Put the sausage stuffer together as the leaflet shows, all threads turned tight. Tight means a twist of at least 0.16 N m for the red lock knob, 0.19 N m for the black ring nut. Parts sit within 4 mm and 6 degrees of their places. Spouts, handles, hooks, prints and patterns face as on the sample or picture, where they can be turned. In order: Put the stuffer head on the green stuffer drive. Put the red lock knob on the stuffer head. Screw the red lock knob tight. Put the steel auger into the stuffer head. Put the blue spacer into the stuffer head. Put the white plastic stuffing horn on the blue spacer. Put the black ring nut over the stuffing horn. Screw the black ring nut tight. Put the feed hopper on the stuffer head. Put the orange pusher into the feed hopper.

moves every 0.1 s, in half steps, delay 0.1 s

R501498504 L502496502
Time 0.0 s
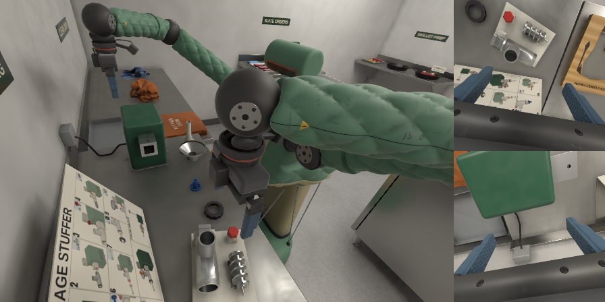C536 R405578436500600500542500409110e432542559 L509582316500600500542500409110e636532305

R502494502 L502492502
R502482502e494488491 L501480504e486478499
R502464502e496470491 L501464504e486460499
R501450504e496458491 L501448504e486448499
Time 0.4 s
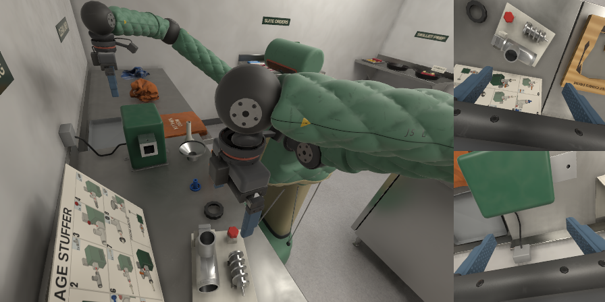C536 R405574436500600500542500409110e432539559 L509579316500600500542500409110e636529305

R503442505e496458489 L503442505e487448502
R501446504e496460489 L502446502e485450501
R502454502e494460489 L502454502e486452499
R500460502e494462491 L502458502e486452497
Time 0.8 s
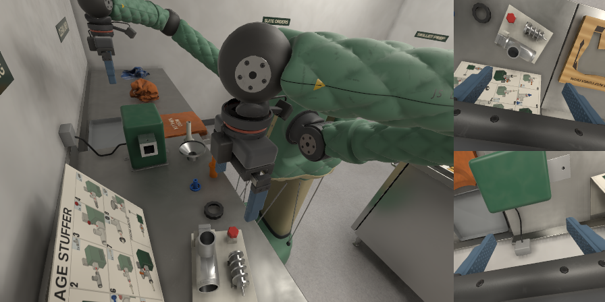C536 R405564436500600500542500409110e432530558 L509568316500600500542500409110e636519305

R500458502e494460491 L502456502e486450499
R501454504e496460491 L501452504e486450499
R503456505e496462491 L503454505e486452499
R503462505e494464491 L503462505e486456497
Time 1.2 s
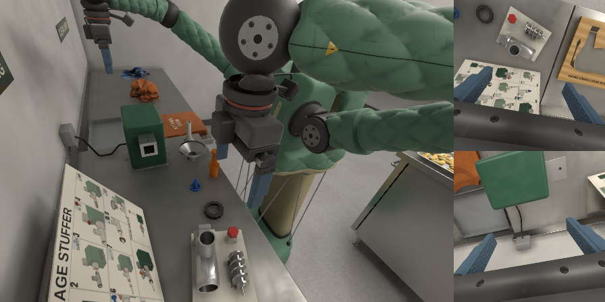C536 R405555436500600500542500409110e432521559 L509559316500600500542500409110e636510305

R502476502e492474490 L502476502e485466495
hold
L500496502
hold
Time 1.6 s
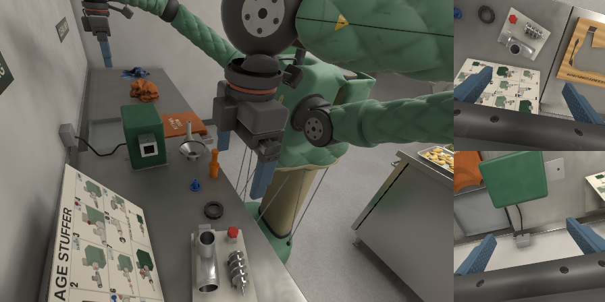C536 R405553436500600500542500409110e432517559 L509557316500600500542500409110e635507305

hold
hold
B497502500
B488508500
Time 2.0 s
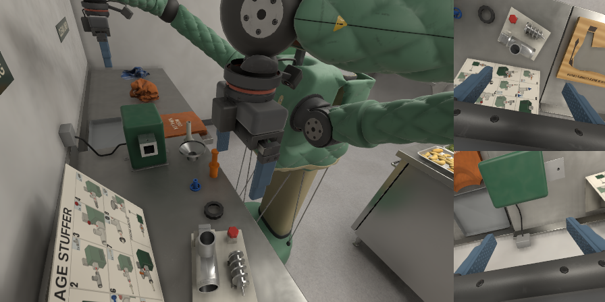C536 R405553436500600500542500409110e432517559 L509557316500600500542500409110e636507305

B475517500
R512492502 B464525500
B456531501
B451534501
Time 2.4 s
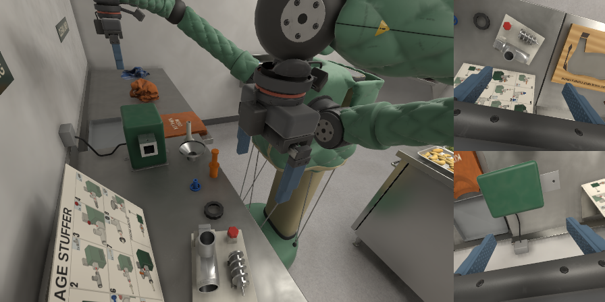C536 R418553435500600500542500409110e443517558 L522557315500600500542500409110e647508303

B452533501
B458529501
B468522501
B480514500
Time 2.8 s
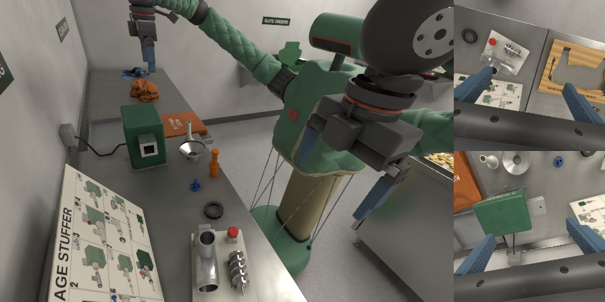C536 R442552429500600500543501410110e465517553 L547557310500600500543501410110e669507299

hold
hold
hold
hold
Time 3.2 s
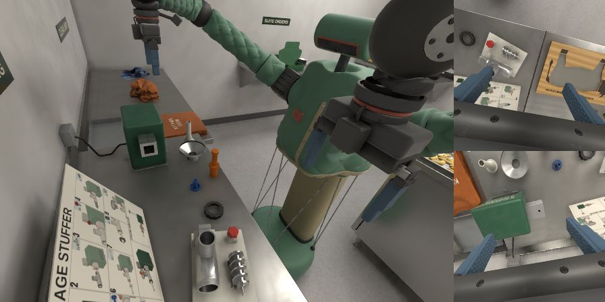C536 R443554430501600500543500409110e470518552 L547557310501600500543500410110e674506299

hold
hold
hold
hold
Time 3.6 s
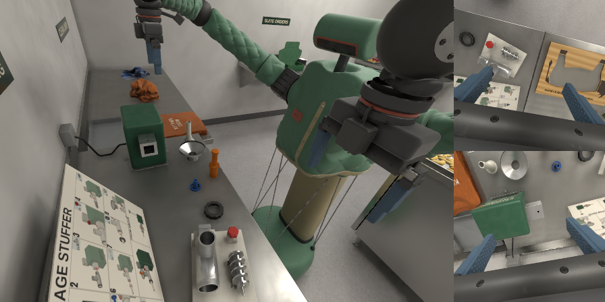C536 R446552429500600500543500410110e471517552 L550557309500600500543500410110e676507298

hold
hold
hold
hold
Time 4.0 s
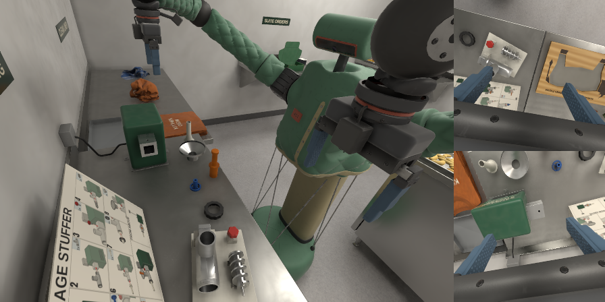C536 R444553429500600500543500410110e471517552 L548557310500600500543500410110e675507298

L506496501
L506496499
L507498497500498500500
L507498495500496502500
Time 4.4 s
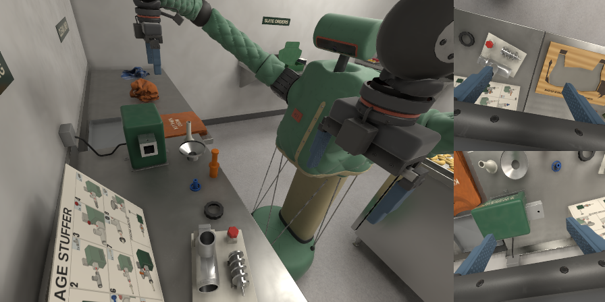C536 R445552429500600500543500410110e471517552 L550557309500600500543500410110e676508298

L509498494502496502500
L514498491502496502500e500504498
L517500487502496502500e502502500
L517500485502496502500
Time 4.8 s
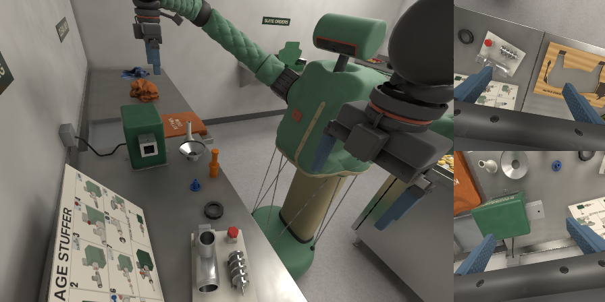C536 R445553429500600500543500410110e471517552 L552557306498600501546502411110e679510298

L517500485502494502500
L520502483502494502500
L520502481504494503500e511514496
L522506480504492503500e513514496
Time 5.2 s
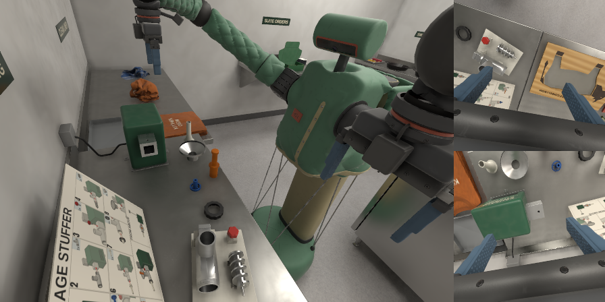C536 R445553429500600500543500410110e471517552 L555558302496600503549505413110e684515297

L524504480504492503500e513516496
L524508480504492503500e514524492
L525510478504492503500e514526492
L525510476504492503500e514528491
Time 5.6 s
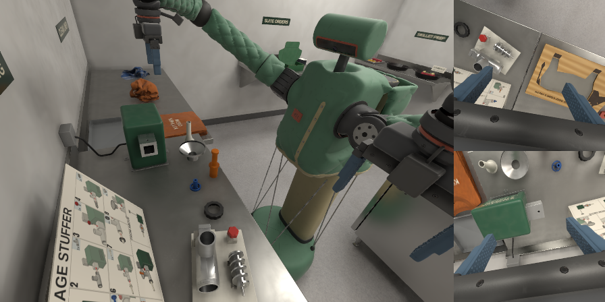C536 R445552429500600500543500410110e471517552 L560561297494600506554508416110e689521296

L525512478505492505500e516532491
L523516478505492505500
L522518480506492503500
L520520480506492503500
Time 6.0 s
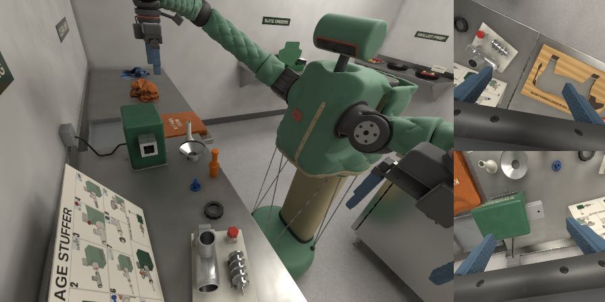C536 R445552429500600500543500410110e471517552 L564564292490599510558513420110e695530294

L518522481507494504500
L518524483507494504500
L515526485507494504500
L513526486507494504500e503548484
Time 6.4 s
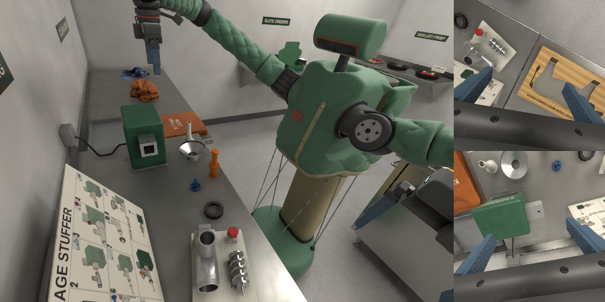C536 R445553429500600500543500410110e471517552 L567570287487598514561519424110e698539292

L509528487507494504500e498556479
L506532489507496504500e494560478
L502532492507496504500e490560478
L499532496507498504500e488564477
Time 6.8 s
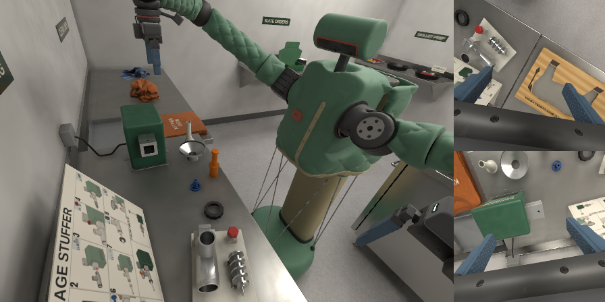C536 R445553429500600500543500410110e471517552 L568577285484597520563526427110e700550289

L494532499507498504500e479570473
L489534502508498502500e471576470
L483534505508500502500e467574469
L478532506506502501500e465570471
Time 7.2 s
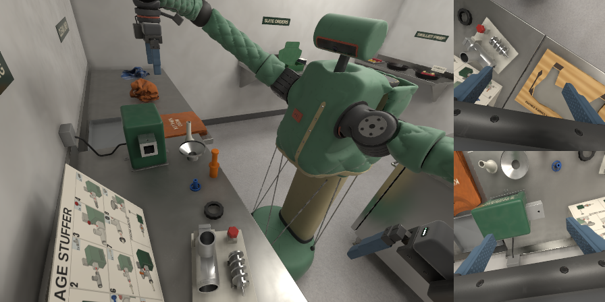C536 R445552429500600500543500410110e471517552 L566583284482595525564530429110e699558287

L476530510506502501500e459574470
L473530513506502501500e455576469
L468526516506502501500e450566472
L466526518506504501500
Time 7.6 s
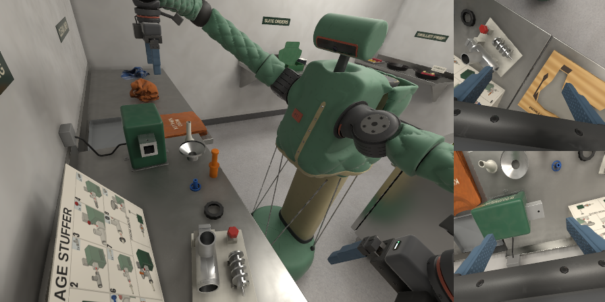C536 R445552429500600500543500410110e471517552 L560591286481594530562535430110e692572281

L461524521504504501500
L459520524504506501500e438554474
Re496498489 L456516528502506500500e436546475
L456514528502506500500e434536475
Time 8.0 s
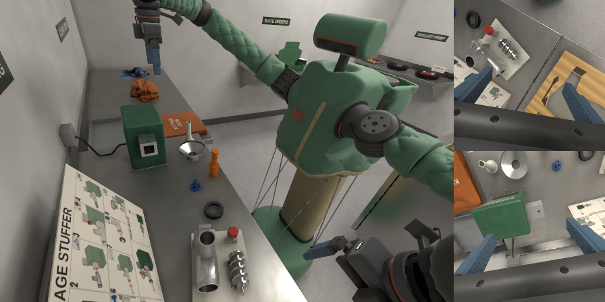C536 R444552429500600500543500410110e471516552 L552596289482593533560537429110e683580278

L451510533500506500500e427536476
L444508538500508498500e418530474
L446508534500508498500e423524479
L451506533500506500500e432514483
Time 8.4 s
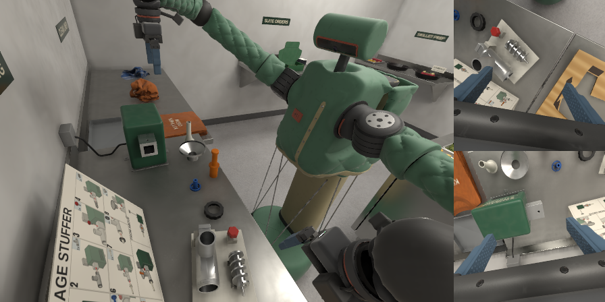C536 R445553429500600500543500410110e471517552 L541598296485593535557537426110e670585274

L455502534498506500500e434508485
L456496536496506499500e429504486
L456496538496508497500e429500486
L456496536494508497500e429496488
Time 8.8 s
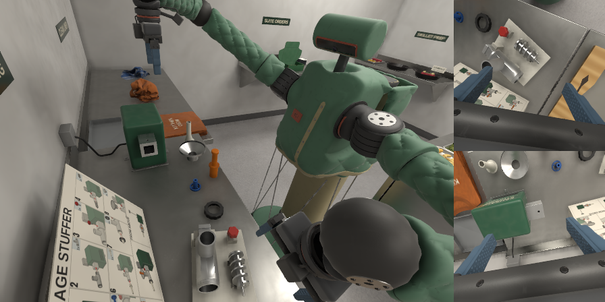C536 R445552429500600500543500410110e471517552 L532599302487593534554535423110e661585272

L458494537494506499500e431492490
L458490537494506499500e430488492
L462490535492506498500e434484493
L462488535492506498500e434478495
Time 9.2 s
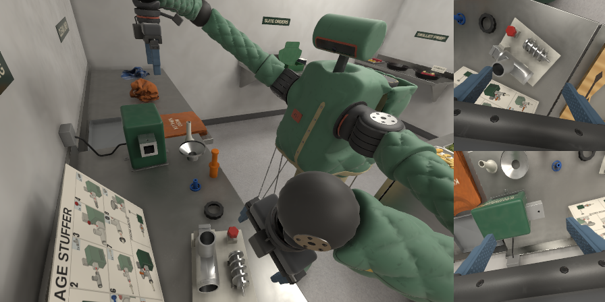C536 R445552429500600500543500410110e471516552 L522598309491595530550530419110e646582270

Re494500489 L467488534493506496500e435478498
Re492508486 L467486534493506496500e437474498
L470488531490506498500e445476499
L470484531490504498500e443474501
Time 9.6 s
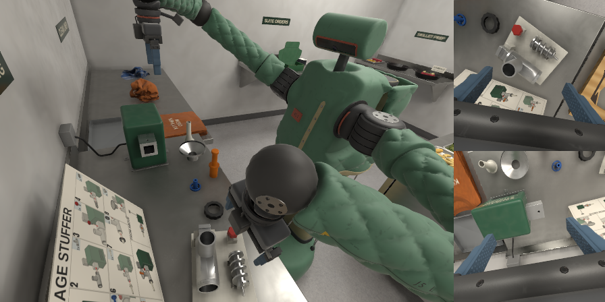C536 R445553429500600500543500410110e471516552 L516597315494597526548525416110e639578269

L474484528490504498500e449472502
L477486526490504498500e450466505
L479486524490504498500e452470505
L479484522490502498500e454472505
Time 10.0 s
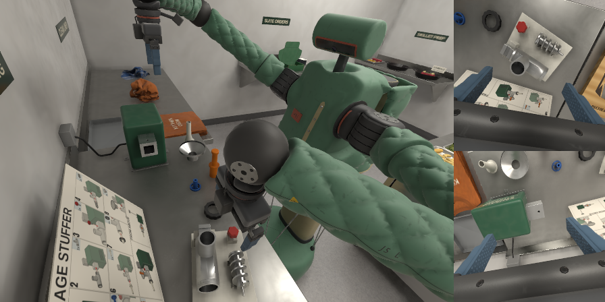C536 R445553429500600500543500410110e471517552 L510594320497598518545518413110e628570270

L482484521490502498500e458468506
L484486519490502498500e462468507
L484484519490502498500e462470507
L486486518492502498500e464476507
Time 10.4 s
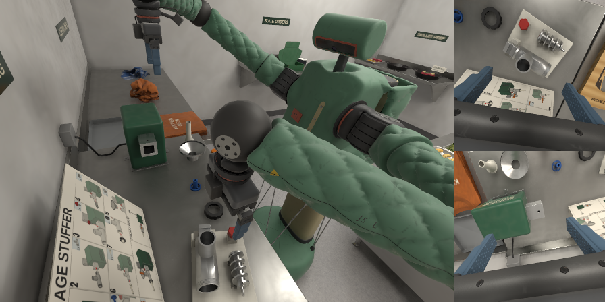C536 R445553429500600500543500410110e471517552 L506592324498599511544511411110e622563271

L489486514492502498500e468474508
L489488514492502498500e468476508
L491486513492502500500e470476508
L492488511492502500500e474480507
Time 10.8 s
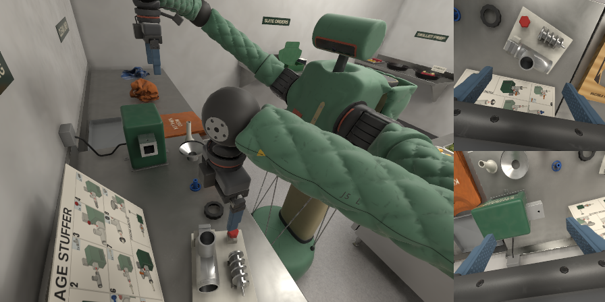C536 R445552429500600500543500410110e471517552 L504590326499600506543506410110e618557272

L494490509494500499500e474482507
L494492509496500499500e476482508
L496490507496500499500
L498492508496500499500
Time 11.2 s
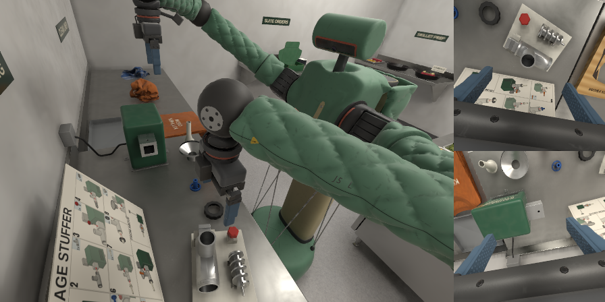C536 R445553429500600500543500410110e471517552 L502588327500600502543502410110e616553274

L499492506496500499500
L499494506
hold
hold
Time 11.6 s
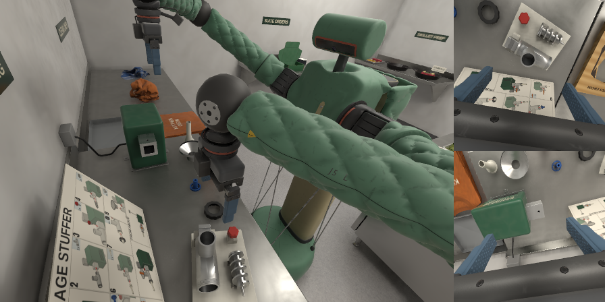C536 R445552429500600500543500410110e471517552 L502588328500600501543500410110e615553274

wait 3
L501494504
L503492505
hold
L503496505
hold
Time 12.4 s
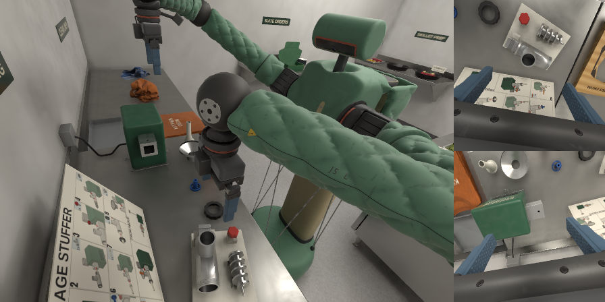C536 R445552429500600500543500410110e471517552 L502587328500600501543500410110e615552274

hold
R505498517 L500512502500504500460e489500502
R508498534 L498530502500508500500
R514498564 L494560501498516500500
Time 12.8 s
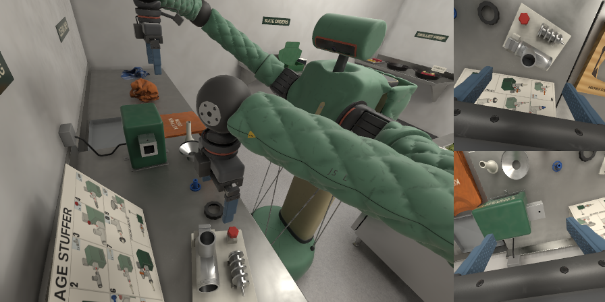C536 R445553432500600500543500410110e472517555 L502591328500600501540501408096e615553274

R518498585 L492582500498522500500
R521496600e520524577 L490602498500528500500
R522496604e525524580 L490606498500528502500
R525496603e526528576 L492598498500524502500
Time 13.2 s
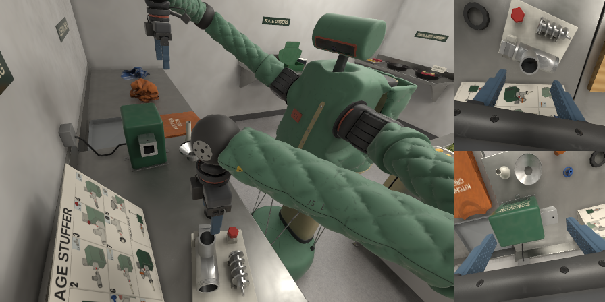C536 R448552448500600500543500410110e475521567 L500607327501600500526500403070e614559273

R523498602e527536579 L496590497498518500500
R522498604e530538577 L498576498
R523498602e529540571 L500560502
R524498598e531542569 L500554502500500502500
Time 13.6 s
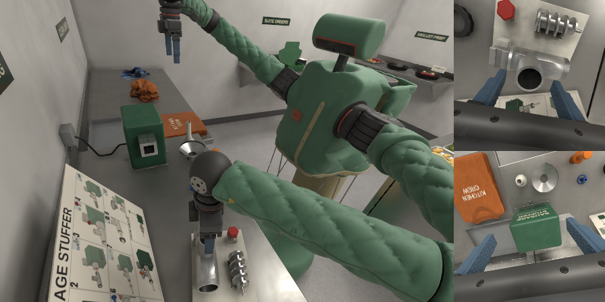C536 R453553471500600500543500410110e484530590 L499627327501600499515499401070e612567272

R522496594e530542563 L502552500
R517498571e522530543 L502538498
R510496543 L502520500
R506498520 L502510498
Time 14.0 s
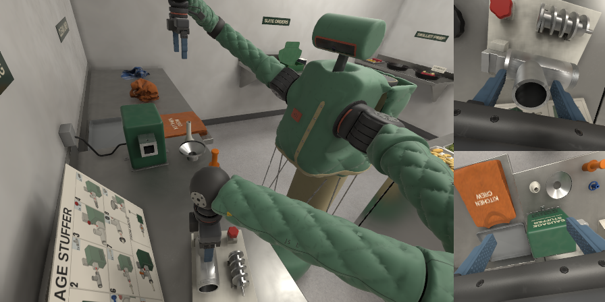C536 R456553486500600500543500410110e490537602 L499635327500600499515499401070e612570272

hold
L502498498
hold
hold
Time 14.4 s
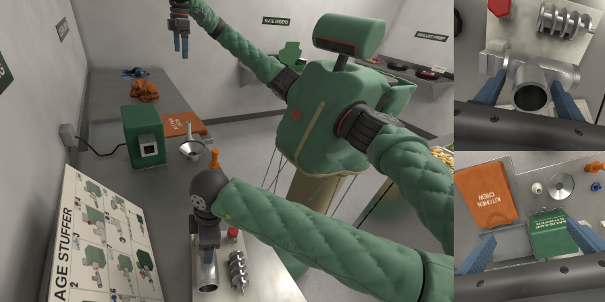C536 R457553487500600500543500410110e491537602 L498636327500600499515499401070e612570272

R504496501
R504494501
R506494499 L502498498
R506494499
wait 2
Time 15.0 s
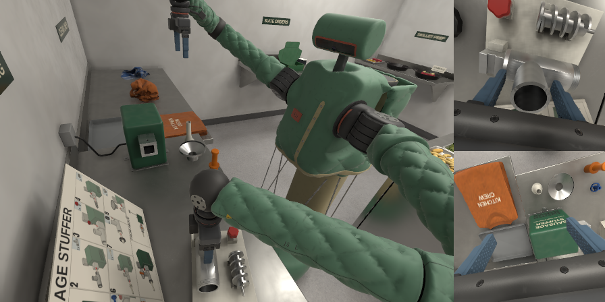C536 R457552487500600500543500410110e491537602 L498636327500600499515499401070e612570272

hold
L502496500500500500460
L502496498500500500460
L502496498500500500460
L504498501500500500460
L504498501500500500460
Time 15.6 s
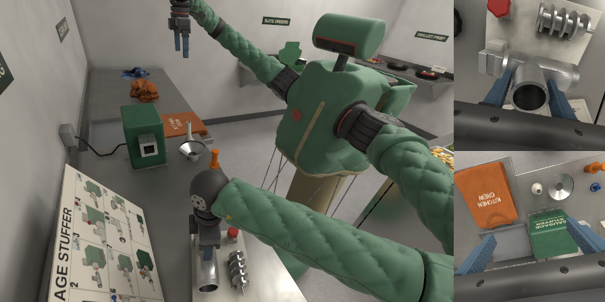C536 R457552487500600500543500410110e491537602 L499636326500600500515499401046e612570272

L504498501500500500490
L502492500500500500490
L502482500498500500490
L500462502
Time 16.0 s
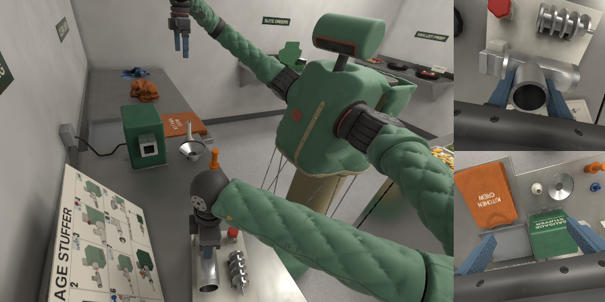C536 R457552487500600500543500410110e491537602 L499636326500600500515500401046e612570272

L496436507e485472505
L483428525500498502500
L459442551500492500500
L441462572500490500500
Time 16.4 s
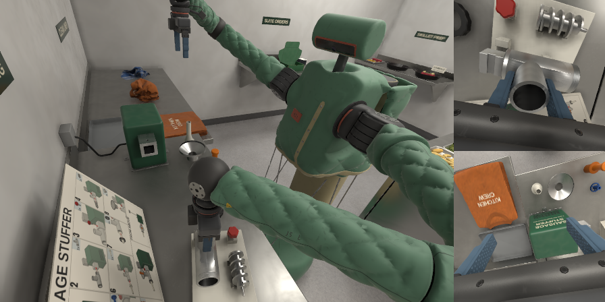C536 R457552487500600500543500410110e491537602 L496625329500600499517499401046e606565273

R500500502 L433474581500488500500e396484531
L431476582500488500500e393484536
L433474583500488500500e394482540
L437476581500488502500e400482544
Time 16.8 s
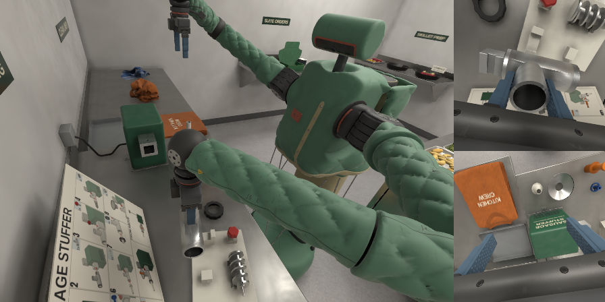C536 R457552487500600500543500410110e491537602 L482621345501600499525499403046e587561280

L438476579500488502500e401486548
L436476579502490500500e403492550
L436478579502490500500e404492554
L436478579500488500500e405488561
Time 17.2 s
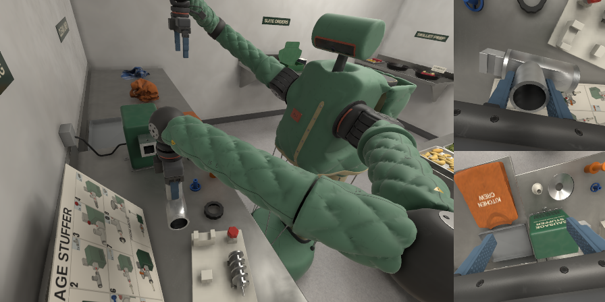C536 R457552487500600500543500410110e491537602 L470618360501600499532499405046e573558287

L436478579500488500500e408490564
L438476578500490502500e412490566
L445480573500490502500e421498562
L457482565e432502556
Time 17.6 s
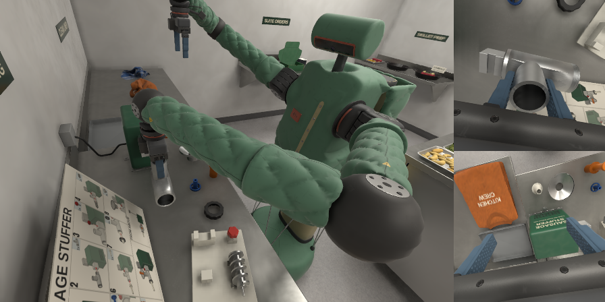C536 R457552487500600500543500410110e491537602 L456614377501600499540499408046e555555299

L469488555502496500500e443500550
L480490541
L489490526
L497492516
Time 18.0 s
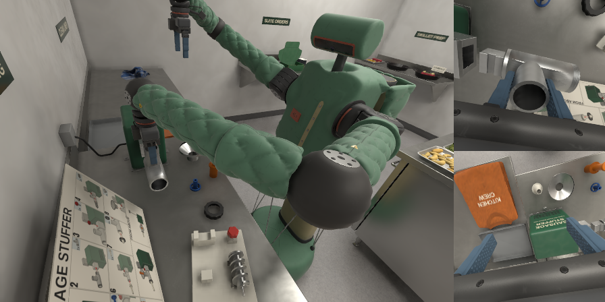C536 R457552487500600500543500410110e491537602 L448613389501600499543499410046e545553308

L501492506
hold
hold
hold
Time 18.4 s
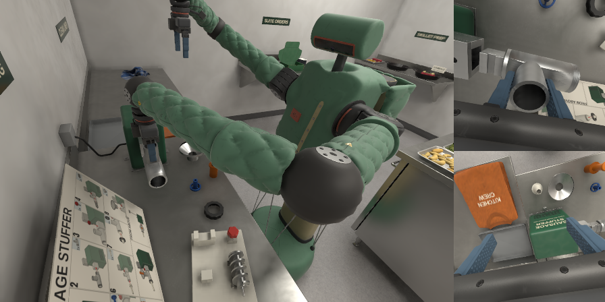C536 R457552487500600500543500410110e491537602 L447613391501600499543499410046e544553309

hold
L502494498
L505494497
hold
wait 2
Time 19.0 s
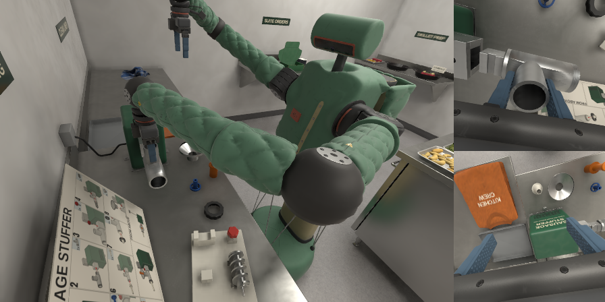C536 R457552487500600500543500410110e491537602 L447613391501600499543499410046e544554309

L502492500
hold
L502492502
L503490507
L502490509502500502500
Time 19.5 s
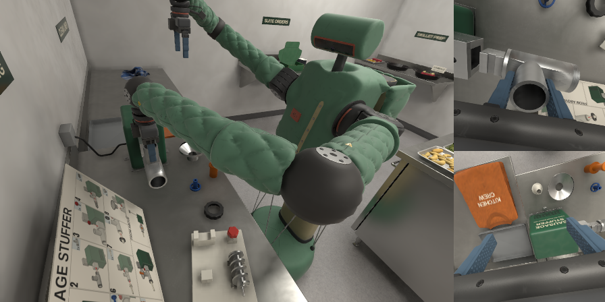C536 R457552487500600500543500410110e491537602 L447613391501600499543499410046e543553310

L502490511
L500492510
L498492510
L498494510
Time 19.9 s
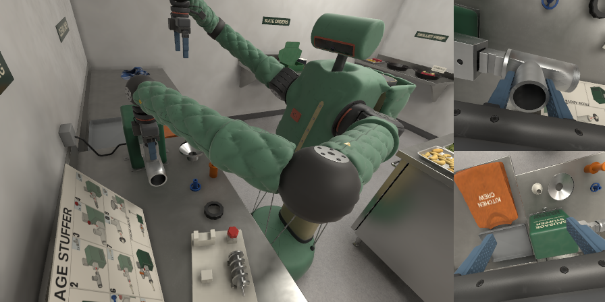C536 R457552487500600500543500410110e491537602 L446613393500600500543500410046e543554310

L498494510
L498492510
L498492508
L498492508
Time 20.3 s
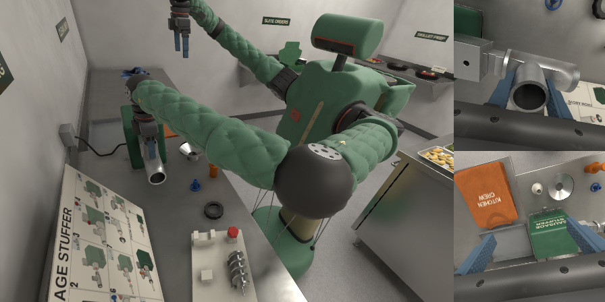C536 R457552487500600500543500410110e491537602 L445613395500600500543500410046e541554312

L498492508
L498492510
L498492510
L498492510
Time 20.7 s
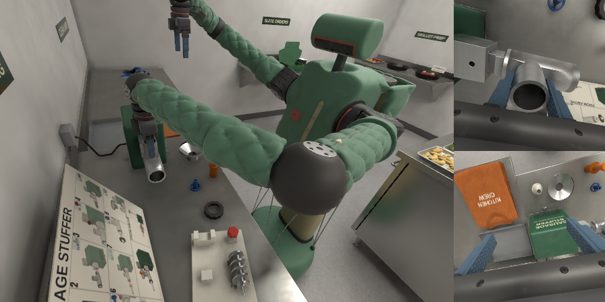C536 R457552487500600500543500410110e491537602 L444613397500600500543500410046e539554314

L500492510
L500492510
L498492510
L498492510
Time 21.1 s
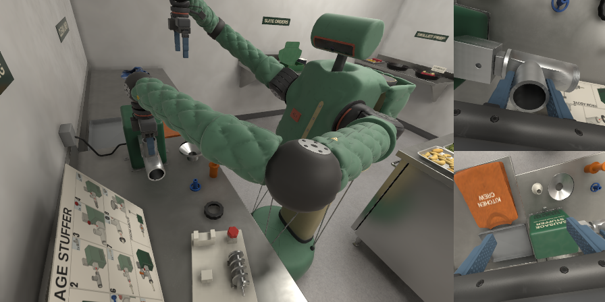C536 R457552487500600500543500410110e491537602 L443613399500600500543500410046e538554315

L498494510e485506515
L498492510e484502517
L498492510e484502517
L500492508
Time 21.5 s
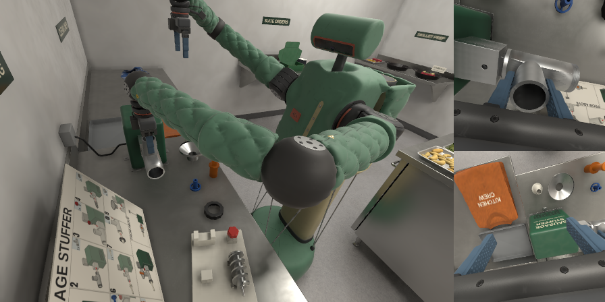C536 R457552487500600500543500410110e491537602 L442613401500600500543500410046e537553316

L501492506
L501492504
hold
hold
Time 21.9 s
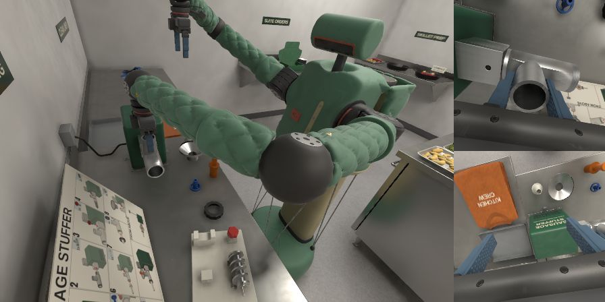C536 R457552487500600500543500410110e491537602 L442613402500600499543499410046e536553318

hold
L504492501500500500500
hold
hold
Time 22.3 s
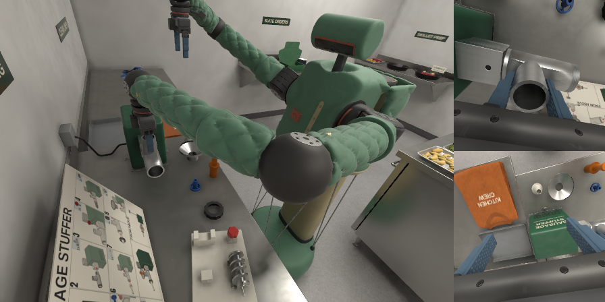C536 R457552487500600500543500410110e491537602 L442612402501600499543499410046e536553318

hold
L502498500502500500520
hold
hold
hold
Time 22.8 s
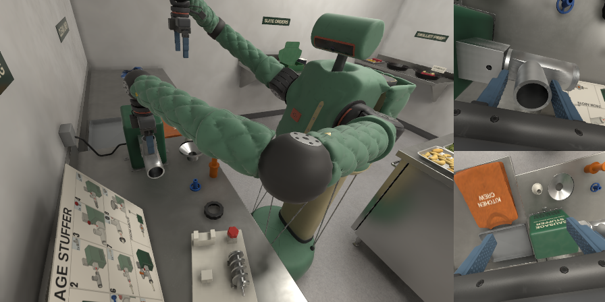C536 R457552487500600500543500410110e491537602 L442612403501600499543499410066e536553318

L504494499
L504484501
L502466500
L502444498
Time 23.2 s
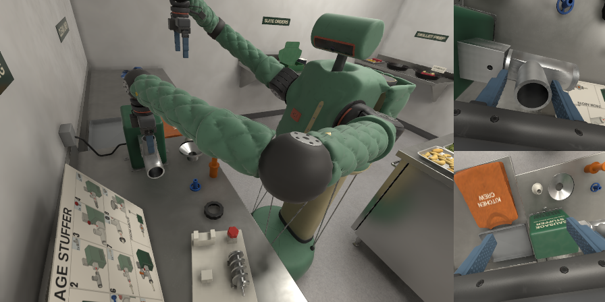C536 R457552487500600500543500410110e491537602 L442611403501600500543499410066e536553318

L512428492500498502486
L535428476500494502500e523472484
L559440459500486500500e541472465
L579466440500480500500e557486446
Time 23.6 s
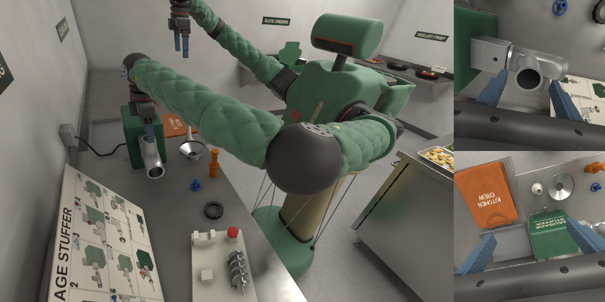C536 R457552487500600500543500410110e491537602 L444599401500600499545500411056e539547316

L590494434500476500500e565502437
L591520432500476498500e568516436
L588536438502476498500e567524440
L585548439500476500500e569530440
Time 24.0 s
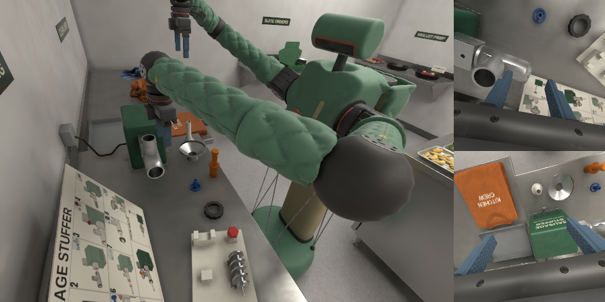C536 R457552487500600500543500410110e491536602 L461597389500600499558500419052e554545303

L583552441500476500500e568532444
L585556441500478498500e570534446
L583556441500478498500e571538449
L583558441500476500500e575538451
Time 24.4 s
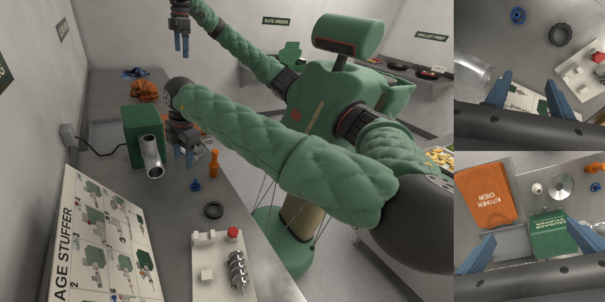C536 R457552487500600500543500410110e491537602 L480610375500600500572500431052e575552287

L581556440500476500500e578536454
L581554442500478500500e579536459
L583558441500478500500e583540461
L583558443500478500500e587538464
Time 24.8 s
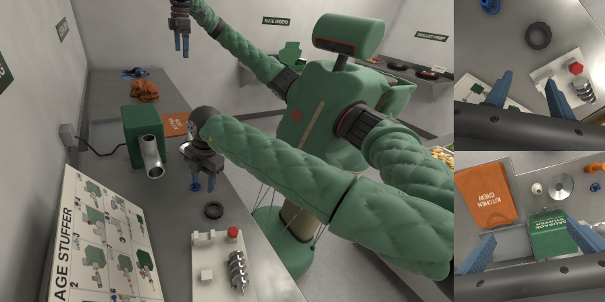C536 R457552487500600500543500410110e491537602 L494620364499600500582500442052e588557280

L583556441500476500500e590536469
L581556440500476500500e591536473
L572556447502480498500
L554560462500486498500
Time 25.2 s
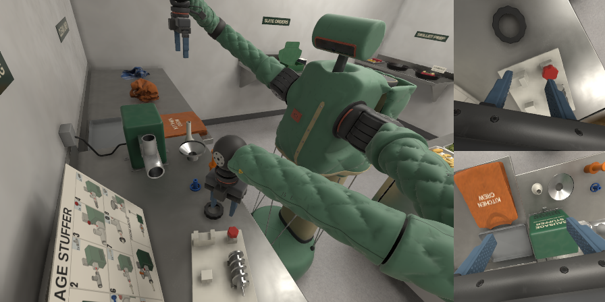C536 R457552487500600500543500410110e491537602 L512634351499600500591501458052e613566272

L533564478500490500500
L514560492
L502550498
L500534500
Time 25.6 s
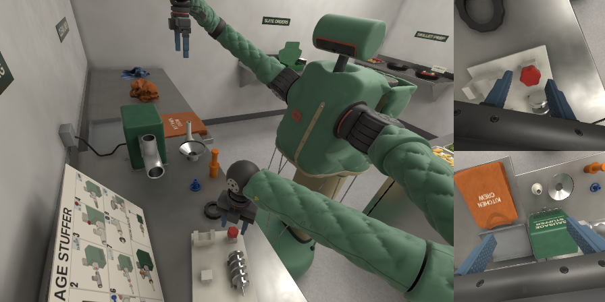C536 R457552487500600500543500410110e491537602 L518646347500600500593501464052e618571271

L502520500
hold
hold
hold
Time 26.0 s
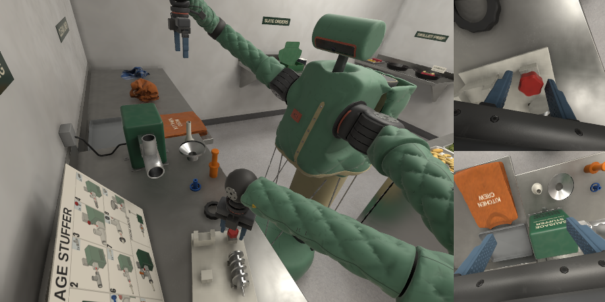C536 R457552487500600500543500410110e491537602 L518651347500600500593501464052e617574271

hold
hold
hold
L500498502
Le487494502
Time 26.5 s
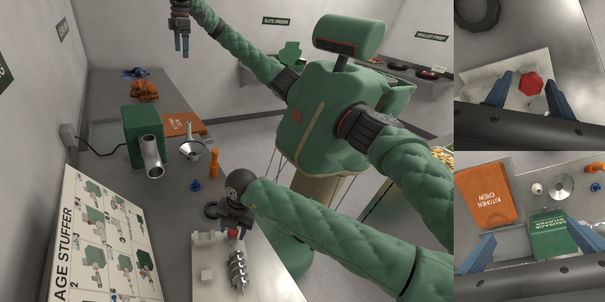C536 R457552487500600500543500410110e491537602 L518651347500600500593501464052e617574271

hold
hold
hold
L504496501
L504494499
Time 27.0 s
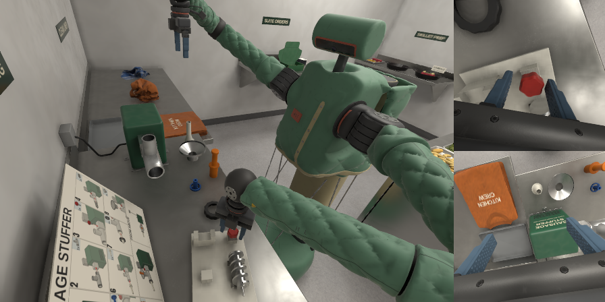C536 R457552487500600500543500410110e491537602 L518651347500600500593500464052e616573271

L506494499
L506494499
hold
hold
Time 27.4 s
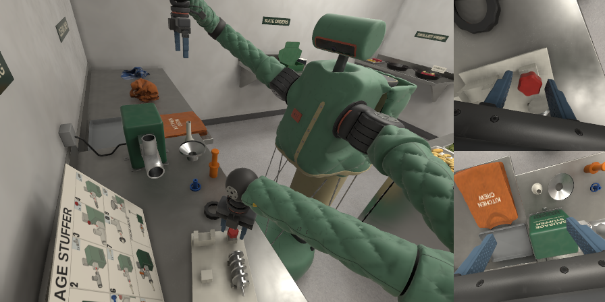C536 R457552487500600500543500410110e491537602 L518650347500600500593501464052e617572271

L502498498498500498460
L502498500498500498460
L502498500500500500460
L502498500500500502466
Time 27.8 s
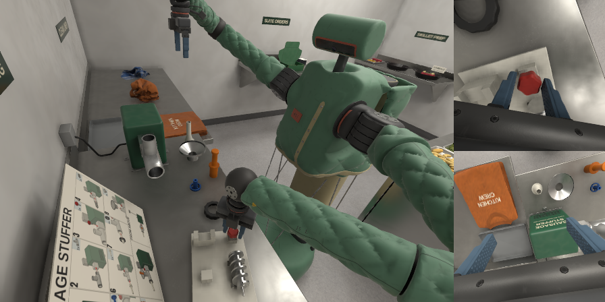C536 R457552487500600500543500410110e491537602 L518650347501600500593499464034e616572271

hold
L502498500500500500500
hold
hold
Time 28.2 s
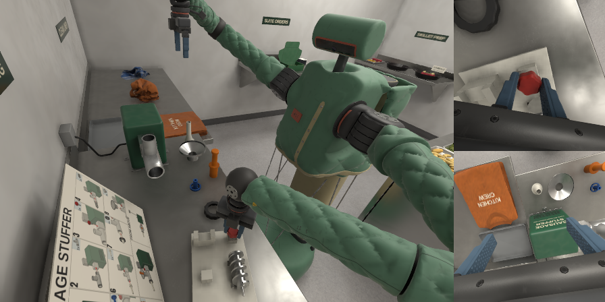C536 R457552487500600500543500410110e491537602 L518650347500600500593500464034e617572271

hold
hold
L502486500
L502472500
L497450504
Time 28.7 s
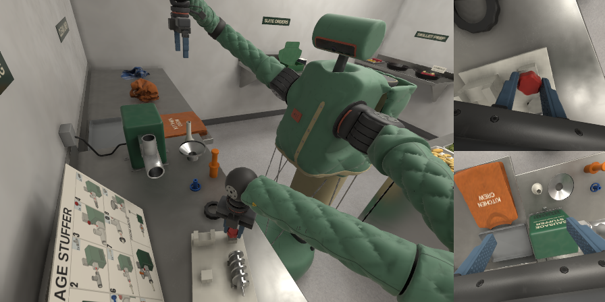C536 R457552487500600500543500410110e491537602 L518649347500600500593500464034e617572271

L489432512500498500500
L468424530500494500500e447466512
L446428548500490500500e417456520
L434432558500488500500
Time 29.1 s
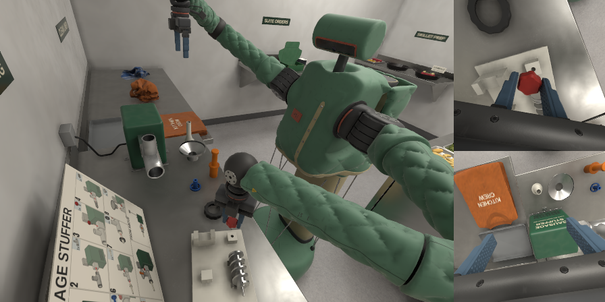C536 R457552487500600500543500410110e491537602 L514636351500600500594500466035e609565273

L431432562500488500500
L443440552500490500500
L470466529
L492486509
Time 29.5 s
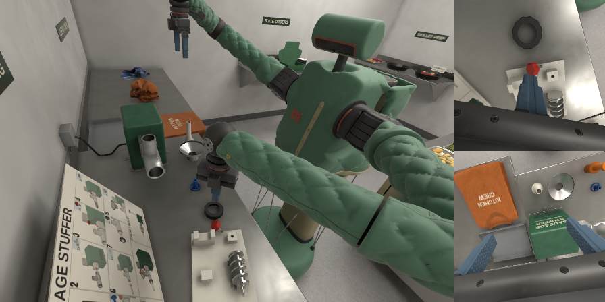C536 R457552487500600500543500410110e491537602 L500624362501600499596499474000e594558278

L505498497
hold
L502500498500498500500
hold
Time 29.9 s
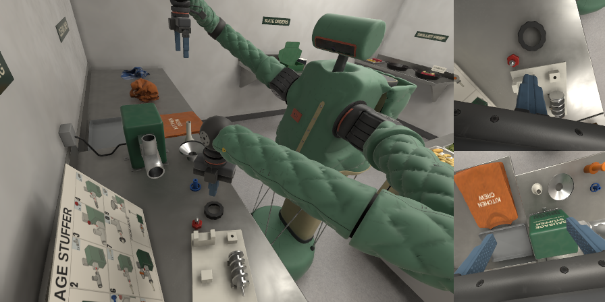C536 R457552487500600500543500410110e491537602 L500623362500600500597500474000e593558278

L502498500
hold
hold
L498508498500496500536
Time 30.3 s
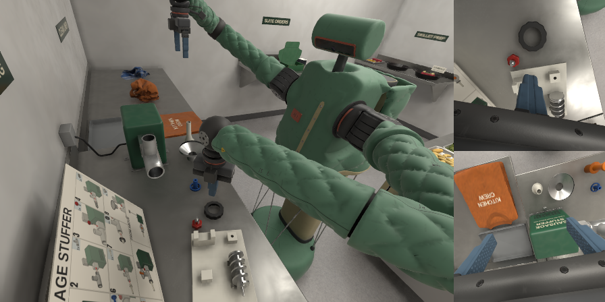C536 R457552487500600500543500410110e491537602 L500623362501600500597499475000e593558278

L491520496500490500500
L477538491500480500500
L467554490502472502500
L462566488502468502500
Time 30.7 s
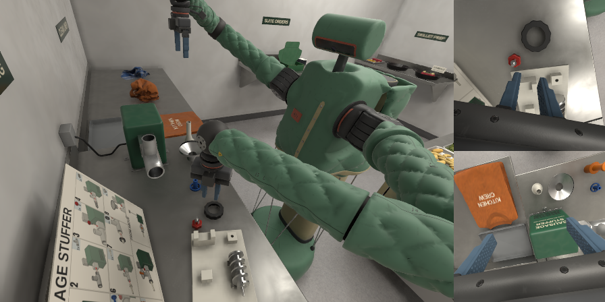C536 R457552487500600500543500410110e491537602 L497629361501600500599499484036e590562279

L463570489500468502500e464532509
L473564491500476502500e467526510
L487558493500488500500
L494554497
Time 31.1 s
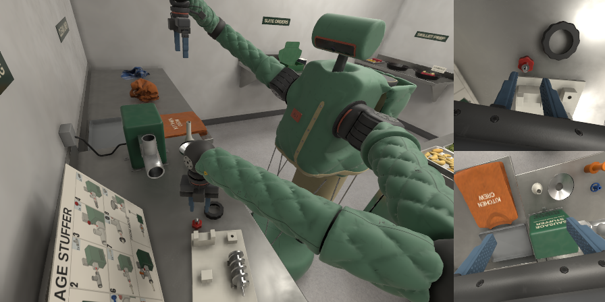C536 R457552487500600500543500410110e491537602 L490642360500600500600500502036e586566280

R504496499 L500546498500498502500
L502532498
L504520499
hold
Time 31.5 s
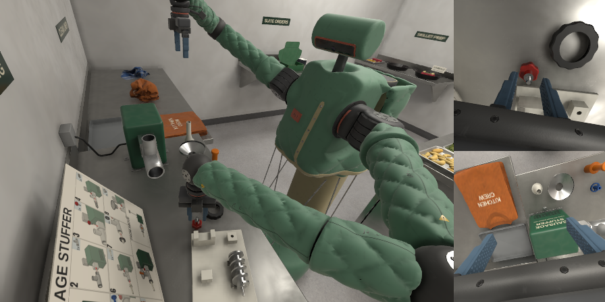C536 R457552487500600500543500410110e491537602 L489652359500600500600500505036e584571280

hold
hold
hold
L502498498500500500464
hold
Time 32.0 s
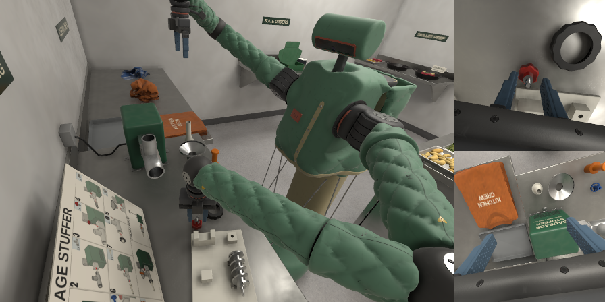C536 R457552487500600500543500410110e491537602 L489653359500600500600500505036e584572280

hold
hold
hold
hold
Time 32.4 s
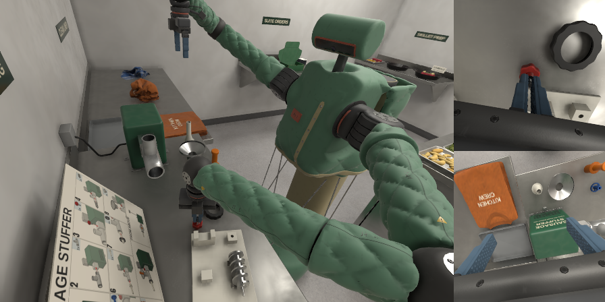C536 R457552487500600500543500410110e491537602 L489653359500600500600500505006e584572280

R504498499500500500460 L502496500
R507500493499504496460 L502486500
R511504486498506491460 L502472500502500500500
R516512472495512485471 L504450503506498501500e504480501
R522520461490518476500 L504434509512498502500
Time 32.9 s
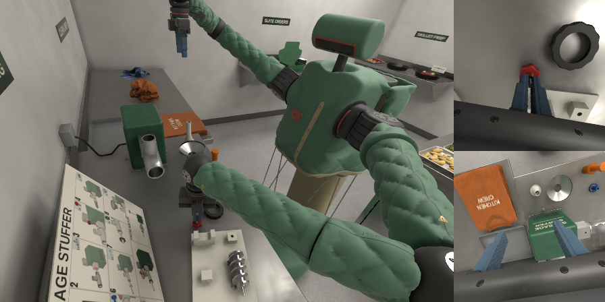C536 R458553486504600499540497408058e490537601 L489650359500600501600500505006e585570279

R525524454489522471500e478502477 L506434522523496507500
R526524452489522471500e478500477 L506446530531494508500
R526524450489522471500e478506479 L506454532537492509500
R526522452488522469500e479512482 L504456533539492510500
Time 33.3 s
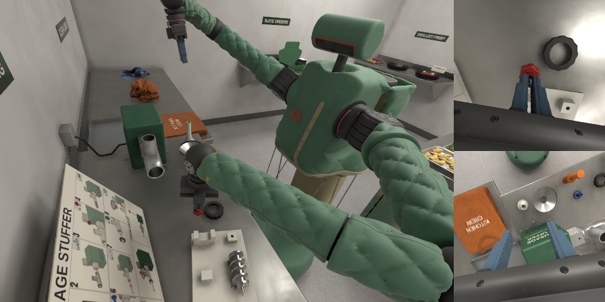C536 R462558478521597491526486404054e487538599 L489639363496599514600503508006e591568278

R526522452488522469500 L504456533539492510500
R523522454489522471500 L506458534537494509500
R524524452490524469500 L506454534537494509500
R524522450488524469500 L506454534539492510500
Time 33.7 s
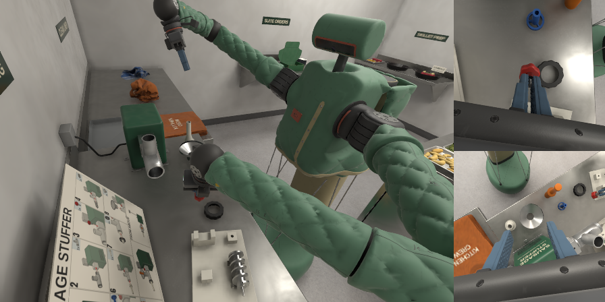C536 R467564467540589478504474404054e484541596 L490629371487590542599507515006e601574274

R524522450488522469500e482518486 L504454533539492510500
R524522452489522471500e484516487 L504454531537492509500
R522520451489522471500e484518489 L504452531537492509500
R522520451488522469500e482522488 L506452532539494510500
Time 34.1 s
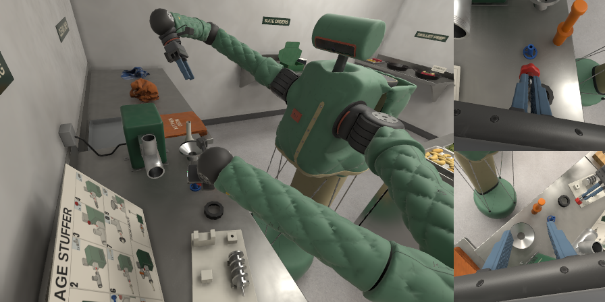C536 R470569458552578465484469406054e482544596 L490621377480577560597508522006e606579273

R519520453488522469500 L504452531538494512500
R519522453490524469500 L504452531539492510500
R519520453489524471500 L504454529537492509500
R519520453487522471500 L506452530537494509500
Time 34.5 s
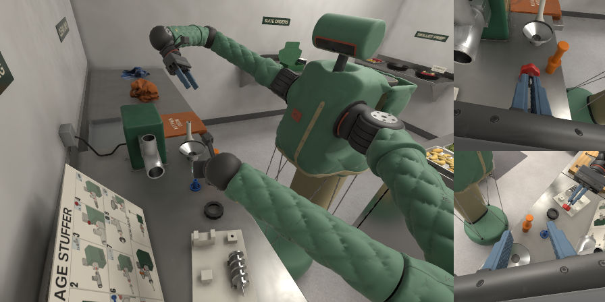C536 R474573448561562451463467413054e480549595 L491612383472557577595508529006e612585271

R519520453488522469500e485526491 L506450530539492510500
R517518452490524469500 L504450529537492509500
R518520451490524469500 L505450527539492510500
R517520452487522471500 L505450527537494511500
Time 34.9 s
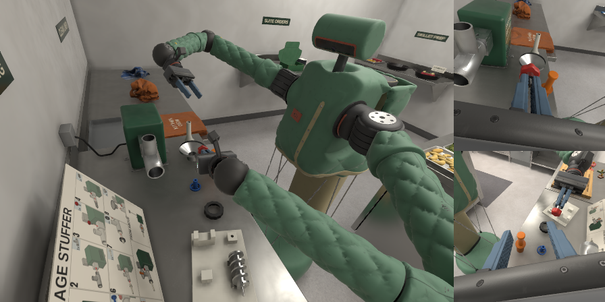C536 R477578438563544436442472423054e478554594 L491602389464533587593505536006e616593271

R515520454487522471500 L505452525537494509500
R515520454489524471500 L506454524535494509500e493586517
R515520454490524469500 L505466517527494507500e493580517
R516520452488524469500 L504476511517496505500e493566515
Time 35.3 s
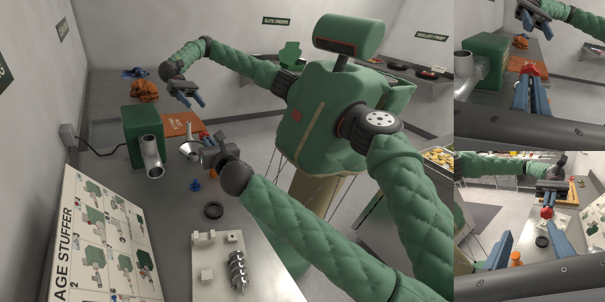C536 R481583427558524422424481438054e475564593 L492592395458506591591501542006e617610273

R513520454488522469500 L503486505e492534509
R516518452489522471500 L504494503504500501500
R519518445490520476500e471550462
R524512441492516480500
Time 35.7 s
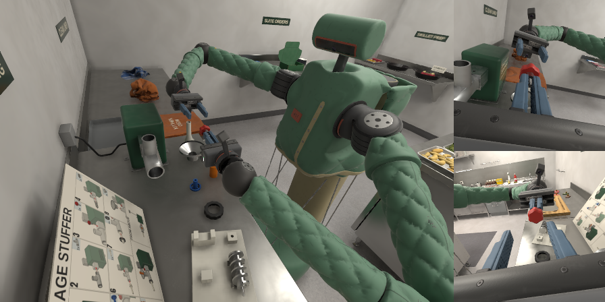C536 R483587418549508413414493450054e472572590 L492590396457500590590500543006e617613274

R525506444
R524500450499504496500
R523496456
R524498460
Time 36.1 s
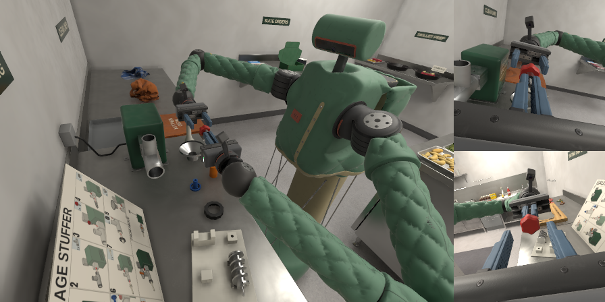C536 R487590406543500410410500457054e466578581 L492590396457500590590500543006e617614274

R518496469
R512496482
R505498493
R504498499
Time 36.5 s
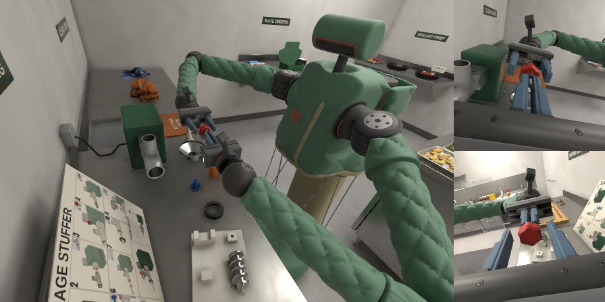C536 R491589399543500410410500457054e463580575 L492590395457500590590500543006e617614274

hold
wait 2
R502498502 L502498502
R499500504 L501496504
L501496506
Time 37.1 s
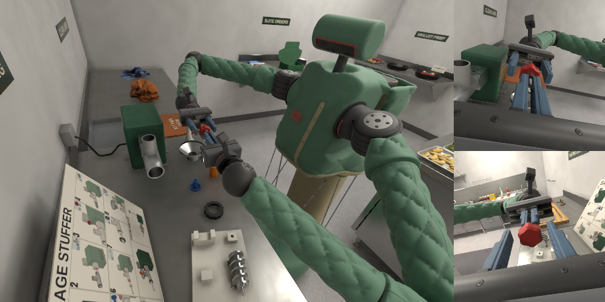C536 R491590399543500410410500457054e463580574 L492590396457500590590500543006e617614274

R500498502
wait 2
R502498500500500500460
R502498502500500500460
R502496502500500500460
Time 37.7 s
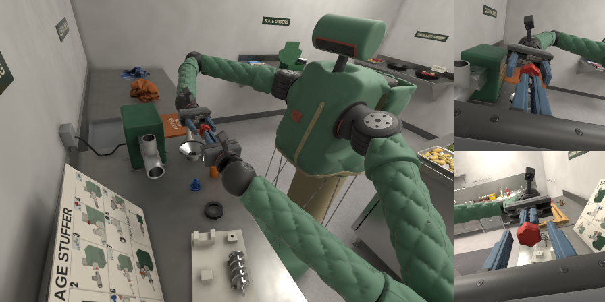C536 R490590399543500410410500457054e463580575 L492590396457500590590500543006e616614274

hold
hold
hold
hold
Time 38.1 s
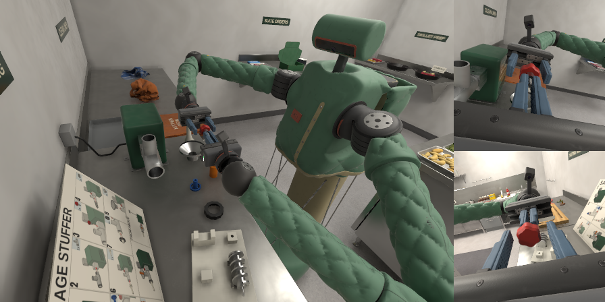C536 R490590399543500410410500457054e463580575 L492590396457500590590500543006e616614274

R504498501498500500460
R502498500498500500490
R502498500500500500490
R502496502500500500490
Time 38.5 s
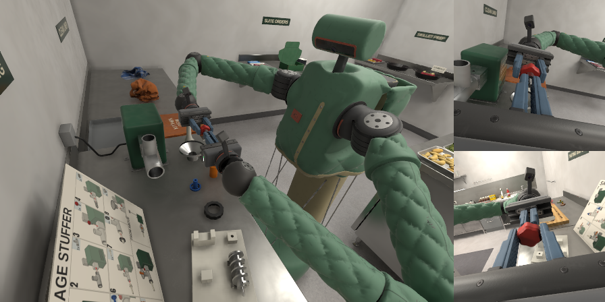C536 R490590399543500410410500457034e463580575 L492590396457500590590500543006e616613274

hold
hold
R502498500
hold
hold
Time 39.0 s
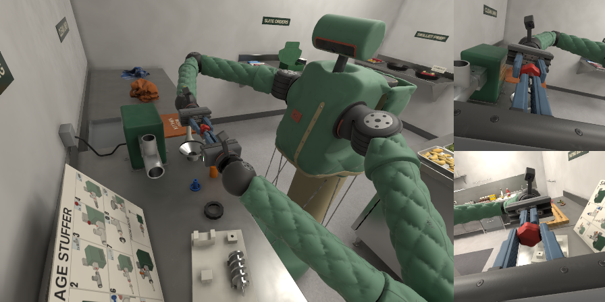C536 R490590399543500410410500457034e463581575 L492590396457500590590500543006e616613274

L502496502500500502522
R502498502 L504496501e495520507
R498496512 L508496489e505530507
R492492521502500502500 L515500474500500500540e522528504
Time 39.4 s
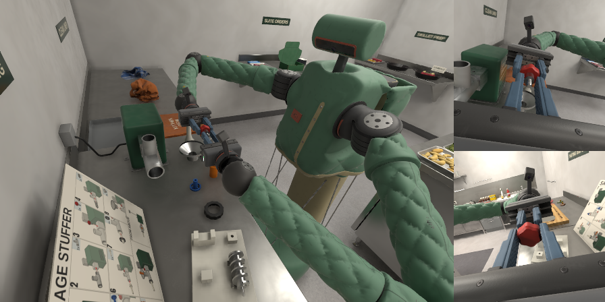C536 R490590399543500410410500457034e463580575 L492590396457500590590500543028e617615275

R482492529504494509500 L528504449496502497540e545526501
R475490532507488518500e507440507 L539508428493504496525e564516498
R471494525510482524500e501430494 L544528411481506494500e571492493
R475496513511478529500e494432476 L544544411471510492500e563466488
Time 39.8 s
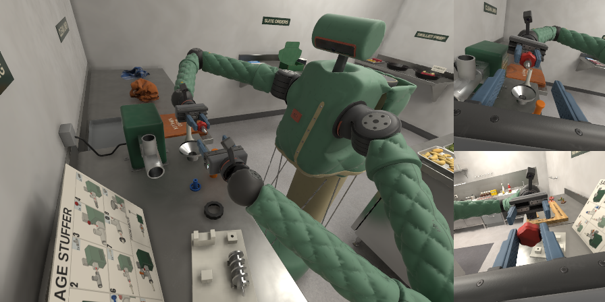C536 R486589405548506412412494452034e465570579 L498592384458504591591500542074e631616274

R474500507510478531500e490440466 L542552412465512489500
R470500508510478531500e491444464 L540554412463512489500
R469500510510478531500 L542554410462512488500
R471500511513478529500 L544554413462512488500
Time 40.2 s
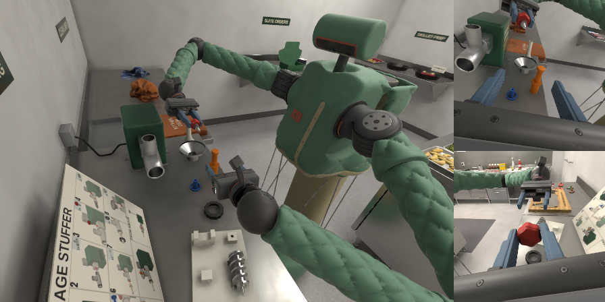C536 R480589407558523422424481438034e465558574 L506603365467529590594503534074e643607272

R473498511512478531500 L544552413463512489500
R473500511510478531500 L542550412463512489500
R471500511510478531500 L542552410463512489500
R469500512511478529500e492458456 L542552408462512488500
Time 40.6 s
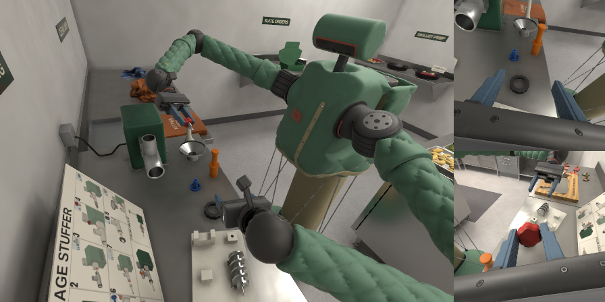C536 R474590409562542434440471425034e464549568 L515614346477553581597503525074e650601271

R469498512511478529500 L541550414463512489500
R469498512510476531500 L539544418465512489500
R467498512512478531500 L530534439473508493500
R467498512510478531500 L518520463483506495500
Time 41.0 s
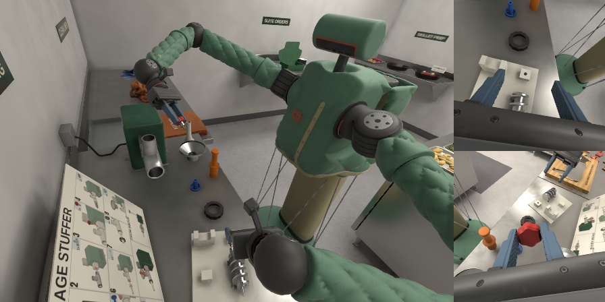C536 R467590410561559448459467415034e464540561 L523625328488573568599501517074e655597271

R467498512510478531500 L509510483
R467500512510478531500
R467498512511478529500e497466453
R467496512511478529500e499464453
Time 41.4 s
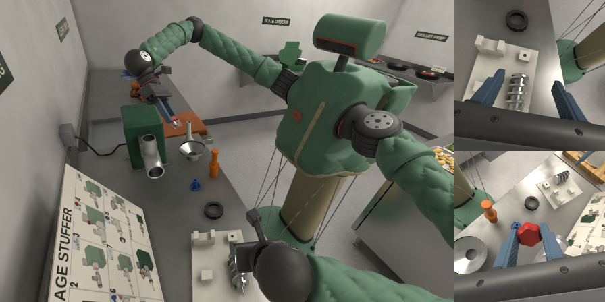C536 R460590412554575462480467408034e464534554 L525627325491576564599500515074e655597271

R465496512510478531500
R465496512510478531500
R465498512510478531500
R463496511512478531500
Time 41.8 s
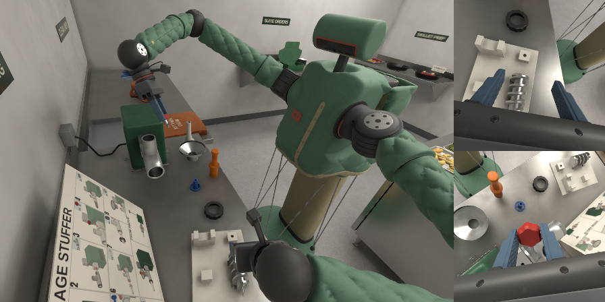C536 R453590414544586474499471404034e465528550 L525627325490576564599500515074e655597271

R463496511510478531500
R463496511510478531500e504472460
R463494511510478531500
R463494511510478531500
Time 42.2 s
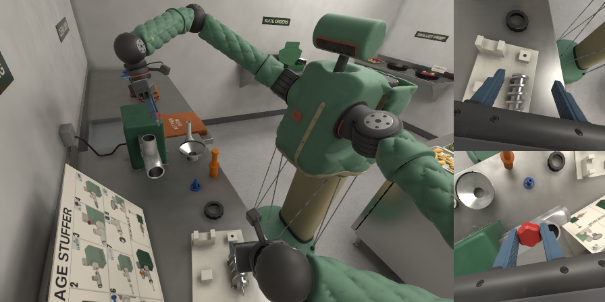C536 R444590415525596488522482404034e467520543 L525627325491576564599500515074e655597271

R463498511511478529500 L502496502
R463504511511478529500
R470526508510482524500
R480548506507488518500e491506472
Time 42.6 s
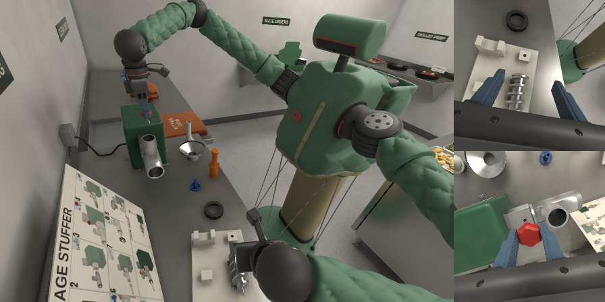C536 R437590417506600498539496408034e467517539 L525627325490576564599500515074e655597271

R489562506502494509500e487516475
R497556504499498504500
R501544504
R502526502
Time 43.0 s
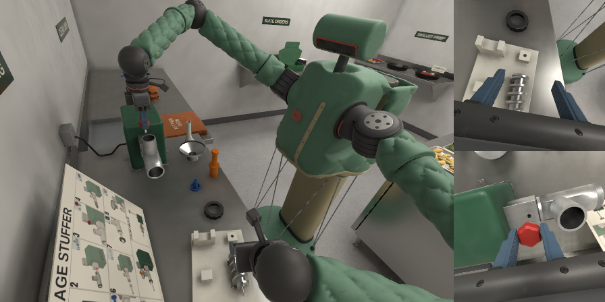C536 R434602417500600500543500410034e466519538 L525627325490576564599500515074e655597271

R502510502
hold
hold
R501498504
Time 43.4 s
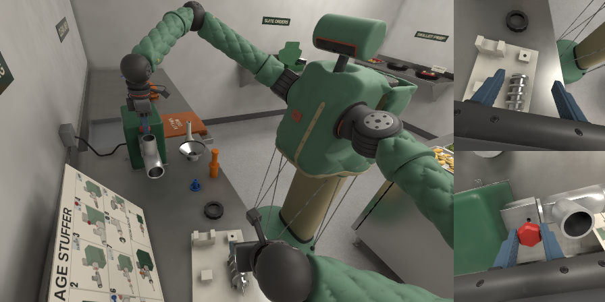C536 R435605417500600500543500410034e465521538 L525627325490576564599500515074e655597271

R501498504
hold
R501496504
L499496504
hold
R501498504
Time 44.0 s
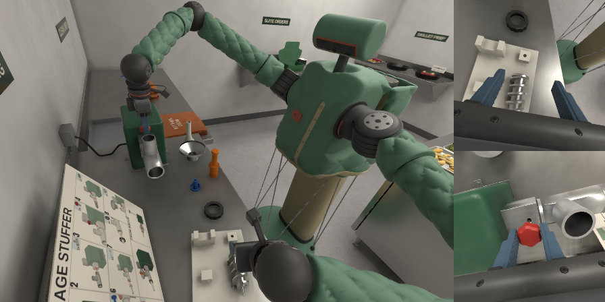C536 R435605417500600500543500410034e465521538 L525627325490576564599500515074e655597271

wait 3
R502498502
R504500503
R504504503
R504506503
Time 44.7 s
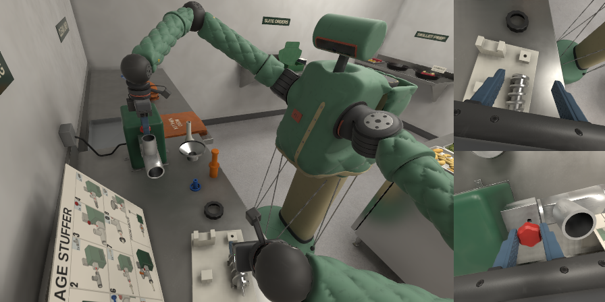C536 R435606418500600500543500410034e465521538 L524627325490576564599500515074e654597271

R502508502
R502508502
R502508502
R502508502
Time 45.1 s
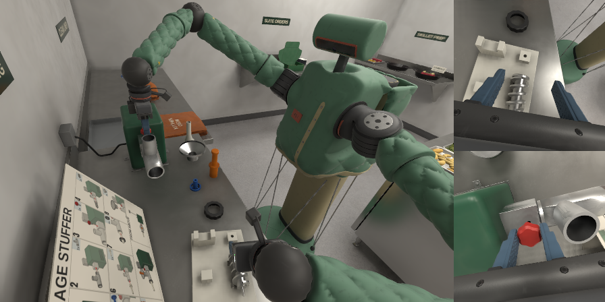C536 R435608417500600500543500410034e465522538 L524627325490576564599500515074e654597271

R501508504
R502508502
R502508502500500498500
R502508502
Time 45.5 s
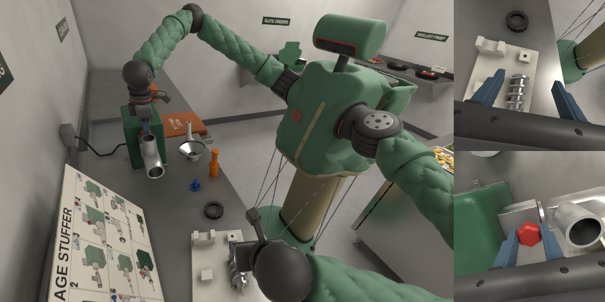C536 R435610417500600500543500410034e464523538 L524627325490576564599500515074e654597271

R502508502
R502506502
R502496502
hold
hold
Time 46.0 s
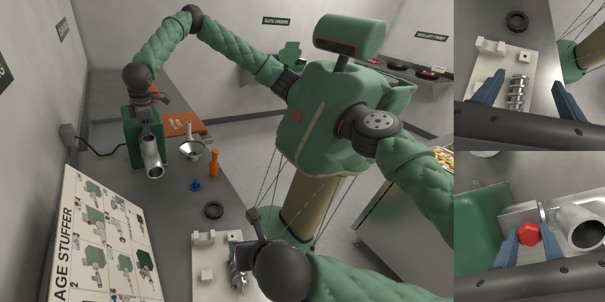C536 R435612418501600500543500410034e464524537 L524627325490576564599500515074e655597271

hold
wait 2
R502498502500542502500
R502498502500586502500e505480474
R502498502500608500500
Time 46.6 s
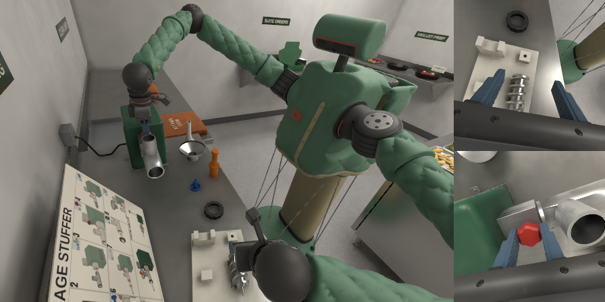C536 R435612418500600500516500401034e465521536 L524627325490576564599500515074e655597271

R502498502500610500500e512468468
R502498502500608502500
R502498502500610500500e515464464
R502498502500610500500
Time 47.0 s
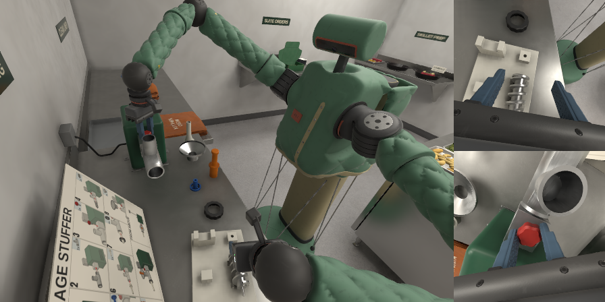C536 R435612417501600500441500419034e468513533 L525627325490576564599500515074e654598271

R502498502502608500500e516462458
R502498502500608500500
R502498502502610500500e521460455
R503498505502612500500
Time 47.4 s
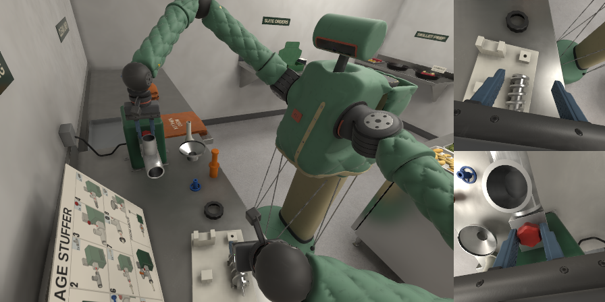C536 R435612417500600500401500483034e473504527 L524627325490576564599500515074e654597271

R503498505500610500500e525460448
R503498505500608500500
R503498505502608500500
R503498505502610500500e517478452
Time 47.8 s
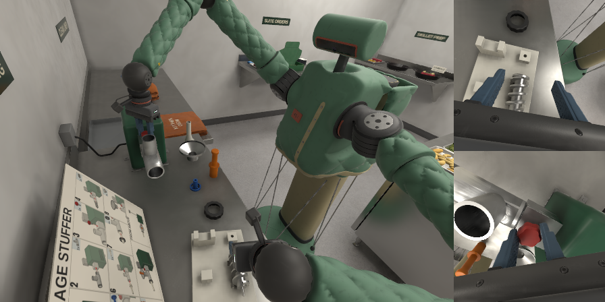C536 R434612417500600500418500557034e480494520 L525627325490576564599500515074e654597271

R504498503500610500500e505494466
R504498503500610500500e494506478
R504498503500610498500e489510484
R506498503500610498500e489514486
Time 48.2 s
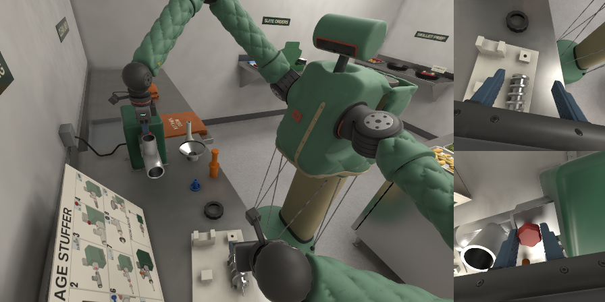C536 R434612417500600500473500596034e482492517 L524627325490576564599500515074e654597271

R506498503500608500500e489514486
R506498503500608500500e486516487
R506498503500610498500e486514487
R506498503500610498500e487514485
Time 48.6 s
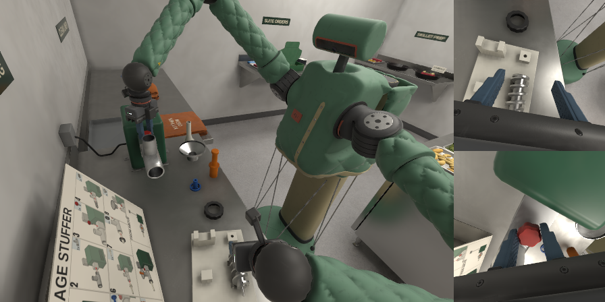C536 R434612418500600500547500588034e482492517 L524627325490576564599500515074e654597271

R504498501500612500500e489514486
R504498501500610500500e486516487
R504498501500602500500e486516487
R504498501500566500500
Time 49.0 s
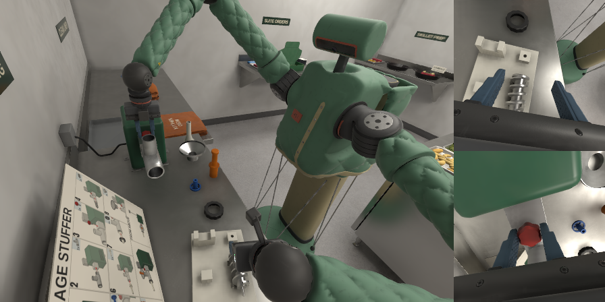C536 R435612418500600500598500521034e482492517 L525627325490576564599500515074e654597271

R504498501500526500500
hold
hold
R502498502500500500500
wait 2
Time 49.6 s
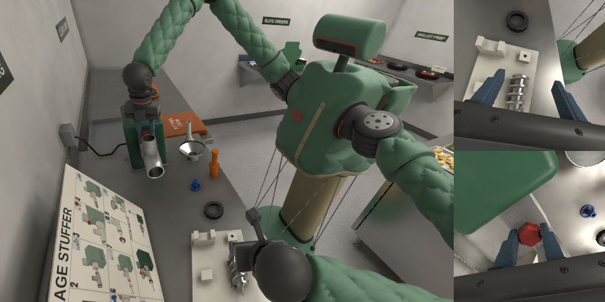C536 R435612418500600500600500508034e483492517 L525627325490576564599500515074e654597271

hold
R502498502500500500500
hold
hold
hold
R502498502500500500510
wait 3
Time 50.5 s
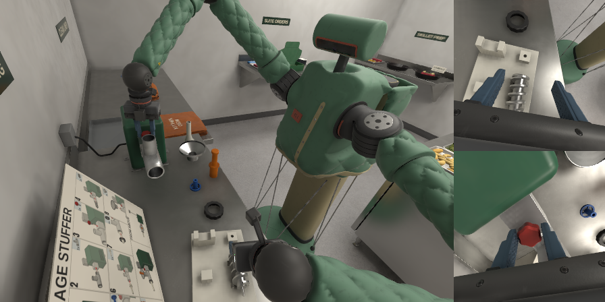C536 R435612418500600500600500508044e483492517 L524627325490576564599500515074e654597271

hold
R501496504500472500500
R504498503498430500500e446568538
R504500501498402498500e412626576
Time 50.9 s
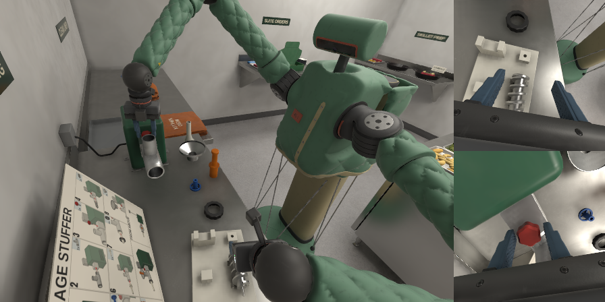C536 R435612417500600501598500521044e482492518 L525627325490576564599500515074e654597271

R499500506500390498500e410640574
R496498507500388500500
R502496502498386500500
R506496499498388500500
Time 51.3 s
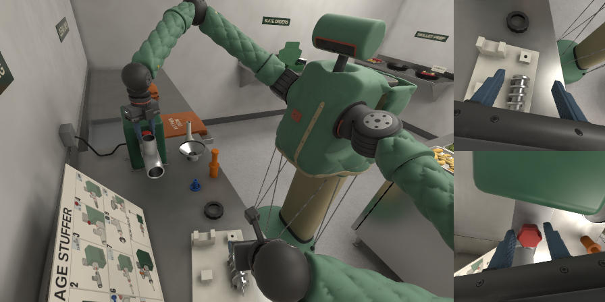C536 R434612418501600500546500589044e467516534 L524627325491576564599500515074e654597271

R504496501500390500500e477546502
R502498502500388500500
R500500502500388500500
R499500504498388500500e480542500
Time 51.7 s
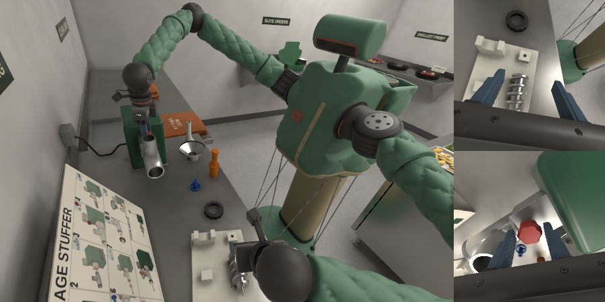C536 R435612417500600501468499595044e463525537 L525627325490576564599500515074e654598271

R501498504498388500500
R501496504500386500500
R504498503500388500500e483536493
R502498502500390500500
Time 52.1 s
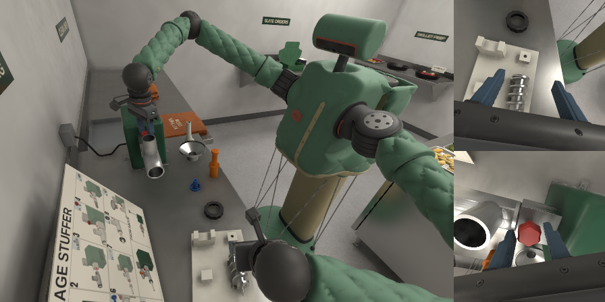C536 R435612418500600501415500553044e461530539 L524627325490576564599500515074e654597271

R502498502500388500500
R502498502498388500500e487534493
R502498502498388498500
R501496504500386500500
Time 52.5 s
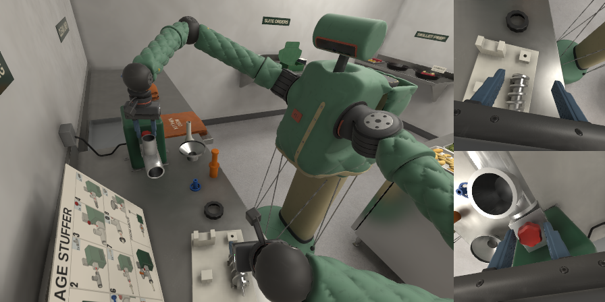C536 R435612417500600500403500476044e459536541 L524627325490576564599500515074e655597271

R501496504500388500500e487530491
R501498504500388500500
R502498502500388500500e490526490
R502500502500388500500
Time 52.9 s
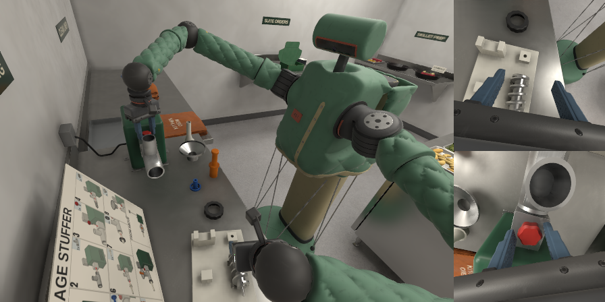C536 R435612418500600500459500409044e457542542 L525627325490576564599500515074e655597271

R502496502500390500500e490526488
R502498502500412500500
R502498502500452500500
hold
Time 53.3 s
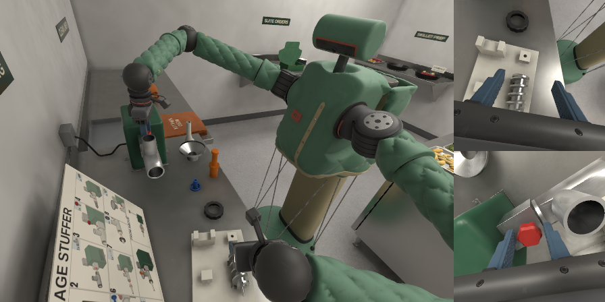C536 R435612418500600500517500401044e456545542 L524627325490576564599500515074e655598271

hold
R502496502500500500482
hold
hold
hold
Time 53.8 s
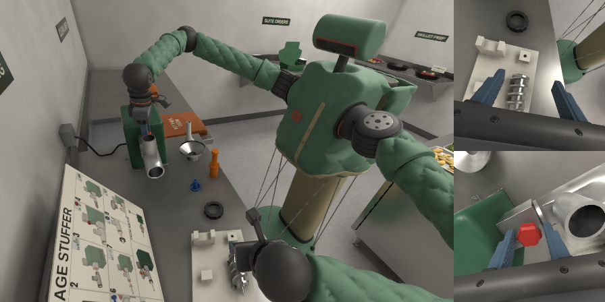C536 R435612418500600501518501402035e456545542 L525627325490576564599500515074e655598271

hold
hold
R502498502498524500500
R502498502498564500490e499492485
R502498502500596500500
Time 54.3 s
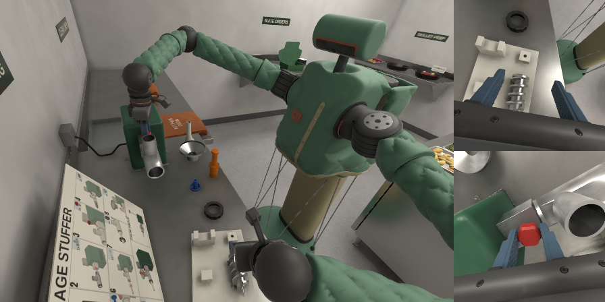C536 R435612418500600500507500400034e457544542 L524627325490576564599500515074e655597271

R502498502500608500500e501482482
R501498504500610500500
R501498504500608500500e503482484
R501498504500610500500
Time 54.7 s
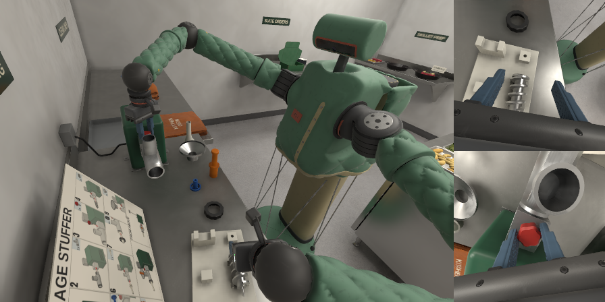C536 R435612417500600500436500423034e458540541 L525627325490576564599500515074e655597271

R501498504500608500500
R501498504500608500500e503480482
R503498505500608500500
R503498505500608500500
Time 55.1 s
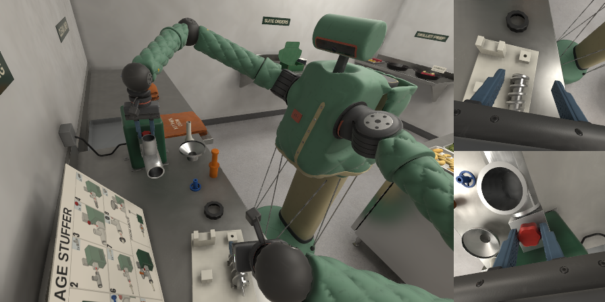C536 R435612417500600500401500488034e460535540 L524627325490576564599500515074e655598271

R503498505500610500500e504478478
R503498505500608500500
R503498505502608500500
R503498505502610500500e505474474
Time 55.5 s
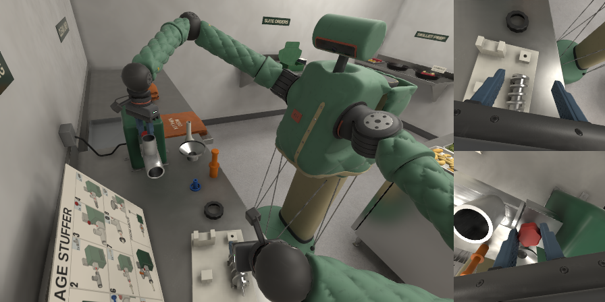C536 R434612417500600500421500561034e462529539 L524627325490576564599500515074e655598271

R505498505500610500500
R505498505502606500500e507472473
R505498505502608500500
R506498503500608500500e510470469
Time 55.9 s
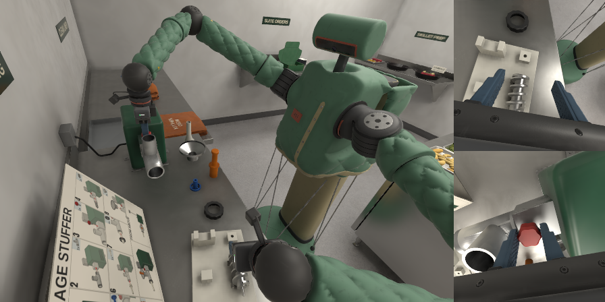C536 R434612417500600500486500599034e464522537 L524627325490576564599500515074e655597271

R506498503500610498500
R506498503500610498500
R506498503500608500500e513468464
R506498503500608498500
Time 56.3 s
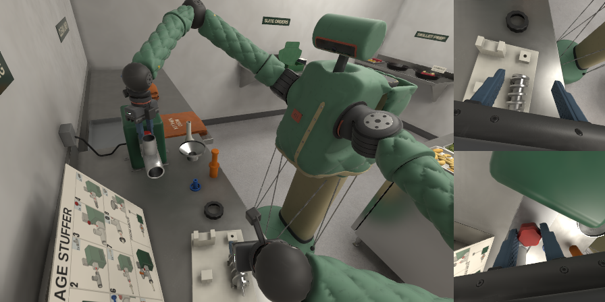C536 R434612418500600500559500580034e468514534 L524627325490576564599500515074e655597271

R504498503500608498500
R504498503500606500500e514466458
R504498501500610498500
R504498501500586498500
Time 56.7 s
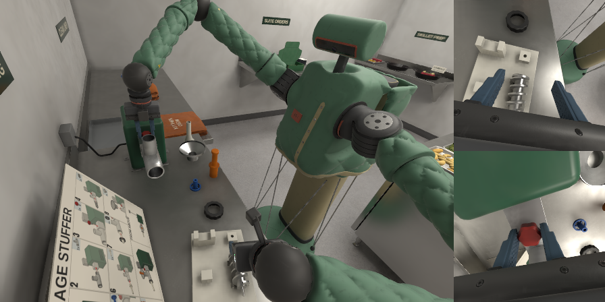C536 R435612418500600500599500516034e473505528 L525627325490576564599500515074e655597271

R504498501500544500500
hold
hold
hold
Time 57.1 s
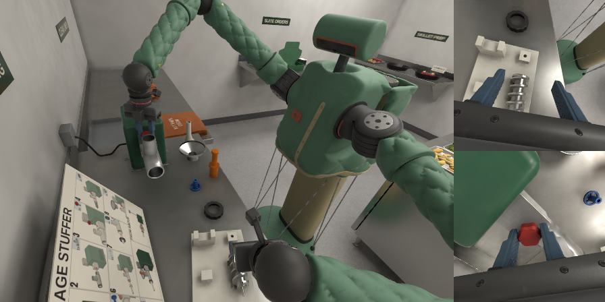C536 R435612418500600500599500486034e474503527 L524627325491576564599500515074e654597271

R502498502500500500500
hold
hold
hold
R502498502500500500500
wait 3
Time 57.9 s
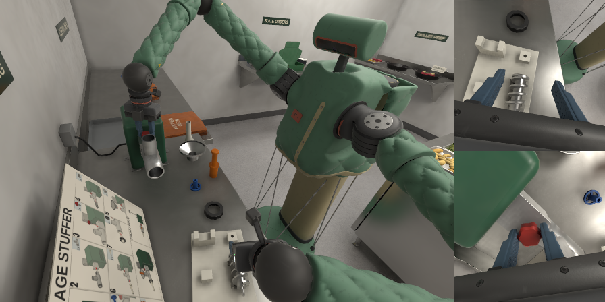C536 R435612418500600500599500485034e474503527 L524627325490576564599500515074e654597271

R502498502500498500510
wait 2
R501498504500500500500
R501498504500488500500e482526497
R502498502500450500500e462560517
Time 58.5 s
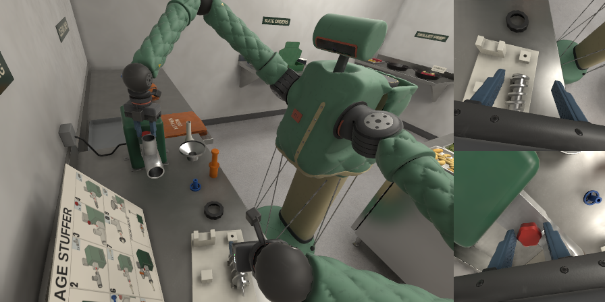C536 R435612418500600500599500486044e474504527 L525627325490576564599500515074e654597271

R502498502500412498500
R501498504500392498500
R502498502498392500500
R504498501498392500500
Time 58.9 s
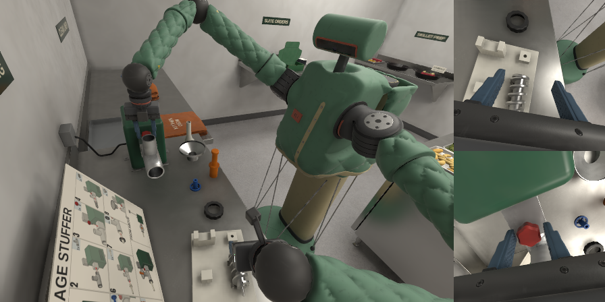C536 R435612418500600501593499538044e468513533 L524627325490576564599500515074e654597271

R502496500500390500500e477544502
R502496502500392500500
R502498502500390500500
R501500504498392500500e480542500
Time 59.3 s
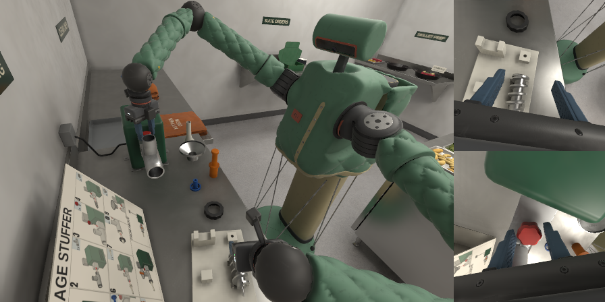C536 R435612417500600501531499595044e464524537 L525627325490576564599500515074e655598271

R501498504498390500500
R501496504500388500500
R502498502500392500500e483536493
R502498502500390500500
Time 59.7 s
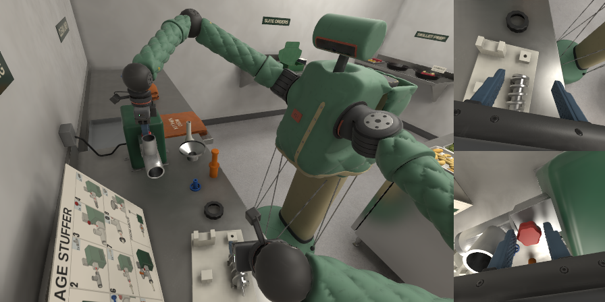C536 R435612418500600500464500593044e462529539 L524627325490576564599500515074e654597271

R502498502498392500500
R501498504500392500500e487532493
R499498504500390500500
R502496502500388500500
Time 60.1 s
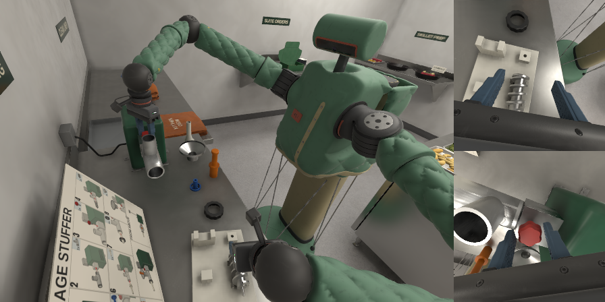C536 R435612418500600500405500532044e459536541 L524627325490576564599500515074e655598271

R502498502498390500500e487530491
R502498502498390500500
R502496502500392500500
R501498504500390500500e488530487
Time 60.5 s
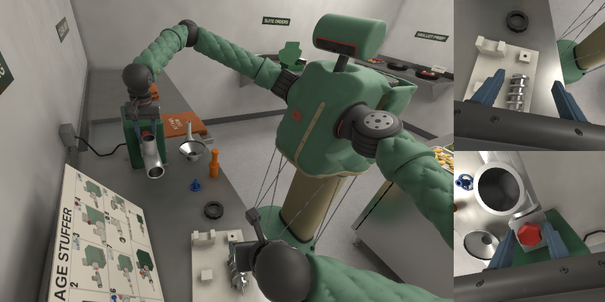C536 R435612417500600500410500456044e458541542 L524627325490576564599500515074e655597271

R502498502500390500500
R501498504500388500500e491524492
R502500502500390500500
R502498502500390500500
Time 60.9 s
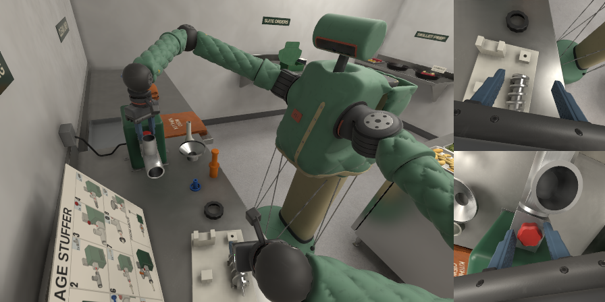C536 R435612418500600500458500409044e457544542 L524627325490576564599500515074e655597271

R502498502500398500500e491524486
R501498504500436500500
hold
R502496502
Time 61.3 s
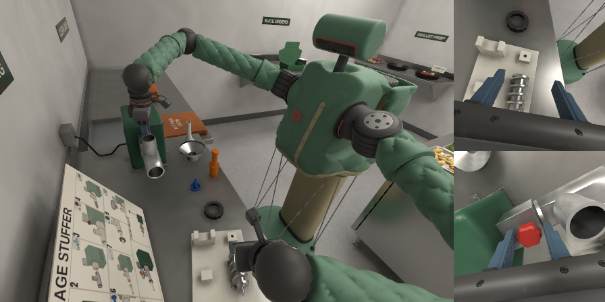C536 R435612418500600500523500403044e456548543 L524627325490576564599500515074e655597271

R502496502500500500483
hold
hold
hold
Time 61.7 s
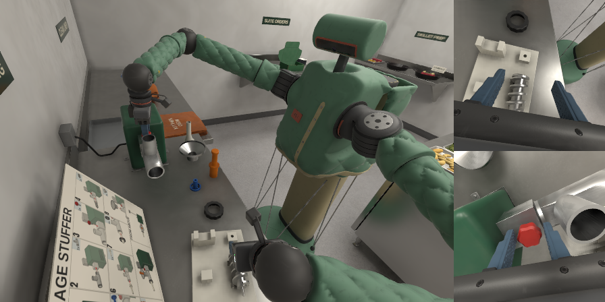C536 R435612418500600500523500403039e456548543 L525627325490576564599500515074e655597271

hold
hold
R502498502500512500500
R502498502500550500490
R502498502500592500500e501486486
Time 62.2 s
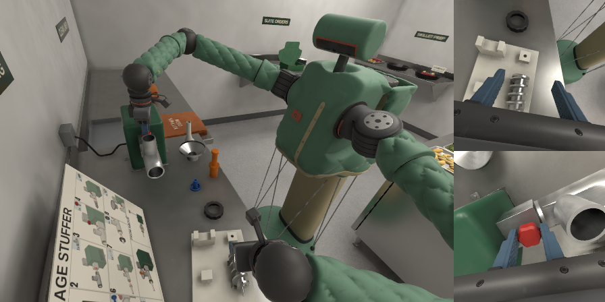C536 R435612418500600500517500401034e456548543 L524627325490576564599500515074e655597271

R502498502500612500500
R501498504500616500500
R501498504500614500500e501484484
R501498504500618500500
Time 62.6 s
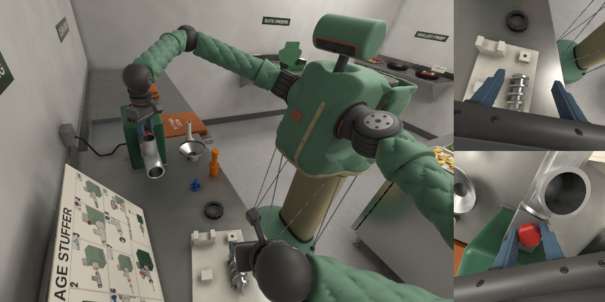C536 R435612417500600500443500418034e457543542 L525627325490576564599500515074e655597271

R501498504500616500500e503480484
R501498504500616500500
R503498505500616500500e504478480
R503498505500616500500
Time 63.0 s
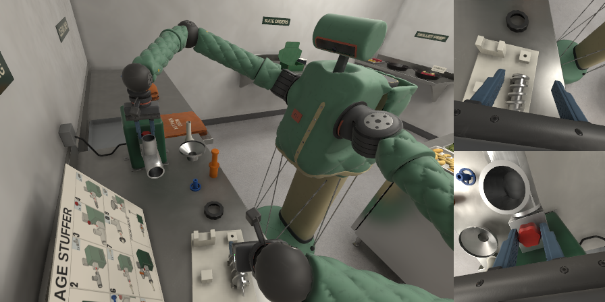C536 R435612417500600500401500486034e459538541 L524627325490576564599500515074e655597271

R503498505502618500500
R503498505502618500500e504476478
R503498505500618500500
R505498505500616500500e507472477
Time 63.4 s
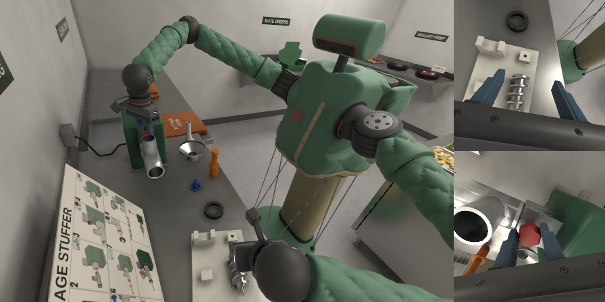C536 R434612417500600500417500556034e460534540 L524627325490576564599500515074e655597271

R505498505502618500500
R505498505500618500500
R505498505500616500500e507472473
R506498503502618498500
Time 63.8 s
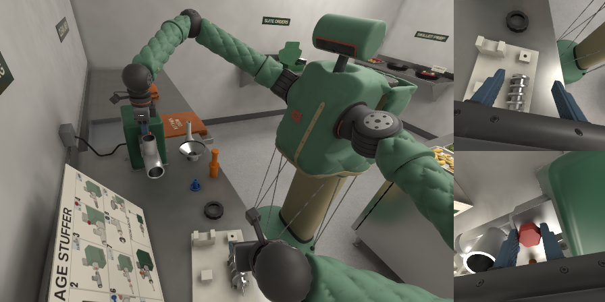C536 R434612417500600500484500599034e462528539 L524627325490576564599500515074e655597271

R506498503500616498500
R506498503500616500500e510470469
R506498503500614498500
R506498503500616498500e513464464
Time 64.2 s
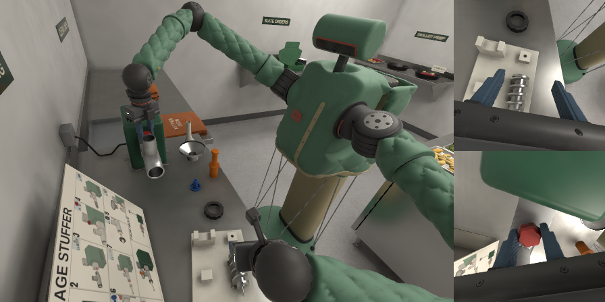C536 R434612418500600500570500571034e466518535 L524627325490576564599500515074e655597271

R504498501500614500500
R504498501500608500500
R504498501500566498500
R504498501500524500500
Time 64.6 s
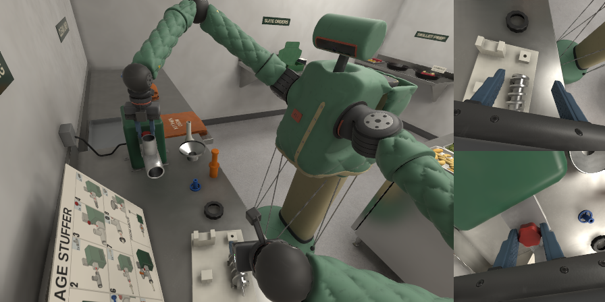C536 R435613418500600500600500509034e470511531 L525627325490576564599500515074e655597271

hold
hold
R502498502500500500500
hold
hold
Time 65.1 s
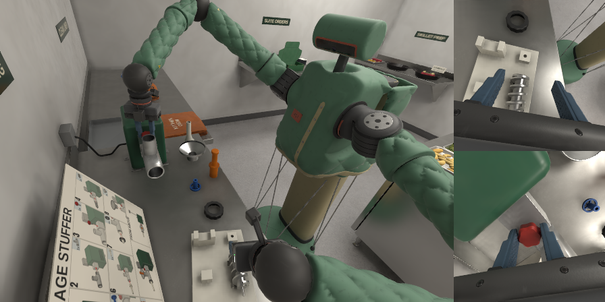C536 R435613418500600500600500498034e470510531 L524627325490576564599500515074e654597271

hold
R502498502500498500510
hold
hold
hold
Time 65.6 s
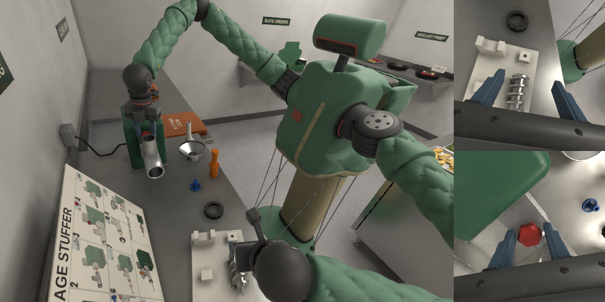C536 R435613418500600500600500498044e470510531 L525627325490576564599500515074e655597271

R501496504500496500500
R502496502500458500500
R504498501500414500500
R502500502498390500500
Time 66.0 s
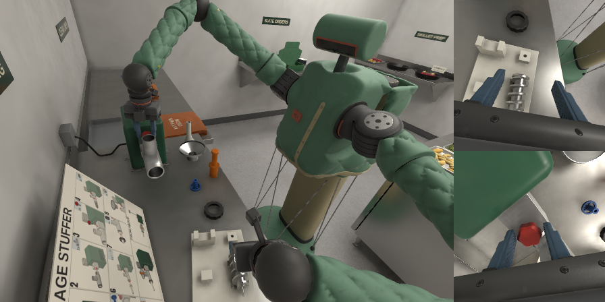C536 R435612417500600501598500517044e468513532 L525627325490576564599500515074e654597271

R501498504498384498500e472552507
R502496502500384500500
R502496500500384500500
R502498502500386500500e478546500
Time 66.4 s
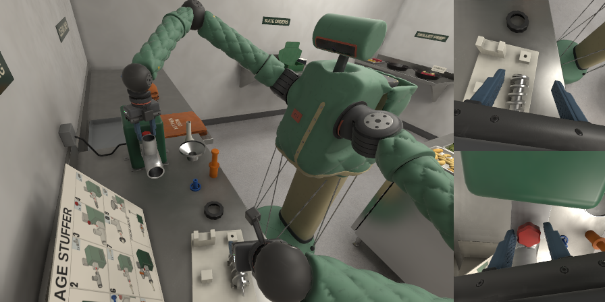C536 R435612417500600500554500584044e464522536 L524627325490576564599500515074e655597271

R501498504500384500500
R501498504500384500500e482540499
R502498502498384500500
R502498502498386500500e485536495
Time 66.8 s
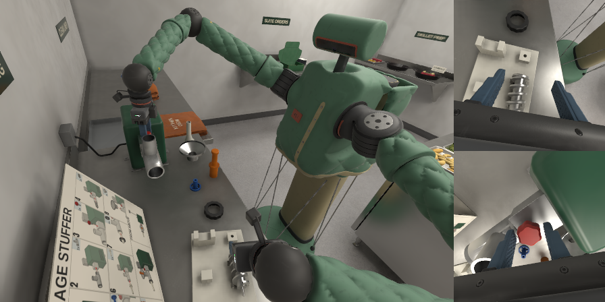C536 R435612418500600501475499597044e461530539 L524627325490576564599500515074e654597271

R502498502500384500500
R502498502500384500500
R502498502500382500500e485536493
R501498504500384500500
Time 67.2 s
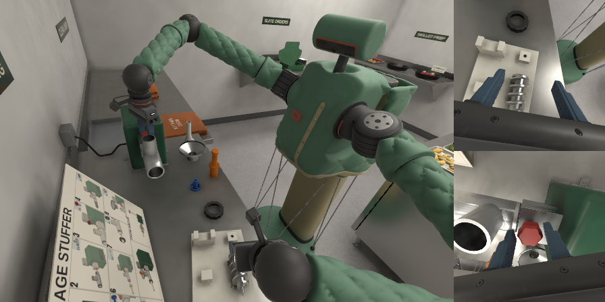C536 R435613417500600500412500547044e459536540 L525627325490576564599500515074e655598271

R501496504500384500500e487530491
R502498502498384498500
R502498502498384500500e488530489
R502498502500384500500
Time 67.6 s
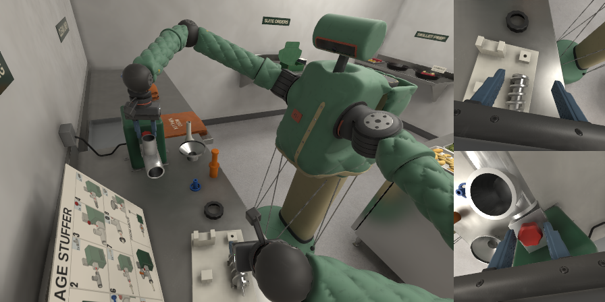C536 R435612417500600500403500477044e458540541 L524627325490576564599500515074e655597271

R502496502500386500500e490526490
R501498504500382500500
R501498504500382500500e490528490
R502498502500386500500
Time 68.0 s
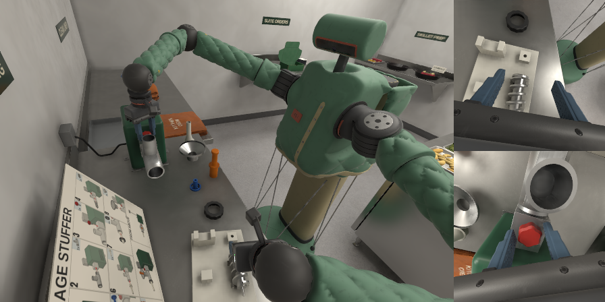C536 R435613418500600500460500408044e456546542 L525627325490576564599500515074e655597271

R502496502500388500500e492522488
R502500502500426500500
R502496502500470500500
hold
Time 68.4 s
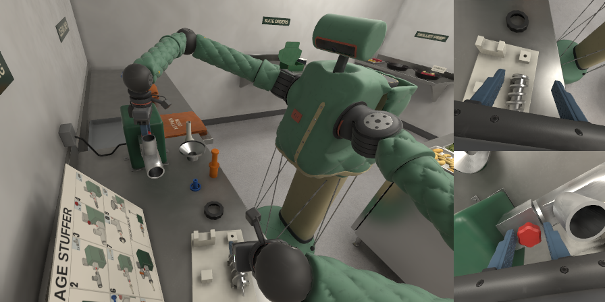C536 R435613418500600500520500402044e456548543 L524627325490576564599500515074e655598271

R501496504500500500482
hold
hold
R500498502
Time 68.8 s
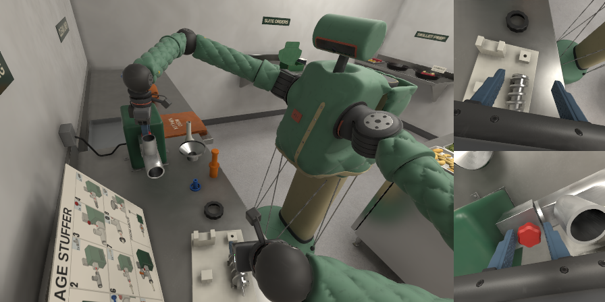C536 R435612418500600500523500403034e456548543 L525627325490576564599500515074e655598271

R500498502500504500500
R500498502500540500500
R500498502500584500500e499490485
R500498502500610500490
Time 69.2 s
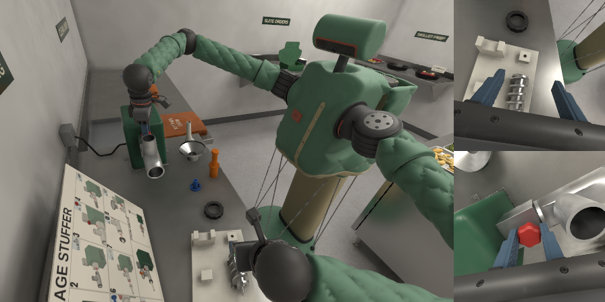C536 R435613418500600500513500401033e456548542 L525627325490576564599500515074e654598271

R500498502500616500500e501482484
R501498504500618500500
R501498504500618500500e503480484
R501498504500618500500
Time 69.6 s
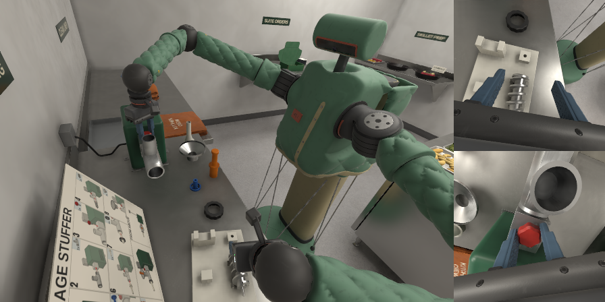C536 R435613417500600500431500427033e457543542 L524627325490576564599500515074e654597271

R501498504500618500500
R501498504500618500500e503480484
R503498505500616500500
R503498505502616500500
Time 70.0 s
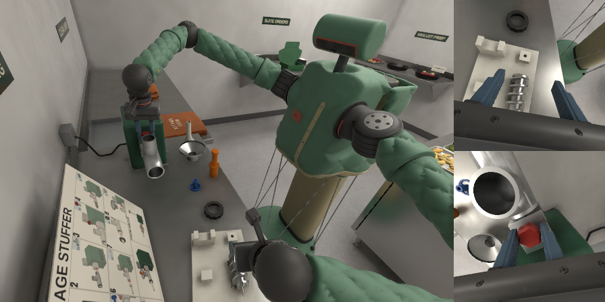C536 R435613417500600500400500501033e459538541 L524627325490576564599500515074e655597271

R503498505502616500500e504478478
R503498505500616500500
R505498505502618500500e507470477
R505498505502616500500
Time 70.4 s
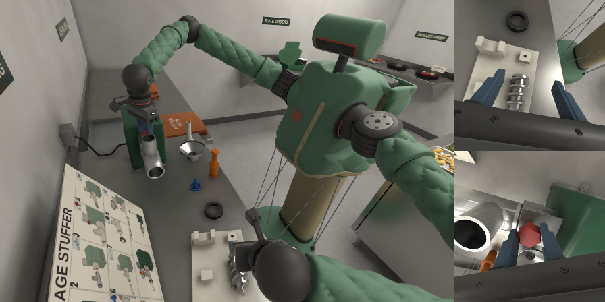C536 R434613417500600500425500566033e460534540 L524627325490576564599500515074e655598271

R505498505500616500500
R506498503500616500500e507472473
R506498503500618498500
R506498503500614498500
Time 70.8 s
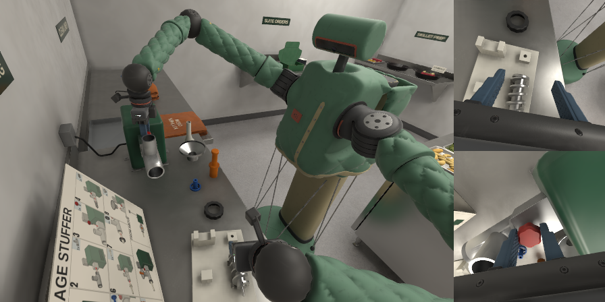C536 R434613418500600500508500600033e463525538 L524627325491576564599500515074e655597271

R506498503500612500500e508470469
R502498502500478500500
R500498502500436500490
hold
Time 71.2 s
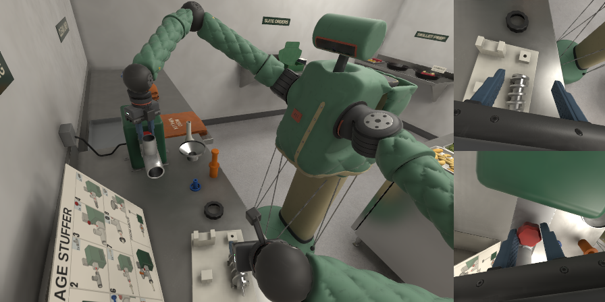C536 R435613418499600500540500591034e464524537 L525627325490576564599500515074e655597271

hold
hold
R500498502500508500500
R500498502500516500500
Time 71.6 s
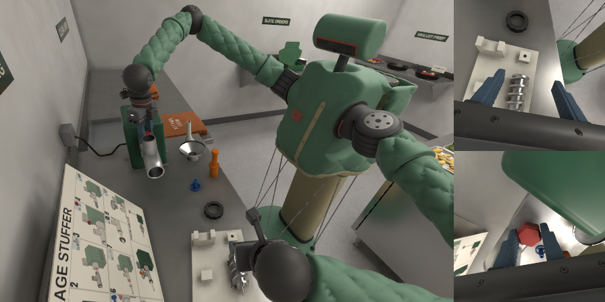C536 R435613418500600500529500596034e463524537 L525627325490576564599500515074e655597271

R499498504498520500500
R499498504498520500500
R499498504500520500500
R500498502500520500500
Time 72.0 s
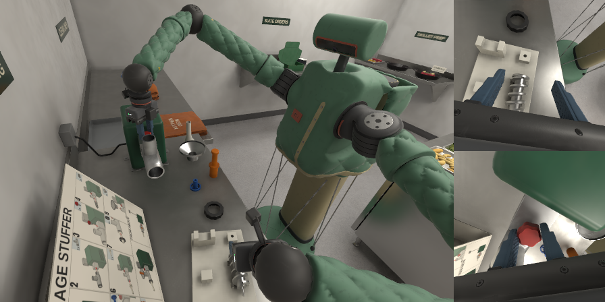C536 R435613418500600500540500592034e464524537 L525627325490576564599500515074e654597271

R500498502500514500500
hold
hold
R499498504500502500510
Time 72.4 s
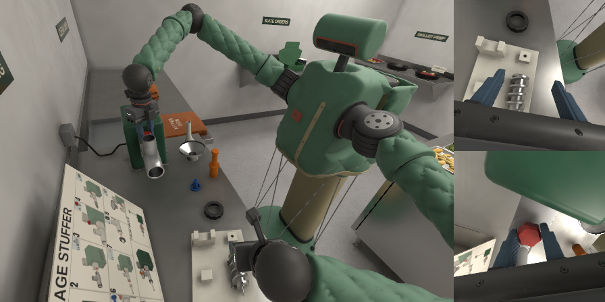C536 R435613418500600500548500588034e464523537 L524627325490576564599500515074e654597271

R499498504500502500509
hold
R502496502
R502494502 L502498502
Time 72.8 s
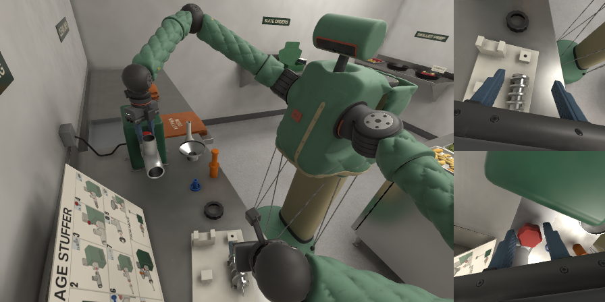C536 R434613418500600500549500587043e464523537 L524627325490576564599500515074e654597271

R502484502 L503506494504500501500
R501472504 L503516484510500502500
R502448502 L504534468518500503500
R500430508500498500500e511480498 L505548452524500505500
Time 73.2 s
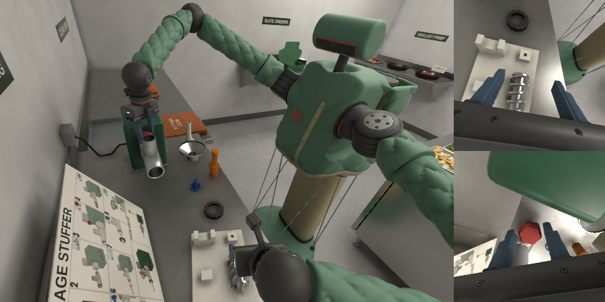C536 R434609418500600500549500587043e465521537 L525629322490573567599500515074e657598272

R501428537e516480523 L504560446528500503500
R500444571e518492554 L503562452528500503500
R499460600e519504579 L498558479518500503500
R498474616e521512590 L493552503508500502500
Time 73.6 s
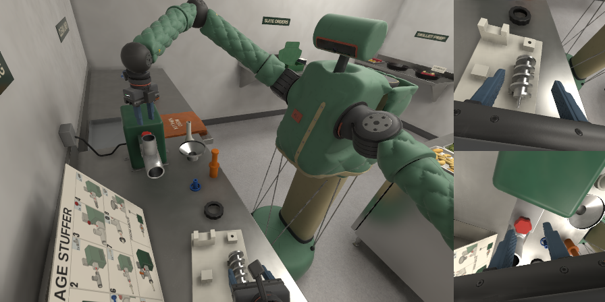C536 R434597424500600500548500588043e469518545 L525641313488560579599500515074e658601273

R497478622e525518592 L491546517
R499480620e527522591 L494542519
R501480618e531526592 L497532514
R502480616e526548595 L498518510
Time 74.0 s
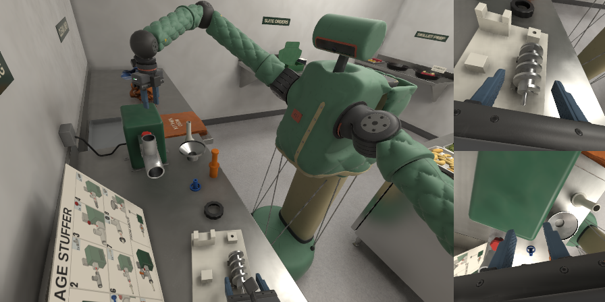C536 R434593448500600500548501588043e475521567 L524651314488557581599500515074e657606273

R500484616500500500500e522566594 L499508506
R499490620 L499500504
R497494622
R499500622
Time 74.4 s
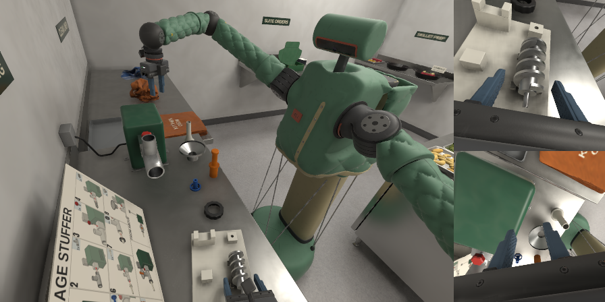C536 R433590475500600499548501588043e485535594 L523654315488557581599500515074e656607273

R499506622e546554578
R500510622e549556575
R501512618e548560568
R499516618e547566564
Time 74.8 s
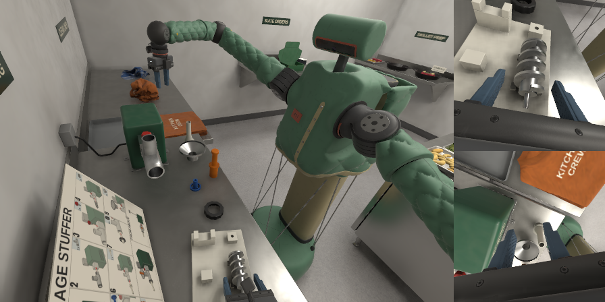C536 R433591496500600499548501588043e494544608 L523654315488557581599500515074e656607273

R499518618e549568561
R499518618
R500516614
R500514606
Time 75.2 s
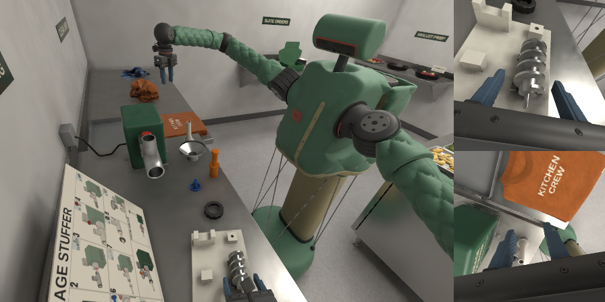C536 R432596523500600499548501588043e508565625 L523654315488557581599500515074e656607273

R500510582
R502508551
R502502523
hold
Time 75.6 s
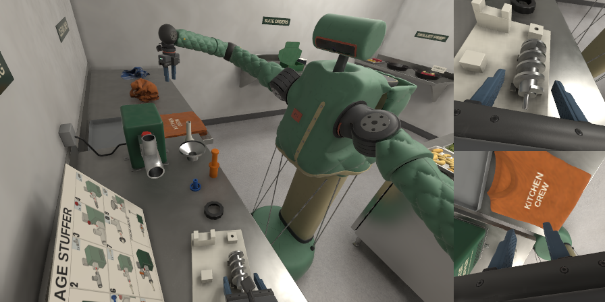C536 R432598538500600499548501588043e514573630 L523654315488557581599500515074e656607273

hold
hold
hold
hold
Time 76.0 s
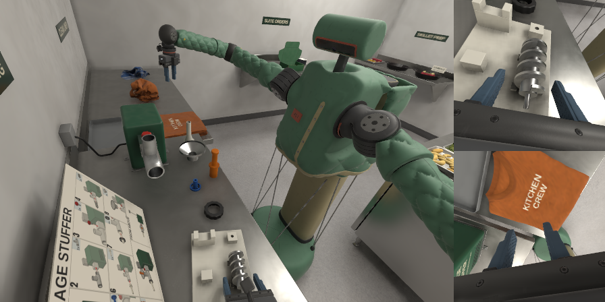C536 R432598539500600500548500588043e514573630 L523654315488557581599500515074e655607273

hold
R505496497 L505498497
hold
hold
R502496500
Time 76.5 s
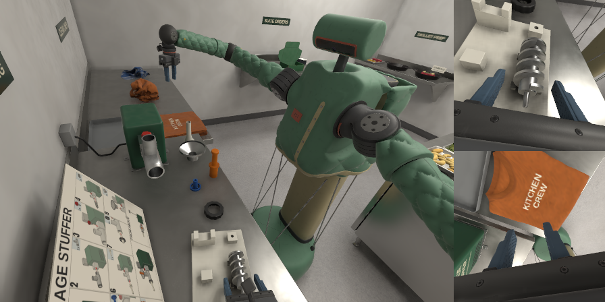C536 R432598538500600500548500588043e514573630 L524654315488557581599500515074e656607273

hold
L502498502500500500460
L502498500500500500460
L502498500500500500460
L502498500500500500460
L502498500500500500490
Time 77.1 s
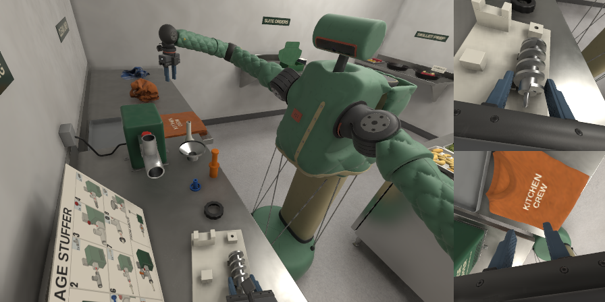C536 R432598538500600500548500588043e514573630 L523654315488557581599500515046e656607273

L502498500500500500490
L502492500500500500490
L502482500
L500462502
L495438507500498502500
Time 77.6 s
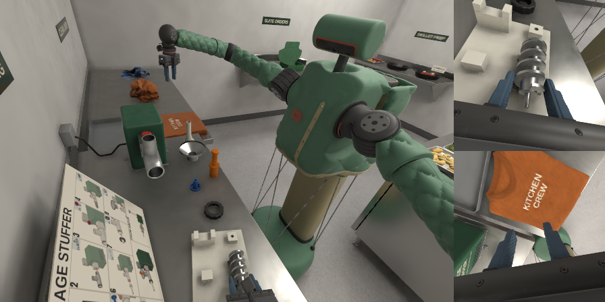C536 R432598538500600500548500588043e514573630 L523651315488558581599499515046e656606273

L483420515500496500500
L464412528500492500500
L447418541500490500500
L433424550498488500500
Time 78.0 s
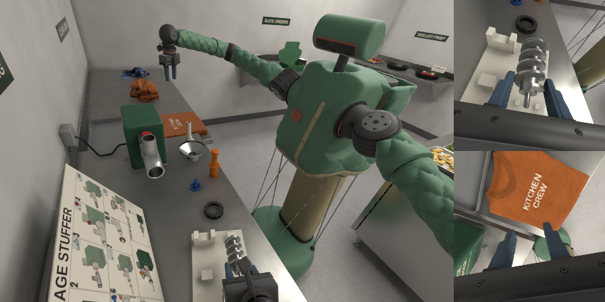C536 R432598538500600500548500588043e514573630 L516635320484559580598499520046e651605272

L426442557498488500500e419512496
L419456561498488500500e415514498
L416470563498488500500
L414480565498488502500
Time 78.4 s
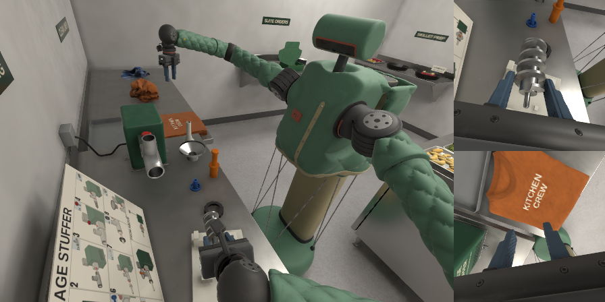C536 R432598538500600500548500588043e514573630 L499626332478561576596499528046e636607272

L416486565498490502500
L416490565498490500500
L414490567498488500500
L414492565498488500500e401508517
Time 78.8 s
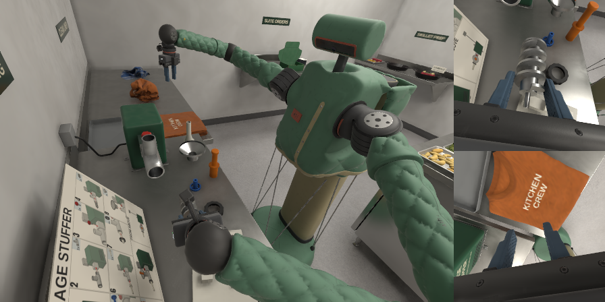C536 R432598538500600500548500588043e514573630 L481625346473563573594499535046e617611274

L416490563498490502500
L421492562498490502500
L431496560500492500500
L451496554500494500500
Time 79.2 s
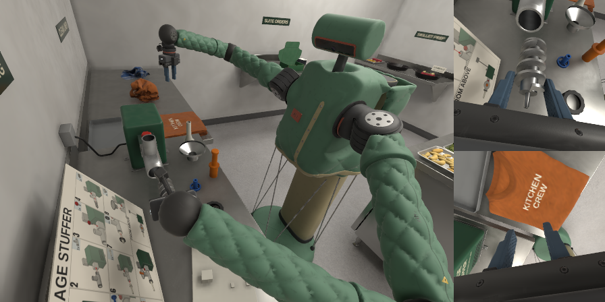C536 R432598538500600500548500588043e514573630 L465624359468564570591499542046e599611278

L471498543
L486498528
L495498517502500502500
hold
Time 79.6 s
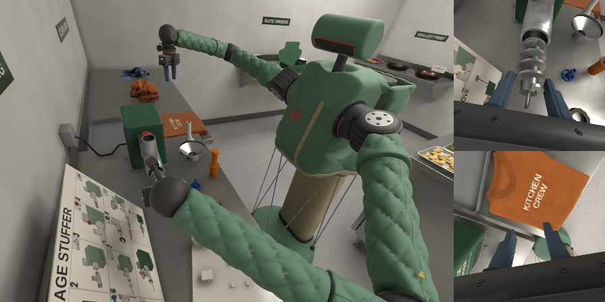C536 R432598538500600500548500588043e514573630 L460624366468565569590500543046e593612280

hold
hold
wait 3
L503496496
hold
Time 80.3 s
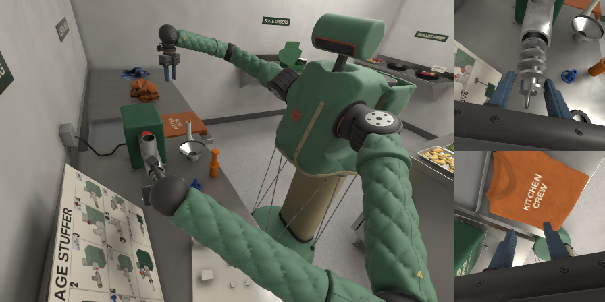C536 R432598538500600500548500588043e515573630 L460624366467565569590500543046e592612280

hold
L504494499
hold
L502494502504500503500
L498494508
L496494509
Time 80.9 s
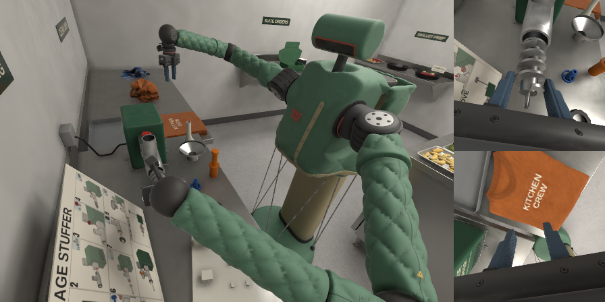C536 R432598538500600500548500588043e514573630 L459624366467564569590500543046e593612280

L496494509
L498494508502500500500
L501492506
L501492504504500503500
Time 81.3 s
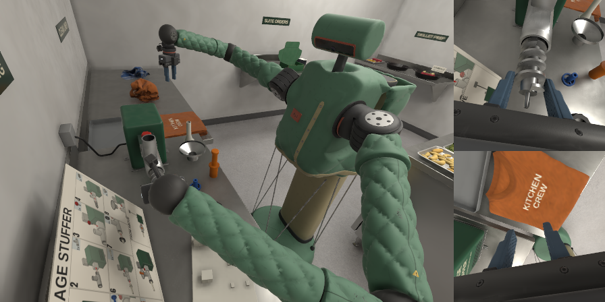C536 R432598538500600500548500588043e514573630 L458624368467564570590500543046e591613281

L501494504506500503500
L501500504507500504500
L501502506511500504500
L501504506513500507500
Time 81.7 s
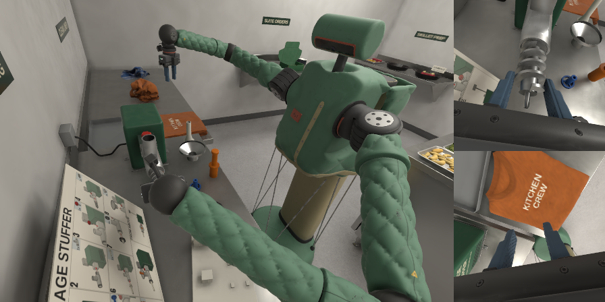C536 R432598538500600500548500588043e514573630 L458624369466561571590500543046e591614281

L499502504513500507500
L499500506e491510506
L498496508e484504507
L498494510e480502508
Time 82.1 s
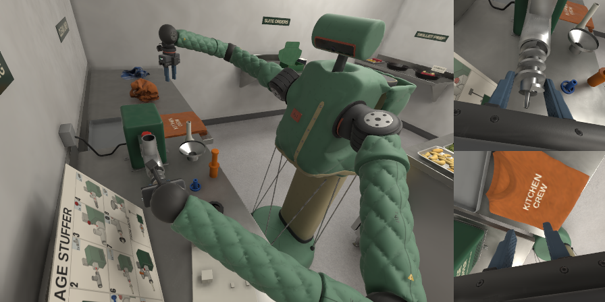C536 R432598538500600500548500588043e515573630 L457625371464555576590500543046e592617282

L498494510
L498494510
L498494508
L498494508
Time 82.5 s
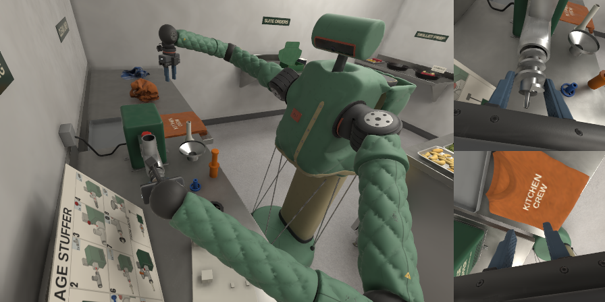C536 R432598538500600500548500588043e514573630 L456625373464555575590500543046e590618282

L498496508
L498496510
L498494510
L498494510
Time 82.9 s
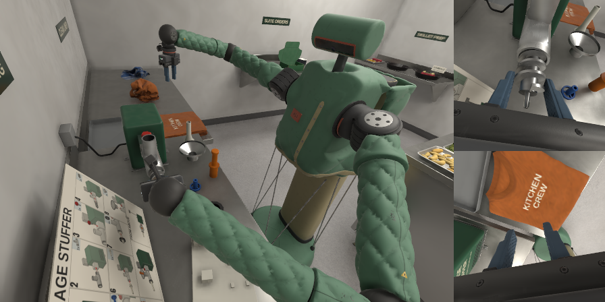C536 R432598538500600500548500588043e514573630 L455625375464555575590500543046e588618283

L498494510
L498496510
L498496510
L500494510
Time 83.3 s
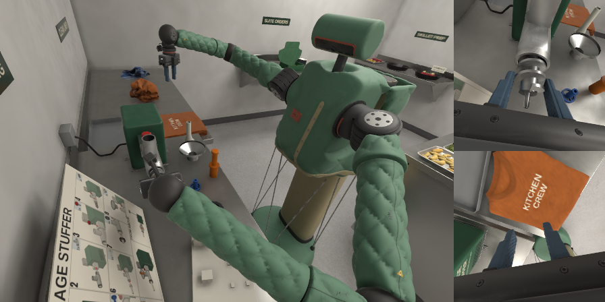C536 R432598538500600500548500588043e514573630 L454625377464555575590500543046e587618284

L500494508
L498494508
L498496510
L498496510
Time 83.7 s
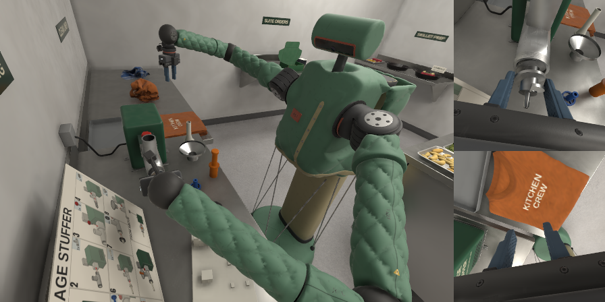C536 R432598538500600500548500588043e514573630 L453625379464555575590500543046e585618284

L498496508
hold
hold
hold
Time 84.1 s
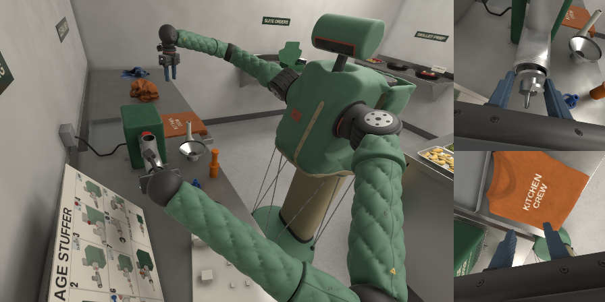C536 R432598538500600500548500588043e514573630 L452625381464555576590500543046e584618285

L504496501500500500510
hold
hold
L502498498
L503498496502500502500
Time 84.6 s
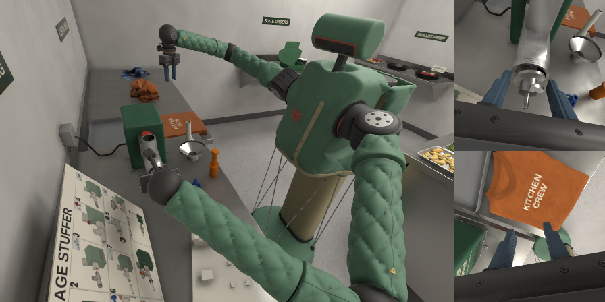C536 R432598538500600500548500588043e514573630 L452625381464555575590500543056e584618285

L505498493506500503500
L509498487509500504500
L512496478517500507500
L516494472522500512500
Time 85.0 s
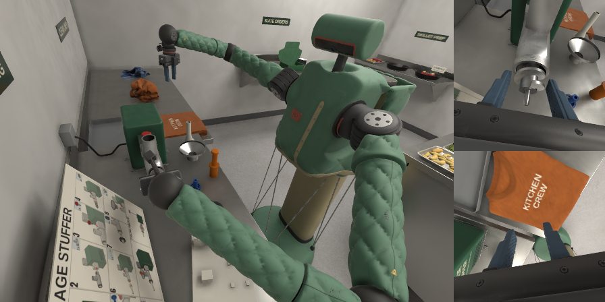C536 R432598538500600500548500588043e514573630 L453625379463551578590500543056e588622285

L519498467528500514500
L519496467528500514492
L517496467528500514500
L514496470524500513500e526550513
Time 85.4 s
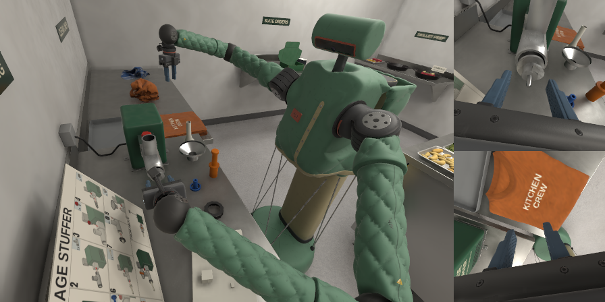C536 R432598538500600500548500588043e514573630 L456624373459532586590500543048e597633286

L512498478518500510492
L509496485513500507500
L505496493506500503496
L504496499502500500500
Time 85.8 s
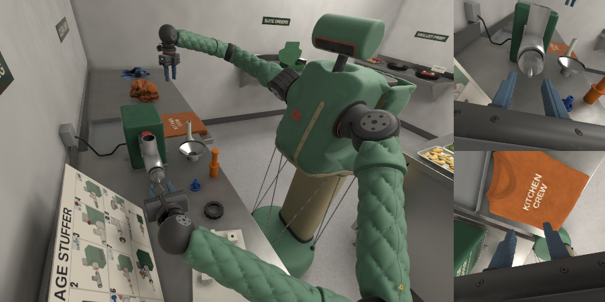C536 R432598538500600500548500588043e514573630 L458625369458520588590500543040e601638287

L502496500500500500492
hold
L502496498500500500492
hold
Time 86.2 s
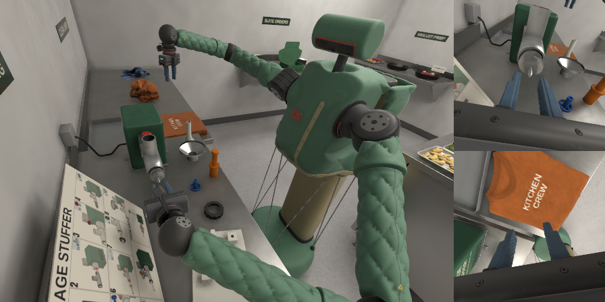C536 R432598538500600500548500588043e514573630 L458625369458519589590500543028e601639287

L504496499500500500492
hold
L502498498500500500495
L502498498
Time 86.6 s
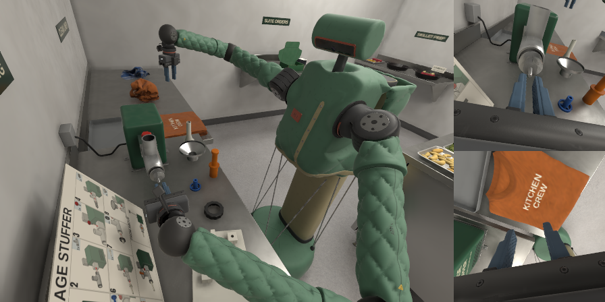C536 R432598538500600500548500588043e514573630 L458624369458519589590500543004e601638287

L502498498500500500497
L502496502
L501496506
L497496514
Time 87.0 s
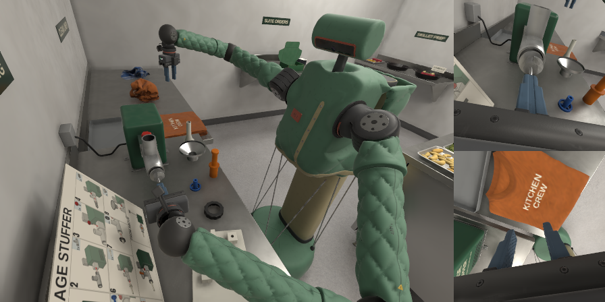C536 R432598538500600500548500588043e514573630 L458624369458519589590500543000e600638287

L494498519
L491498525
L489498526
L488496530
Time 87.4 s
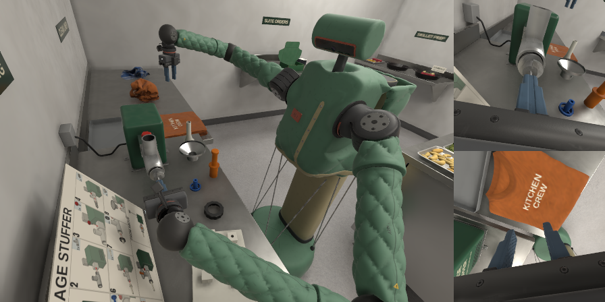C536 R432598538500600500548500588043e514573630 L456624372458519589590500543000e598639288

L490498529
L490498529
L488496528
L488496528
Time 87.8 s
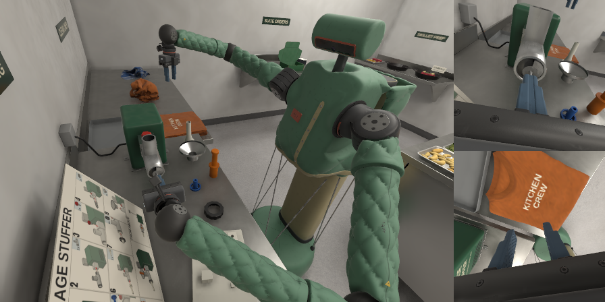C536 R432598538500600500548500588043e514573630 L453624379458519589590500543000e593640290

L491496527
L494498521
L495498515
L498498508
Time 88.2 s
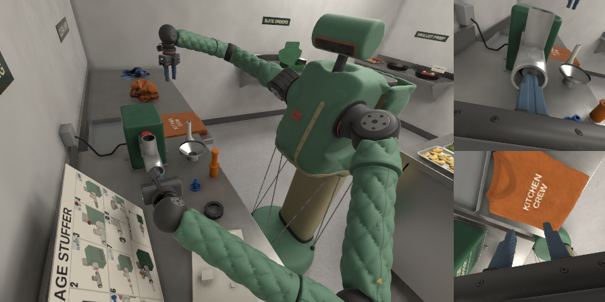C536 R432598538500600500548500588043e514573630 L451624383458519589590500543000e590640291

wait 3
L502498500
hold
L501496504
L499496506
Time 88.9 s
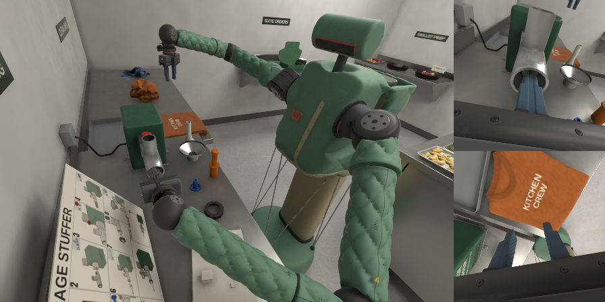C536 R432598538500600500548500588043e514573630 L450624385458519589590500543000e589640292

L498498508
L498498508e487500506
L500498508e487500506
L498498508e487500506
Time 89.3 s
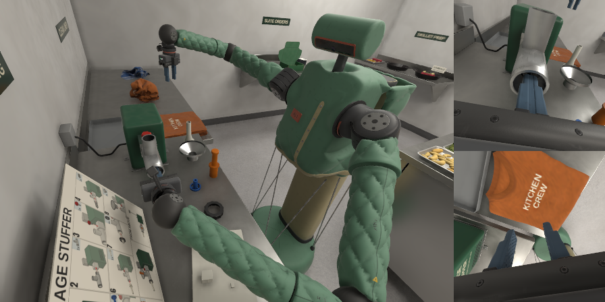C536 R432598538500600500548500588043e514573630 L450624386458519589590500543000e588639292

L498498508
hold
hold
L502498500
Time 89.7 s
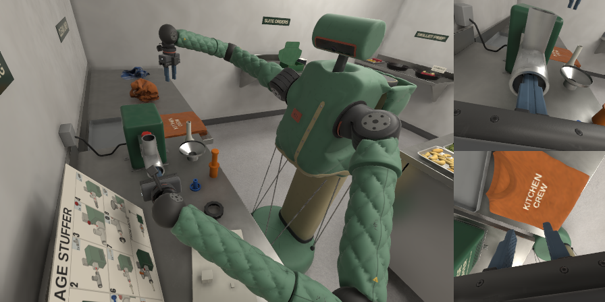C536 R432598538500600500548500588043e514573630 L450624386458519589590500543000e588639292

hold
hold
hold
hold
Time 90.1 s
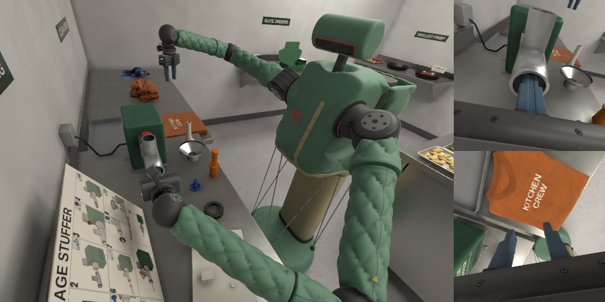C536 R432598539500600500548500588043e514573630 L450624386458519589590500543000e588639292

hold
L507498493
L514498480
L524496460498500500500
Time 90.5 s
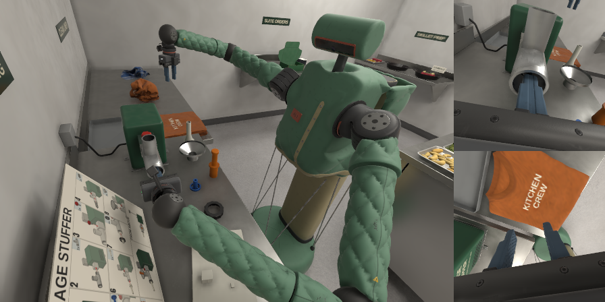C536 R432598538500600500548500588043e514573630 L450624385458519589590500543000e588639292

L537492448494502501540
L544484462482504499540
L550478483471508494540
L549474501465508493528
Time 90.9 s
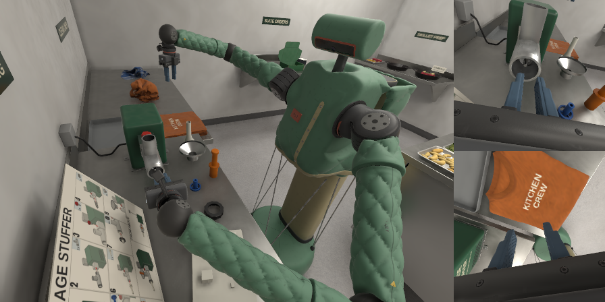C536 R432598538500600500548500588043e514573630 L459622377461530587592503540039e596631285

L545476509463508493500
L543478508463510493500
L541482508463510493500
L537490511463510493500e473436491
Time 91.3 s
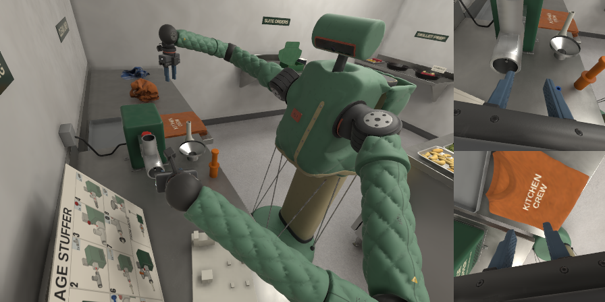C536 R432598539500600500548500588043e514573630 L467618379468554578594508533046e595617281

L534496515462510495500
L529504516465510493500
L529510520463508493500
L524514521463508493500
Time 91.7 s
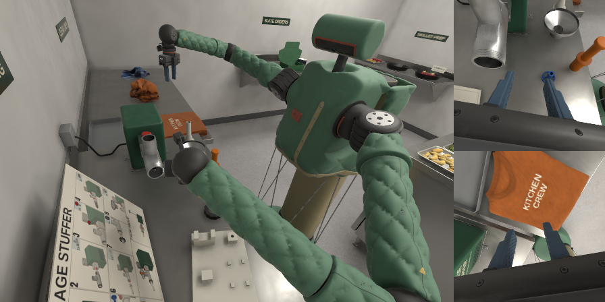C536 R432598538500600500548500588043e514573630 L473619383476574563596511524046e589606280

L522520523463510493500
L520524522463510493500
L518526524463508493500
L517528526463508493500
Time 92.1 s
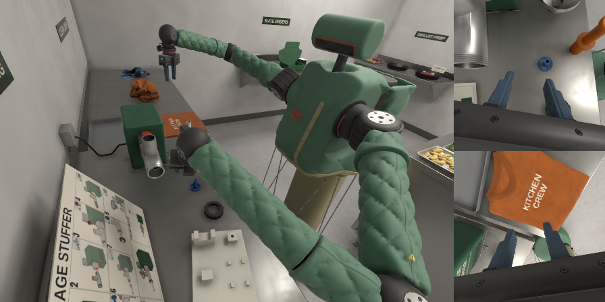C536 R432598538500600500548500588043e514573630 L476624387482587545598511516046e582600282

L515530525464510495500
L513534525464510495500
L513536527463508493500e427472539
L513536529463508493500e427470541
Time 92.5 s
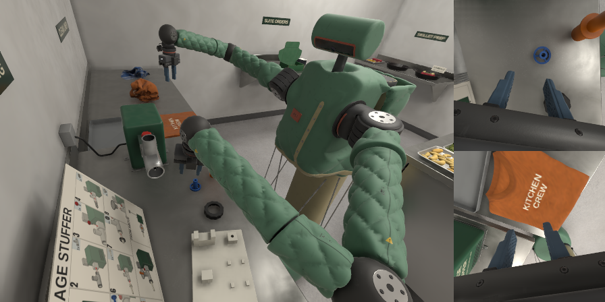C536 R432598538500600500548500588043e514573630 L479632393490598519599509506046e567593288

L511532527465510493500
L511532527465510493500
L511534525462508495500
L511530525464508495500
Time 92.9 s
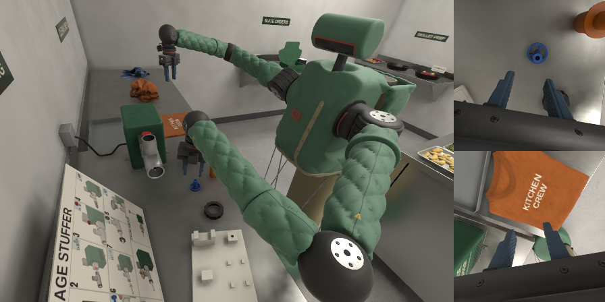C536 R432598538500600500548500588043e514573630 L480640399495600494600505498046e553588297

L510528524467508493500
L509522518474506495500
L506512511484504497500
L506504503492502498500
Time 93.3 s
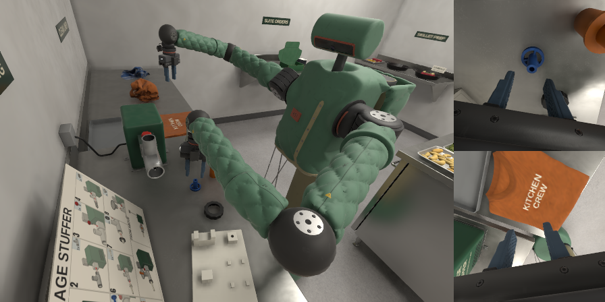C536 R432598538500600500548500588043e514573630 L482645403497597476600501493046e545586305

hold
hold
hold
L502510500
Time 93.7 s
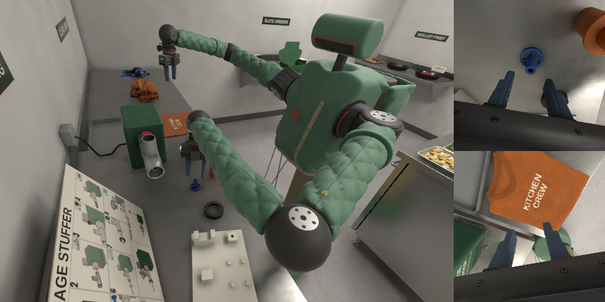C536 R432598538500600500548500588043e514573630 L482645403498597474600500492046e543585306

L502526500
L504540501e495522505
L502544498
L502538498
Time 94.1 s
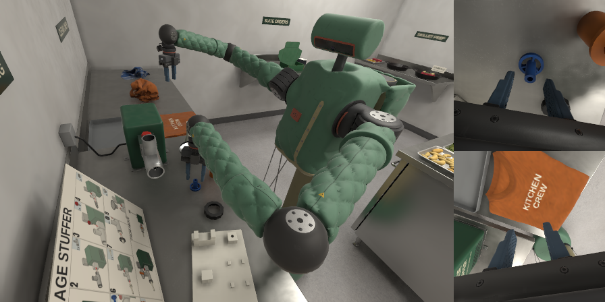C536 R432598538500600500548500588043e514573630 L482651403498597474600500492046e543588306

L502522498
L502510498
hold
hold
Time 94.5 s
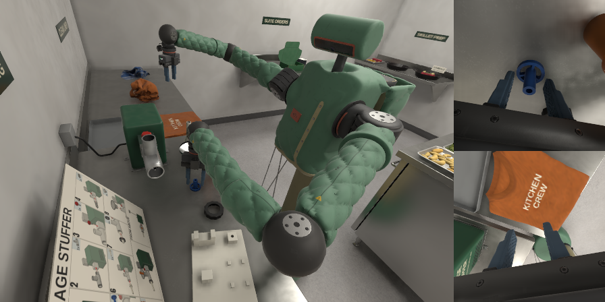C536 R432598538500600500548500588043e514573630 L482656403498597474600500492046e543591307

hold
L502496500500500500460
L504496501500500500460
L504496499500500502460
L502498498502500502461
hold
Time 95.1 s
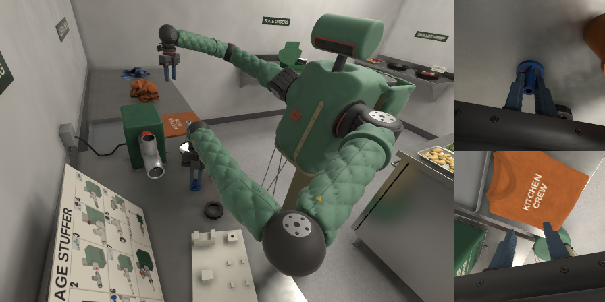C536 R432598538500600500548500588043e514573630 L482656403497597474600501492016e543591306

L502498498500500500500
L502492500
L502482500
L503464496504500501500
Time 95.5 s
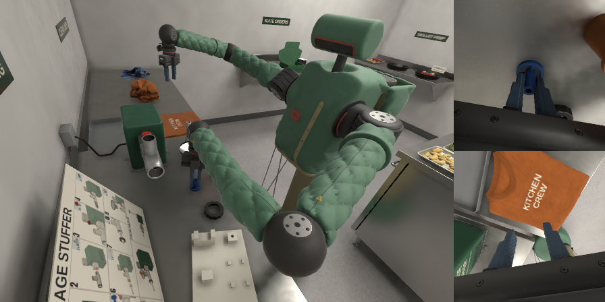C536 R432598538500600500548500588043e514573630 L482655403497597474600501492016e543590307

L502446490509500504500
L500442480518500510500e537488467
L498456469528500514500e558504452
L495468464532500514500e570516444
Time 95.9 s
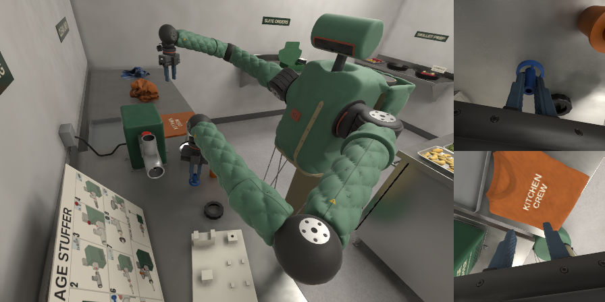C536 R432598538500600500548501588043e514573630 L481645400492599486599507493016e551588299

L495472462534500515500
L495470462535500517500
L495470462535500517500
L495472464533500517500
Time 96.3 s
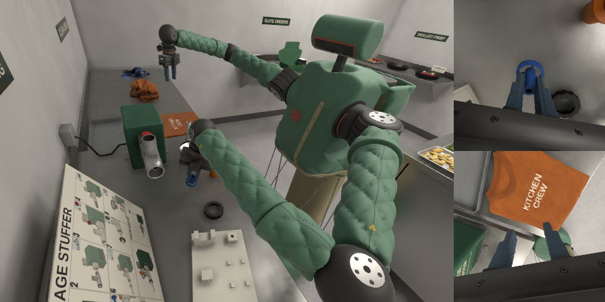C536 R432598538500600500548501588043e514573630 L480639392481598510598520496016e569593288

L495470464533500517500
L495470464533500517500
L491470464535500517500e573526471
L488472465535500517500
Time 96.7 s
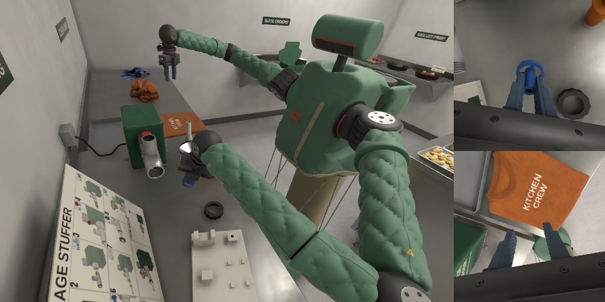C536 R432598538500600500548501588043e514573630 L478634385470590532595531502016e585599280

L486472467535500517500
L484474468533500517500
L480474468533500517500
L478478469535500517500
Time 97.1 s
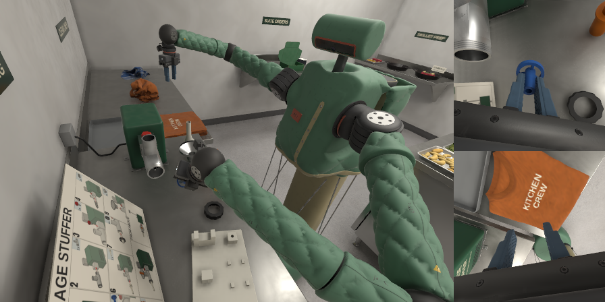C536 R432598538500600500548500588043e514573630 L474629378460575552591540511016e598605277

L475480473535500517500
L468482475533500517500
L461484480533500517500
L455488481535500517500
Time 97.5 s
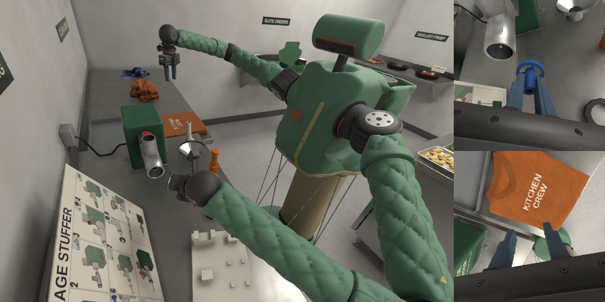C536 R432598538500600500548500588043e514573630 L467625373453555569586547521016e604614277

L452490483535500517500
L454492495530500514500e479560524
L458494514522500511500e464546526
L468496526513500507500
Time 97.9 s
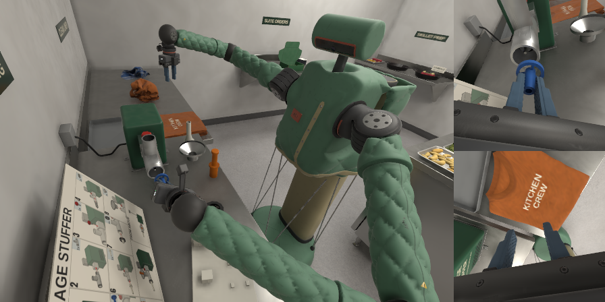C536 R432598538500600500548500588043e514573630 L458624372449537578582549530016e603623280

L483498525
L493498515502500502500
hold
hold
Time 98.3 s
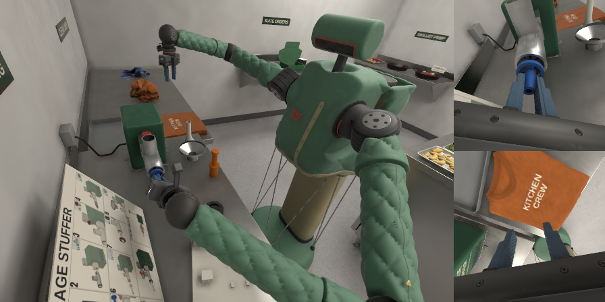C536 R432598538500600500548500588043e514573630 L454624376448532579580550532016e598627283

hold
hold
L502498502500498500500
L501498506
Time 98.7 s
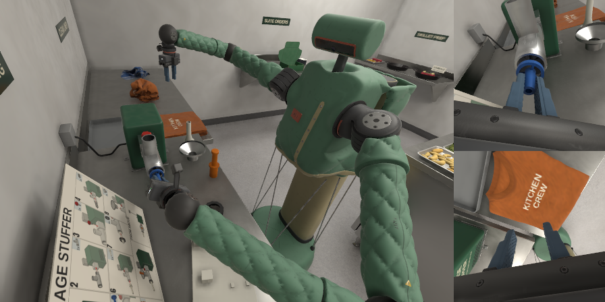C536 R432598538500600500548500588043e514573630 L454624376448532579580550533016e598627283

L500498510498498500500
L500498512
L498496510
L499494506
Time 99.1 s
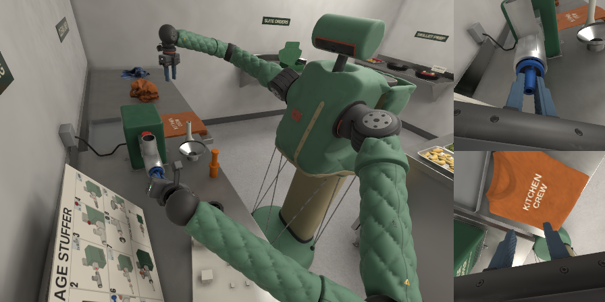C536 R432598538500600500548500588043e514573630 L453624378447533578580550533016e596626283

hold
L502494502504500503500
L501496504507500504500
L500498508513500507500
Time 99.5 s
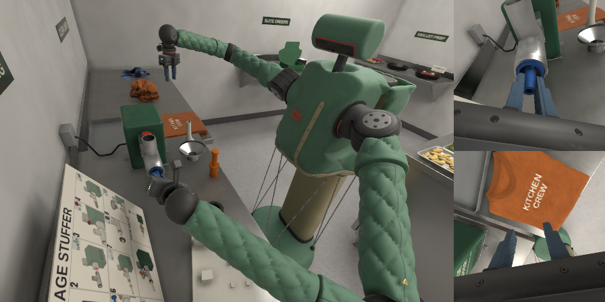C536 R432598538500600500548500588043e514573630 L453624379447531579580550534016e596627283

L498500508517500509500
L498500508515500507500
L498498508509500504500
L498498510
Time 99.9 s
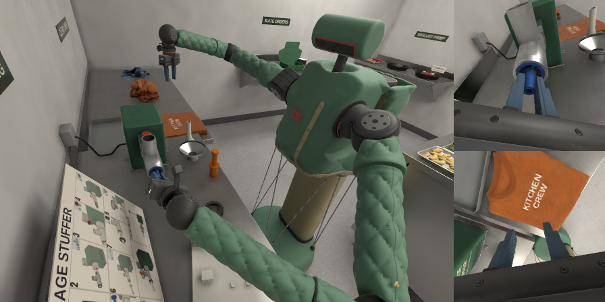C536 R432598538500600500548500588043e514573630 L452624381446521581577550539016e596635287

L498498510
L498498508
L498498508
L498496508
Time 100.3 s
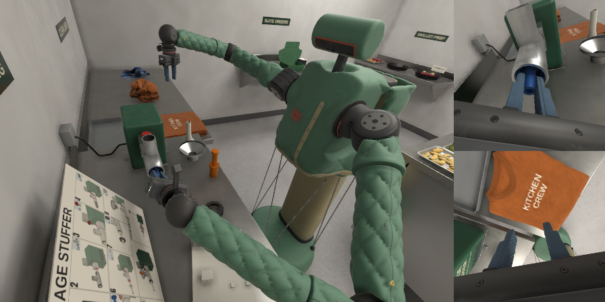C536 R432598538500600500548500588043e514573630 L451625383446521582577550539016e595636287

L498496508
L498496508
L498496508
L498496508
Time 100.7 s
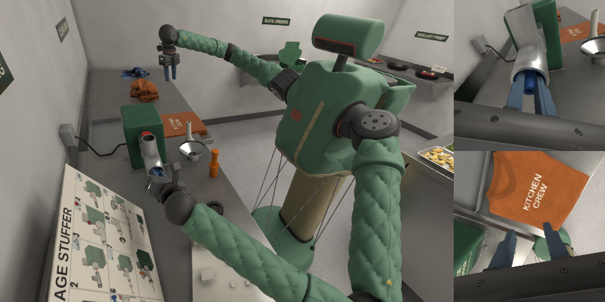C536 R432598538500600500548500588043e514573630 L450624385446521581577550539016e593636288

L498496510
L498496510
L498496508
L499498506
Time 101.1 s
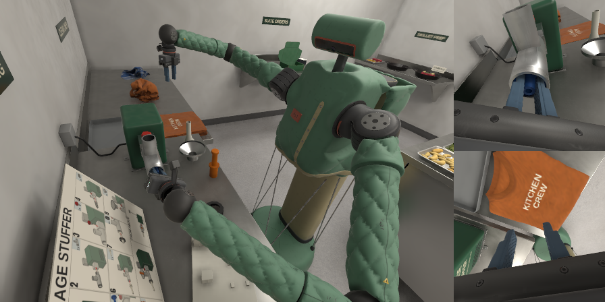C536 R432598538500600500548500588043e514573630 L449624386446521582577550539016e592635288

hold
hold
L502498500
hold
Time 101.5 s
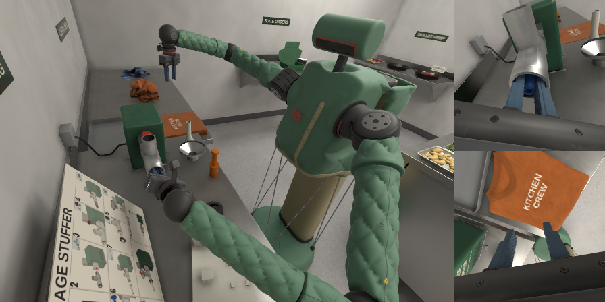C536 R432598538500600500548500588043e514573630 L449624386446521582577550539016e592636289

hold
hold
hold
L502496498
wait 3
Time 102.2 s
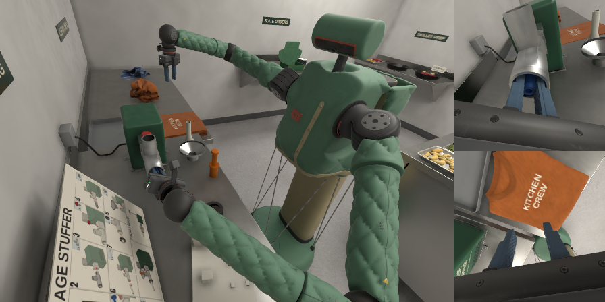C536 R432598538500600500548500588043e514573630 L449624386446521582578550539016e592636289

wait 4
L504496499500500500510
L504496499500500500506
hold
hold
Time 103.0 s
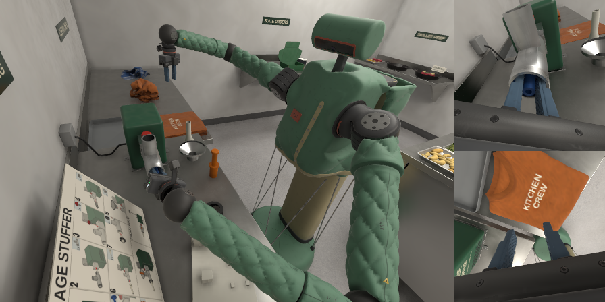C536 R432598538500600500548500588043e514573630 L449624386446521581578550539021e592635288

hold
L505498493
L511498484
L521494463
L529486447496500499529
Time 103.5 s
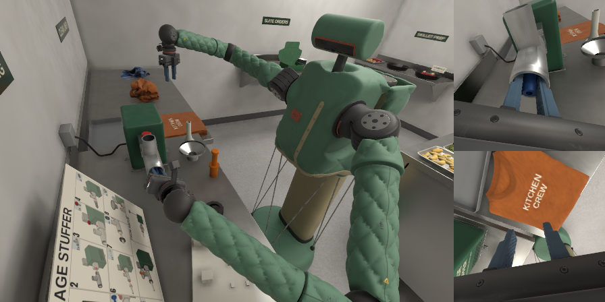C536 R432598539500600500548500588043e514573630 L450624385446521582578550538021e594636288

L526454452486502497500
L516418471478504498500
L508396491470506496500
L505396505469508494500e450398484
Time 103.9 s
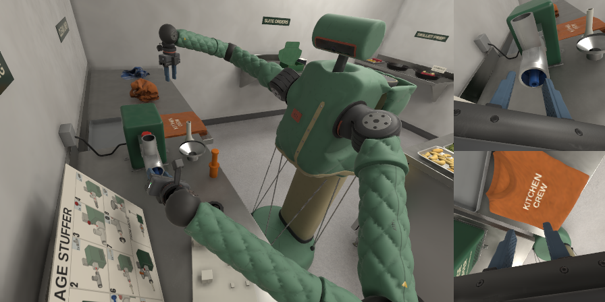C536 R432598538500600500548500588043e514573630 L454614376448530580579553532050e594622282

L506402524467508493500e440394492
L508414542463508493500
L512440565462508495500
L512458584464508495500
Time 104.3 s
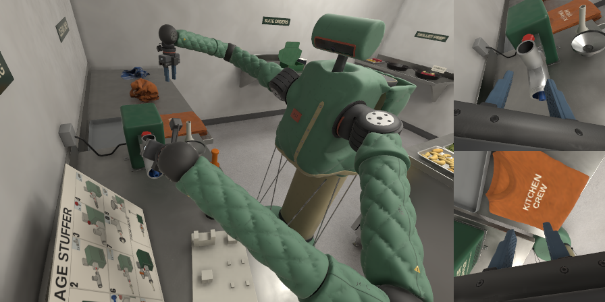C536 R432598538500600500548500588043e514573630 L455595383454552572583554514050e582601282

L513480598467508493500
L512492604467508493500
L512500606468506496500e409440547
L513500609468506496500e403438558
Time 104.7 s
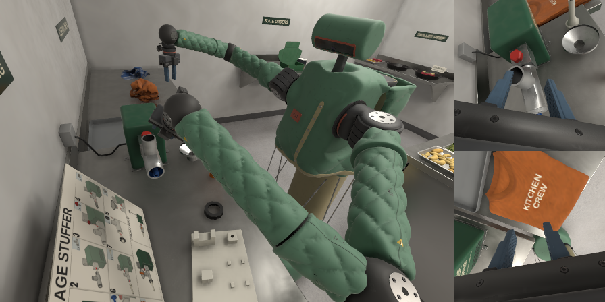C536 R432598538500600500548500588043e514573630 L457592400460568562585552498050e570591287

L513502609471508494500e404440565
L512502606471508494500
L513500602470506496500
L514502605470506496500
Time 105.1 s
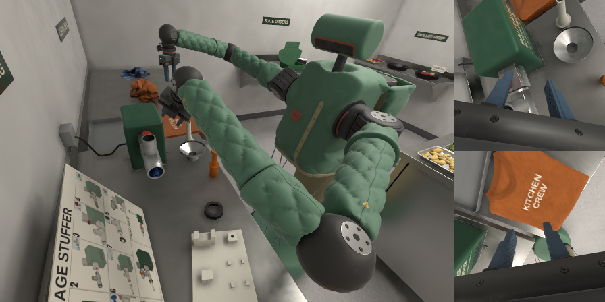C536 R432598538500600500548500588043e514573630 L458593425466582545586546481050e547574303

L514500607471506494500
L512500604471506494500e412434607
L512498604470508496500
L513498602470508496500
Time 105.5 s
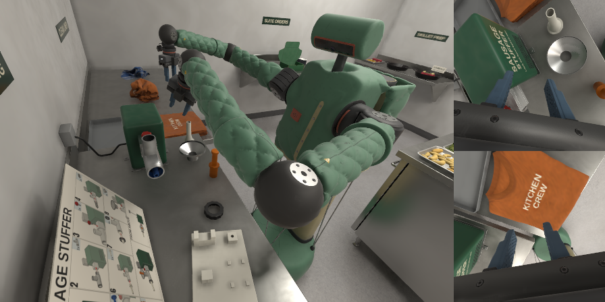C536 R432598538500600500548500588043e514573630 L460594448471592527587538468050e530560323

L513504602469506494500
L513508600469506494500
L513524592466508495500e440456639
L511542580464508495500e450466633
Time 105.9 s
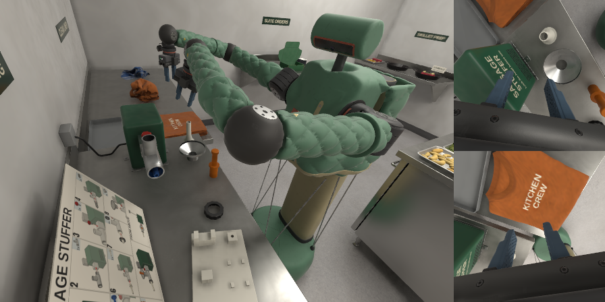C536 R432598538500600500548500588043e514573630 L462596469476597507586525456050e517549349

L508566553464508495500e459484616
L508586530464508495500
L505596507468508496500
L505594497473506495500
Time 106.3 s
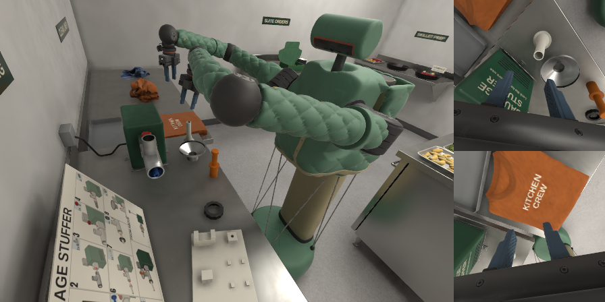C536 R432598539500600500548500588043e514572630 L463611479479596484584509447050e510547368

L504572493480504496500
L505546495486502499500
L505520497494502501500
hold
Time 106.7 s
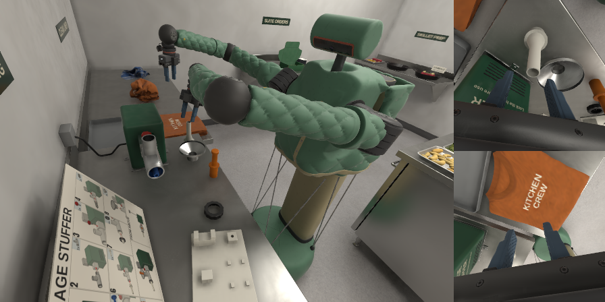C536 R432598538500600500548500588043e514572630 L463625478481594471583500444050e508550374

hold
hold
L502510498
L505524497e494516511
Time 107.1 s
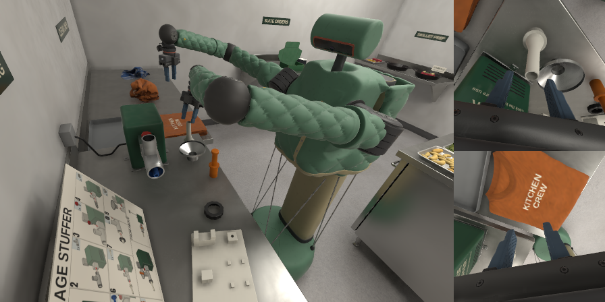C536 R432598538500600500548500588043e514572630 L463626478480594472583500443050e507551374

L507542497
L505548497
L504552499
L502546498
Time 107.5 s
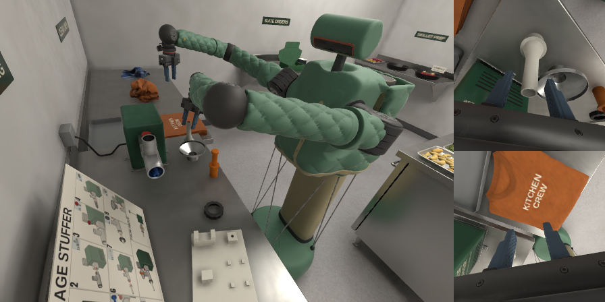C536 R432598538500600500548500588043e514573630 L464635478480594471583500443050e507554374

L502532498
L504520499
L504508499
hold
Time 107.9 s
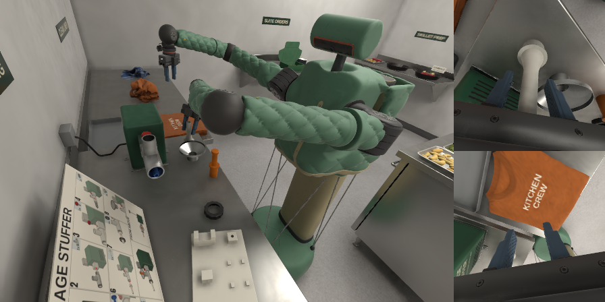C536 R432598538500600500548500588043e514573630 L464642478481594472583500443050e506559374

hold
hold
L502496498500500498460
L502496498500500498460
L502496498500500500460
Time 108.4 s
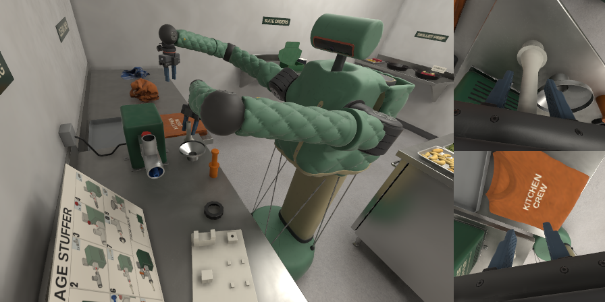C536 R432598538500600500548500588043e514573630 L464642478481594472582499443038e506559374

L504496499500500502462
hold
hold
L502492500
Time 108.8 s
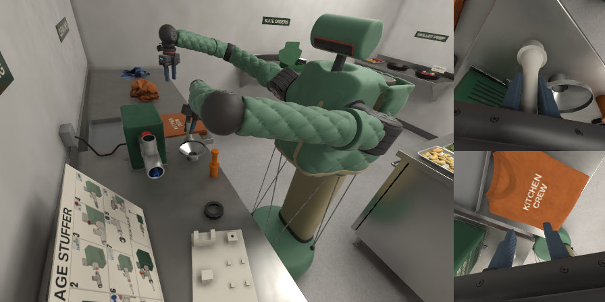C536 R432598538500600500548500588043e514573630 L464642478481594471582500443022e506559374

L502480498e498496510
L502458498502500500500e501486504
L502432500504498501500e507472497
L502410500510496500500e508472489
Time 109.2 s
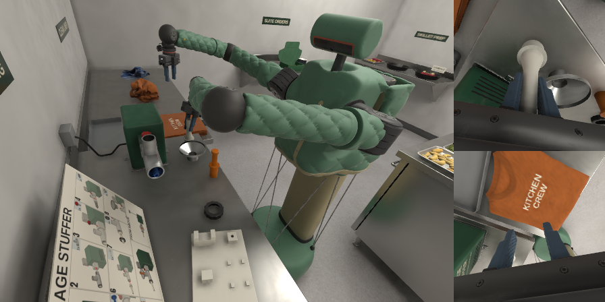C536 R432598538500600500548500588043e514572630 L464636478481594472583500444022e506557374

L502392502516494501500e513470476
L504384503522492502500e514476470
L504382503524490503500e514480470
L503382494526490503500e518480459
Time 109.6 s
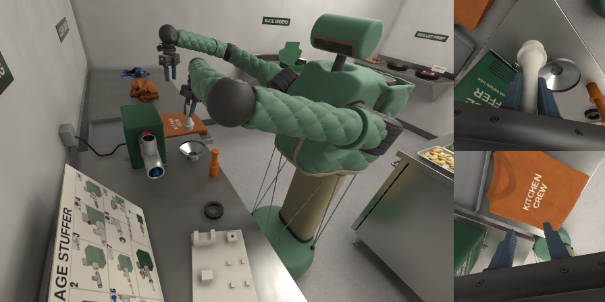C536 R432598538500600500548500588043e514573630 L464612479480597485586509449022e511547366

L502390480528490503500
L503402456530488502500
L504420429530488502500
L504446409530490502500
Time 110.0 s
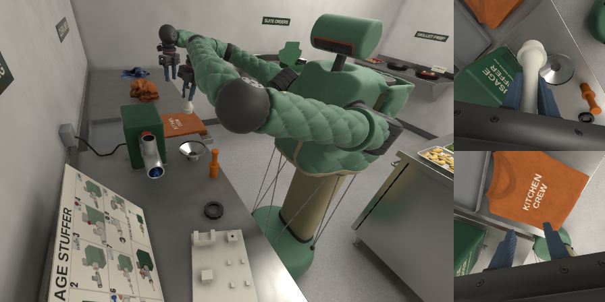C536 R432598538500600499548501588043e514573630 L464593473479598501589519458022e515545355

L504470397528490503500e549542387
L503488391526490503500e554548390
L503494393522490502500
L503496393522492502500
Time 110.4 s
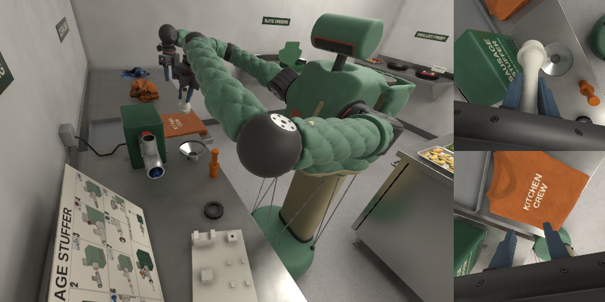C536 R432598538500600500548500588043e514573630 L464588449476595520591529470022e530554324

L503496391524492503500
L503496389524492503500
L504496387522490500500e575556417
L503496391522492500500e578550424
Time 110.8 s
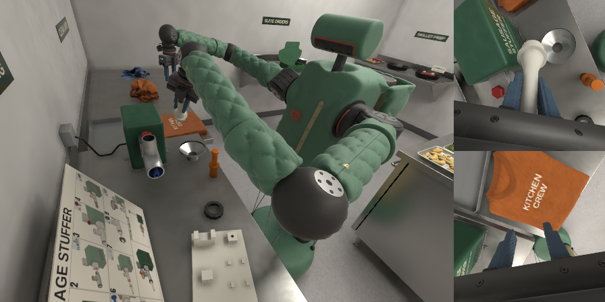C536 R432598538500600500548501588043e514573630 L464588429473591533592534480022e542564308

L503494391524492503500
L503496391524492503500
L503496389522490502500
L503496389522490502500
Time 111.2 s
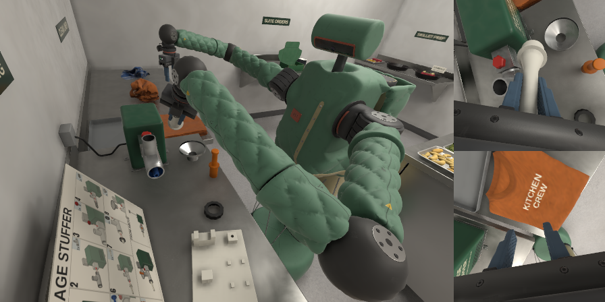C536 R432598538500600499548501588043e514573630 L464587406470584546592538492022e560574292

L503494391522492502500e578544454
L502494386524492503500
L502494388524490503500
L501500390524490503500
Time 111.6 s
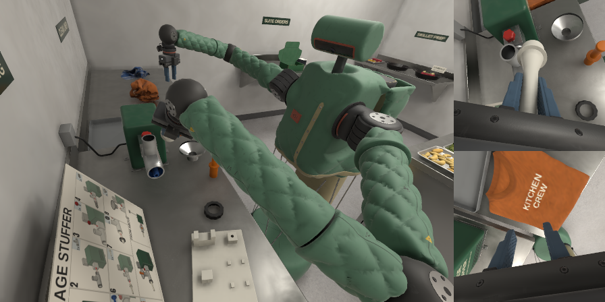C536 R432598538500600499548501588043e514574630 L464587380465574558592540506022e583586280

L503512393526490503500
L503534403528490503500e569558481
L502558419532488504500e566564486
L501582443530488504500
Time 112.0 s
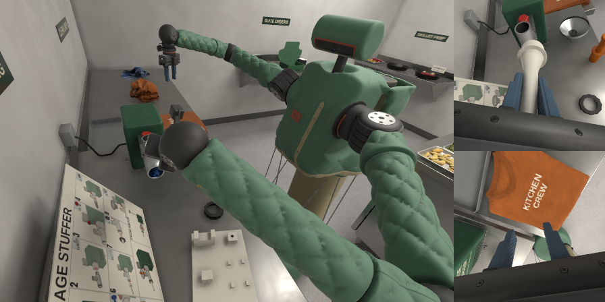C536 R432598538500600500548500588043e514574630 L464591362459562567590539518022e595594276

L502600470528490503500
L500606492526490503500
L500606502524490503500
L495588513518492501500e510560512
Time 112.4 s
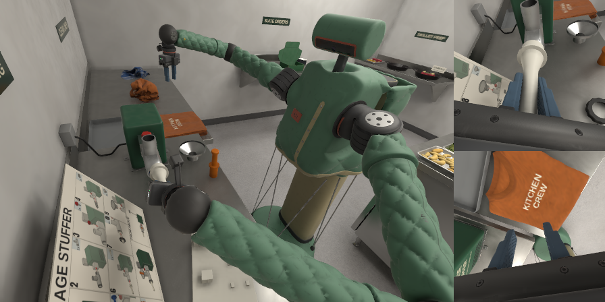C536 R432598538500600500548500588043e514573630 L464612356453547574587536533022e606609275

L490562529512496500500e487542514
L485528534506498501500
L488512530
L495500515
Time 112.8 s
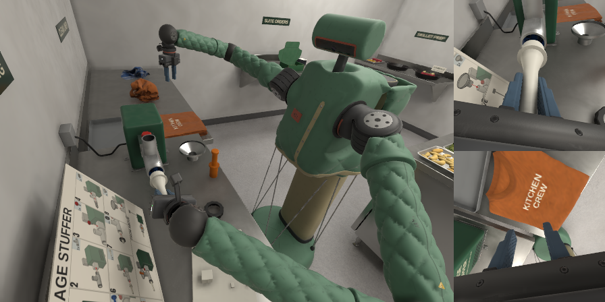C536 R432598538500600500548500588043e514573630 L461624362450541576586534538022e606618278

L501496506
hold
hold
hold
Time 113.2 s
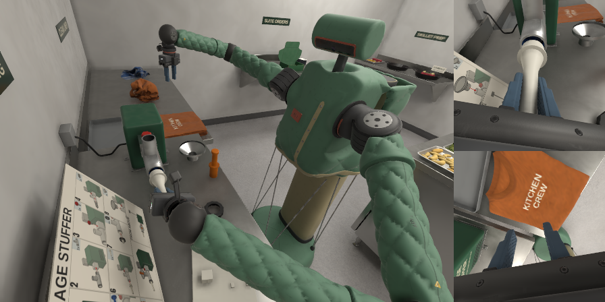C536 R432598538500600500548500588043e514573630 L460624363450541576586534538022e606618278

L502498500
L499498504502502500500
L498498508
L498498510
L498496508
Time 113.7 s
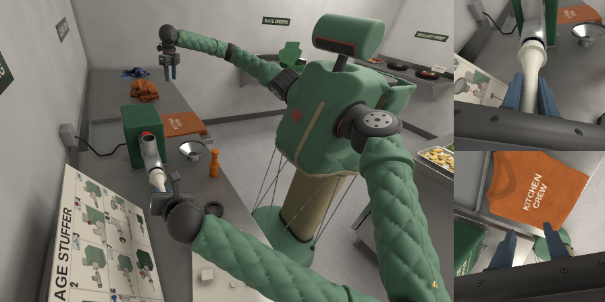C536 R432598538500600500548500588043e514573630 L460624364451540577586534538022e605619278

L501494506
L502494502
L502496502504500503500
L499500504506500503500
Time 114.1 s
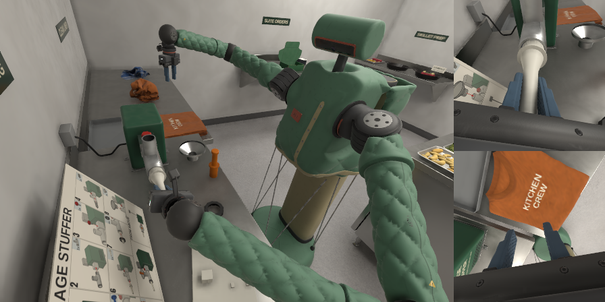C536 R432598538500600500548500588043e514573630 L459624365451540577586534537022e604619278

L499502506509500504500
L501504504509500506500
L501504504511500506500
L501504504509500504500
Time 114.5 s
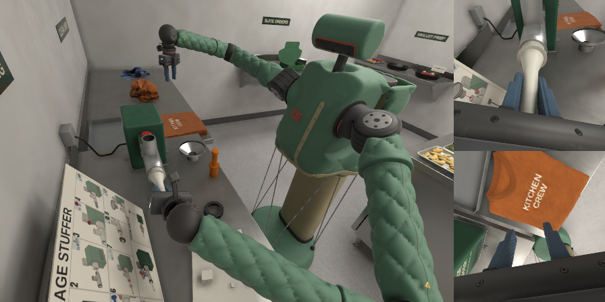C536 R432598538500600500548500588043e514573630 L459625366450535579585534539022e604623280

L498502508
L498498510502500502500
L498496510
L498496508
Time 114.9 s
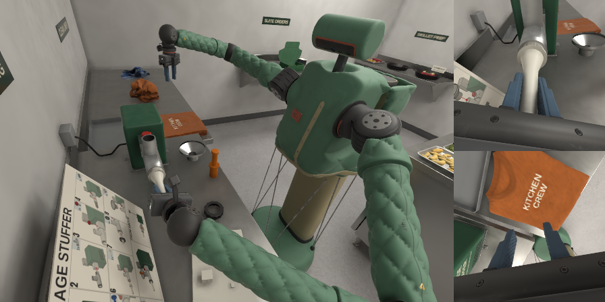C536 R432598538500600500548500588043e514573630 L458626368449531581585534541022e604626281

L498496508
L498498508
L498498508
L498496508
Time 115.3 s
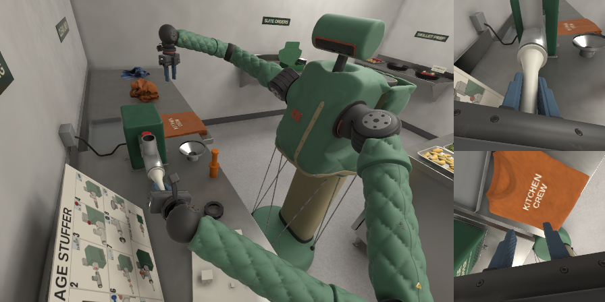C536 R432598538500600500548500588043e514573630 L457626370449530581585534541022e602626281

L498496510
L500496508
hold
L501496504
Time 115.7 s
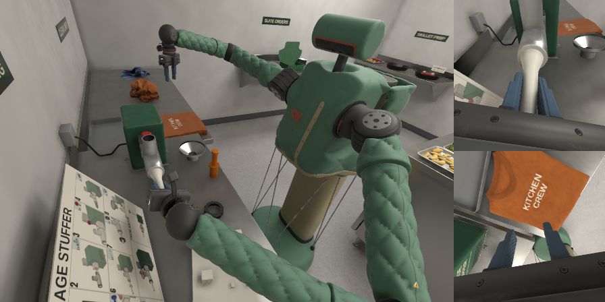C536 R432598538500600500548500588043e514573630 L456626371449530580585534541022e601626282

hold
hold
L502496500
hold
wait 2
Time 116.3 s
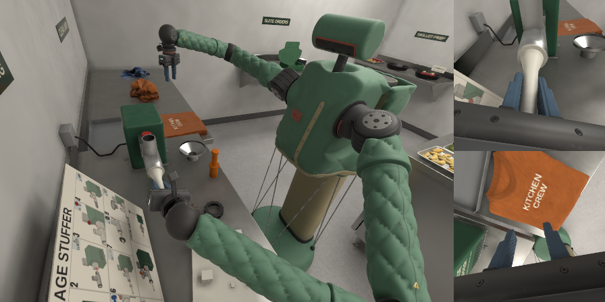C536 R432598538500600500548500588043e514573630 L456626371449531580585534541022e601626282

L502498500500500500516
hold
hold
hold
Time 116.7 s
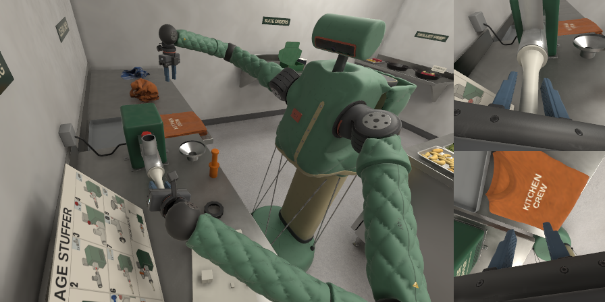C536 R432598539500600500548500588043e514573630 L456626371449531580585534541038e601626282

L504496499
L509494494
L513490486
L523484468
L534478452500502500540
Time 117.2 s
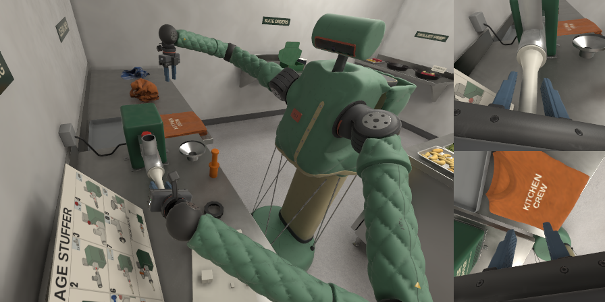C536 R432598538500600500548500588043e514573630 L457625370449531580585534541038e604626281

L548474444500508500540
L557474448498516502540
L558478463493526503540
L557480479491536502522
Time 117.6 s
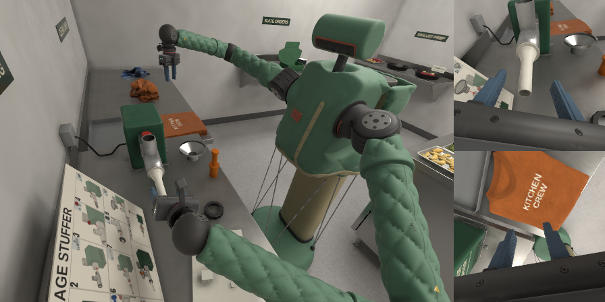C536 R432598538500600500548500588043e514573630 L466621360453531583587535536078e611624279

L557482489491540502500e486490499
L555484490491540502500
L557484489489540504500
L559484489489540504500
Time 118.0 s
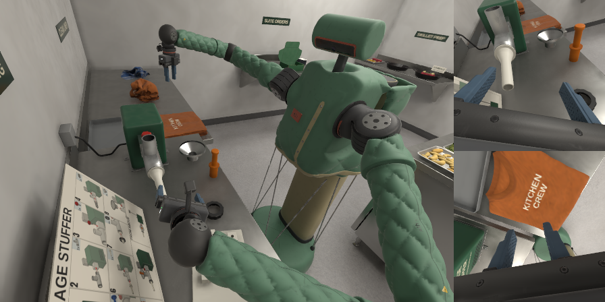C536 R432598538500600500548500588043e514573630 L478617356478537590592538507100e611621278

L560484487491540502500
L558484487491540502500
L556486486489540502500
L556484484489540502500
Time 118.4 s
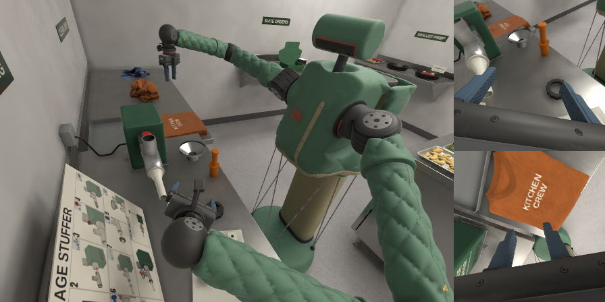C536 R432598538500600500548500588043e514573630 L488615354499542591590540482100e609620277

L554486486491540502500
L551490488491540502500
L549492491489540502500
L544494492489538502500e466488506
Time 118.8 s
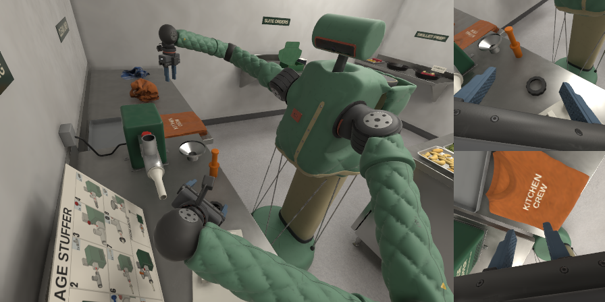C536 R432598538500600500548500588043e514573630 L499612351524548584580539455100e606617277

L542498494491540504500e464490507
L538500495491540504500
L533504498489540502500e460488508
L530506502489540502500e461464503
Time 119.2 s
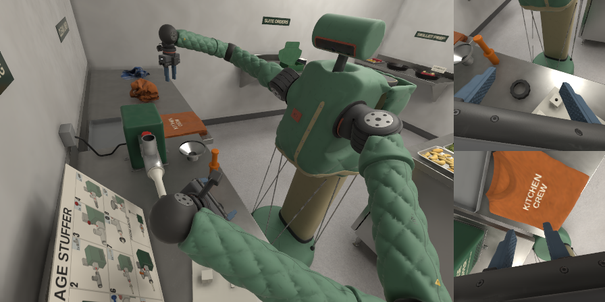C536 R432598538500600500548500588043e514573630 L508612350547555569561537430100e599614278

L526508503491538502500e466444497
L522510504491536502500e469418494
L517512507491534504500e462398497
L515514509491536504500e461392501
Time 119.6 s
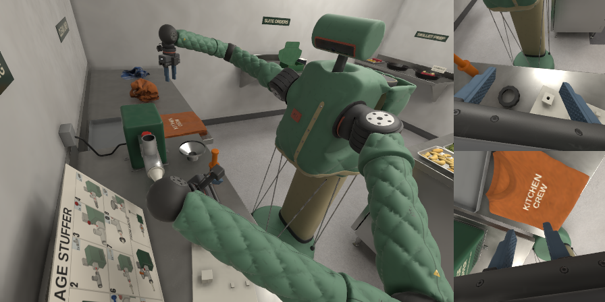C536 R432598538500600500548500588043e514573630 L512614351561559553542533416100e595603277

L510518510491536504500e449398510
Re491490494 L506522513489538504500e444402517
L503526515489538504500e436420526
L500526518489540504500e431428531
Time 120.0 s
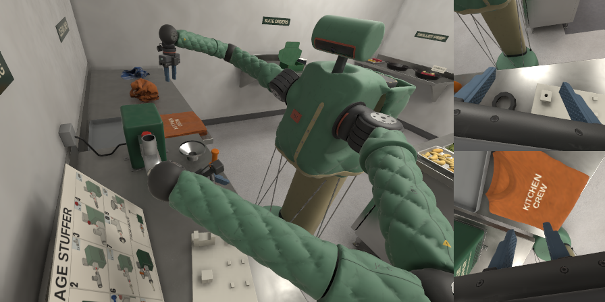C536 R432598539500600500548500588043e514573630 L513619354571564529515527405100e585577279

L498534520491538502500e430444535
L493532523491538504500e427454539
L491532523491538504500e426462543
L491532525489540504500e426460547
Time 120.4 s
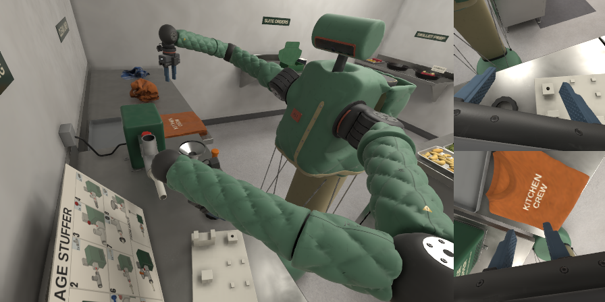C536 R432598538500600500548500588043e514573630 L513625358575566507491521403100e576568284

L491534525489540504500e424452552
L489530524491538504500e425438559
L489532526491538504500e421428570
L489534524491538504500e424430575
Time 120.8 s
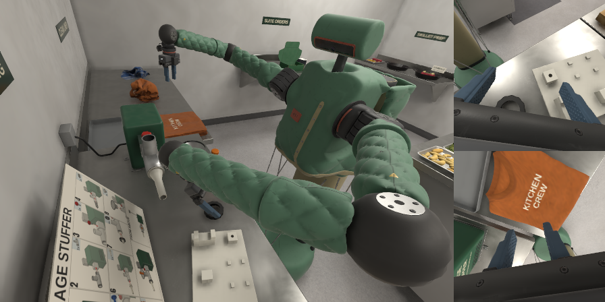C536 R432598538500600500548500588043e514573630 L510632363572567482463514408100e562557294

L487532526491540504500e425432581
L485530524491540504500e430460574
L487532524491540504500e437490563
L487532524491538504500
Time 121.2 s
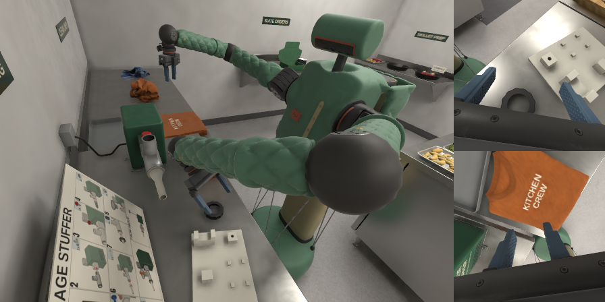C536 R432598539500600500548500588043e514573630 L507640368562567458439507421100e548544308

L487538524491536502500
L488546522491532502500
L493552515495522503500
L498556508
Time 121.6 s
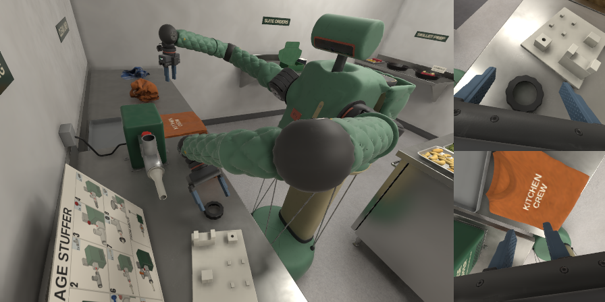C536 R432598538500600500548500588043e514573630 L503649374546564439420501441100e537547319

L502546500e477534514
L504534499
L502516498
hold
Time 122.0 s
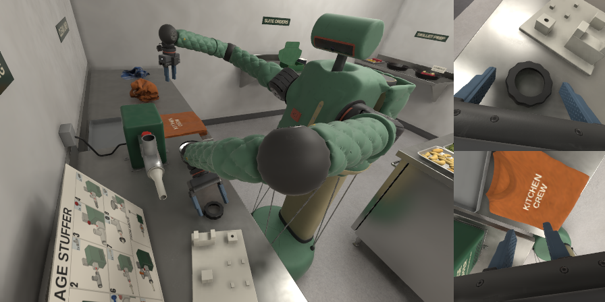C536 R432598538500600500548500588043e514573630 L503658374544564438418501442100e534552320

hold
hold
L505498497
L505498495500500502460
L505498495500500502460
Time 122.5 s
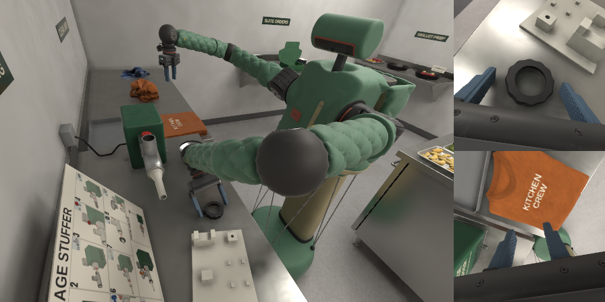C536 R432598538500600500548500588043e514573630 L503659374544564438418500442100e535552319

L503496496500500500460
L502496498500500500460
L502498500500500500460
L502498500500500500490
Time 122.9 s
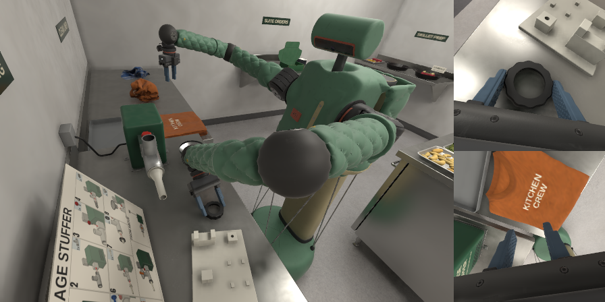C536 R432598538500600500548500588043e514573630 L503659373544564437418500442070e535552319

L502498498500500500490
L502498498500500500490
hold
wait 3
L504486499
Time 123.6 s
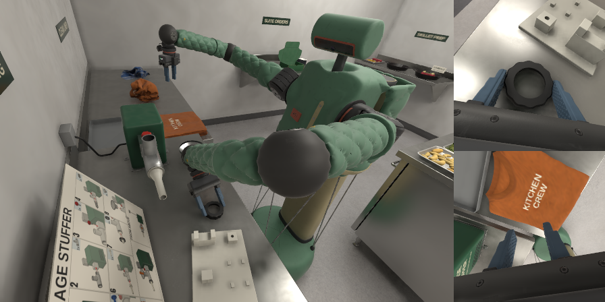C536 R432598538500600500548500588043e514573630 L503659374544564437418500442070e535552319

L502472498
L501452494505502505500
L500438488510504510500
L500442480519506516500e553464457
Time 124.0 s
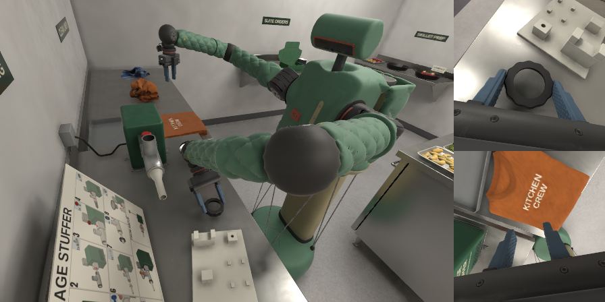C536 R432598538500600500548500588043e514573630 L503651372541568439417499444070e540546315

L499454475524508521500
L498462471528510524500
L496464471528508524500
L496466471528508524500
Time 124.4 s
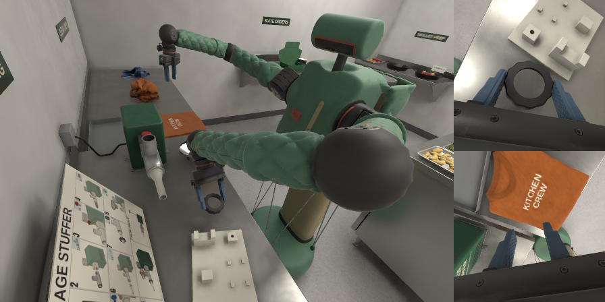C536 R432598538500600500548500588043e514573630 L502642367526583451415496448070e556542302

L495466473528510524500
L493466474528510524500
L489468473530510526500e586512448
L487472475528508524500
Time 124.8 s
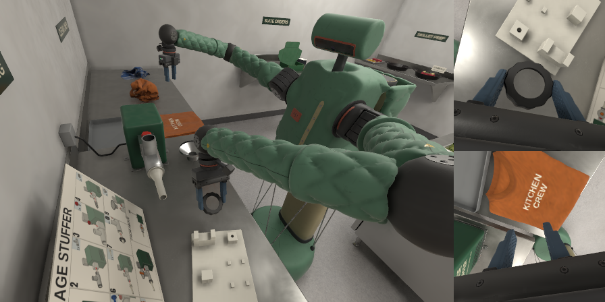C536 R432598538500600500548500588043e514573630 L500636362507595468412491453070e576543290

L482474476528508524500
L478476477528508524500
L474480479528510524500
L470482478530510524500
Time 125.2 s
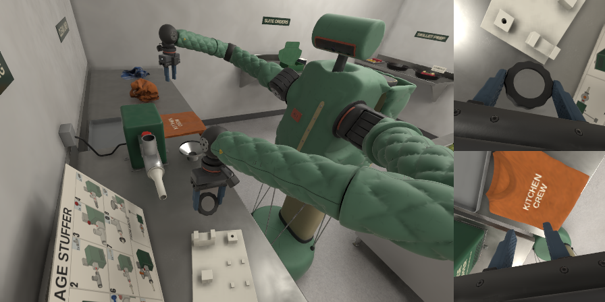C536 R432598538500600500548500588043e514573630 L495632357490599488411485456070e592548281

L469484480530510524500
L465486479530510526500e549542477
L461488482528508526500e540538481
L457490481528508526500e534540484
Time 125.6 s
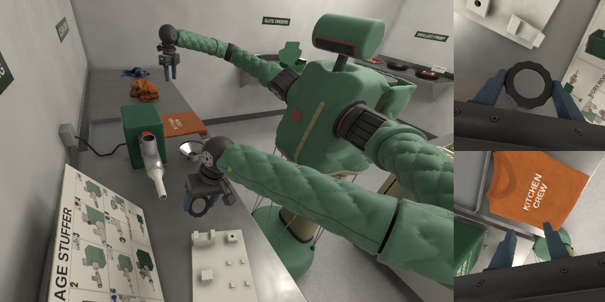C536 R432598538500600500548500588043e514573630 L487629353473596509411479459070e604556275

L455492481530510524500e529544485
L454492483530510524500
L454494483528508524500
L454494485528508526500
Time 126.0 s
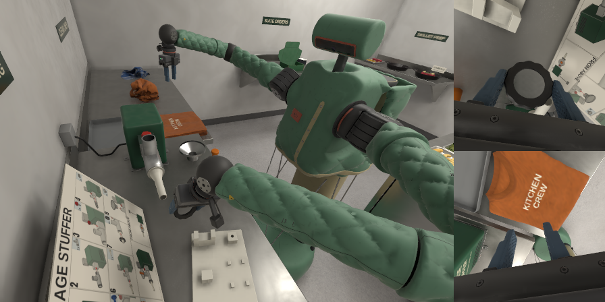C536 R432598538500600500548500588043e514573630 L479628350461588527413473459070e609563273

L454492487528510526500
L453492501524508521500
L455490520519506516500
L468492528512502511500e466514506
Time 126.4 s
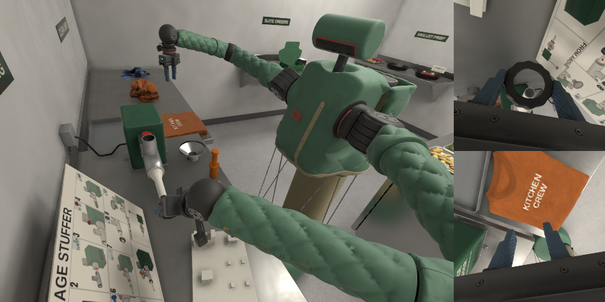C536 R432598538500600500548500588043e514573630 L467627350449573546415467459070e610573272

L485496526e470500506
L497494516
hold
hold
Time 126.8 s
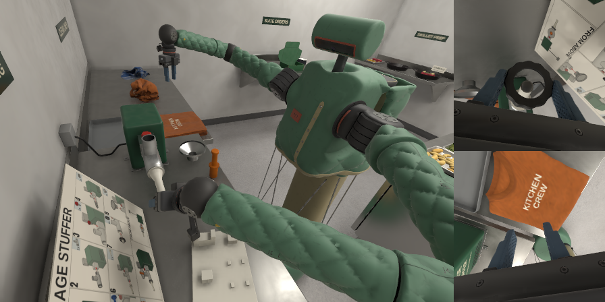C536 R432598538500600500548501588043e514573630 L465626354448571547416466458070e607573272

hold
hold
hold
L499498506
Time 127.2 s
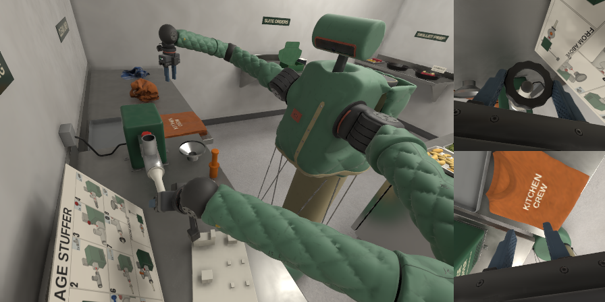C536 R432598538500600500548500588043e514573630 L465627353448571547416466458070e607573272

L493498515
L483496533
L476496550
L471494566e426486522
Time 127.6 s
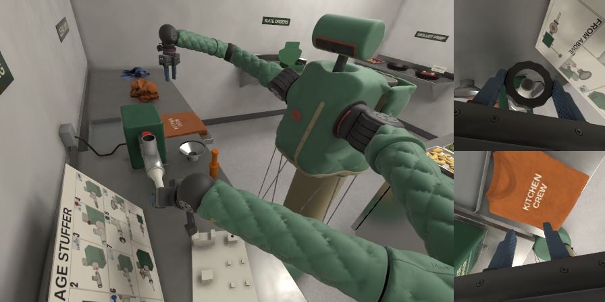C536 R432598538500600500548500588043e514573630 L461627360448571547416466458070e601572274

L470494570
L472492570
L476494562
L481492547
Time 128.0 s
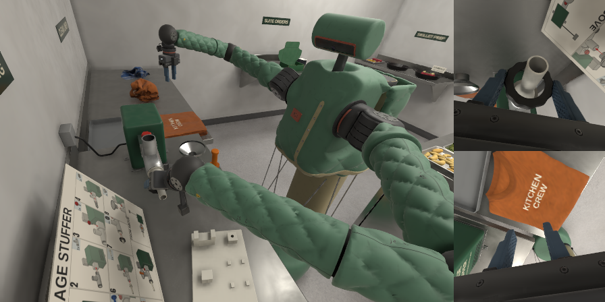C536 R432598538500600500548500588043e514573630 L455626374448571547416466458070e588569278

L490494531e460494517
L497496514
L501496504
hold
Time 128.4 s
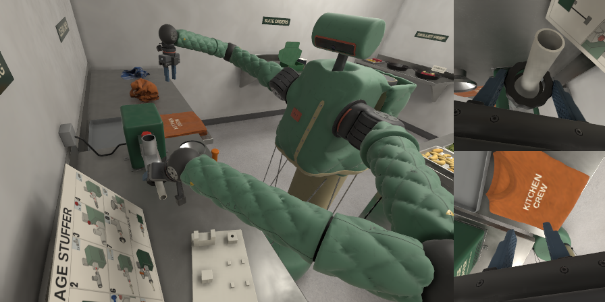C536 R432598538500600500548500588043e514573630 L453626378448571547416466458070e585568280

hold
hold
L502496500498500500500
hold
L501496504
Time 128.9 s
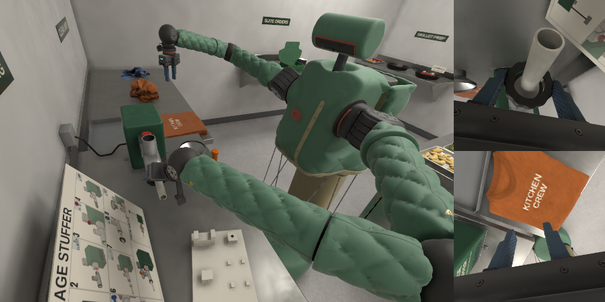C536 R432598538500600500548500588043e515573630 L453626378448572547416466459070e584567280

L501496506500498500500
L498496508
L498496508
L498498508
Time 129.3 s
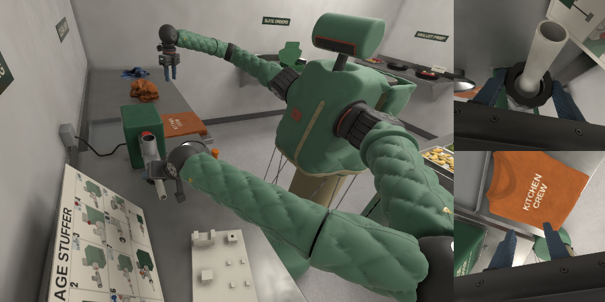C536 R432598538500600500548500588043e514573630 L452625380448572546416466458070e582567281

L500498508
L500496510
L498496510
L498496508
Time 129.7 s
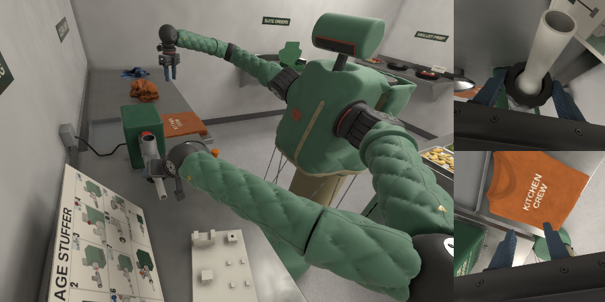C536 R432598538500600500548500588043e514573630 L451626381448572546416466458070e581567281

L502496498
hold
hold
hold
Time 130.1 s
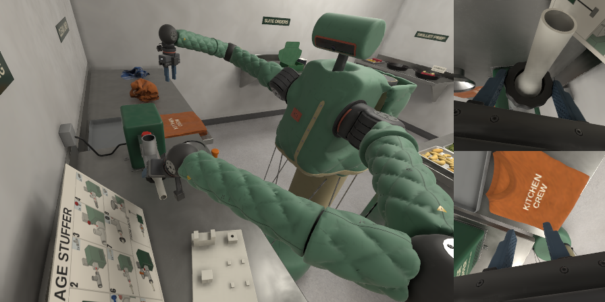C536 R432598539500600500548500588043e515573630 L451626381448572546416466458070e581567281

hold
hold
L502496500496500511500
L500496502489500524500
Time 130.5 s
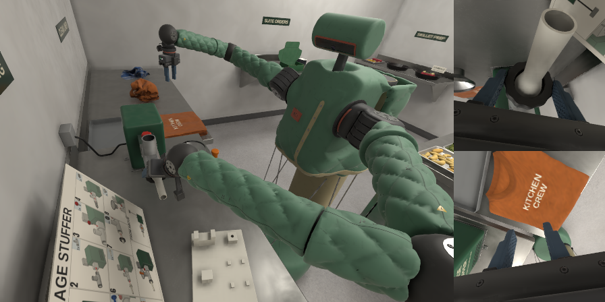C536 R432598538500600500548500588043e515573630 L451626381448572546416466458070e581567281

L500496502483498535500
L500496502479498543500e507536493
L500496502479500547500e512582490
L500496502478500549500
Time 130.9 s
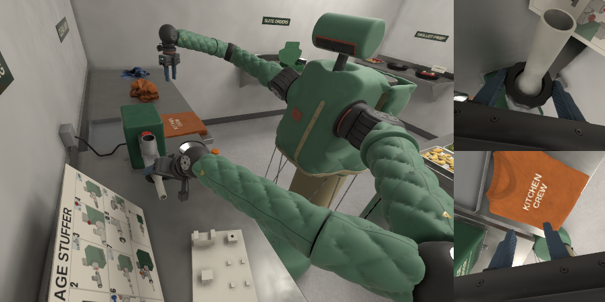C536 R432598538500600500548501588043e514573630 L451625381427559535431436465070e585574279

L500496502478502551500
L500494502475502552500
L501494504475500554500
L501494504475500554500
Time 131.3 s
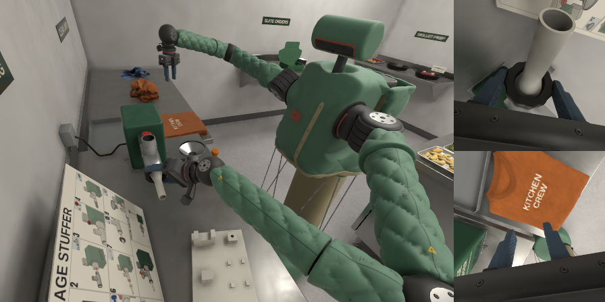C536 R432598538500600500548500588043e514574630 L450625381410534527460411478070e590597278

L501494504479502547500
L501494504482502537500
L503496505487502524500
hold
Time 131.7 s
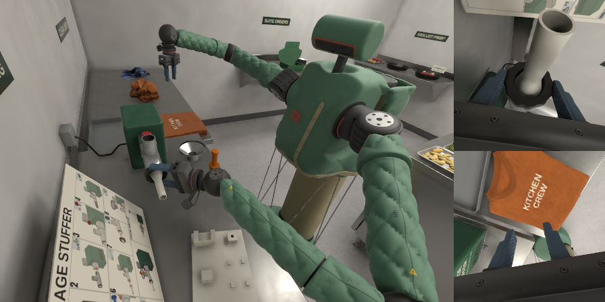C536 R432598538500600500548500588043e514574630 L451624381404513523484402489070e594614280

hold
L502496498500500500500
hold
hold
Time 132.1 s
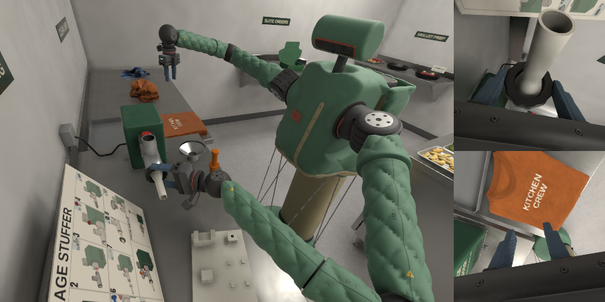C536 R432598538500600500548500588043e514574630 L451624381403512523486402490070e594615280

hold
hold
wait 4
L504498499500500500514
hold
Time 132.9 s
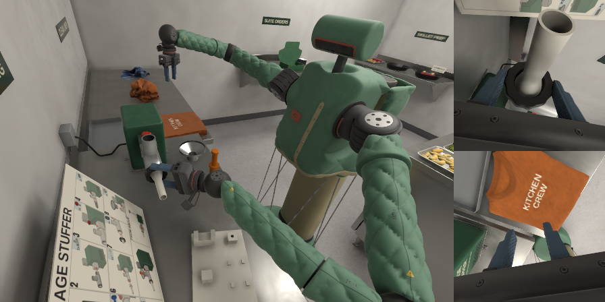C536 R432598538500600500548500588043e514574630 L451624381403512523486402490071e594615280

hold
L502498498
L500498500501498496500
L491500502506492481500
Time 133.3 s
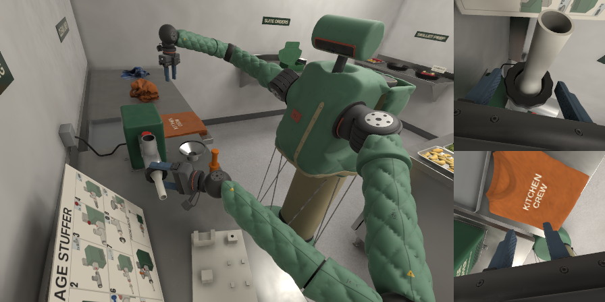C536 R432598538500600500548500588043e514574630 L451625381403512523485402490084e594615280

L487502504512484462500
L487504504515482446500
L493510503518484438500
L498510502519486434500
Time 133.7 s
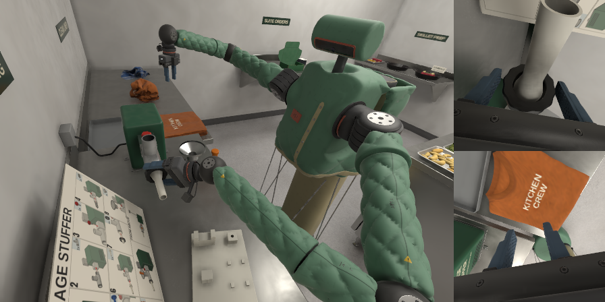C536 R432598539500600500548500588043e514574630 L447626382411543515455414477084e583598281

L502514502519490432500
L502512502519492432500e442452525
L505512505524494429500e443512530
L512514511531498425500e444564534
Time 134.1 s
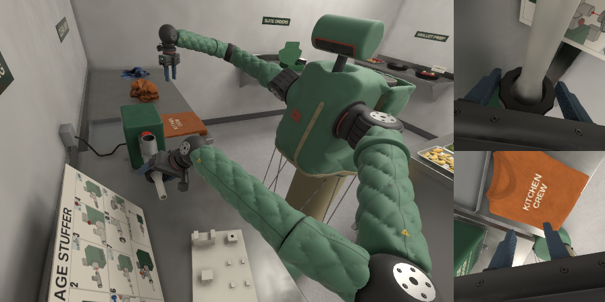C536 R432598538500600500548500588043e514573630 L447629382439577519423448462084e573588285

L518512512538502422500e442558537
L522504512540502418500e437532541
L524496511541502416500
L524492513541502416500
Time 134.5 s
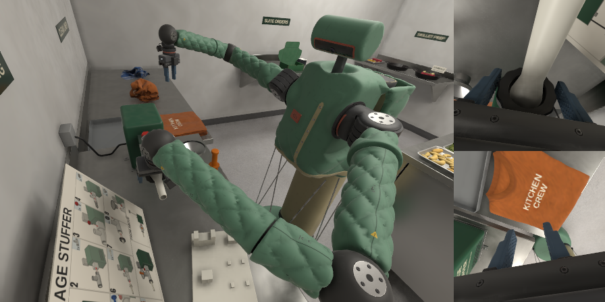C536 R432598538500600500548500588043e514574630 L450631384489590543410509457084e562596292

L520490510535502425500
L515490507527502444479
L512494502517502465500e466518530
L508496500e480506517
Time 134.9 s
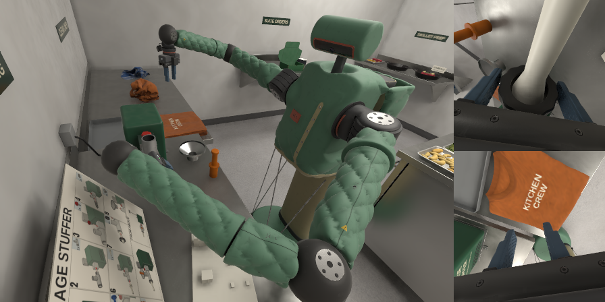C536 R432598538500600500548500588043e514574630 L453630386525576560423553465070e554601298

L504496499501500496500
hold
L500498498494498511500
L496500497486498528490
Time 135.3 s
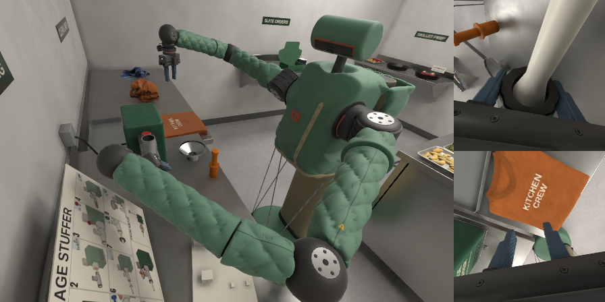C536 R432598538500600500548500588043e514574630 L453630386525576560423553465070e554600298

L493502495475498552500
L487504491465498573500e541476467
L483502491459498584500e550476463
L480498488458498590500e552484465
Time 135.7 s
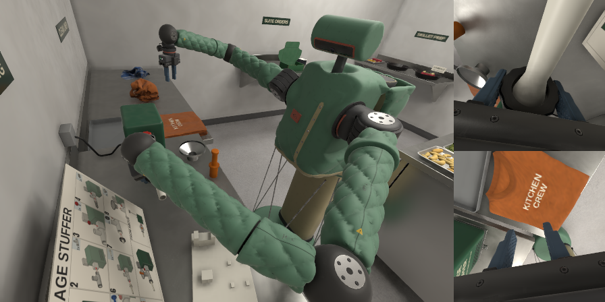C536 R432598538500600500548501588043e514574630 L450631385485590541410505457070e563596291

L482494490461500584500e544486472
L483492491462500578500e540488475
L487490493465500573500e532506482
L491488494468500569500
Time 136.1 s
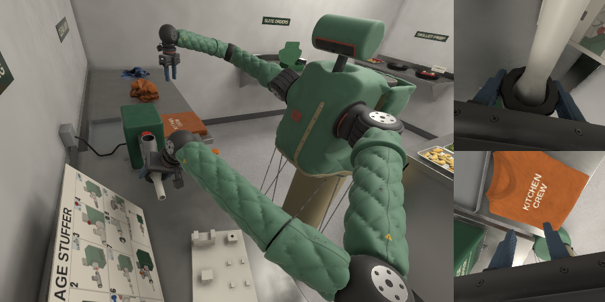C536 R432598538500600500548500588043e514574630 L446630383437575517425445463070e572593286

L493486496469500565500
L494484497469502563500
L496484497469500563500
L498482498469500563500
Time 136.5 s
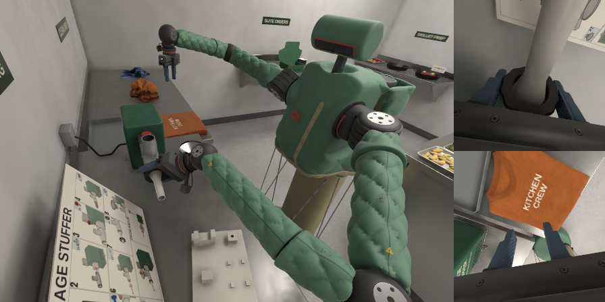C536 R432598538500600500548500588043e514574630 L444627382409542504458412478070e578606285

L500482500470500559500
L502484500474502552500e513570515
L504488503481502537500
L504492501488502518500
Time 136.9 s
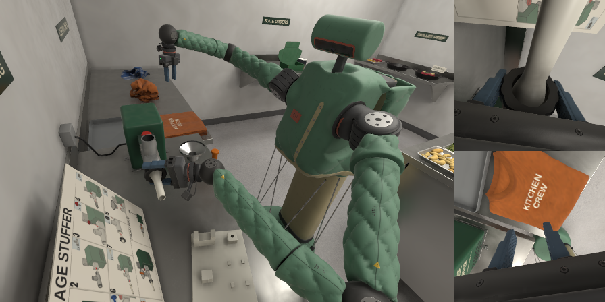C536 R432598538500600500548500588043e514573630 L444625382400508499492401493070e582621287

hold
hold
L504498501
L504498501498500500514
hold
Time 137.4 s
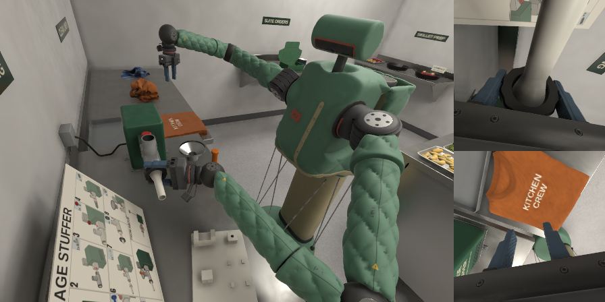C536 R432598538500600500548500588043e514574630 L444624382400505499495400494070e582622287

hold
hold
L502500498502502490500
L502504498511502474500
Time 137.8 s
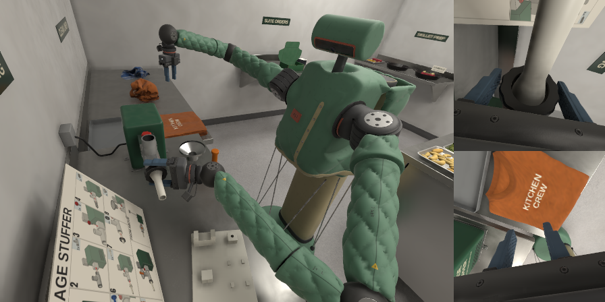C536 R432598538500600500548500588043e514573630 L444625382400506499494400495084e582621287

L504508499521500457500
L506512499525500446500e471420492
L508512502528500438500e469408492
L510510502529502436500
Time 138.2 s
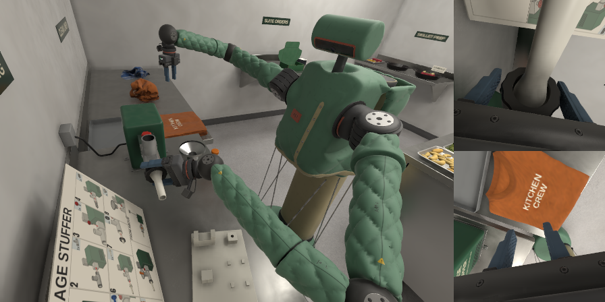C536 R432598538500600500548500588043e514574630 L444627382405531502469406484084e579611285

L514510503529502434500
L514508503532500433500e469472510
L515508505532500431500e460536527
L519512508535502425500e453552534
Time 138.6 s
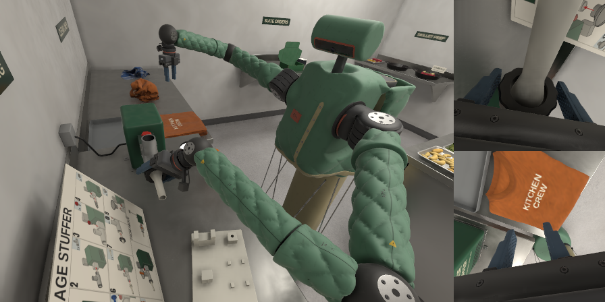C536 R432598538500600500548500588043e514574630 L446629383432572515428440465084e572600286

L522506511538502422500e444528538
L524502511541502414500e437512541
L526498513542502412500e432508546
L526494511544502411500e429516551
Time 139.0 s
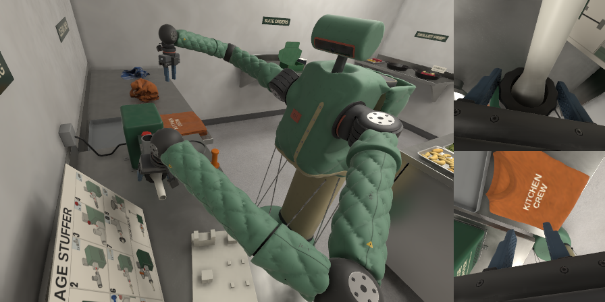C536 R432598538500600500548500588043e514574630 L450631384480590538410499457084e562604293

L521490508538500422500
L517492505528500438479
L512494502518502463500
L508494502507502485500
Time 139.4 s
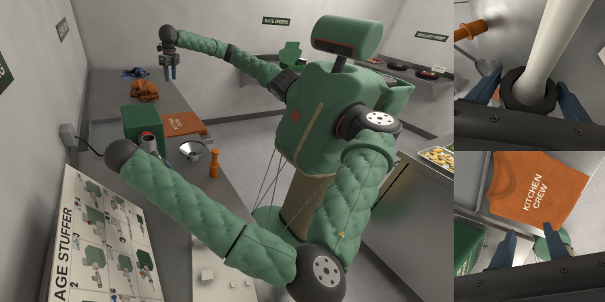C536 R432598538500600500548500588043e514574630 L453630386521579558421549463084e554607299

hold
hold
L500498498496500511500
L496500497486500528490
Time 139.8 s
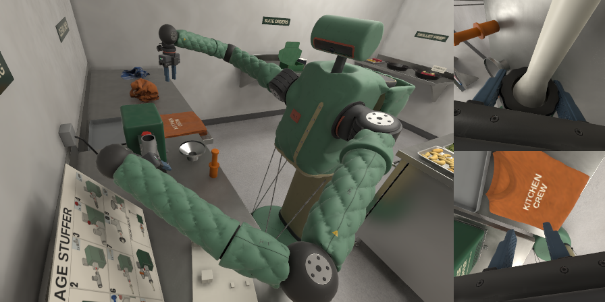C536 R432598538500600500548500588043e514574630 L453630386527575560424555465070e553608300

L493502495475498552500e523480478
L487502493465498573500e539478467
L483500491461498584500e548480463
L482498488458500590500
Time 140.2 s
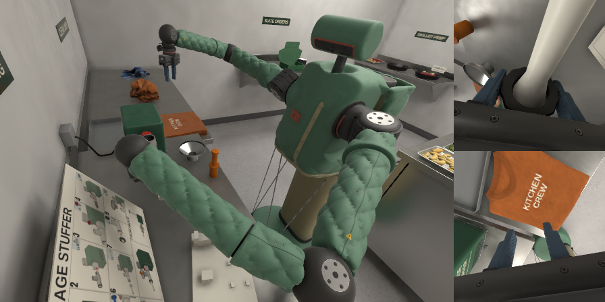C536 R432598538500600500548500588043e514574630 L451631385500588548412523458070e559604295

L482494490459502586500
L485490491462502578500e541498476
L487488493465502575500e534504482
L491486494466502571500e531524488
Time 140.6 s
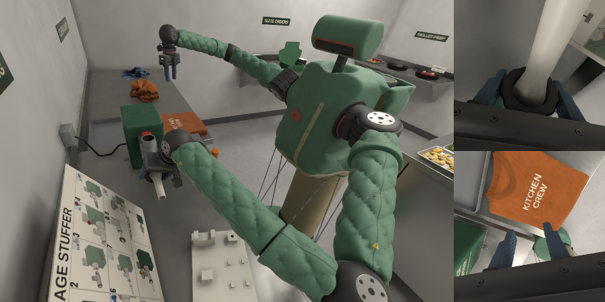C536 R432598538500600500548500588043e514573630 L447630383441579519422451461070e572602287

L493484496466502569500e525550497
L494484497466502569500e524564503
L496482497467502565500
L498482500467502563500
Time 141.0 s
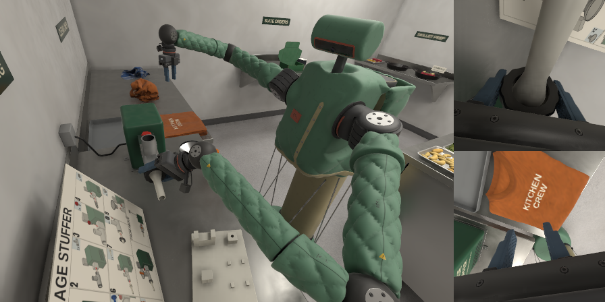C536 R432598538500600500548500588043e514574630 L444628382413549506451417474070e577611286

L502482500470502557500
L504486501474500548500
L504490501482500531500
hold
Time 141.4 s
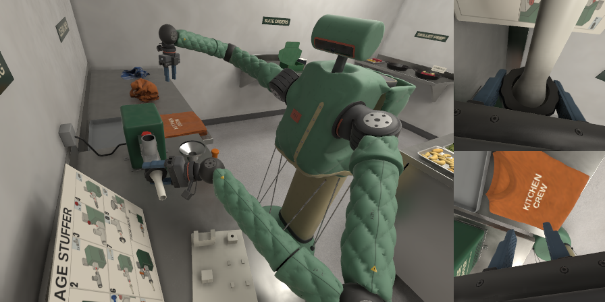C536 R432598538500600500548500588043e514574630 L444625382401512500488401491070e583626288

L502496500
hold
Le490490500
L502498500e487474495
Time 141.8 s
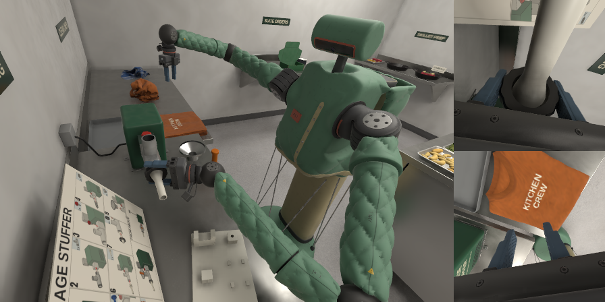C536 R432598538500600500548500588043e514574630 L444625382400506499494400495070e583629289

Le481456492
Le480444490
Le477440491
Le477438491
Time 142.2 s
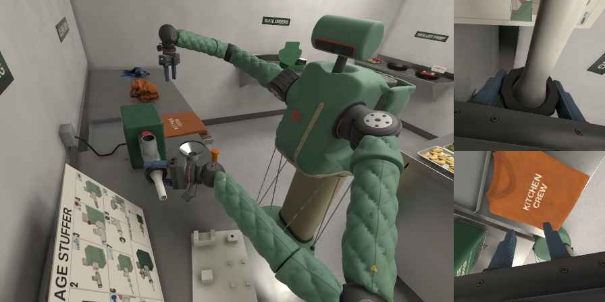C536 R432598538500600500548500588043e514574630 L444625382400506500494400494070e582623287

Le477438493
Le476438495
Le476438497
Le476438499
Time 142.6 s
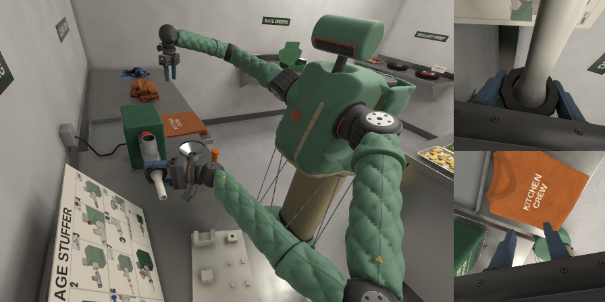C536 R432598538500600500548500588043e514574630 L444625382400506500494400494070e579611285

Le480450500
hold
hold
hold
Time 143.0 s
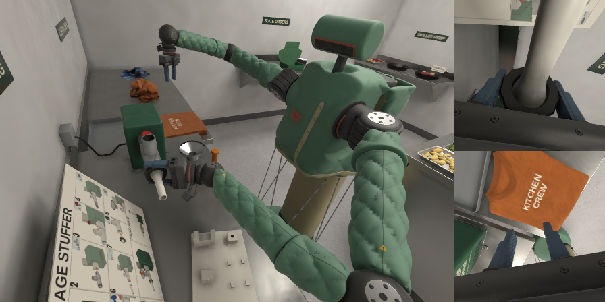C536 R432598538500600500548500588043e514574630 L444625382400506500494400494070e576602284

hold
L502498500496500499514
hold
hold
hold
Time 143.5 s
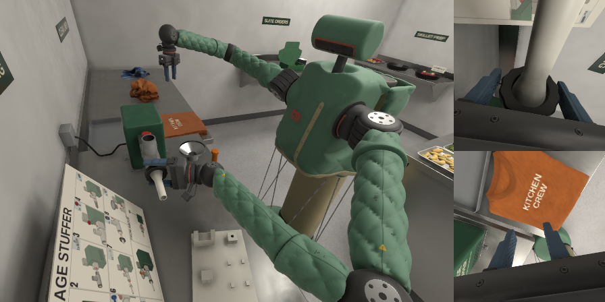C536 R432598538500600500548500588043e514574630 L444625382400506500494400495084e576602285

L502498498500500498500
L505500497507500485500
L505504497514500468500e488450500
L504508499522500451500
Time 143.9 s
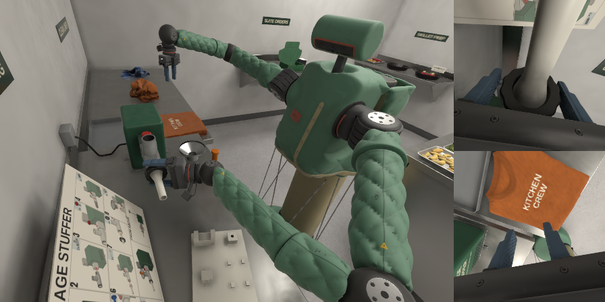C536 R432598538500600500548500588043e514574630 L444625382401517500483402491084e576597284

L506512501526500442500
Re491494494 L510510502528500438500e478402508
Re491492494 L512510502528500440500e479404512
L512510502528500440500
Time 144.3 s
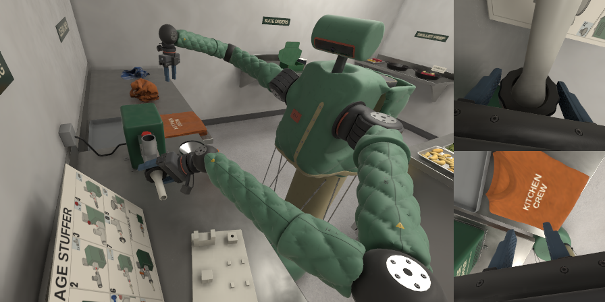C536 R432598538500600500548500588043e514574630 L445628382416554507446420474084e573578285

L514510503528500442500
L514506503528500440500e477472514
L515506505528500438500e473528511
L517506507531500435500e462574517
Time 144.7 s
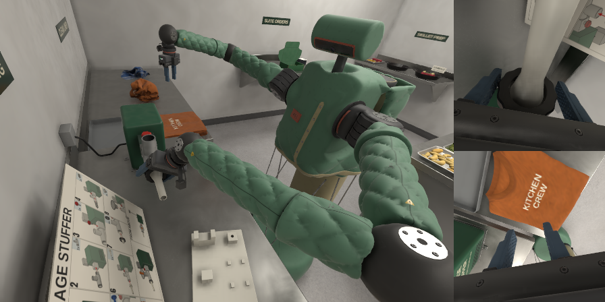C536 R432598538500600500548500588043e514574630 L446630383440578518423449463084e571569286

L521506508534500429500e453580523
L525502509538502420500e442558534
L524496513541502414500e432538544
L524494513541500414500e432542548
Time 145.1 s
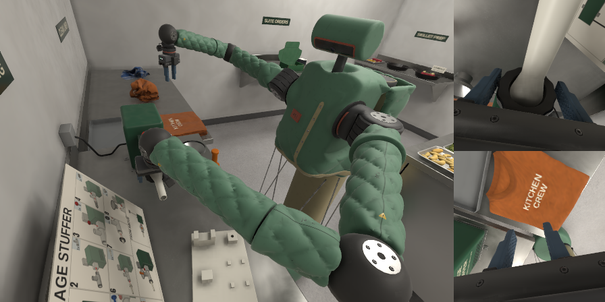C536 R432598538500600500548500588043e514574630 L450631385492590543410513457084e561583292

L520490510537500426500e436540547
L517490505527500446479
L512492502514500470500
L506492499504500489500
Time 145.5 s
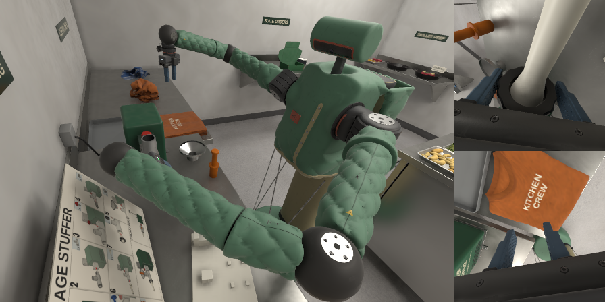C536 R432598538500600500548500588043e514575630 L453630386526576560424555464069e553589297

hold
L502496500500500502500
L500498498493500515492
L496502497483500533500
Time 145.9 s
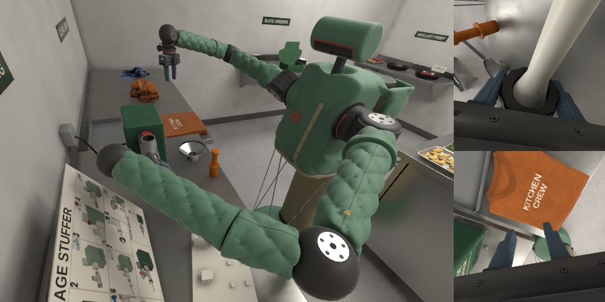C536 R432598538500600500548500588043e514575630 L453630386525577559423553464070e553589297

Re491490496 L491504494472500560500e529472477
Re491488494 L485504491463500576500e543464470
L483500491459500584500e547468466
Re491492494 L482498490461500584500e544478472
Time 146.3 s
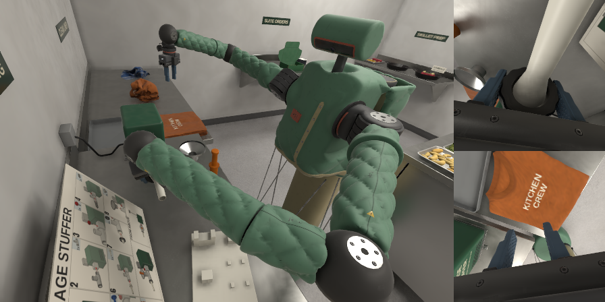C536 R433598538500600500548500588043e514574630 L450631385483591539410502456070e563582291

L483494491464502579500e537468479
L487492493468502569500e527478485
L489490494469502563500e521504488
L493488496470502561500
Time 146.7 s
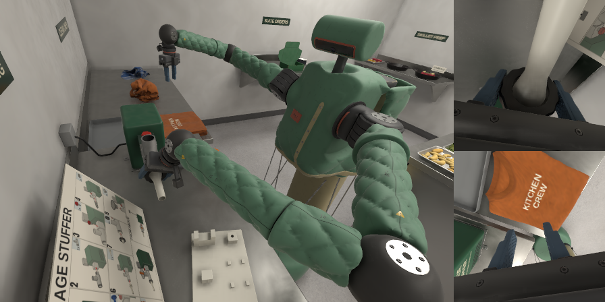C536 R432598539500600500548500588043e514574630 L446630383439578518423449462070e571578286

L493488496469502563500
L494486497470502561500
L496484499468502559500
L498484500468502561500
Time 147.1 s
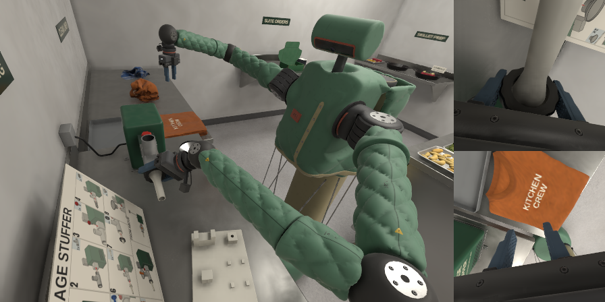C536 R432598538500600500548500588043e514574630 L444628382412547505454415476070e575591284

L500484500468502559500e507582505
L502484500471502553500e504576511
L502486500477502542500e502560511
L504490503485500526500
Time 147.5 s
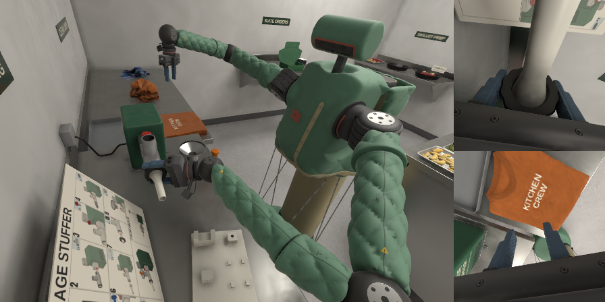C536 R432598538500600500548500588043e514574630 L444625382401515500486401491070e577603284

hold
hold
hold
L502498500498502500515
hold
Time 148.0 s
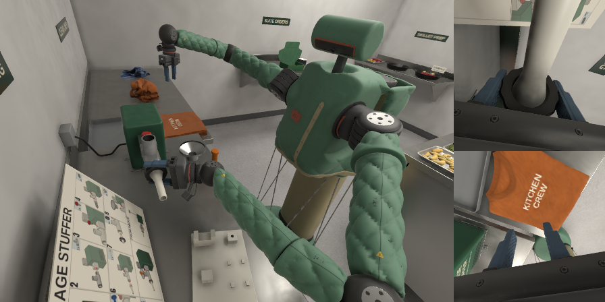C536 R432598538500600500548500588043e514574630 L444625382400507499493400495069e578608285

hold
hold
L502498498501500496500
L504502499508500481500
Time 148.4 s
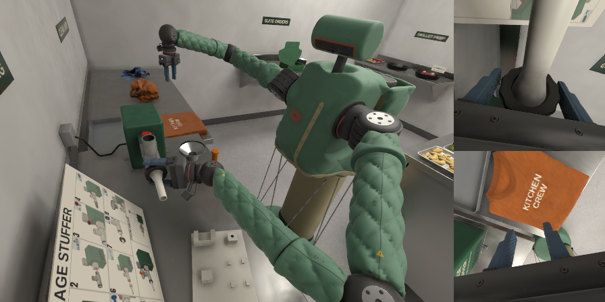C536 R432598539500600500548500588043e514574630 L444625382400507500493400496084e577607285

L504506499517500465500
L506508499524500450500e480422498
L508512502528500442500e478410500
L510510502528502438500e477404504
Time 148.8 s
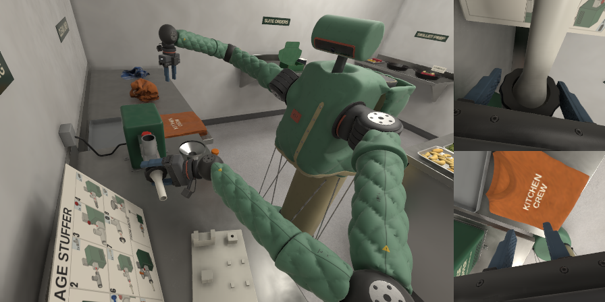C536 R432598538500600500548500588043e514574630 L444627382406533502467407484084e575594284

L512512502529502436500
L514508503529500436500
Re491492494 L513508505531500435500e471470515
Re491494494 L515508505532500433500e468528518
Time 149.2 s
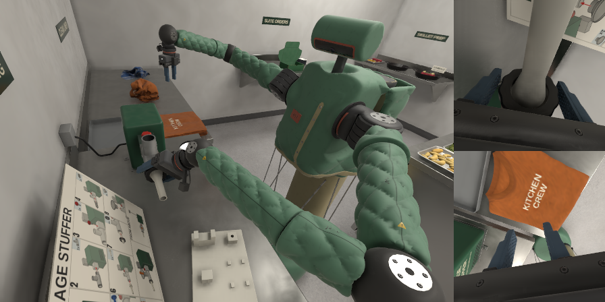C536 R432598538500600500548500588043e514574630 L446629383428569513432435468084e572580285

Re495486495 L519510506532500431500e461572523
L521506508535500425500e451568531
L524504511540500418500e439542539
L526498511544500413500
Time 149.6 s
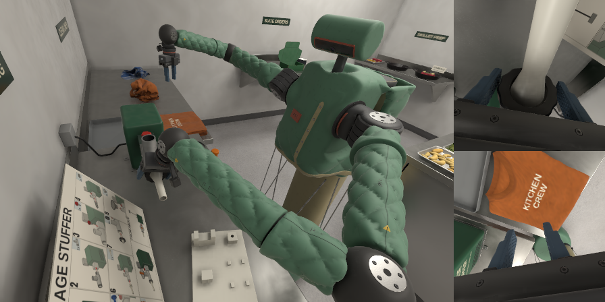C536 R432598538500600500548500588043e514573630 L448631384463588529412477458084e567589288

L526492511542502410500
L520488510535502423500
L517490507528500440478e449528543
L512494502517500465500e468518528
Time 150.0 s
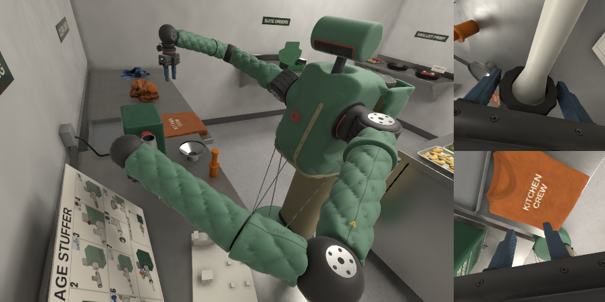C536 R432598538500600500548500588043e514574630 L452630386520580556420546463084e554596298

hold
hold
hold
hold
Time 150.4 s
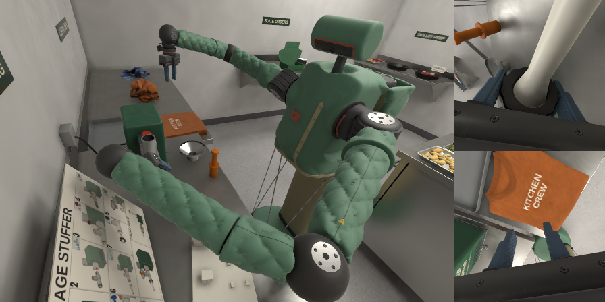C536 R432598538500600500548500588043e514574630 L453630386529574561425557466070e552597299

hold
L500500500493500513490
L496502497486500530500
L491504496473498554500
L485504493465498573500e541470467
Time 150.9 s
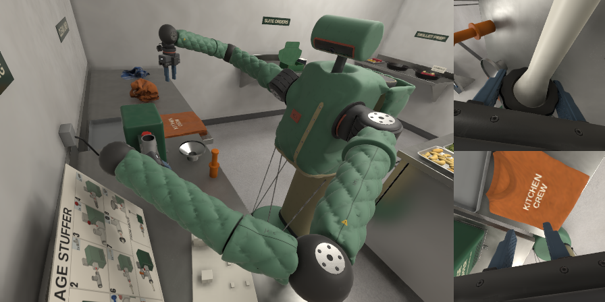C536 R432598538500600500548500588043e514574630 L453630386518581556419544462070e556595296

L482502490459498586500e550470463
L482498490458500590500e549478467
L483494491461502582500e542476474
L485492493465502575500e535484478
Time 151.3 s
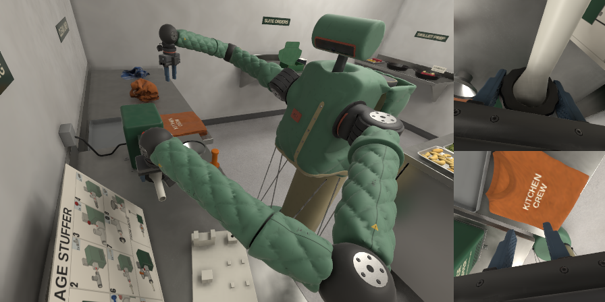C536 R432598538500600500548500588043e514573630 L448631384465589530412480457070e567588288

L489490496466502571500
L491488496469502565500
L492488498469504563500
L494486499467504563500
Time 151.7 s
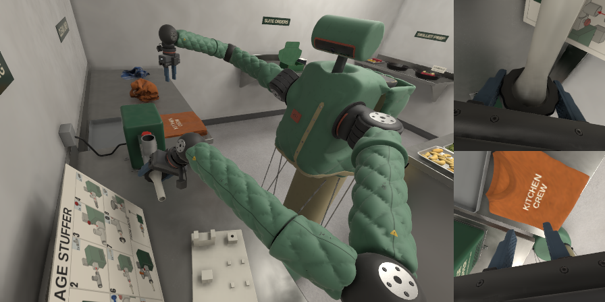C536 R432598538500600499548501588043e514574630 L445630383430570513431437465070e572590285

L496484499467502563500
L498484500467502563500e513580507
L500484502468504559500
L502484502472504551500
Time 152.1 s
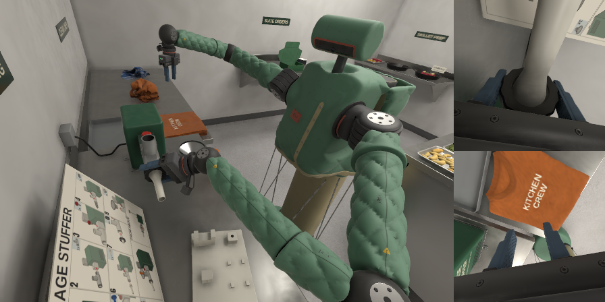C536 R432598538500600500548500588043e514574630 L444627382406534502466408481070e577605285

L504488503479502537500
L504494503486502518500
hold
hold
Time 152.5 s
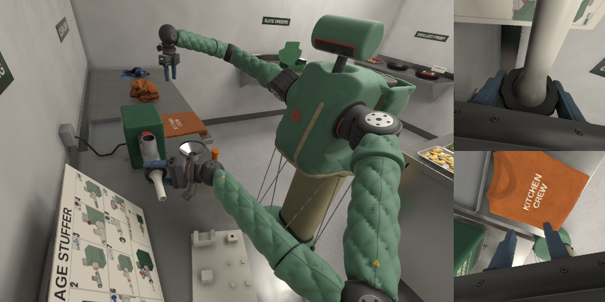C536 R432598538500600500548500588043e514574630 L443625382400507500493400494070e580617286

hold
L502498498500500500500
hold
hold
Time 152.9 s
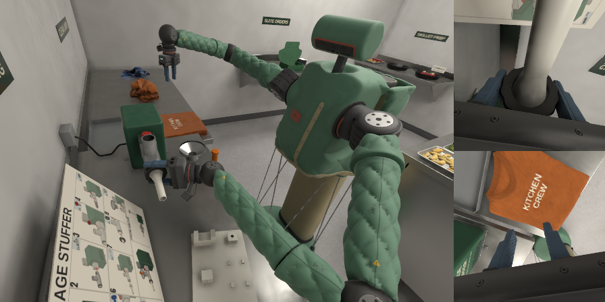C536 R432598538500600500548500588043e514574630 L444625382400507500493400494070e580617286

hold
L502496498500500500500
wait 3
L502496498500500500514
hold
hold
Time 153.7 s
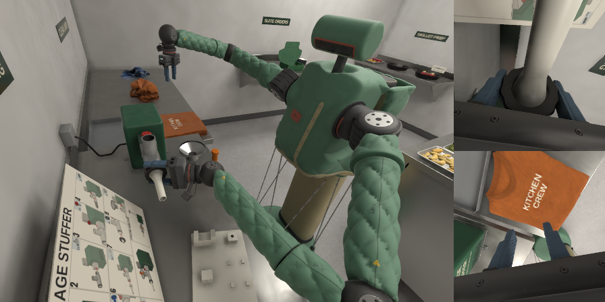C536 R432598538500600500548500588043e514574630 L443624382400507500493400494084e580617286

hold
L504500501501500496500
L504504501504500478500
L504508503514502462500
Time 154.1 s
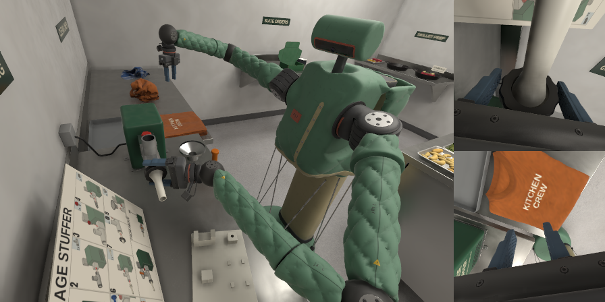C536 R432598538500600500548500588043e514574630 L444625382401513500487401493084e579615286

L504510503522502449500
L508514502528500440500e470412498
L510510502529500436500
L512508502529500436500
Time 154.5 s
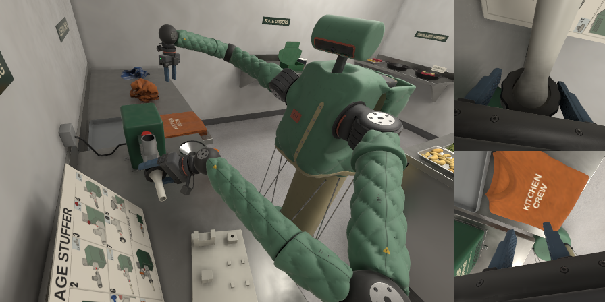C536 R432598538500600500548500588043e514574630 L444628383413549506451416476084e575598284

L515510505529500434500e469454510
L515508505532500431500e463508521
L519510506535500427500e457562532
L521508506538500422500e450562537
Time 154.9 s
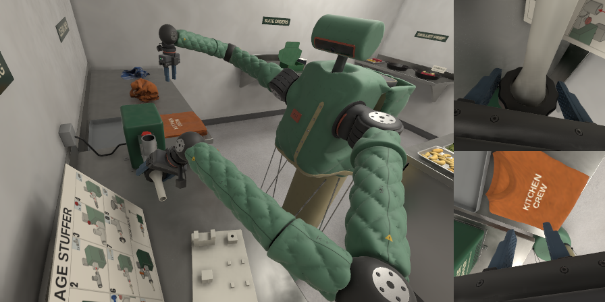C536 R432598538500600500548500588043e514574630 L446630384439578518423448463084e571594286

L525506509541502416500e439536543
L524498513541500414500
L526496513542500410500
L522492511541500416500
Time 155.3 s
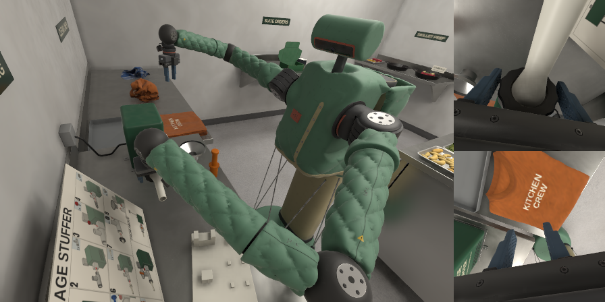C536 R432598538500600500548500588043e514574630 L451631386499589546412521458084e558603295

L519490506532500433500e447512543
L514490503522500451479e459496531
L510492502511500476500
hold
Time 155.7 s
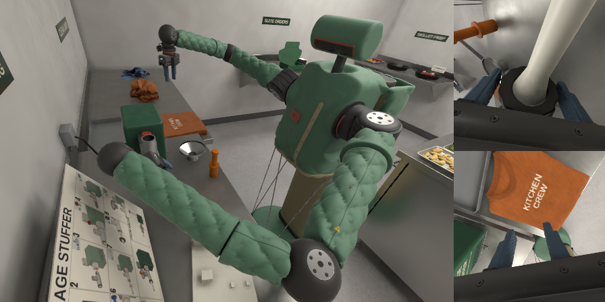C536 R432598538500600500548500588043e514574630 L453630387529575560426557465084e552604300

hold
hold
hold
L500498498499500506500
L496500497490500520490
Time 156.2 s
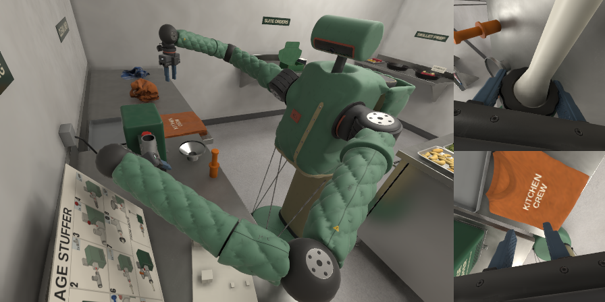C536 R432598538500600500548500588043e514574630 L453630387529574560426557465070e552604300

L493502496480500541500
L487504493469500565500e532478472
L483504491462500580500e546474462
L483500491461500586500
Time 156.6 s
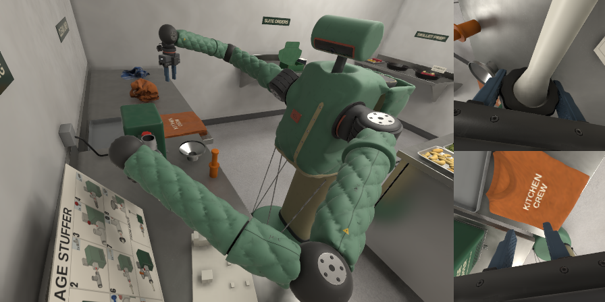C536 R432598538500600500548500588043e514574630 L451631386507587550414530459070e557601296

L483496491461502586500
L483492493461502582500e542492474
L487490493463502576500e537492477
L489488496466502571500
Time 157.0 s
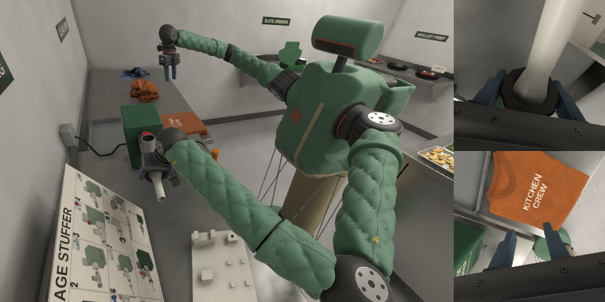C536 R432598538500600500548500588043e514574630 L447631384448583522418459460070e570597287

L493486496466504569500
L494486499467504565500
L496484499467502565500
L496484499467502563500
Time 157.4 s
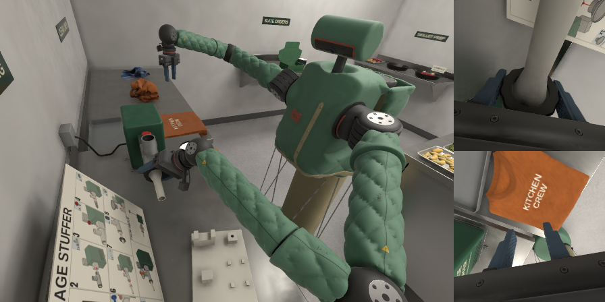C536 R432598538500600500548500588043e514574630 L444628383415552506448418474070e576607286

L498484502468502561500
L502484502471502553500e516572513
L504488503478502540500e510552512
L504492503486502522500
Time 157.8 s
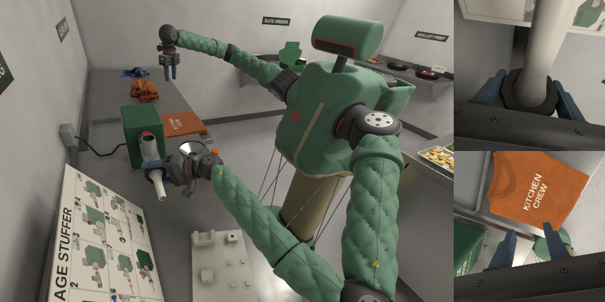C536 R432598538500600500548500588043e514574630 L443625382401515500485401491070e581622287

hold
hold
hold
L502500500498500500514
hold
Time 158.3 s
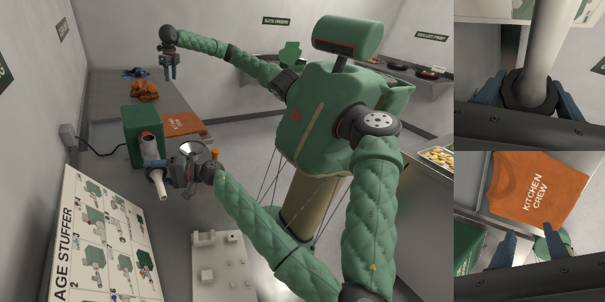C536 R432598538500600500548500588043e514574630 L444625383400508500492400495070e581623288

hold
hold
L502500498502500492500
L502504498511500476500
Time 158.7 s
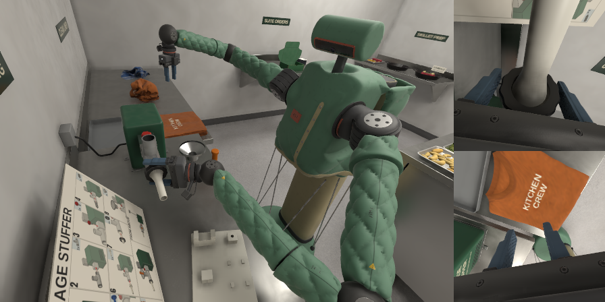C536 R432598539500600500548500588043e514574630 L443625383400509500491400495084e581622288

L504506499518500461500
L506508499525500446500
L508512502528500438500e466414495
L510512502531500437500e468416498
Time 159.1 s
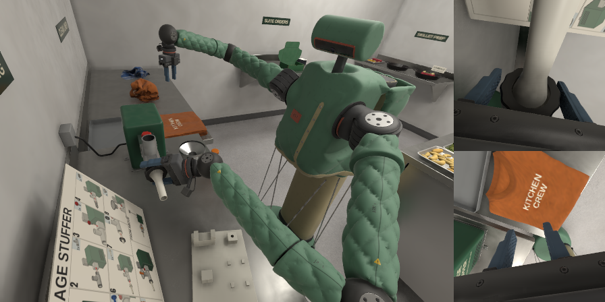C536 R432598538500600500548500588043e514574630 L444627383406533502467407484084e578613286

L512512502531500435500e469440504
L515510505532500433500e466492516
L517508505534502429500e461510523
L521510508537502426500e451504529
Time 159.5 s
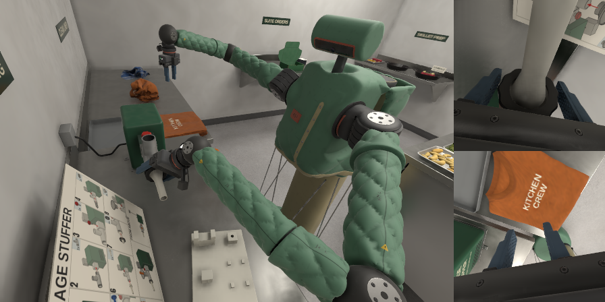C536 R432598538500600500548500588043e514574630 L446630384434573515427441465084e571603287

L521504508538500420500e442494534
L524502511539500416500e435498540
L524496511541502414500e432506546
L524492511544502411500
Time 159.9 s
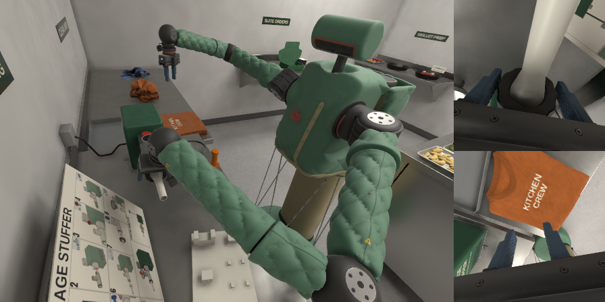C536 R432598538500600500548500588043e514574630 L449632385483591539410501457084e560602294

L521490508538500422500
L519492508529500436500
L513492505518500459479
hold
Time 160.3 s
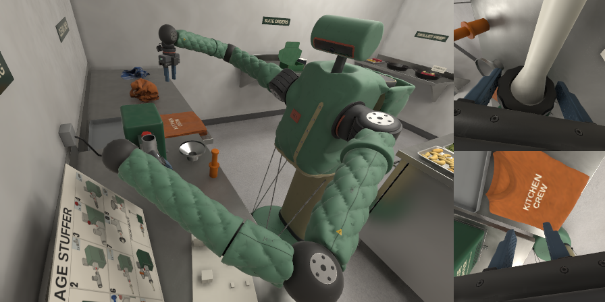C536 R432598538500600500548500588043e514574630 L452630387523578558422551463084e553606300

L506496501503500496500
L502500498
hold
L502498500500500500492
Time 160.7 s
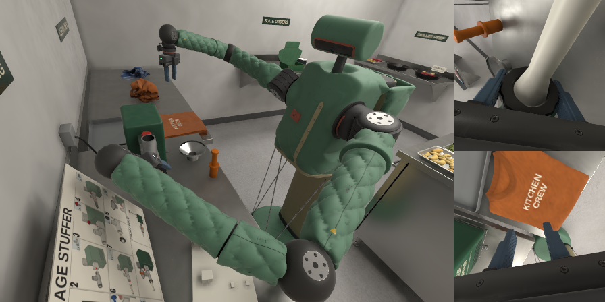C536 R432598538500600500548500588043e514574630 L453630387530573561427558465070e551607302

L500500500496500509500
L496502497487500526500e505486493
L493504495476500550500
L487506493466500571500
L483504491459500584500e546480462
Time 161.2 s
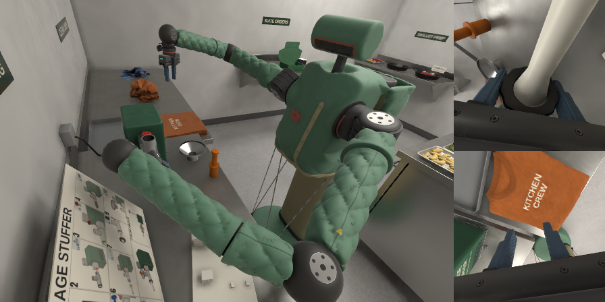C536 R432598538500600500548500588043e514574630 L452631387511585552416535460070e557604297

L482502490458500590500e550486463
L482498490461502586500e549494467
L483494491461502582500e544492472
L487492493463502576500e537500479
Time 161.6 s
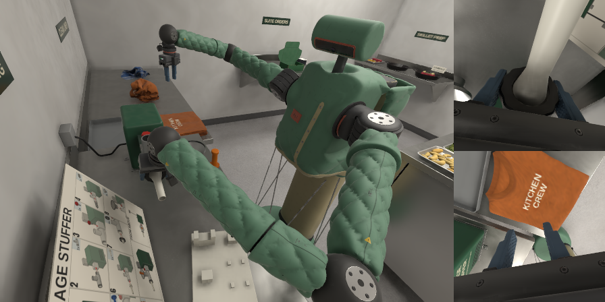C536 R432598538500600500548501588043e514574630 L447631385456586526414469458070e568600289

L489490496465502573500e531520486
L493488496466502569500
L494486497466502569500
L496484499467502567500
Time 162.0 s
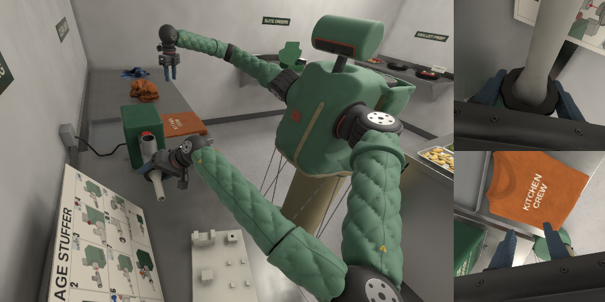C536 R432598538500600500548500588043e514574630 L444629383419558508443423471070e575607286

L498484500467504565500
L500484502470504557500
L502486502474502548500
L504492503482502529500
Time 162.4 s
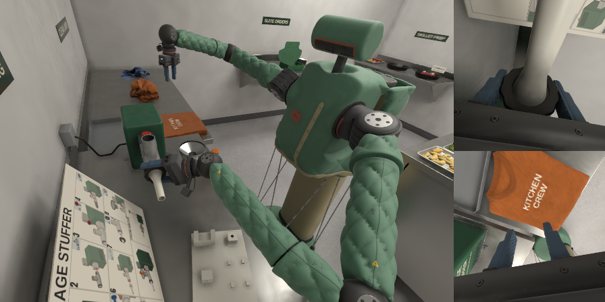C536 R432598538500600500548500588043e514574630 L443626383403523500477403487070e579620287

hold
hold
hold
Le490480498
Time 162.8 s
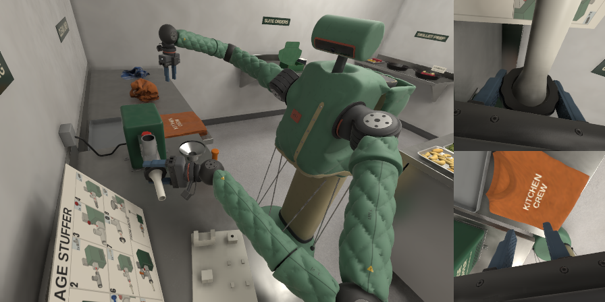C536 R432598538500600500548500588043e514574630 L443625383400509499491401493070e581626289

Le485458493
Le479444492
Le477438491
Le479438492
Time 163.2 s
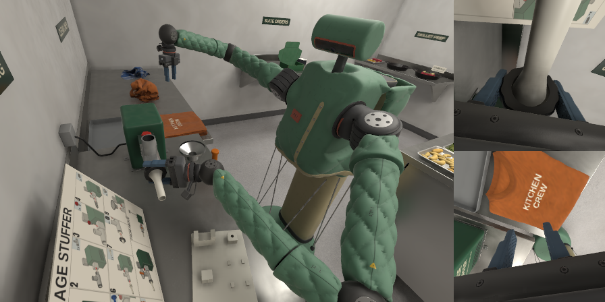C536 R432598538500600500548500588043e514574630 L443625383400509499491401493069e579617287

Le479436494
Le478438496
Le476436499
Le475436501
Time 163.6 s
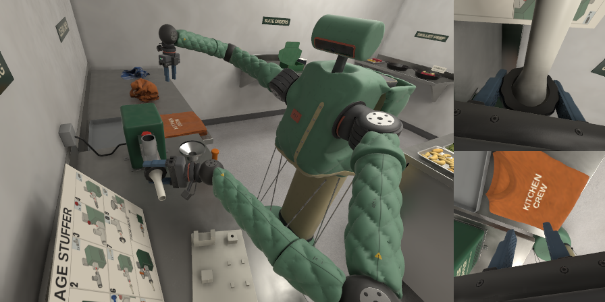C536 R432598538500600500548500588043e514574630 L443625383400509499491401493069e576605285

Le477440502
hold
hold
hold
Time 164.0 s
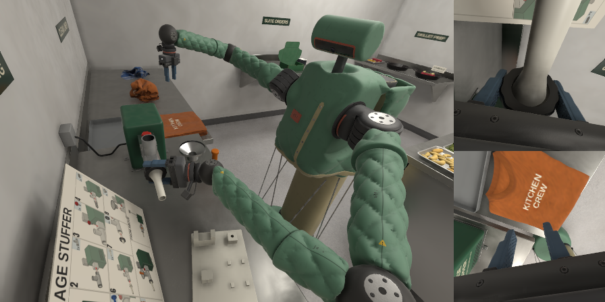C536 R432598538500600500548500588043e514574630 L443625383400509499491401494069e575598285

L502496498500500500500
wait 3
L502498498500500500515
hold
hold
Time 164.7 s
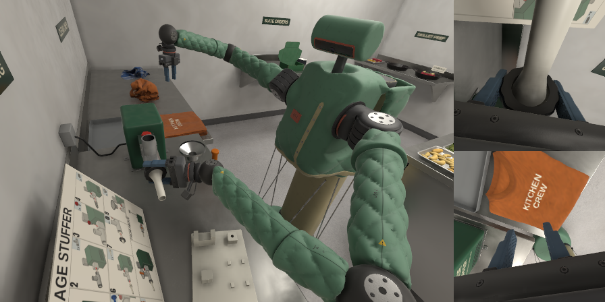C536 R432598538500600500548500588043e514574630 L443625383400509499491401493081e575598285

hold
hold
L504502501505500485500
L506506501512502468500
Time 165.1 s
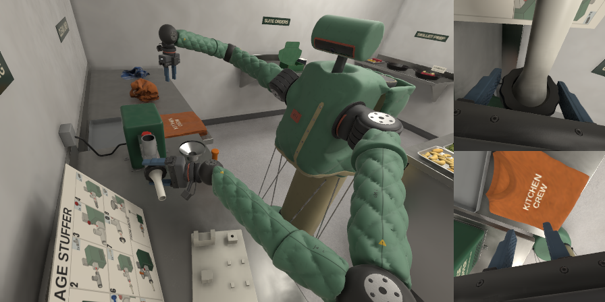C536 R432598538500600500548500588043e514574630 L443625383401510499490401493084e575598285

L506508503519502453500e483426503
L508512502525500444500e481408504
L510510502528500438500
L512510502528500440500
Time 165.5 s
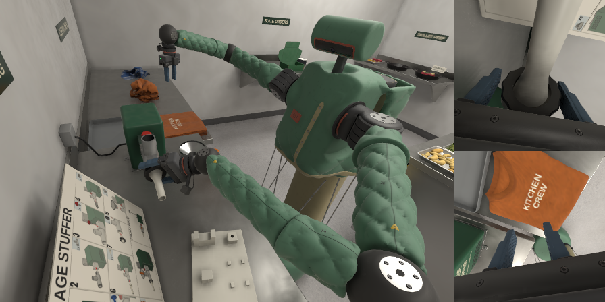C536 R432598538500600500548500588043e514574630 L444628383412548505452415477084e572580285

L514510503528500440500
L514508503528500440500e478442516
L514506503528500440500e475492515
L515506507528500438500e469546514
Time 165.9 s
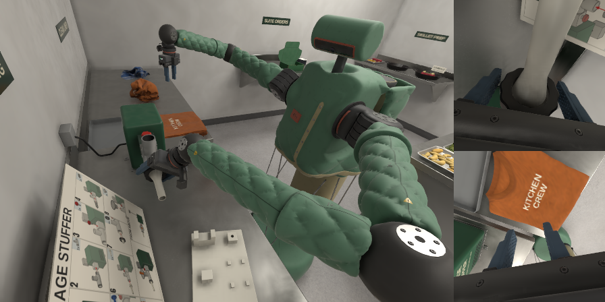C536 R432598538500600500548500588043e514574630 L446630384438577518423447463084e570569287

L519506508531500435500e460588519
L521504508535500425500e448602528
L525500509541502416500e440580537
L526496511544502413500
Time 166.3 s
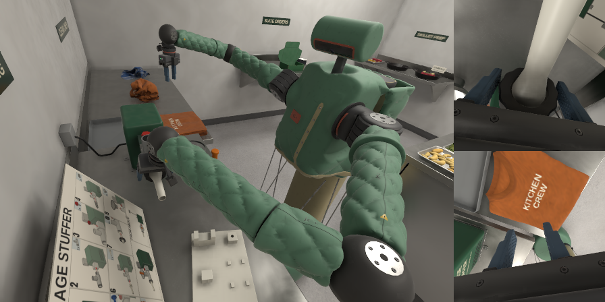C536 R432598538500600500548500588043e514574630 L449631385476591535410493457084e565582289

L524492513541500414500
L518488510532500429500
L515492505525500448478e456530538
L512494502514500472500
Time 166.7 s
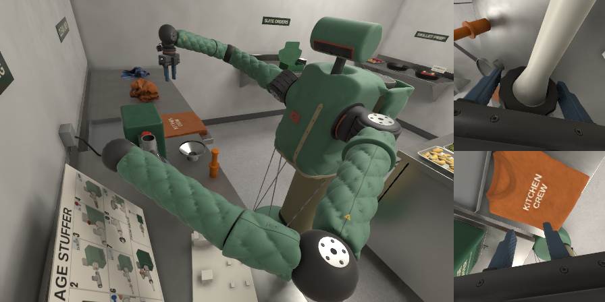C536 R432598538500600500548500588043e514575630 L452630387525577558423552463084e554592297

hold
L504498499
L502498498500500500500
hold
L502498498497500504500
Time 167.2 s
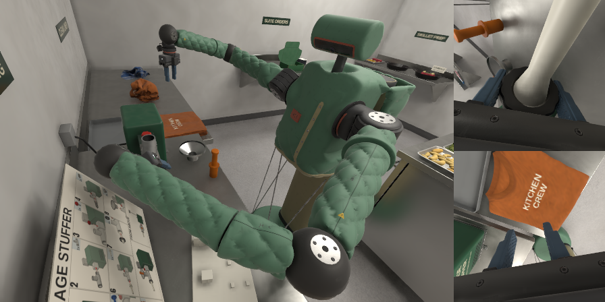C536 R432598538500600500548500588043e514574630 L453630388531573561427559466070e551593299

L498500498492500519490
L495504495482500537500
L491506492472500560500e529474475
L485506491462500578500e543462466
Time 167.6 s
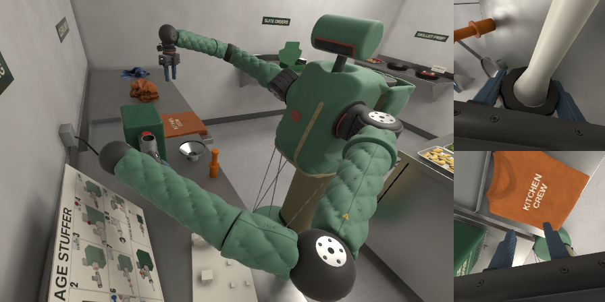C536 R432598538500600500548500588043e514574630 L452630387517582555418543461070e556590296

Re491494494 L484504489459500586500e550466465
Re491492494 L482500488458500588500e547470468
L483496491461502582500e540472473
L487492491465502575500e532486480
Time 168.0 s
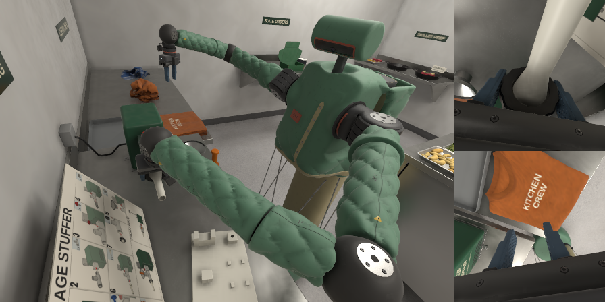C536 R432598538500600500548501588043e514574630 L448631385463588529412478457070e567582288

L491492494468502567500
L493490495469504565500
L494488497470504561500
L496486497467502563500
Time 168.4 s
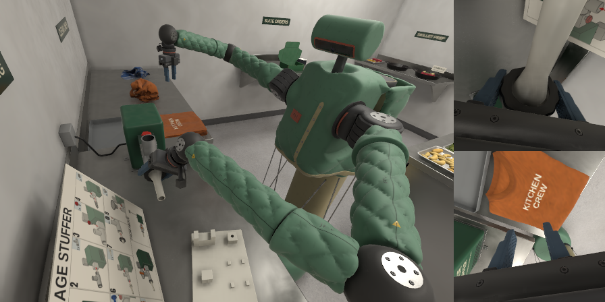C536 R432598538500600500548500588043e514574630 L445629384426566512434432467070e573587285

L496486499467502565500
L498484500468504561500e509582506
L502484502471504555500e509576508
L504486503472502548500e507564507
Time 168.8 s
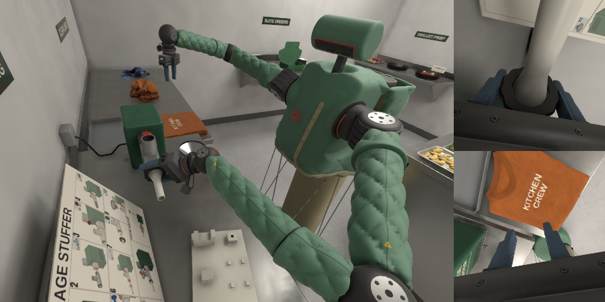C536 R432598538500600500548500588043e514574630 L443626383404529501471406484070e576604285

L506490503479502533500e503542507
hold
hold
hold
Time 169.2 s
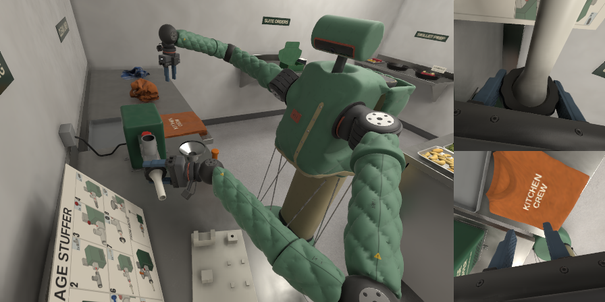C536 R432598538500600500548500588043e514574630 L443625383401510499490401492070e577610286

hold
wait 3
L504500503496502499514
hold
hold
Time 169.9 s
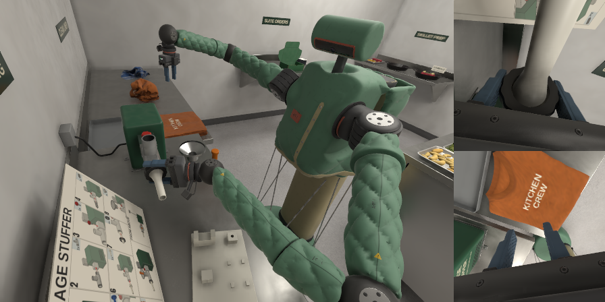C536 R432598538500600500548500588043e514574630 L443625383401510499490401493084e577610286

hold
L502498498499502494500
L502502498508500479500
L504504499518500463500
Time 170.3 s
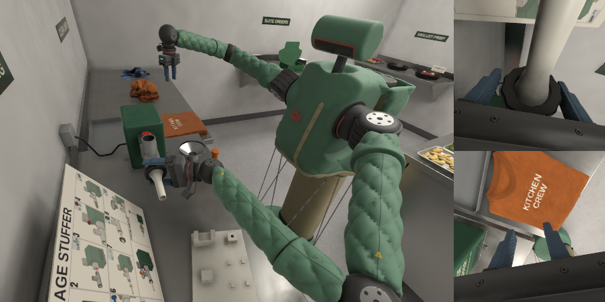C536 R432598538500600500548500588043e514574630 L443626383401514500486401494084e577609285

L506510501524500450500
L508510502526500440500e476412499
L510512502529500436500e470406506
L514510503529500436500e474414507
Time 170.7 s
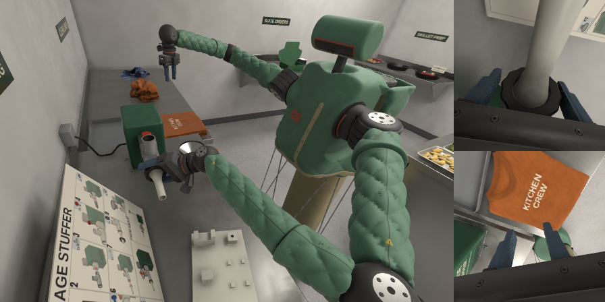C536 R432598538500600500548500588043e514574630 L444628384415552507448418475084e573591285

Re493490495 L516510503529500436500e475448511
L516506503531500435500e470500517
L517508505534500431500e465560522
L521508508535500427500e453576532
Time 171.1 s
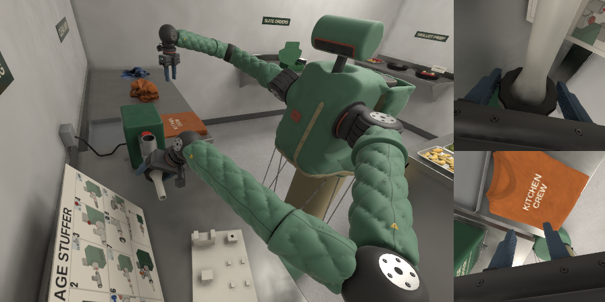C536 R432598538500600500548500588043e514574630 L446631384447582521419457461084e569589287

L522504511538500422500
L524498511539502416500
L524496511539502416500
L522492511538500422500
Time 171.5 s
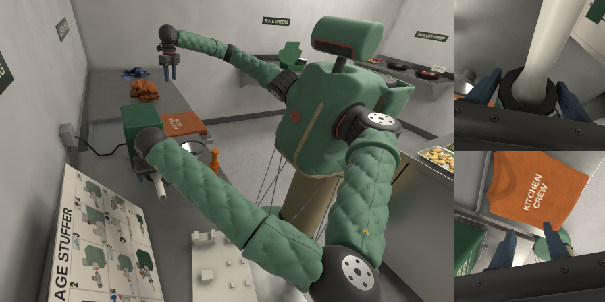C536 R432598538500600500548500588043e514574630 L450631386497589545411518459084e559596294

L517492507530500439500e449528543
L512492502518500461479e463516532
L510496502508500479500e475510522
Le485508513
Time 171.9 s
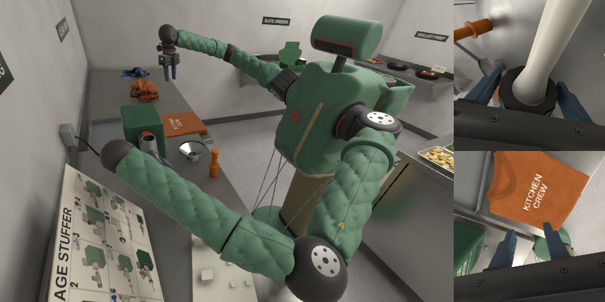C536 R432598538500600500548500588043e514574630 L453630387525578558422552464071e553600299

hold
hold
hold
L500498498496500509500
L496500497489500526490
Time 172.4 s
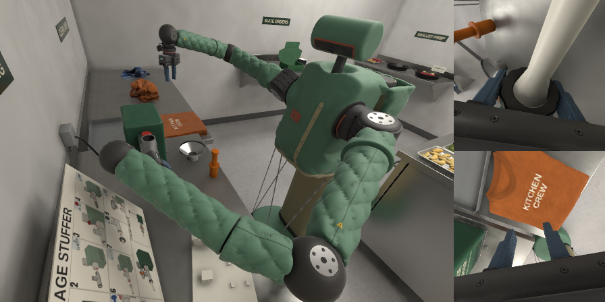C536 R432598538500600500548500588043e514574630 L453630387525578558423552464070e552600299

L493502495479500547500
L487502493468500569500e537472468
L483502491461500582500
L482498490458500588500
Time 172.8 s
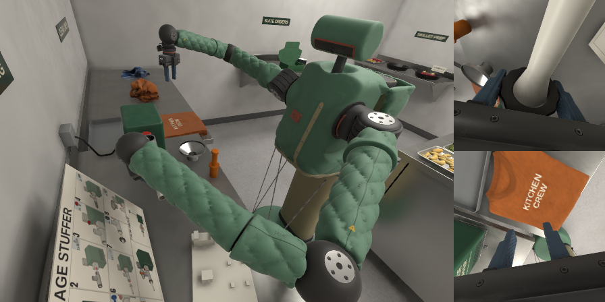C536 R432598538500600500548500588043e514574630 L450631386492590543410513457070e561595292

L483494491461502586500e544484472
L485492493462502578500e537488477
L489490494465504573500e532506482
L491488496466504571500e524536490
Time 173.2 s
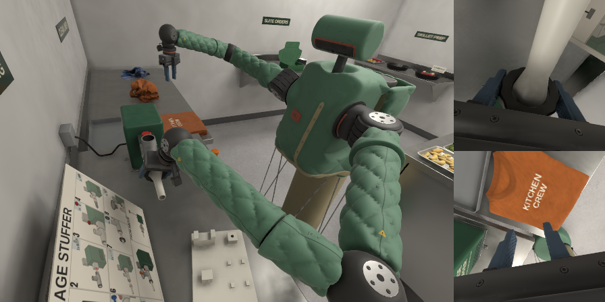C536 R432598538500600500548500588043e514574630 L446630384441579518422451462070e570593286

L494486497467504565500
L496486499467504565500
L498484500467504565500
L500484500467504565500
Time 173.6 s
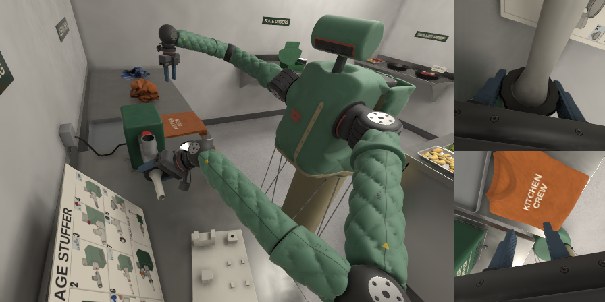C536 R432598538500600500548500588043e514574630 L443628383411546504454414477070e576606286

L502484502468504559500e516580511
L502486502471502553500e514570511
L504490503478502539500e508552512
L506494503486502520500
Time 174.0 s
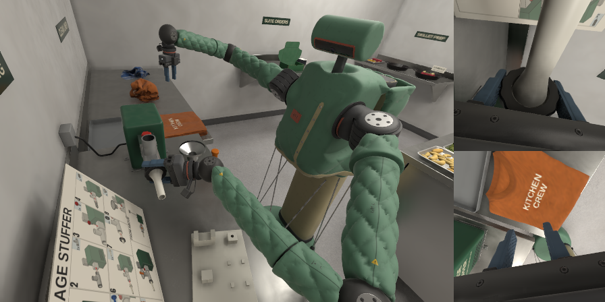C536 R432598538500600500548500588043e514574630 L443625383400508499493400494070e580621287

hold
hold
hold
L502496498500500500500
hold
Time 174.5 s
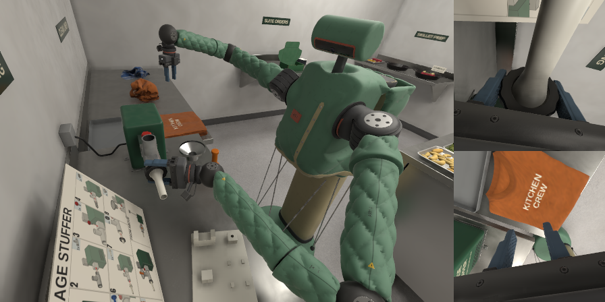C536 R432598538500600500548500588043e514574630 L443624383400502499498400497070e580622288

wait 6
L502496498500500500514
hold
hold
hold
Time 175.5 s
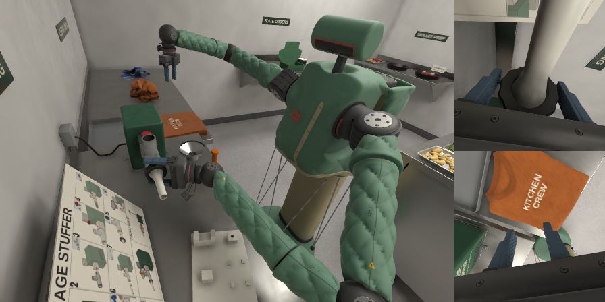C536 R432598538500600500548500588043e514574630 L443624383400502499498400497084e580622288

L504500499500500498500
L504504501505502483500
L502508500513502464500
L502510500523500447500
L506514501526500440500e469412494
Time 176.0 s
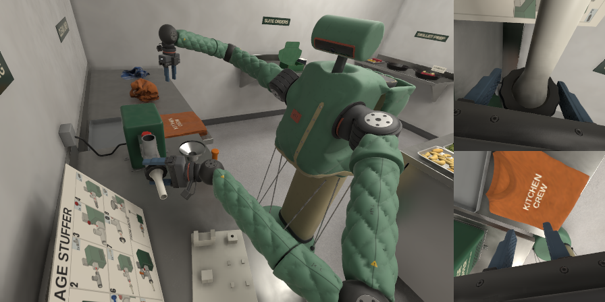C536 R432598538500600500548500588043e514574630 L443626383402519501481402491084e578614286

L509512504529500436500e468408496
L512512502529500436500e469414500
L514510503531500435500e471432504
L516510503532500433500e466480516
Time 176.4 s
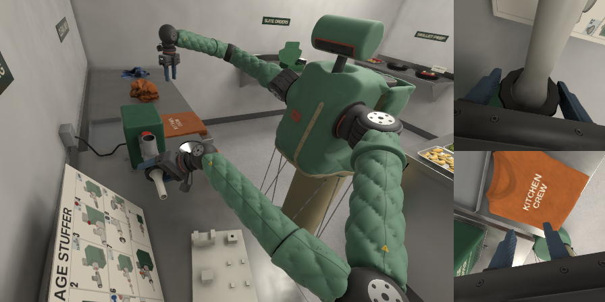C536 R432598538500600500548500588043e514574630 L444629384419558509442423473084e573596285

L517508505535500427500e457540530
L521508508536500421500e448556539
L522508511539500416500
L524502511542500412500
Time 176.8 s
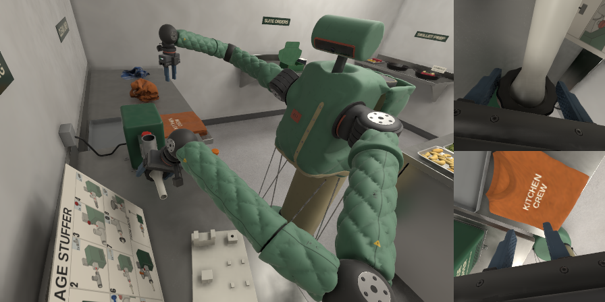C536 R432598538500600500548500588043e514574630 L447631385458587526414470459084e565603291

L524496511542500410500
L524492511541502414500
L521492508534502429500e446524546
L515492505524500450479e461516535
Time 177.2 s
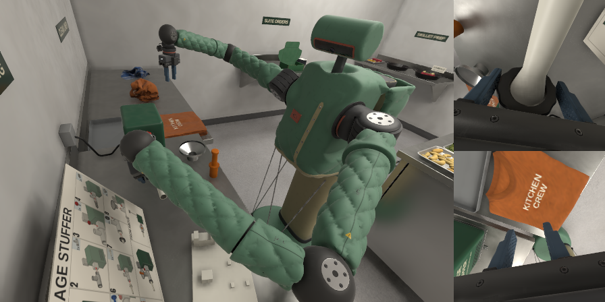C536 R432598538500600500548500588043e514574630 L451631387512584552415536461084e554606299

L510494502511500474500
hold
hold
L502498500499498504500
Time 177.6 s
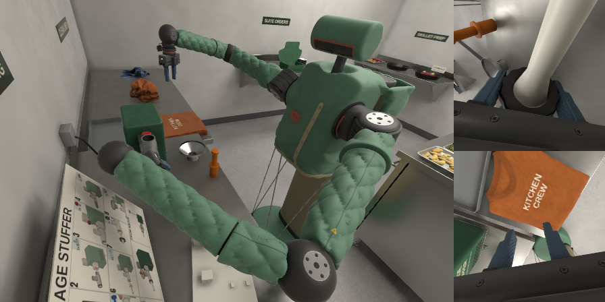C536 R432598538500600500548500588043e514574630 L452630388526577558423553464070e552607301

L500500498493498515491
L498502498486500528500
L495502495479500545500
L491502494475500554500
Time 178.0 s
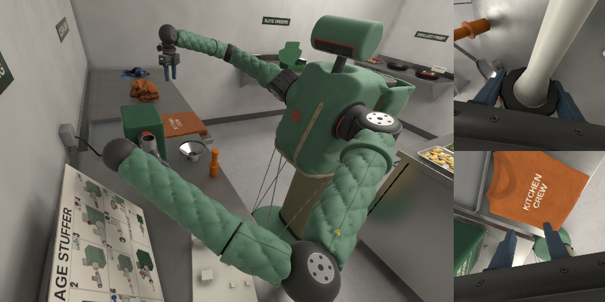C536 R432598538500600500548500588043e514574630 L452631387518582555418544462070e553606300

L489502494472500562500e532484474
L489500494472502562500
L489496494469502563500
L489496494469502563500
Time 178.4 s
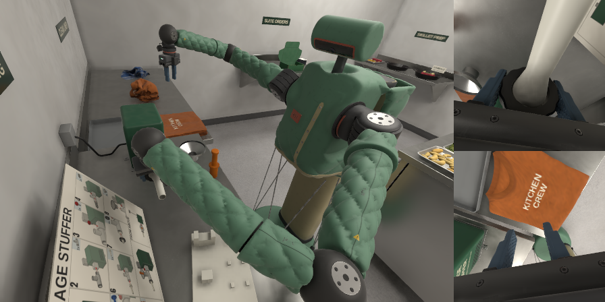C536 R432598538500600500548500588043e514574630 L449631386478591536410495457070e563602292

L489494494469502565500
L489492494469502565500
L491490496469504565500
L493488496470504561500
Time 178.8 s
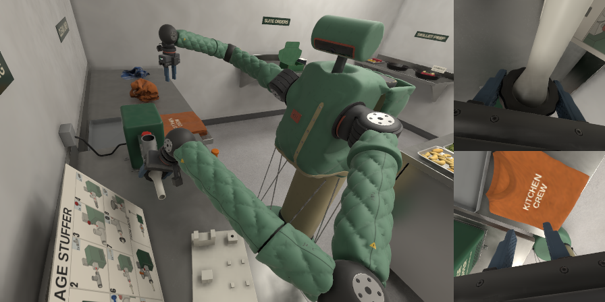C536 R432598538500600500548500588043e514574630 L446630385440578518423449462070e571605288

L494490497476502548500
L506500501510500482500
hold
hold
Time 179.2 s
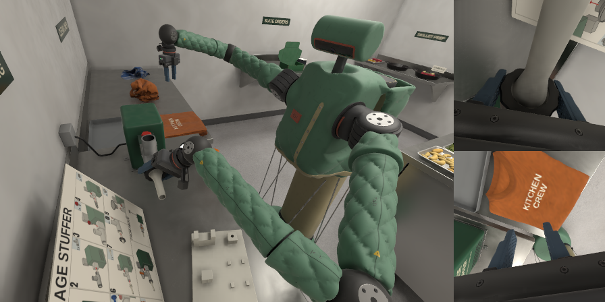C536 R432598538500600500548500588043e514574630 L445630384432572514429438467070e571605288

hold
hold
L502496498497500506500
L500494498493500513500
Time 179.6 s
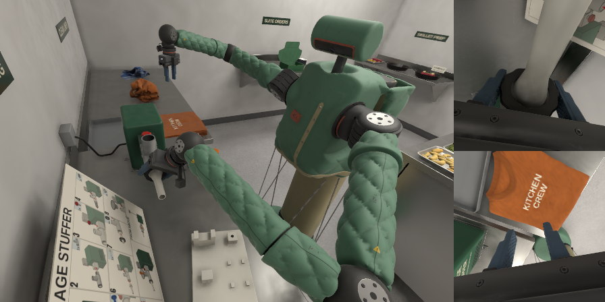C536 R432598538500600500548500588043e514574630 L445630384435574516426443465070e571605288

L500492500492500519500
L498492500489498522500
L498492500489500522500
L498492502490500520500
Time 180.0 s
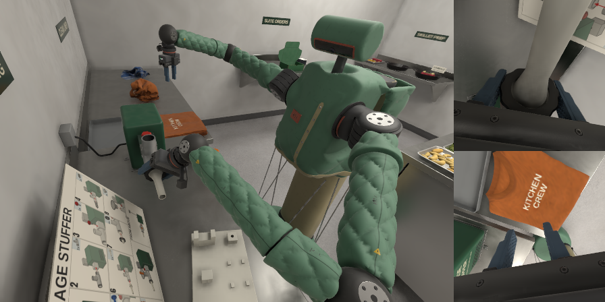C536 R432598538500600500548500588043e514574630 L445630384426567512434432468070e573608287

L500494502493500513500
L502494502496500507500
hold
hold
L502496498500500500500
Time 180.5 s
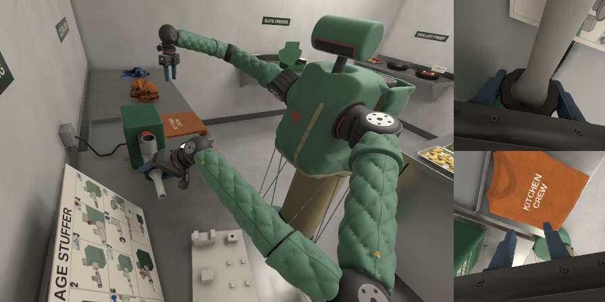C536 R432598538500600500548500588043e514574630 L444629384423563510438428470070e573608287

hold
hold
L504496501
L502496498500500500500
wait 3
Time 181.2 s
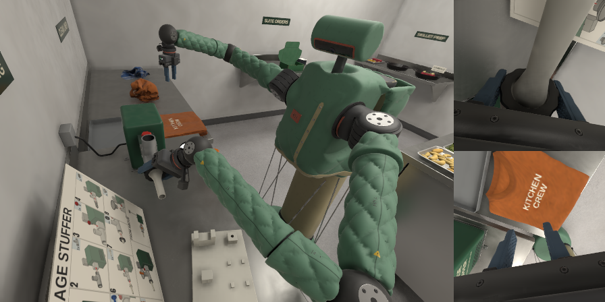C536 R432598538500600500548500588043e514574630 L444629384423563510437428470070e573608287

L504496499500500500520
hold
hold
hold
hold
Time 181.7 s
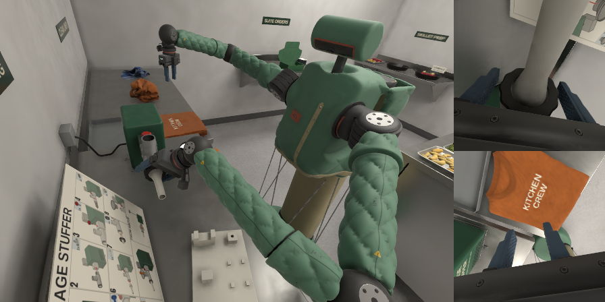C536 R432598538500600500548500588043e514574630 L445629384423563510437428470090e573608287

L506494501500500502500
L513484505497500506500
L529470506
L547454507499500504460
L559442512500500502460
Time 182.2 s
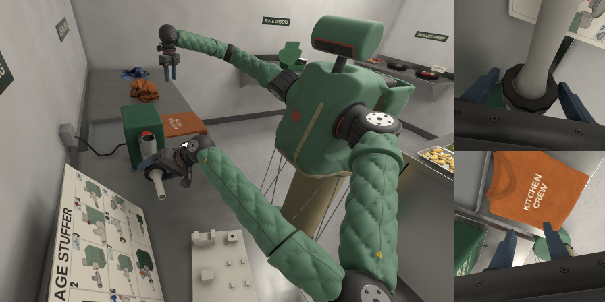C536 R432598538500600500548500588043e514574630 L448625385422561509439426471090e575607286

L568438517500500500460
L573436535
L576442551500500500461e485470501
L576450570499502496500
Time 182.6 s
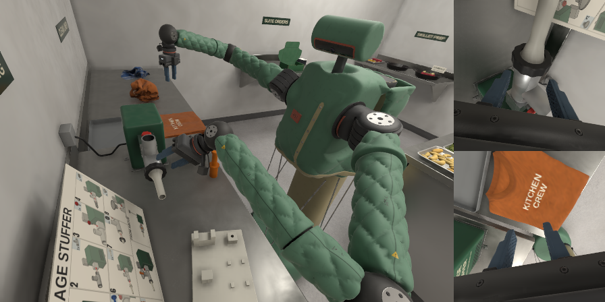C536 R432598538500600500548500588043e514574630 L462613390421561509439426471050e576601284

L574464578498502491500
L568486589496506481500
L556512590491510472500
L542534588488512465500
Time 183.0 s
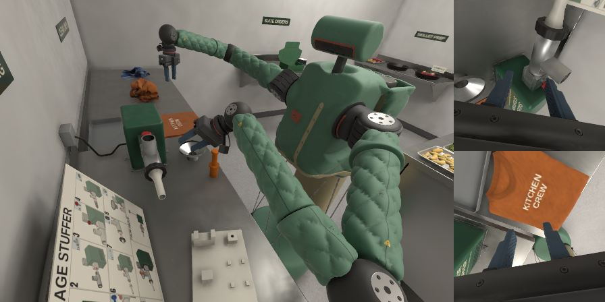C536 R432598539500600500548500588043e514574630 L476608407427568510432431474032e564595291

L529544579489514463500
L522550574489514463500
L519552569488512465500
L519554569489512463500e424500567
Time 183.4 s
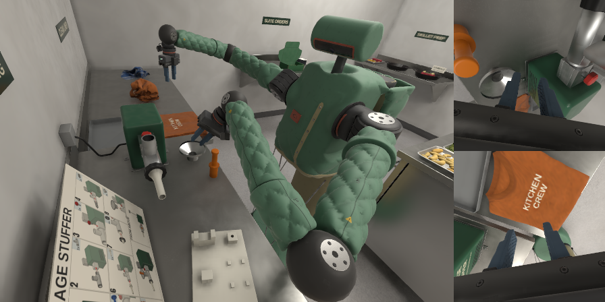C536 R432598538500600500548500588043e514574630 L481618424448585509415449487028e547593303

L518554567489514463500
L518552567489514463500
L518552565489514463500
L518552565489512463500
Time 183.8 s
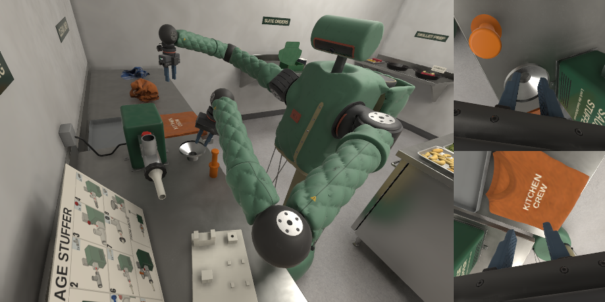C536 R432598538500600500548500588043e514574630 L484628436469595506405469497028e537593313

L518548563490512466500
L517538550491510472500
L512526533494508480500
L507512518498504489500
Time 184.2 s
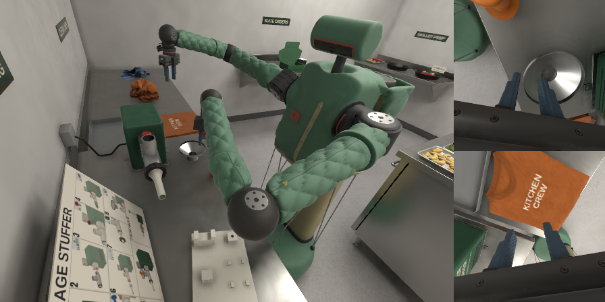C536 R432598538500600500548500588043e514574630 L487639449495600500400495507028e524597329

L505504507
L504498501500500500500
hold
Re496484497
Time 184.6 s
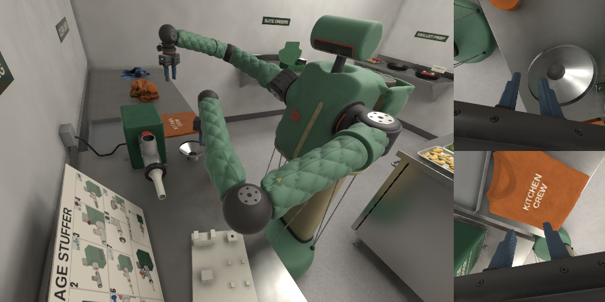C536 R432598538500600500548500588043e514574630 L488640451498600499400498508028e523598331

L502508498
L505524497500500498500
L507534497501500496500
L502528498
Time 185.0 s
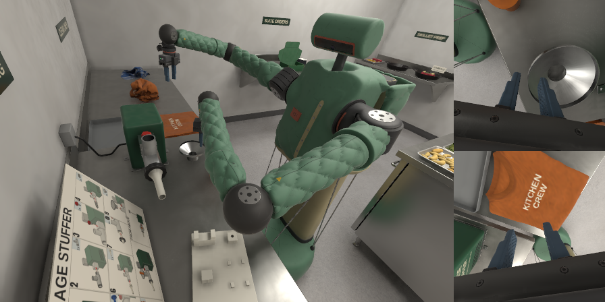C536 R432598539500600500548500588043e514572630 L488644451499600499400499508028e524600331

L502520498
hold
hold
hold
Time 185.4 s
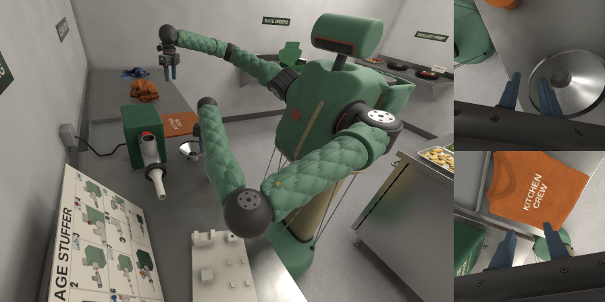C536 R432598538500600500548500588043e514572630 L488648450500600499400500508028e524602330

L502498500502500500472
hold
hold
hold
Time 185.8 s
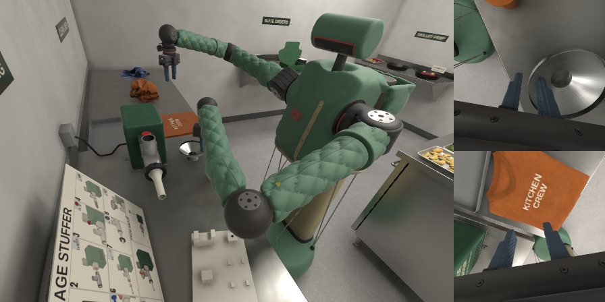C536 R432598538500600500548500588043e514572630 L488648451500600500400500508006e525602330

L504496499
hold
hold
L502490498
L502480498
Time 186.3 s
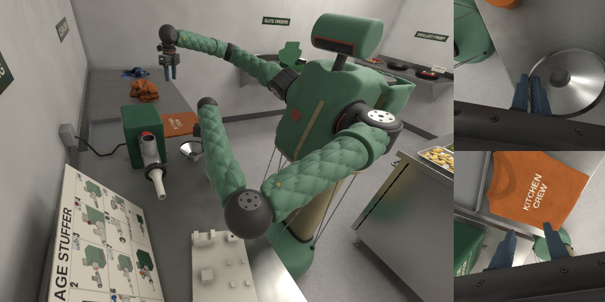C536 R432598538500600500548500588043e514572630 L488647450500600500400500508006e525602330

L503458496
L503434494500500502500
L503410482
L504400468499500504500
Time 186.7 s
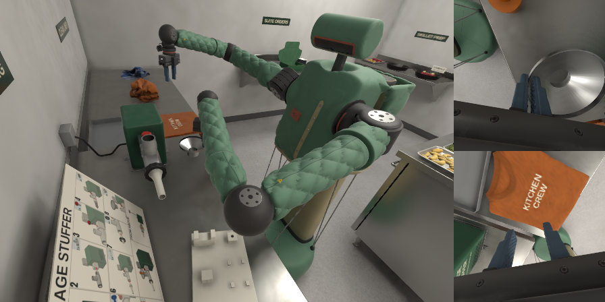C536 R432598538500600500548500588043e514572630 L488636449499600500400499508006e524595329

L504396460
L503394456499500504500e516428471
Re493496495 L502394458e519396465
L504394458501500504500e524398472
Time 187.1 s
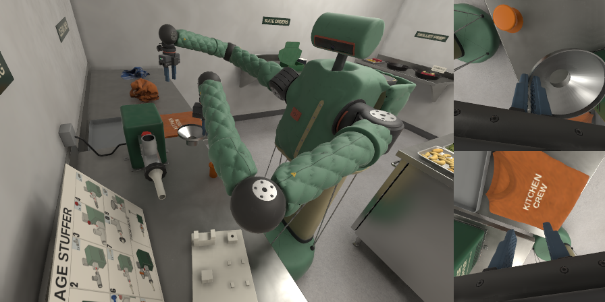C536 R432598538500600500548500588043e514572630 L488615441497600500400497508006e528579322

L504394458e525424474
L501392455501500504500e527434475
L492400447501500504500e538414471
L481408441501500504500e540422471
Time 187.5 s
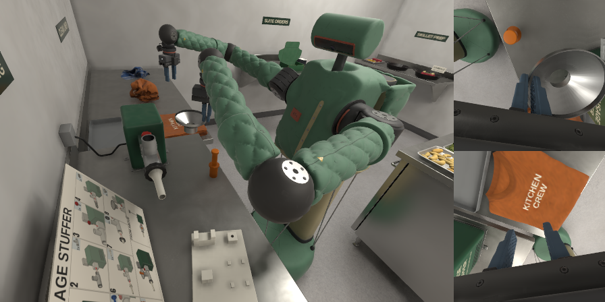C536 R432598538500600500548500588043e514573630 L488597433495600500400495509006e533567317

L466420434501500504500e534456474
L451438427501500504500e525486478
L437462425501500504500e518500483
L427478425499498504500e513506484
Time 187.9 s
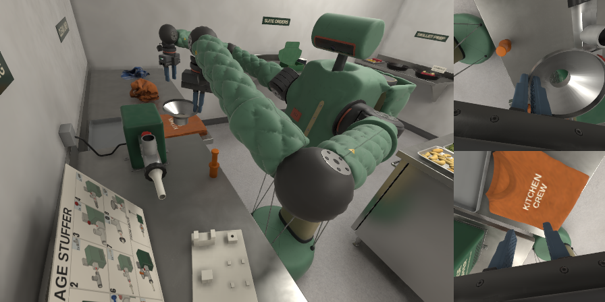C536 R432598538500600500548500588043e514573630 L478582417493600502401493508006e543556309

L421490423499498506500e506512491
L423496426e504514493
L439510439
L461526460499500504500
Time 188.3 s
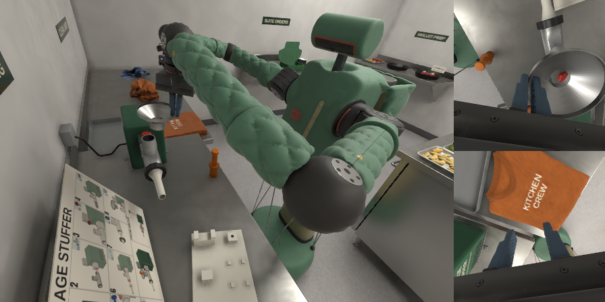C536 R432598538500600500548500588043e514573630 L463581404491600502401491508006e545557307

L481534480
L495528493
L502514500
hold
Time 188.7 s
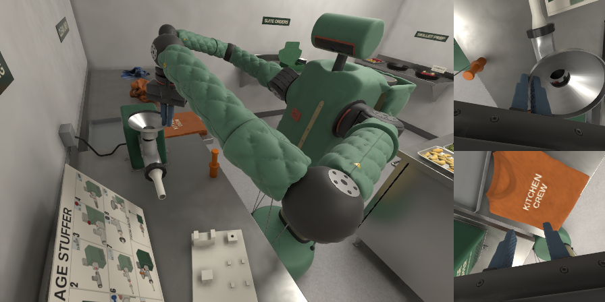C536 R432598538500600500548500588043e514573630 L459588400490599501401490508006e545561306

hold
L502496498
hold
hold
hold
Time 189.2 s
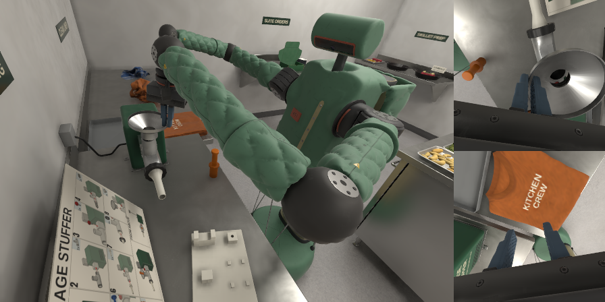C536 R432598538500600500548500588043e514573630 L459588400490599501401490508006e545561306

L502500500502500500500
L500504500504500501500
L500508500
L500508498
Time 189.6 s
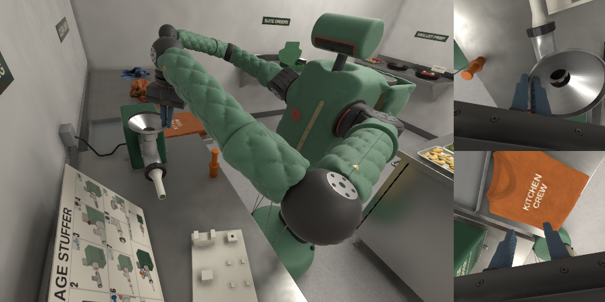C536 R432598538500600500548500588043e514573630 L459589400490599503401490507006e545563306

L500506498
L498502500
L498500500500502498500
L500498500499502494500
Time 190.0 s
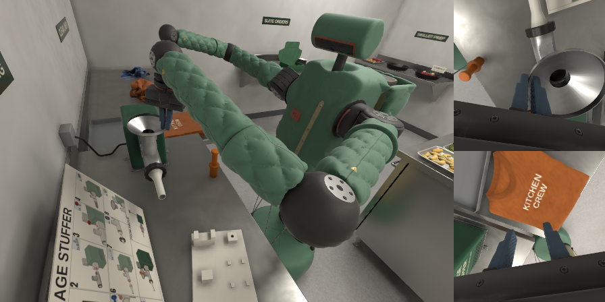C536 R432598538500600500548500588043e514573630 L458591400491600503401490508006e545564306

L498498500500500490500
L498498502498500487500
L498502500
L502504498
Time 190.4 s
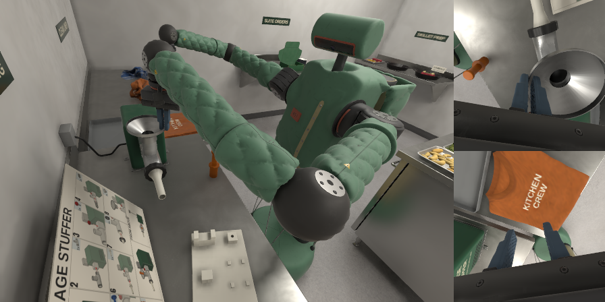C536 R432598538500600500548500588043e514573630 L457591401498600502400498508006e542564308

L502506498
L504506499
L502508498
L502506498
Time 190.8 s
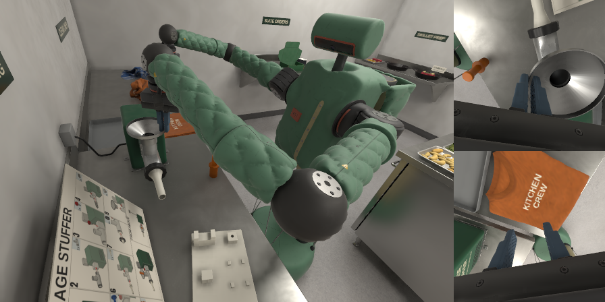C536 R432598538500600500548500588043e514573630 L457594400498600502400498508006e542565308

hold
L504498501
hold
hold
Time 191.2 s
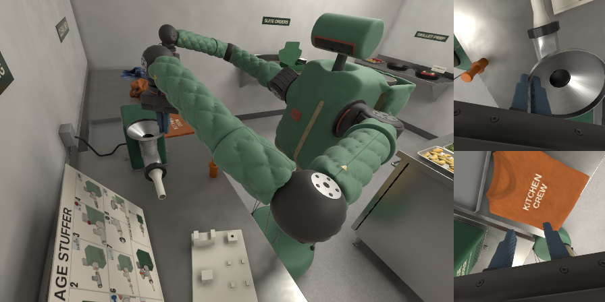C536 R432598538500600500548500588043e514573630 L457594401498600502400498508006e542565308

L502498498500500500516
Le492496509
hold
hold
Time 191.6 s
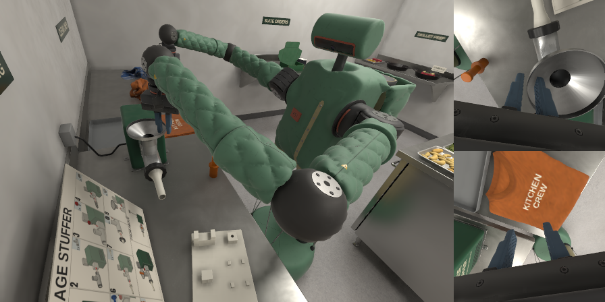C536 R432598538500600500548500588043e514573630 L457595401498600502400498508022e542564308

L504494499
L504484499
L506472499500498500538
L517456507500496500500
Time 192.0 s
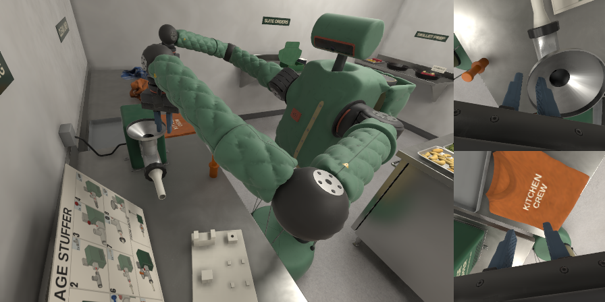C536 R432598538500600500548500588043e514573630 L457592400498600502400498508043e542563308

L535450517500492500500
L567462533500486500500
L589486544500478500500e507490495
L601516548500474498500e505502495
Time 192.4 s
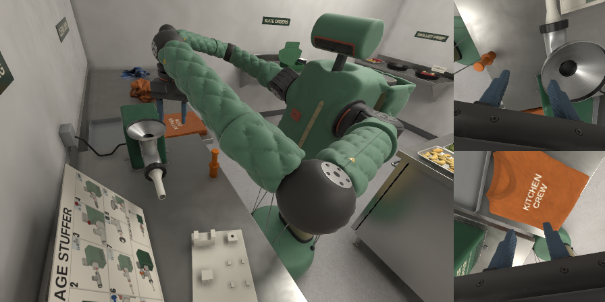C536 R432598538500600500548500588043e514573630 L468585407498600501400498498060e544559308

L595540547500472498500e503510494
L585564543500472498500
L572576537500472498500
L567586533501474496500
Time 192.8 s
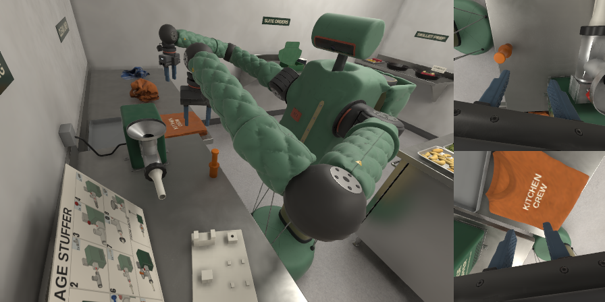C536 R432598538500600500548500588043e514573630 L485597416498600501402498479060e545562305

L563590533500474498500
L559590530500476498500
L554580527500478498500e489540506
L541558518500484498500e491528506
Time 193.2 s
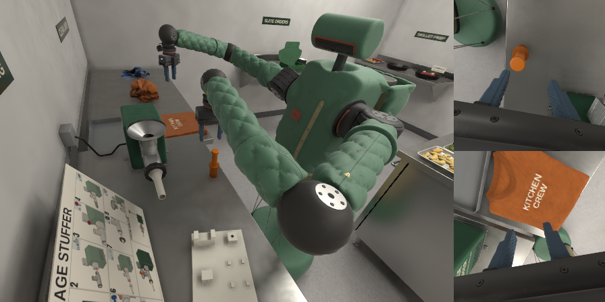C536 R432598538500600500548500588043e514573630 L497616422500600500408500462060e544570305

L526536511500490500500
L513516505
L506504501500498500500
hold
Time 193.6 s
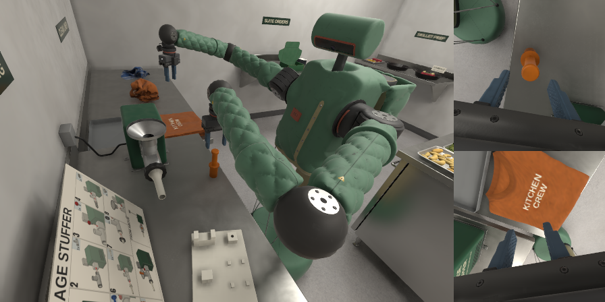C536 R432598538500600500548500588043e514573630 L500621424500600500410500457060e544572305

hold
L502506498
L502518498
L503532496
L501538496
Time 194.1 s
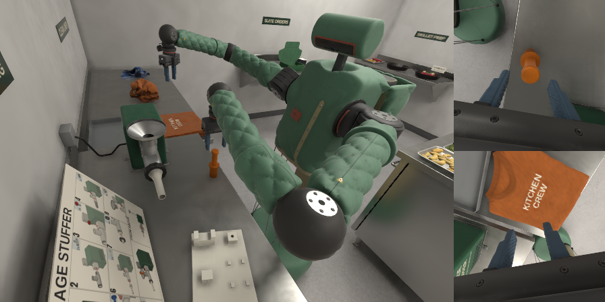C536 R432598538500600500548500588043e514573630 L500625423500600500410500457060e544575305

L502540498
L502534500
L504524501500500500500
L504514499
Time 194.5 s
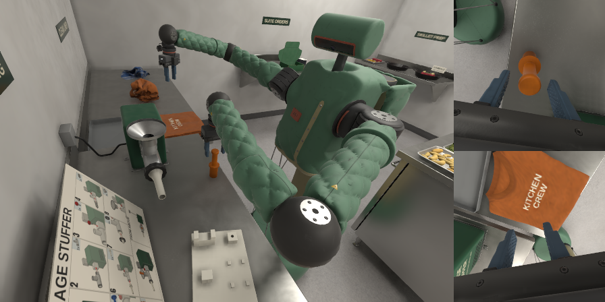C536 R432598538500600500548500588043e514573630 L500632423500600500410500457060e544579305

L504506499
L502500498
hold
hold
L502498498500500500460
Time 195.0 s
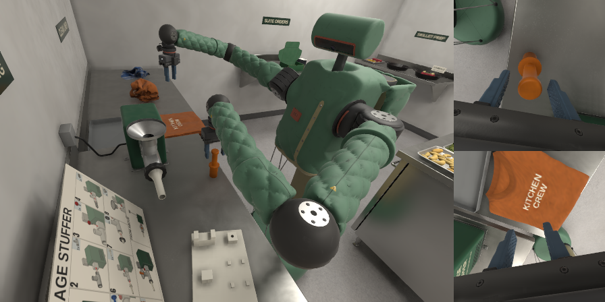C536 R432598538500600500548500588043e514573630 L500633423500600500410500457060e544580305

L502498498500500500460
L502498498500500500460
L504496501500500500460
L504496501500500500469
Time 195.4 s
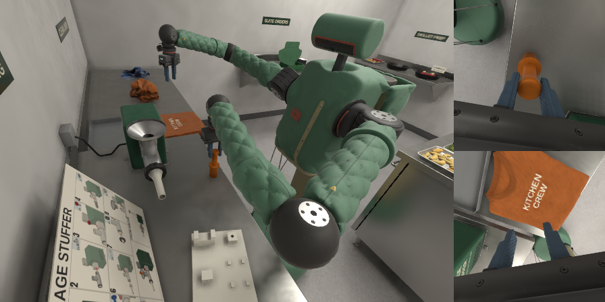C536 R432598538500600500548500588043e514573630 L500633423500600500410500457031e544580305

hold
L502496498
L502486498
L502472498
L498448498
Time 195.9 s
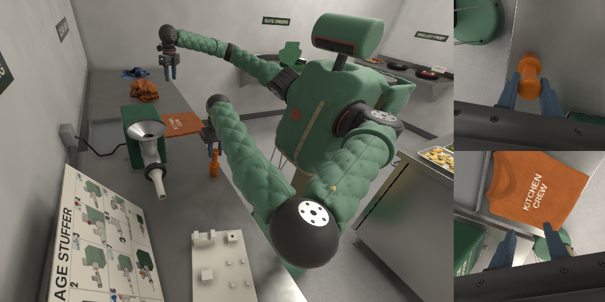C536 R432598538500600500548500588043e514573630 L500632423500600500410500457031e544579305

L493424495e497458506
L480404490e496448507
L468396486502500500500e498446508
L462392484
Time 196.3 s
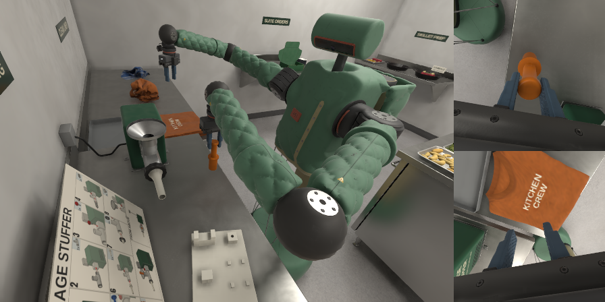C536 R432598538500600500548500588043e514573630 L496616422500600500409501458031e544568306

L463396482
L461394482
L460396484
L460394484e492450519
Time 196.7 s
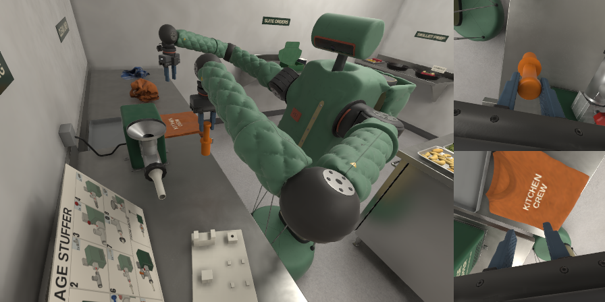C536 R432598538500600500548500588043e514573630 L488595419501600501410501457031e544558307

L462396484e492450521
L463394482e500430522
L461396482e508416522
L453402479e501430527
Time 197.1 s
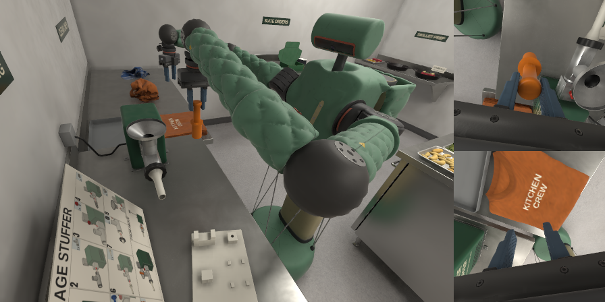C536 R432598538500600500548500588043e514573630 L480576416501600501409501458031e545548310

L441408476502500502500e498434532
L425430469e493442537
L413450465e482464537
L406478461e466496538
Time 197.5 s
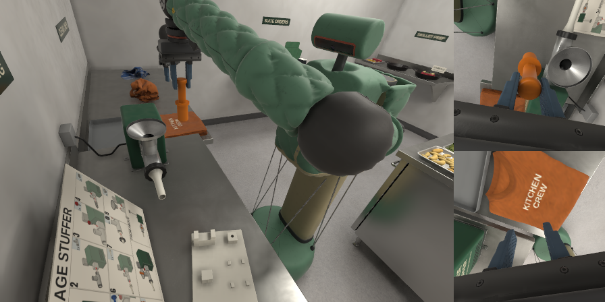C536 R432598538500600500548500588043e514573630 L465557410500600502409501458031e546531317

L404502461e458516537
L414526463e457528532
L432540470e460536525
L461552482e471536513
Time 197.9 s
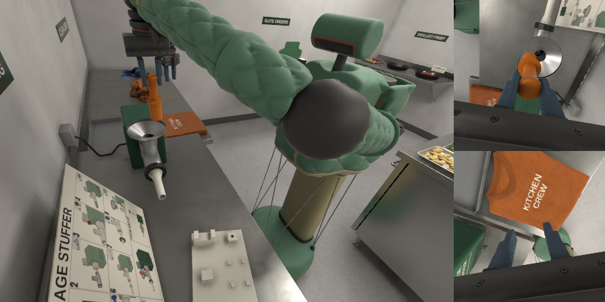C536 R432598538500600500548500588043e514573630 L448558404500600502409501458031e541533321

L487556493e481538502
L502546498e485530501
L506528499e489520504
L504512499
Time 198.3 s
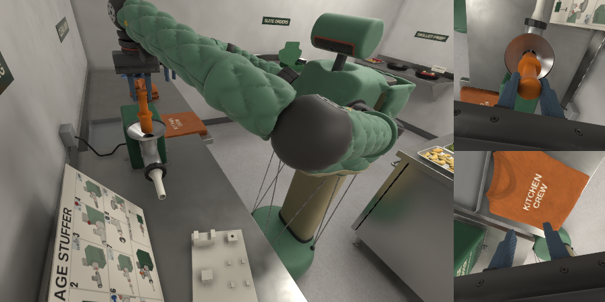C536 R432598538500600500548500588043e514573630 L442569401500600502409501458031e539539320

hold
hold
hold
hold
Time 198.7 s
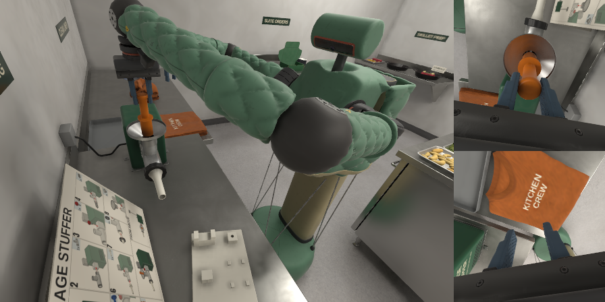C536 R432598538500600500548500588043e514573630 L442571401500600502409501458031e538539320

L504500501
L504504501
L502508500
L502508500
L504510501
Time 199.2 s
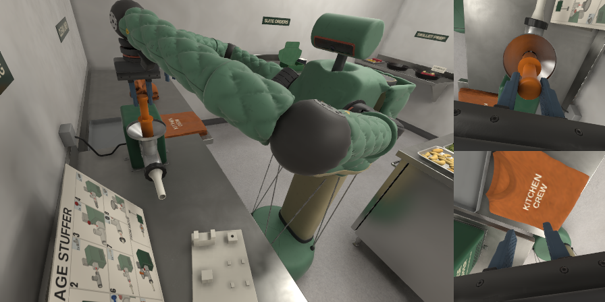C536 R432598538500600500548500588043e514573630 L442572402500600502409501457031e538540320

L504508499
L504508499
L504508499
L504508499
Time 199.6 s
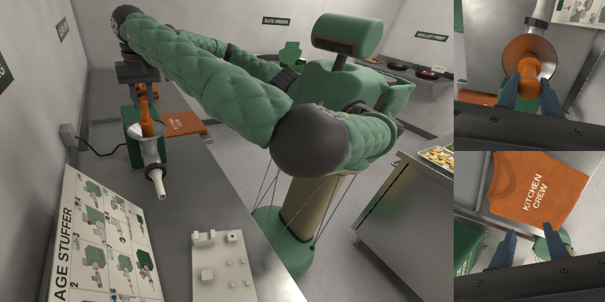C536 R432598538500600500548500588043e514573630 L442575402500600502409501458031e538542319

L502508498
L502508498
L504510499
L504508499
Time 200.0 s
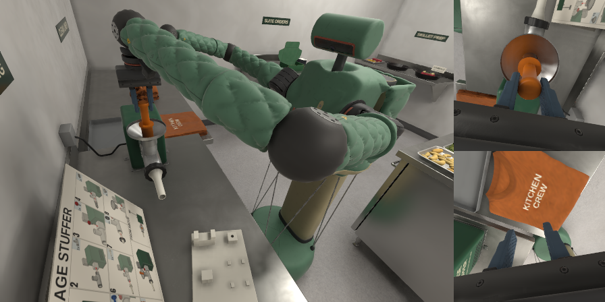C536 R432598538500600500548500588043e514573630 L442578402500600502409501458031e538543319

L504508499
L502508500
L502508500
L504508501
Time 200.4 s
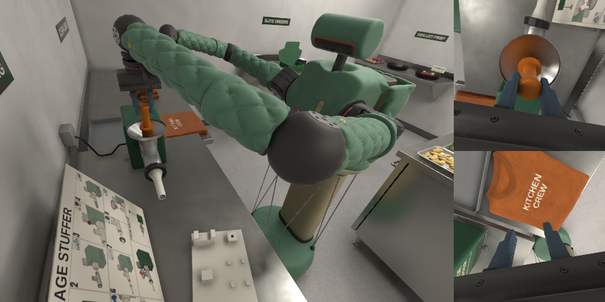C536 R432598538500600500548500588043e514573630 L442580402500600502409501458031e537545319

L504508499
L504508499
L502508498
L502508500
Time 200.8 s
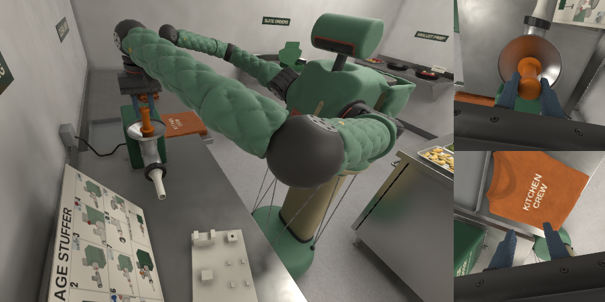C536 R432598538500600500548500588043e514573630 L442582402500600502409501458031e537546318

L504508501e490508508
L504508501e490504510
L504506499
L504506499
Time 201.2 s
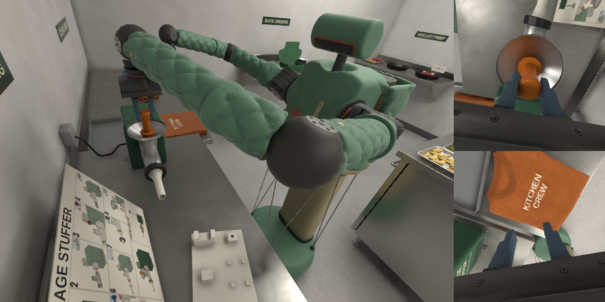C536 R432598538500600500548500588043e514573630 L442585402500600502409501458031e537546318

L502508500
L502508500
L502508500
L504508499
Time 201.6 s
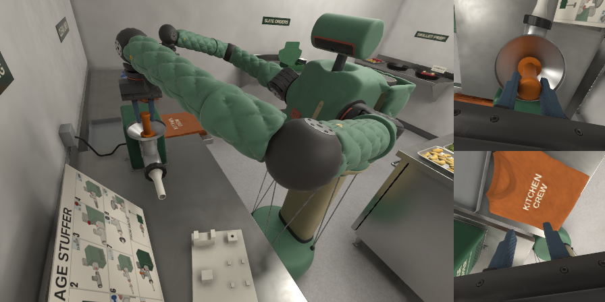C536 R432598538500600500548500588043e514573630 L442587402500600502409501458031e537547318

L504508499
hold
hold
L504498501
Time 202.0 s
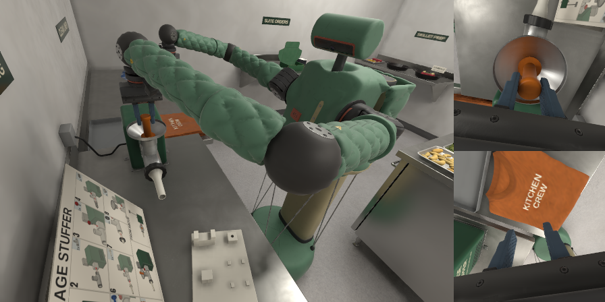C536 R432598538500600500548500588043e514573630 L442588402500600502410500457031e537548318

hold
L504498501500500500525
hold
hold
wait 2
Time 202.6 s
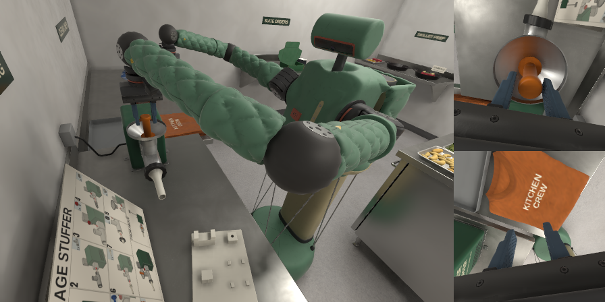C536 R432598538500600500548500588043e514573630 L442589402500600501409500457056e537548318

hold
L502496498
L502488498
L504474499
L505454497
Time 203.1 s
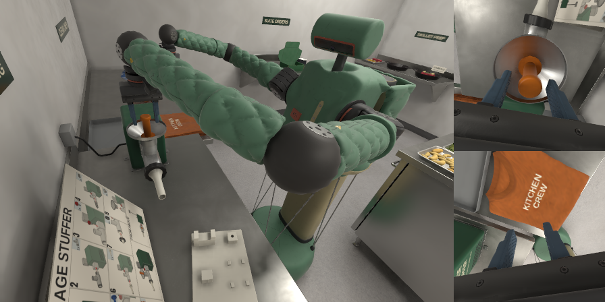C536 R432598538500600500548500588043e514573630 L442587402500600502409501457056e537547318

L509440496500500500514
L528436481e511474498
L550436465e531474478
L568446452e544482462
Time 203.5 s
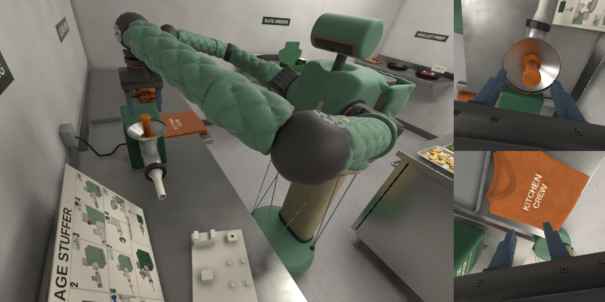C536 R432598538500600499548500588043e514573630 L445576400500600502410501457070e539543318

L573460449e545494458
L557472460e532498470
L538482473e518502483
L518492489e503504496
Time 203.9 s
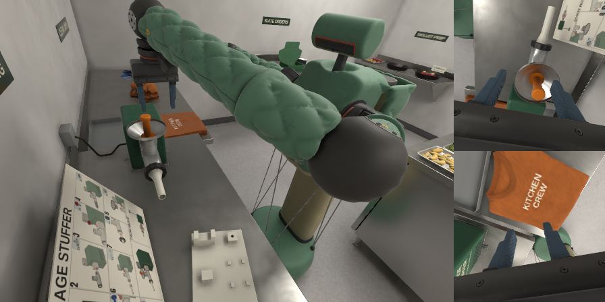C536 R433598538500600500548500588043e514573630 L458569391499600502409500458070e551540307

hold
L504498501
hold
hold
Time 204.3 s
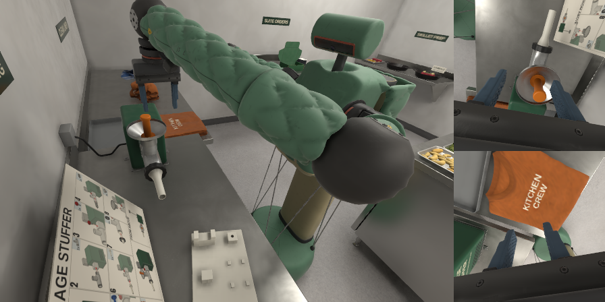C536 R432598539500600500548500588043e514573630 L458569391500600502409501457070e552540307

hold
L505496497
hold
L504496499
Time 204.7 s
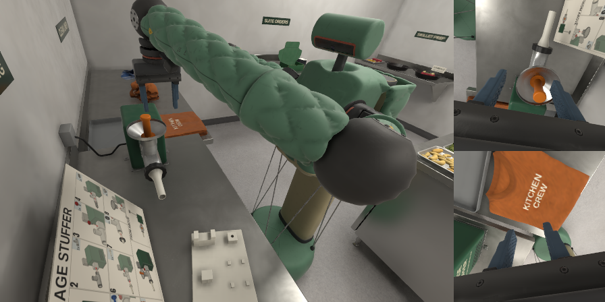C536 R432598538500600500548500588043e514573630 L459569390500600502410501457070e552540307

hold
hold
hold
hold
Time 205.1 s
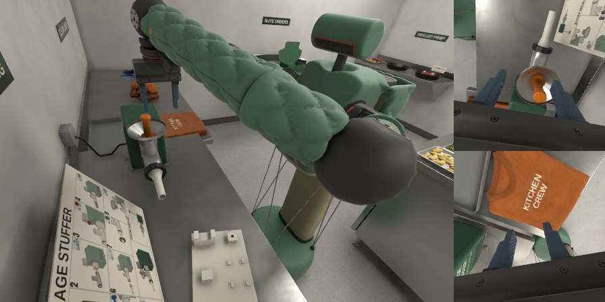C536 R432598538500600500548500588043e514573630 L459569390500600502409501457070e552539307

hold
hold
hold
hold
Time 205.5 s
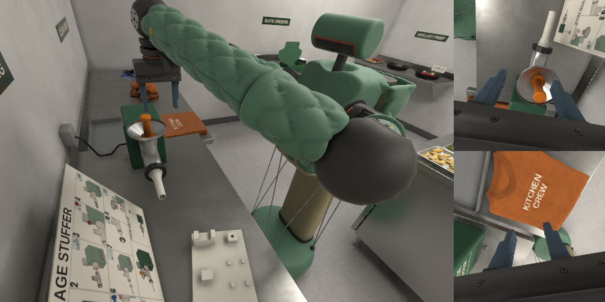C536 R432598538500600500548500588043e514573630 L459568390500600502409501457070e552539307

done
